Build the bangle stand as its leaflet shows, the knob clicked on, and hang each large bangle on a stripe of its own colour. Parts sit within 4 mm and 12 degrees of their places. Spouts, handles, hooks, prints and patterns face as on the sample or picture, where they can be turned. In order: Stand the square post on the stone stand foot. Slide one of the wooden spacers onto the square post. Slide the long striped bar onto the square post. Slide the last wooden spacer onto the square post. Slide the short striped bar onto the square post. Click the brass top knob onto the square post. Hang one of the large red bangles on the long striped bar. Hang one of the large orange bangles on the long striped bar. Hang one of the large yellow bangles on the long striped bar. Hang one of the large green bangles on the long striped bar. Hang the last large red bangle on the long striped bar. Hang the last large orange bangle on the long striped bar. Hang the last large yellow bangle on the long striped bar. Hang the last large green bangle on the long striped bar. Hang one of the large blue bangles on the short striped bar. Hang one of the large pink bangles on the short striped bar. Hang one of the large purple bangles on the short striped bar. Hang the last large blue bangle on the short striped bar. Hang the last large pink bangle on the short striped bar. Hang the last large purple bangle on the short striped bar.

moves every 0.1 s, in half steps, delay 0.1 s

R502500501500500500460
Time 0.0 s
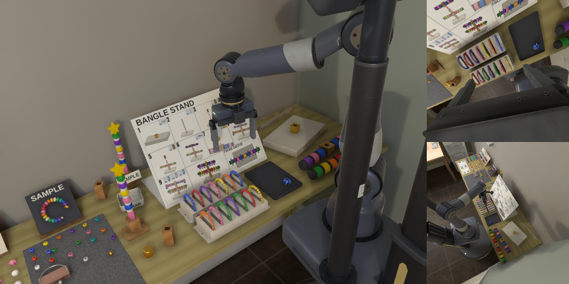C532 R503641473499600501591500542110e576555439

R507500509498496499460
R514502523498490499460
R524506542496482499460
R534508561493472495460
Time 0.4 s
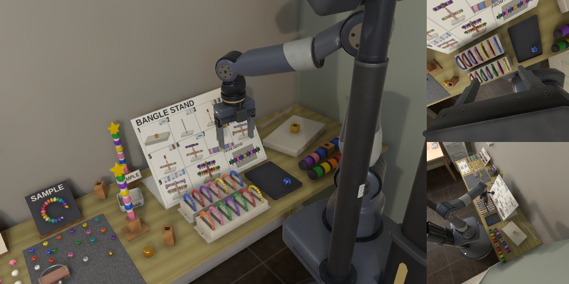C532 R506642478500600499587500549079e575555440

R537510573493468495460
R540512577493466495463
R542512577494464493500
R542510577494464493500
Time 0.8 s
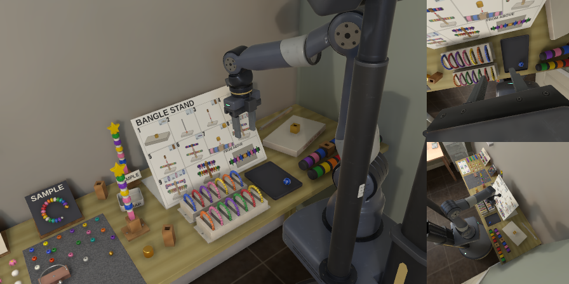C532 R515644495506600494572500570043e571556446

R542510579495466491500
R541512581495466491500
R539514580495464491500
R537514580496464490500
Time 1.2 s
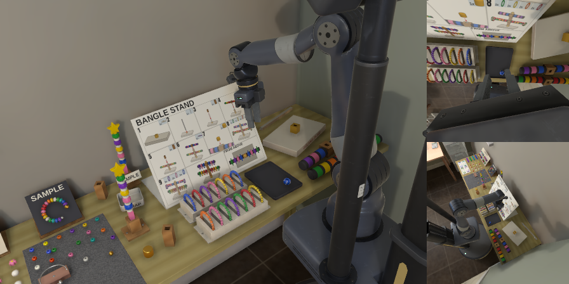C532 R523647513514599492551500586033e566558457

R536514581497464490500
R536514583497466490500
R536514583497466490500
R535516585499464491500
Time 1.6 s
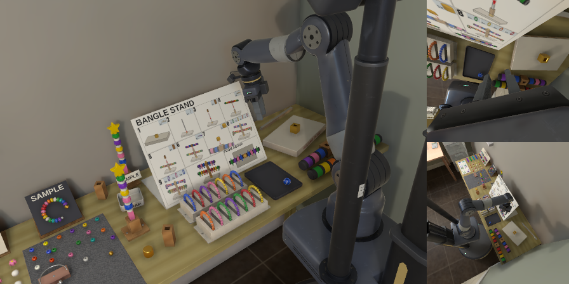C532 R531650531523597494526500597033e561563469

R533516584499464491500
R531516588500464489500
R531516588502464490500
R530518585501466492500
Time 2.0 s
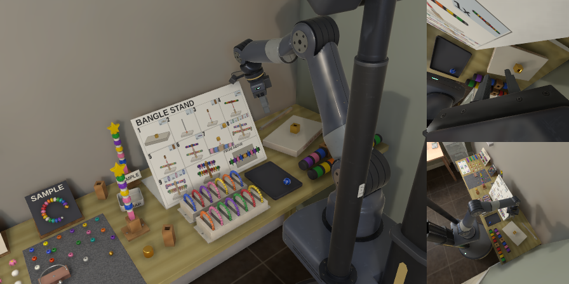C532 R538654551531595501499500600033e558570481

R529520585503466493500
R527522584504464491500
R526524581504464491500
R523526578504464491500
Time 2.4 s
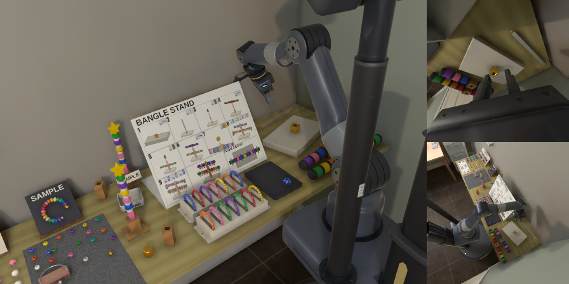C532 R543659569536593511472500596033e557578491

R523528576506464491500
R521530575506466491500
R520532575505464493500
R520536575507464494500
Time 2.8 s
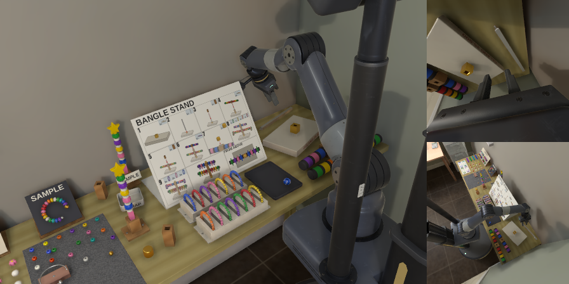C532 R548666587538590523448500585033e557586499

R519542570507466494500
R518548568507468494500
R515548553506474496500
R513538531505484498500
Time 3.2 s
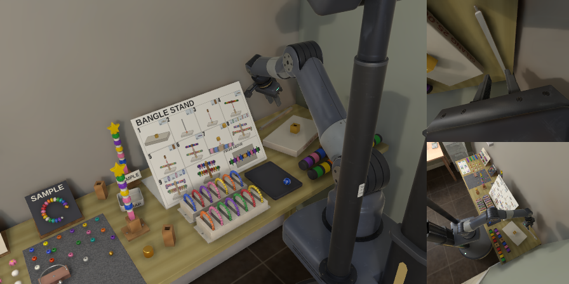C532 R552677601535587535429500571033e558594507

R507524514
R500510504
hold
R501498498500500500500
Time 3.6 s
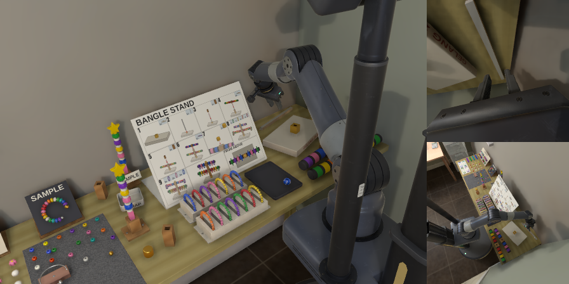C532 R553680603534586537427499569033e558596508

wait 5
R501498496
hold
hold
R501500498
R504516500
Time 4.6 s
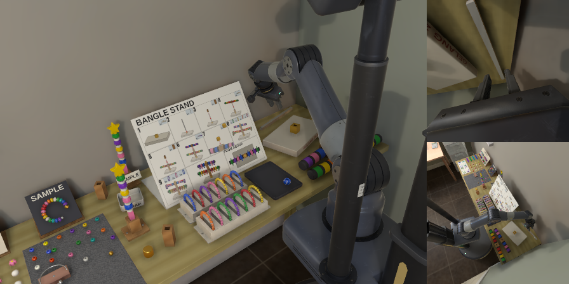C532 R553680603534586537427499569033e558596508

R507536499
R510548502
R510548506
R510542508
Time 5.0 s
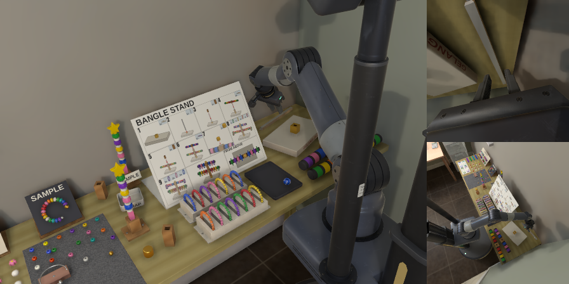C532 R554688604534586537427499569033e558600511

R509530506
R506516502
hold
R501498498
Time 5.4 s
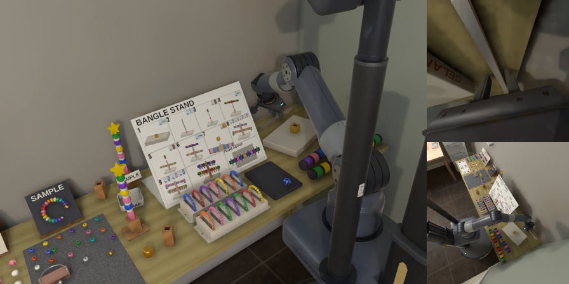C532 R555694605534586537427499569033e558603512

hold
R501498498500500500467
hold
hold
hold
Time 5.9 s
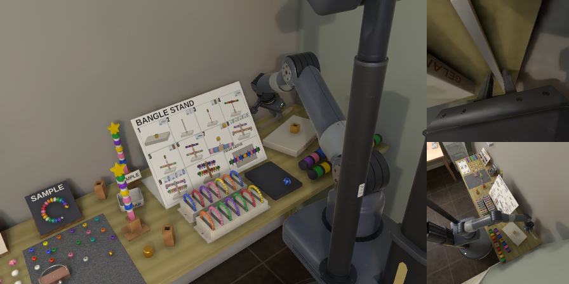C532 R555694605534586537427499569015e558603512

hold
hold
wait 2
R501478498
R501458496
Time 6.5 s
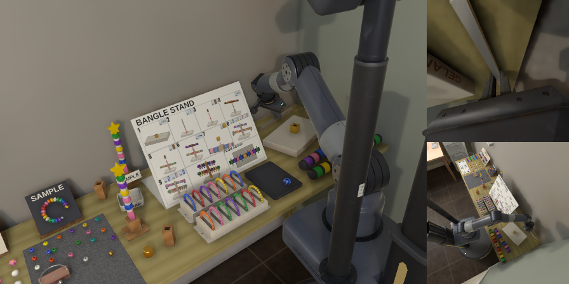C532 R555694605534586537427500569011e559602512

R504438489496504505500
R508432480492510510500
R511430468488518514500
R513436458484522517500
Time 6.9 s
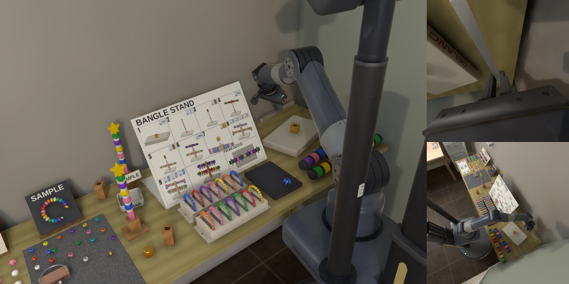C532 R556681602532589532431499573011e562594508

R516444455484524519500
R516448455483524521500
R513452456485524522500
R513454456487524523500
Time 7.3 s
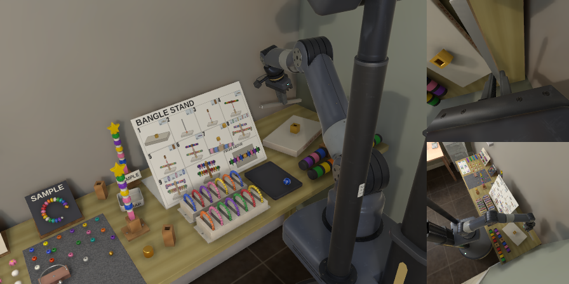C532 R560668592522596515445499584011e567587504

R512456455488524525500
R513456458488524525500
R513458458488524523500
R510460459490526524500
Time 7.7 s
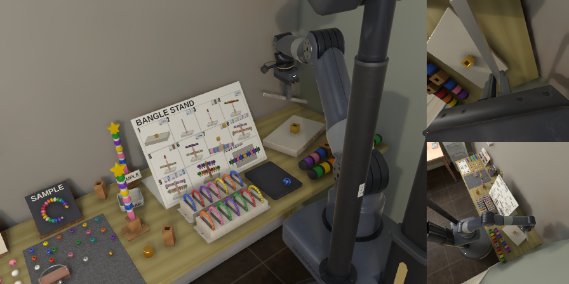C532 R562659583505600503462499593011e574580499

R508460458492526525500
R507462460494524526500
R507466462493524527500
R505470465496524526500
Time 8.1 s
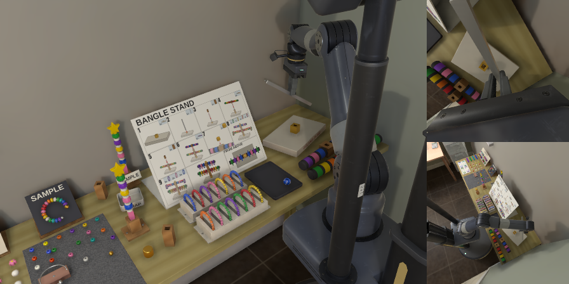C532 R564651574486599499481499598011e580574492

R504474469498524527500
R504478469498524527500
R504484474498524527500
R503486477500524526500
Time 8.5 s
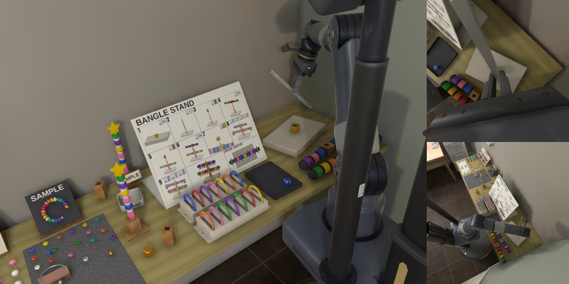C532 R565646568466594501500499600011e585569485

R502488479502524527500
R501490481504524527500
R504494484505524526500
R503494486506524524500
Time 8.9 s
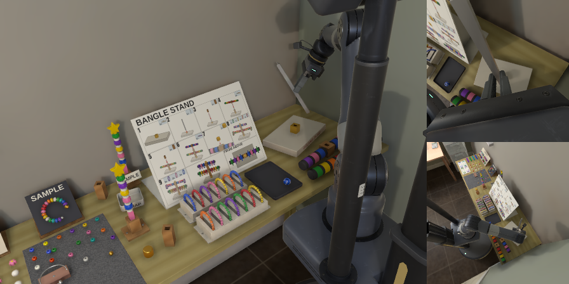C532 R565644563448585511519499598011e588565478

R502494490507524525500
R501496492507524525500
R500498494509524525500
R501498496510526523500
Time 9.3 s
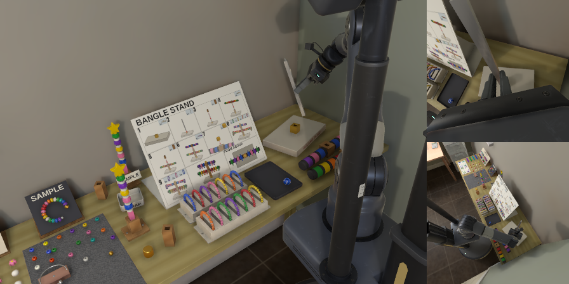C532 R566643562436573526537499593011e590562472

R503500499511526522500
R503504499513526520500
R503510499513526520500
R503518499512522518500
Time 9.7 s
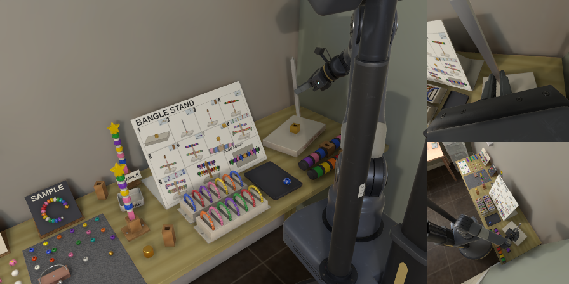C532 R566644561432558545555499584011e591561468

R502526501508516512500
R502528501504510506500
R501518498
R501506498502502501500
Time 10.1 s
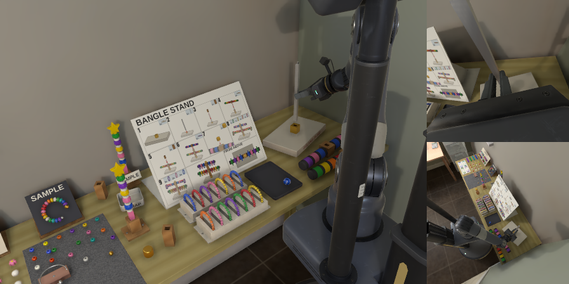C532 R566650562434550555563499577011e592562470

hold
hold
hold
R500508500
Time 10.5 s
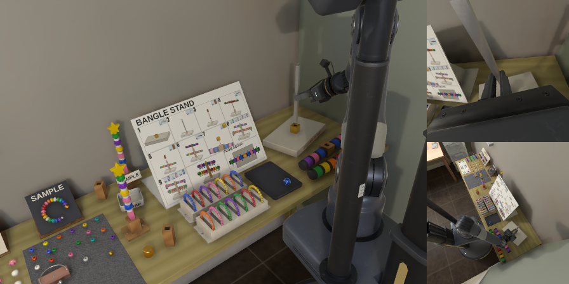C532 R566650561434550556564499577011e592562470

R500518500
R500518500
R501514498
R501514498
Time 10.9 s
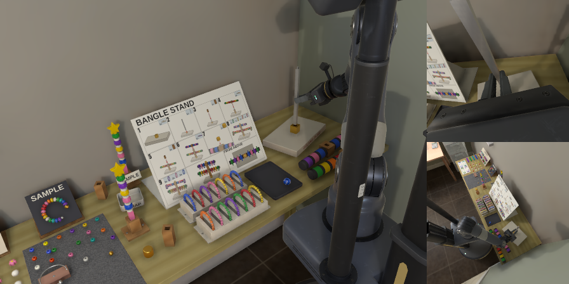C532 R566654562434550556564499577011e592563473

R501518498
R500524500
R500526500
R501526498
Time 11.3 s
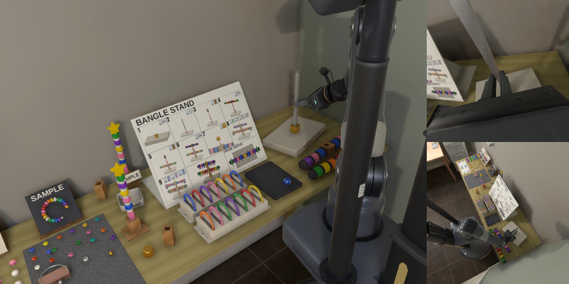C532 R566659562434550556564499577011e593565477

R501520498
R500510500
hold
hold
R500502500498500499515
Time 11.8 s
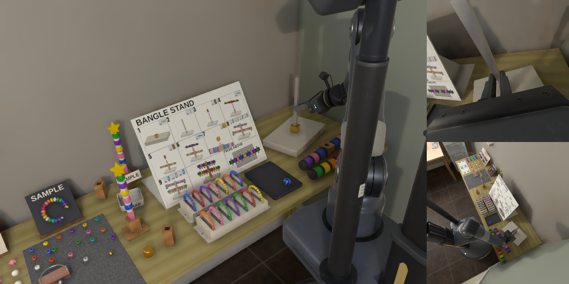C532 R566662562434550556564499577011e594566479

hold
R501500498
hold
hold
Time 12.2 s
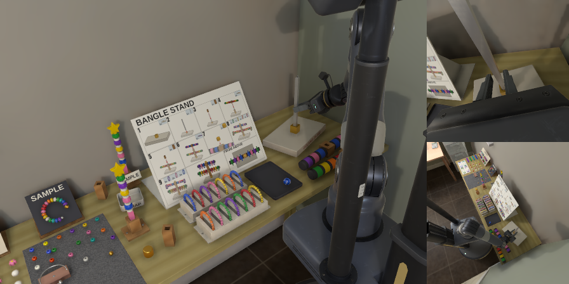C532 R567662562434550555564499577026e594566479

hold
R500500500
hold
hold
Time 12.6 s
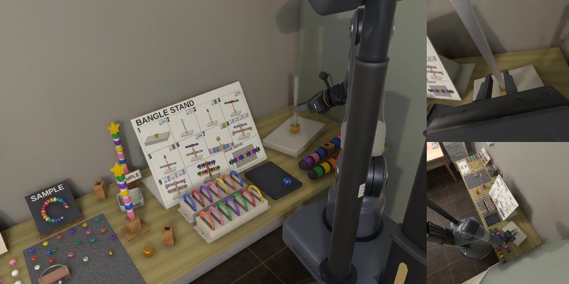C532 R567662562434550555564499577026e594566479

hold
hold
hold
hold
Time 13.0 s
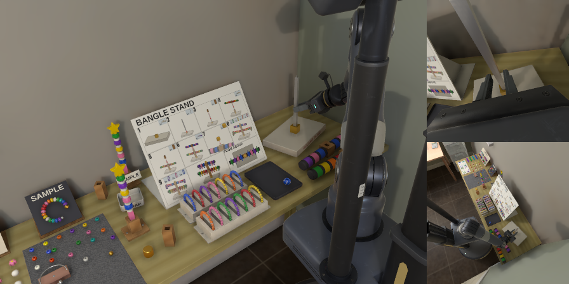C532 R567662562434550555564499577026e594566479

hold
hold
hold
hold
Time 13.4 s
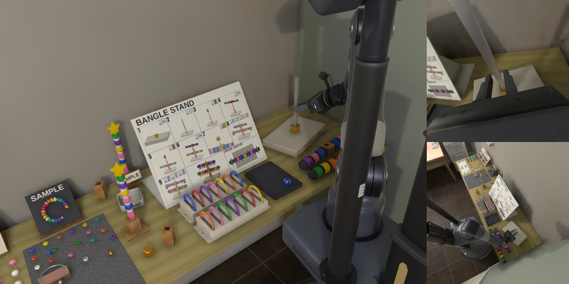C532 R567662562434550555564499577026e594566479

R510492491500500500523
R521486480
R531480471
R536480469501502498500
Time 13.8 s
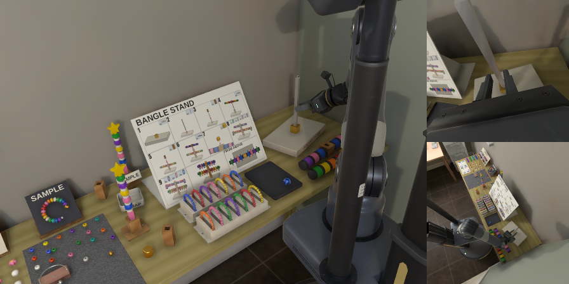C532 R570660559434551555564499577027e595564475

R537492472499506497500
R531504476497510497500
R525516480497512497500
R517520485499510497500
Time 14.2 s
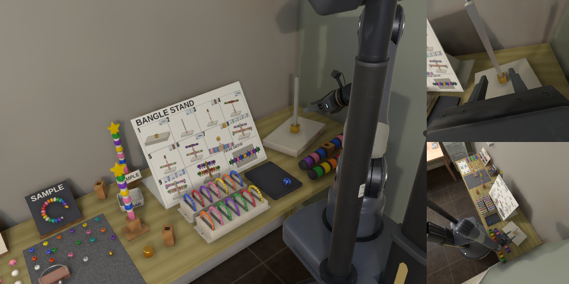C532 R577659553438552558568499573049e596562470

R509514493
R503504497
hold
hold
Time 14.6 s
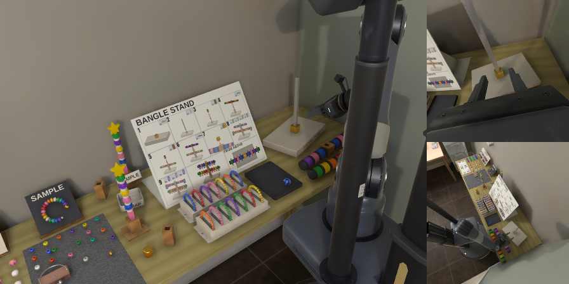C532 R579662552440553560570499571049e596562470

hold
hold
hold
R499500502
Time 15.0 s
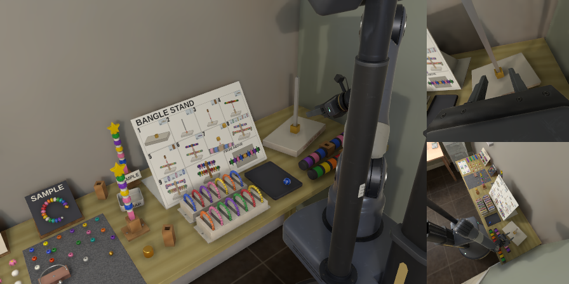C532 R579662552440553560570499571049e596562470

hold
hold
hold
B500502500
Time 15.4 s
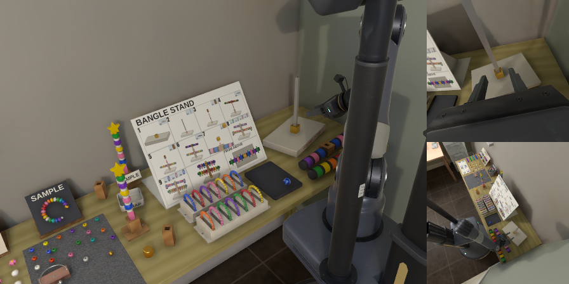C532 R579662552440553560570499571049e596562470

B499507500
B497514500
B496521500
R497498497 B495528499
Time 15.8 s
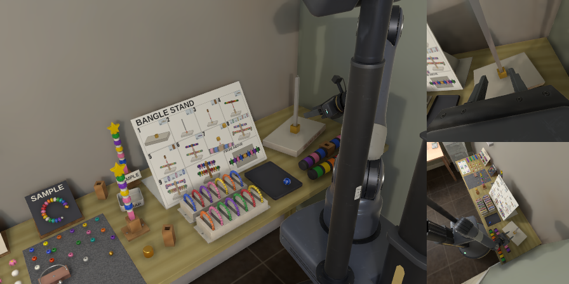C532 R574662549440553560570499571049e592562467

B494535499
B493541500
B492546500
B491552499
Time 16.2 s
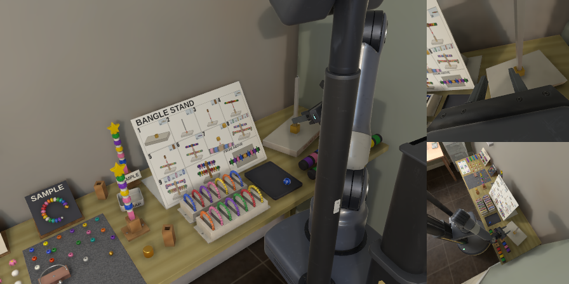C532 R560662539440553560570499571049e577562457

B490557499
B489561499
B488563499
B488565499
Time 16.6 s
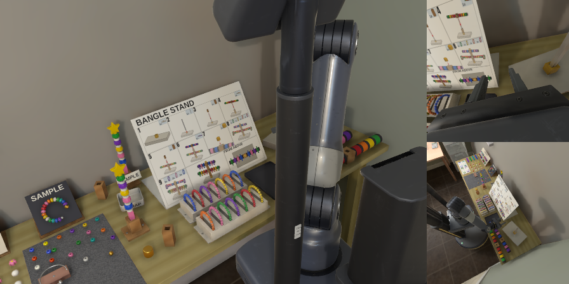C532 R538662523441553560571499571049e555562442

B488568499
B488571499
B488570499
B488569499
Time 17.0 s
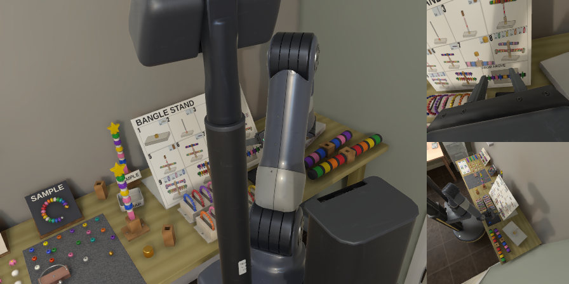C532 R512662506441553561571499570049e529562424

B488567500
B488565500
B488563499
B489561499
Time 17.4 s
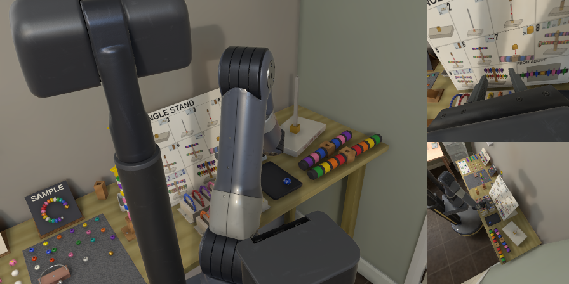C532 R488662489441553561571499570049e505562407

B490557499
B491551499
B492545499
B493540500
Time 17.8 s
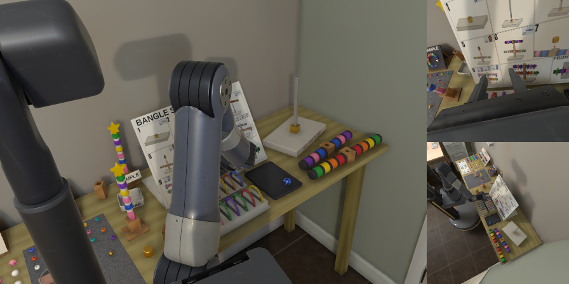C532 R469662476441553561571499570049e486562394

B494534500
B495527500
B496520499
B498513499
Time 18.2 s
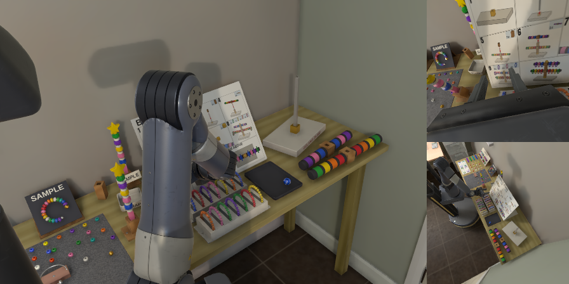C532 R458662469441553561571499570049e475562387

B499506500
hold
hold
hold
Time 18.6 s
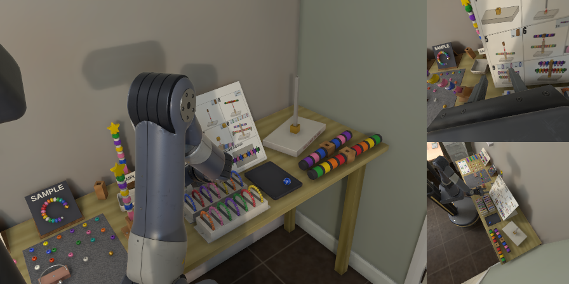C532 R457662468441553561571499570049e474562386

hold
R488486504497504497500
R474472511494506493500
R460460514490508492500
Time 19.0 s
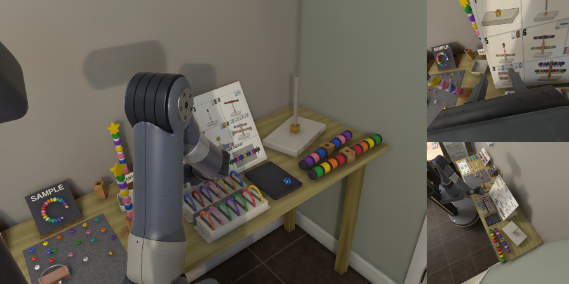C532 R454659469444556561573498568049e471560383

R452454517488512491500
R448452516488512491500
R451456515490512492500
R454460514490512492500
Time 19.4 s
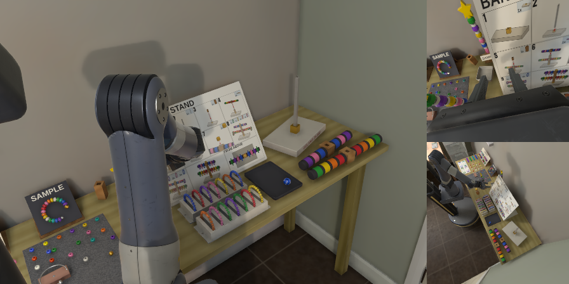C532 R443649473453564561579499562049e463557373

R456464513491512494500
R455468510493510497500
R456474508493510497500
R456476508493512497500
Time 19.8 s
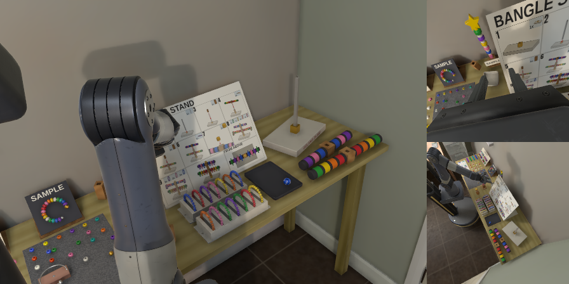C532 R433642475461570560583499555049e459556369

R455480506493512497500
R455484504494512498500
R455486506496512499500
R453490505494512498500
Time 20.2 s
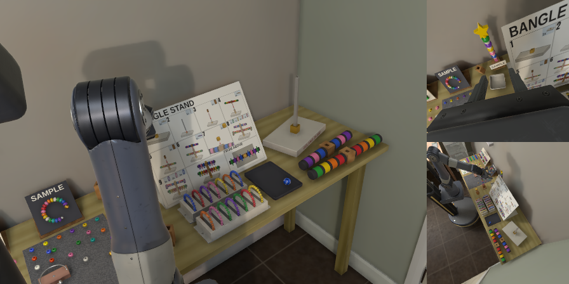C532 R423638477468573561588499547049e457556368

R451494504493512497500
R449500503493512497500
R449508503491514496500
R447520504491518496500
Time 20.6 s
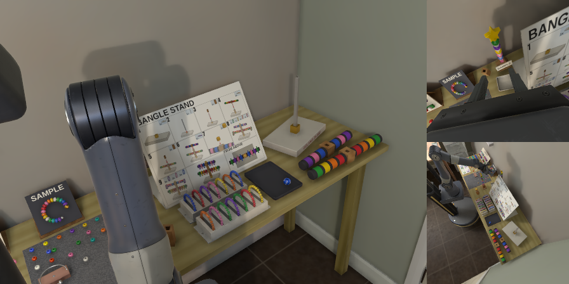C532 R411638478476577559592499539049e453557372

R446532506494520500500
R450540506496520500500
R455544506498520499500
R458548507502522501500
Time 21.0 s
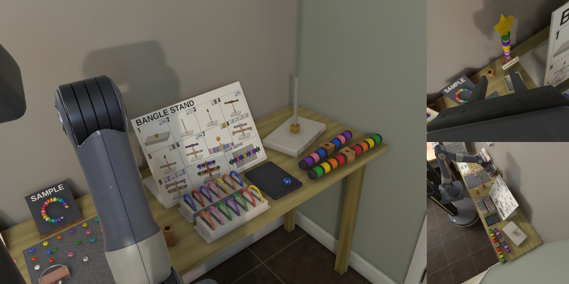C532 R400647479486580559597499525049e445560379

R463550507504522501500
R465554507504522501500
R467556508504522501500
R468564511506520502500
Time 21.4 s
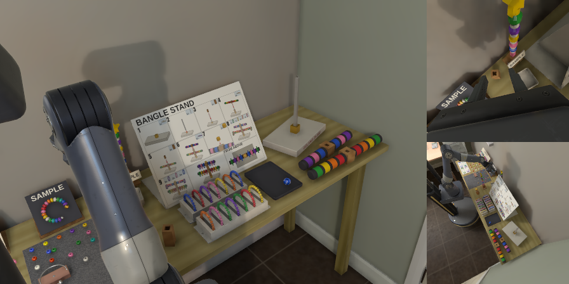C532 R391659481495578562600500508049e435565387

R469564513506518502500
R480554511504514501500
R492538510502508501500
R498520506
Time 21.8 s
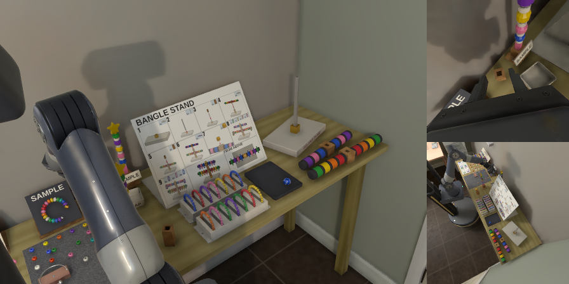C532 R386671484501576565600500498049e426573395

R502506501
R503500499
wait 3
R503498499
R505498498
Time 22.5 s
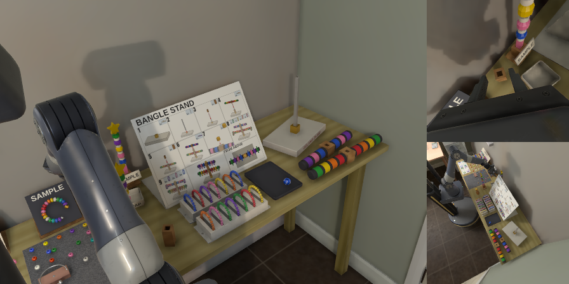C532 R386672484501576565600500498049e426573395

hold
hold
hold
R502516505
R502536512
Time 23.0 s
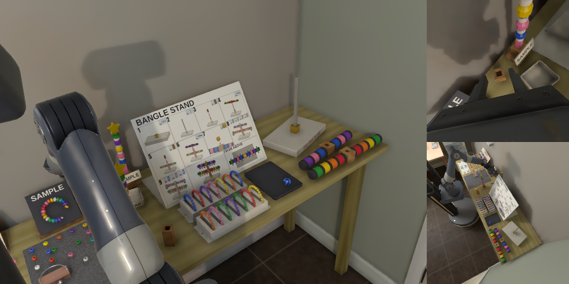C532 R386672484501576565600500498049e425574396

R501548518
R501548518
R502542516
R504530512
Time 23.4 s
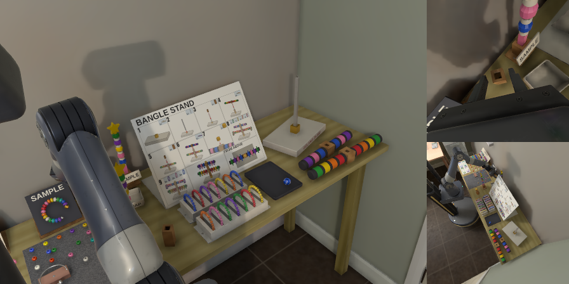C532 R386683488501576564600500498049e422580402

R502516505
hold
hold
R503498499
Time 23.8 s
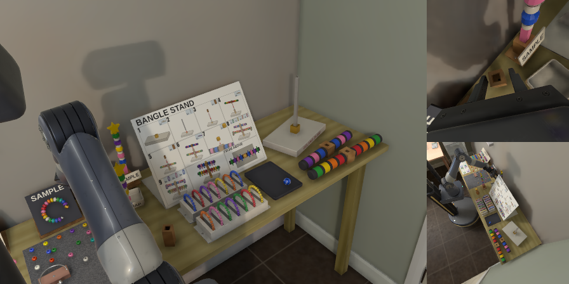C532 R386686489501576565600500498049e421581404

R503498499500500500460
R503498499500500500460
R503498499500500500460
R503498499500500500464
hold
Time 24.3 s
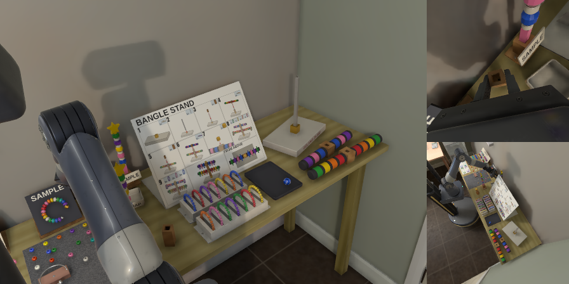C532 R386686489501576564600500498028e422581404

hold
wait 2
R501480498
R501458498
R505436498502504501500
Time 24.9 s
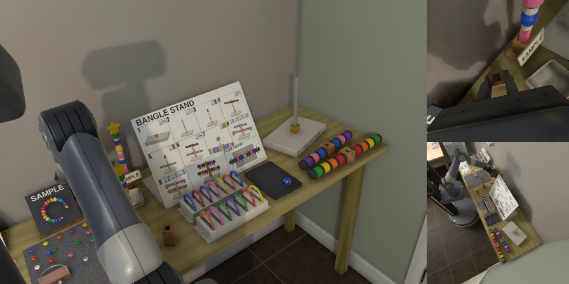C532 R386684489501576564600500498028e423579402

R514422497502508501500
R530414490500514500500
R546408486500522500500
R556412484500526500500
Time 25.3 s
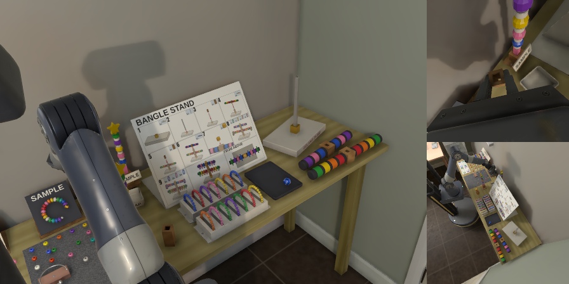C532 R391666488506576565599500490028e429571394

R563416482500526500500
R566414481500526500500
R566414481498524499500
R564416480498524499500
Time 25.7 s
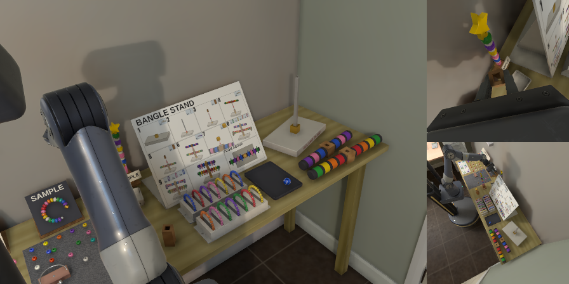C532 R404648484518576562596501471028e438563385

R562414480500526500500
R559418483501524498500
R556426484501522498500
R544442487500518500500
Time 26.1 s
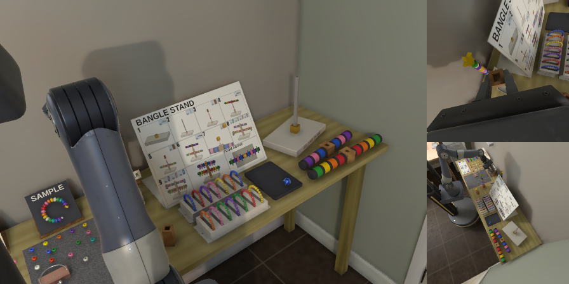C532 R418629480530576557589500454028e444559377

R530462490500512500500
R515480495
R505494498500502500500
R502500501
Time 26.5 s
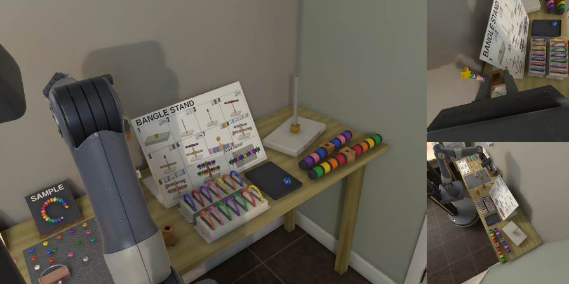C532 R423622478534576555585500447028e446559375

hold
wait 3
R500500500
hold
hold
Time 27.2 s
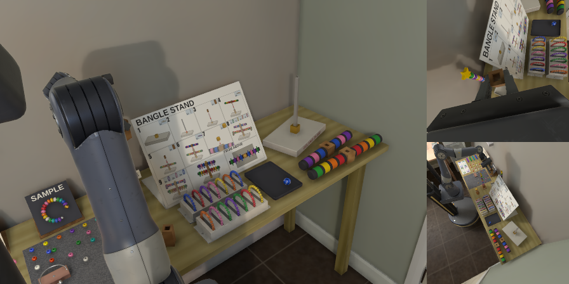C532 R423623478534576555585500447028e446559376

hold
B500498500
B501493500
B501486500
B502479500
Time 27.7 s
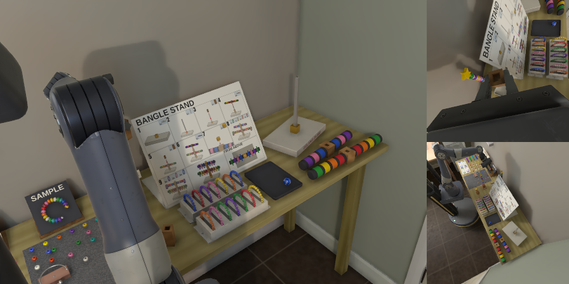C532 R424622479534576555585500447028e448559377

B502472500
B503465500
B503458500
B504452499
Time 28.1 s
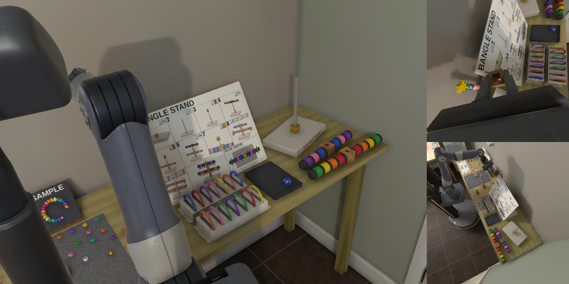C532 R436622486534576555585500447028e462559384

B504448499
B505443500
B505439500
B505436499
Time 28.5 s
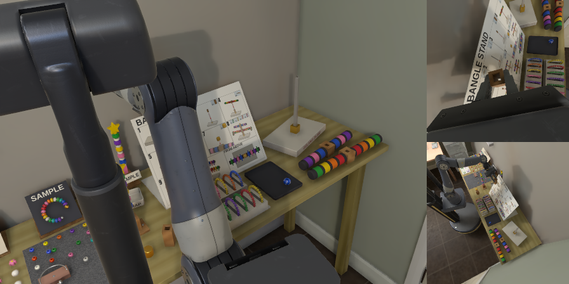C532 R458622497534576555585500447028e483559396

B505433499
B506432500
B506430500
B506430499
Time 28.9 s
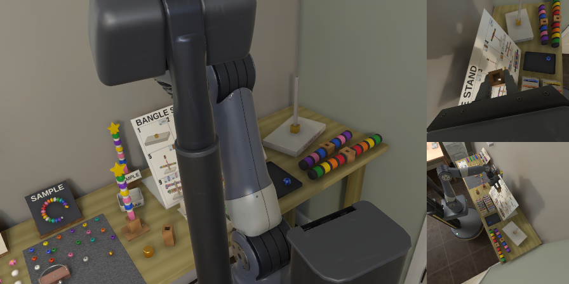C532 R484623512534576555585500447028e510559411

B506429499
B505431500
B505434500
B505436500
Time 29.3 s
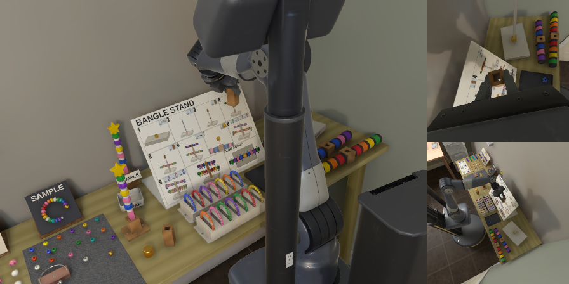C532 R512623526534577555585500447028e538559425

B505440499
B505443499
B505448500
B504454500
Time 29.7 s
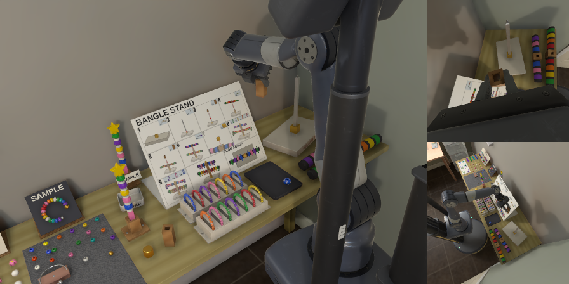C532 R536623539534577555585500447028e560559437

B503459500
B503465500
B502472500
B501479500
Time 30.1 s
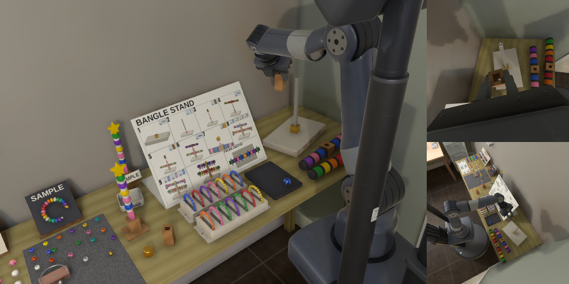C532 R551623547534577555585501447028e574559445

B501486500
B501493500
hold
hold
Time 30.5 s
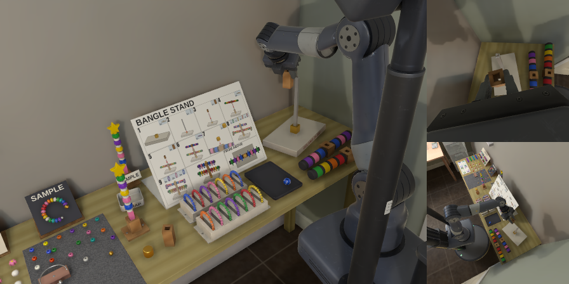C532 R556623550534577555585500447028e578559447

hold
hold
R510484508500504500500
R520468521500506500500
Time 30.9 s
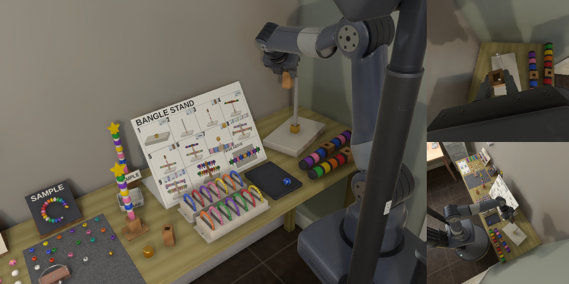C532 R555622550534576554584500446028e577559447

R533454537500508500500
R542448547500512500500
R542462547500512500500
R536484540503510499500
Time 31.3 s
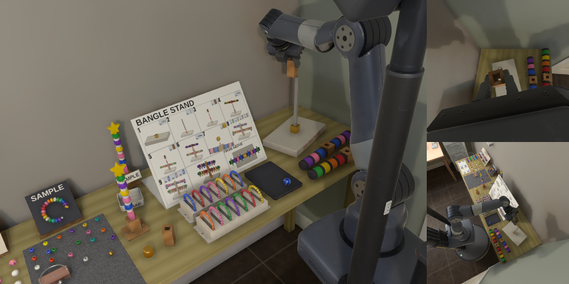C532 R563612558538577551580500440028e577561454

R522506526503506499500
R510518513
R506514502500502500500
R503504499
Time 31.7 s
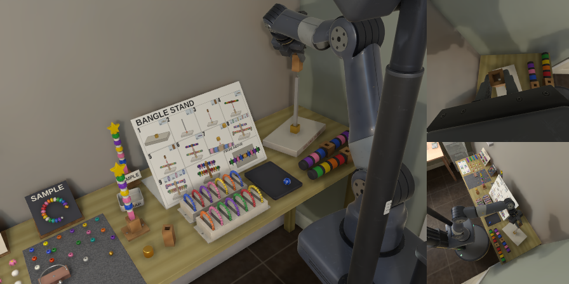C532 R567614564541576550578500437028e577562457

R501500498
hold
hold
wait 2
R503510499
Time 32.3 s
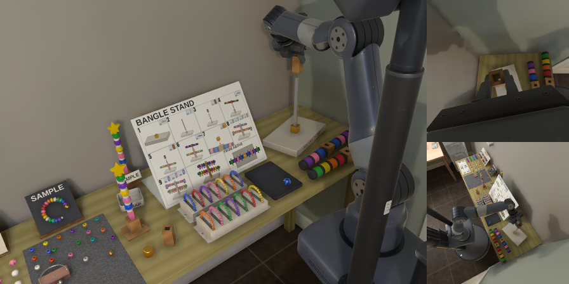C532 R567615563541576550577500437028e577562457

R503520499
R503522499500498500500
R503520499
R503516499
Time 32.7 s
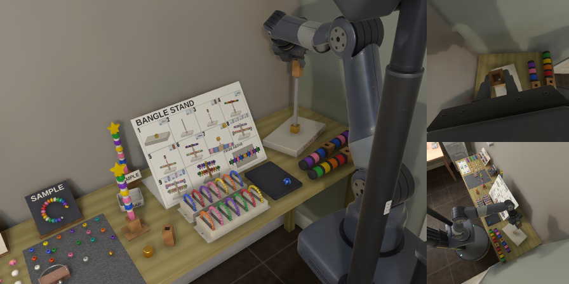C532 R567619564541576550578500437028e577563457

R501516498
R501520498
R501528498
R501542498
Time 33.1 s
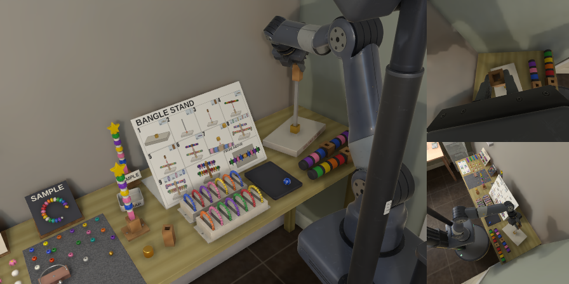C532 R567624564540576550578500437028e576563458

R501554498
R503562499
R503566499
R501568498
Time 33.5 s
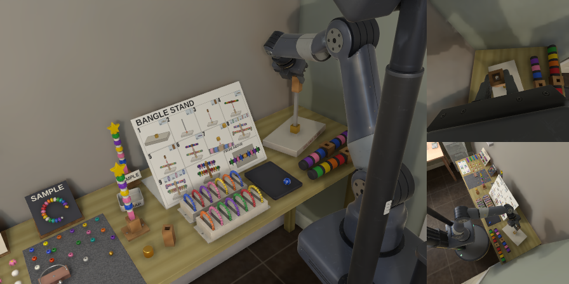C532 R567638564540576550578500437028e575564461

R500568500
R500568500
R503568499
R501568496
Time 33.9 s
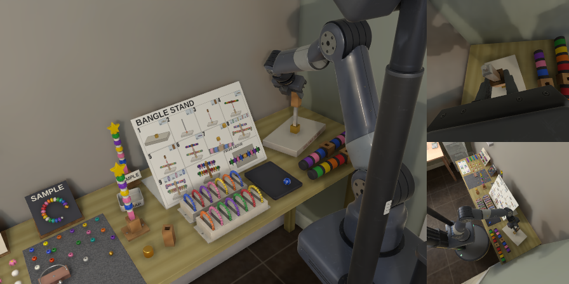C532 R567653564540576550578500437028e573568466

R501566498
R501564498
R501556498
R501542498
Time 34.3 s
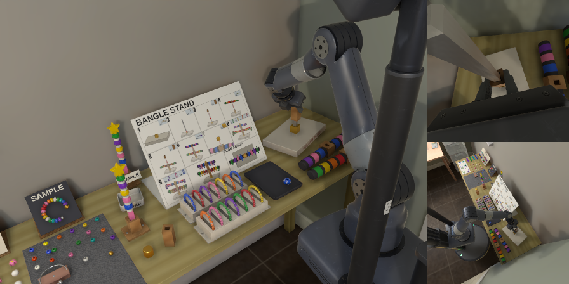C532 R567667564540576550578500437028e570572472

R501526498
R503512499
hold
hold
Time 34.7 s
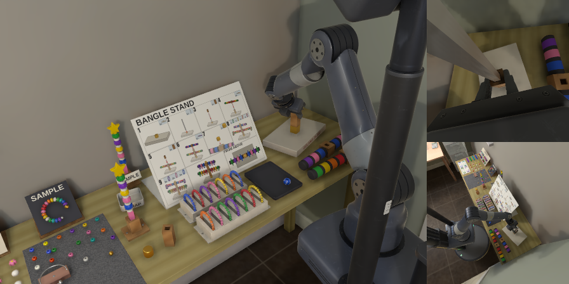C532 R567671564540576550578500437028e570573474

R501500498500500500515
hold
hold
hold
hold
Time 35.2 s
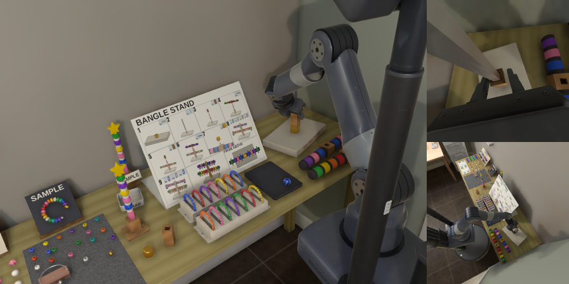C532 R567671564540576550578500437043e570573474

hold
R495482491500500500510
R490464483
R483446474
R481438467500502500500
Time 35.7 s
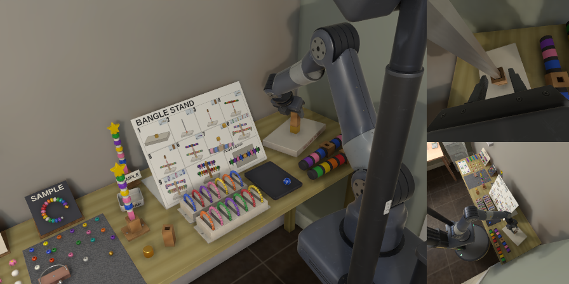C532 R565666561540576550578500437053e570570469

R492450460500504500500
R512470455500508500500
R535490441500510500500
R551504428500512500500
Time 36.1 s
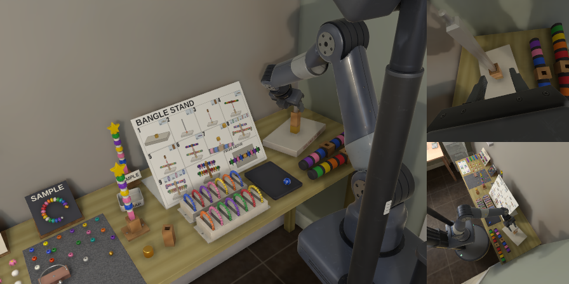C532 R565657552542576549575500434053e573564460

R562510421500514500500
R564514420500516500500
R571516421501516498500
R572518421501516498500
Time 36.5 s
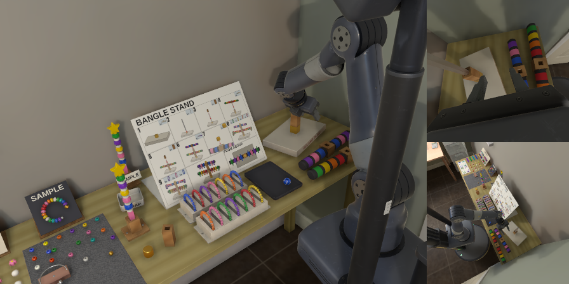C532 R578660535547576544568501427053e579559450

R573526430500516500500
R575536437499516502500
R567548451499512502500
R557558465498508499500
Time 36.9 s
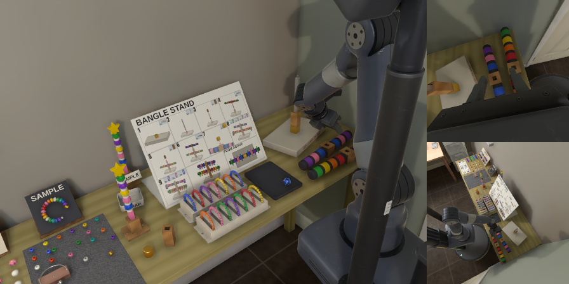C532 R594667520552576539559501419053e583558447

R536552484498506499500
R519538497
R508520501
hold
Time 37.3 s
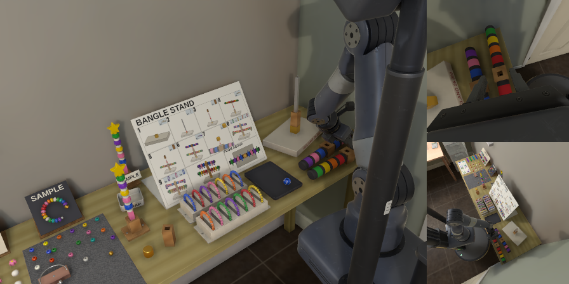C532 R601677517553577536556500417053e583560454

R502500501
hold
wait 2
R506518502
R513538505
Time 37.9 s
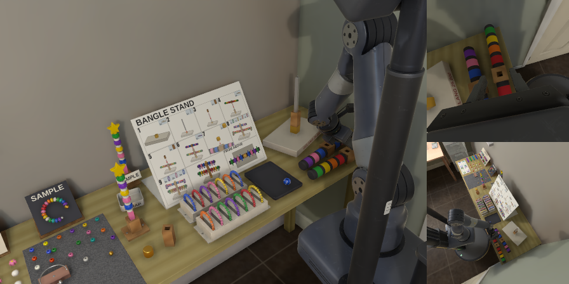C532 R602678517553576537556501417053e583561456

R516548509
R515550510
R513542510
R510532506
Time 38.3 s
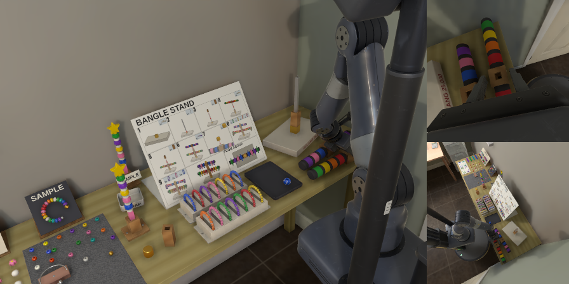C532 R605689519553577536556500417053e582566467

R506518502
hold
hold
hold
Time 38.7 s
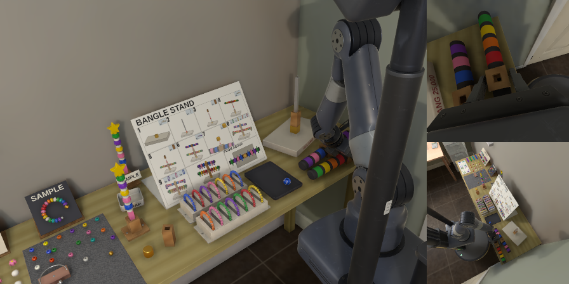C532 R606692520553577536556500417053e581568469

hold
R501498498500500500460
R501498498500500500460
R500500500500500500460
R500500500500500500460
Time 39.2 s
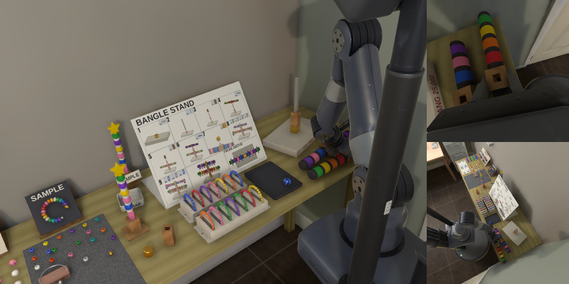C532 R606692520553577536556500417040e581568469

hold
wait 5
R502480501
R500456500
R496434505502498501500
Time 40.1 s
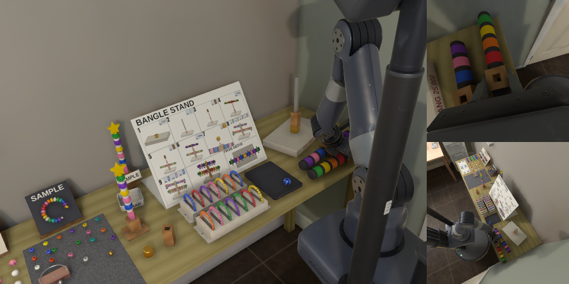C532 R606689520553577536556500417040e582565465

R487418510
R477408521501496498500
R466404532501494496500
R461404538501494496500
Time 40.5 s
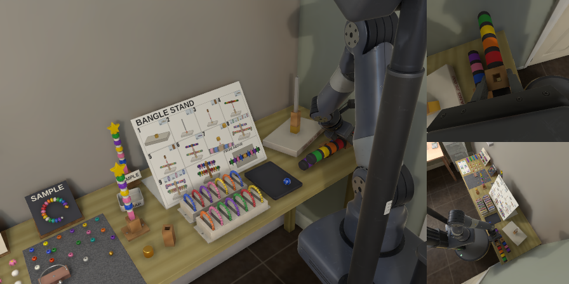C532 R602671524552576538558501419040e584559450

R462406541503494497500
R461408543503492497500
R460410546501492498500
R458414550500494500500
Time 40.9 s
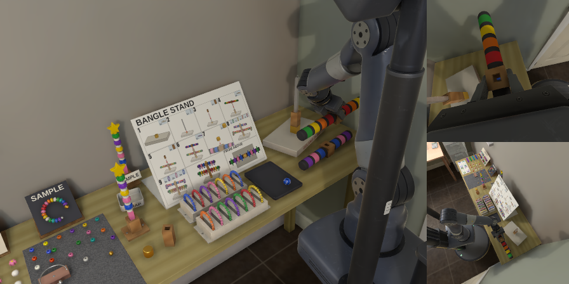C532 R593650533552574542563501422040e585557443

R459416555500494500500
R455420558501492498500
R453422559503490499500
R450424560502490501500
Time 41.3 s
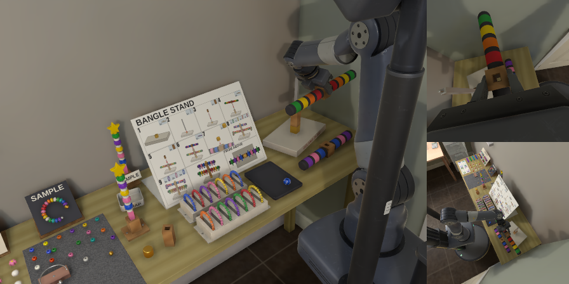C532 R583632545550574545567500426040e582558446

R450426560499490502500
R453432559499488502500
R457446554499486502500
R466472542499486502500
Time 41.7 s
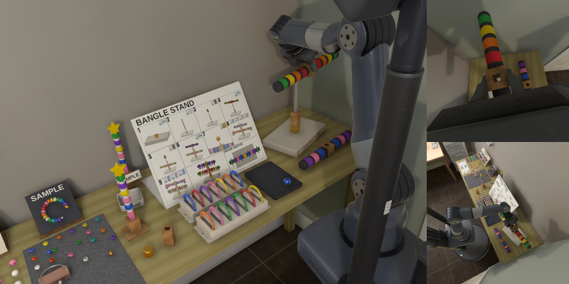C532 R572616558545575548573500432040e578561454

R476498527499488502500
R488518514499492502500
R495530507
R500522500
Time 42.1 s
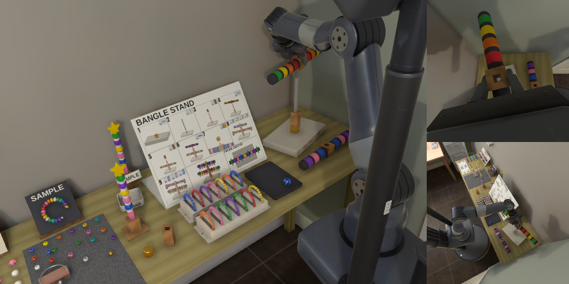C532 R567617564540576551578500437040e577562457

R501508498
hold
hold
hold
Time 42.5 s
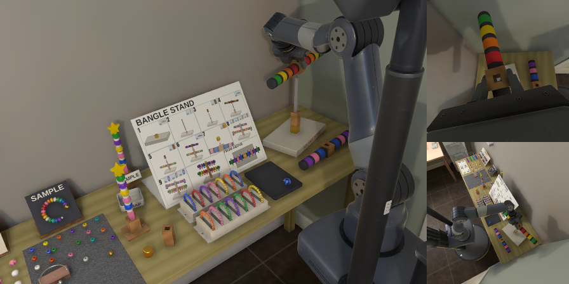C532 R567620564540576551578501437040e577562457

hold
hold
R501496496
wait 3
R503508499
R503520499
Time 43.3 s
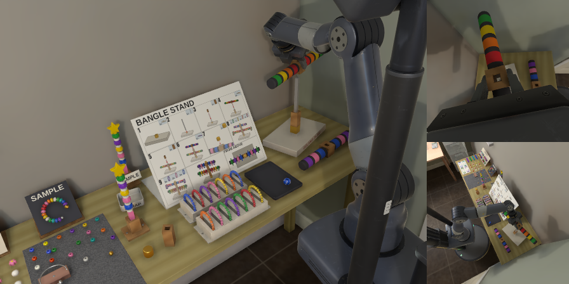C532 R567620563540576551578501437040e577562457

R503522499
R503520499
R503516499
R501516498
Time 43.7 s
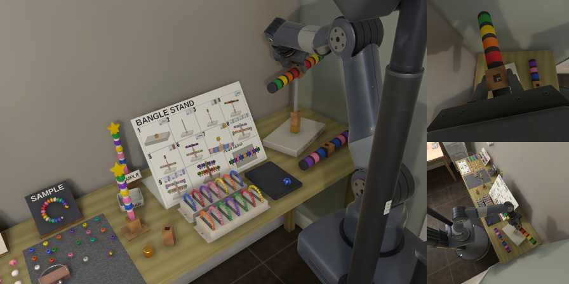C532 R567625563540576551578501437040e577563458

R501518498
R501526498
R501540498
R501552498
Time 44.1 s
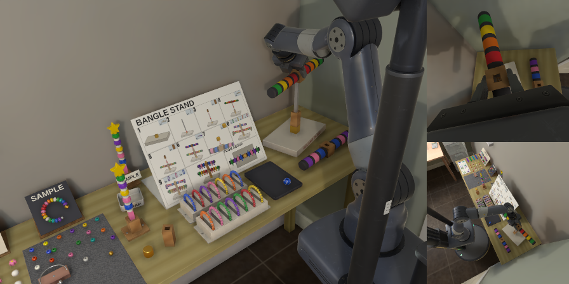C532 R567630563540576551578501437040e576564459

R501562498
R503566499
R503568499
R501566498
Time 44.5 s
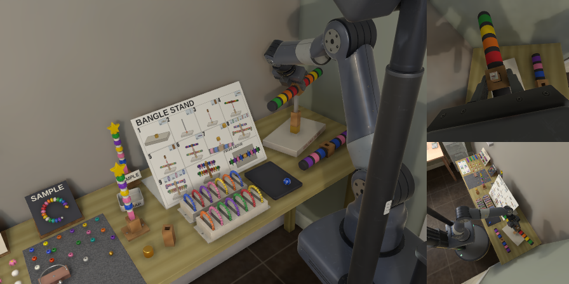C532 R567645564540576551578501437040e574566464

R501562498
R501558498
R501542498
R501526498
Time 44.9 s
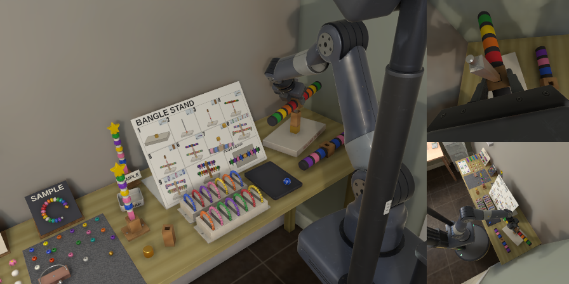C532 R567658564540576551578501437040e572569468

R501510496
hold
hold
hold
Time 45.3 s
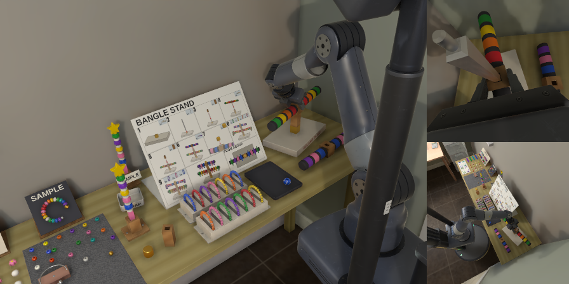C532 R567661563540576551578501437040e572570469

R502500501500500500514
hold
R501498498
hold
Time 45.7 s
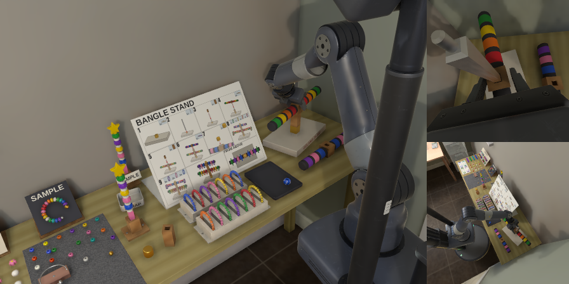C532 R567661564540576551578501437054e572570469

hold
hold
R495482491500500500494
R488464482
R480452470
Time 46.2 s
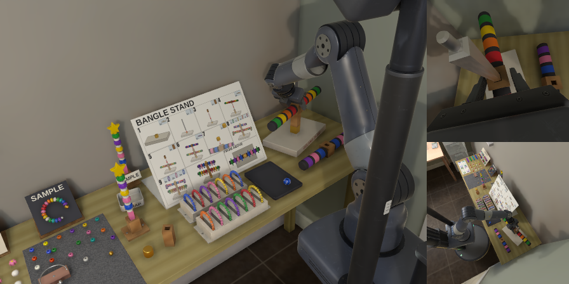C532 R566658562540576551578500437048e572568466

R471452460500498500500
R455458445500494500500
R442470429500492500500
R435482420500490500500
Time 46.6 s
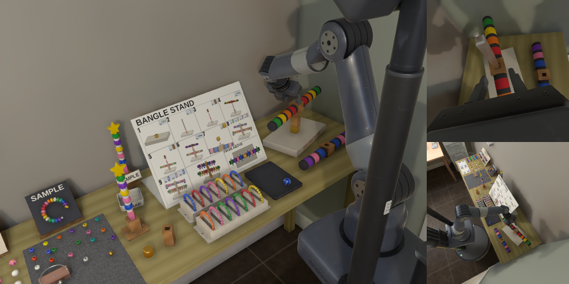C532 R557649552539576552580501440048e572563456

R434492417500488500500
R432496417500486500500
R431500419500488500500
R431504419500488500500
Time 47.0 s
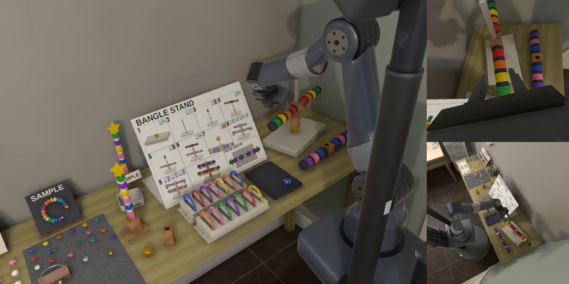C532 R542647534534576556585501448048e570560445

R431506419500488500500
R430508418498486499500
R430510418497486501500
R431512419499488502500
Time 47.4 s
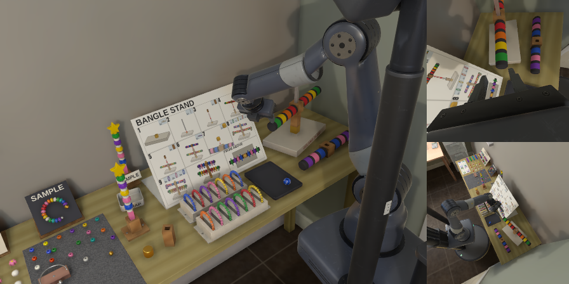C532 R527649516528576559590500456048e568559439

R433512419499488502500
R431514419498488499500
R431514419498490499500
R430516418499490502500
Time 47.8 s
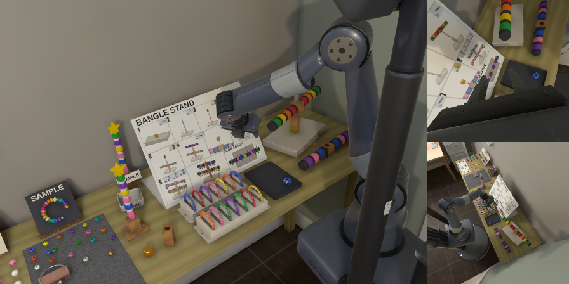C532 R511652497523576561593500464048e562560434

R431514419499490502500
R433514419497490501500
R434514417497490501500
R435512416499490502500
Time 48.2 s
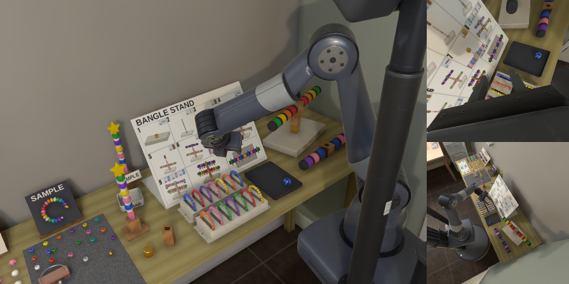C532 R496655479518577562596500472048e553563429

R434512417500490500500
R432512417498490499500
R434512417497490501500
R434512417499488502500
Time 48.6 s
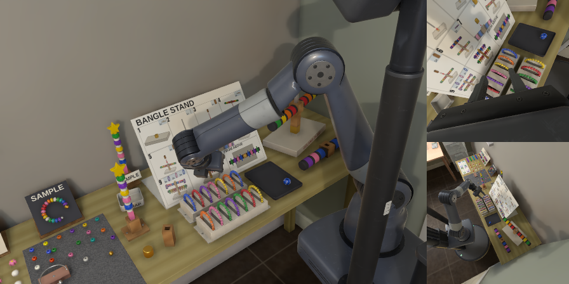C532 R481658460514577563598500479048e543568422

R434512417499488502500
R436512418499490502500
R434514417500490500500
R433516419500488500500
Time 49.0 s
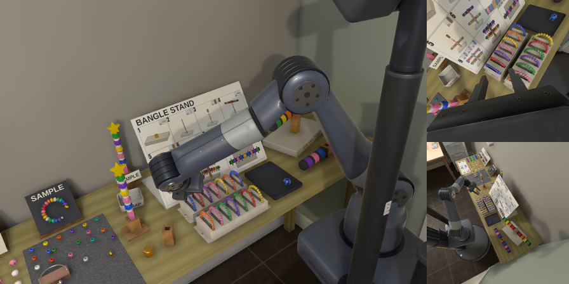C532 R466661441508577563599501487048e533576413

R438518428500488500500
R453526446500488500500
R464534466499490502500
R480536490499494502500
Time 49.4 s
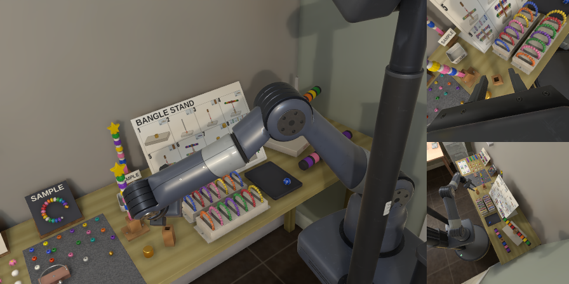C532 R454666427503577564600500496048e526585407

R493534506
R501522509500498500500
hold
R502500501
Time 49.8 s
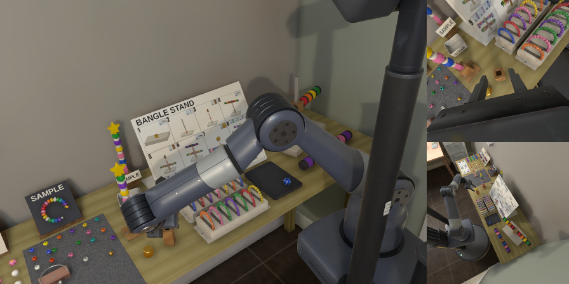C532 R452672427501577564600500498048e524587407

R502500501
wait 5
R501498503
hold
hold
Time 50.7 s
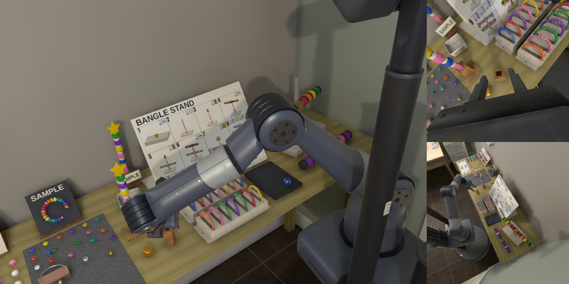C532 R452672427501577564600501498048e524587407

hold
R501518509
R502536516
R501548520
R501548520
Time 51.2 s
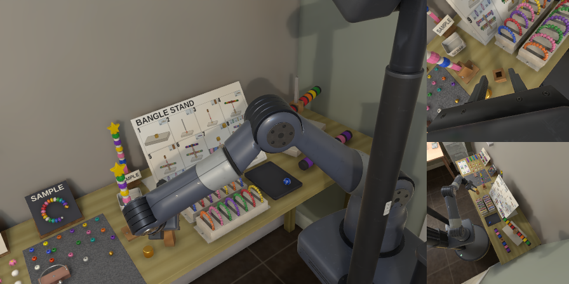C532 R451678429501577564600501498048e521589408

R502542516
R504532512
R503518508
hold
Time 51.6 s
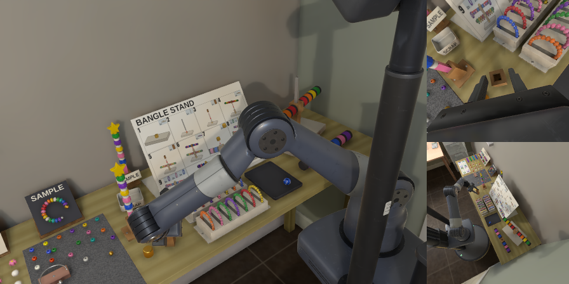C532 R452686432501577564600500498048e519592408

hold
hold
R500498500500500500460
R500498500500500500460
R502498501500500500460
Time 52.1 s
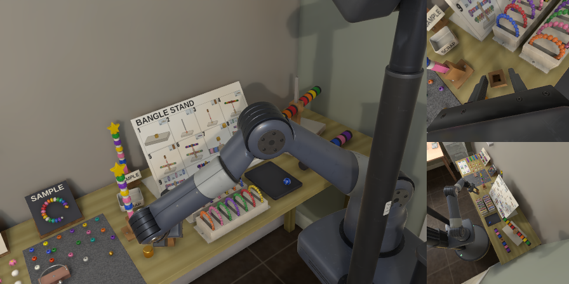C532 R451687433501577564600500498041e519592408

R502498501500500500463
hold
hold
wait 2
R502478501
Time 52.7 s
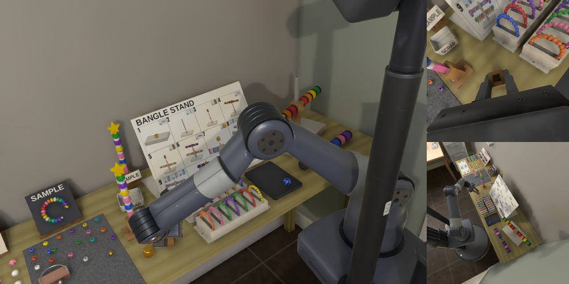C532 R451687433501577564600500498028e519592408

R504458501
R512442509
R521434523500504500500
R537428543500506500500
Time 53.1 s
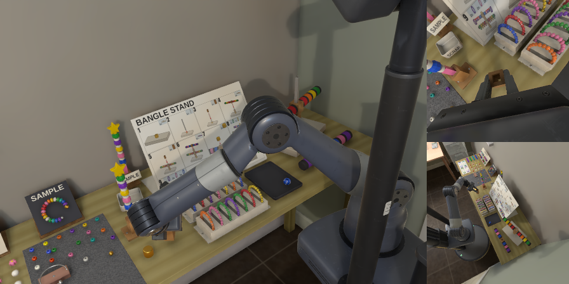C532 R453677434501577564600500498028e524586410

R550432557500508500500
R558438566502508501500
R560442570503510499500
R562446570501510498500
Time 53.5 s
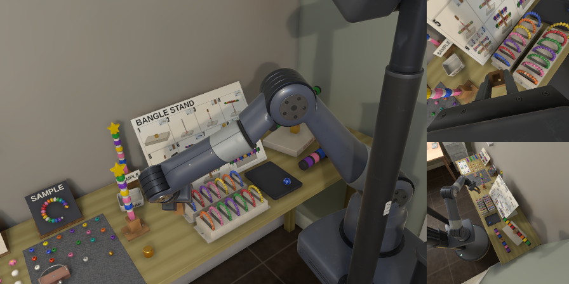C532 R464663447504576564600501492028e535574418

R563450573500510500500
R565454575500510500500
R566456576500512500500
R567458574500512500500
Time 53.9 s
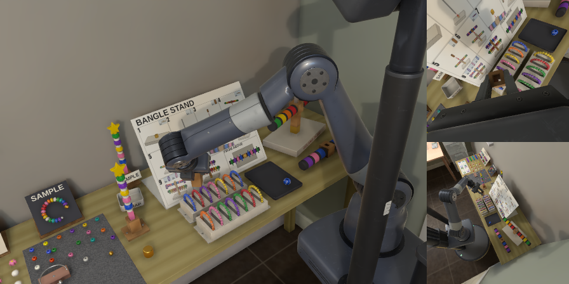C532 R477652464510577563599501484028e548566425

R567460574500512500500
R566462576500512500500
R566462576500512500500
R568462577500512500500
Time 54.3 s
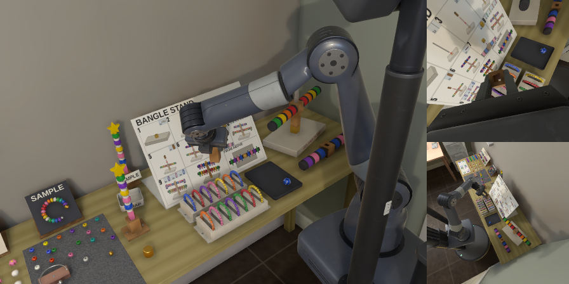C532 R492644481515577562597501475028e559561430

R569462575500512500500
R570464573500512500500
R569464575501512498500
R571462576501510498500
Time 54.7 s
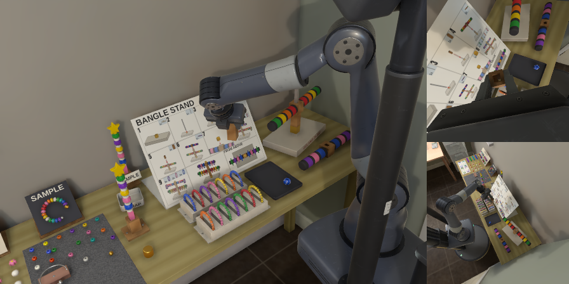C532 R507636497521577560594501467028e568558433

R569462575502510501500
R571462576502510501500
R569462575503510499500
R570464573503510499500
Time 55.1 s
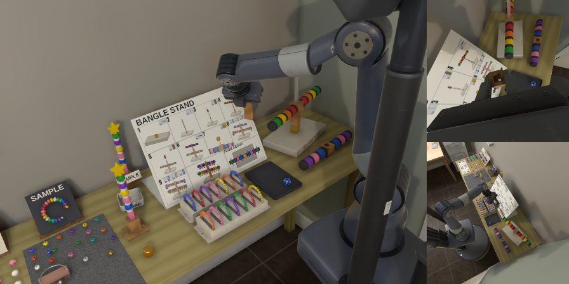C532 R522627515525577559591501460028e574557435

R570464573501510498500
R572462574501512498500
R569464575503512499500
R569464575502510501500
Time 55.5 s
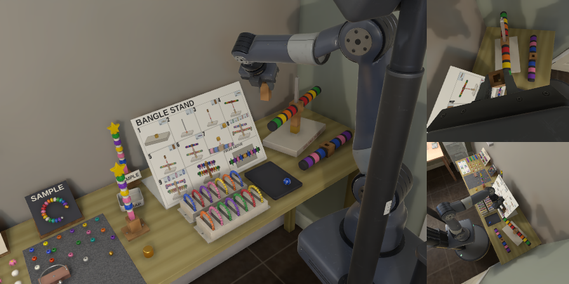C532 R537619531531576557588500452028e577557439

R570466573502510501500
R570466573503510499500
R570466573501510498500
R570470573500512500500
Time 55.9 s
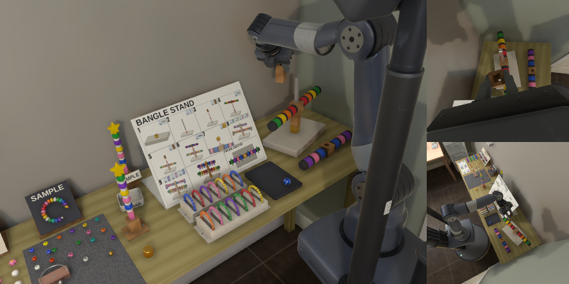C532 R552612548535576555584500445028e577559446

R566478567500512500500
R553494556500510500500
R538510539500508500500
R522524520
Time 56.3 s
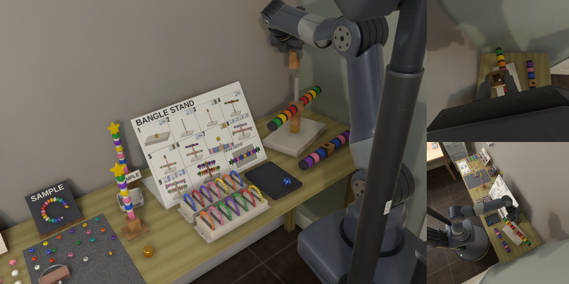C532 R565609562539577551579500439028e577562456

R510530506
R502520501
hold
R501500498
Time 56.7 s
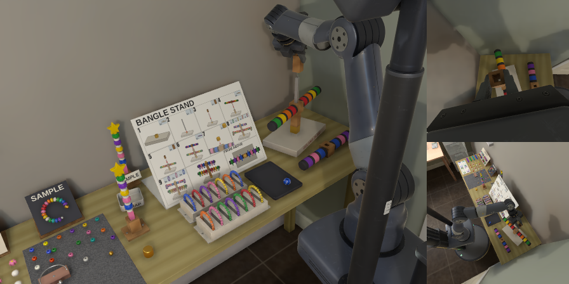C532 R567614564540576551578500438028e577562457

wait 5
R501498496
hold
hold
hold
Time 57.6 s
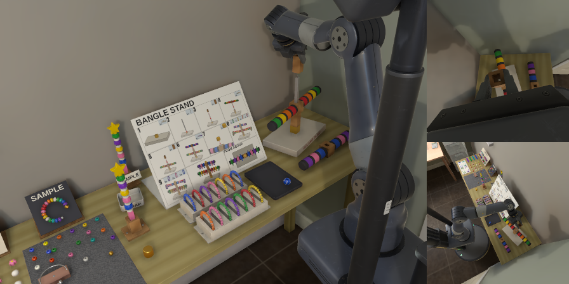C532 R567614563540576551578500438028e577562456

R501510498
R503520499
R503522499
R503518499
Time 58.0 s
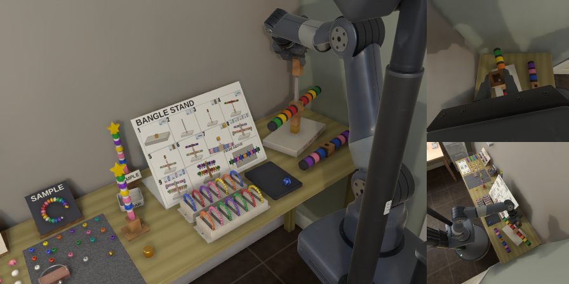C532 R567618563540576551578500438028e577562457

R501516498
R501516498
R501518498
R501522498
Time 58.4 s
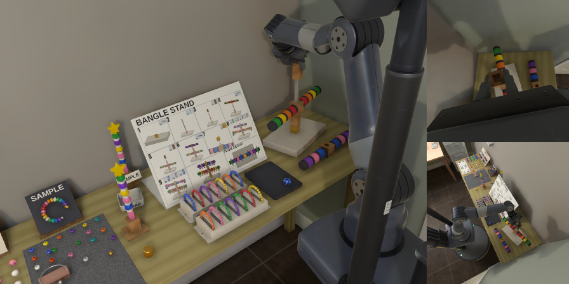C532 R567622563540576551578500438028e577563457

R501534498
R503548499
R502558501
R503564499
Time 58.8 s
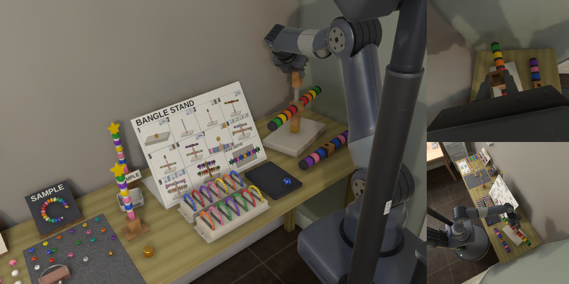C532 R567632564540576551578500438028e576564459

R501560498
R501554498
R501538498
R501526498
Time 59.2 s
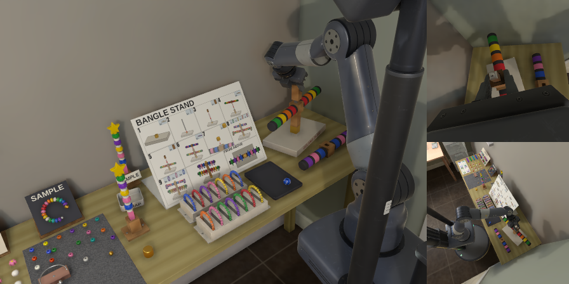C532 R567644563540576551578500438028e575565463

hold
R503502499
hold
R503500499500502500500
hold
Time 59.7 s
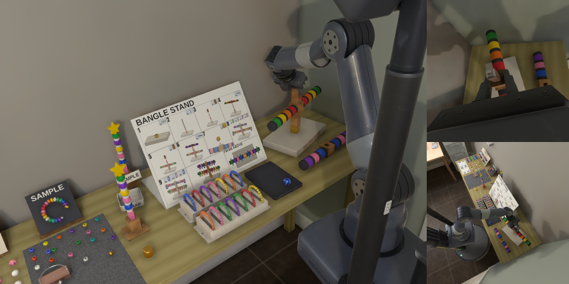C532 R567646564540576551578500438028e574566463

hold
R501500498500500500515
hold
hold
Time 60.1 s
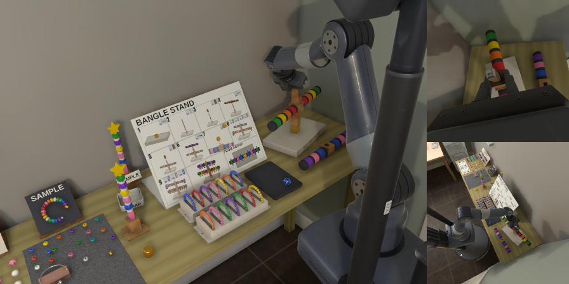C532 R567646563540576550578500437037e574566463

hold
hold
hold
R495482491500500500518
R488462482
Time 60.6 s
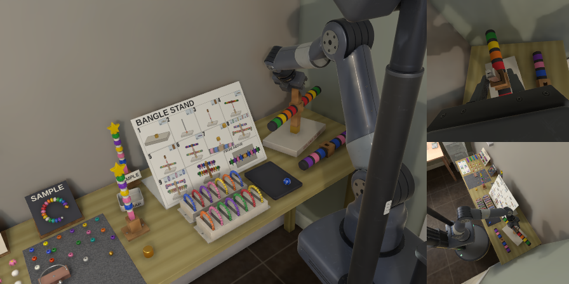C532 R566644563540576550578500437047e574565463

R483448474
R482444469
R487458467502504501500
R500480463502508501500
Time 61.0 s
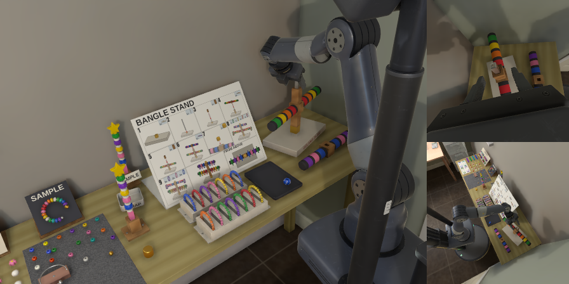C532 R563634556541576551577501436061e575562456

R516512455500510500500
R530538447500510500500
R539556440500510500500
R544566438500510500500
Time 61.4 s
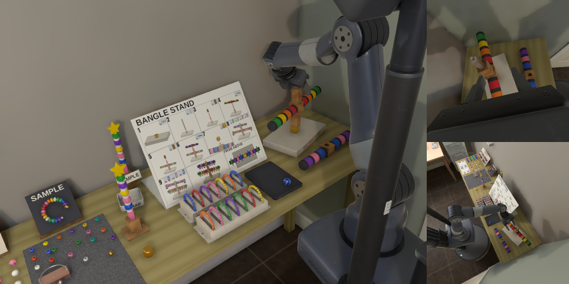C532 R568641545544576548572501431061e577560450

R548572440500510500500
R548576446498510499500
R547578452497508501500
R546582456499506502500
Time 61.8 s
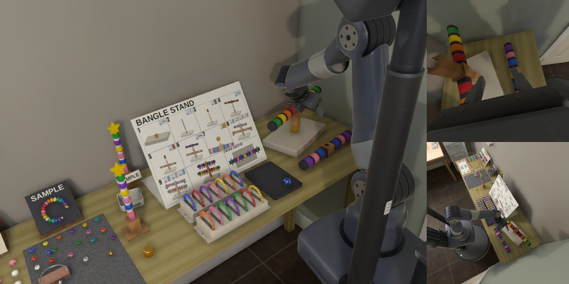C532 R578658534547576544567501426061e579559449

R542582465500504500500
R535578477
R525562491499502502500
R516542498
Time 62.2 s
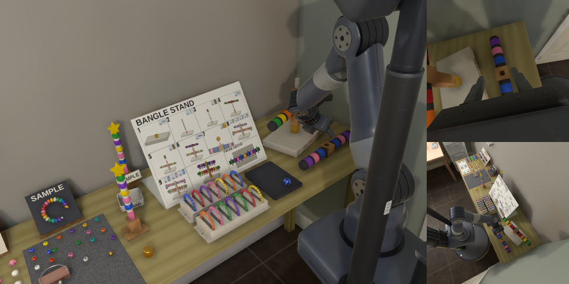C532 R586675528548577543566501425061e578562457

R506520500
R503506499
hold
hold
hold
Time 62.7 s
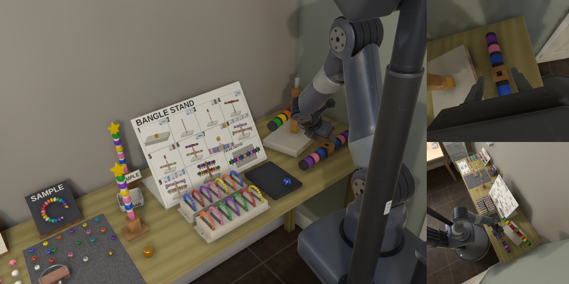C532 R587677528548577543566501425061e577563459

R507518505
R512538509
R515548510
R515548510
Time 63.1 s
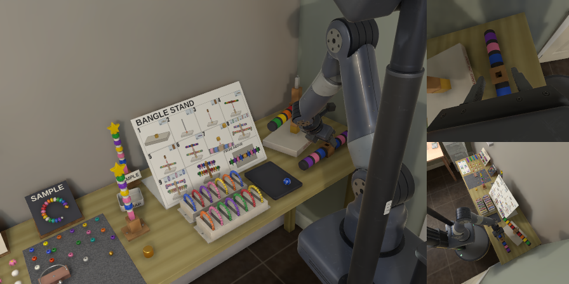C532 R589684530548577542566501425061e576566465

R513542510
R510532508
R505516504
R502504501
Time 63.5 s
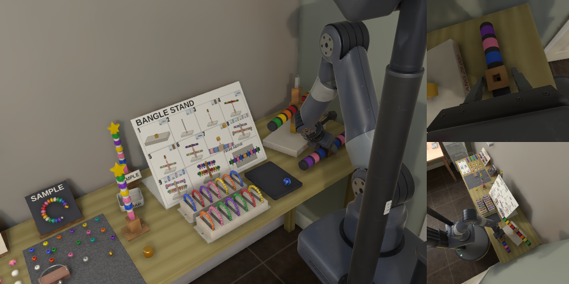C532 R591692532548577542566501424061e575571472

hold
hold
R501498498500500500460
R501498498500500500460
R501500498500500500460
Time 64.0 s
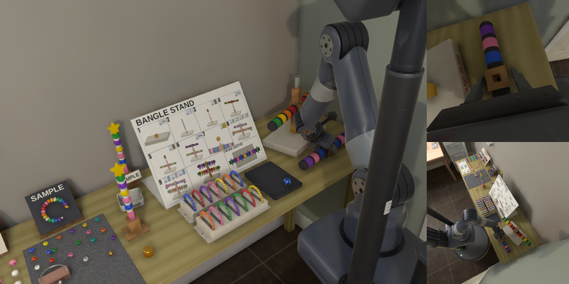C532 R591692532548577542566501425051e575571472

R500500500500500500460
R500500500500500500490
R500500500500500500490
R503500499500500500490
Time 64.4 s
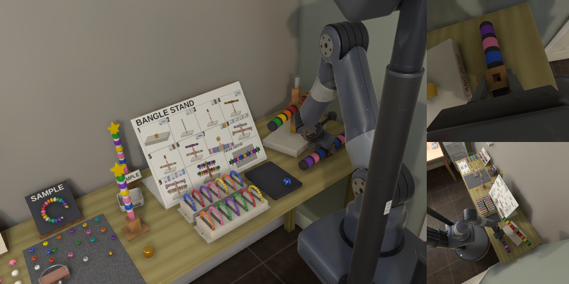C532 R591692532548577542566501424040e575571472

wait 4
R500500500
hold
hold
R500482500
R500460500
R499438502
R498424506
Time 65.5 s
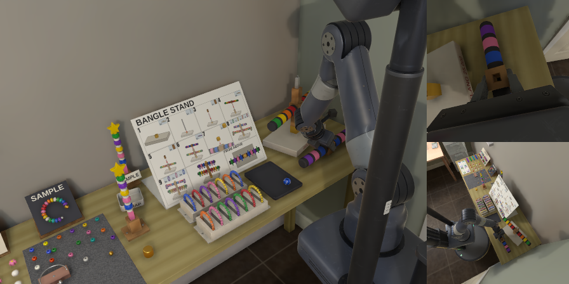C532 R591686532548577542566501425040e577567466

R491412512501498498500
R486404518
R482400523
R480402524500498500500
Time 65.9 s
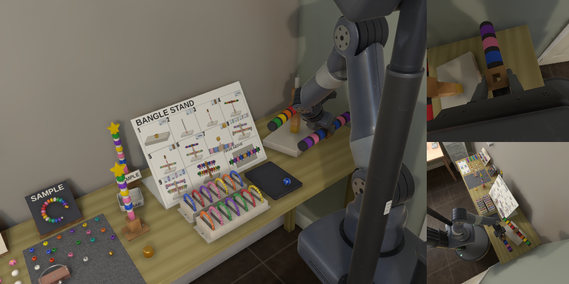C532 R588666535548576543566501425040e581560453

R479404526
R480404529
R476406533500498500500
R474412537500494500500
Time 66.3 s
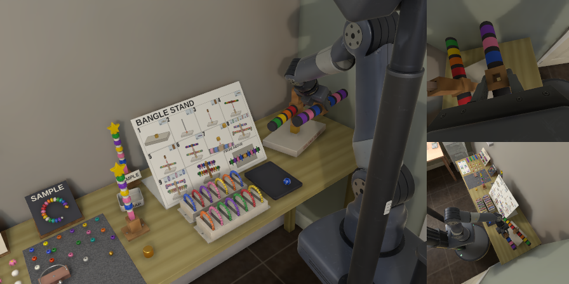C532 R583645541547577543567500426040e582558447

R470412542503494499500
R466414547503494499500
R462420552500492500500
R464426552500490500500
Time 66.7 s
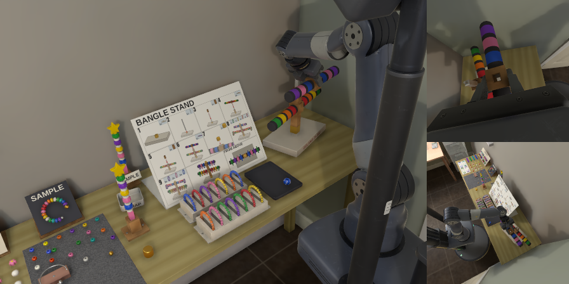C532 R576626551545576546571500429040e580559450

R465438549502490501500
R470454542500490500500
R479480530500490500500
R485504520502492501500
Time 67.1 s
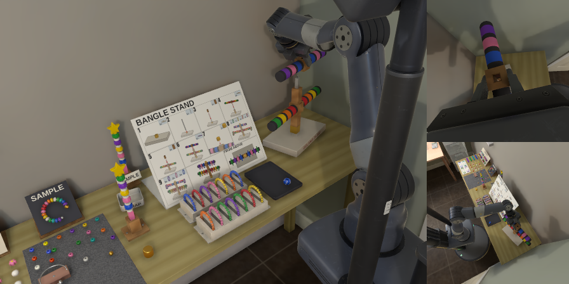C532 R568614561542577549576500435040e577562456

R494522510502494501500
R499528504
R503518499
R501506498
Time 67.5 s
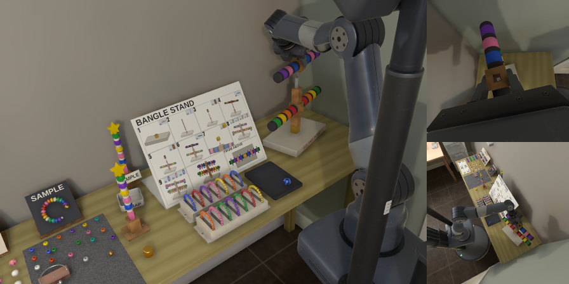C532 R567619563540576551578501438040e577562457

R501500498
hold
hold
hold
R503508499
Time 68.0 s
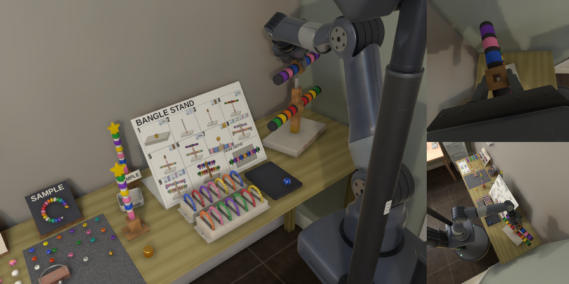C532 R567620563540576551578501438040e577562457

R503518497
R501520498
R501518498
R501516498
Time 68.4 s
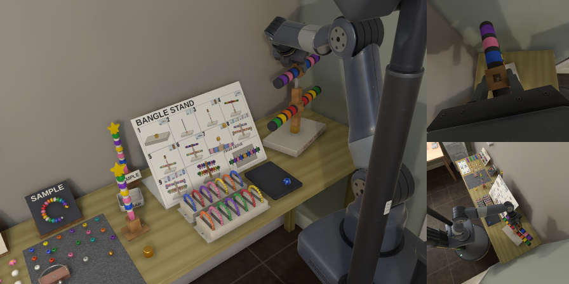C532 R567624563540576551578501437040e577563458

R503516499
R501516498
R501520498
R501528498
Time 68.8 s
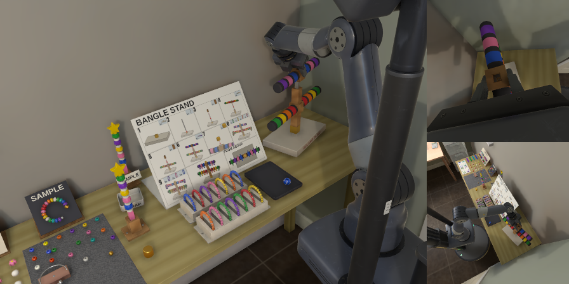C532 R567628563540576551578501437040e576563458

R503536499
R503530499
R501520498
R501508498
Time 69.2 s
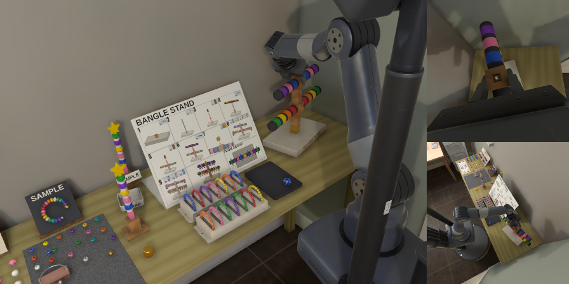C532 R567635563540576551578501438040e576564460

R501502498
hold
hold
R501500498500500500515
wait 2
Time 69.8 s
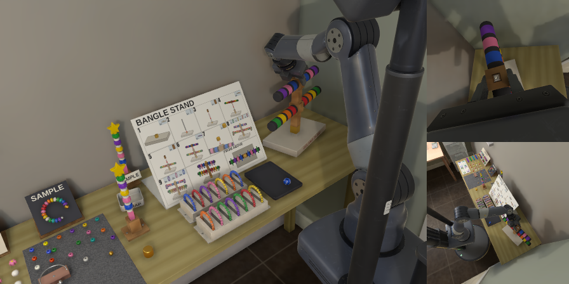C532 R567635563540576551578501438046e576564460

hold
R503498499
hold
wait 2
R495482491500500500493
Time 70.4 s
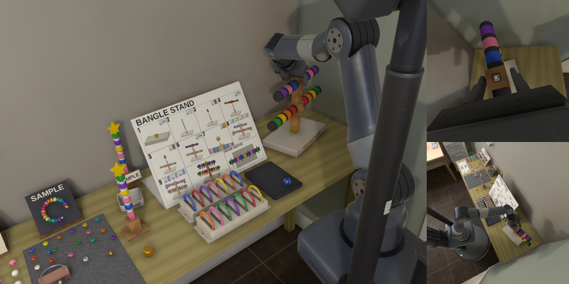C532 R567635563540576551578501438055e576564460

R486464481
R479452472499498502500
R471450465499496502500
R453462446497488503500
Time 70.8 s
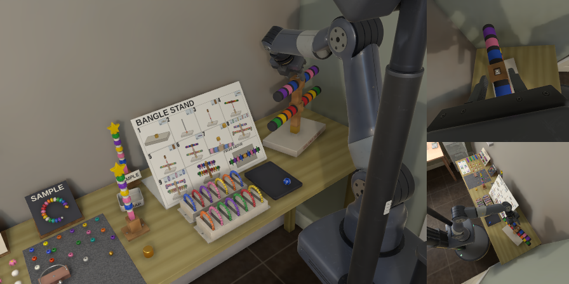C532 R562626558538577551579501439048e576561454

R435476431491480505500
R427488425489476506500
R424498422489474506500
R425508423489472506500
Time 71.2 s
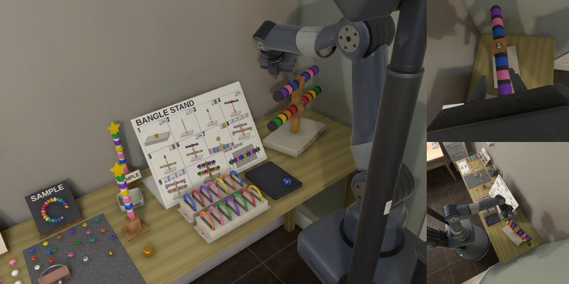C532 R546623542526582551588501453048e578558443

R424512422489472506500
R425514423490474504500
R424518422488472504500
R425524423488472504500
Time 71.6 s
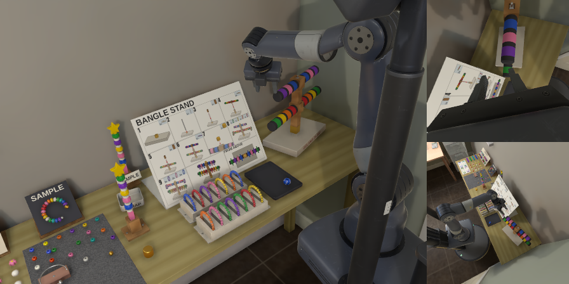C532 R529626524513586549596501473048e578556436

R425528423488474504500
R427530425488474504500
R427532425486474503500
R428534426487474501500
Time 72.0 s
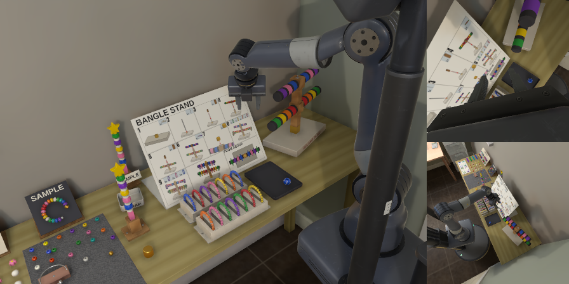C532 R513633507502591542600501493048e576556434

R429534424489474500500
R429534424489474500500
R429532424488476502500
R427530423487476499500
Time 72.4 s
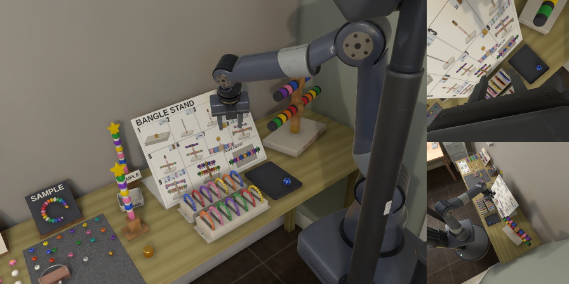C532 R497641490495594534599501512048e570558434

R427526423487474499500
R427524423487474499500
R430522422488476497500
R431522420490476498500
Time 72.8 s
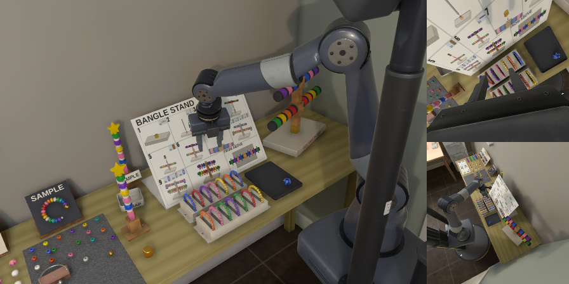C532 R480646473492597525595500531048e560560433

R431524420490474498500
R432526423489474496500
R434530424489474496500
R436534423489472496500
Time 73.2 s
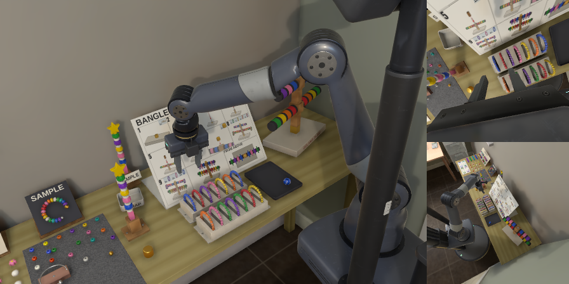C532 R465653455491598516587500549048e548566431

R436536423489472496500
R437538425491472494500
R439542426491472494500
R443548428490472494500
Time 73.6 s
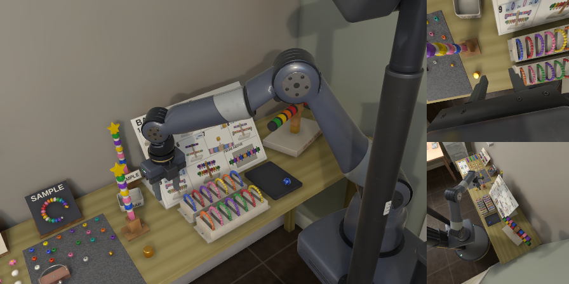C532 R450662438494600507574500567048e534575427

R446552431491474494500
R448558436493476495500
R455558445493478495500
R472552463495484496500
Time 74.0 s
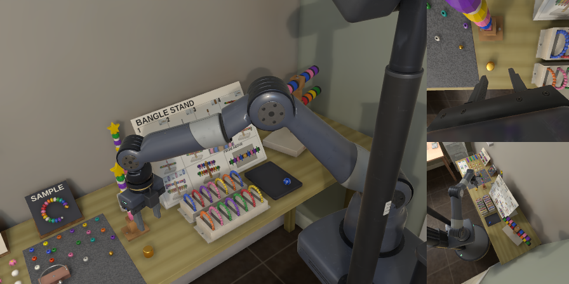C532 R439674424498600501561500580048e520589423

R488538482
R497518492500498500500
R501506498
hold
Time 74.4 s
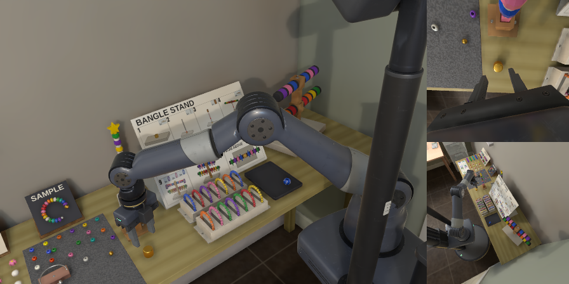C532 R437680421499600500558500582048e517593422

hold
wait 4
R504498501
hold
hold
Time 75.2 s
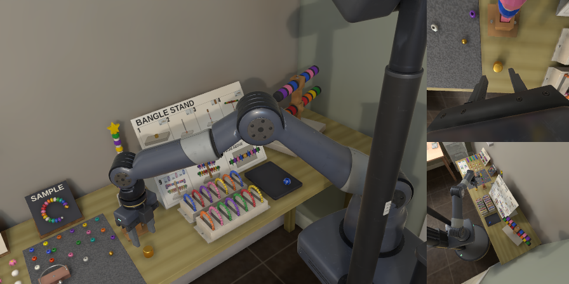C532 R437680421499600500558500582048e517593422

hold
R502518501
R502540501
R502552501
R502550501
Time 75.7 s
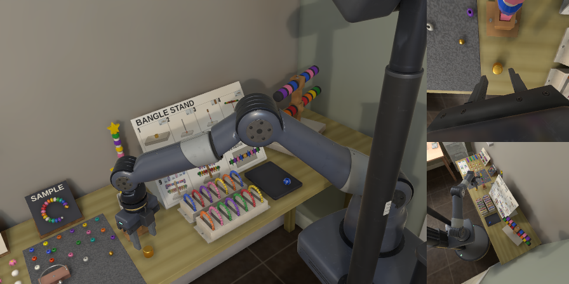C532 R437686422499600500558500582048e515595422

R502544501
R502534501
R503516499
hold
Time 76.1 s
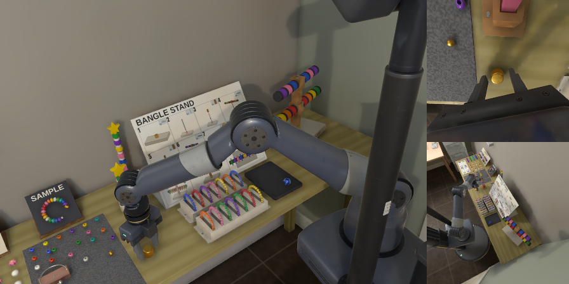C532 R437695422499600500558500582048e513599422

hold
hold
R502498501500500500460
R502500501500500500460
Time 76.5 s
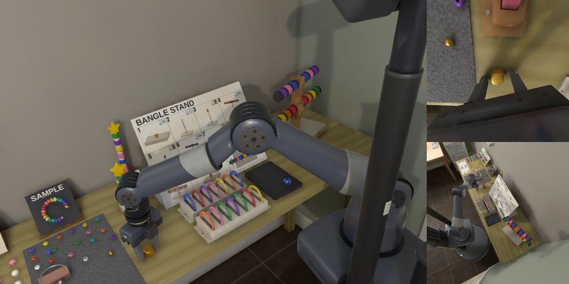C532 R437695422499600500558500582044e514598422

R502500501500500500460
R500498500499500502465
hold
R502498501500500500500
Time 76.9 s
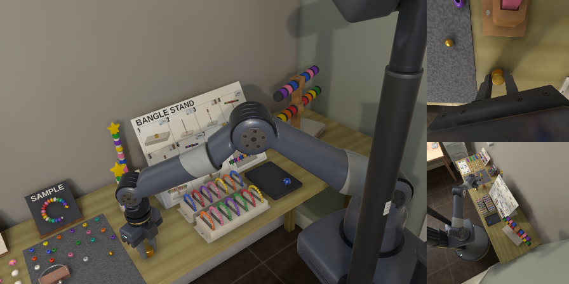C532 R437695422499600500558501582027e514598422

hold
hold
R502478501
R504456501
R511438511
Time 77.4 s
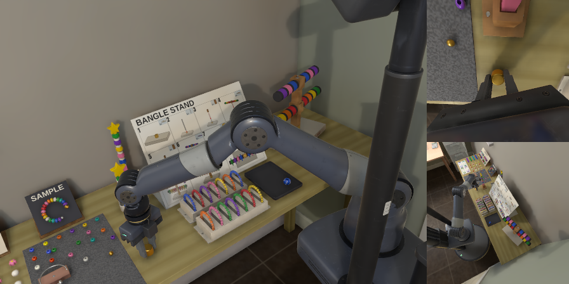C532 R437691422499600500558501582027e515596422

R523432524
R539428543500502500500
R552432559500504500500
R559436569500504500500
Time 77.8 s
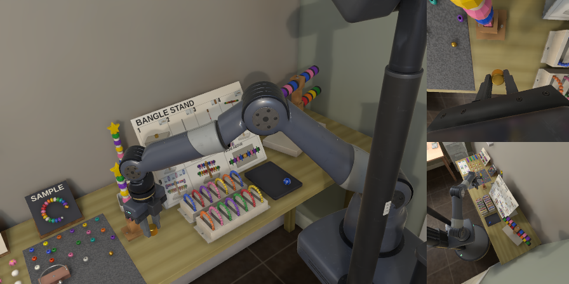C532 R445676431499600500559501581027e524585427

R563442573500504500500
R565446575500504500500
R565448575501506498500
R565454575501506498500
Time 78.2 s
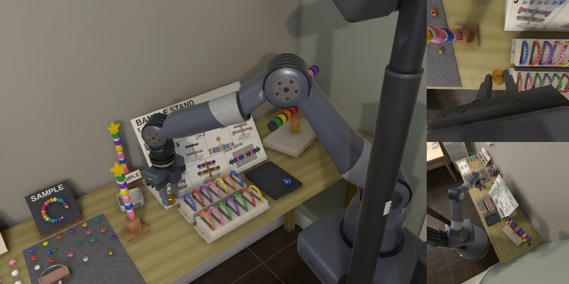C532 R458664447499600500562501579027e536574433

R564458577501508498500
R566458578500510500500
R568460579500510500500
R569462580501510498500
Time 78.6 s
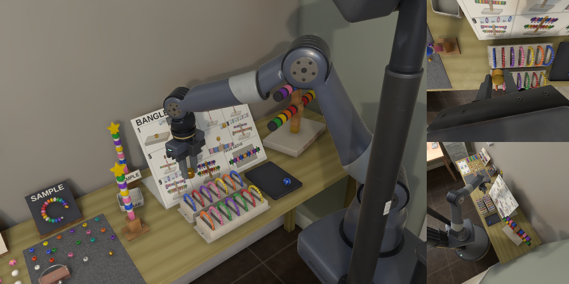C532 R473655465499600500567501574027e548567438

R568464579501508498500
R568466577499508497500
R570466578498510499500
R570464578500510500500
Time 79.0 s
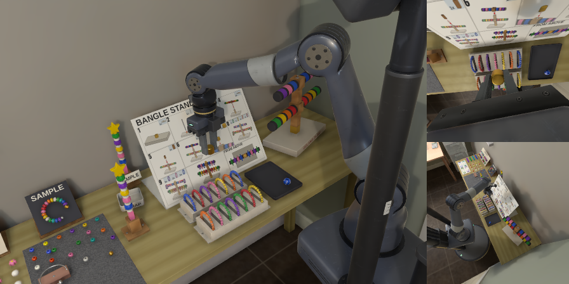C532 R487648483500600499572501569027e557563443

R571464576503508499500
R572464574503508499500
R572464574500508500500
R572464574500508500500
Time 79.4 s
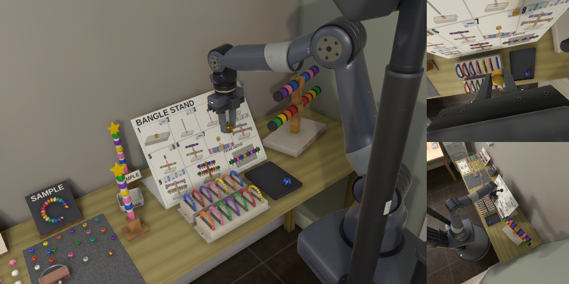C532 R503640499500600499576501565027e565561446

R573464577501508498500
R573464575501506498500
R573464575502506501500
R574464573502508501500
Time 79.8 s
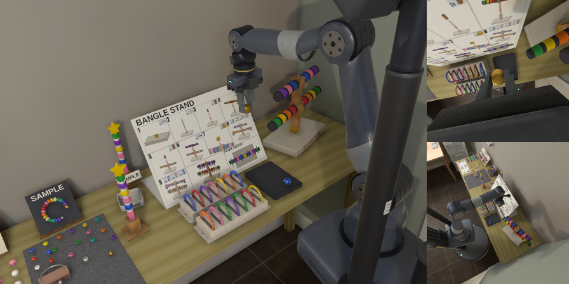C532 R519632517500600500580500560027e570561451

R574466573500508500500
R573466575500508500500
R573464575503508499500
R572466572503508499500
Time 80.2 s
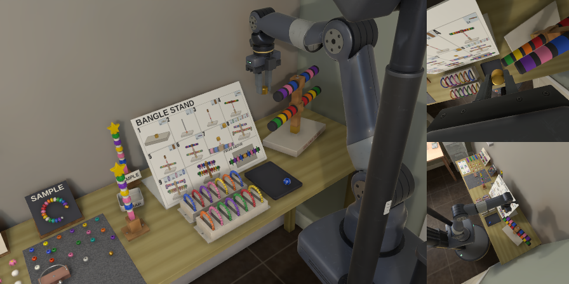C532 R535625533500600500583500555027e574563458

R574466573500510500500
R574466573500510500500
R574468573502510501500
R574472573503512499500
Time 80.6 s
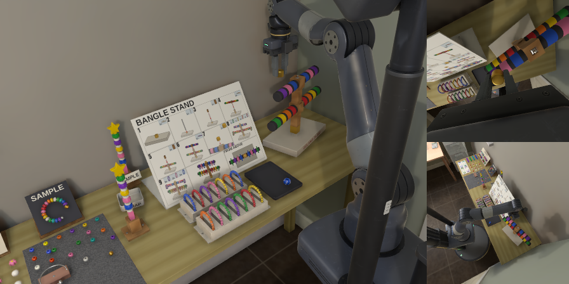C532 R551618550499600500587501549027e577569470

R572478572501516498500
R560494559500516500500
R544510541500514500500
R523522522501510498500
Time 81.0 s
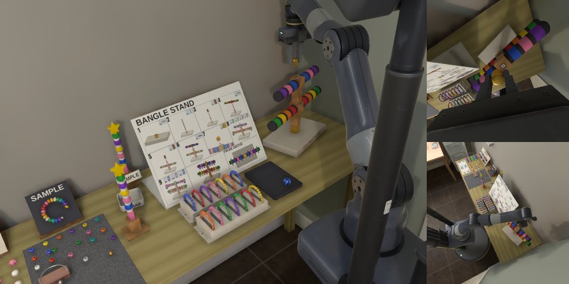C532 R564616563500600500592500539027e580578482

R510532508
R502520501502502501500
R501506498
hold
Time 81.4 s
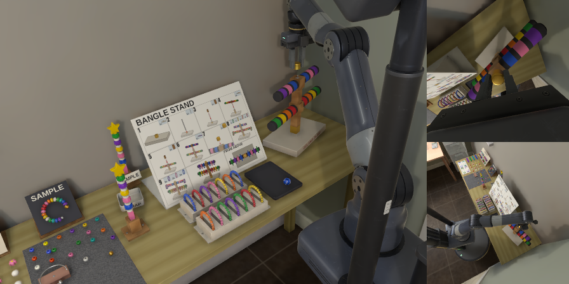C532 R565621565500600501593500536027e581577482

R501498498
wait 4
R501498496
R500498496
hold
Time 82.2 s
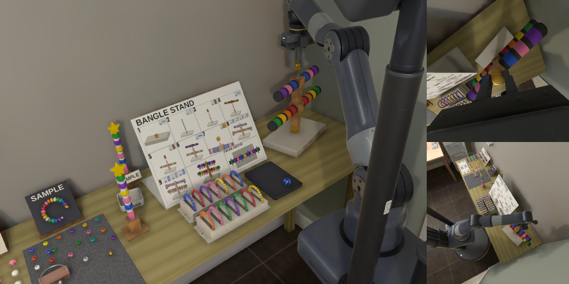C532 R565621564500600501593500536027e581577482

hold
hold
R503506493
R504514489
R505518487
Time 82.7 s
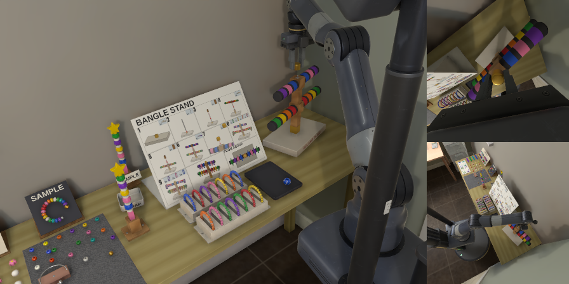C532 R565623564500600501593500536027e581576480

R505518487
R504516491
R501512496
R501510498
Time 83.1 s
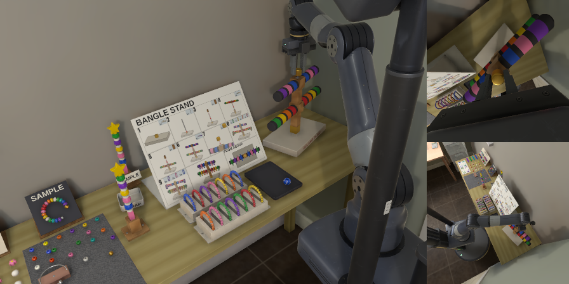C532 R566627562500600501593500536027e582574478

R501510498
hold
R501500498
hold
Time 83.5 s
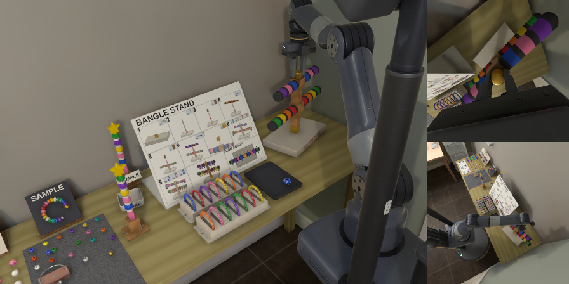C532 R566629562500600501593500536027e582574478

hold
R503506499
R502512501
R500516500
R500522500
R499528502
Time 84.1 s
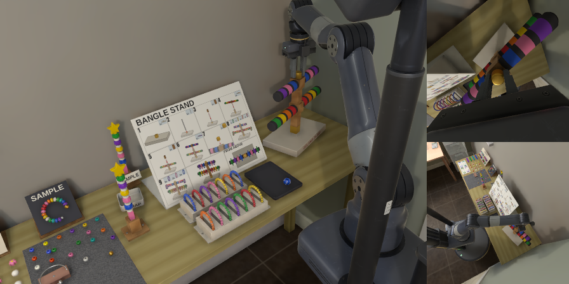C532 R566629562500600501593500536027e582574478

R501532503
R501534503
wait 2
R500524500
R500516500
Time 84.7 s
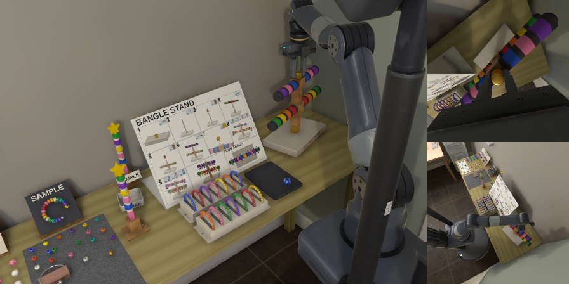C532 R566629562499600502593500536027e582574478

R501508498
R501500496
hold
hold
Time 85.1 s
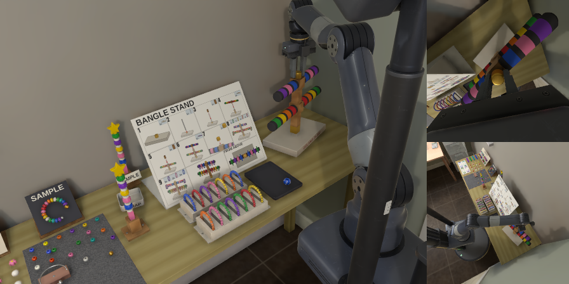C532 R566629562500600502593500536027e582574478

R501500496498500499515
hold
hold
hold
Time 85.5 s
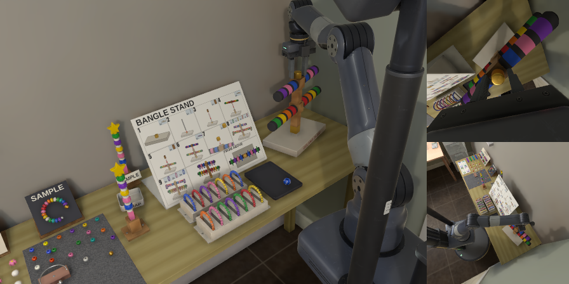C532 R566629562500600501593500536042e582574478

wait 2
R500480500500500500478
R501458498
R499446493502500501500
R496444488504500501500
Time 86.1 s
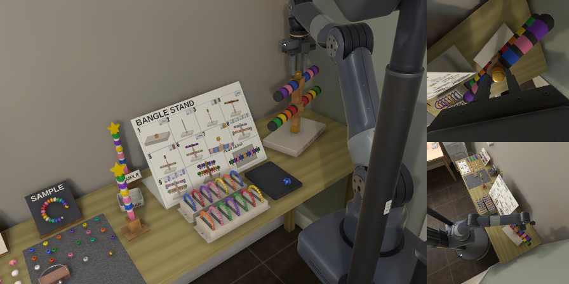C532 R566623562500600501593500536025e581574478

R487460473504498501500
R477482456506498502500
R466506435507498503500
R459520419507498503500
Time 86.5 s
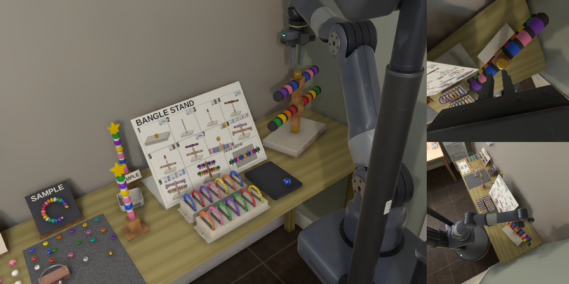C532 R562617555499600505593500537020e581567467

R454526410506498502500
R453530412504498501500
R455532413503498503500
R457532414
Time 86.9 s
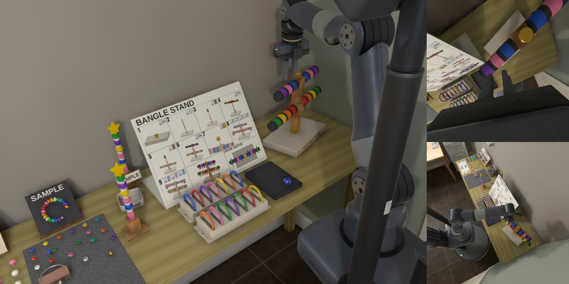C532 R551623536497600509592499539020e582559449

R457532414502500501500
R455534413504498501500
R456534411503498503500
R459534415503498503500
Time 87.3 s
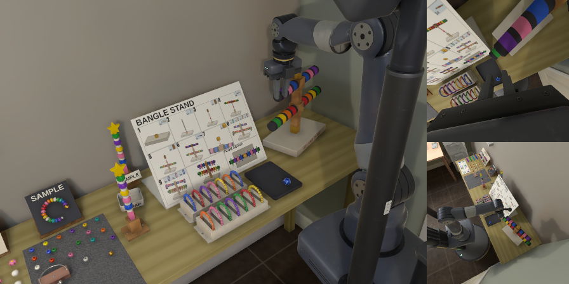C532 R541631516495599512592500540020e584555435

R459536415504498501500
R459536415504498501500
R459538415505496504500
R461538415505496504500
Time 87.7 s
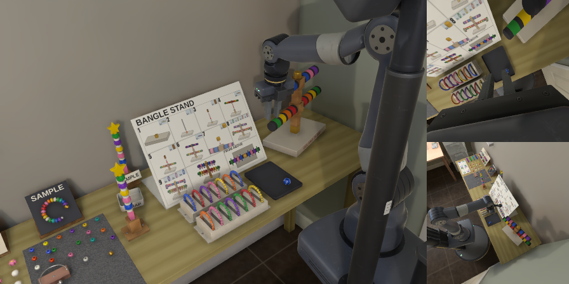C532 R532639497494599515591499541020e588554426

R461540415507496505500
R463542416509494506500
R466546419510492506500
R467552422512490507500
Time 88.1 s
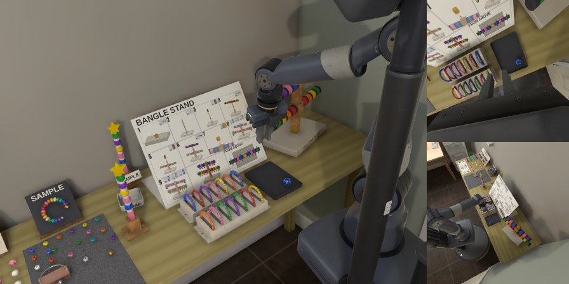C532 R523648478490597521589500545020e592554422

R468560425512486509500
R469566432512486509500
R472574446512486509500
R473578461510488508500
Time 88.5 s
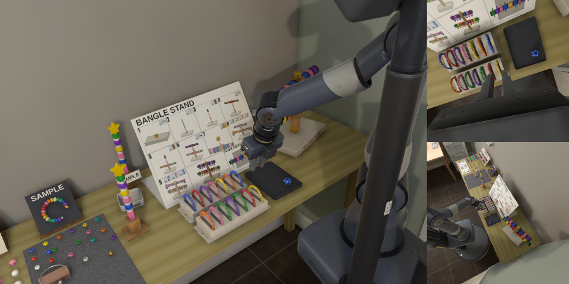C532 R516662462482594529585500553020e588554424

R480570479505492504500
R489558496502496501500
R496544505
R498534506
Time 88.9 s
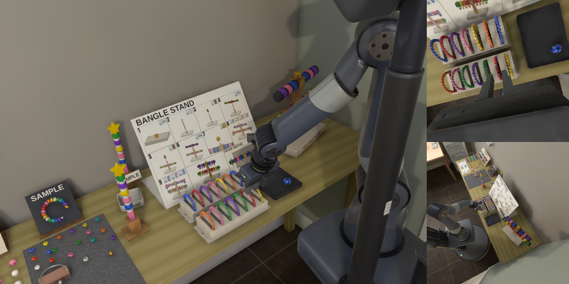C532 R512677459478592531582500557020e574556427

R500518504499500502500
hold
hold
hold
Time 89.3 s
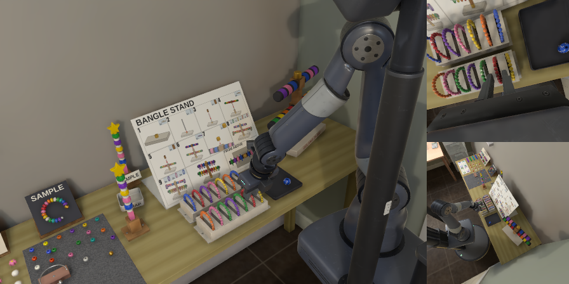C532 R512680459477592531582501557020e572557428

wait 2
R501500503
hold
R501500503
hold
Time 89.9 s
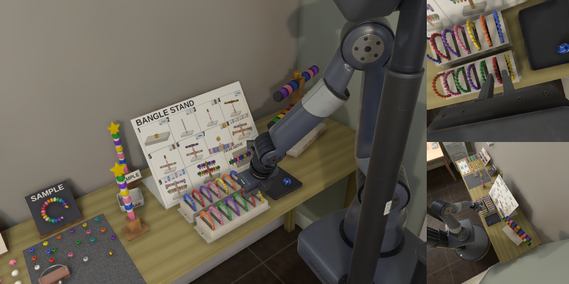C532 R512680460477592531582501557020e572557428

hold
R502500501500500500480
hold
hold
hold
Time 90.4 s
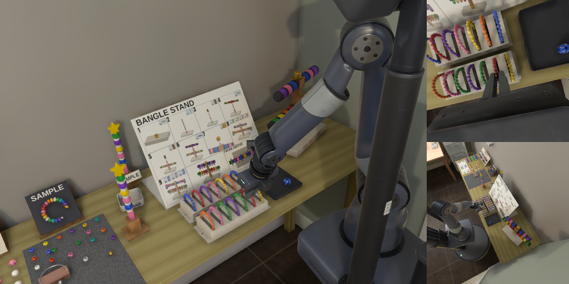C532 R512680460477592531582501557007e572557428

hold
hold
R503478499
R502454501
R503432503
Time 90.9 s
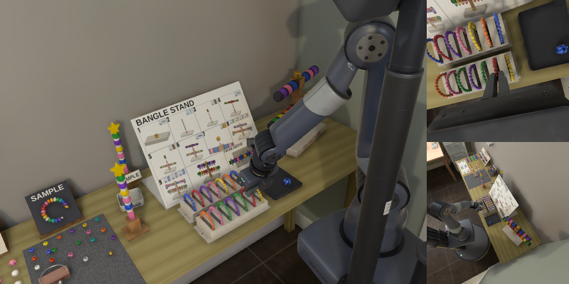C532 R512675460477592531582501557007e577556427

R507418509
R520412525503500499500
R533416546505502498500
R546424564507502499500
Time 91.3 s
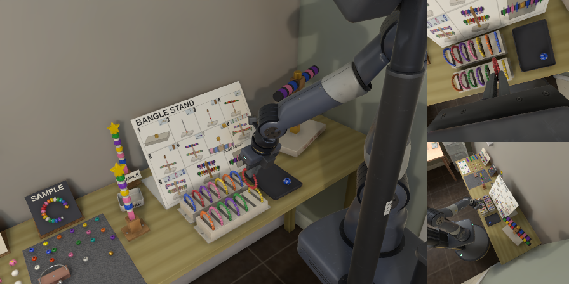C532 R516657465478592533582499557007e593554422

R555436574507502499500
R557448579507502499500
R560456580508502497500
R562462583510502497500
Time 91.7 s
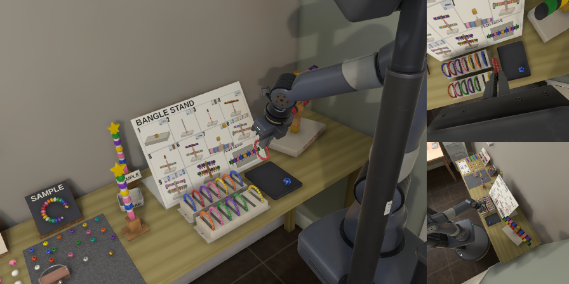C532 R528645482479590538583496556007e602555415

R565468586510502497500
R566474589510504496500
R566478589510504496500
R566484589508502497500
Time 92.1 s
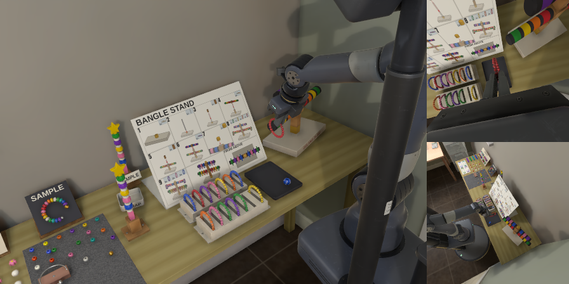C532 R542638501482588544583490554007e599555412

R568488588510502497500
R570494588510504496500
R571498587510504496500
R573502587510502497500
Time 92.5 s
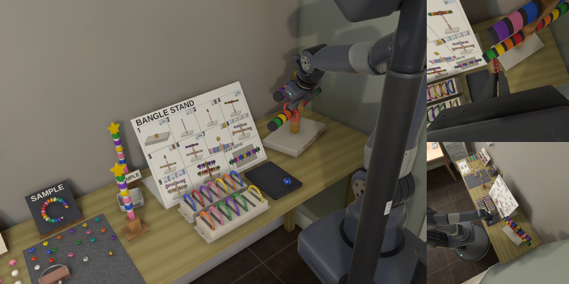C532 R557636520484585550584485552007e594554417

R573504585510502497500
R573502585510502496500
R574500584510502496500
R576500584512500496500
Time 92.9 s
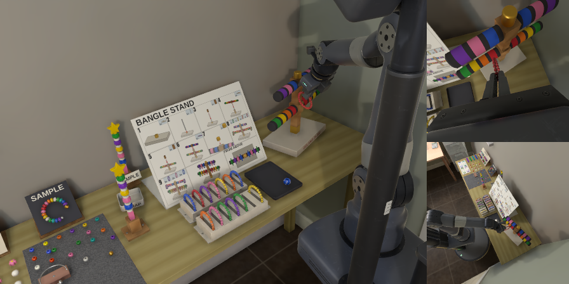C532 R573636538487582556584479550007e591554429

R576498584512500496500
R576498584512500496500
R574498584512500496500
R570500584512498496500
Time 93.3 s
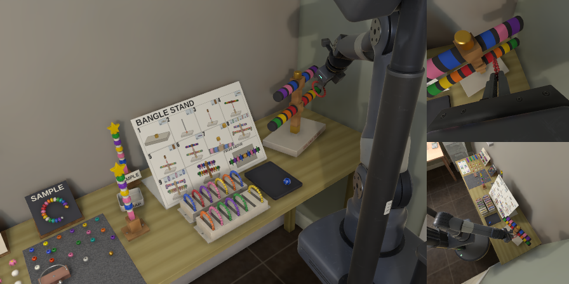C532 R590635557488577563583473549007e593557443

R567504585514498497500
R563510590517496496500
R554516591517496496500
R537530586514498497500
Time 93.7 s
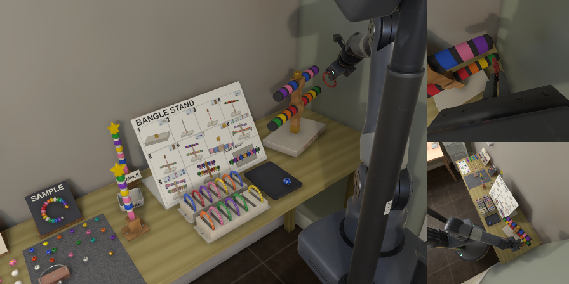C532 R603637577488570570581465548007e598562459

R518540578512498496500
R501540556507496499500
R487536533499494504500
R481532520493492506500
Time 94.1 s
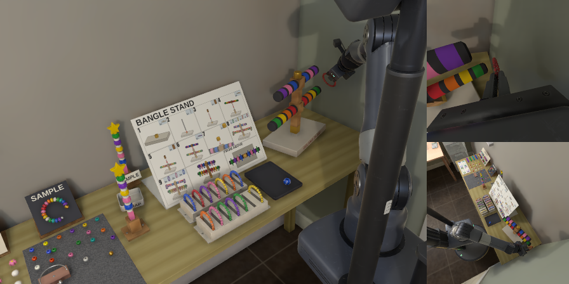C532 R605646590486567573579463549007e600569472

R480530518491490507500
R481526514490488509500
R485522511493490508500
R493512506
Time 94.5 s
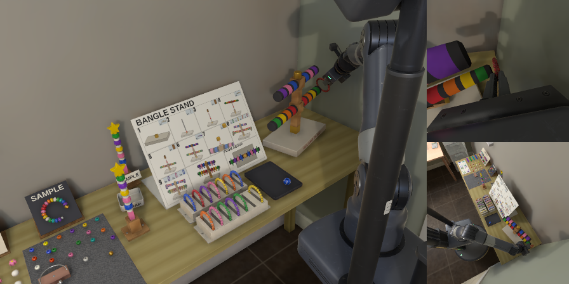C532 R601652593477571567577471557007e602574479

R497502501499498502500
hold
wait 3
R500498496
hold
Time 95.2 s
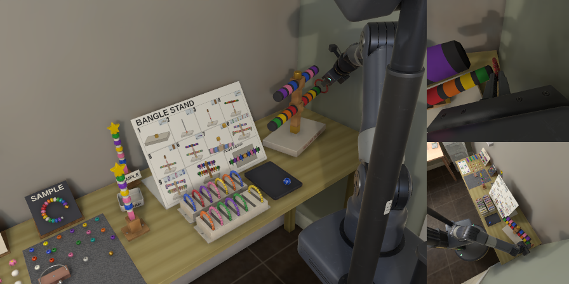C532 R600652594476571566576472558007e602575479

hold
hold
R493508501497496503500
R487518506493492506500
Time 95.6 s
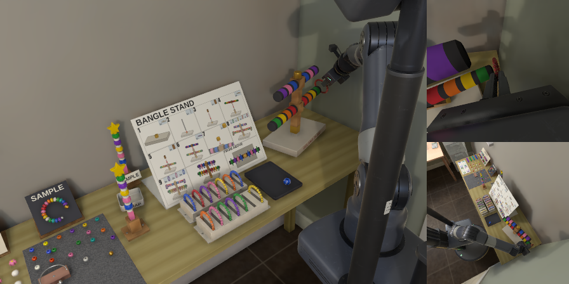C532 R600653594475572565576473559007e602575480

R484514498491490507500
R484504487487488510500
R482500480487486512500
R481500477487484512500
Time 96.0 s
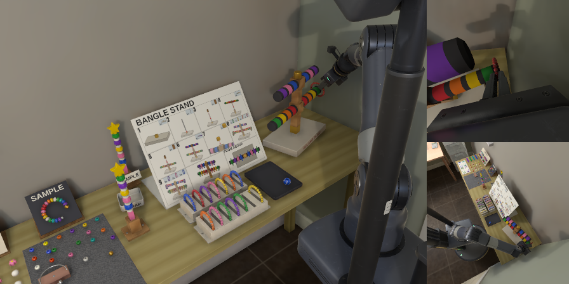C532 R596655592464575556572484568007e603578483

R482498475487484512500
R482498475487486510500
R479500472488488508500
R472498467491490507500
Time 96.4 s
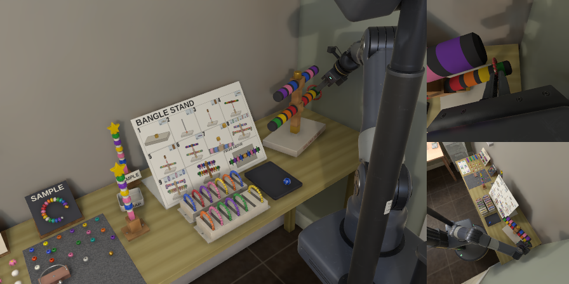C532 R592656587453577544565496576007e604579484

R461498452496494505500
R448500436
R446498431
R452500438
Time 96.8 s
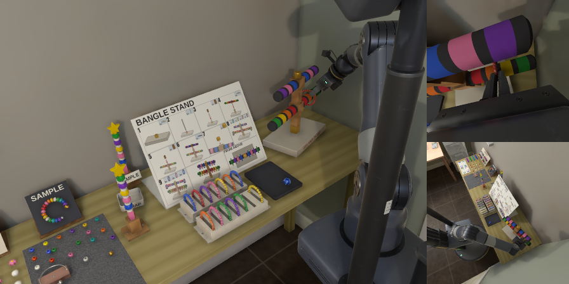C532 R582656574450576541563499578007e600572476

R466506456
R482512475
hold
hold
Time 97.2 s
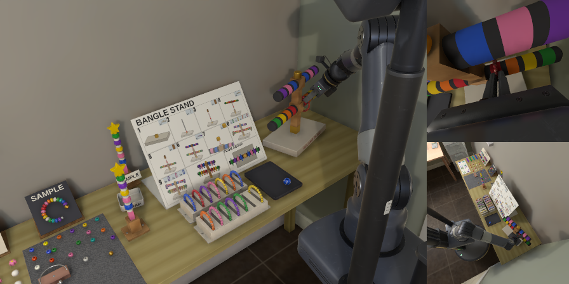C532 R576658568450576541563499578007e598569472

hold
R501500498
R501500498500500500513
hold
hold
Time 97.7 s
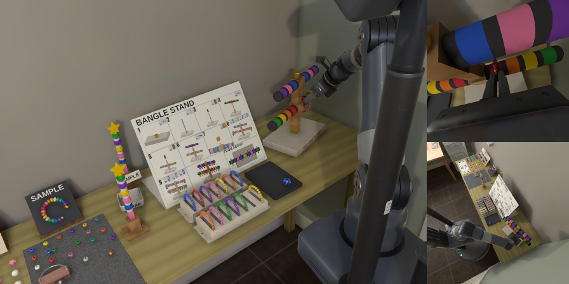C532 R577658568450576541563499578013e598569472

hold
hold
hold
R510482491
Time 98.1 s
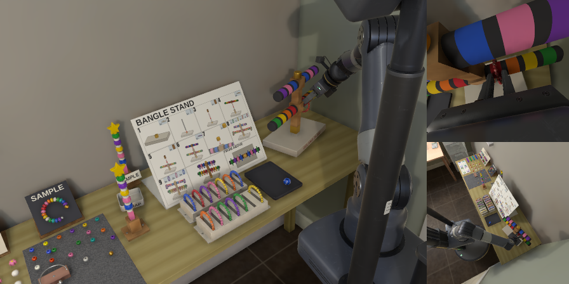C532 R577658568450576541563499578020e598569472

R518468481
R520458471499502497500
R515460463495506496500
R492472451492508493500
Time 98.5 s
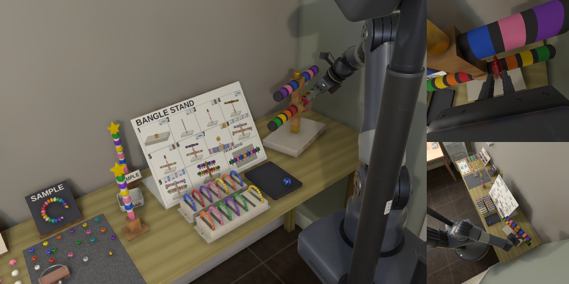C532 R580651564452577541564499577020e598565464

R466488441491510490500
R443498432491512490500
R433504426491512490500
R429506424490512492500
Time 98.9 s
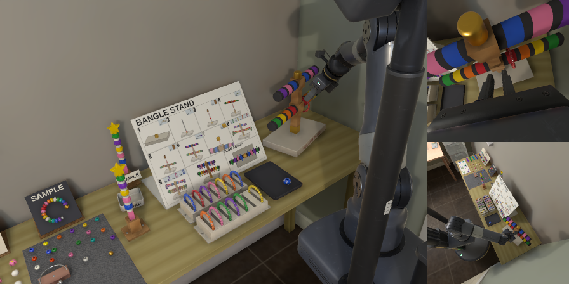C532 R571649550461583540570499571020e592559451

R427508425490510492500
R427510425492508493500
R427510425493508495500
R428510426493508497500
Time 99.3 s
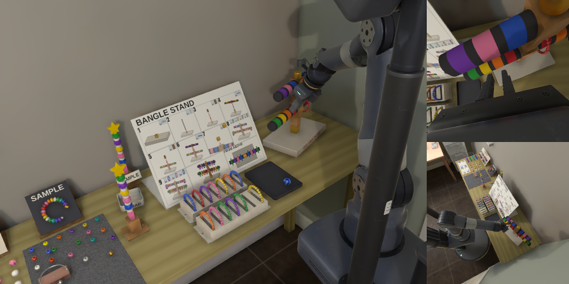C532 R555651534469587537575499566020e588556439

R428512426493506497500
R426514427495506496500
R426516427495504496500
R428516426496502499500
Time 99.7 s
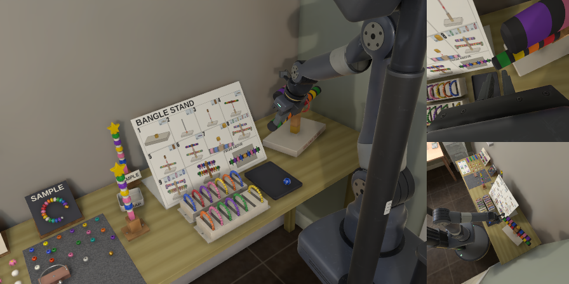C532 R538654517473590535578499562020e586555433

R428516426496502500500
R428518426
R428522428
R428524428498500499500
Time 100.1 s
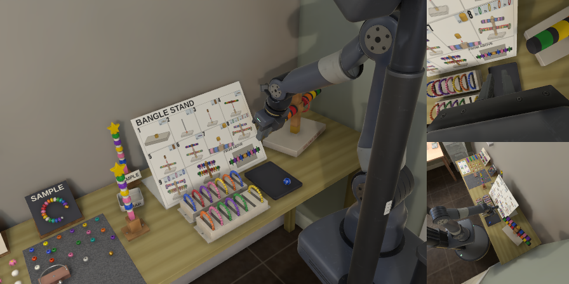C532 R522658501474591534579499561020e583555431

R428524428
R429526430497502501500
R432530434496504500500
R447536451496506499500
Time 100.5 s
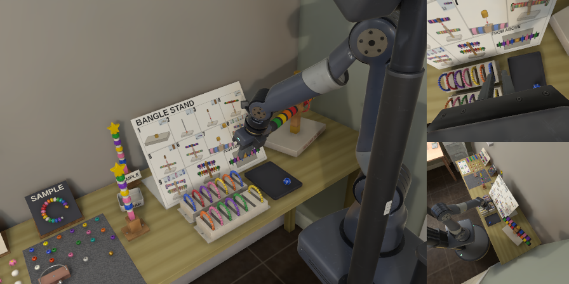C532 R506664485475591533579500561020e575556432

R461544467496506499500
R477550487496504500500
R488550502497502501500
R495544507
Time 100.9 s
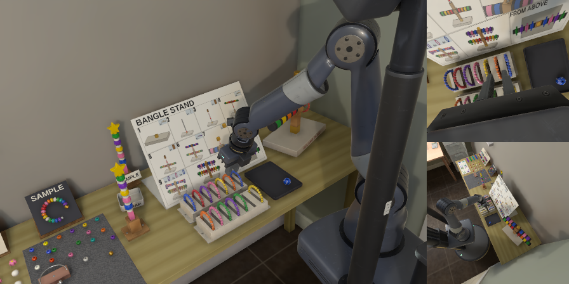C532 R498674479477592532582500558020e564560436

R498534506
R500518504500500500500
hold
hold
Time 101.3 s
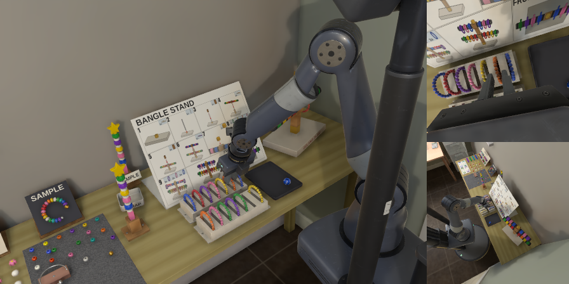C532 R497680480478592532582500558020e560561438

hold
hold
R504500501
hold
hold
R502498501
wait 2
R502498501500500500480
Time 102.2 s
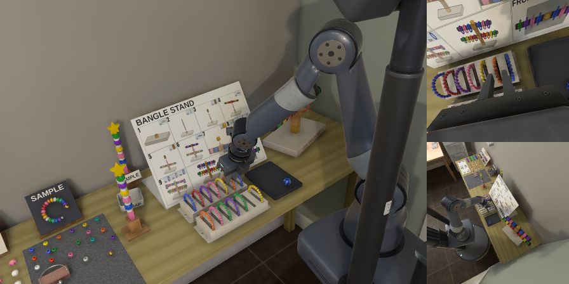C532 R498680480478592531582500558020e560561438

hold
hold
hold
hold
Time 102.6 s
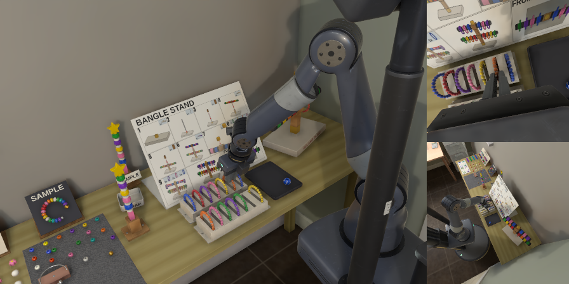C532 R498680480478592531582500558007e560561438

hold
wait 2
R503480499
R503458499
R504434501
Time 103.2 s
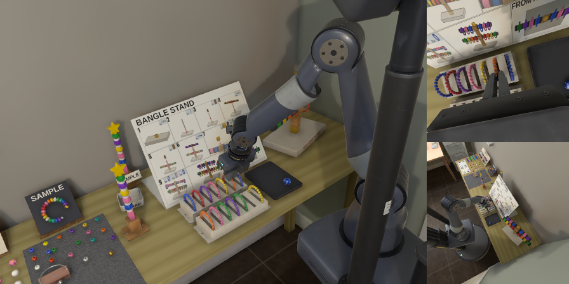C532 R498675480477592532582500558007e563560436

R507418505
R523408513503500499500
R540412525507498499500
R556422538509496499500
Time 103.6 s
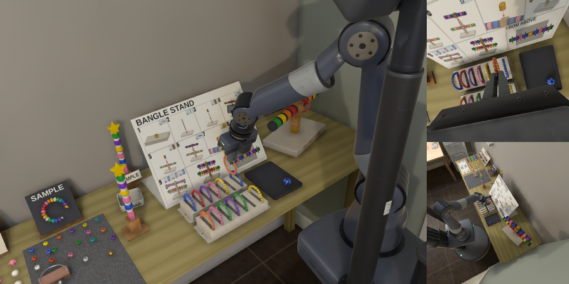C532 R502657483478591534581499558007e577556430

R568434546510496497500
R578448553510496497500
R583460557510498497500
R584470559510498496500
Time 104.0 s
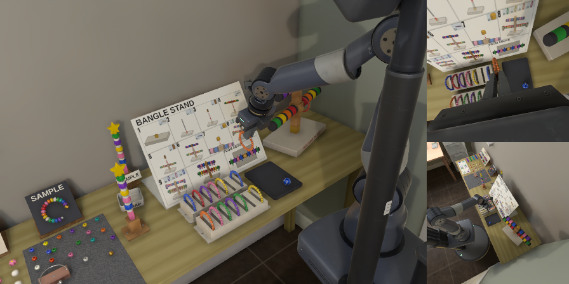C532 R519645495478589539579493560007e590554424

R585478562510500496500
R587486563509502495500
R588492565509502495500
R587498567509504495500
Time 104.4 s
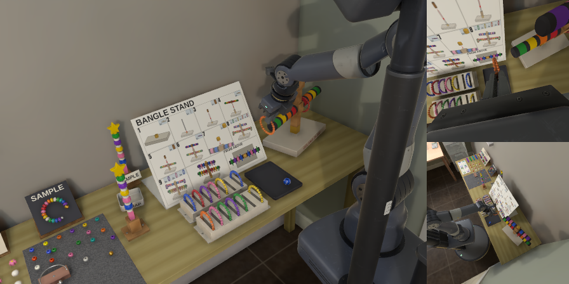C532 R537641508480587545579487560007e594554420

R587500567509504495500
R585502568509504495500
R584500570509506495500
R584496570508504497500
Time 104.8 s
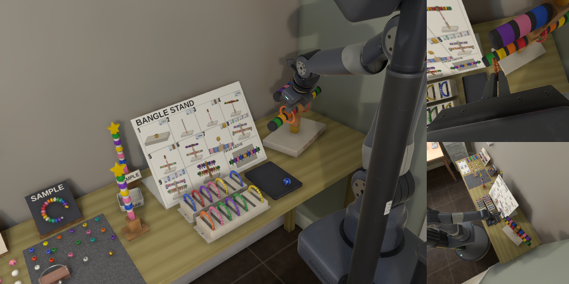C532 R556641523485585551580481556007e592554422

R583492572508502497500
R580488575509502495500
R577488576509502495500
R576488578510502496500
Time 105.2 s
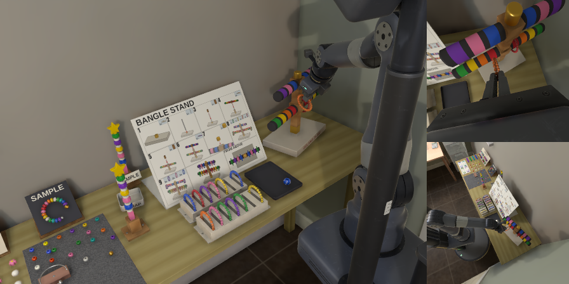C532 R573638540488582556580475554007e591555431

R574490579512502498500
R570492582513500499500
R568494583513500499500
R563500584513500499500
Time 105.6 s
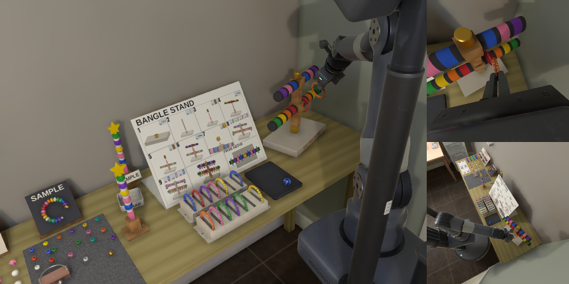C532 R589636557489577563580470552007e593557444

R562504587515500500500
R559510588516498498500
R553516588515498500500
R540524583514500501500
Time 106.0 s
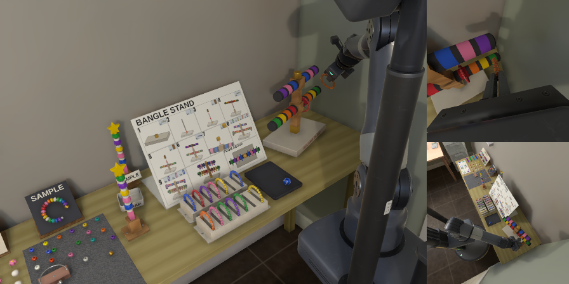C532 R602639577488570570579464549007e598563460

R525530572511500500500
R505532552504498501500
R491532533499494504500
R483528521495492507500
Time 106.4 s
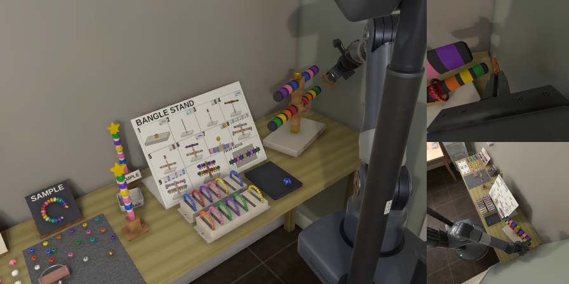C532 R604646590486567572579463549007e600569472

R483528517493490508500
R483526515491490507500
R487522512491490507500
R491510505
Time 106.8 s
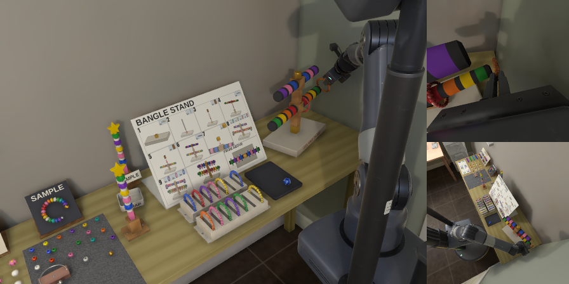C532 R601652593477571567577471557007e602574479

R498502499
hold
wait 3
R499498497
hold
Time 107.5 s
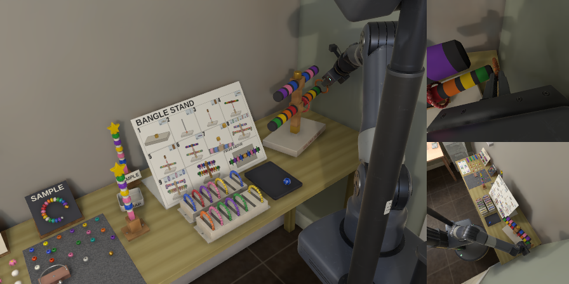C532 R601652593476571566576472558007e602575479

R499498497
hold
hold
R495508502497496503500
R489514506493494506500
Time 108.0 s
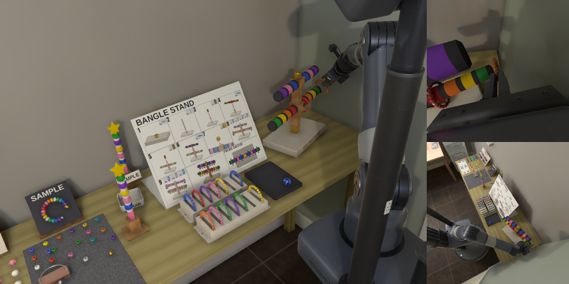C532 R600653594475572565576473559007e602575480

R487512501493492508500
R485506490490488509500
R485502483489486511500
R484500481489488511500
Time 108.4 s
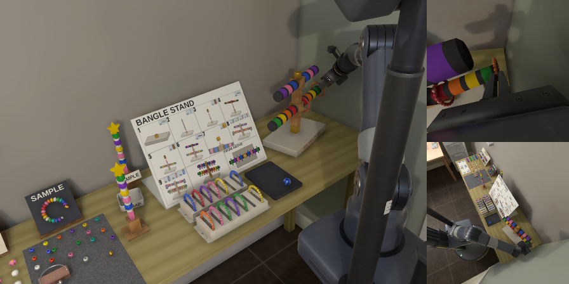C532 R597655593465574557572482567007e603578483

R483498478487486510500
R483498478487486510500
R485498479490488509500
R483500478490488509500
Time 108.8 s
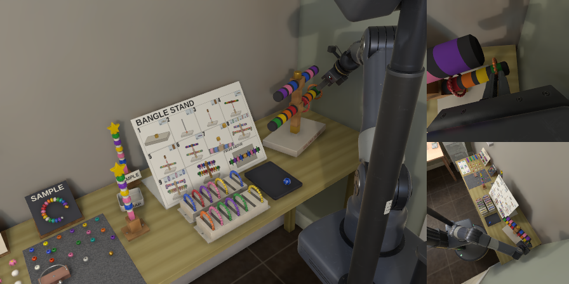C532 R593655588455576547566494575007e604579484

R476500469491492507500
R469500459494496504500
R461496452
R461500452500498500500
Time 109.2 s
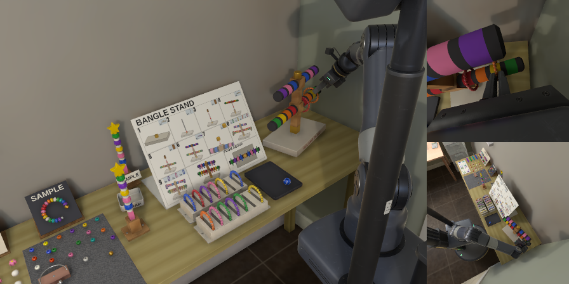C532 R586655580450576541563499577007e602576480

R473506465
R486512481
R495508491
hold
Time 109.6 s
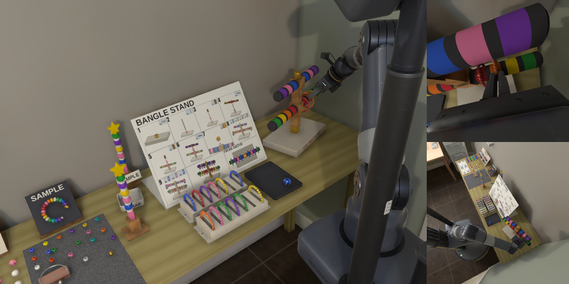C532 R582657575450577541563499578007e600573477

hold
hold
R501500498500500500513
hold
hold
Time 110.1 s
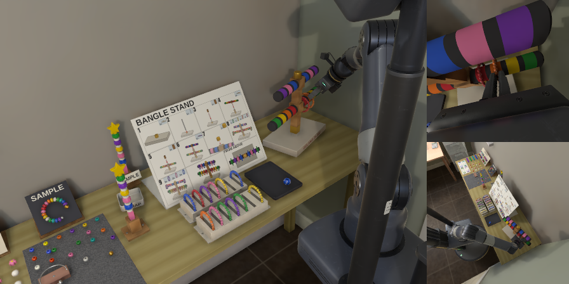C532 R582657575450577541563499578016e600573477

hold
hold
hold
R510482491
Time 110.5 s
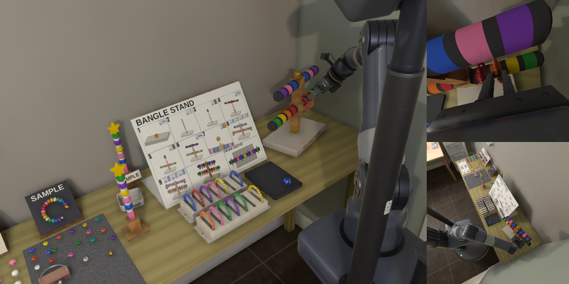C532 R583657575450577541563499578020e600573477

R521466480
R522458468499504497500
R515460458496506494500
R492474441493510491500
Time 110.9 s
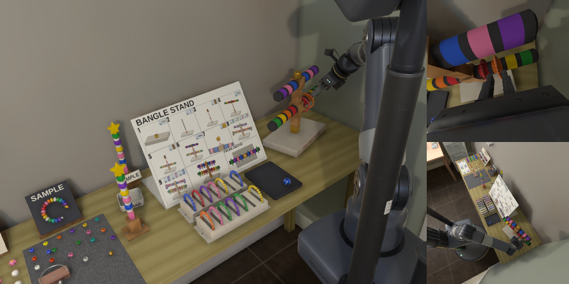C532 R586651570452578541564499577020e601568470

R467492426489512489500
R449502417486510486500
R440506413486510486500
R437510410487508488500
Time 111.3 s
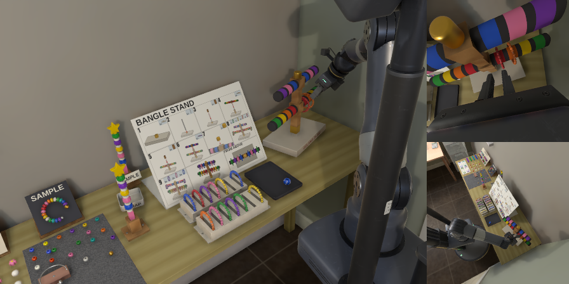C532 R578649554463585538570499571020e594560455

R437512410487506488500
R437512410487506488500
R436512412488506491500
R438512413488506491500
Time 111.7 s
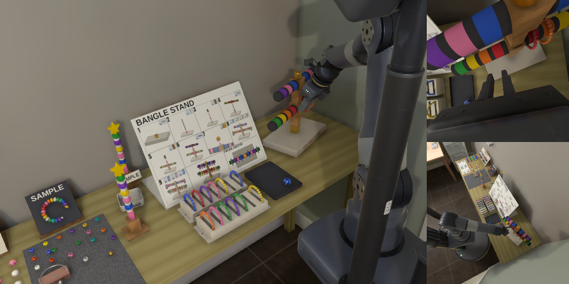C532 R564652534472591532574499567020e589556441

R438512413488506491500
R439514411490506494500
R439514411490504494500
R440514409490504494500
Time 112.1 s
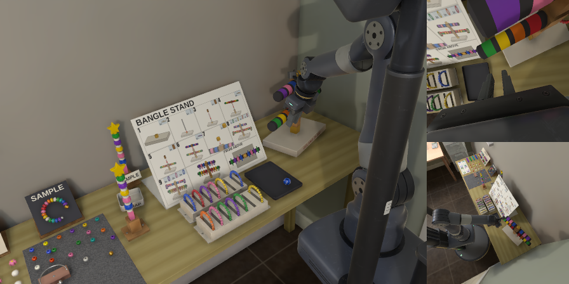C532 R550655514479594526577499564020e588555431

R440516409490504494500
R441516412490504494500
R441518412491504494500
R440518407491502496500
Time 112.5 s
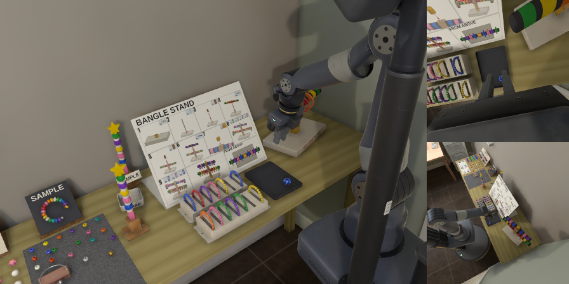C532 R537659495485597521579499562020e588554427

R440520407491502496500
R443522410491504496500
R446524414491504496500
R457530431491504496500
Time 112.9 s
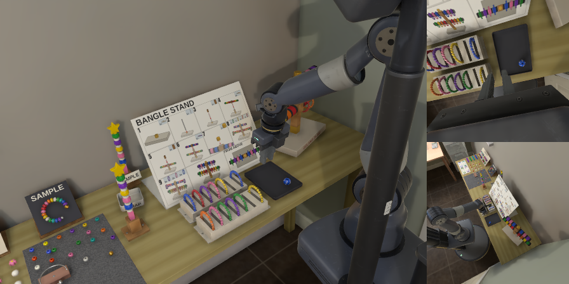C532 R524663474489598515580499560020e585555427

R468540451493506497500
R480550475
R492552493
R497548501497500501500
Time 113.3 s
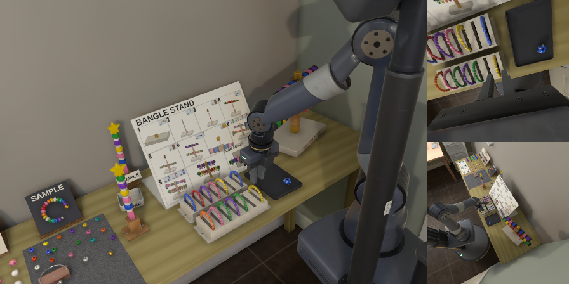C532 R518673465492599512582500557020e575556431

R499538502
R499520502
R502504501
hold
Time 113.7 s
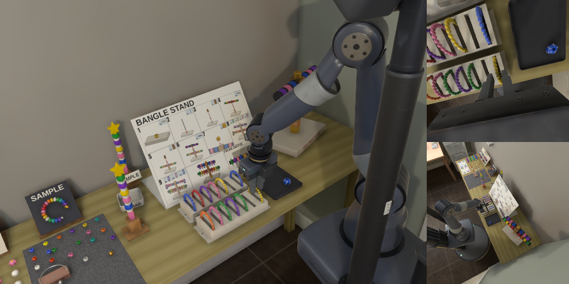C532 R517680465492599511582500557020e571557433

hold
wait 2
R501500503
hold
hold
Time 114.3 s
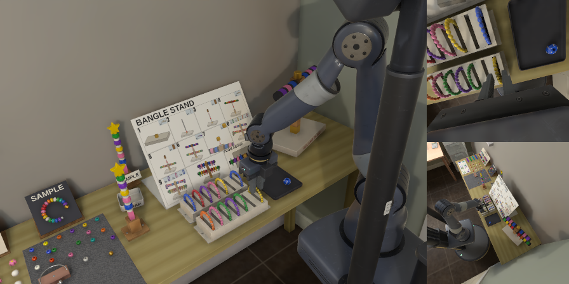C532 R517680465492599511582501557020e571557433

hold
R502498501500500500480
hold
hold
hold
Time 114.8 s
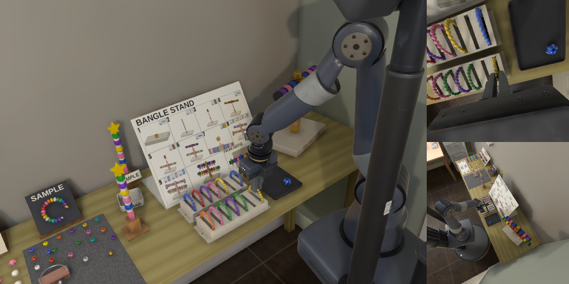C532 R517680466492599511582500557007e571557433

hold
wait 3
R502480501
R502456501
R506434502
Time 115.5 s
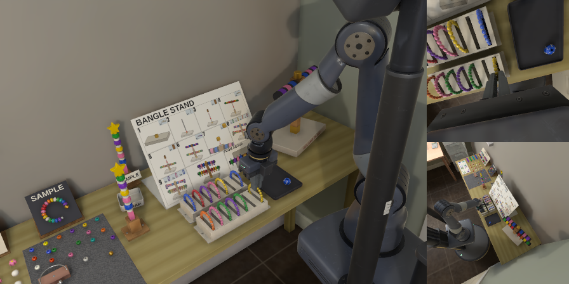C532 R517675466492599511582501557007e575556432

R509424510503500499500
R526422532507498499500
R543430554512496498500
R557446572516498498500
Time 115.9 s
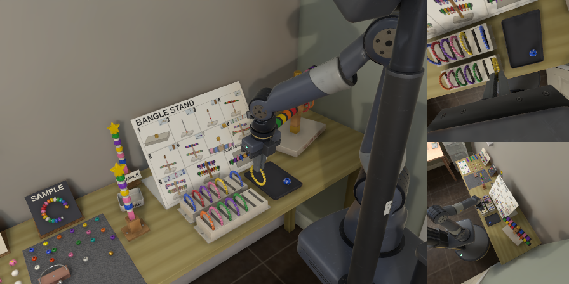C532 R523658472492598516581497559007e587554425

R564460582518498499500
R568470588518498499500
R570478588518498499500
R571484587515500500500
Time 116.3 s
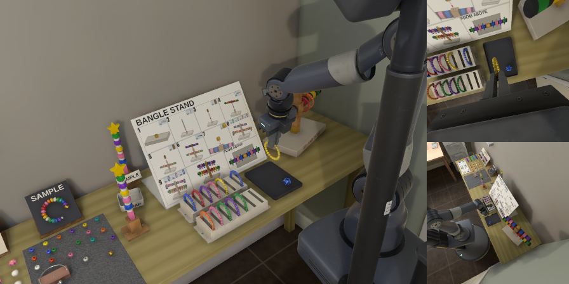C532 R537651491492596528580490559007e593554421

R573488587515502500500
R570490588514502501500
R572492589514500501500
R572492589514500501500
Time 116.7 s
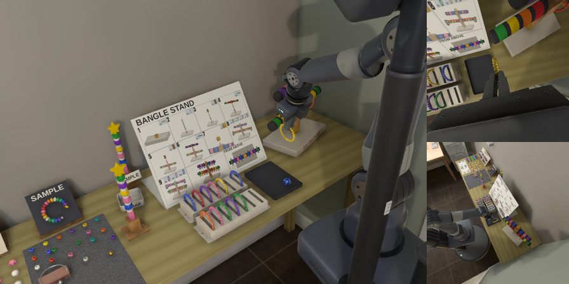C532 R552649510491592537581485557007e592554422

R571492591514502501500
R570490588514502501500
R571490591514500501500
R571490591514500501500
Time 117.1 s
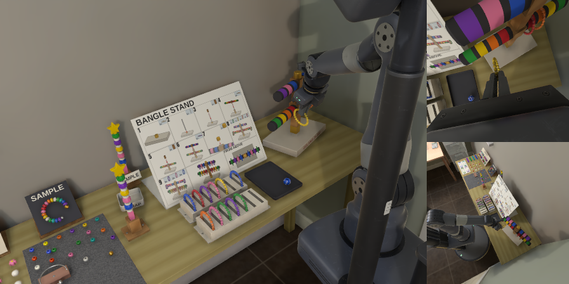C532 R568646530490588547581480555007e590555430

R569488590514500501500
R568488588514500501500
R569486590514500501500
R568486590514500501500
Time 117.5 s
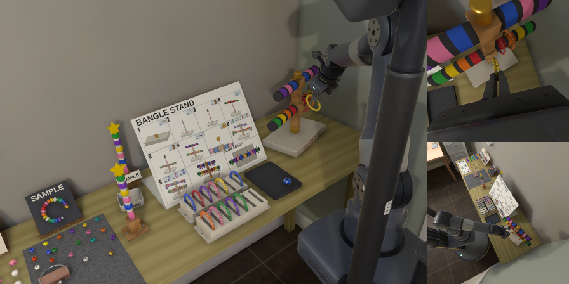C532 R583643549489583555581476553007e591556442

R568486590514500501500
R568486588516500502500
R568486590517498500500
R564486588518498499500
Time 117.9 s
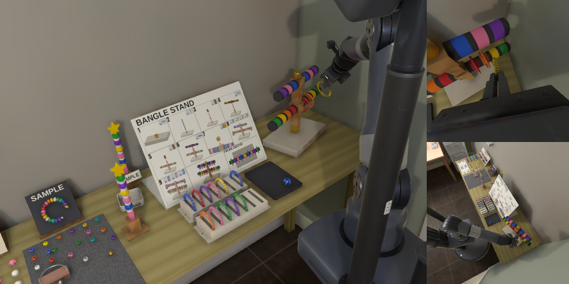C532 R598640569487576564581471551007e596561455

R556492585520498497500
R537506575519500497500
R514520562517500496500
R496530543509498499500
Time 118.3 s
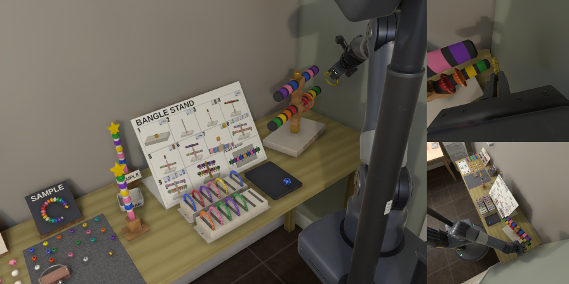C532 R606642586488567573580463547007e600567468

R484532528499494502500
R481532520493492506500
R480530518493490508500
R483528515491488507500
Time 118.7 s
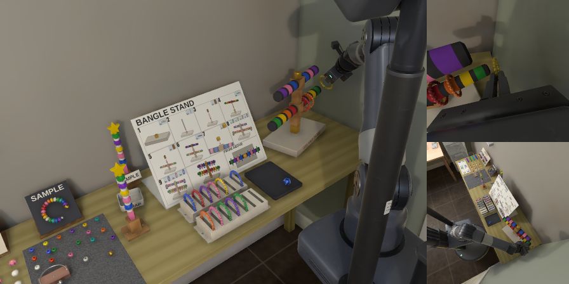C532 R602649592482569570578467553007e601572475

R485522511491490507500
R491512505
hold
hold
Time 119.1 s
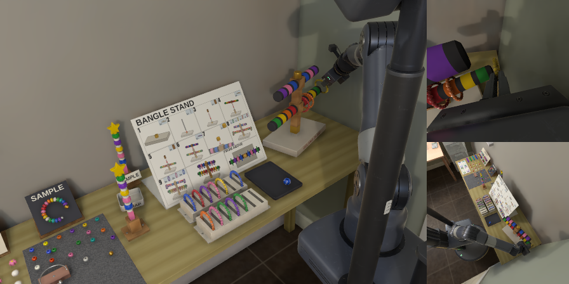C532 R600652594477571566577472558007e602575479

hold
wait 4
R495506502497496503500
R488514504493492506500
R486514499493490508500
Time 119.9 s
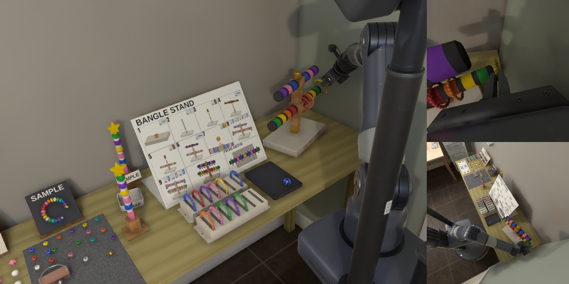C532 R599654594473572564575475560007e602576481

R487506490490490509500
R485502483490488509500
R484500481490488509500
R484498481487488510500
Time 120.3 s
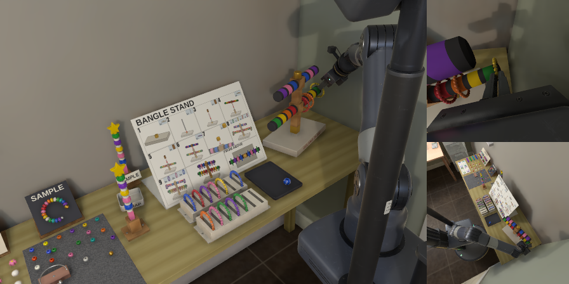C532 R596655591463575555571484568007e603578482

R484498481487486510500
R484498481489486511500
R483500478490488509500
R480500475491492507500
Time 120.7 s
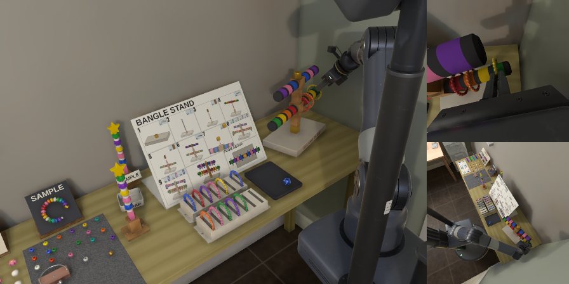C532 R592655587453576544565496576007e604579484

R477500471494494504500
R482506475
R490512483
R495508491
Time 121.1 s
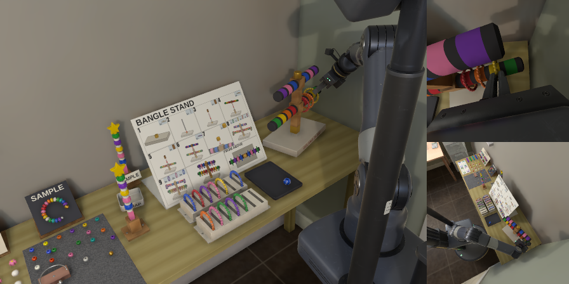C532 R588657583451577541563499578007e603578482

hold
hold
hold
R501498498500500500513
hold
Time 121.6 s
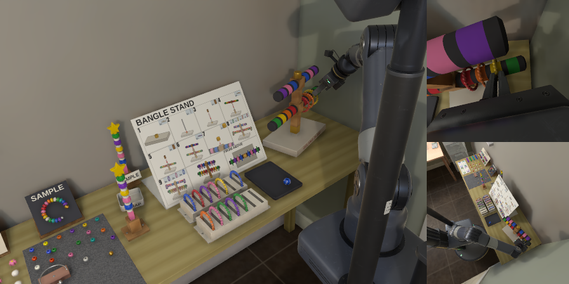C532 R588657582451577541563499578010e603578482

hold
hold
hold
hold
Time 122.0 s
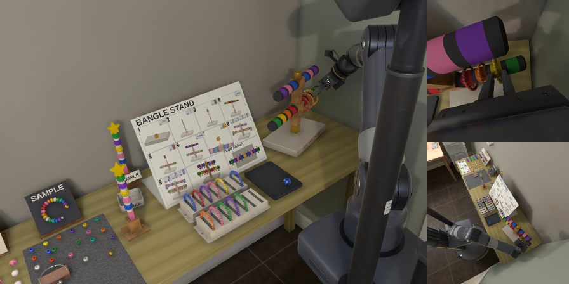C532 R588657582451577541563499578020e603578482

R510484491
R518466481
R520454465498506499500
R513450451497512497500
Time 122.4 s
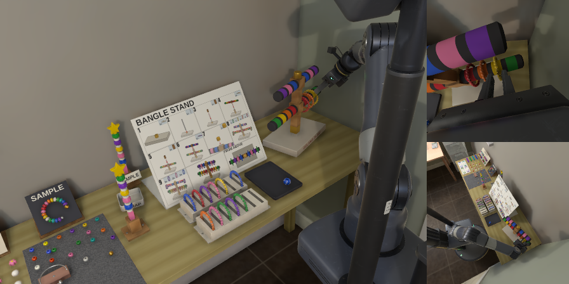C532 R591651578451577541564499577020e604574478

R489456437496518494500
R461466426494522493500
R443478421493522495500
R434486422495518496500
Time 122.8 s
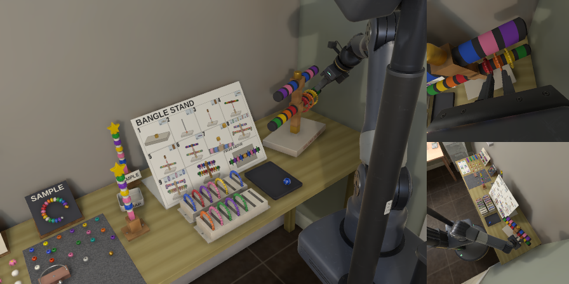C532 R584644563461580545575499566020e597562460

R429492424497514497500
R427496423498512499500
R427498423497510501500
R429498424498508499500
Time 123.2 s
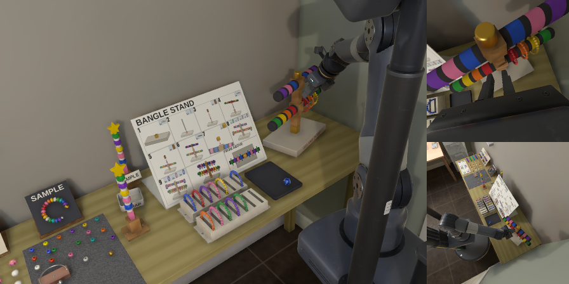C532 R569643546467581548582499558020e591557443

R431498420498506499500
R433500419499506502500
R434502417
R437502416500502500500
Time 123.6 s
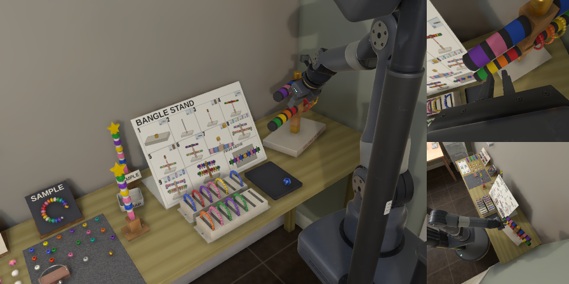C532 R553643528469581549584499554020e590554428

R442502414
R443504410
R447506412499500502500
R449510413
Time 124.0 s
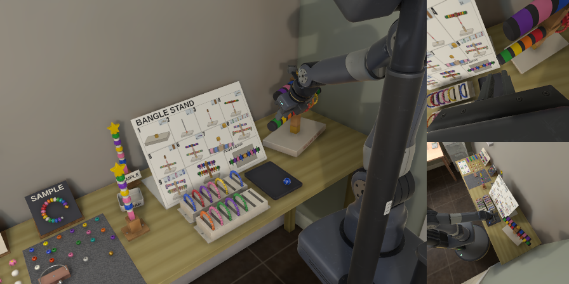C532 R540644509469581550584499554020e595555416

R454514417499498502500
R457516420501498503500
R461518426
R461520431499498502500
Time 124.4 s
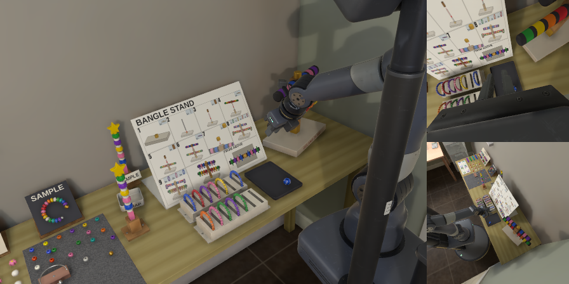C532 R530647491468580551584499555020e602555413

R464522434
R466526435499498502500
R466530435
R466532435
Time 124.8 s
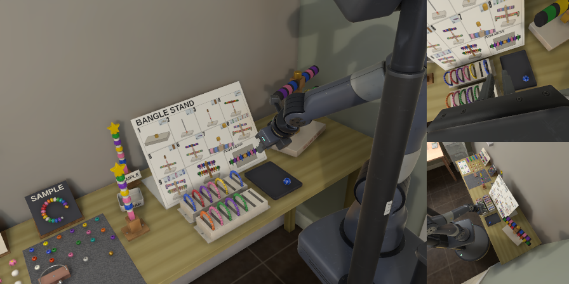C532 R523653476466580550583500556020e603555417

R466536435500498500500
R463540436
R463548436499500502500
R463554438499500502500
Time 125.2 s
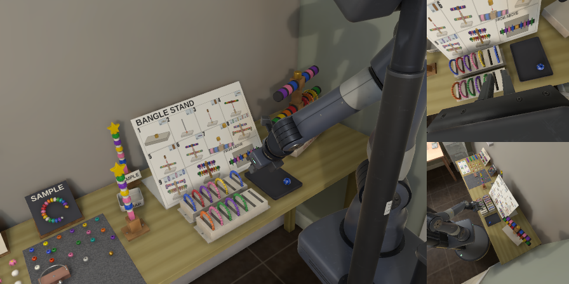C532 R514662461466579550582500557020e592554422

R467558448499498502500
R469562459
R478554480
R487542499
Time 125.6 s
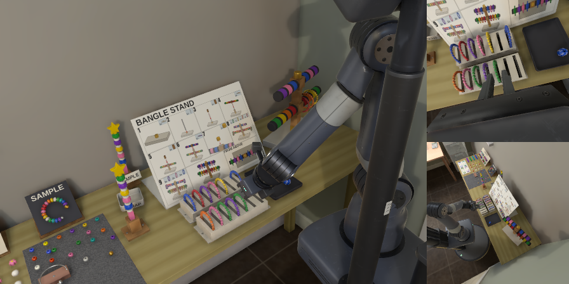C532 R508675452465579550582500557020e572556423

R495534507
R497528507
R500516506
hold
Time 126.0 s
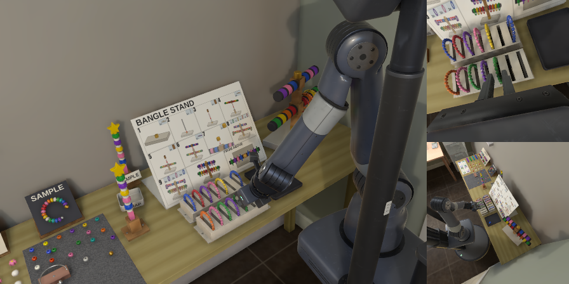C532 R506681453465580549582500557020e564559423

hold
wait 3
R501498503
hold
hold
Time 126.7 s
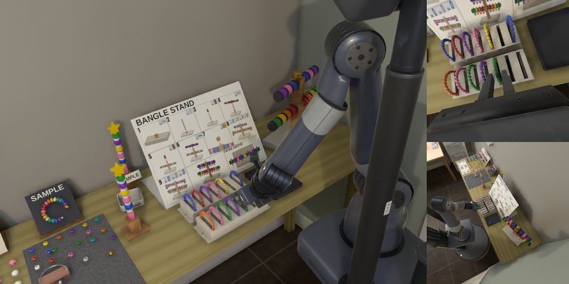C532 R506681454465580549582500557020e564558423

R502500501
hold
R502500501500500500480
hold
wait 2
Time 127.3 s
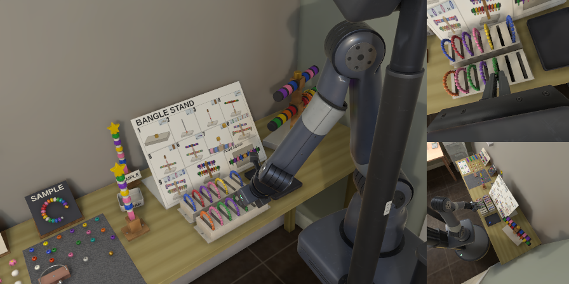C532 R506681454465580549582500557007e564559423

hold
hold
R502484501
R502468501
R502450501
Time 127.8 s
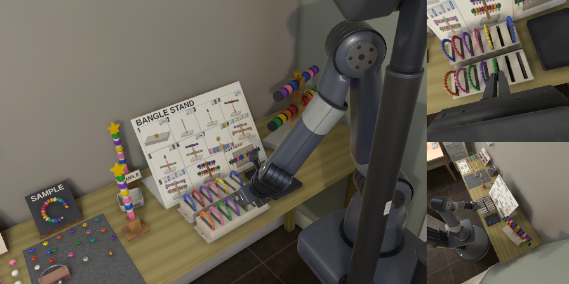C532 R506679454465580549582500557007e568557423

R505436504
R516430519503502499500
R530430538503502497500
R546436557504504495500
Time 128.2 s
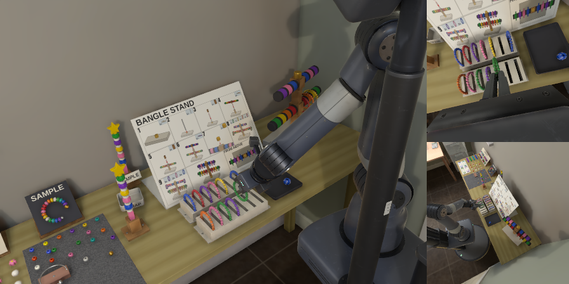C532 R509665457466579551582499557007e586554423

R558442571506504496500
R563452579507506494500
R564458582507506492500
R565464584506506491500
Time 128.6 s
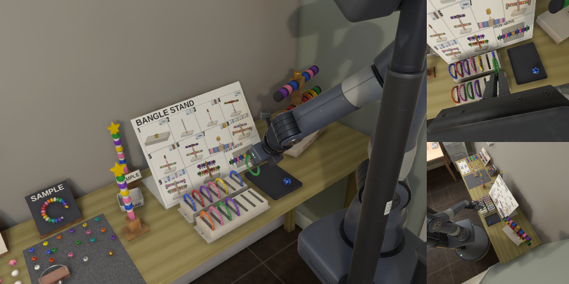C532 R521653472470578554584495554007e602555418

R566470587506508491500
R568476588505508493500
R568482588503508493500
R568486588503508493500
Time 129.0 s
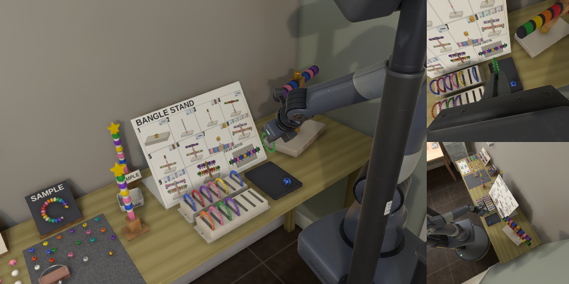C532 R535647491477578558586489549007e603556412

R568490590503508493500
R569490590503506493500
R570492588503504493500
R570494588505504493500
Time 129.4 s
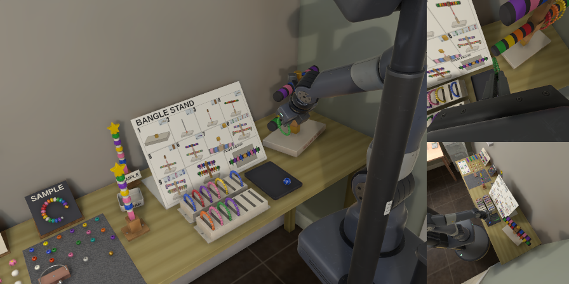C532 R550644511484578560588484545007e596555414

R570494588504504495500
R571494587504502495500
R572494589504502495500
R571494587504500495500
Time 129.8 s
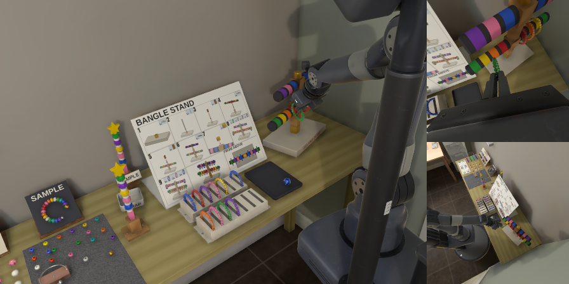C532 R565643530488577563588479543007e591554425

R571494587504500495500
R571494587506500496500
R571494587506498496500
R570492584506496496500
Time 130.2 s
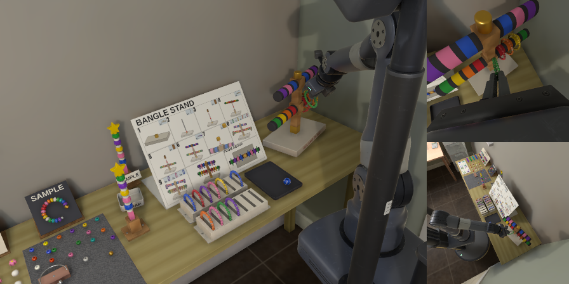C532 R581641549490575565587475542007e591556439

R570492584506496496500
R569492586508496497500
R567494585509496495500
R565496584511494494500
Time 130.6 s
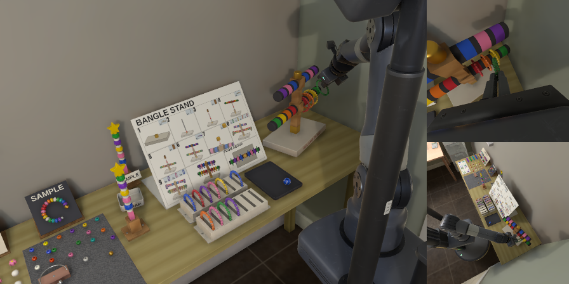C532 R596639568489572568585471544007e595560454

R558500581511492494500
R536512571511492494500
R514524557511492494500
R496530542506492496500
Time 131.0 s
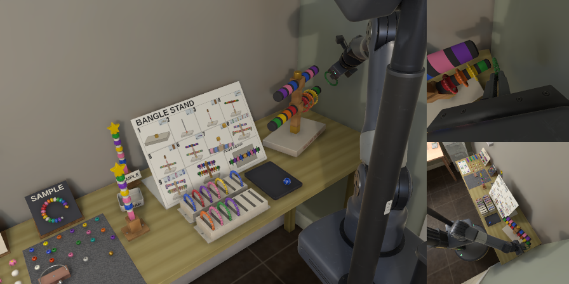C532 R606641585489567573581463546007e600567468

R485532526499494502500
R480532518493492506500
R481528516490490509500
R483526515490488509500
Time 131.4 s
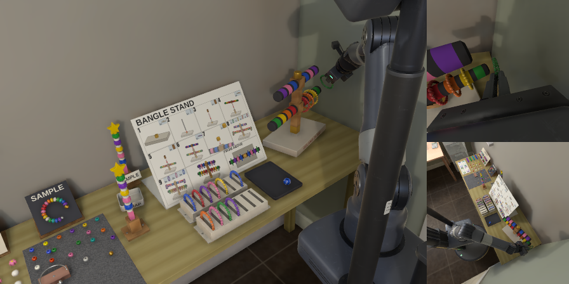C532 R603648591483569571578466552007e601572476

R487522512493490506500
R493512506496496505500
R497502501
R501498498500500500500
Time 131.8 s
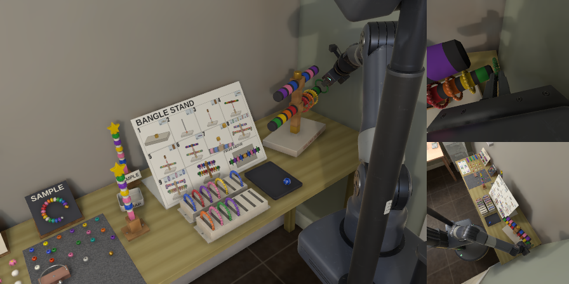C532 R601652594476571566577472558007e602575479

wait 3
R499498497
hold
R499498497
hold
hold
R495506502497496501500
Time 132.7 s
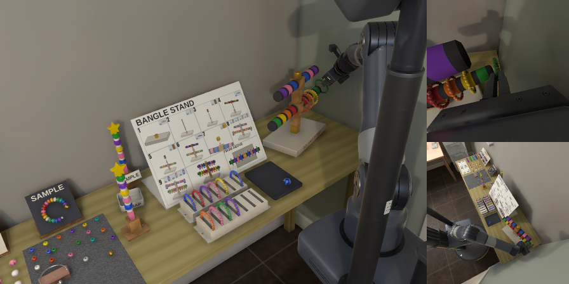C532 R600652594476571566577472558007e602575479

R490514504494494504500
R488514502493492508500
R489506496493490508500
R489502489491490507500
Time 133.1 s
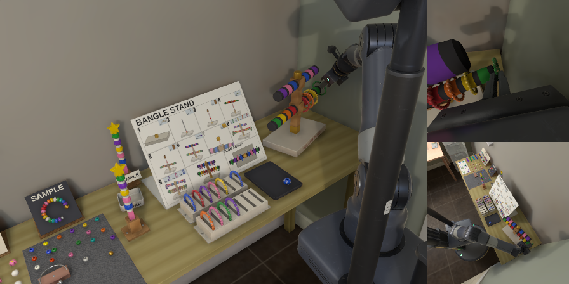C532 R598655594470573562575477563007e603577482

R491500486491490507500
R491498486493490508500
R488498487490490509500
R488500487491490507500
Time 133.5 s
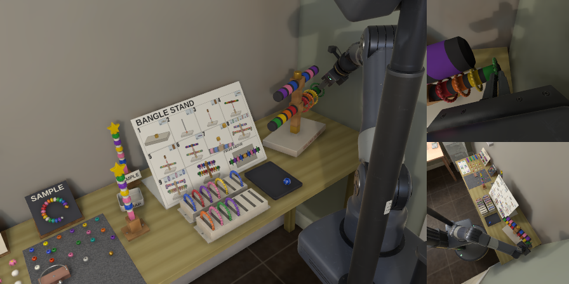C532 R596655592462575554571486569007e604579484

R490502487491490507500
R493504491493492506500
R496508494
R500508496499498502500
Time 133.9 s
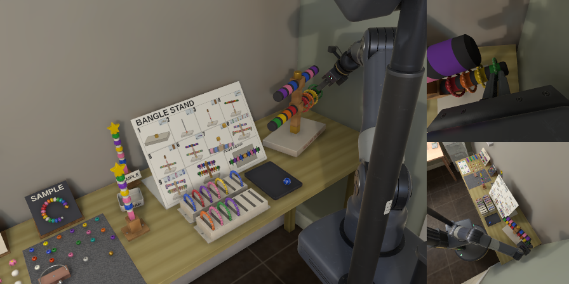C532 R594656590455576547566493574007e605580485

R499502497
hold
hold
R501498498500500500513
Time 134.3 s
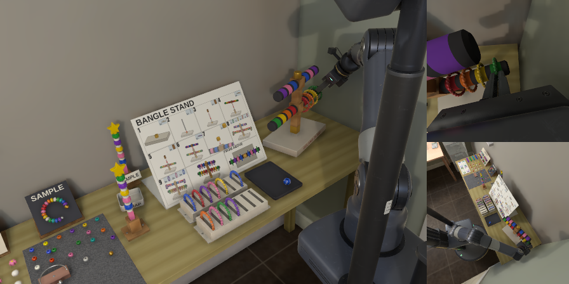C532 R594657589455576546566494575007e605581485

hold
hold
hold
hold
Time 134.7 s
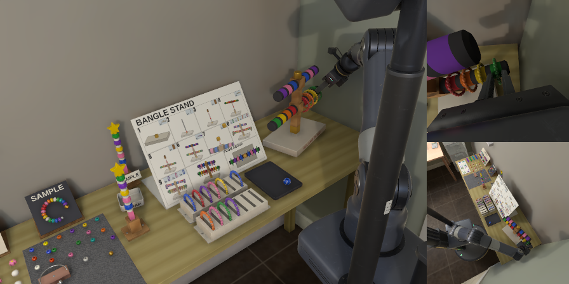C532 R594657589454576546566494575020e605581485

hold
R509484488
R515470478500502500500
R509460461499504497500
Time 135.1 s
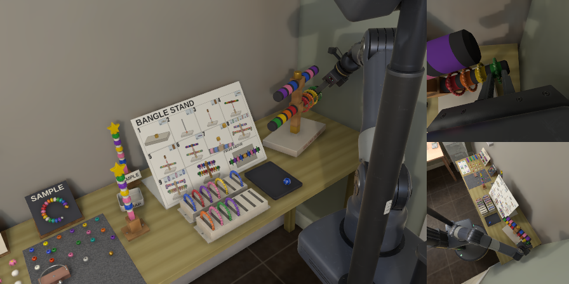C532 R595655588455576546566494575020e605579483

R494458444497508497500
R473462427495512496500
R456470416493514495500
R446476414491514494500
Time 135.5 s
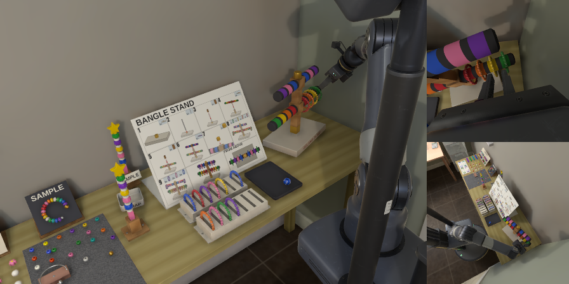C532 R592647575460578547571494570020e600567468

R440480413491514494500
R437488416493514495500
R434492417493512495500
R429496420494510498500
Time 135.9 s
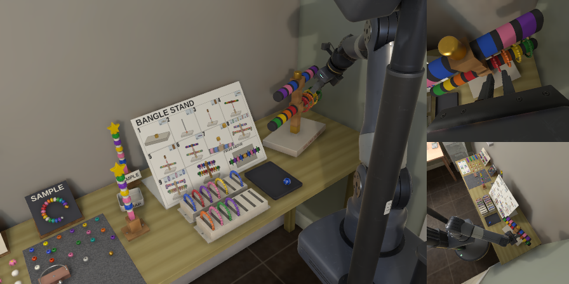C532 R579644556468582547579495562020e593559450

R427498423496508499500
R426504427496506500500
R423506428497504501500
R421508429
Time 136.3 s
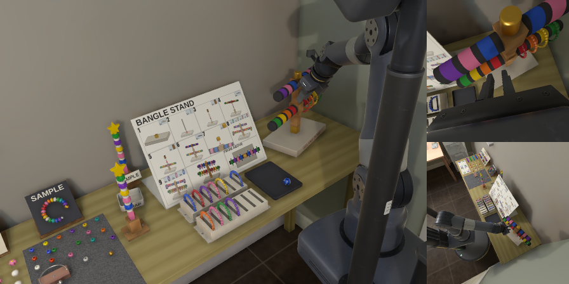C532 R562644539472584547582496557020e589555436

R422510432499502502500
R420512431
R421512429
R421510428499498502500
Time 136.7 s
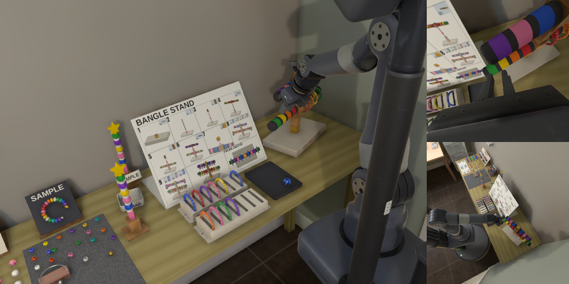C532 R544646524472584547583496556020e589554428

R423510428
R423508428
R424508426
R427508425497500503500
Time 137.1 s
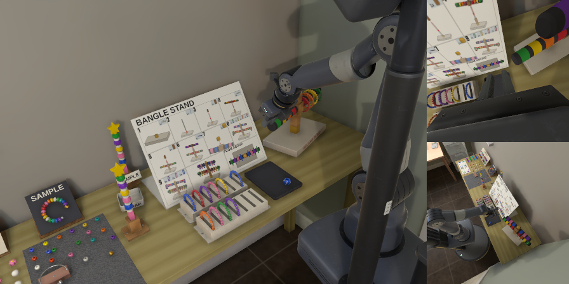C532 R527648508471583547582496557020e589554425

R427510423
R427512423
R427514425499498502500
R426518427
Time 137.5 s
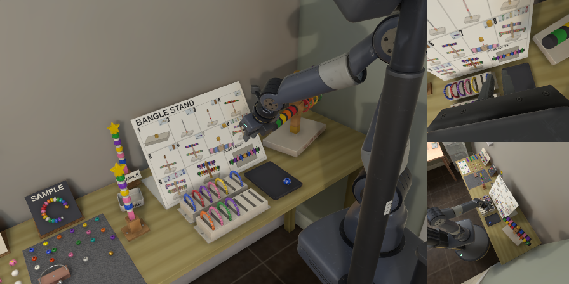C532 R511651491470583546582498557020e586554426

R426524427501500503500
R428530428500500504500
R430534433500500504500
R430542438502500505500
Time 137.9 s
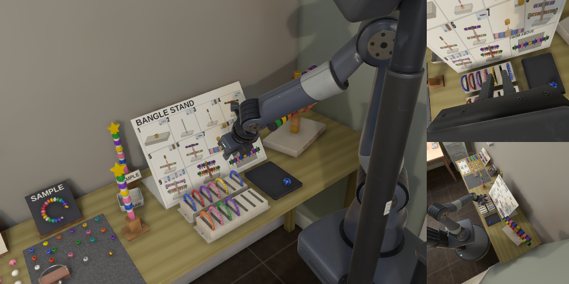C532 R494656474468583547582499557020e574556427

R429550439504500506500
R433556447504500506500
R441562459502500505500
R459560479
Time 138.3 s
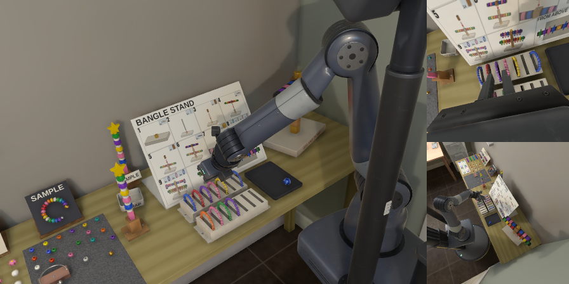C532 R479668461466580549582500557020e555562426

R475552497501500503500
R489542506
R494532509
R498518506
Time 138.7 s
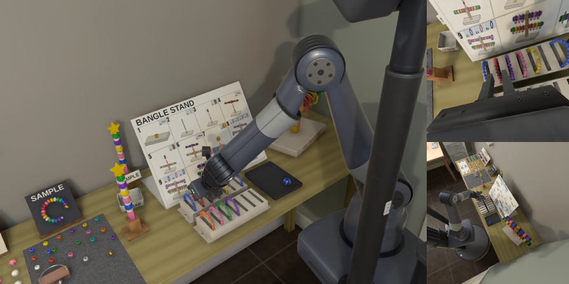C532 R474679461465579550582500557020e546567427

hold
hold
hold
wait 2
R503498503
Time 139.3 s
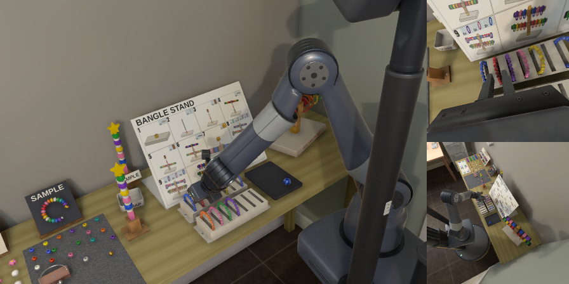C532 R473681461465579550582501557020e545567427

hold
hold
hold
R503498499500500500480
hold
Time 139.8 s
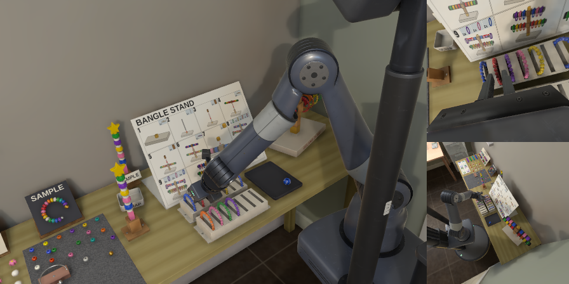C532 R473681461465579550582501557016e545567427

R502500501
hold
R502500501
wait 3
R502480501
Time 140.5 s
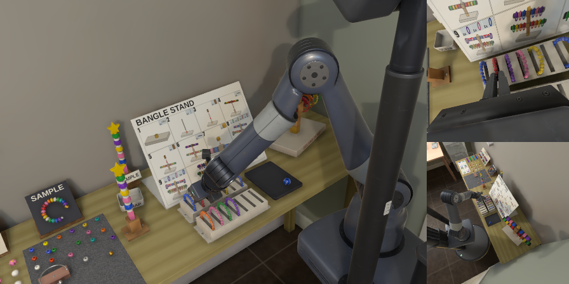C532 R473681461465579550582501557007e545567427

R502456501
R504432501500498500500
R505420504500496500500
R516422515500488500500
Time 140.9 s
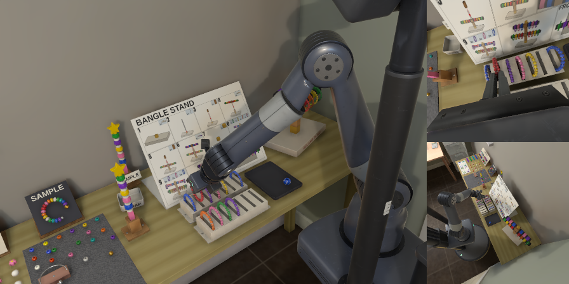C532 R474668462464579549581501558007e555562426

R527434528500480500500
R543450543500478500500
R556462555500480500500
R564470560500484500500
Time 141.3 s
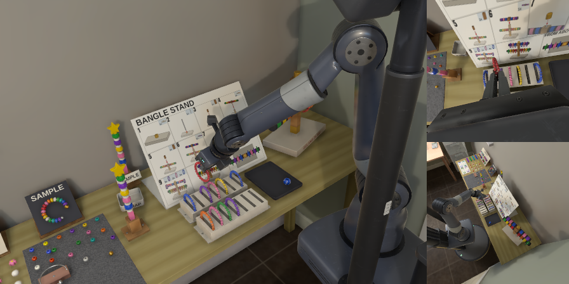C532 R483656471457579543571501570007e572557428

R564476560500488500500
R564482560503492499500
R562486555503494499500
R562492555
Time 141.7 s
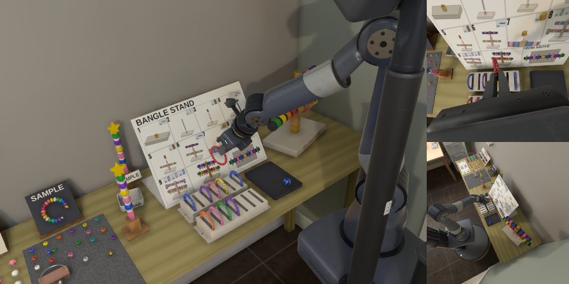C532 R496652484454579540566500575007e583555427

R565496554
R562500551
R559504547
R553504545502498501500
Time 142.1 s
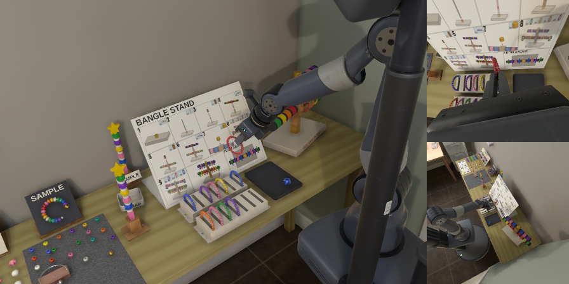C532 R509652495454579541566500575007e587554427

R551504544
R549506543502498501500
R548506541502498501500
R551506544502498501500
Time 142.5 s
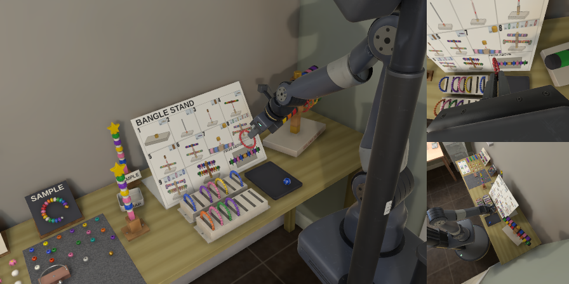C532 R520653505452578541565500576007e588555428

R555506546504498501500
R556506548504498501500
R556506548502498501500
R548504543502498501500
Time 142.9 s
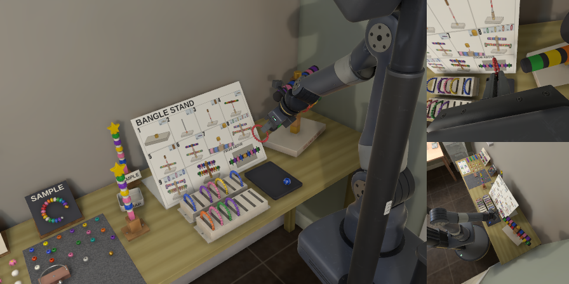C532 R532654515451577541564499577007e587555432

R535504531502498501500
R518502514
R507500503
hold
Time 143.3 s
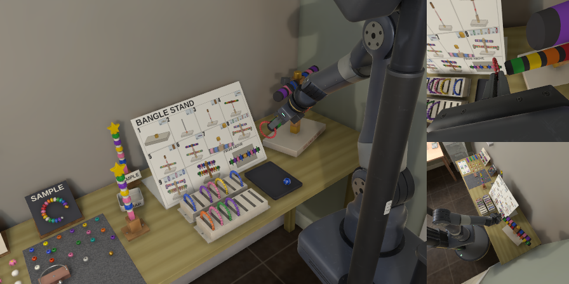C532 R537655520450576541563499578007e588555435

R500500500
hold
hold
hold
R500500500
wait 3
R511500511
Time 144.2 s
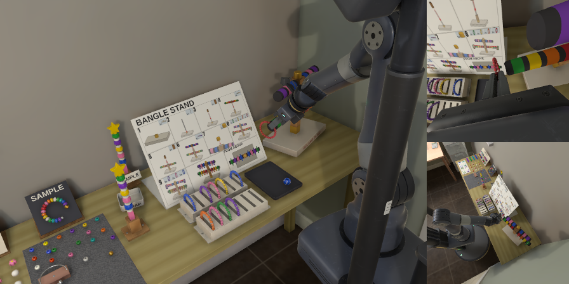C532 R537655520450576541563499578007e587555435

R524500527
R536500545
R547500555
R553500562
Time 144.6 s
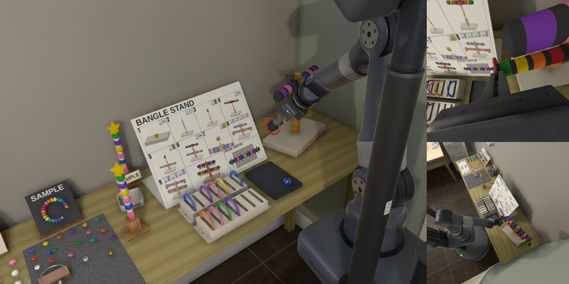C532 R544655529450576541563499578007e588556441

R554500565
R556500565
R554500565
R548500558
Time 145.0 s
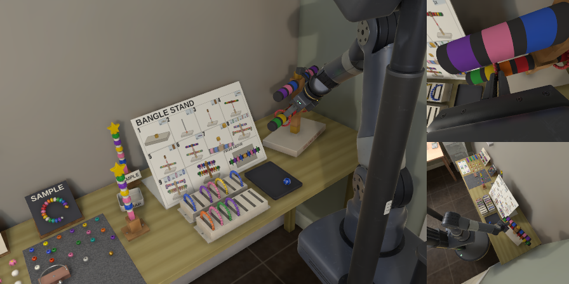C532 R556655543450576541563499578007e590559452

R540502546
R526506528
R512510513
R504508506
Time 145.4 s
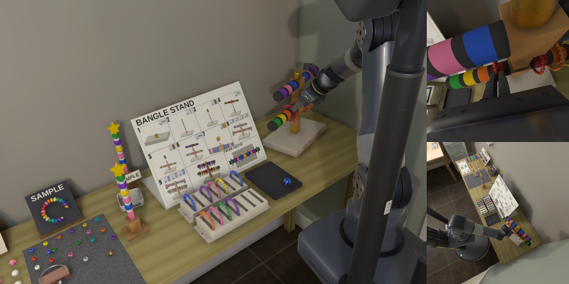C532 R562657550450576541563499578007e592562458

R502504501
hold
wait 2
R501498498500500500513
hold
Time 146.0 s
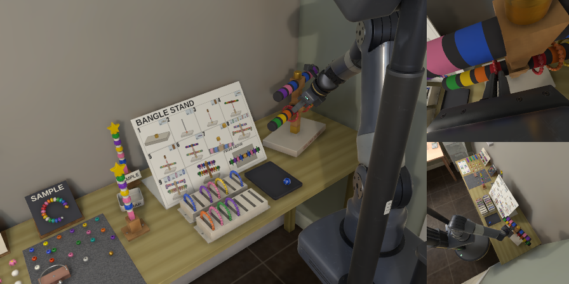C532 R562658551451576541563499577007e592562459

hold
hold
hold
hold
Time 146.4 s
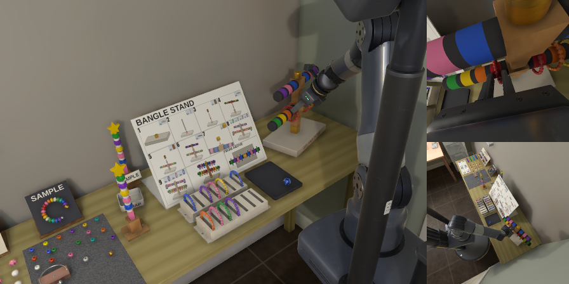C532 R562657550451576541563499577020e592562459

R510484491
R521468480
R521458470498504499500
R513458458495510496500
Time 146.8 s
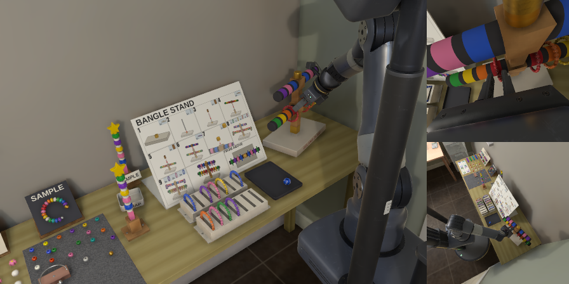C532 R565653548451577541564499577020e593559452

R489468442494516493500
R464480428493518491500
R444490419492514493500
R437496416493510495500
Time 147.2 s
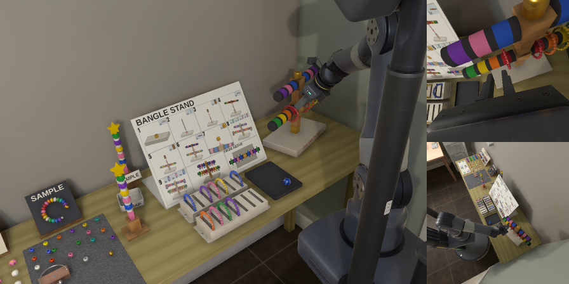C532 R560647534460581543572499569020e590555435

R433502415494506498500
R432502417496504499500
R431502419
R431504419498502499500
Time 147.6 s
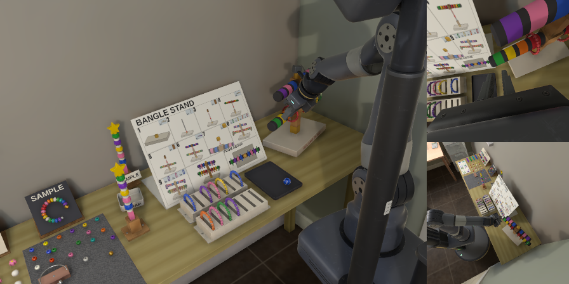C532 R546647516464583543575499566020e592554422

R435506420
R438506423497502501500
R442506429
R443508432498500499500
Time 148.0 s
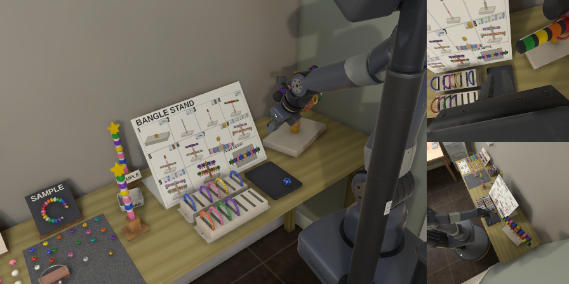C532 R531648498464583542576499565020e596555417

R446510431498500499500
R448510432
R446512431
R445516428
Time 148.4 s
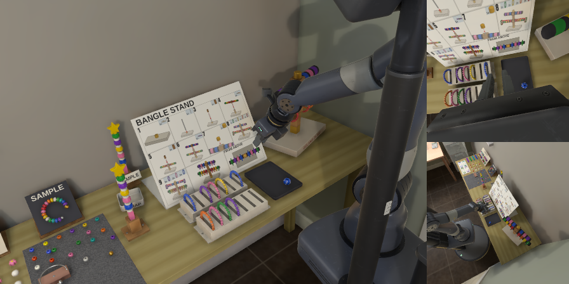C532 R519650483465583542576499565020e597554419

R444518424
R442520419
R441522416499502502500
R441526416
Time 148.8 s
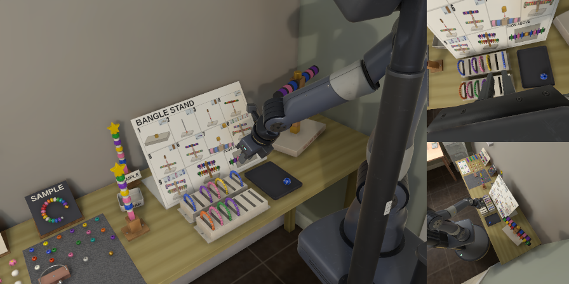C532 R506655465464583542576500565020e590554423

R443530417499502502500
R444532415501502503500
R445534418503504503500
R445538422502508505500
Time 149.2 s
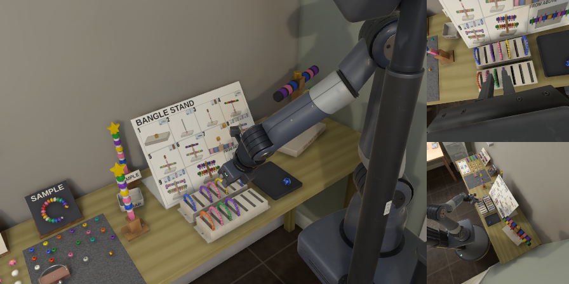C532 R493661446464582544577500564020e574556421

R455544441504510506500
R463550464505510504500
R475554488503506503500
R487552506501502503500
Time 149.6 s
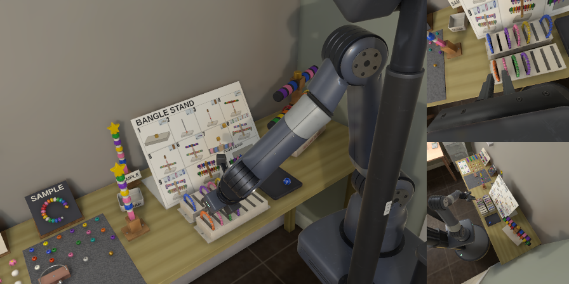C532 R483672434465580549581500558020e557562416

R493544512
R494534510
R498520506
hold
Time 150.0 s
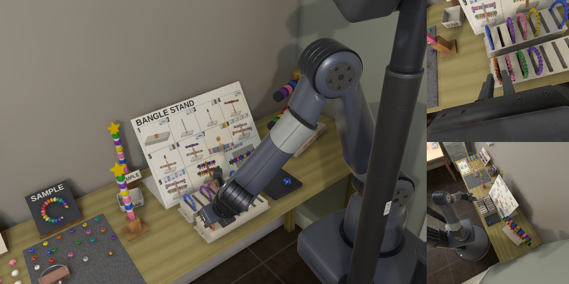C532 R481681436465579549582500558020e549565415

hold
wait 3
R501498503
hold
R502498501
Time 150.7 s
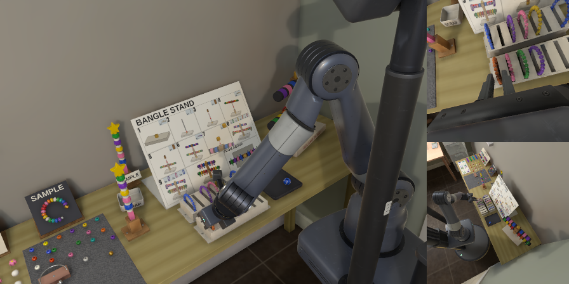C532 R481681436465579549582500558020e550565415

hold
hold
R502498501500502500480
hold
hold
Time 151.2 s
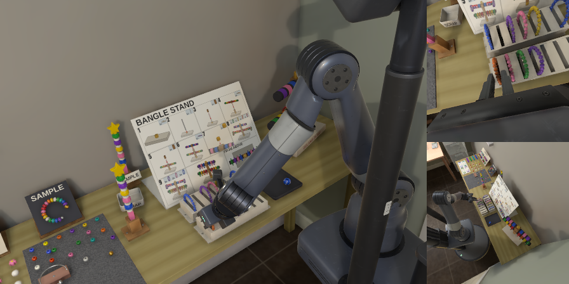C532 R481681436465579550582500557008e550565415

hold
hold
hold
R502480501
R502456501
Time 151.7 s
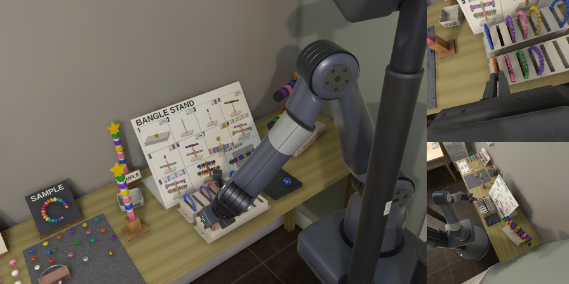C532 R482681436465579550582500557007e551564416

R504432501500498500500
R504420506500496500500
R513422522498488499500
R522434541498480499500
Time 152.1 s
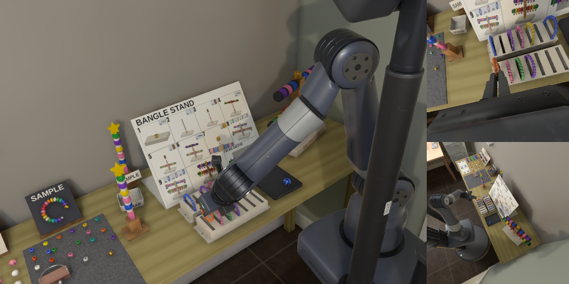C532 R482665437464580548580500560007e565558419

R536450562498478499500
R547460577499480497500
R552470585501484498500
R552478585500488500500
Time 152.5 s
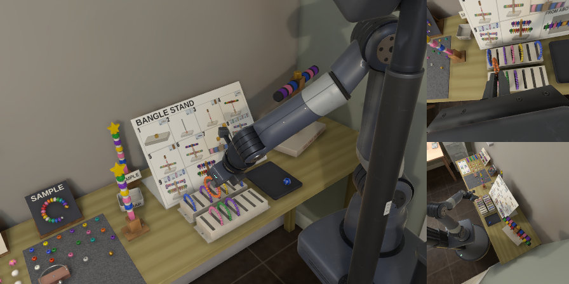C532 R490655452457581541570501571007e583555423

R552484581500490500500
R551488577
R548492573503496499500
R547496571
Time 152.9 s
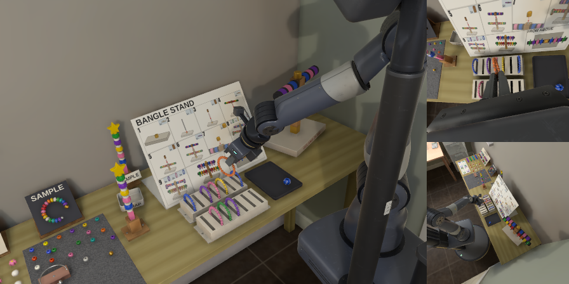C532 R501652470455580538566501575007e592554422

R549498567
R547502564
R545504561
R543504558502500501500
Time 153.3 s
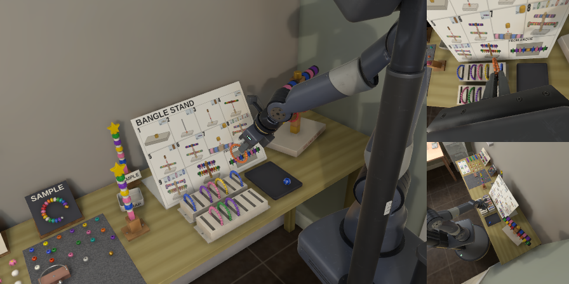C532 R511652484455580539565500576007e592554422

R542504558
R542506556502498501500
R541506553502498501500
R541504553504500501500
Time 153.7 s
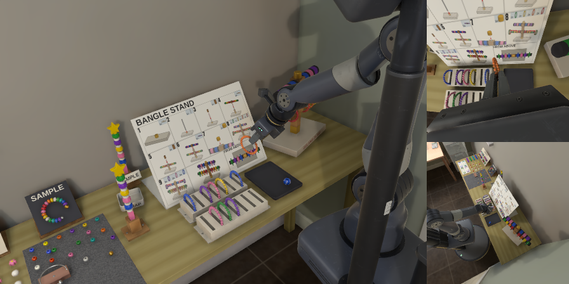C532 R520653497454579539565500576007e590554424

R540504555504498501500
R544506556503498503500
R545506559503498503500
R545504559503498503500
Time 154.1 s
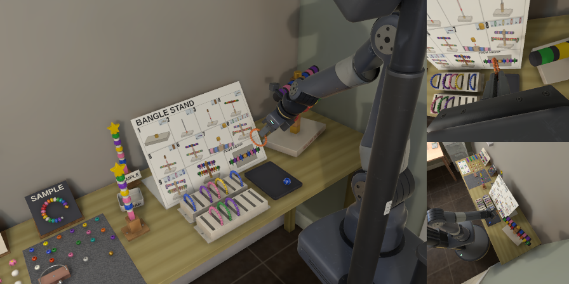C532 R530654509452578540564500577007e588555430

R538504550504498501500
R528502537504498501500
R514502519
hold
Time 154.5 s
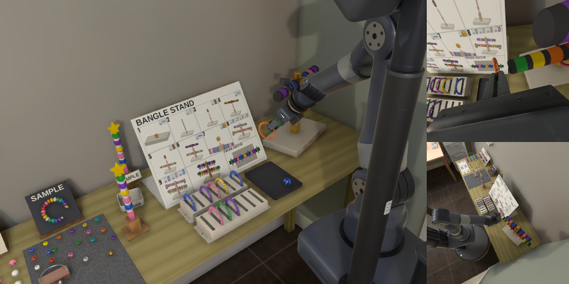C532 R537655519450576541563499578007e587555435

R502498501
hold
R504500501
R511500511
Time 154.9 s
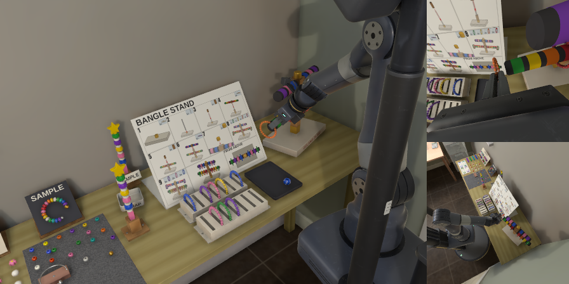C532 R537655520450576541563499578007e587555435

R522500526
R536500545
R547500555
R553500562
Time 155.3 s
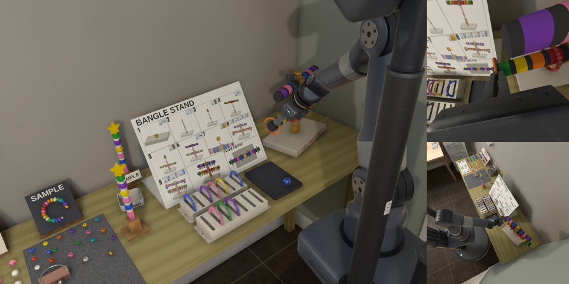C532 R545655529450576541563499578007e588556441

R552500564
R548500558
R540502546
R527506530
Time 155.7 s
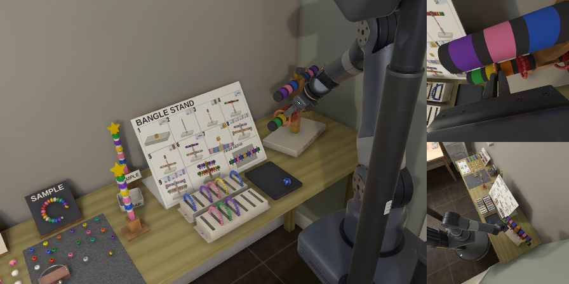C532 R555656541450576541563499578007e590559451

R514512514
R505508504
hold
hold
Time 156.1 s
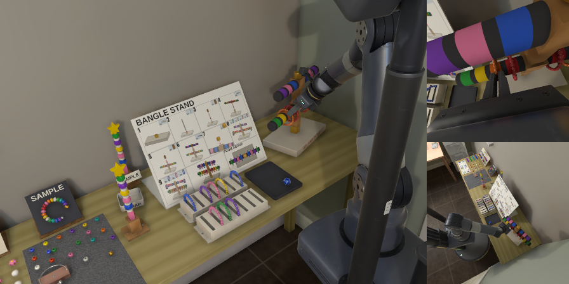C532 R556657543450576541563499578007e590560454

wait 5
R501500498500500500513
hold
hold
hold
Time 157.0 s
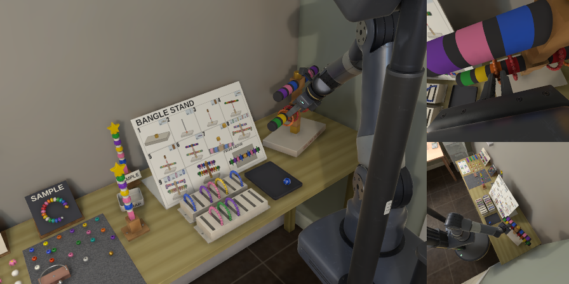C532 R556657543450576541563499578020e590560453

hold
hold
R510484491
R520468482
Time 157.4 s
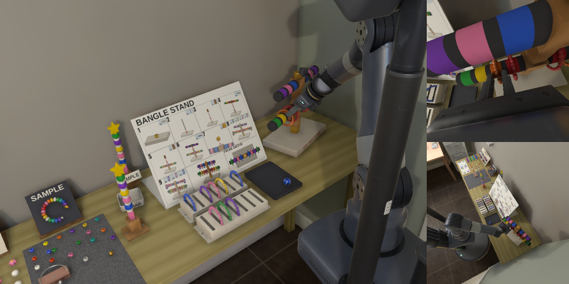C532 R557657543450576541563499578020e590559452

R522458472499504497500
R515460463496506494500
R490474451492508493500
R464492440490512492500
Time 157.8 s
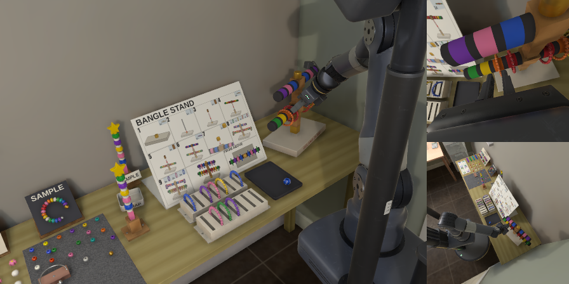C532 R560649536454578541565499576020e591556440

R441504433491510490500
R428508428493508491500
R423512428493506495500
R423514428493504495500
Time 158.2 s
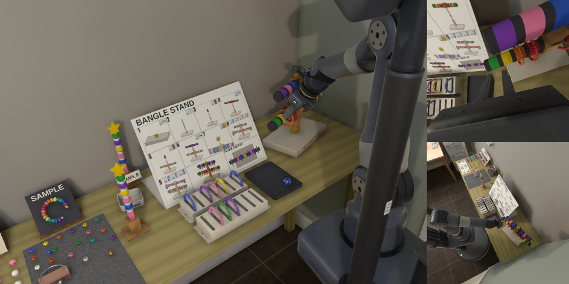C532 R546650521462584540571499571020e589555430

R426514432493504495500
R427514434494504498500
R427516434494504498500
R429516435494504498500
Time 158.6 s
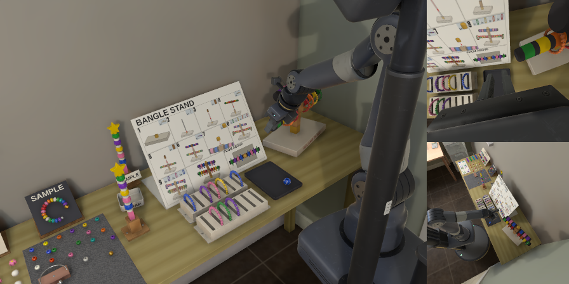C532 R529653506466586537573499569020e588554427

R429518435494504498500
R427520434493504497500
R425522433493504495500
R424526433493504495500
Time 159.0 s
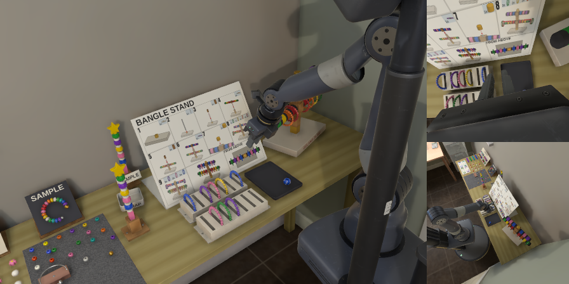C532 R513657491469589535575500567020e583555429

R425530433491508494500
R430534438491510496500
R443542454494512498500
R460550471496514499500
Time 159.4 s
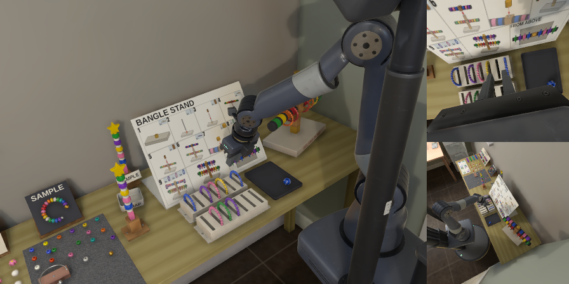C532 R497665477475591532578500562020e569558432

R476552490
R488552502497504501500
R495546507
R500536506
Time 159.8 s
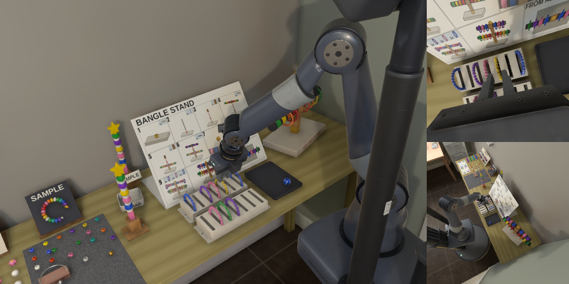C532 R491676475478592532582500557020e558562436

R500518504
hold
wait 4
R504498501
hold
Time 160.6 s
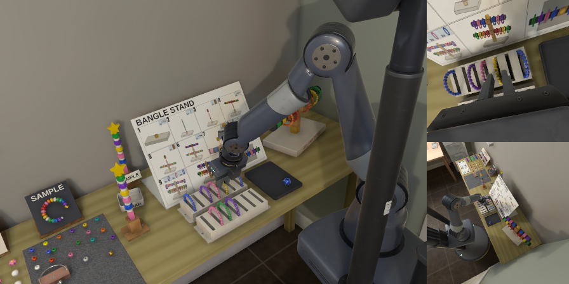C532 R491680476477592532582500557020e557562437

hold
hold
R503500499500500500480
hold
hold
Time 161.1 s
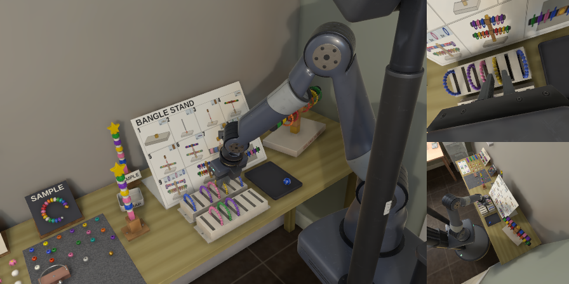C532 R491680476477592532582500557011e557562437

hold
hold
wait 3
R502480501
R502458501
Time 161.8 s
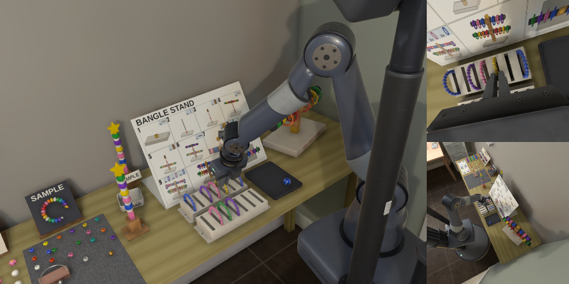C532 R492680476478592531582500557007e558562436

R502434501
R503424503500498500500
R513430512502492501500
R523446522503486503500
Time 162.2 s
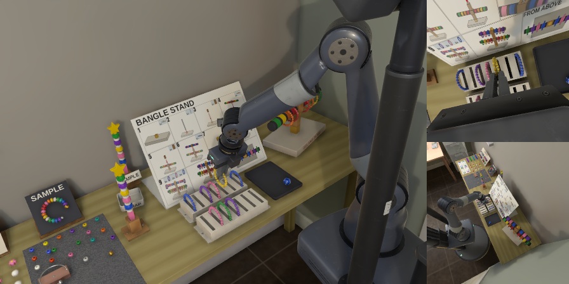C532 R492665476477592531581500559007e568558433

R544462541507482505500
R559472558510480508500
R565480565512482509500
R563486562512486509500
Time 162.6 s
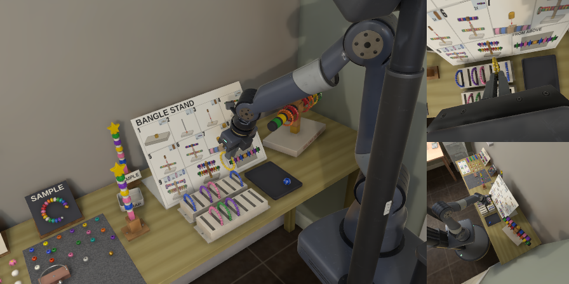C532 R502657486468589533572501569007e580555431

R560488559510490508500
R556492553508492507500
R552494549508494507500
R549496545509496506500
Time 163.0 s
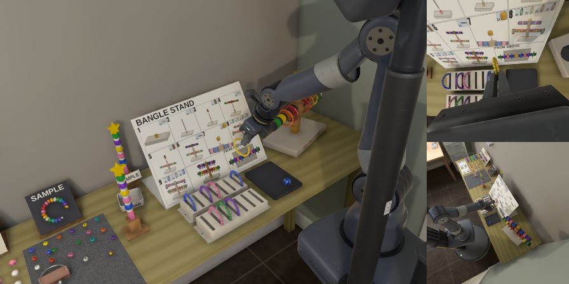C532 R515655499460584536567501574007e585555430

R549500543507496505500
R550502542507496505500
R548500543506498507500
R546500540504498506500
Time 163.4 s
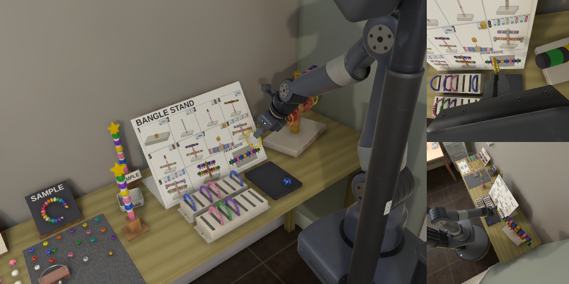C532 R525655509455580539565500576007e587555431

R546500540505496504500
R543498537507496505500
R536500529505498504500
R526500521503498503500
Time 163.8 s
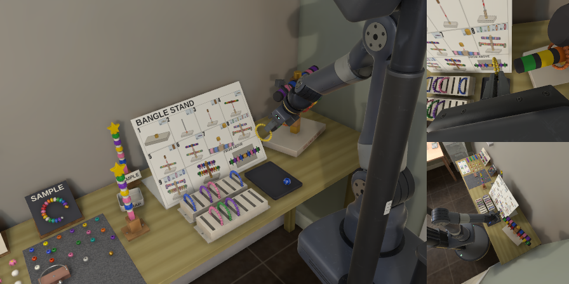C532 R535655517451577541563500577007e587555434

R513498512
R505498504
hold
hold
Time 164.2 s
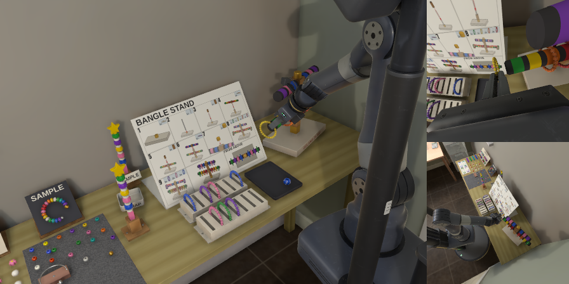C532 R537655520450576541563500578007e587555435

hold
hold
R501500498
R499502497
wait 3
R512498513
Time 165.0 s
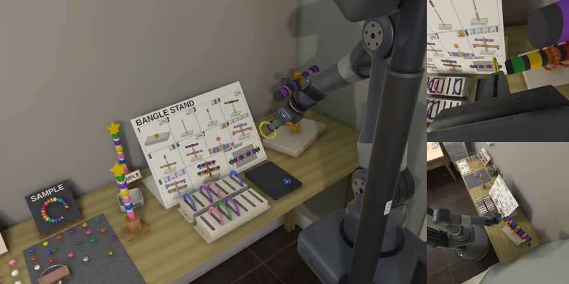C532 R537656519450576541563500578007e587555435

R525498529
R538500545
R545502555
R545502555
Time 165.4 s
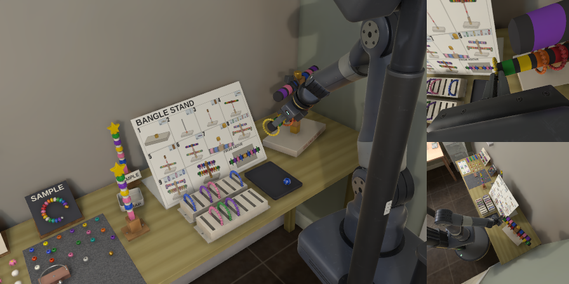C532 R543656527450576541563500578007e588556442

R540502546
R529506531
R515510517
R506508507
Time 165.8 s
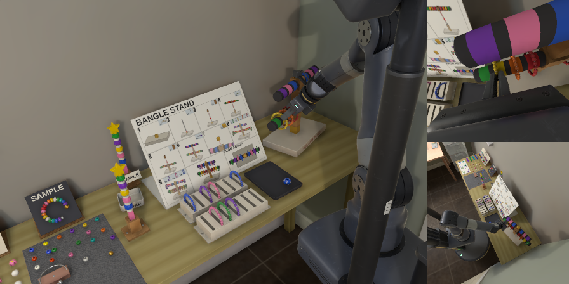C532 R550657536450576541563500578007e589558448

hold
hold
hold
R501498498500500500513
hold
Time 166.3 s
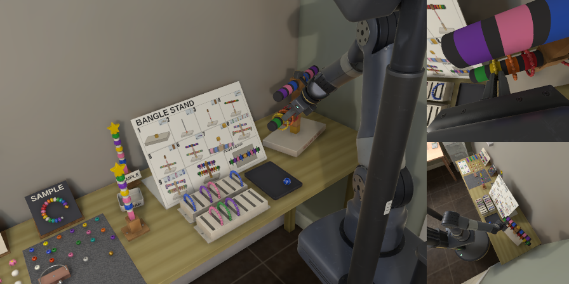C532 R551658536450577541563500578008e588558448

hold
R500500500
hold
hold
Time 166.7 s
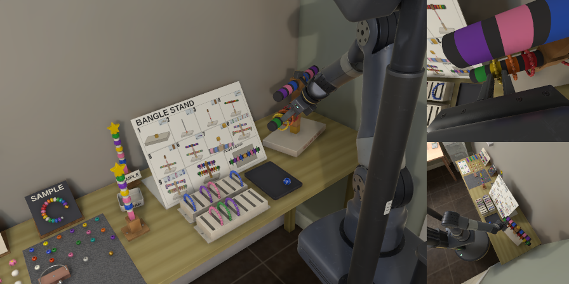C532 R551658536450577541563500578020e588558448

hold
R510484491
R521468480500502500500
R525460471501506498500
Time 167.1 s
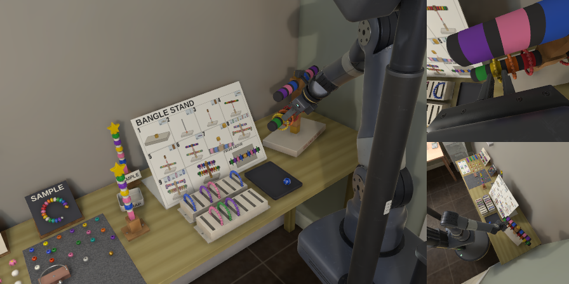C532 R553654534450576541563499577020e589557444

R519462464497510497500
R502472451495514496500
R481484439494516493500
R463494427494516493500
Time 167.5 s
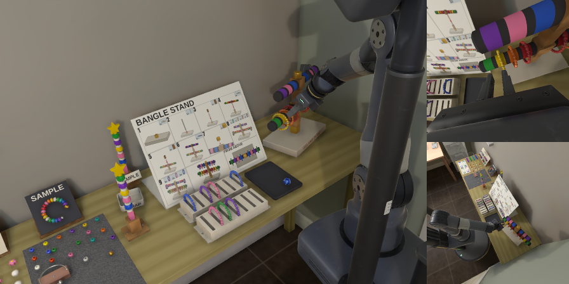C532 R553648524457579544571499571020e591555429

R452502420495512496500
R447504418496508499500
R446506420
R449508428498502499500
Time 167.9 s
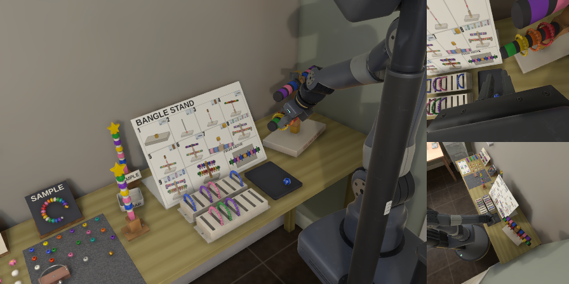C532 R542649506462581545575499566020e595554417

R454508432498502499500
R457506435497502501500
R459506441
R458508442
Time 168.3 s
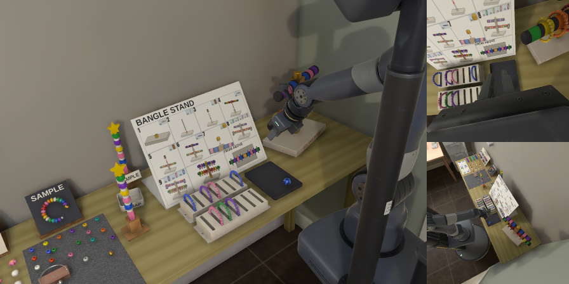C532 R532650491462581544576499565020e600555413

R460510445
R460512443
R460512443
R459512441498502499500
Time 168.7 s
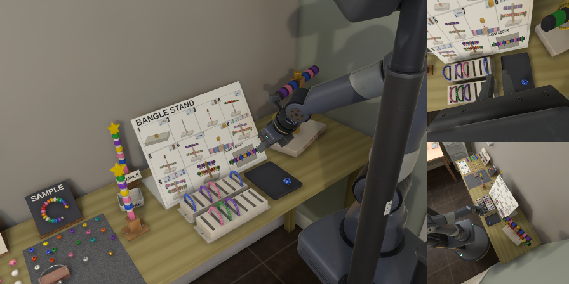C532 R522653479462581544576500565020e602555416

R457516440
R454518436
R452522431499500502500
R450526426499502502500
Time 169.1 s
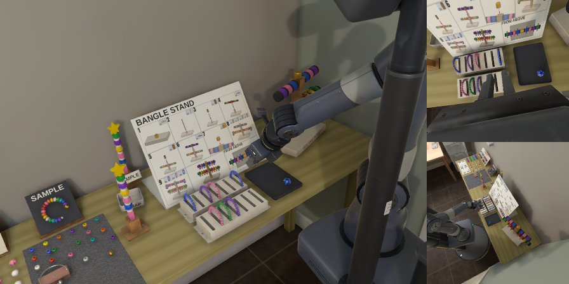C532 R512657464463582544576500565020e596554421

R447530423499502502500
R447534423501504503500
R448540425501508503500
R457546446502510505500
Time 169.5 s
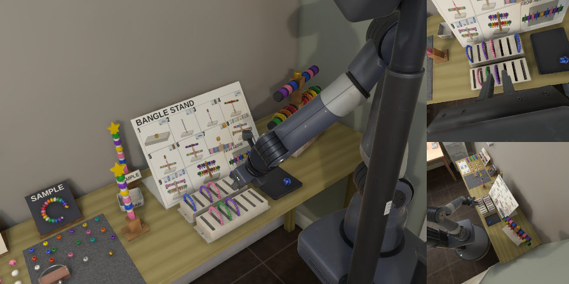C532 R501665447464581546578500562020e579555422

R467552470502510505500
R479554494501508503500
R486552507
R493544512
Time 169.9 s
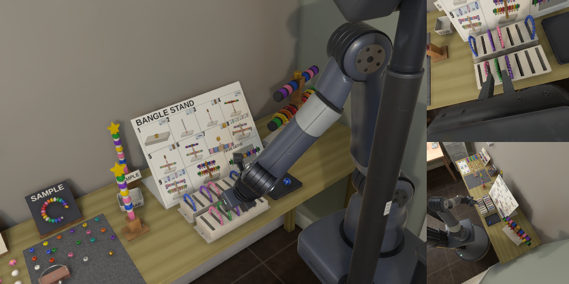C532 R495676443465579550582500558020e562559419

R496534511
R500516506
R501504503
hold
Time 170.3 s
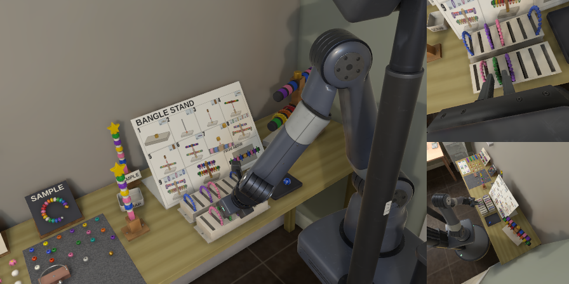C532 R494681445465579549582501558020e557561420

hold
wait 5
R502498501500500500480
hold
hold
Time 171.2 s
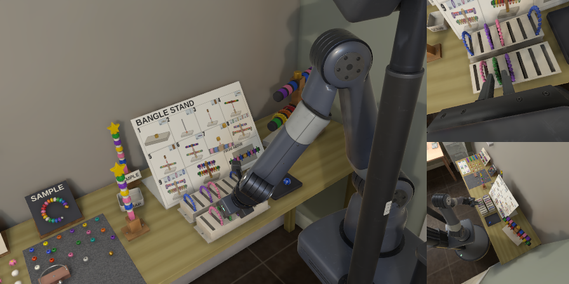C532 R494681445465580549582500558010e557561420

hold
hold
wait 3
R504478501
R504456501
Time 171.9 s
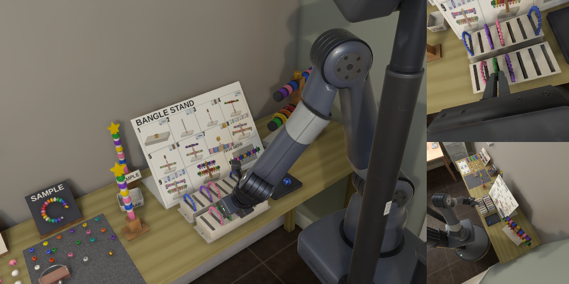C532 R494681445465580549582500558007e559560420

R501434503
R502422505500498500500
R510424517498492499500
R520436532499488497500
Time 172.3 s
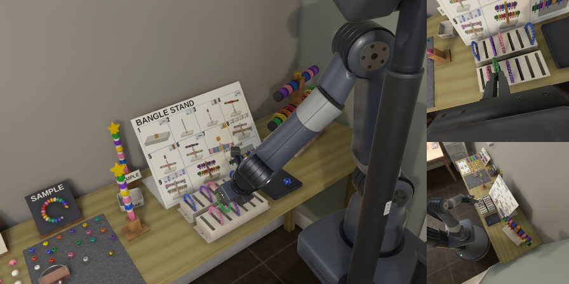C532 R494666446464580549581501559007e575556422

R529450551499484497500
R534464565498484499500
R539470576500488500500
R540476577500490500500
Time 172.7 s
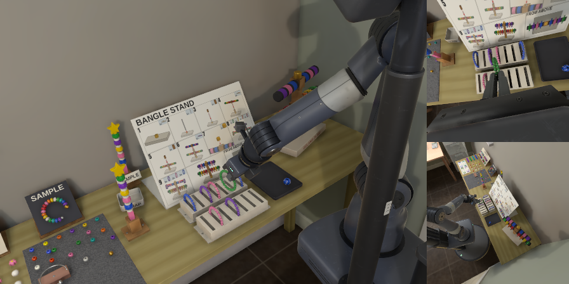C532 R501656458460581543574501568007e590554423

R540482572502492501500
R538486571503494499500
R537490569
R536494566
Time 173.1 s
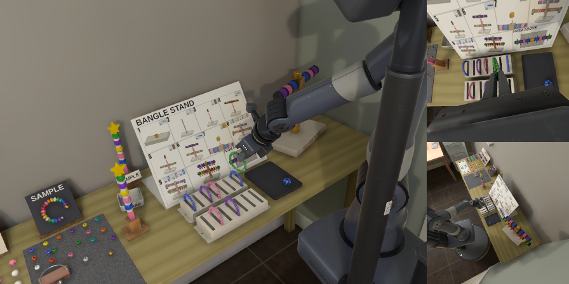C532 R509652474457580541570501571007e595554420

R537496564502498501500
R537498562
R534500559
R533502556502498501500
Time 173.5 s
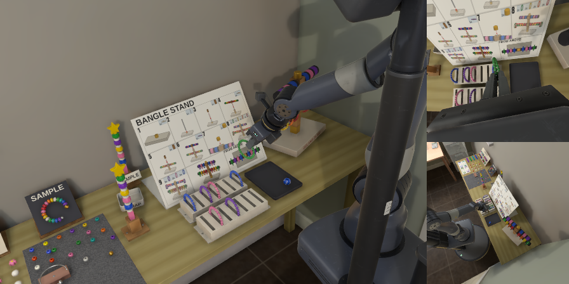C532 R517651488457580542570501572007e594554420

R534504555502496501500
R534504550502496501500
R533504548504496501500
R533506548504496501500
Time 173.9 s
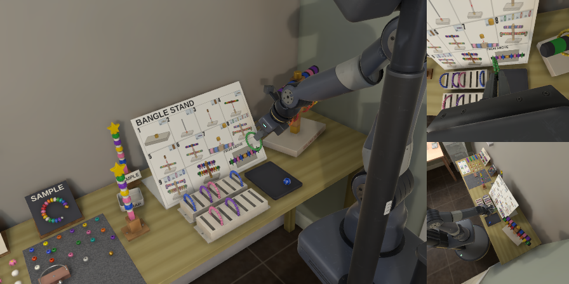C532 R524652500455579541568500573007e591554423

R533506548504496501500
R534508550504496501500
R536508551504494501500
R536508551503494503500
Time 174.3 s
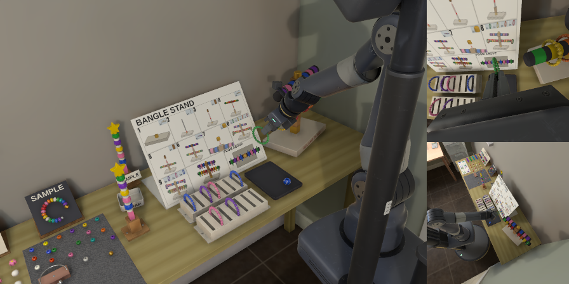C532 R531654511453577542566499575007e588555430

R530506542501496503500
R522504530502496501500
R513502516
R505500504
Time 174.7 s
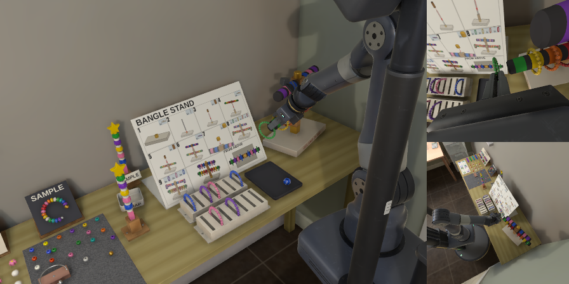C532 R537655520450576541563499578007e587555435

hold
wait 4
R501500498
hold
hold
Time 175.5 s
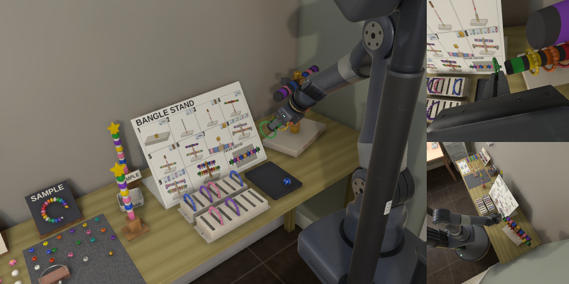C532 R537655519450576541563499578007e587555435

hold
R510500513
R522500526
R532502539
R534502539
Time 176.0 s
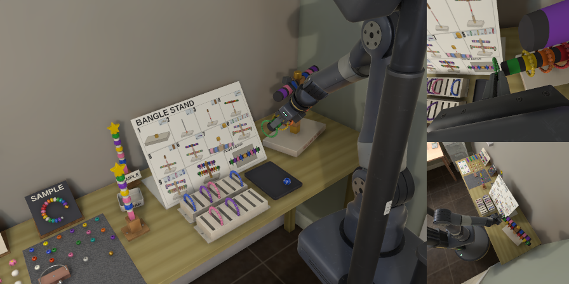C532 R540655523450576541563499578007e587556439

R527508530
R513512516
R506508507
hold
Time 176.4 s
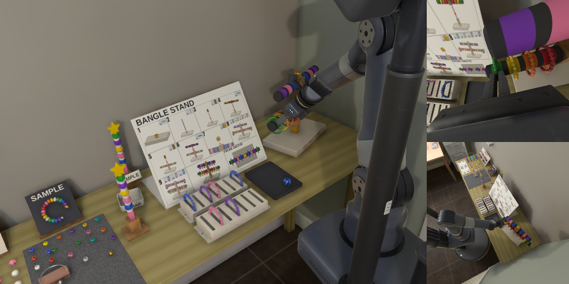C532 R545657529450576541563499578007e587557443

hold
hold
R501500498500500500513
hold
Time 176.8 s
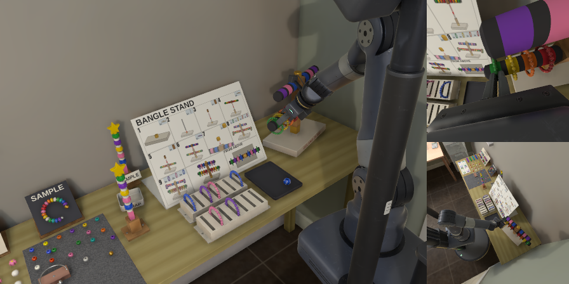C532 R545658529450576541563499578008e587557443

hold
hold
hold
hold
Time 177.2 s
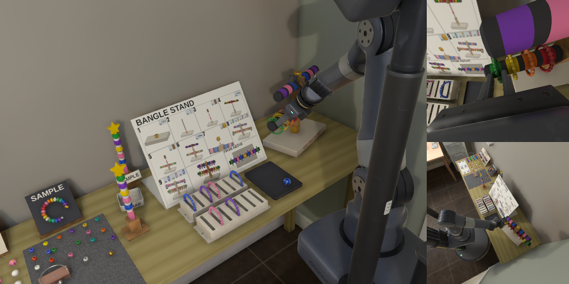C532 R545658529450576541563499578020e587557443

R510484491
R520468482
R526460474499502497500
R520460467496504494500
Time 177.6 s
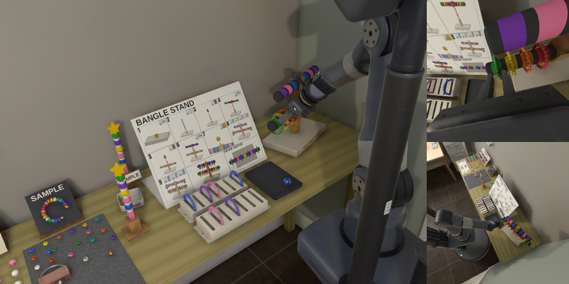C532 R548652526451577541564499577020e589555436

R501474460492506493500
R479490451489508489500
R457502440489508489500
R444508435492506493500
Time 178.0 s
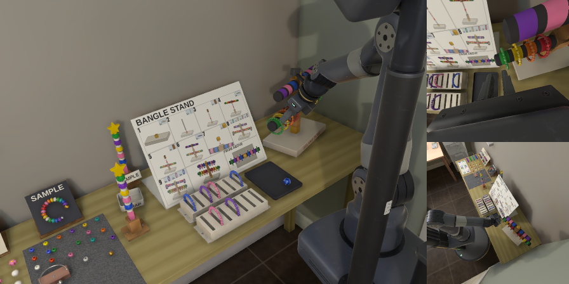C532 R544649515459583539568499574020e591554425

R438512434495506496500
R437516436495506496500
R440518441495506496500
R440518446493504497500
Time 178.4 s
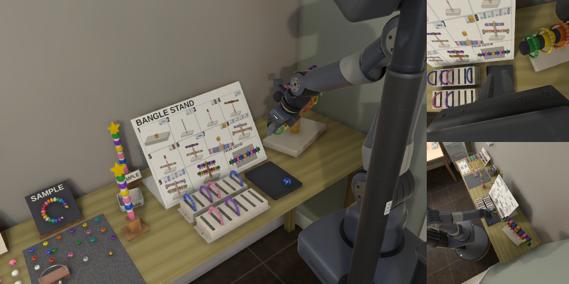C532 R530652501464585538571499571020e592554422

R437524447491506494500
R436528451491508494500
R435536452491510494500
R435544457490514494500
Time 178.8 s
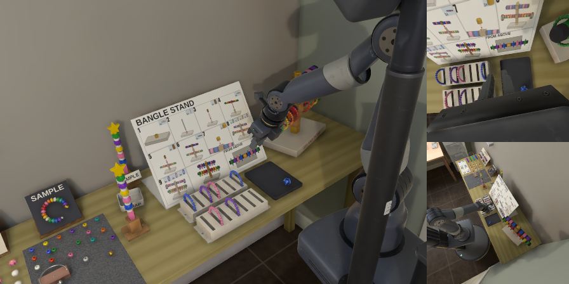C532 R516658489470589534574499567020e586555427

R441556465490516494500
R451564476493518495500
R471562491496512499500
R487558501497506501500
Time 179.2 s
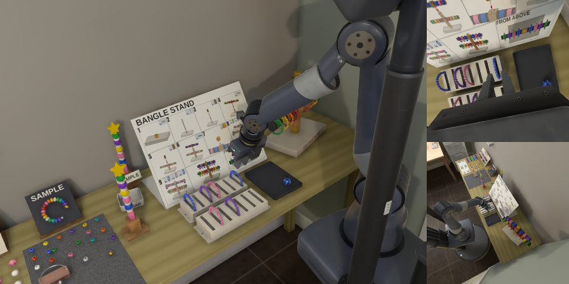C532 R505672484477592532581499558020e570558435

R496548505
R498536506
R500518504
R502504501
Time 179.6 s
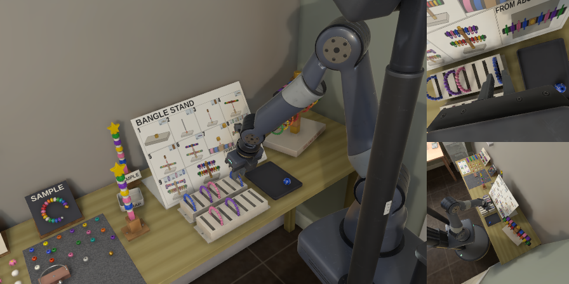C532 R504680485477592532582500557020e563560439

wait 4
R502498501
hold
hold
R502498501500500500480
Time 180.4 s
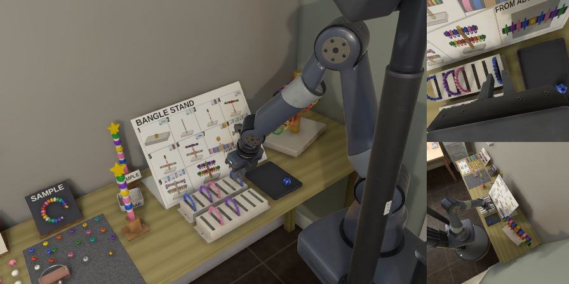C532 R504680485477592532582500557020e563560439

hold
hold
R502500501
hold
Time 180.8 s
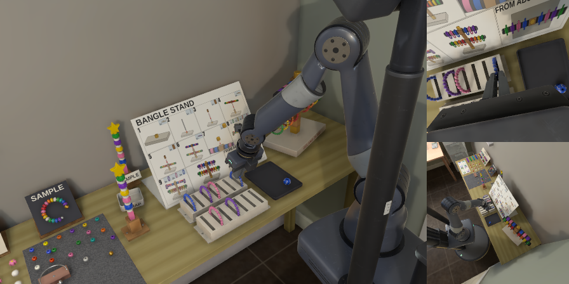C532 R504680485477592532582500557007e564560439

hold
R502480501
R502460501
R504444501
R507436503
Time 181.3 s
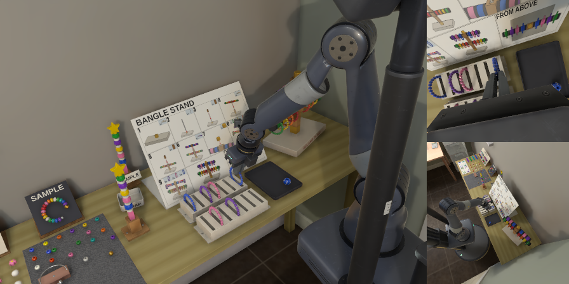C532 R504672485477592532582500557007e569558436

R523432513
R541430527502500501500
R555428539
R562428544504502500500
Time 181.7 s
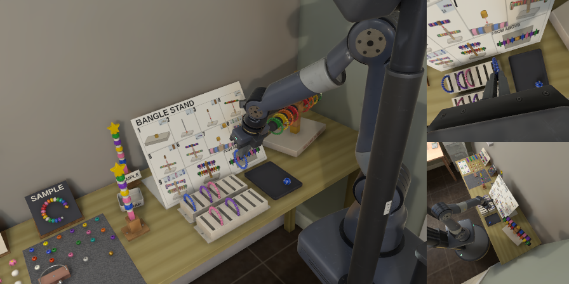C532 R512657490477592533582500557007e582555430

R566432546504502500500
R568432546504502500500
R568434546
R569436549504500501500
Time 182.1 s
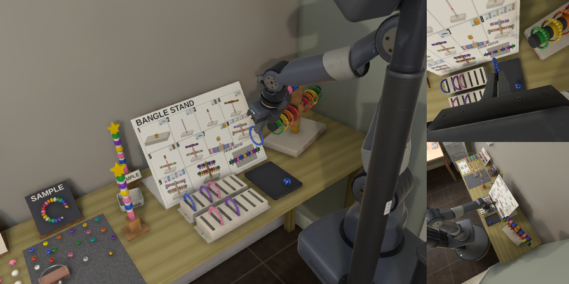C532 R527642501477591536582499557007e592554422

R571438550504500501500
R572440552504502500500
R572442552504502500500
R572442552504500500500
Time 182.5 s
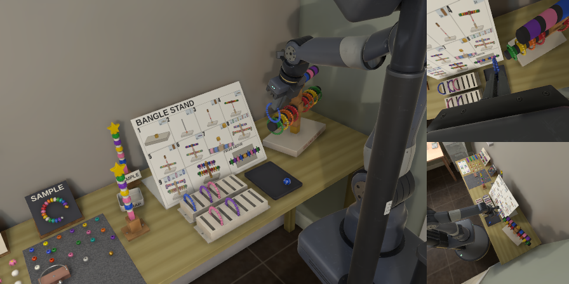C532 R542629512476589538583498556007e594554417

R571444554504500500500
R572448557504502500500
R571452559504500500500
R573454559504500500500
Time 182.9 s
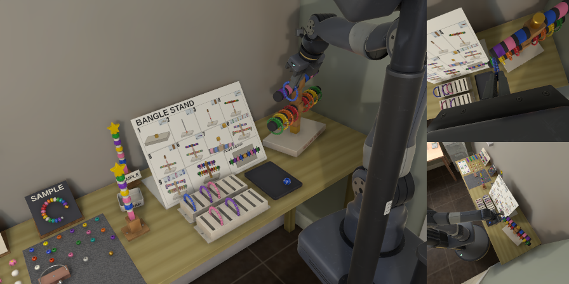C532 R558617524476588541583496556007e593554419

R573460564504500500500
R572464568506498500500
R572476572506498500500
R571484576506498500500
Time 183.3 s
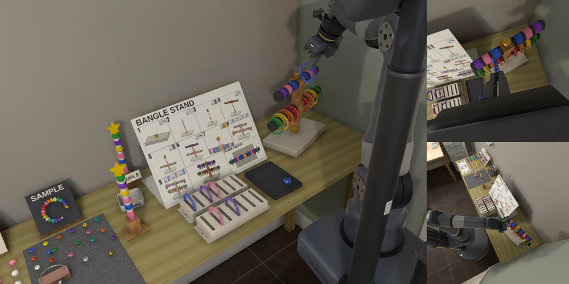C532 R574609539475586544582494557007e592555429

R569494581506498500500
R563502584508498501500
R561508585510498502500
R559512584510498502500
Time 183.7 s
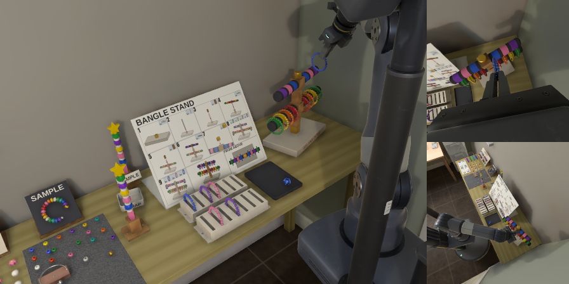C532 R588609558473584548581492559007e595557446

R556516587510498502500
R549522588512496503500
R537534586512492503500
R523544582511490504500
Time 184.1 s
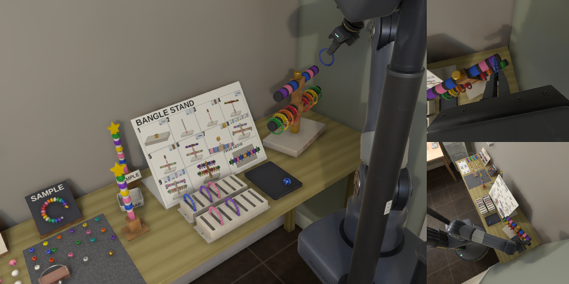C532 R599615577470579553578489561007e600565464

R500556569510488502500
R483562553510486502500
R475552535508486501500
R480536518504490500500
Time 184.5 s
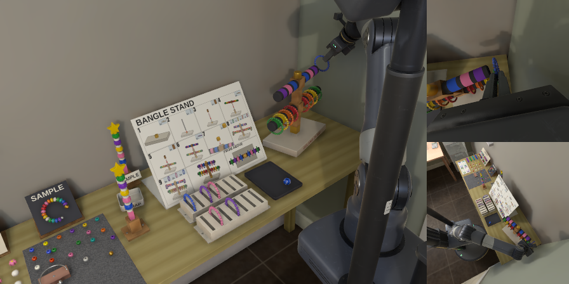C532 R597627590463576554572486568007e603572476

R489516506
hold
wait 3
R500498496
R498498495
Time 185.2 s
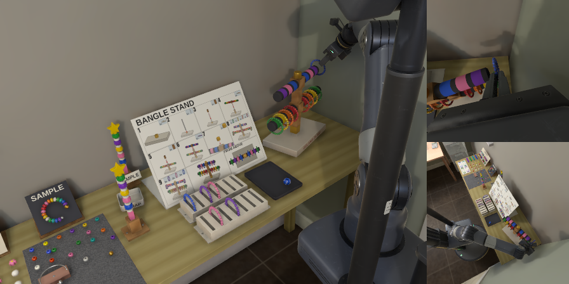C532 R595630591462575554571486569007e602573477

hold
hold
R501498498
hold
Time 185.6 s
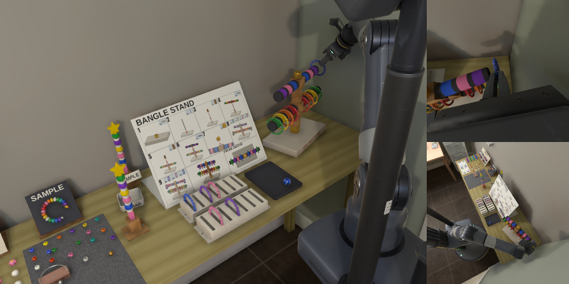C532 R595630591462575554571486569007e602573477

R498498495499498504500
R494498489495494507500
R489500485491490507500
R486500481488486508500
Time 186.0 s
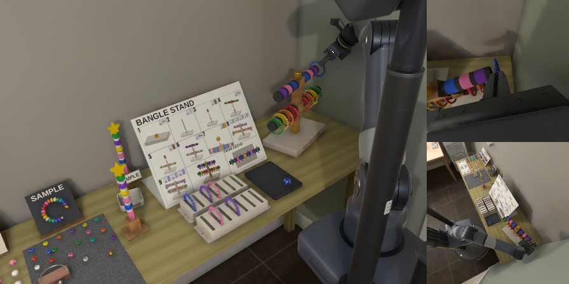C532 R594630589457576549568491573007e603574478

R482498475490488509500
R476498469493492508500
R466498456496494505500
R452500442
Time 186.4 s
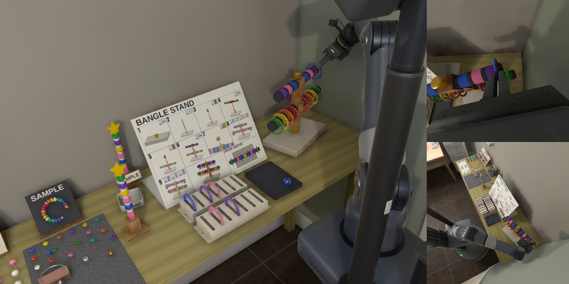C532 R588630583450576541563499578007e602572476

R447498433
R452498438
R464504451498500499500
R478510470
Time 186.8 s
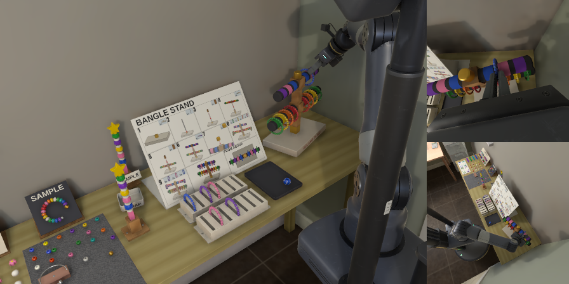C532 R578630570450576541563499578007e597565464

R489510485
hold
R501502498
hold
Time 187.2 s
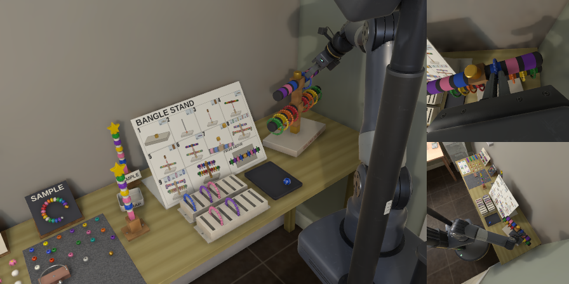C532 R577631568450576541563499578007e597564463

hold
R501502498500500500513
hold
hold
R500498500
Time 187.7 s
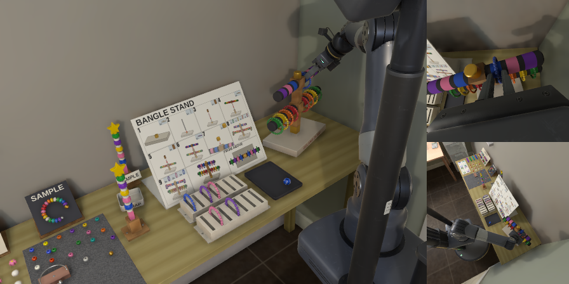C532 R577632568450576541563499578020e597564463

hold
hold
hold
R510484491
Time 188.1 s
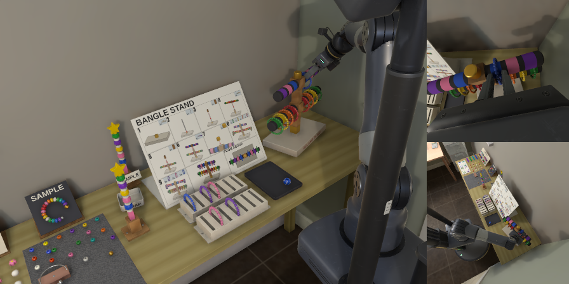C532 R577632568450576541563499578020e597564463

R518468481
R521456470499504497500
R515456458497508497500
R490466449497512497500
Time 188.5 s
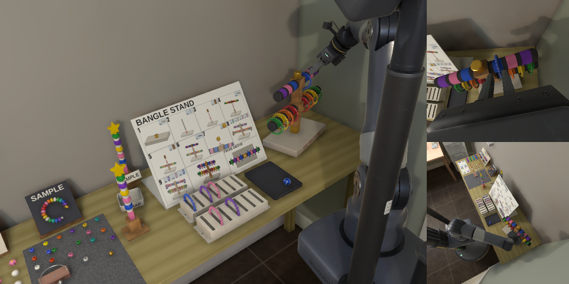C532 R580624562452577542565499576020e597561456

R464484440497516497500
R441498433497518497500
R429508429496518499500
R425512429498514499500
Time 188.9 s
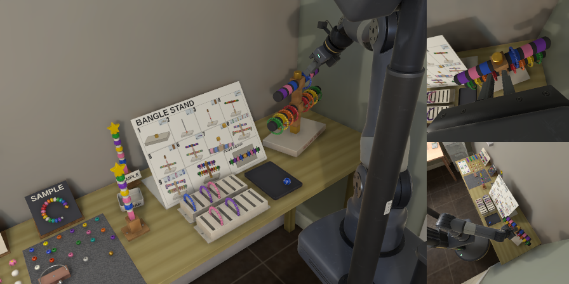C532 R569623548460579546574499567020e592556439

R424514431500512500500
R424516431500510500500
R424516431500510500500
R426516432500508500500
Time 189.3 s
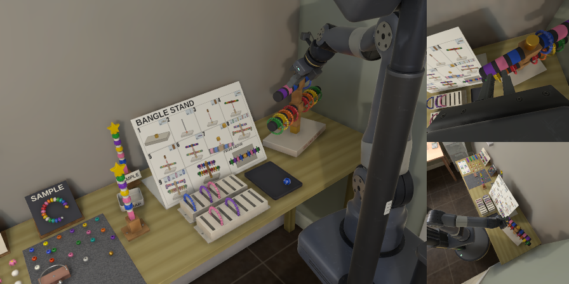C532 R552626533464579550580499560020e591554425

R429516430499506502500
R429518429499504502500
R430522427
R432526428
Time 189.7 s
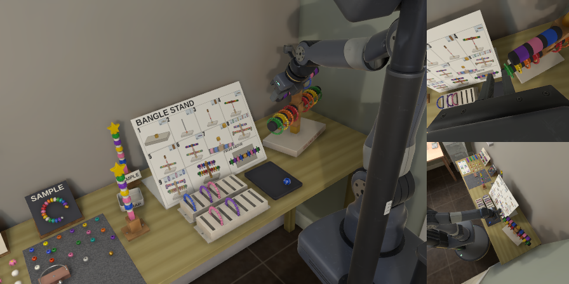C532 R536631517465579551582499557020e594554418

R434530428
R435536431
R435540431
R440544435
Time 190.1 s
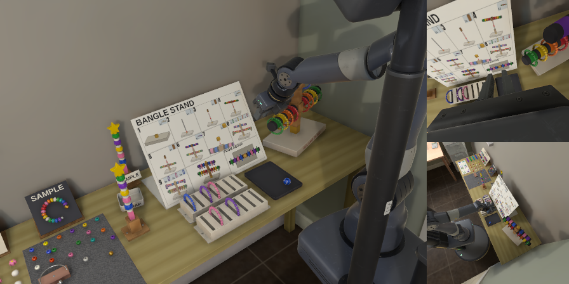C532 R521638501465579551582499558020e596554418

R445546439
R444548441
R444550441
R445552444
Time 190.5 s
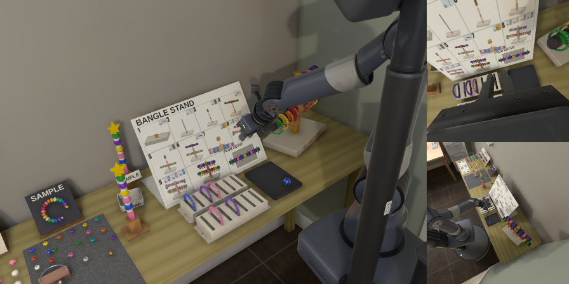C532 R508649487465579551582499558020e589554424

R445556444
R442560445
R442564445
R447568451
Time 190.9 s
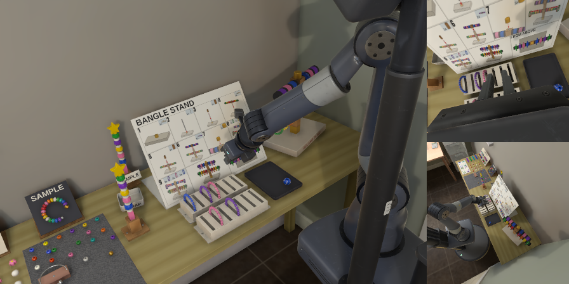C532 R495662475465579550582500558020e573556428

R452568459
R464562477
R477552493
R490542504
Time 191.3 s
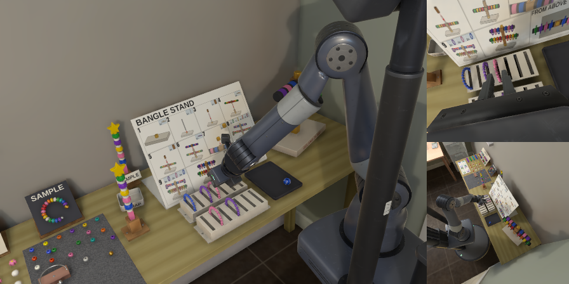C532 R487676469465579550582500558020e557562430

R494532509
R500516506
R501504503
hold
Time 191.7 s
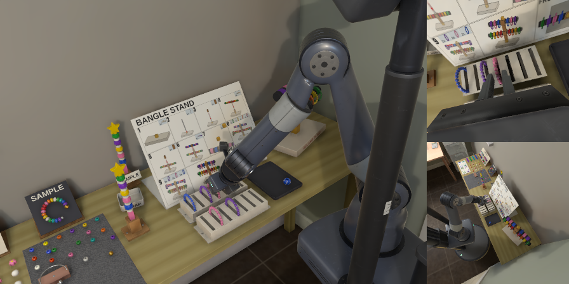C532 R486681470464579550582500558020e552564431

hold
hold
hold
R502498501
R503498503
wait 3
R503498499500502500480
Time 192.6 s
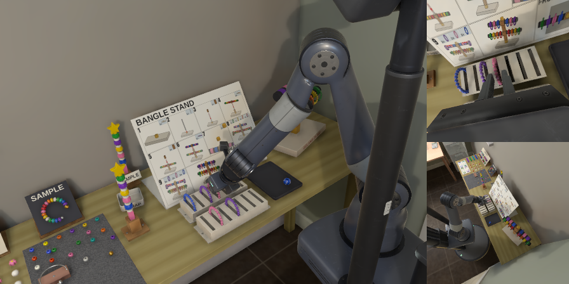C532 R486681470464579550582500558020e552564431

hold
hold
hold
hold
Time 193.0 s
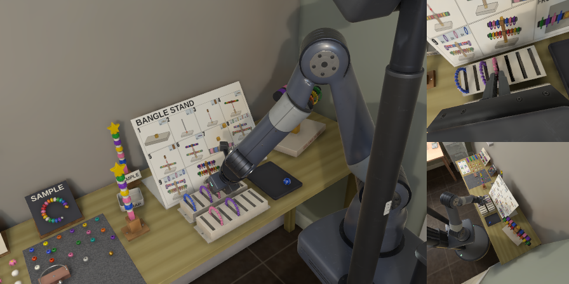C532 R486681470465579550582500557007e552564431

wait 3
R502482501
R502460501
R504444501
R507438505
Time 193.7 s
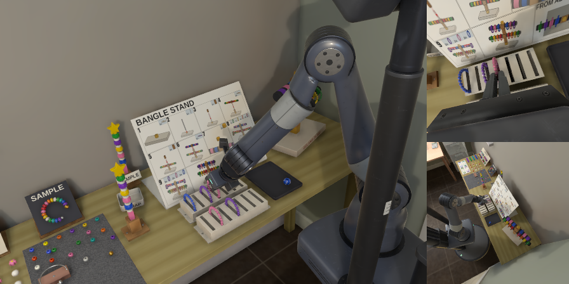C532 R486675470465579550582500557007e559561430

R523434518
R541432532
R558430545
R565432552501502498500
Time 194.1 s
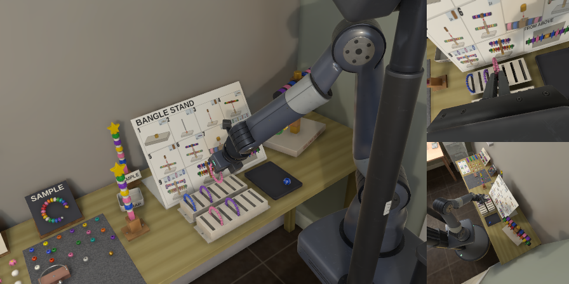C532 R492660475465579550582501557007e575556428

R570432556
R571436554501502498500
R574436558503504499500
R574438558
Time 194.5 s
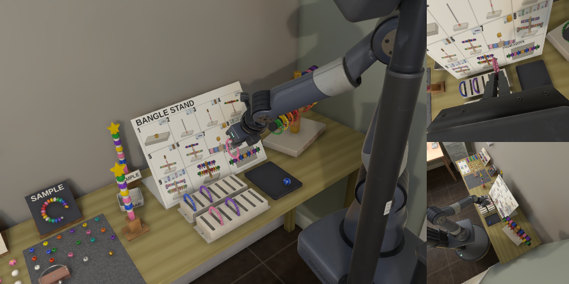C532 R508646487466579551583500556007e592554422

R572442557501502496500
R573442559
R575442560
R576444558503502499500
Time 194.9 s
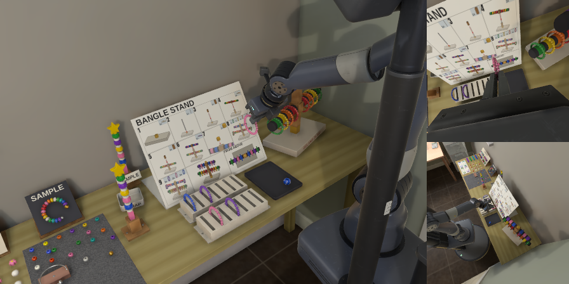C532 R524633500468579552584498555007e599555414

R577446561
R577450561501502496500
R579452562
R577454561
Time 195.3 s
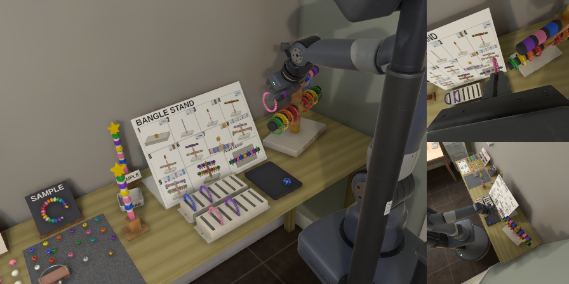C532 R541621514469579553584497554007e598555411

R580458564501500496500
R582464565
R583472568501500496500
R582480570503500497500
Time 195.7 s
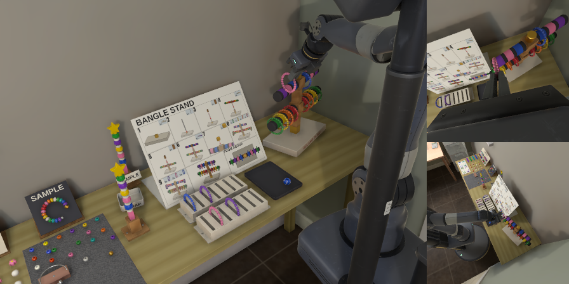C532 R558612528470579553584495554007e593554416

R581488573
R580494575501500496500
R577500576
R575504577503500499500
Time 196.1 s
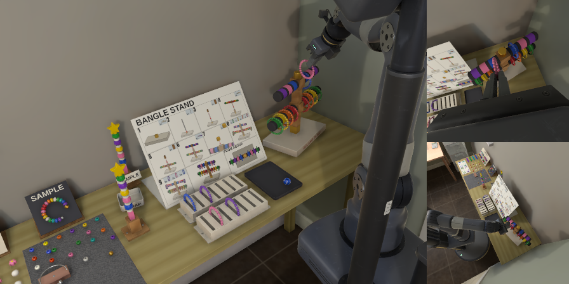C532 R576610544472579554584493554007e592555431

R573506581504500500500
R570510582503500497500
R567514585503498497500
R560520587504496500500
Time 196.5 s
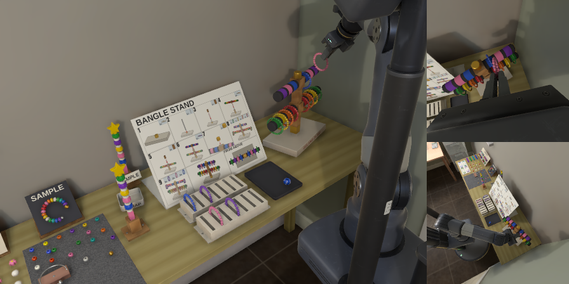C532 R592612563472579555583491555007e596559450

R549530588504494500500
R531540588505488498500
R503550579507482499500
R483558564509480499500
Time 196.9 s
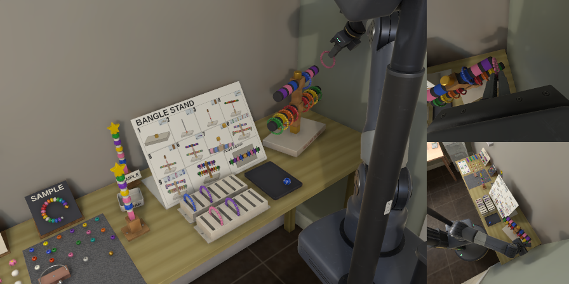C532 R601620582469577555579488561007e602568470

R472548543506482500500
R475534524504486501500
R486516509
R496502500502498501500
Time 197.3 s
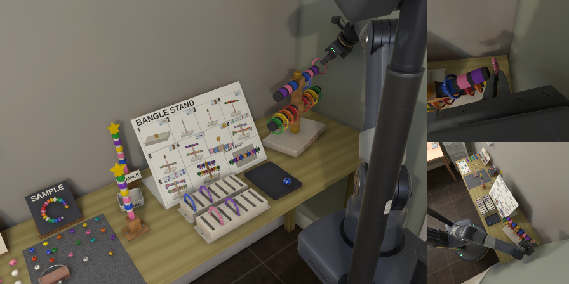C532 R596629591462575554571486569007e602573477

R499498497
hold
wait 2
R500498496
hold
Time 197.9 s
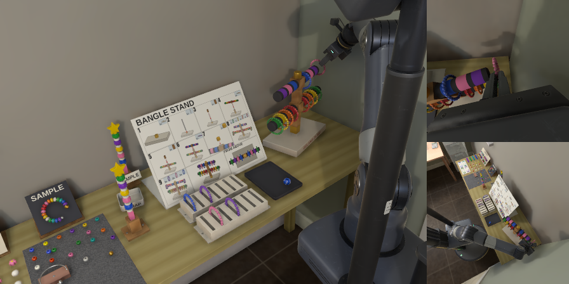C532 R595630591462575554570486570007e602573477

R499498497
hold
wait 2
R495498491497496503500
R489498485493492506500
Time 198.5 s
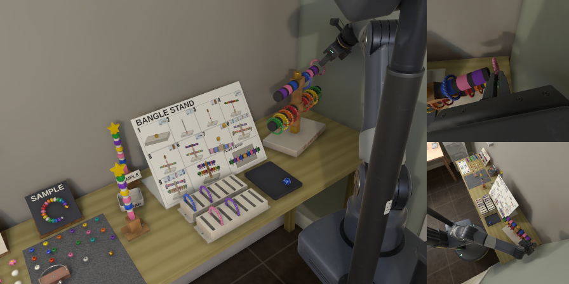C532 R595630591461575553570486570007e602573477

R486500481490488509500
R485500479487486510500
R479500472490490509500
R470500462493494506500
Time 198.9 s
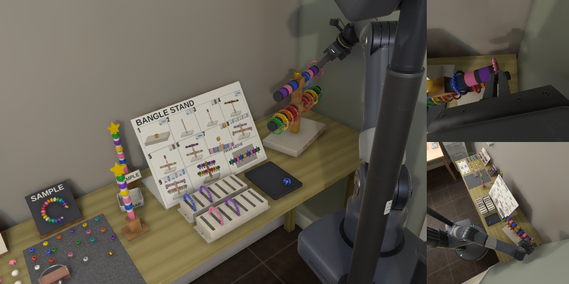C532 R592630587452576544564497576007e603574478

R462498450
R459498447
R469506459
R485512479
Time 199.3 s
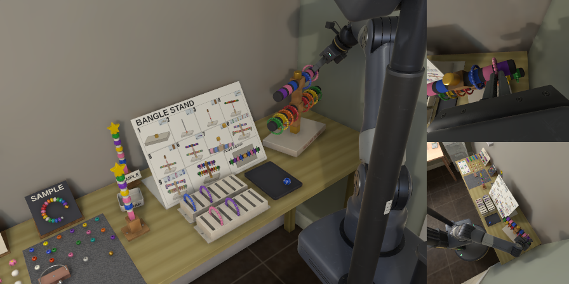C532 R584630577450576542563499577007e600568470

R495508491
hold
hold
R501498498500500500513
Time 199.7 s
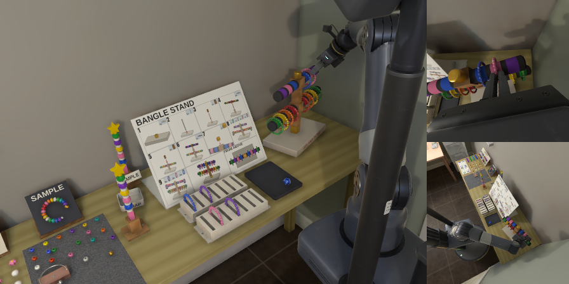C532 R582632575450576541563499578007e599568470

hold
hold
hold
R500500500
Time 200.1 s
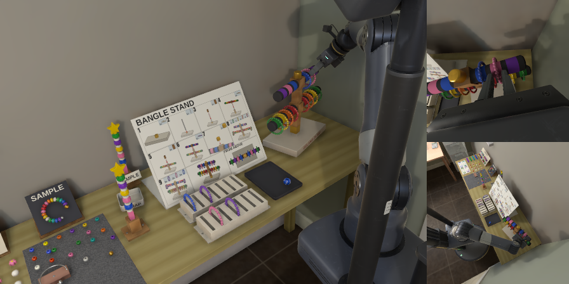C532 R583632575450576541563499578020e599568470

hold
hold
hold
R511482489
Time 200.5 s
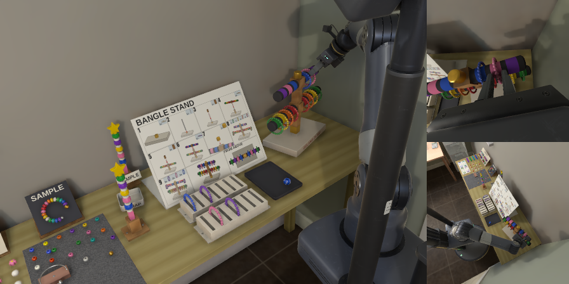C532 R582632575450576541563499578020e599568470

R519466480
R522456468499506497500
R513460458497514497500
R488474444495520496500
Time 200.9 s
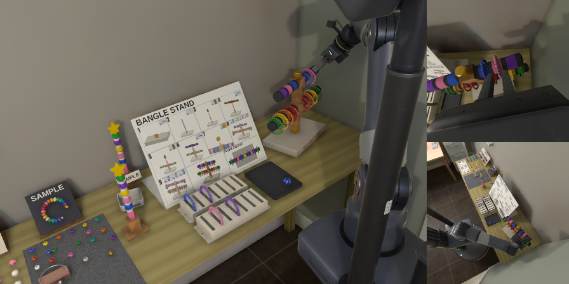C532 R586625570452577542566499575020e599563462

R460490432495522496500
R443500423495520496500
R433508419497516497500
R429514420497510497500
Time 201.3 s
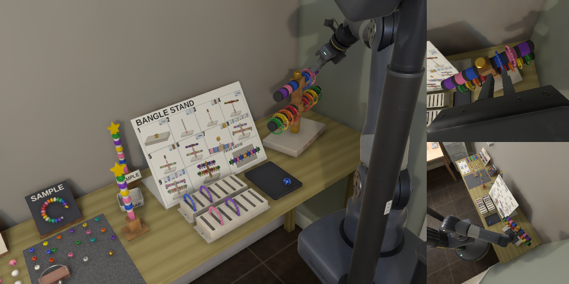C532 R577623555461580547577499564020e593557443

R427516419498508499500
R429516420498506499500
R431516420498504499500
R429520420498504499500
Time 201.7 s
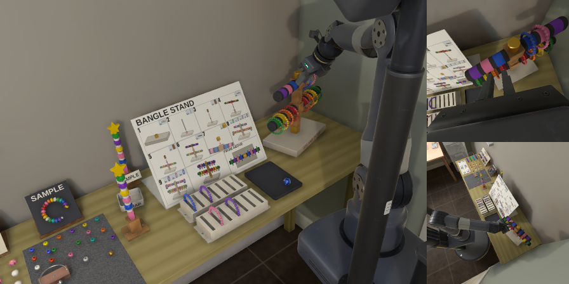C532 R561627537465580548580499560020e591554427

R431522419
R431522419499502502500
R434522417499502502500
R437526416498502499500
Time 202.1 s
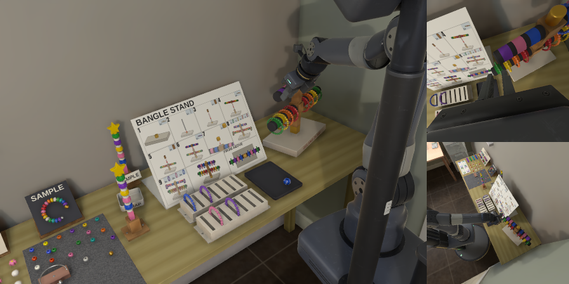C532 R545632519466580549582499557020e594555416

R437528416
R440528418
R444530419499500502500
R450532422
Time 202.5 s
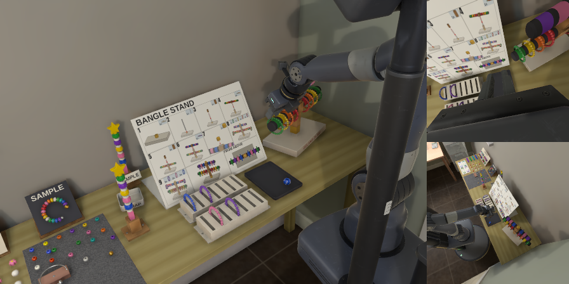C532 R531638501467581549582499557020e600555413

R453534423
R457532425
R459534425
R460538422
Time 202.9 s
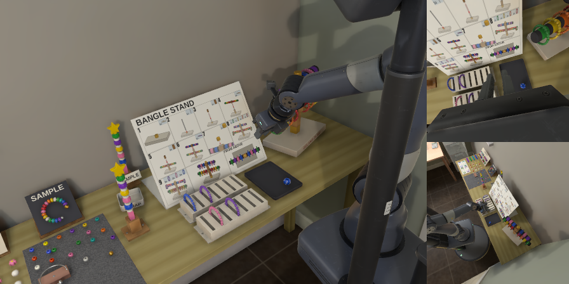C532 R521645483466580549582499557020e602555416

R460540422
R460542422499500502500
R462546418
R463550416499500502500
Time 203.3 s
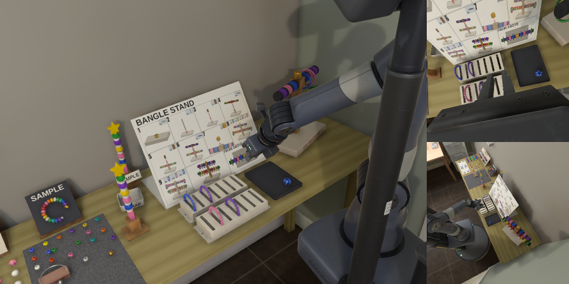C532 R512654465466580549582500557020e594554422

R463556420
R464562434501500503500
R467566452
R478564478
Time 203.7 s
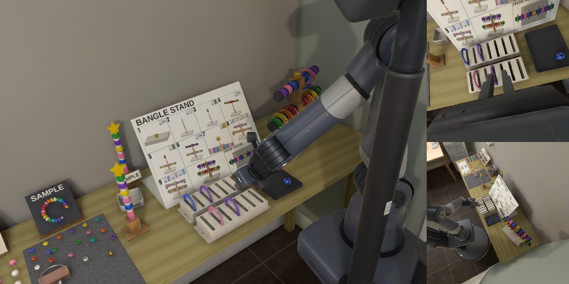C532 R504667449465579550582500558020e575556422

R485560500499500502500
R491548512
R496536511
R500518506
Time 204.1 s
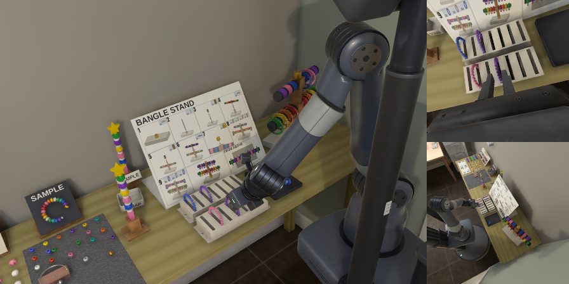C532 R500680449465579550582501557020e561559421

R501504503
hold
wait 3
R503498503
hold
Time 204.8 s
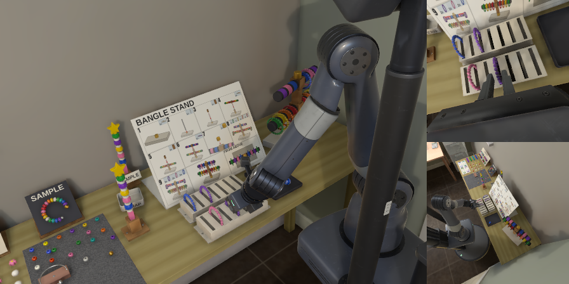C532 R500681449464579549582501558020e561560422

hold
R502500501
hold
R502500501500500500480
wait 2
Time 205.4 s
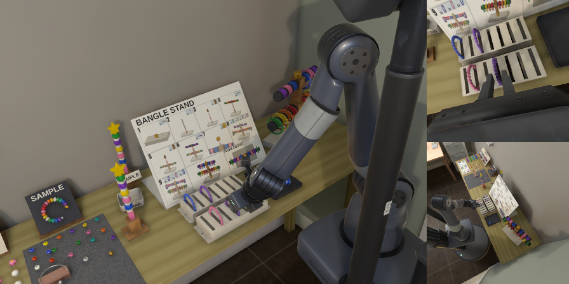C532 R500681449465579550582501557011e561560422

hold
hold
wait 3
R502480501
R502460501
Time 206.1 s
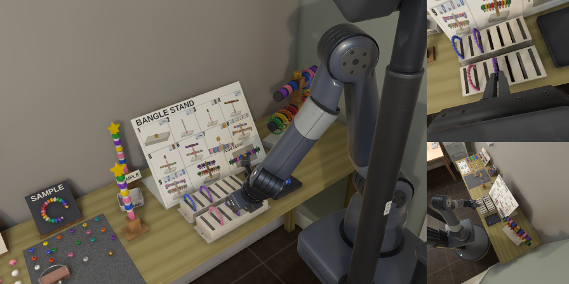C532 R500681449465579550582501557007e562559422

R504446501
R506438507
R518434525501502498500
R532434545501504498500
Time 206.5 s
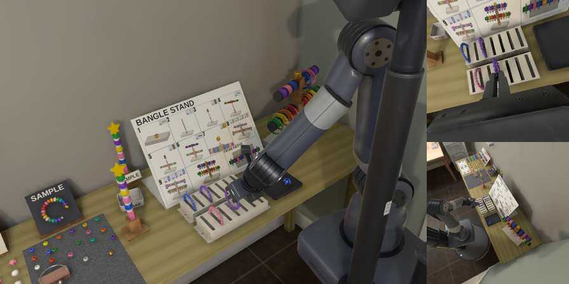C532 R501668451465579550582501558007e577555422

R543438560500504500500
R551438572500504500500
R557440577501506498500
R557442579
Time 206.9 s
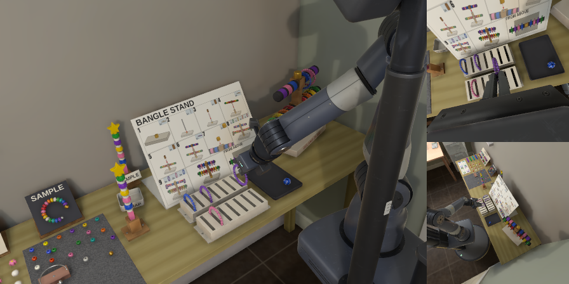C532 R511654465466580550584501555007e597554421

R557444579501504496500
R559446580501506496500
R561448578
R563450579503504499500
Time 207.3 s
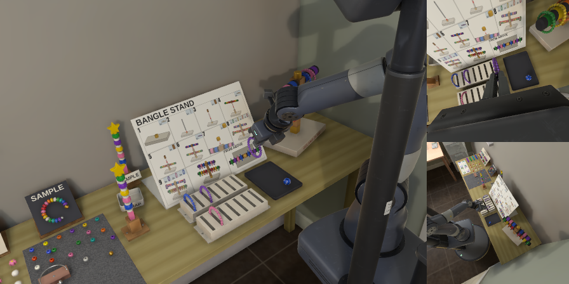C532 R523642482469580552585499552007e606556413

R562452581503504499500
R562454581501504496500
R565454580501504496500
R568456579501504496500
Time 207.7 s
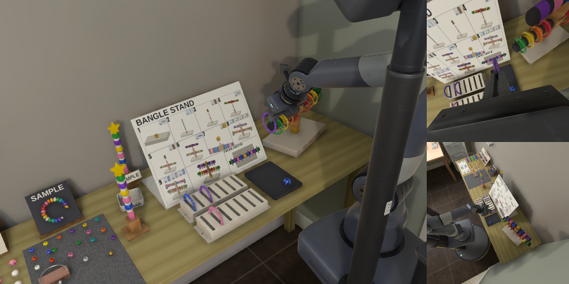C532 R537632499472580553587498550007e604556406

R571458580
R571462580499502497500
R574464579
R573468577501502496500
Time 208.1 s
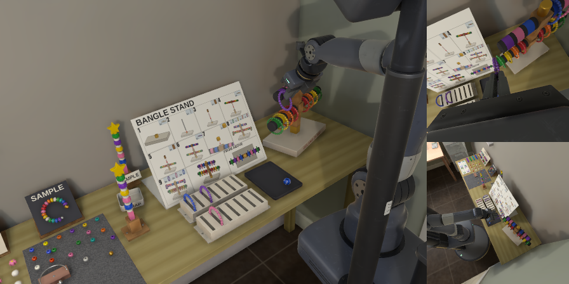C532 R552622517474580554587497548007e596555409

R577472576
R578476574501500496500
R580478575501498498500
R578482574503496499500
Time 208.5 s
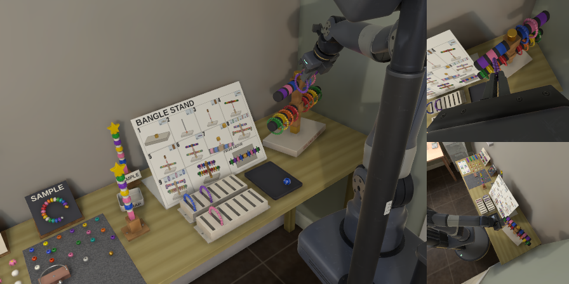C532 R569616533475580554587494548007e592554421

R577488576
R576492578503498497500
R573498581503496497500
R570502584503496497500
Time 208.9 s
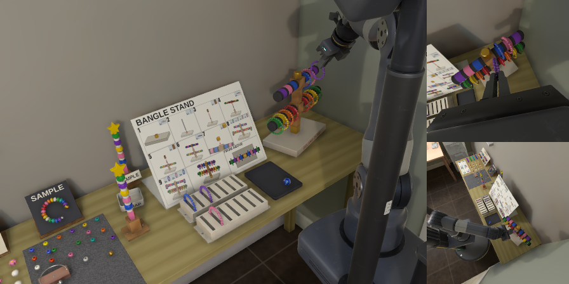C532 R586614551475580555586492551007e594556438

R563508590503496499500
R557514594504494500500
R542524594507490499500
R525532594509486499500
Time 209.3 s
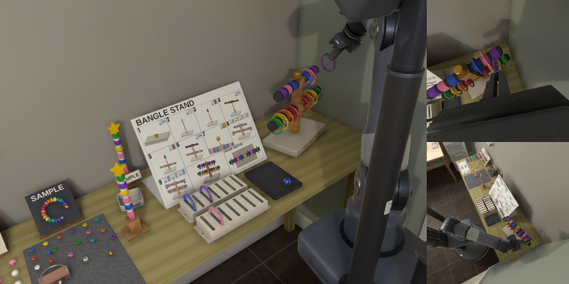C532 R600616571473579555583491555007e600562459

R498546585509480499500
R476552570509478499500
R467544549506480500500
R474530528506486502500
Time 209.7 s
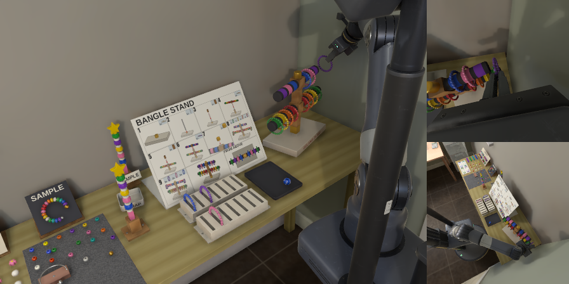C532 R598627589465576555574487566007e602572475

R485514511504492501500
hold
hold
hold
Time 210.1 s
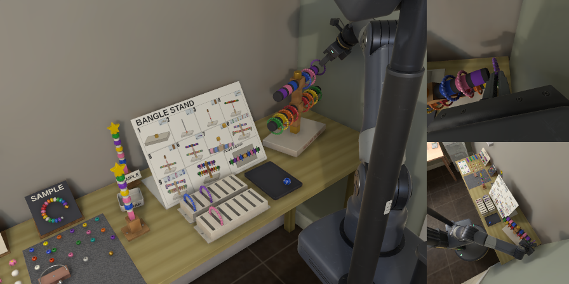C532 R595630591462575554571486569007e602573477

hold
R499498497
R498498495
hold
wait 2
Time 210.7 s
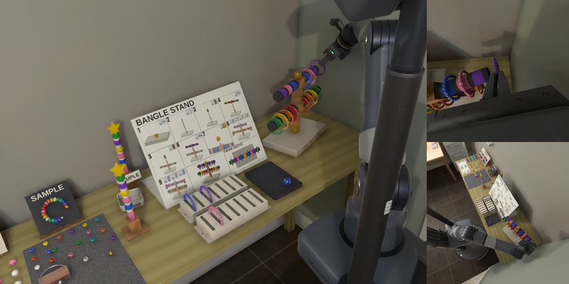C532 R595630591462575554571486569007e602573477

R497498492497496503500
R491498486493492506500
R486500481490488509500
R482500480487486510500
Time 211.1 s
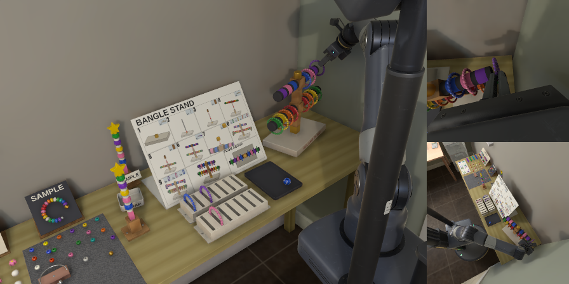C532 R593630589456576548567492574007e603574478

R480500475491490507500
R477502471494494504500
R482506475497496503500
R488510482
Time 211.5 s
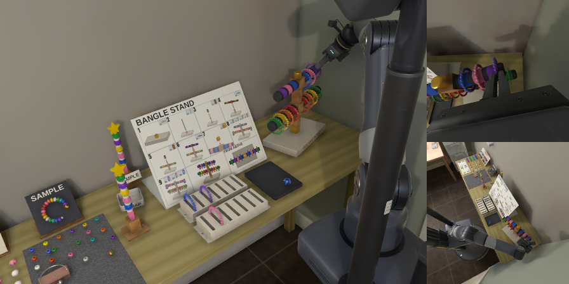C532 R589631583450576541563499578007e602573477

R496508490
R498502495
hold
hold
R500498500500500500513
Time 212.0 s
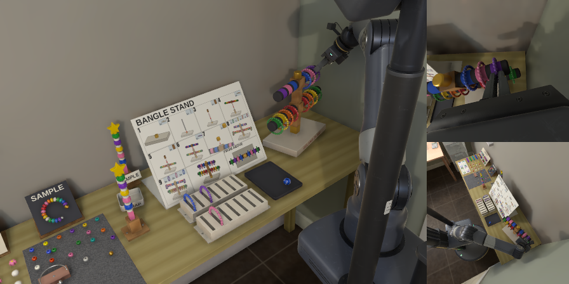C532 R588632582450576541563499578007e602573476

hold
hold
hold
hold
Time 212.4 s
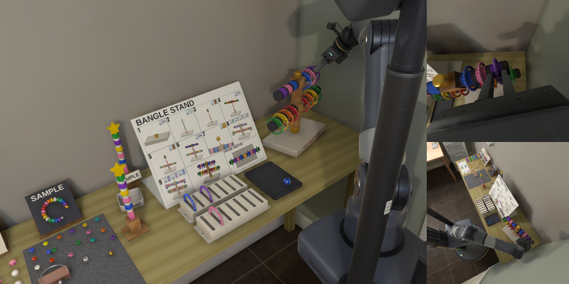C532 R588632583450576541563499578020e602573477

hold
R511482489
R520466478500502500500
R516454461499506497500
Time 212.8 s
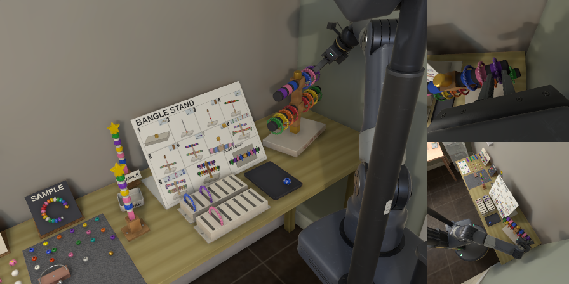C532 R590630581450576541563499578020e603571474

R501452444496510494500
R476460430494516493500
R452472420494520493500
R434486417493518495500
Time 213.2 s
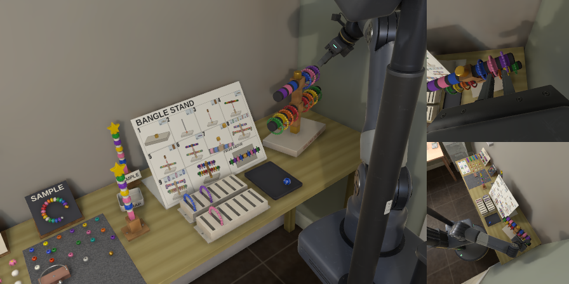C532 R587621569457579543570499571020e597562458

R427496419495516496500
R423504424497512497500
R421510428498510499500
R421514429500508500500
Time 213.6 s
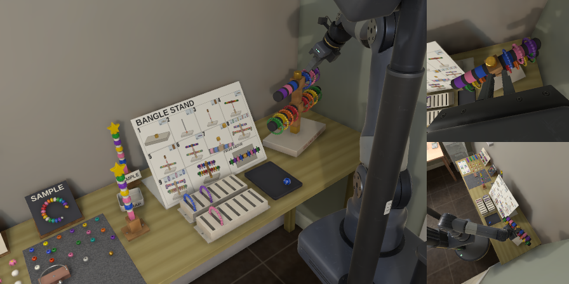C532 R571621551464581546578499563020e591556440

R420516431500506500500
R420516431499504502500
R421518429499502502500
R421518428
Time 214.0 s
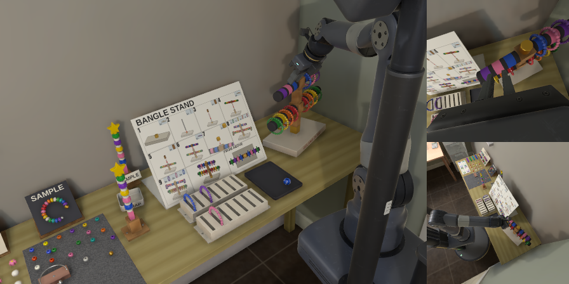C532 R553624536466581548581499559020e591554427

R421518428500500500500
R424516426
R425518425499500502500
R425522425
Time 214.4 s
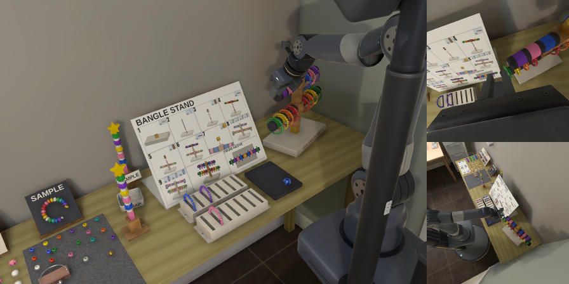C532 R535628519466581548581499559020e593554420

R427524425
R428528426
R429532424
R430536427
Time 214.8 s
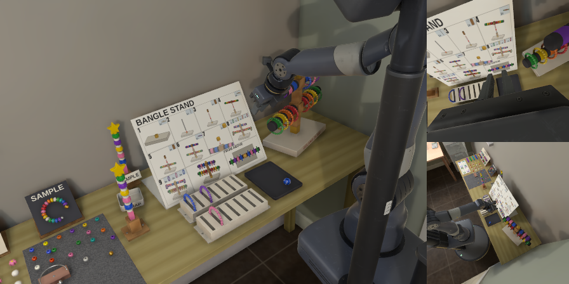C532 R519634502466581548581499559020e594554420

R429538429
R429542429
R431544431499500502500
R432546434501502503500
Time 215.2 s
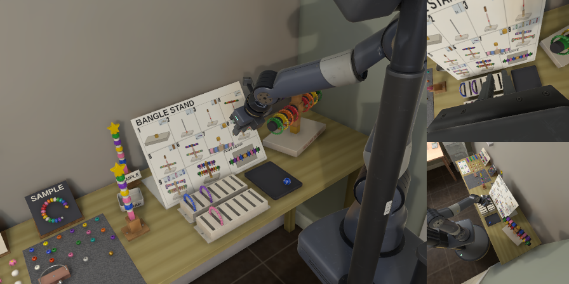C532 R503643486466581548581500559020e587554425

R434550435
R432552434
R433554436499500502500
R434556439501500503500
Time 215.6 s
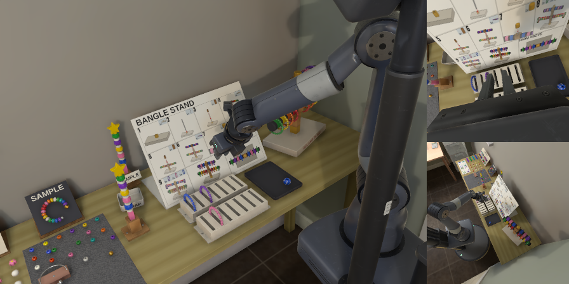C532 R488654471465580549581500558020e571557427

R435558442
R436562444
R441564453501502503500
R457560472
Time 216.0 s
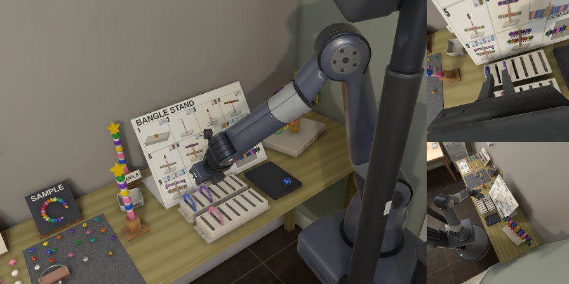C532 R473668458465580549582500558020e552564425

R474552490
R486542503
R493532508
R500518506
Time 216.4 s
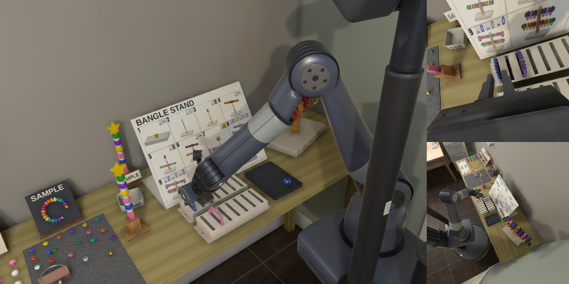C532 R467679456465579550582500557020e542569425

hold
hold
R502498501
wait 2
R502500501
R503500503
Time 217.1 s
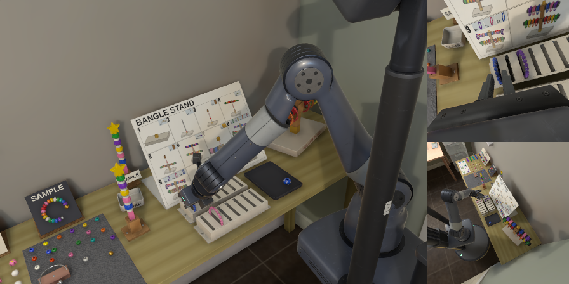C532 R467681457465579550582500557020e542569425

hold
hold
hold
R502498501500500500480
hold
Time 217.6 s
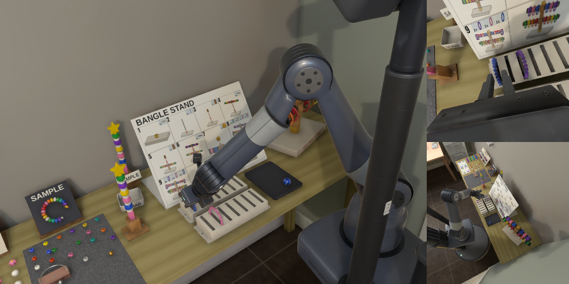C532 R467681457465579550582500557020e542569425

hold
hold
hold
hold
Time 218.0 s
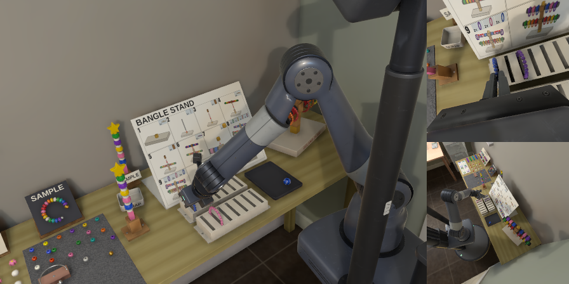C532 R467681457465579550582500557007e542569425

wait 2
R503478499
R503454499
R504430501500498500500
R508416507500494500500
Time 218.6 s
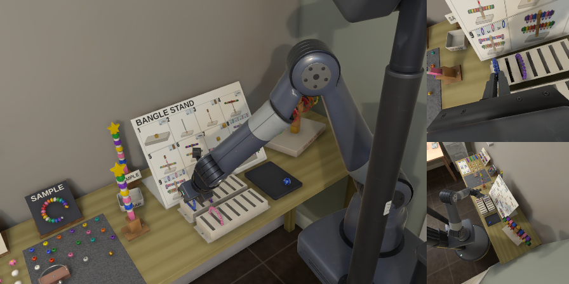C532 R468672457464579550582500558007e548565425

R522416522500488500500
R540428540498482499500
R557442557498480499500
R568452566500484500500
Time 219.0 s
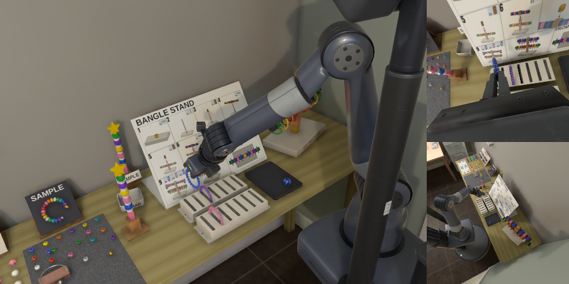C532 R475656465459580544574501567007e566558427

R573460570502490501500
R575462571502494501500
R577464572501496498500
R577466572
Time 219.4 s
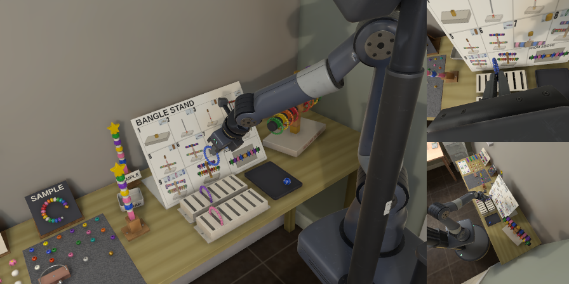C532 R491647481456579542570501571007e582555427

R576470569
R574472568
R576470569502498501500
R576470567
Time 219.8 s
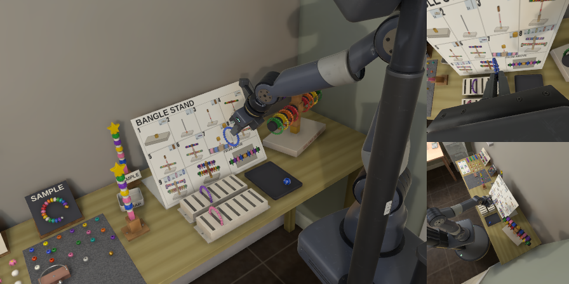C532 R508641497456579542569501572007e590554424

R579472566
R578472568
R580472569503496499500
R581474567502494501500
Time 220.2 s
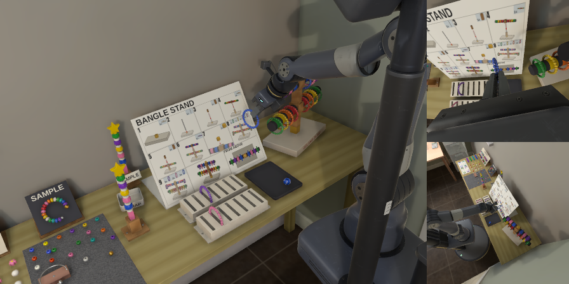C532 R525635512455579542568500573007e592554421

R577476565504492501500
R571480561506492502500
R556484548504492501500
R538488535504494501500
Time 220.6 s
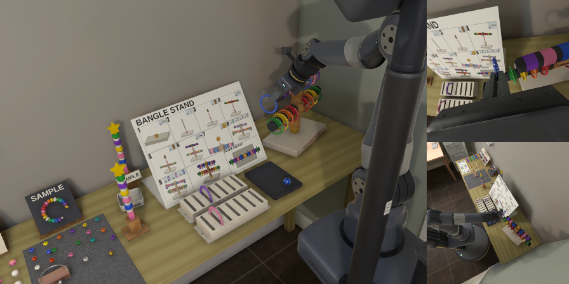C532 R541630525451577541564499577007e591554425

R519496516502496501500
hold
hold
R500498500
R503498503
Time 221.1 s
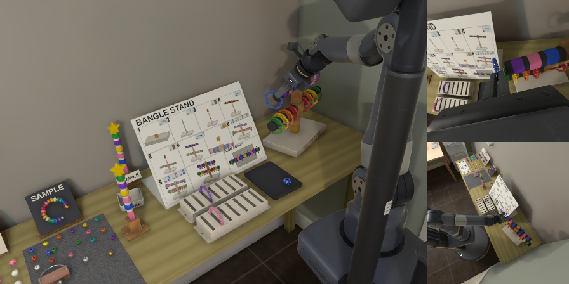C532 R543630527450576541563499578007e591554426

R512500513
R522500526
R537500543
R547502555
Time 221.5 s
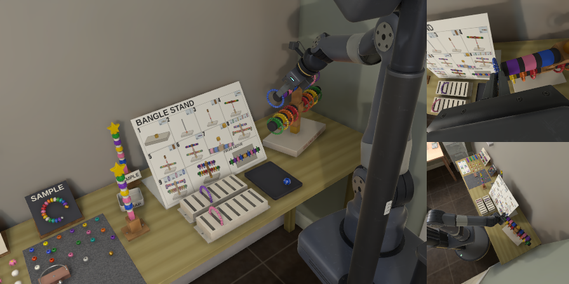C532 R546630531450576541563499578007e590555431

R552502564
R554500565
R548500558
R540502546
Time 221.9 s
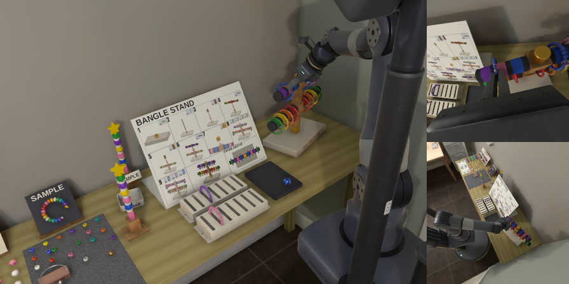C532 R558630545450576541563499578007e591557443

R527506530
R513512516
hold
hold
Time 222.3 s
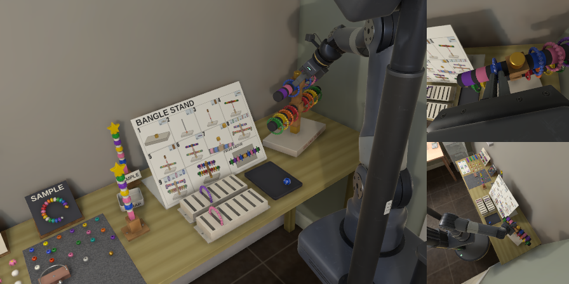C532 R562632551450576541563499578007e592558448

R501500498
hold
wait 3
R499500497
hold
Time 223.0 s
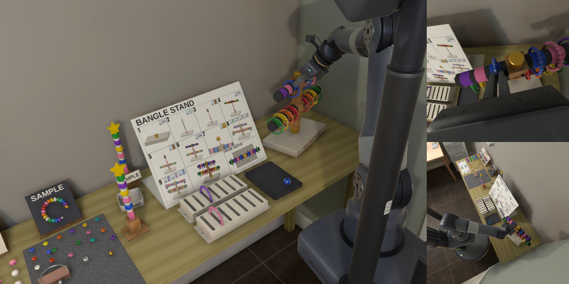C532 R562632551450576541563499578007e592558448

R501498498
hold
hold
R501500498500500500513
hold
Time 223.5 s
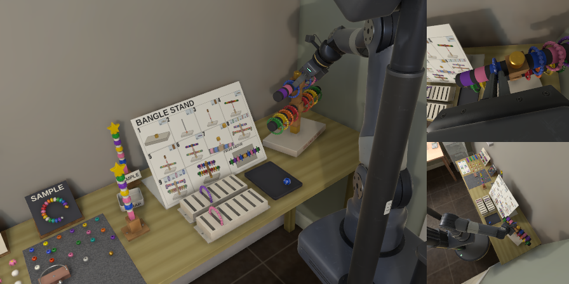C532 R562632551450576541563499578011e592558447

hold
hold
hold
hold
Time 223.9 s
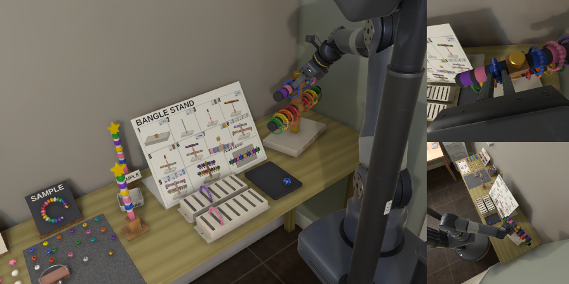C532 R562632551450576541563499578020e592558447

R510484491
R520468482500502500500
R522460472498506499500
R517462462497512497500
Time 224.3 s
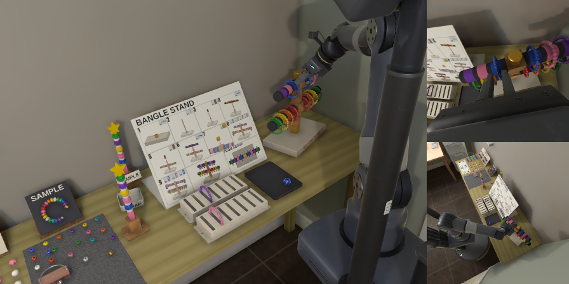C532 R565627547451577542564499577020e592556442

R497476447497518497500
R474494436495520496500
R454508426495518496500
R444516419497514497500
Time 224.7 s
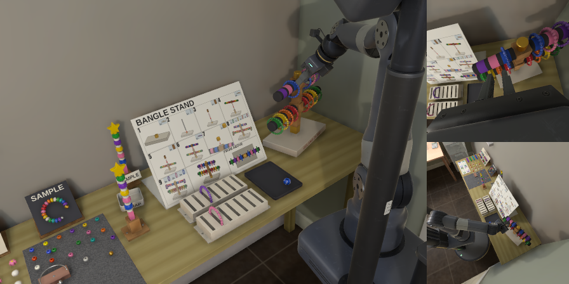C532 R561625534460579546574499567020e591554426

R439520415497510497500
R438522417498506499500
R440524420498504499500
R438524419
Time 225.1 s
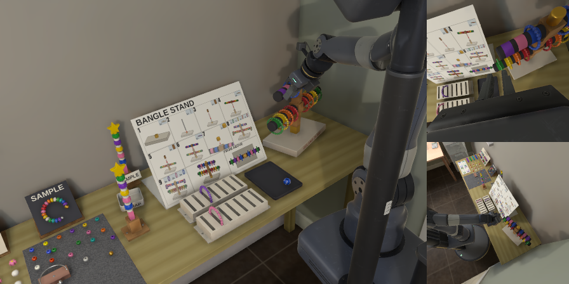C532 R547630515464580547578499562020e595555412

R438524419497502501500
R440526420497502501500
R444526426
R445524428498502499500
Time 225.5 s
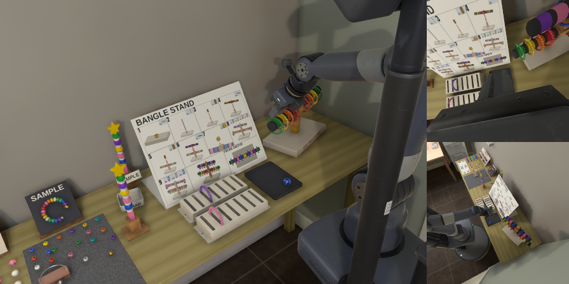C532 R533635498464581547579499561020e603556408

R447526429
R448526432
R451526433
R450528432
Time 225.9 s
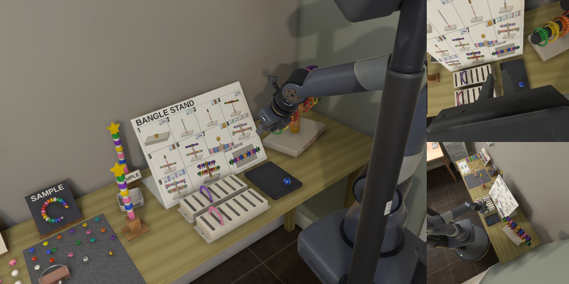C532 R522641482465581547579499561020e606556413

R449532428
R448534425
R447538423
R446542420
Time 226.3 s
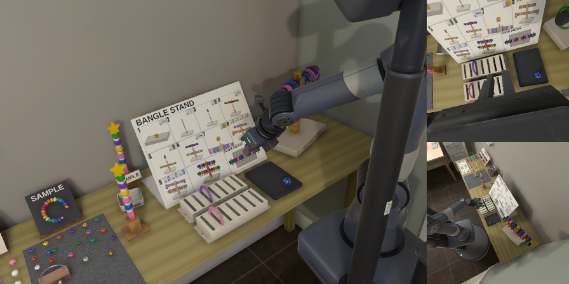C532 R510648465465581547579499561020e599555420

R446544420499502502500
R447546423
R450550426499502502500
R452556431501502503500
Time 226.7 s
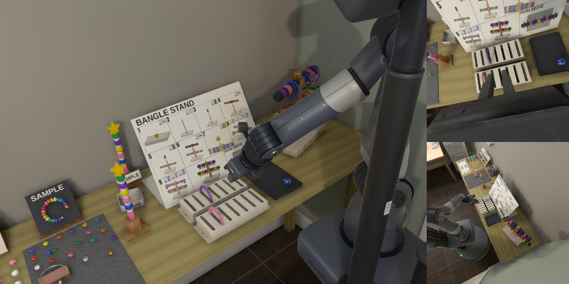C532 R498659447465581547580500560020e581555422

R455562445501504503500
R460568465501506503500
R471566486
R484556502
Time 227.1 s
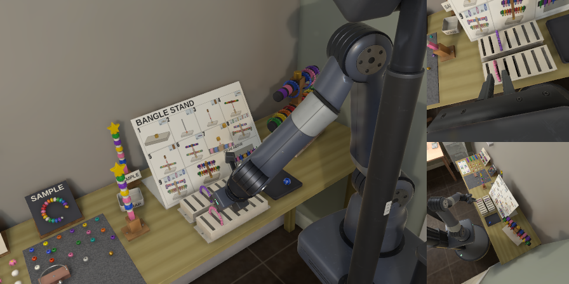C532 R489674439465579550582500557020e561560418

R492544510499500502500
R496534511
R499518508
hold
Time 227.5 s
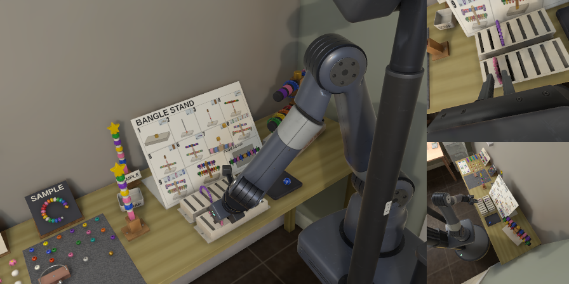C532 R488681440465579550582500557020e553563417

hold
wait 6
R501498503500500500480
hold
R502500501
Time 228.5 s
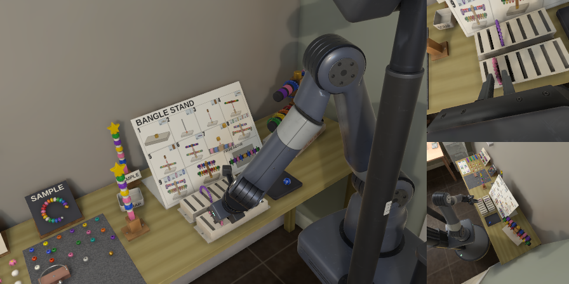C532 R488681441465579550582500557020e553563418

hold
hold
hold
hold
hold
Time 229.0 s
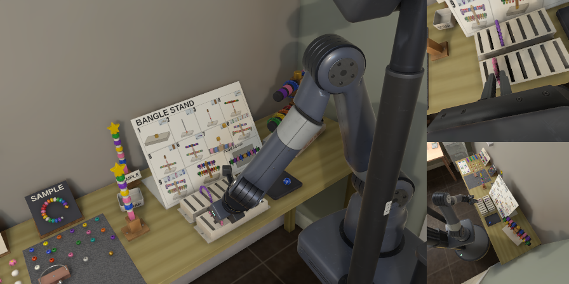C532 R488681441465579550582500557007e553563417

hold
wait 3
R502478501
R502454501
R504432501
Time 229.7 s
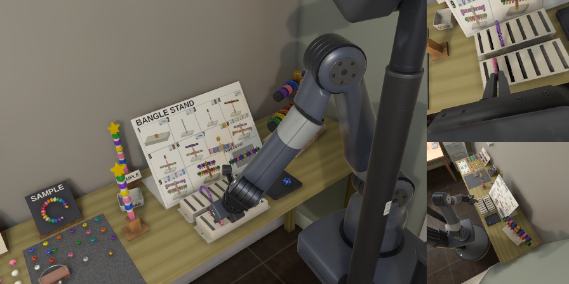C532 R488678441465579550582500557007e558561418

R504420506500496500500
R513422522498490499500
R525436540498484499500
R538448561498484499500
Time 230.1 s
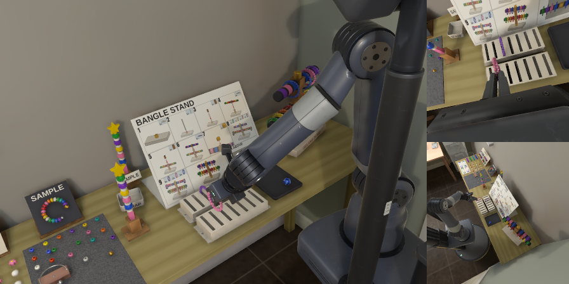C532 R490662444462580547579501562007e575556422

R549454578501488498500
R553458584501492498500
R553462584500494500500
R552466581
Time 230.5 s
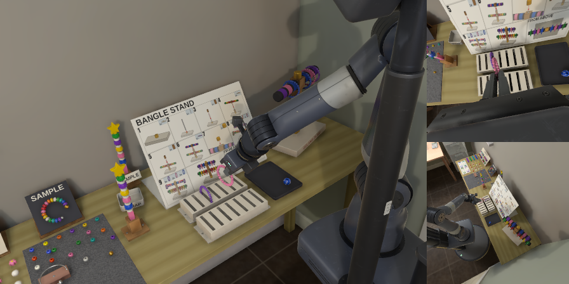C532 R500652461459580543573501568007e592554422

R550468578
R547470575503498499500
R546472572
R547474571
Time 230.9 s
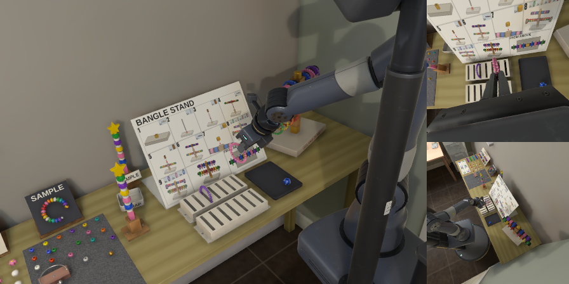C532 R510645478458580543572501570007e599555418

R546474572
R548476573
R549474576
R552474579502498501500
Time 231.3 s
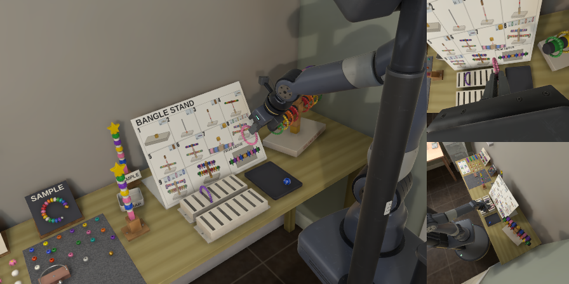C532 R521640494458580543572500569007e598555415

R554476580
R554476580504496501500
R553476577504492501500
R552478575504488501500
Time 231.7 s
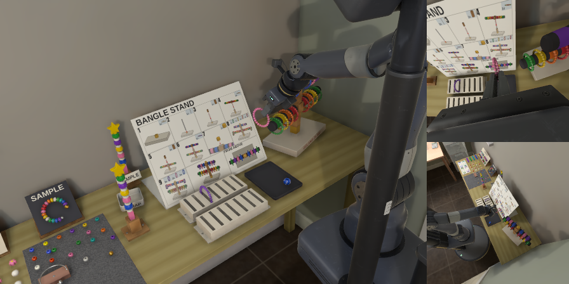C532 R532634512456579543570500571007e594554419

R550480569505488504500
R540484555505490504500
R526490536504492501500
R514496519
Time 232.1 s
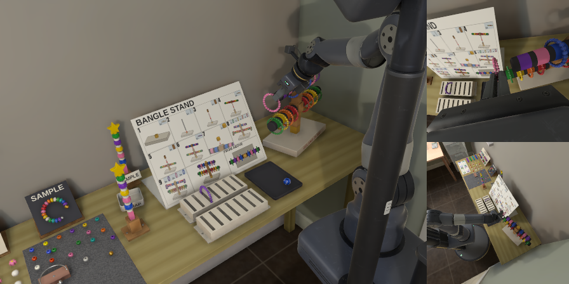C532 R542630525451577541564500577007e591554426

R505498504502498501500
hold
R501500498500500500500
hold
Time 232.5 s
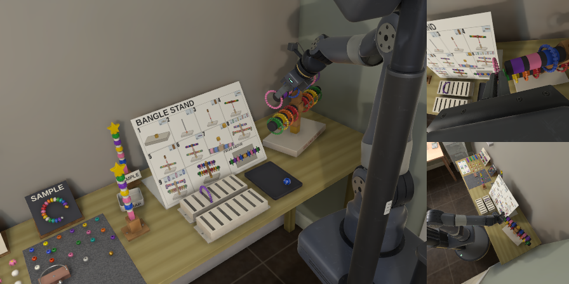C532 R543630527450576541563499578007e591554426

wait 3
R500500500
hold
hold
R513500512
R524500527
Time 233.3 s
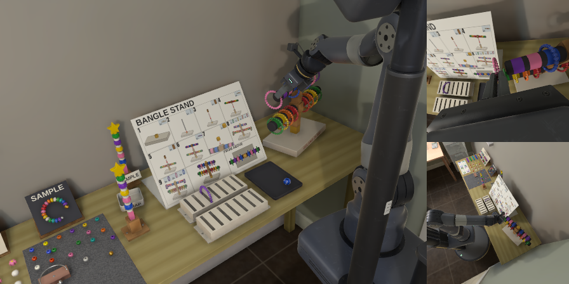C532 R544630528450576541563499578007e591554427

R536500545
R546500557
R546502557
R540502546
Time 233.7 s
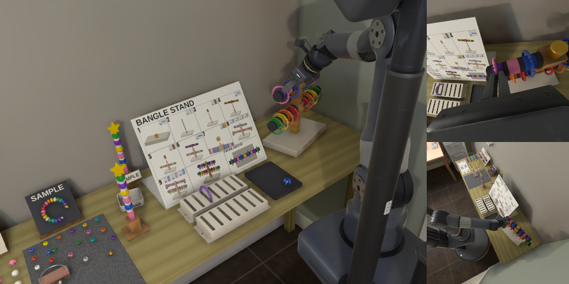C532 R553630539450576541563500578007e590555436

R527506530
R513510516
R506508507
R502502501
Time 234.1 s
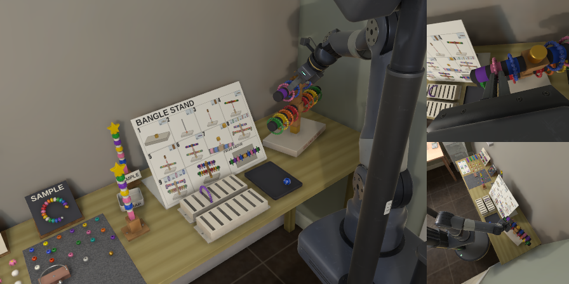C532 R556632544450576541563499578007e591556441

hold
hold
R501500498500500500513
hold
hold
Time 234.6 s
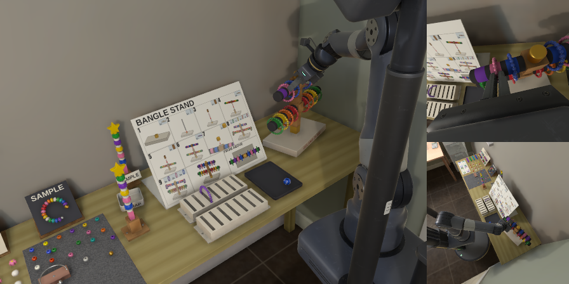C532 R556632543450576541563499578013e591556441

hold
hold
hold
R510484491
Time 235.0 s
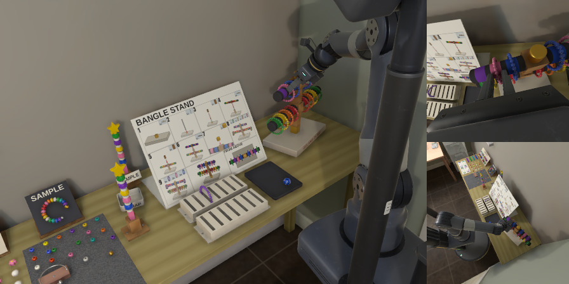C532 R556632543450576541563499578020e591556441

R520468482
R522460472499506497500
R514464465497510497500
R491482453497514497500
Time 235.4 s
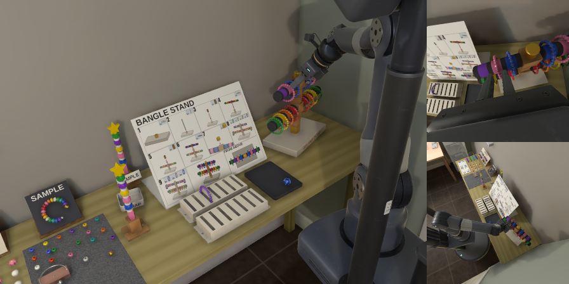C532 R560626539452577542565499576020e591555432

R465500443497518497500
R444514436497516497500
R432524432496512499500
R429528430496508499500
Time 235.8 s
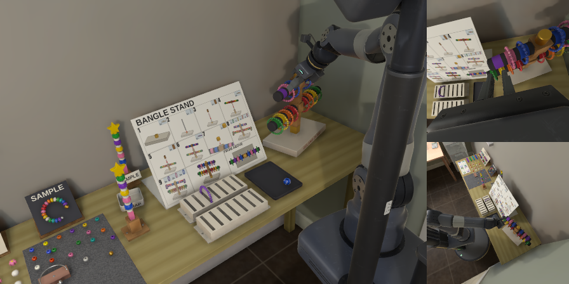C532 R551626526459579546574499568020e592554420

R426528432498506499500
R428530432500506500500
R428532432
R429530435497502501500
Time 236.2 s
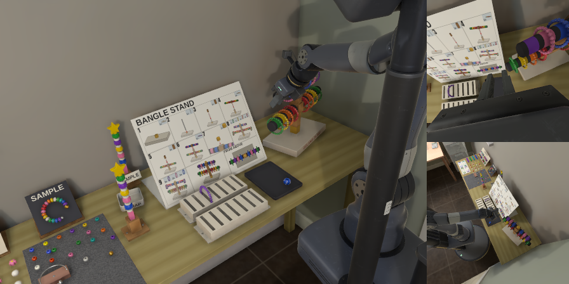C532 R534633511462579547577499564020e596555415

R434530439497502501500
R433530441
R435530442499502502500
R438532441
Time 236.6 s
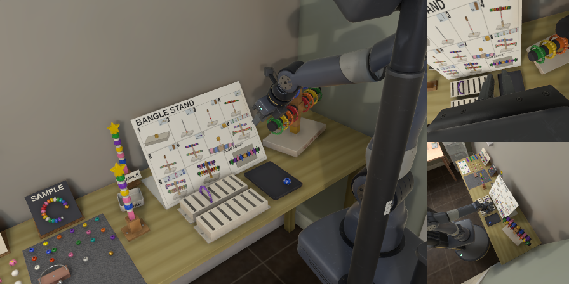C532 R519640497462580547577499563020e596554419

R438534441
R434536439
R433540436
R434544435
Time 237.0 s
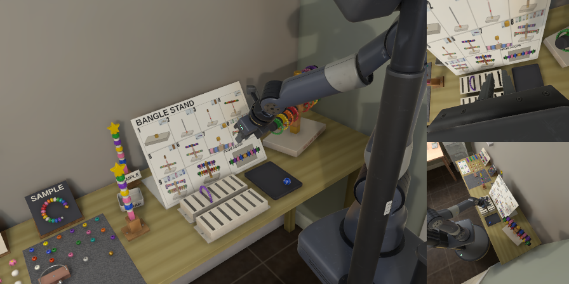C532 R505648483462580547578500563020e588554424

R435548435
R436556440499504502500
R438562445499506502500
R445568459499508502500
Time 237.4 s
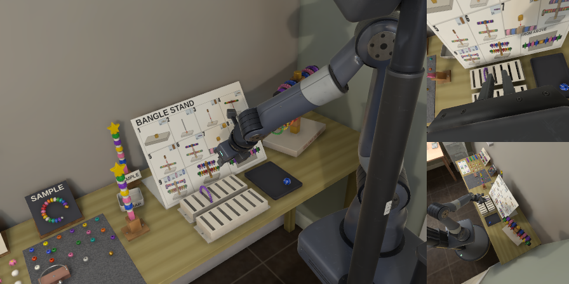C532 R490660469463579548579500562020e570557427

R455574473499508502500
R470568490499506502500
R485556505
R494544510
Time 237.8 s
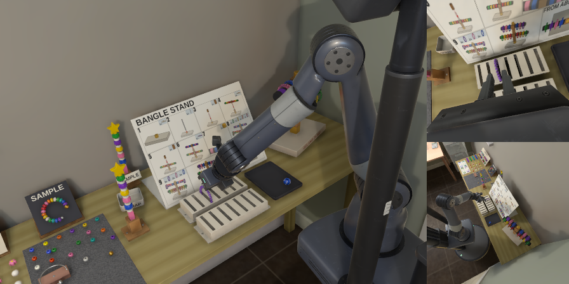C532 R481675464465579550582500558020e553563428

R496534511500500500500
R498518506
hold
hold
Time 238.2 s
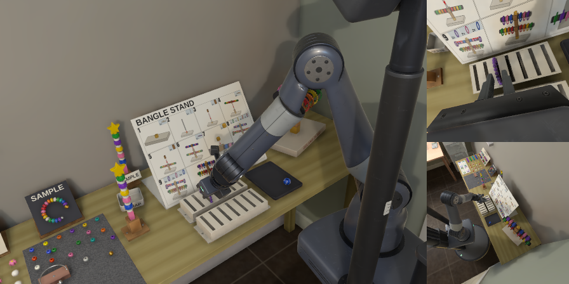C532 R480681466465579550582500558020e548565429

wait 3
R502498501
R504498501
hold
R502498501
hold
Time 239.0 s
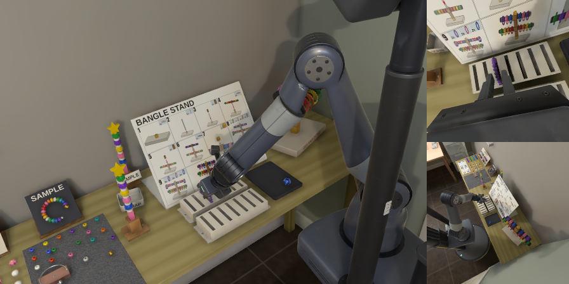C532 R480681466465579550582500558020e549565429

hold
R502498501500500500480
hold
hold
hold
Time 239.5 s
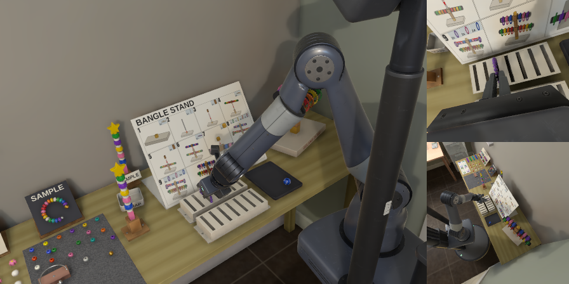C532 R480681466465579550582500558007e549565429

hold
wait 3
R503480499
R503456499
R502434501
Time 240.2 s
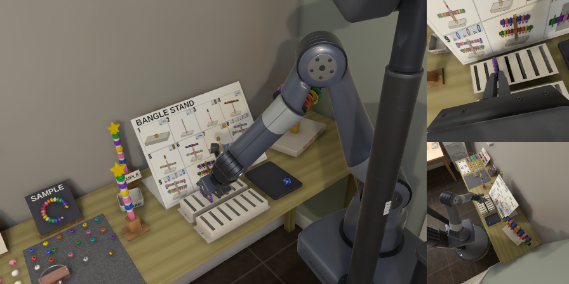C532 R480676466465579550582500558007e553563429

R505420504500496500500
R516424515500490500500
R531434530500484500500
R549446545500484500500
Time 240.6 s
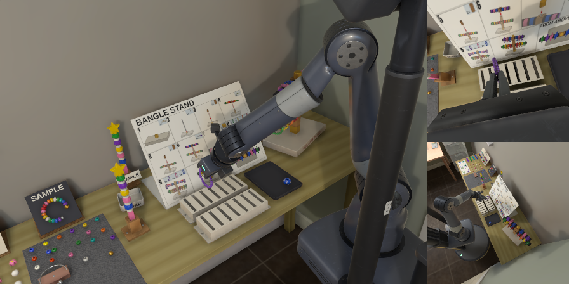C532 R483660469461579547577500563007e568558428

R561454557500488500500
R566460561502492501500
R568464562
R566466561500498500500
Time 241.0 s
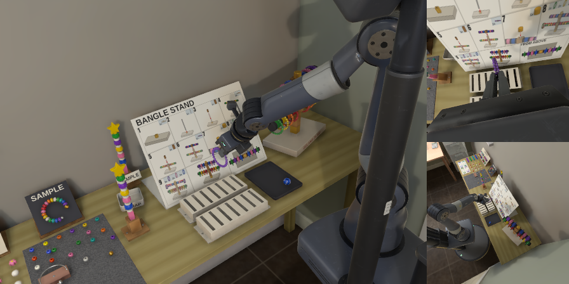C532 R497651482458579545573501568007e583555426

R564468560
R564468560
R563470558
R562470559
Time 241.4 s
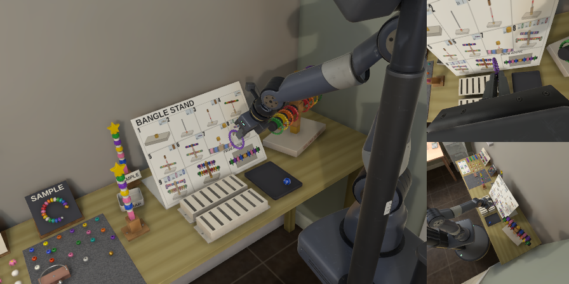C532 R511644496457579544573501568007e591554423

R562470561503498499500
R563470562
R563472562501496498500
R565470565502494501500
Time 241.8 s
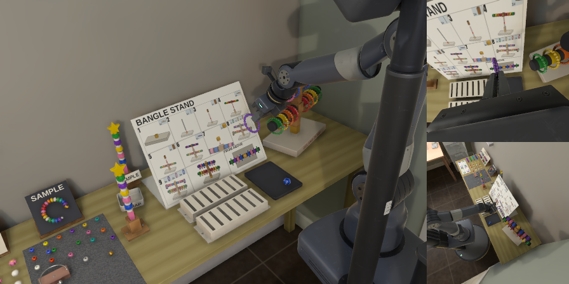C532 R525638510457579544572500570007e593554421

R563472562504492501500
R562472559504488501500
R558474554504486501500
R548480543503490503500
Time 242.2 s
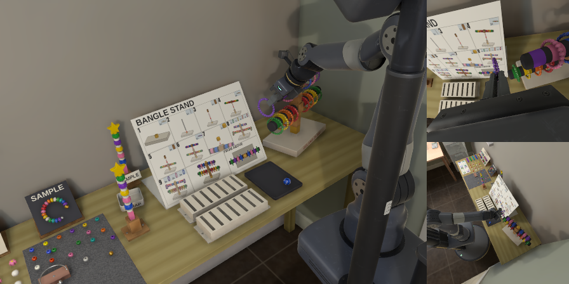C532 R539632523452577542566500575007e591554424

R533484530503492503500
R517492516
hold
hold
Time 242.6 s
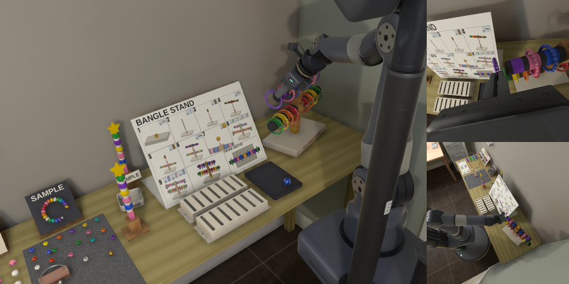C532 R543630527450576541563500578007e591554426

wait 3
R501500498
hold
R500500500
R500500500
hold
R504500501
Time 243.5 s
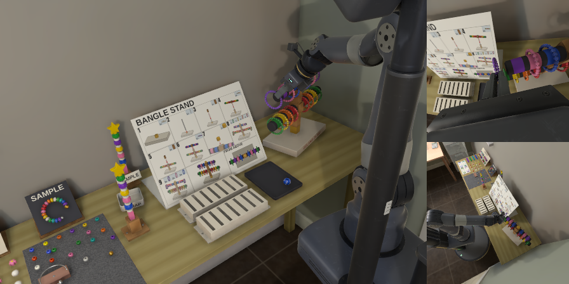C532 R543630527450576541563499578007e591554426

R512500513
R522500526
R531500536
R534502539
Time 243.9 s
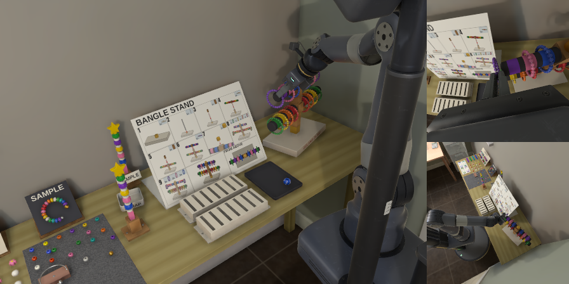C532 R546630531450576541563500578007e590555430

R526508532
R513512516501500498500
R507508505
R502502501
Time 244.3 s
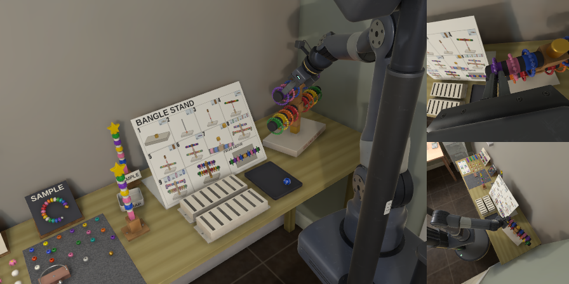C532 R551632536450576541563499578007e590555435

hold
hold
R501500498500500500513
hold
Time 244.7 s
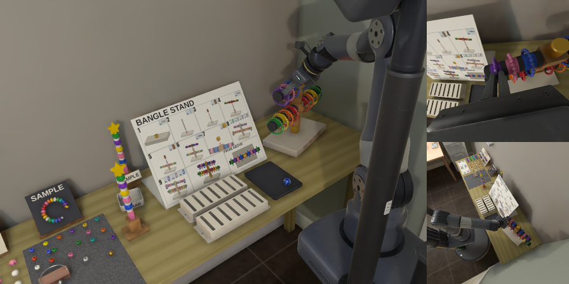C532 R551632536450576541563499578009e590555435

hold
R502498501
hold
hold
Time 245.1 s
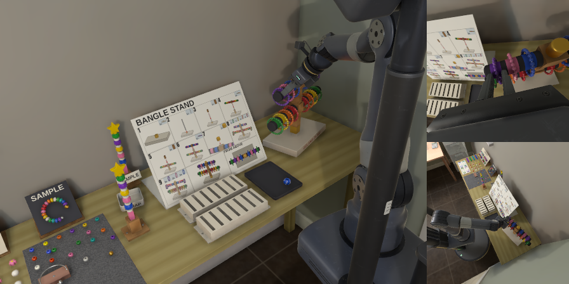C532 R551632536450576541563499578020e590555435

hold
R510484491
R519468480
R519458464
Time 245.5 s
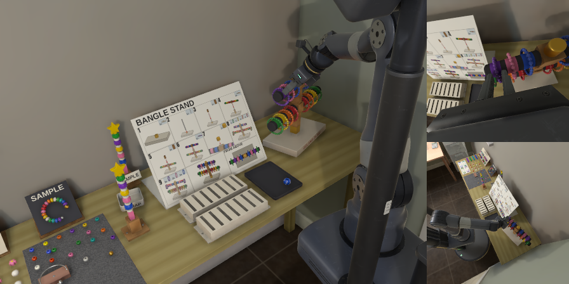C532 R553629534450576541563499578020e591555431

R509460450
R488472428
R465486415
R453498412
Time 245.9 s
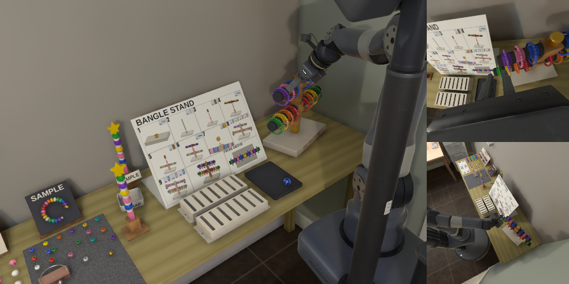C532 R550622519450576542563499578020e593555415

R452508420
R461510441
R473510461
R486506481
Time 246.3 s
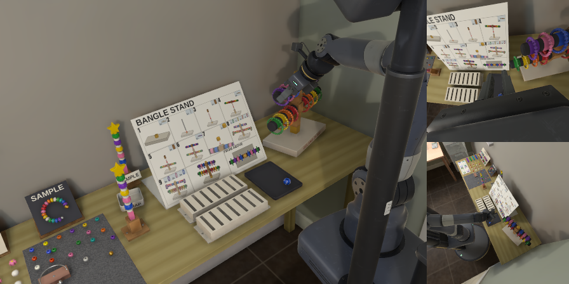C532 R542624506450576542563499578020e598556405

hold
hold
R502500501
hold
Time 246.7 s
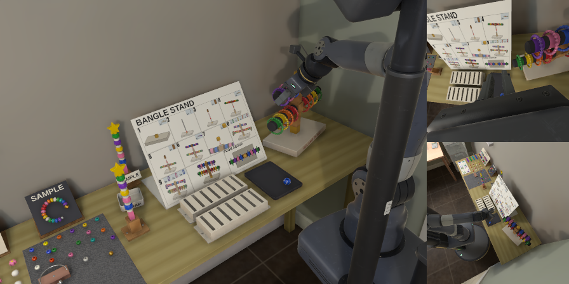C532 R541624505450576541563499578020e598556405

hold
hold
hold
hold
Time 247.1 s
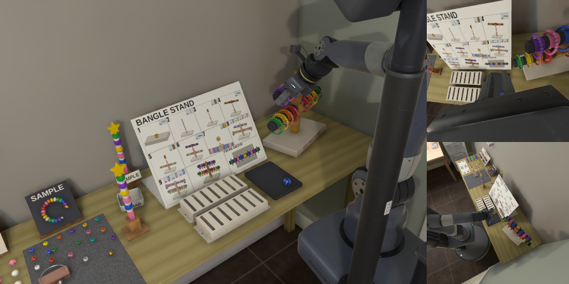C532 R541625505450576541563499578020e598556405

hold
hold
hold
hold
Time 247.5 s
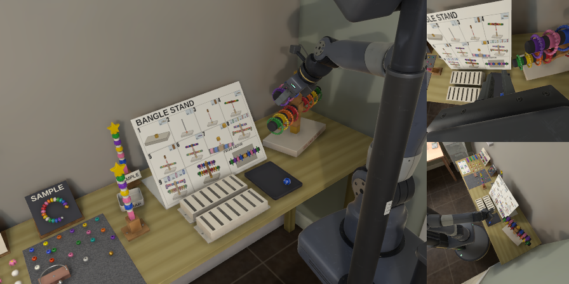C532 R541625505450576541563499578020e598556405

done
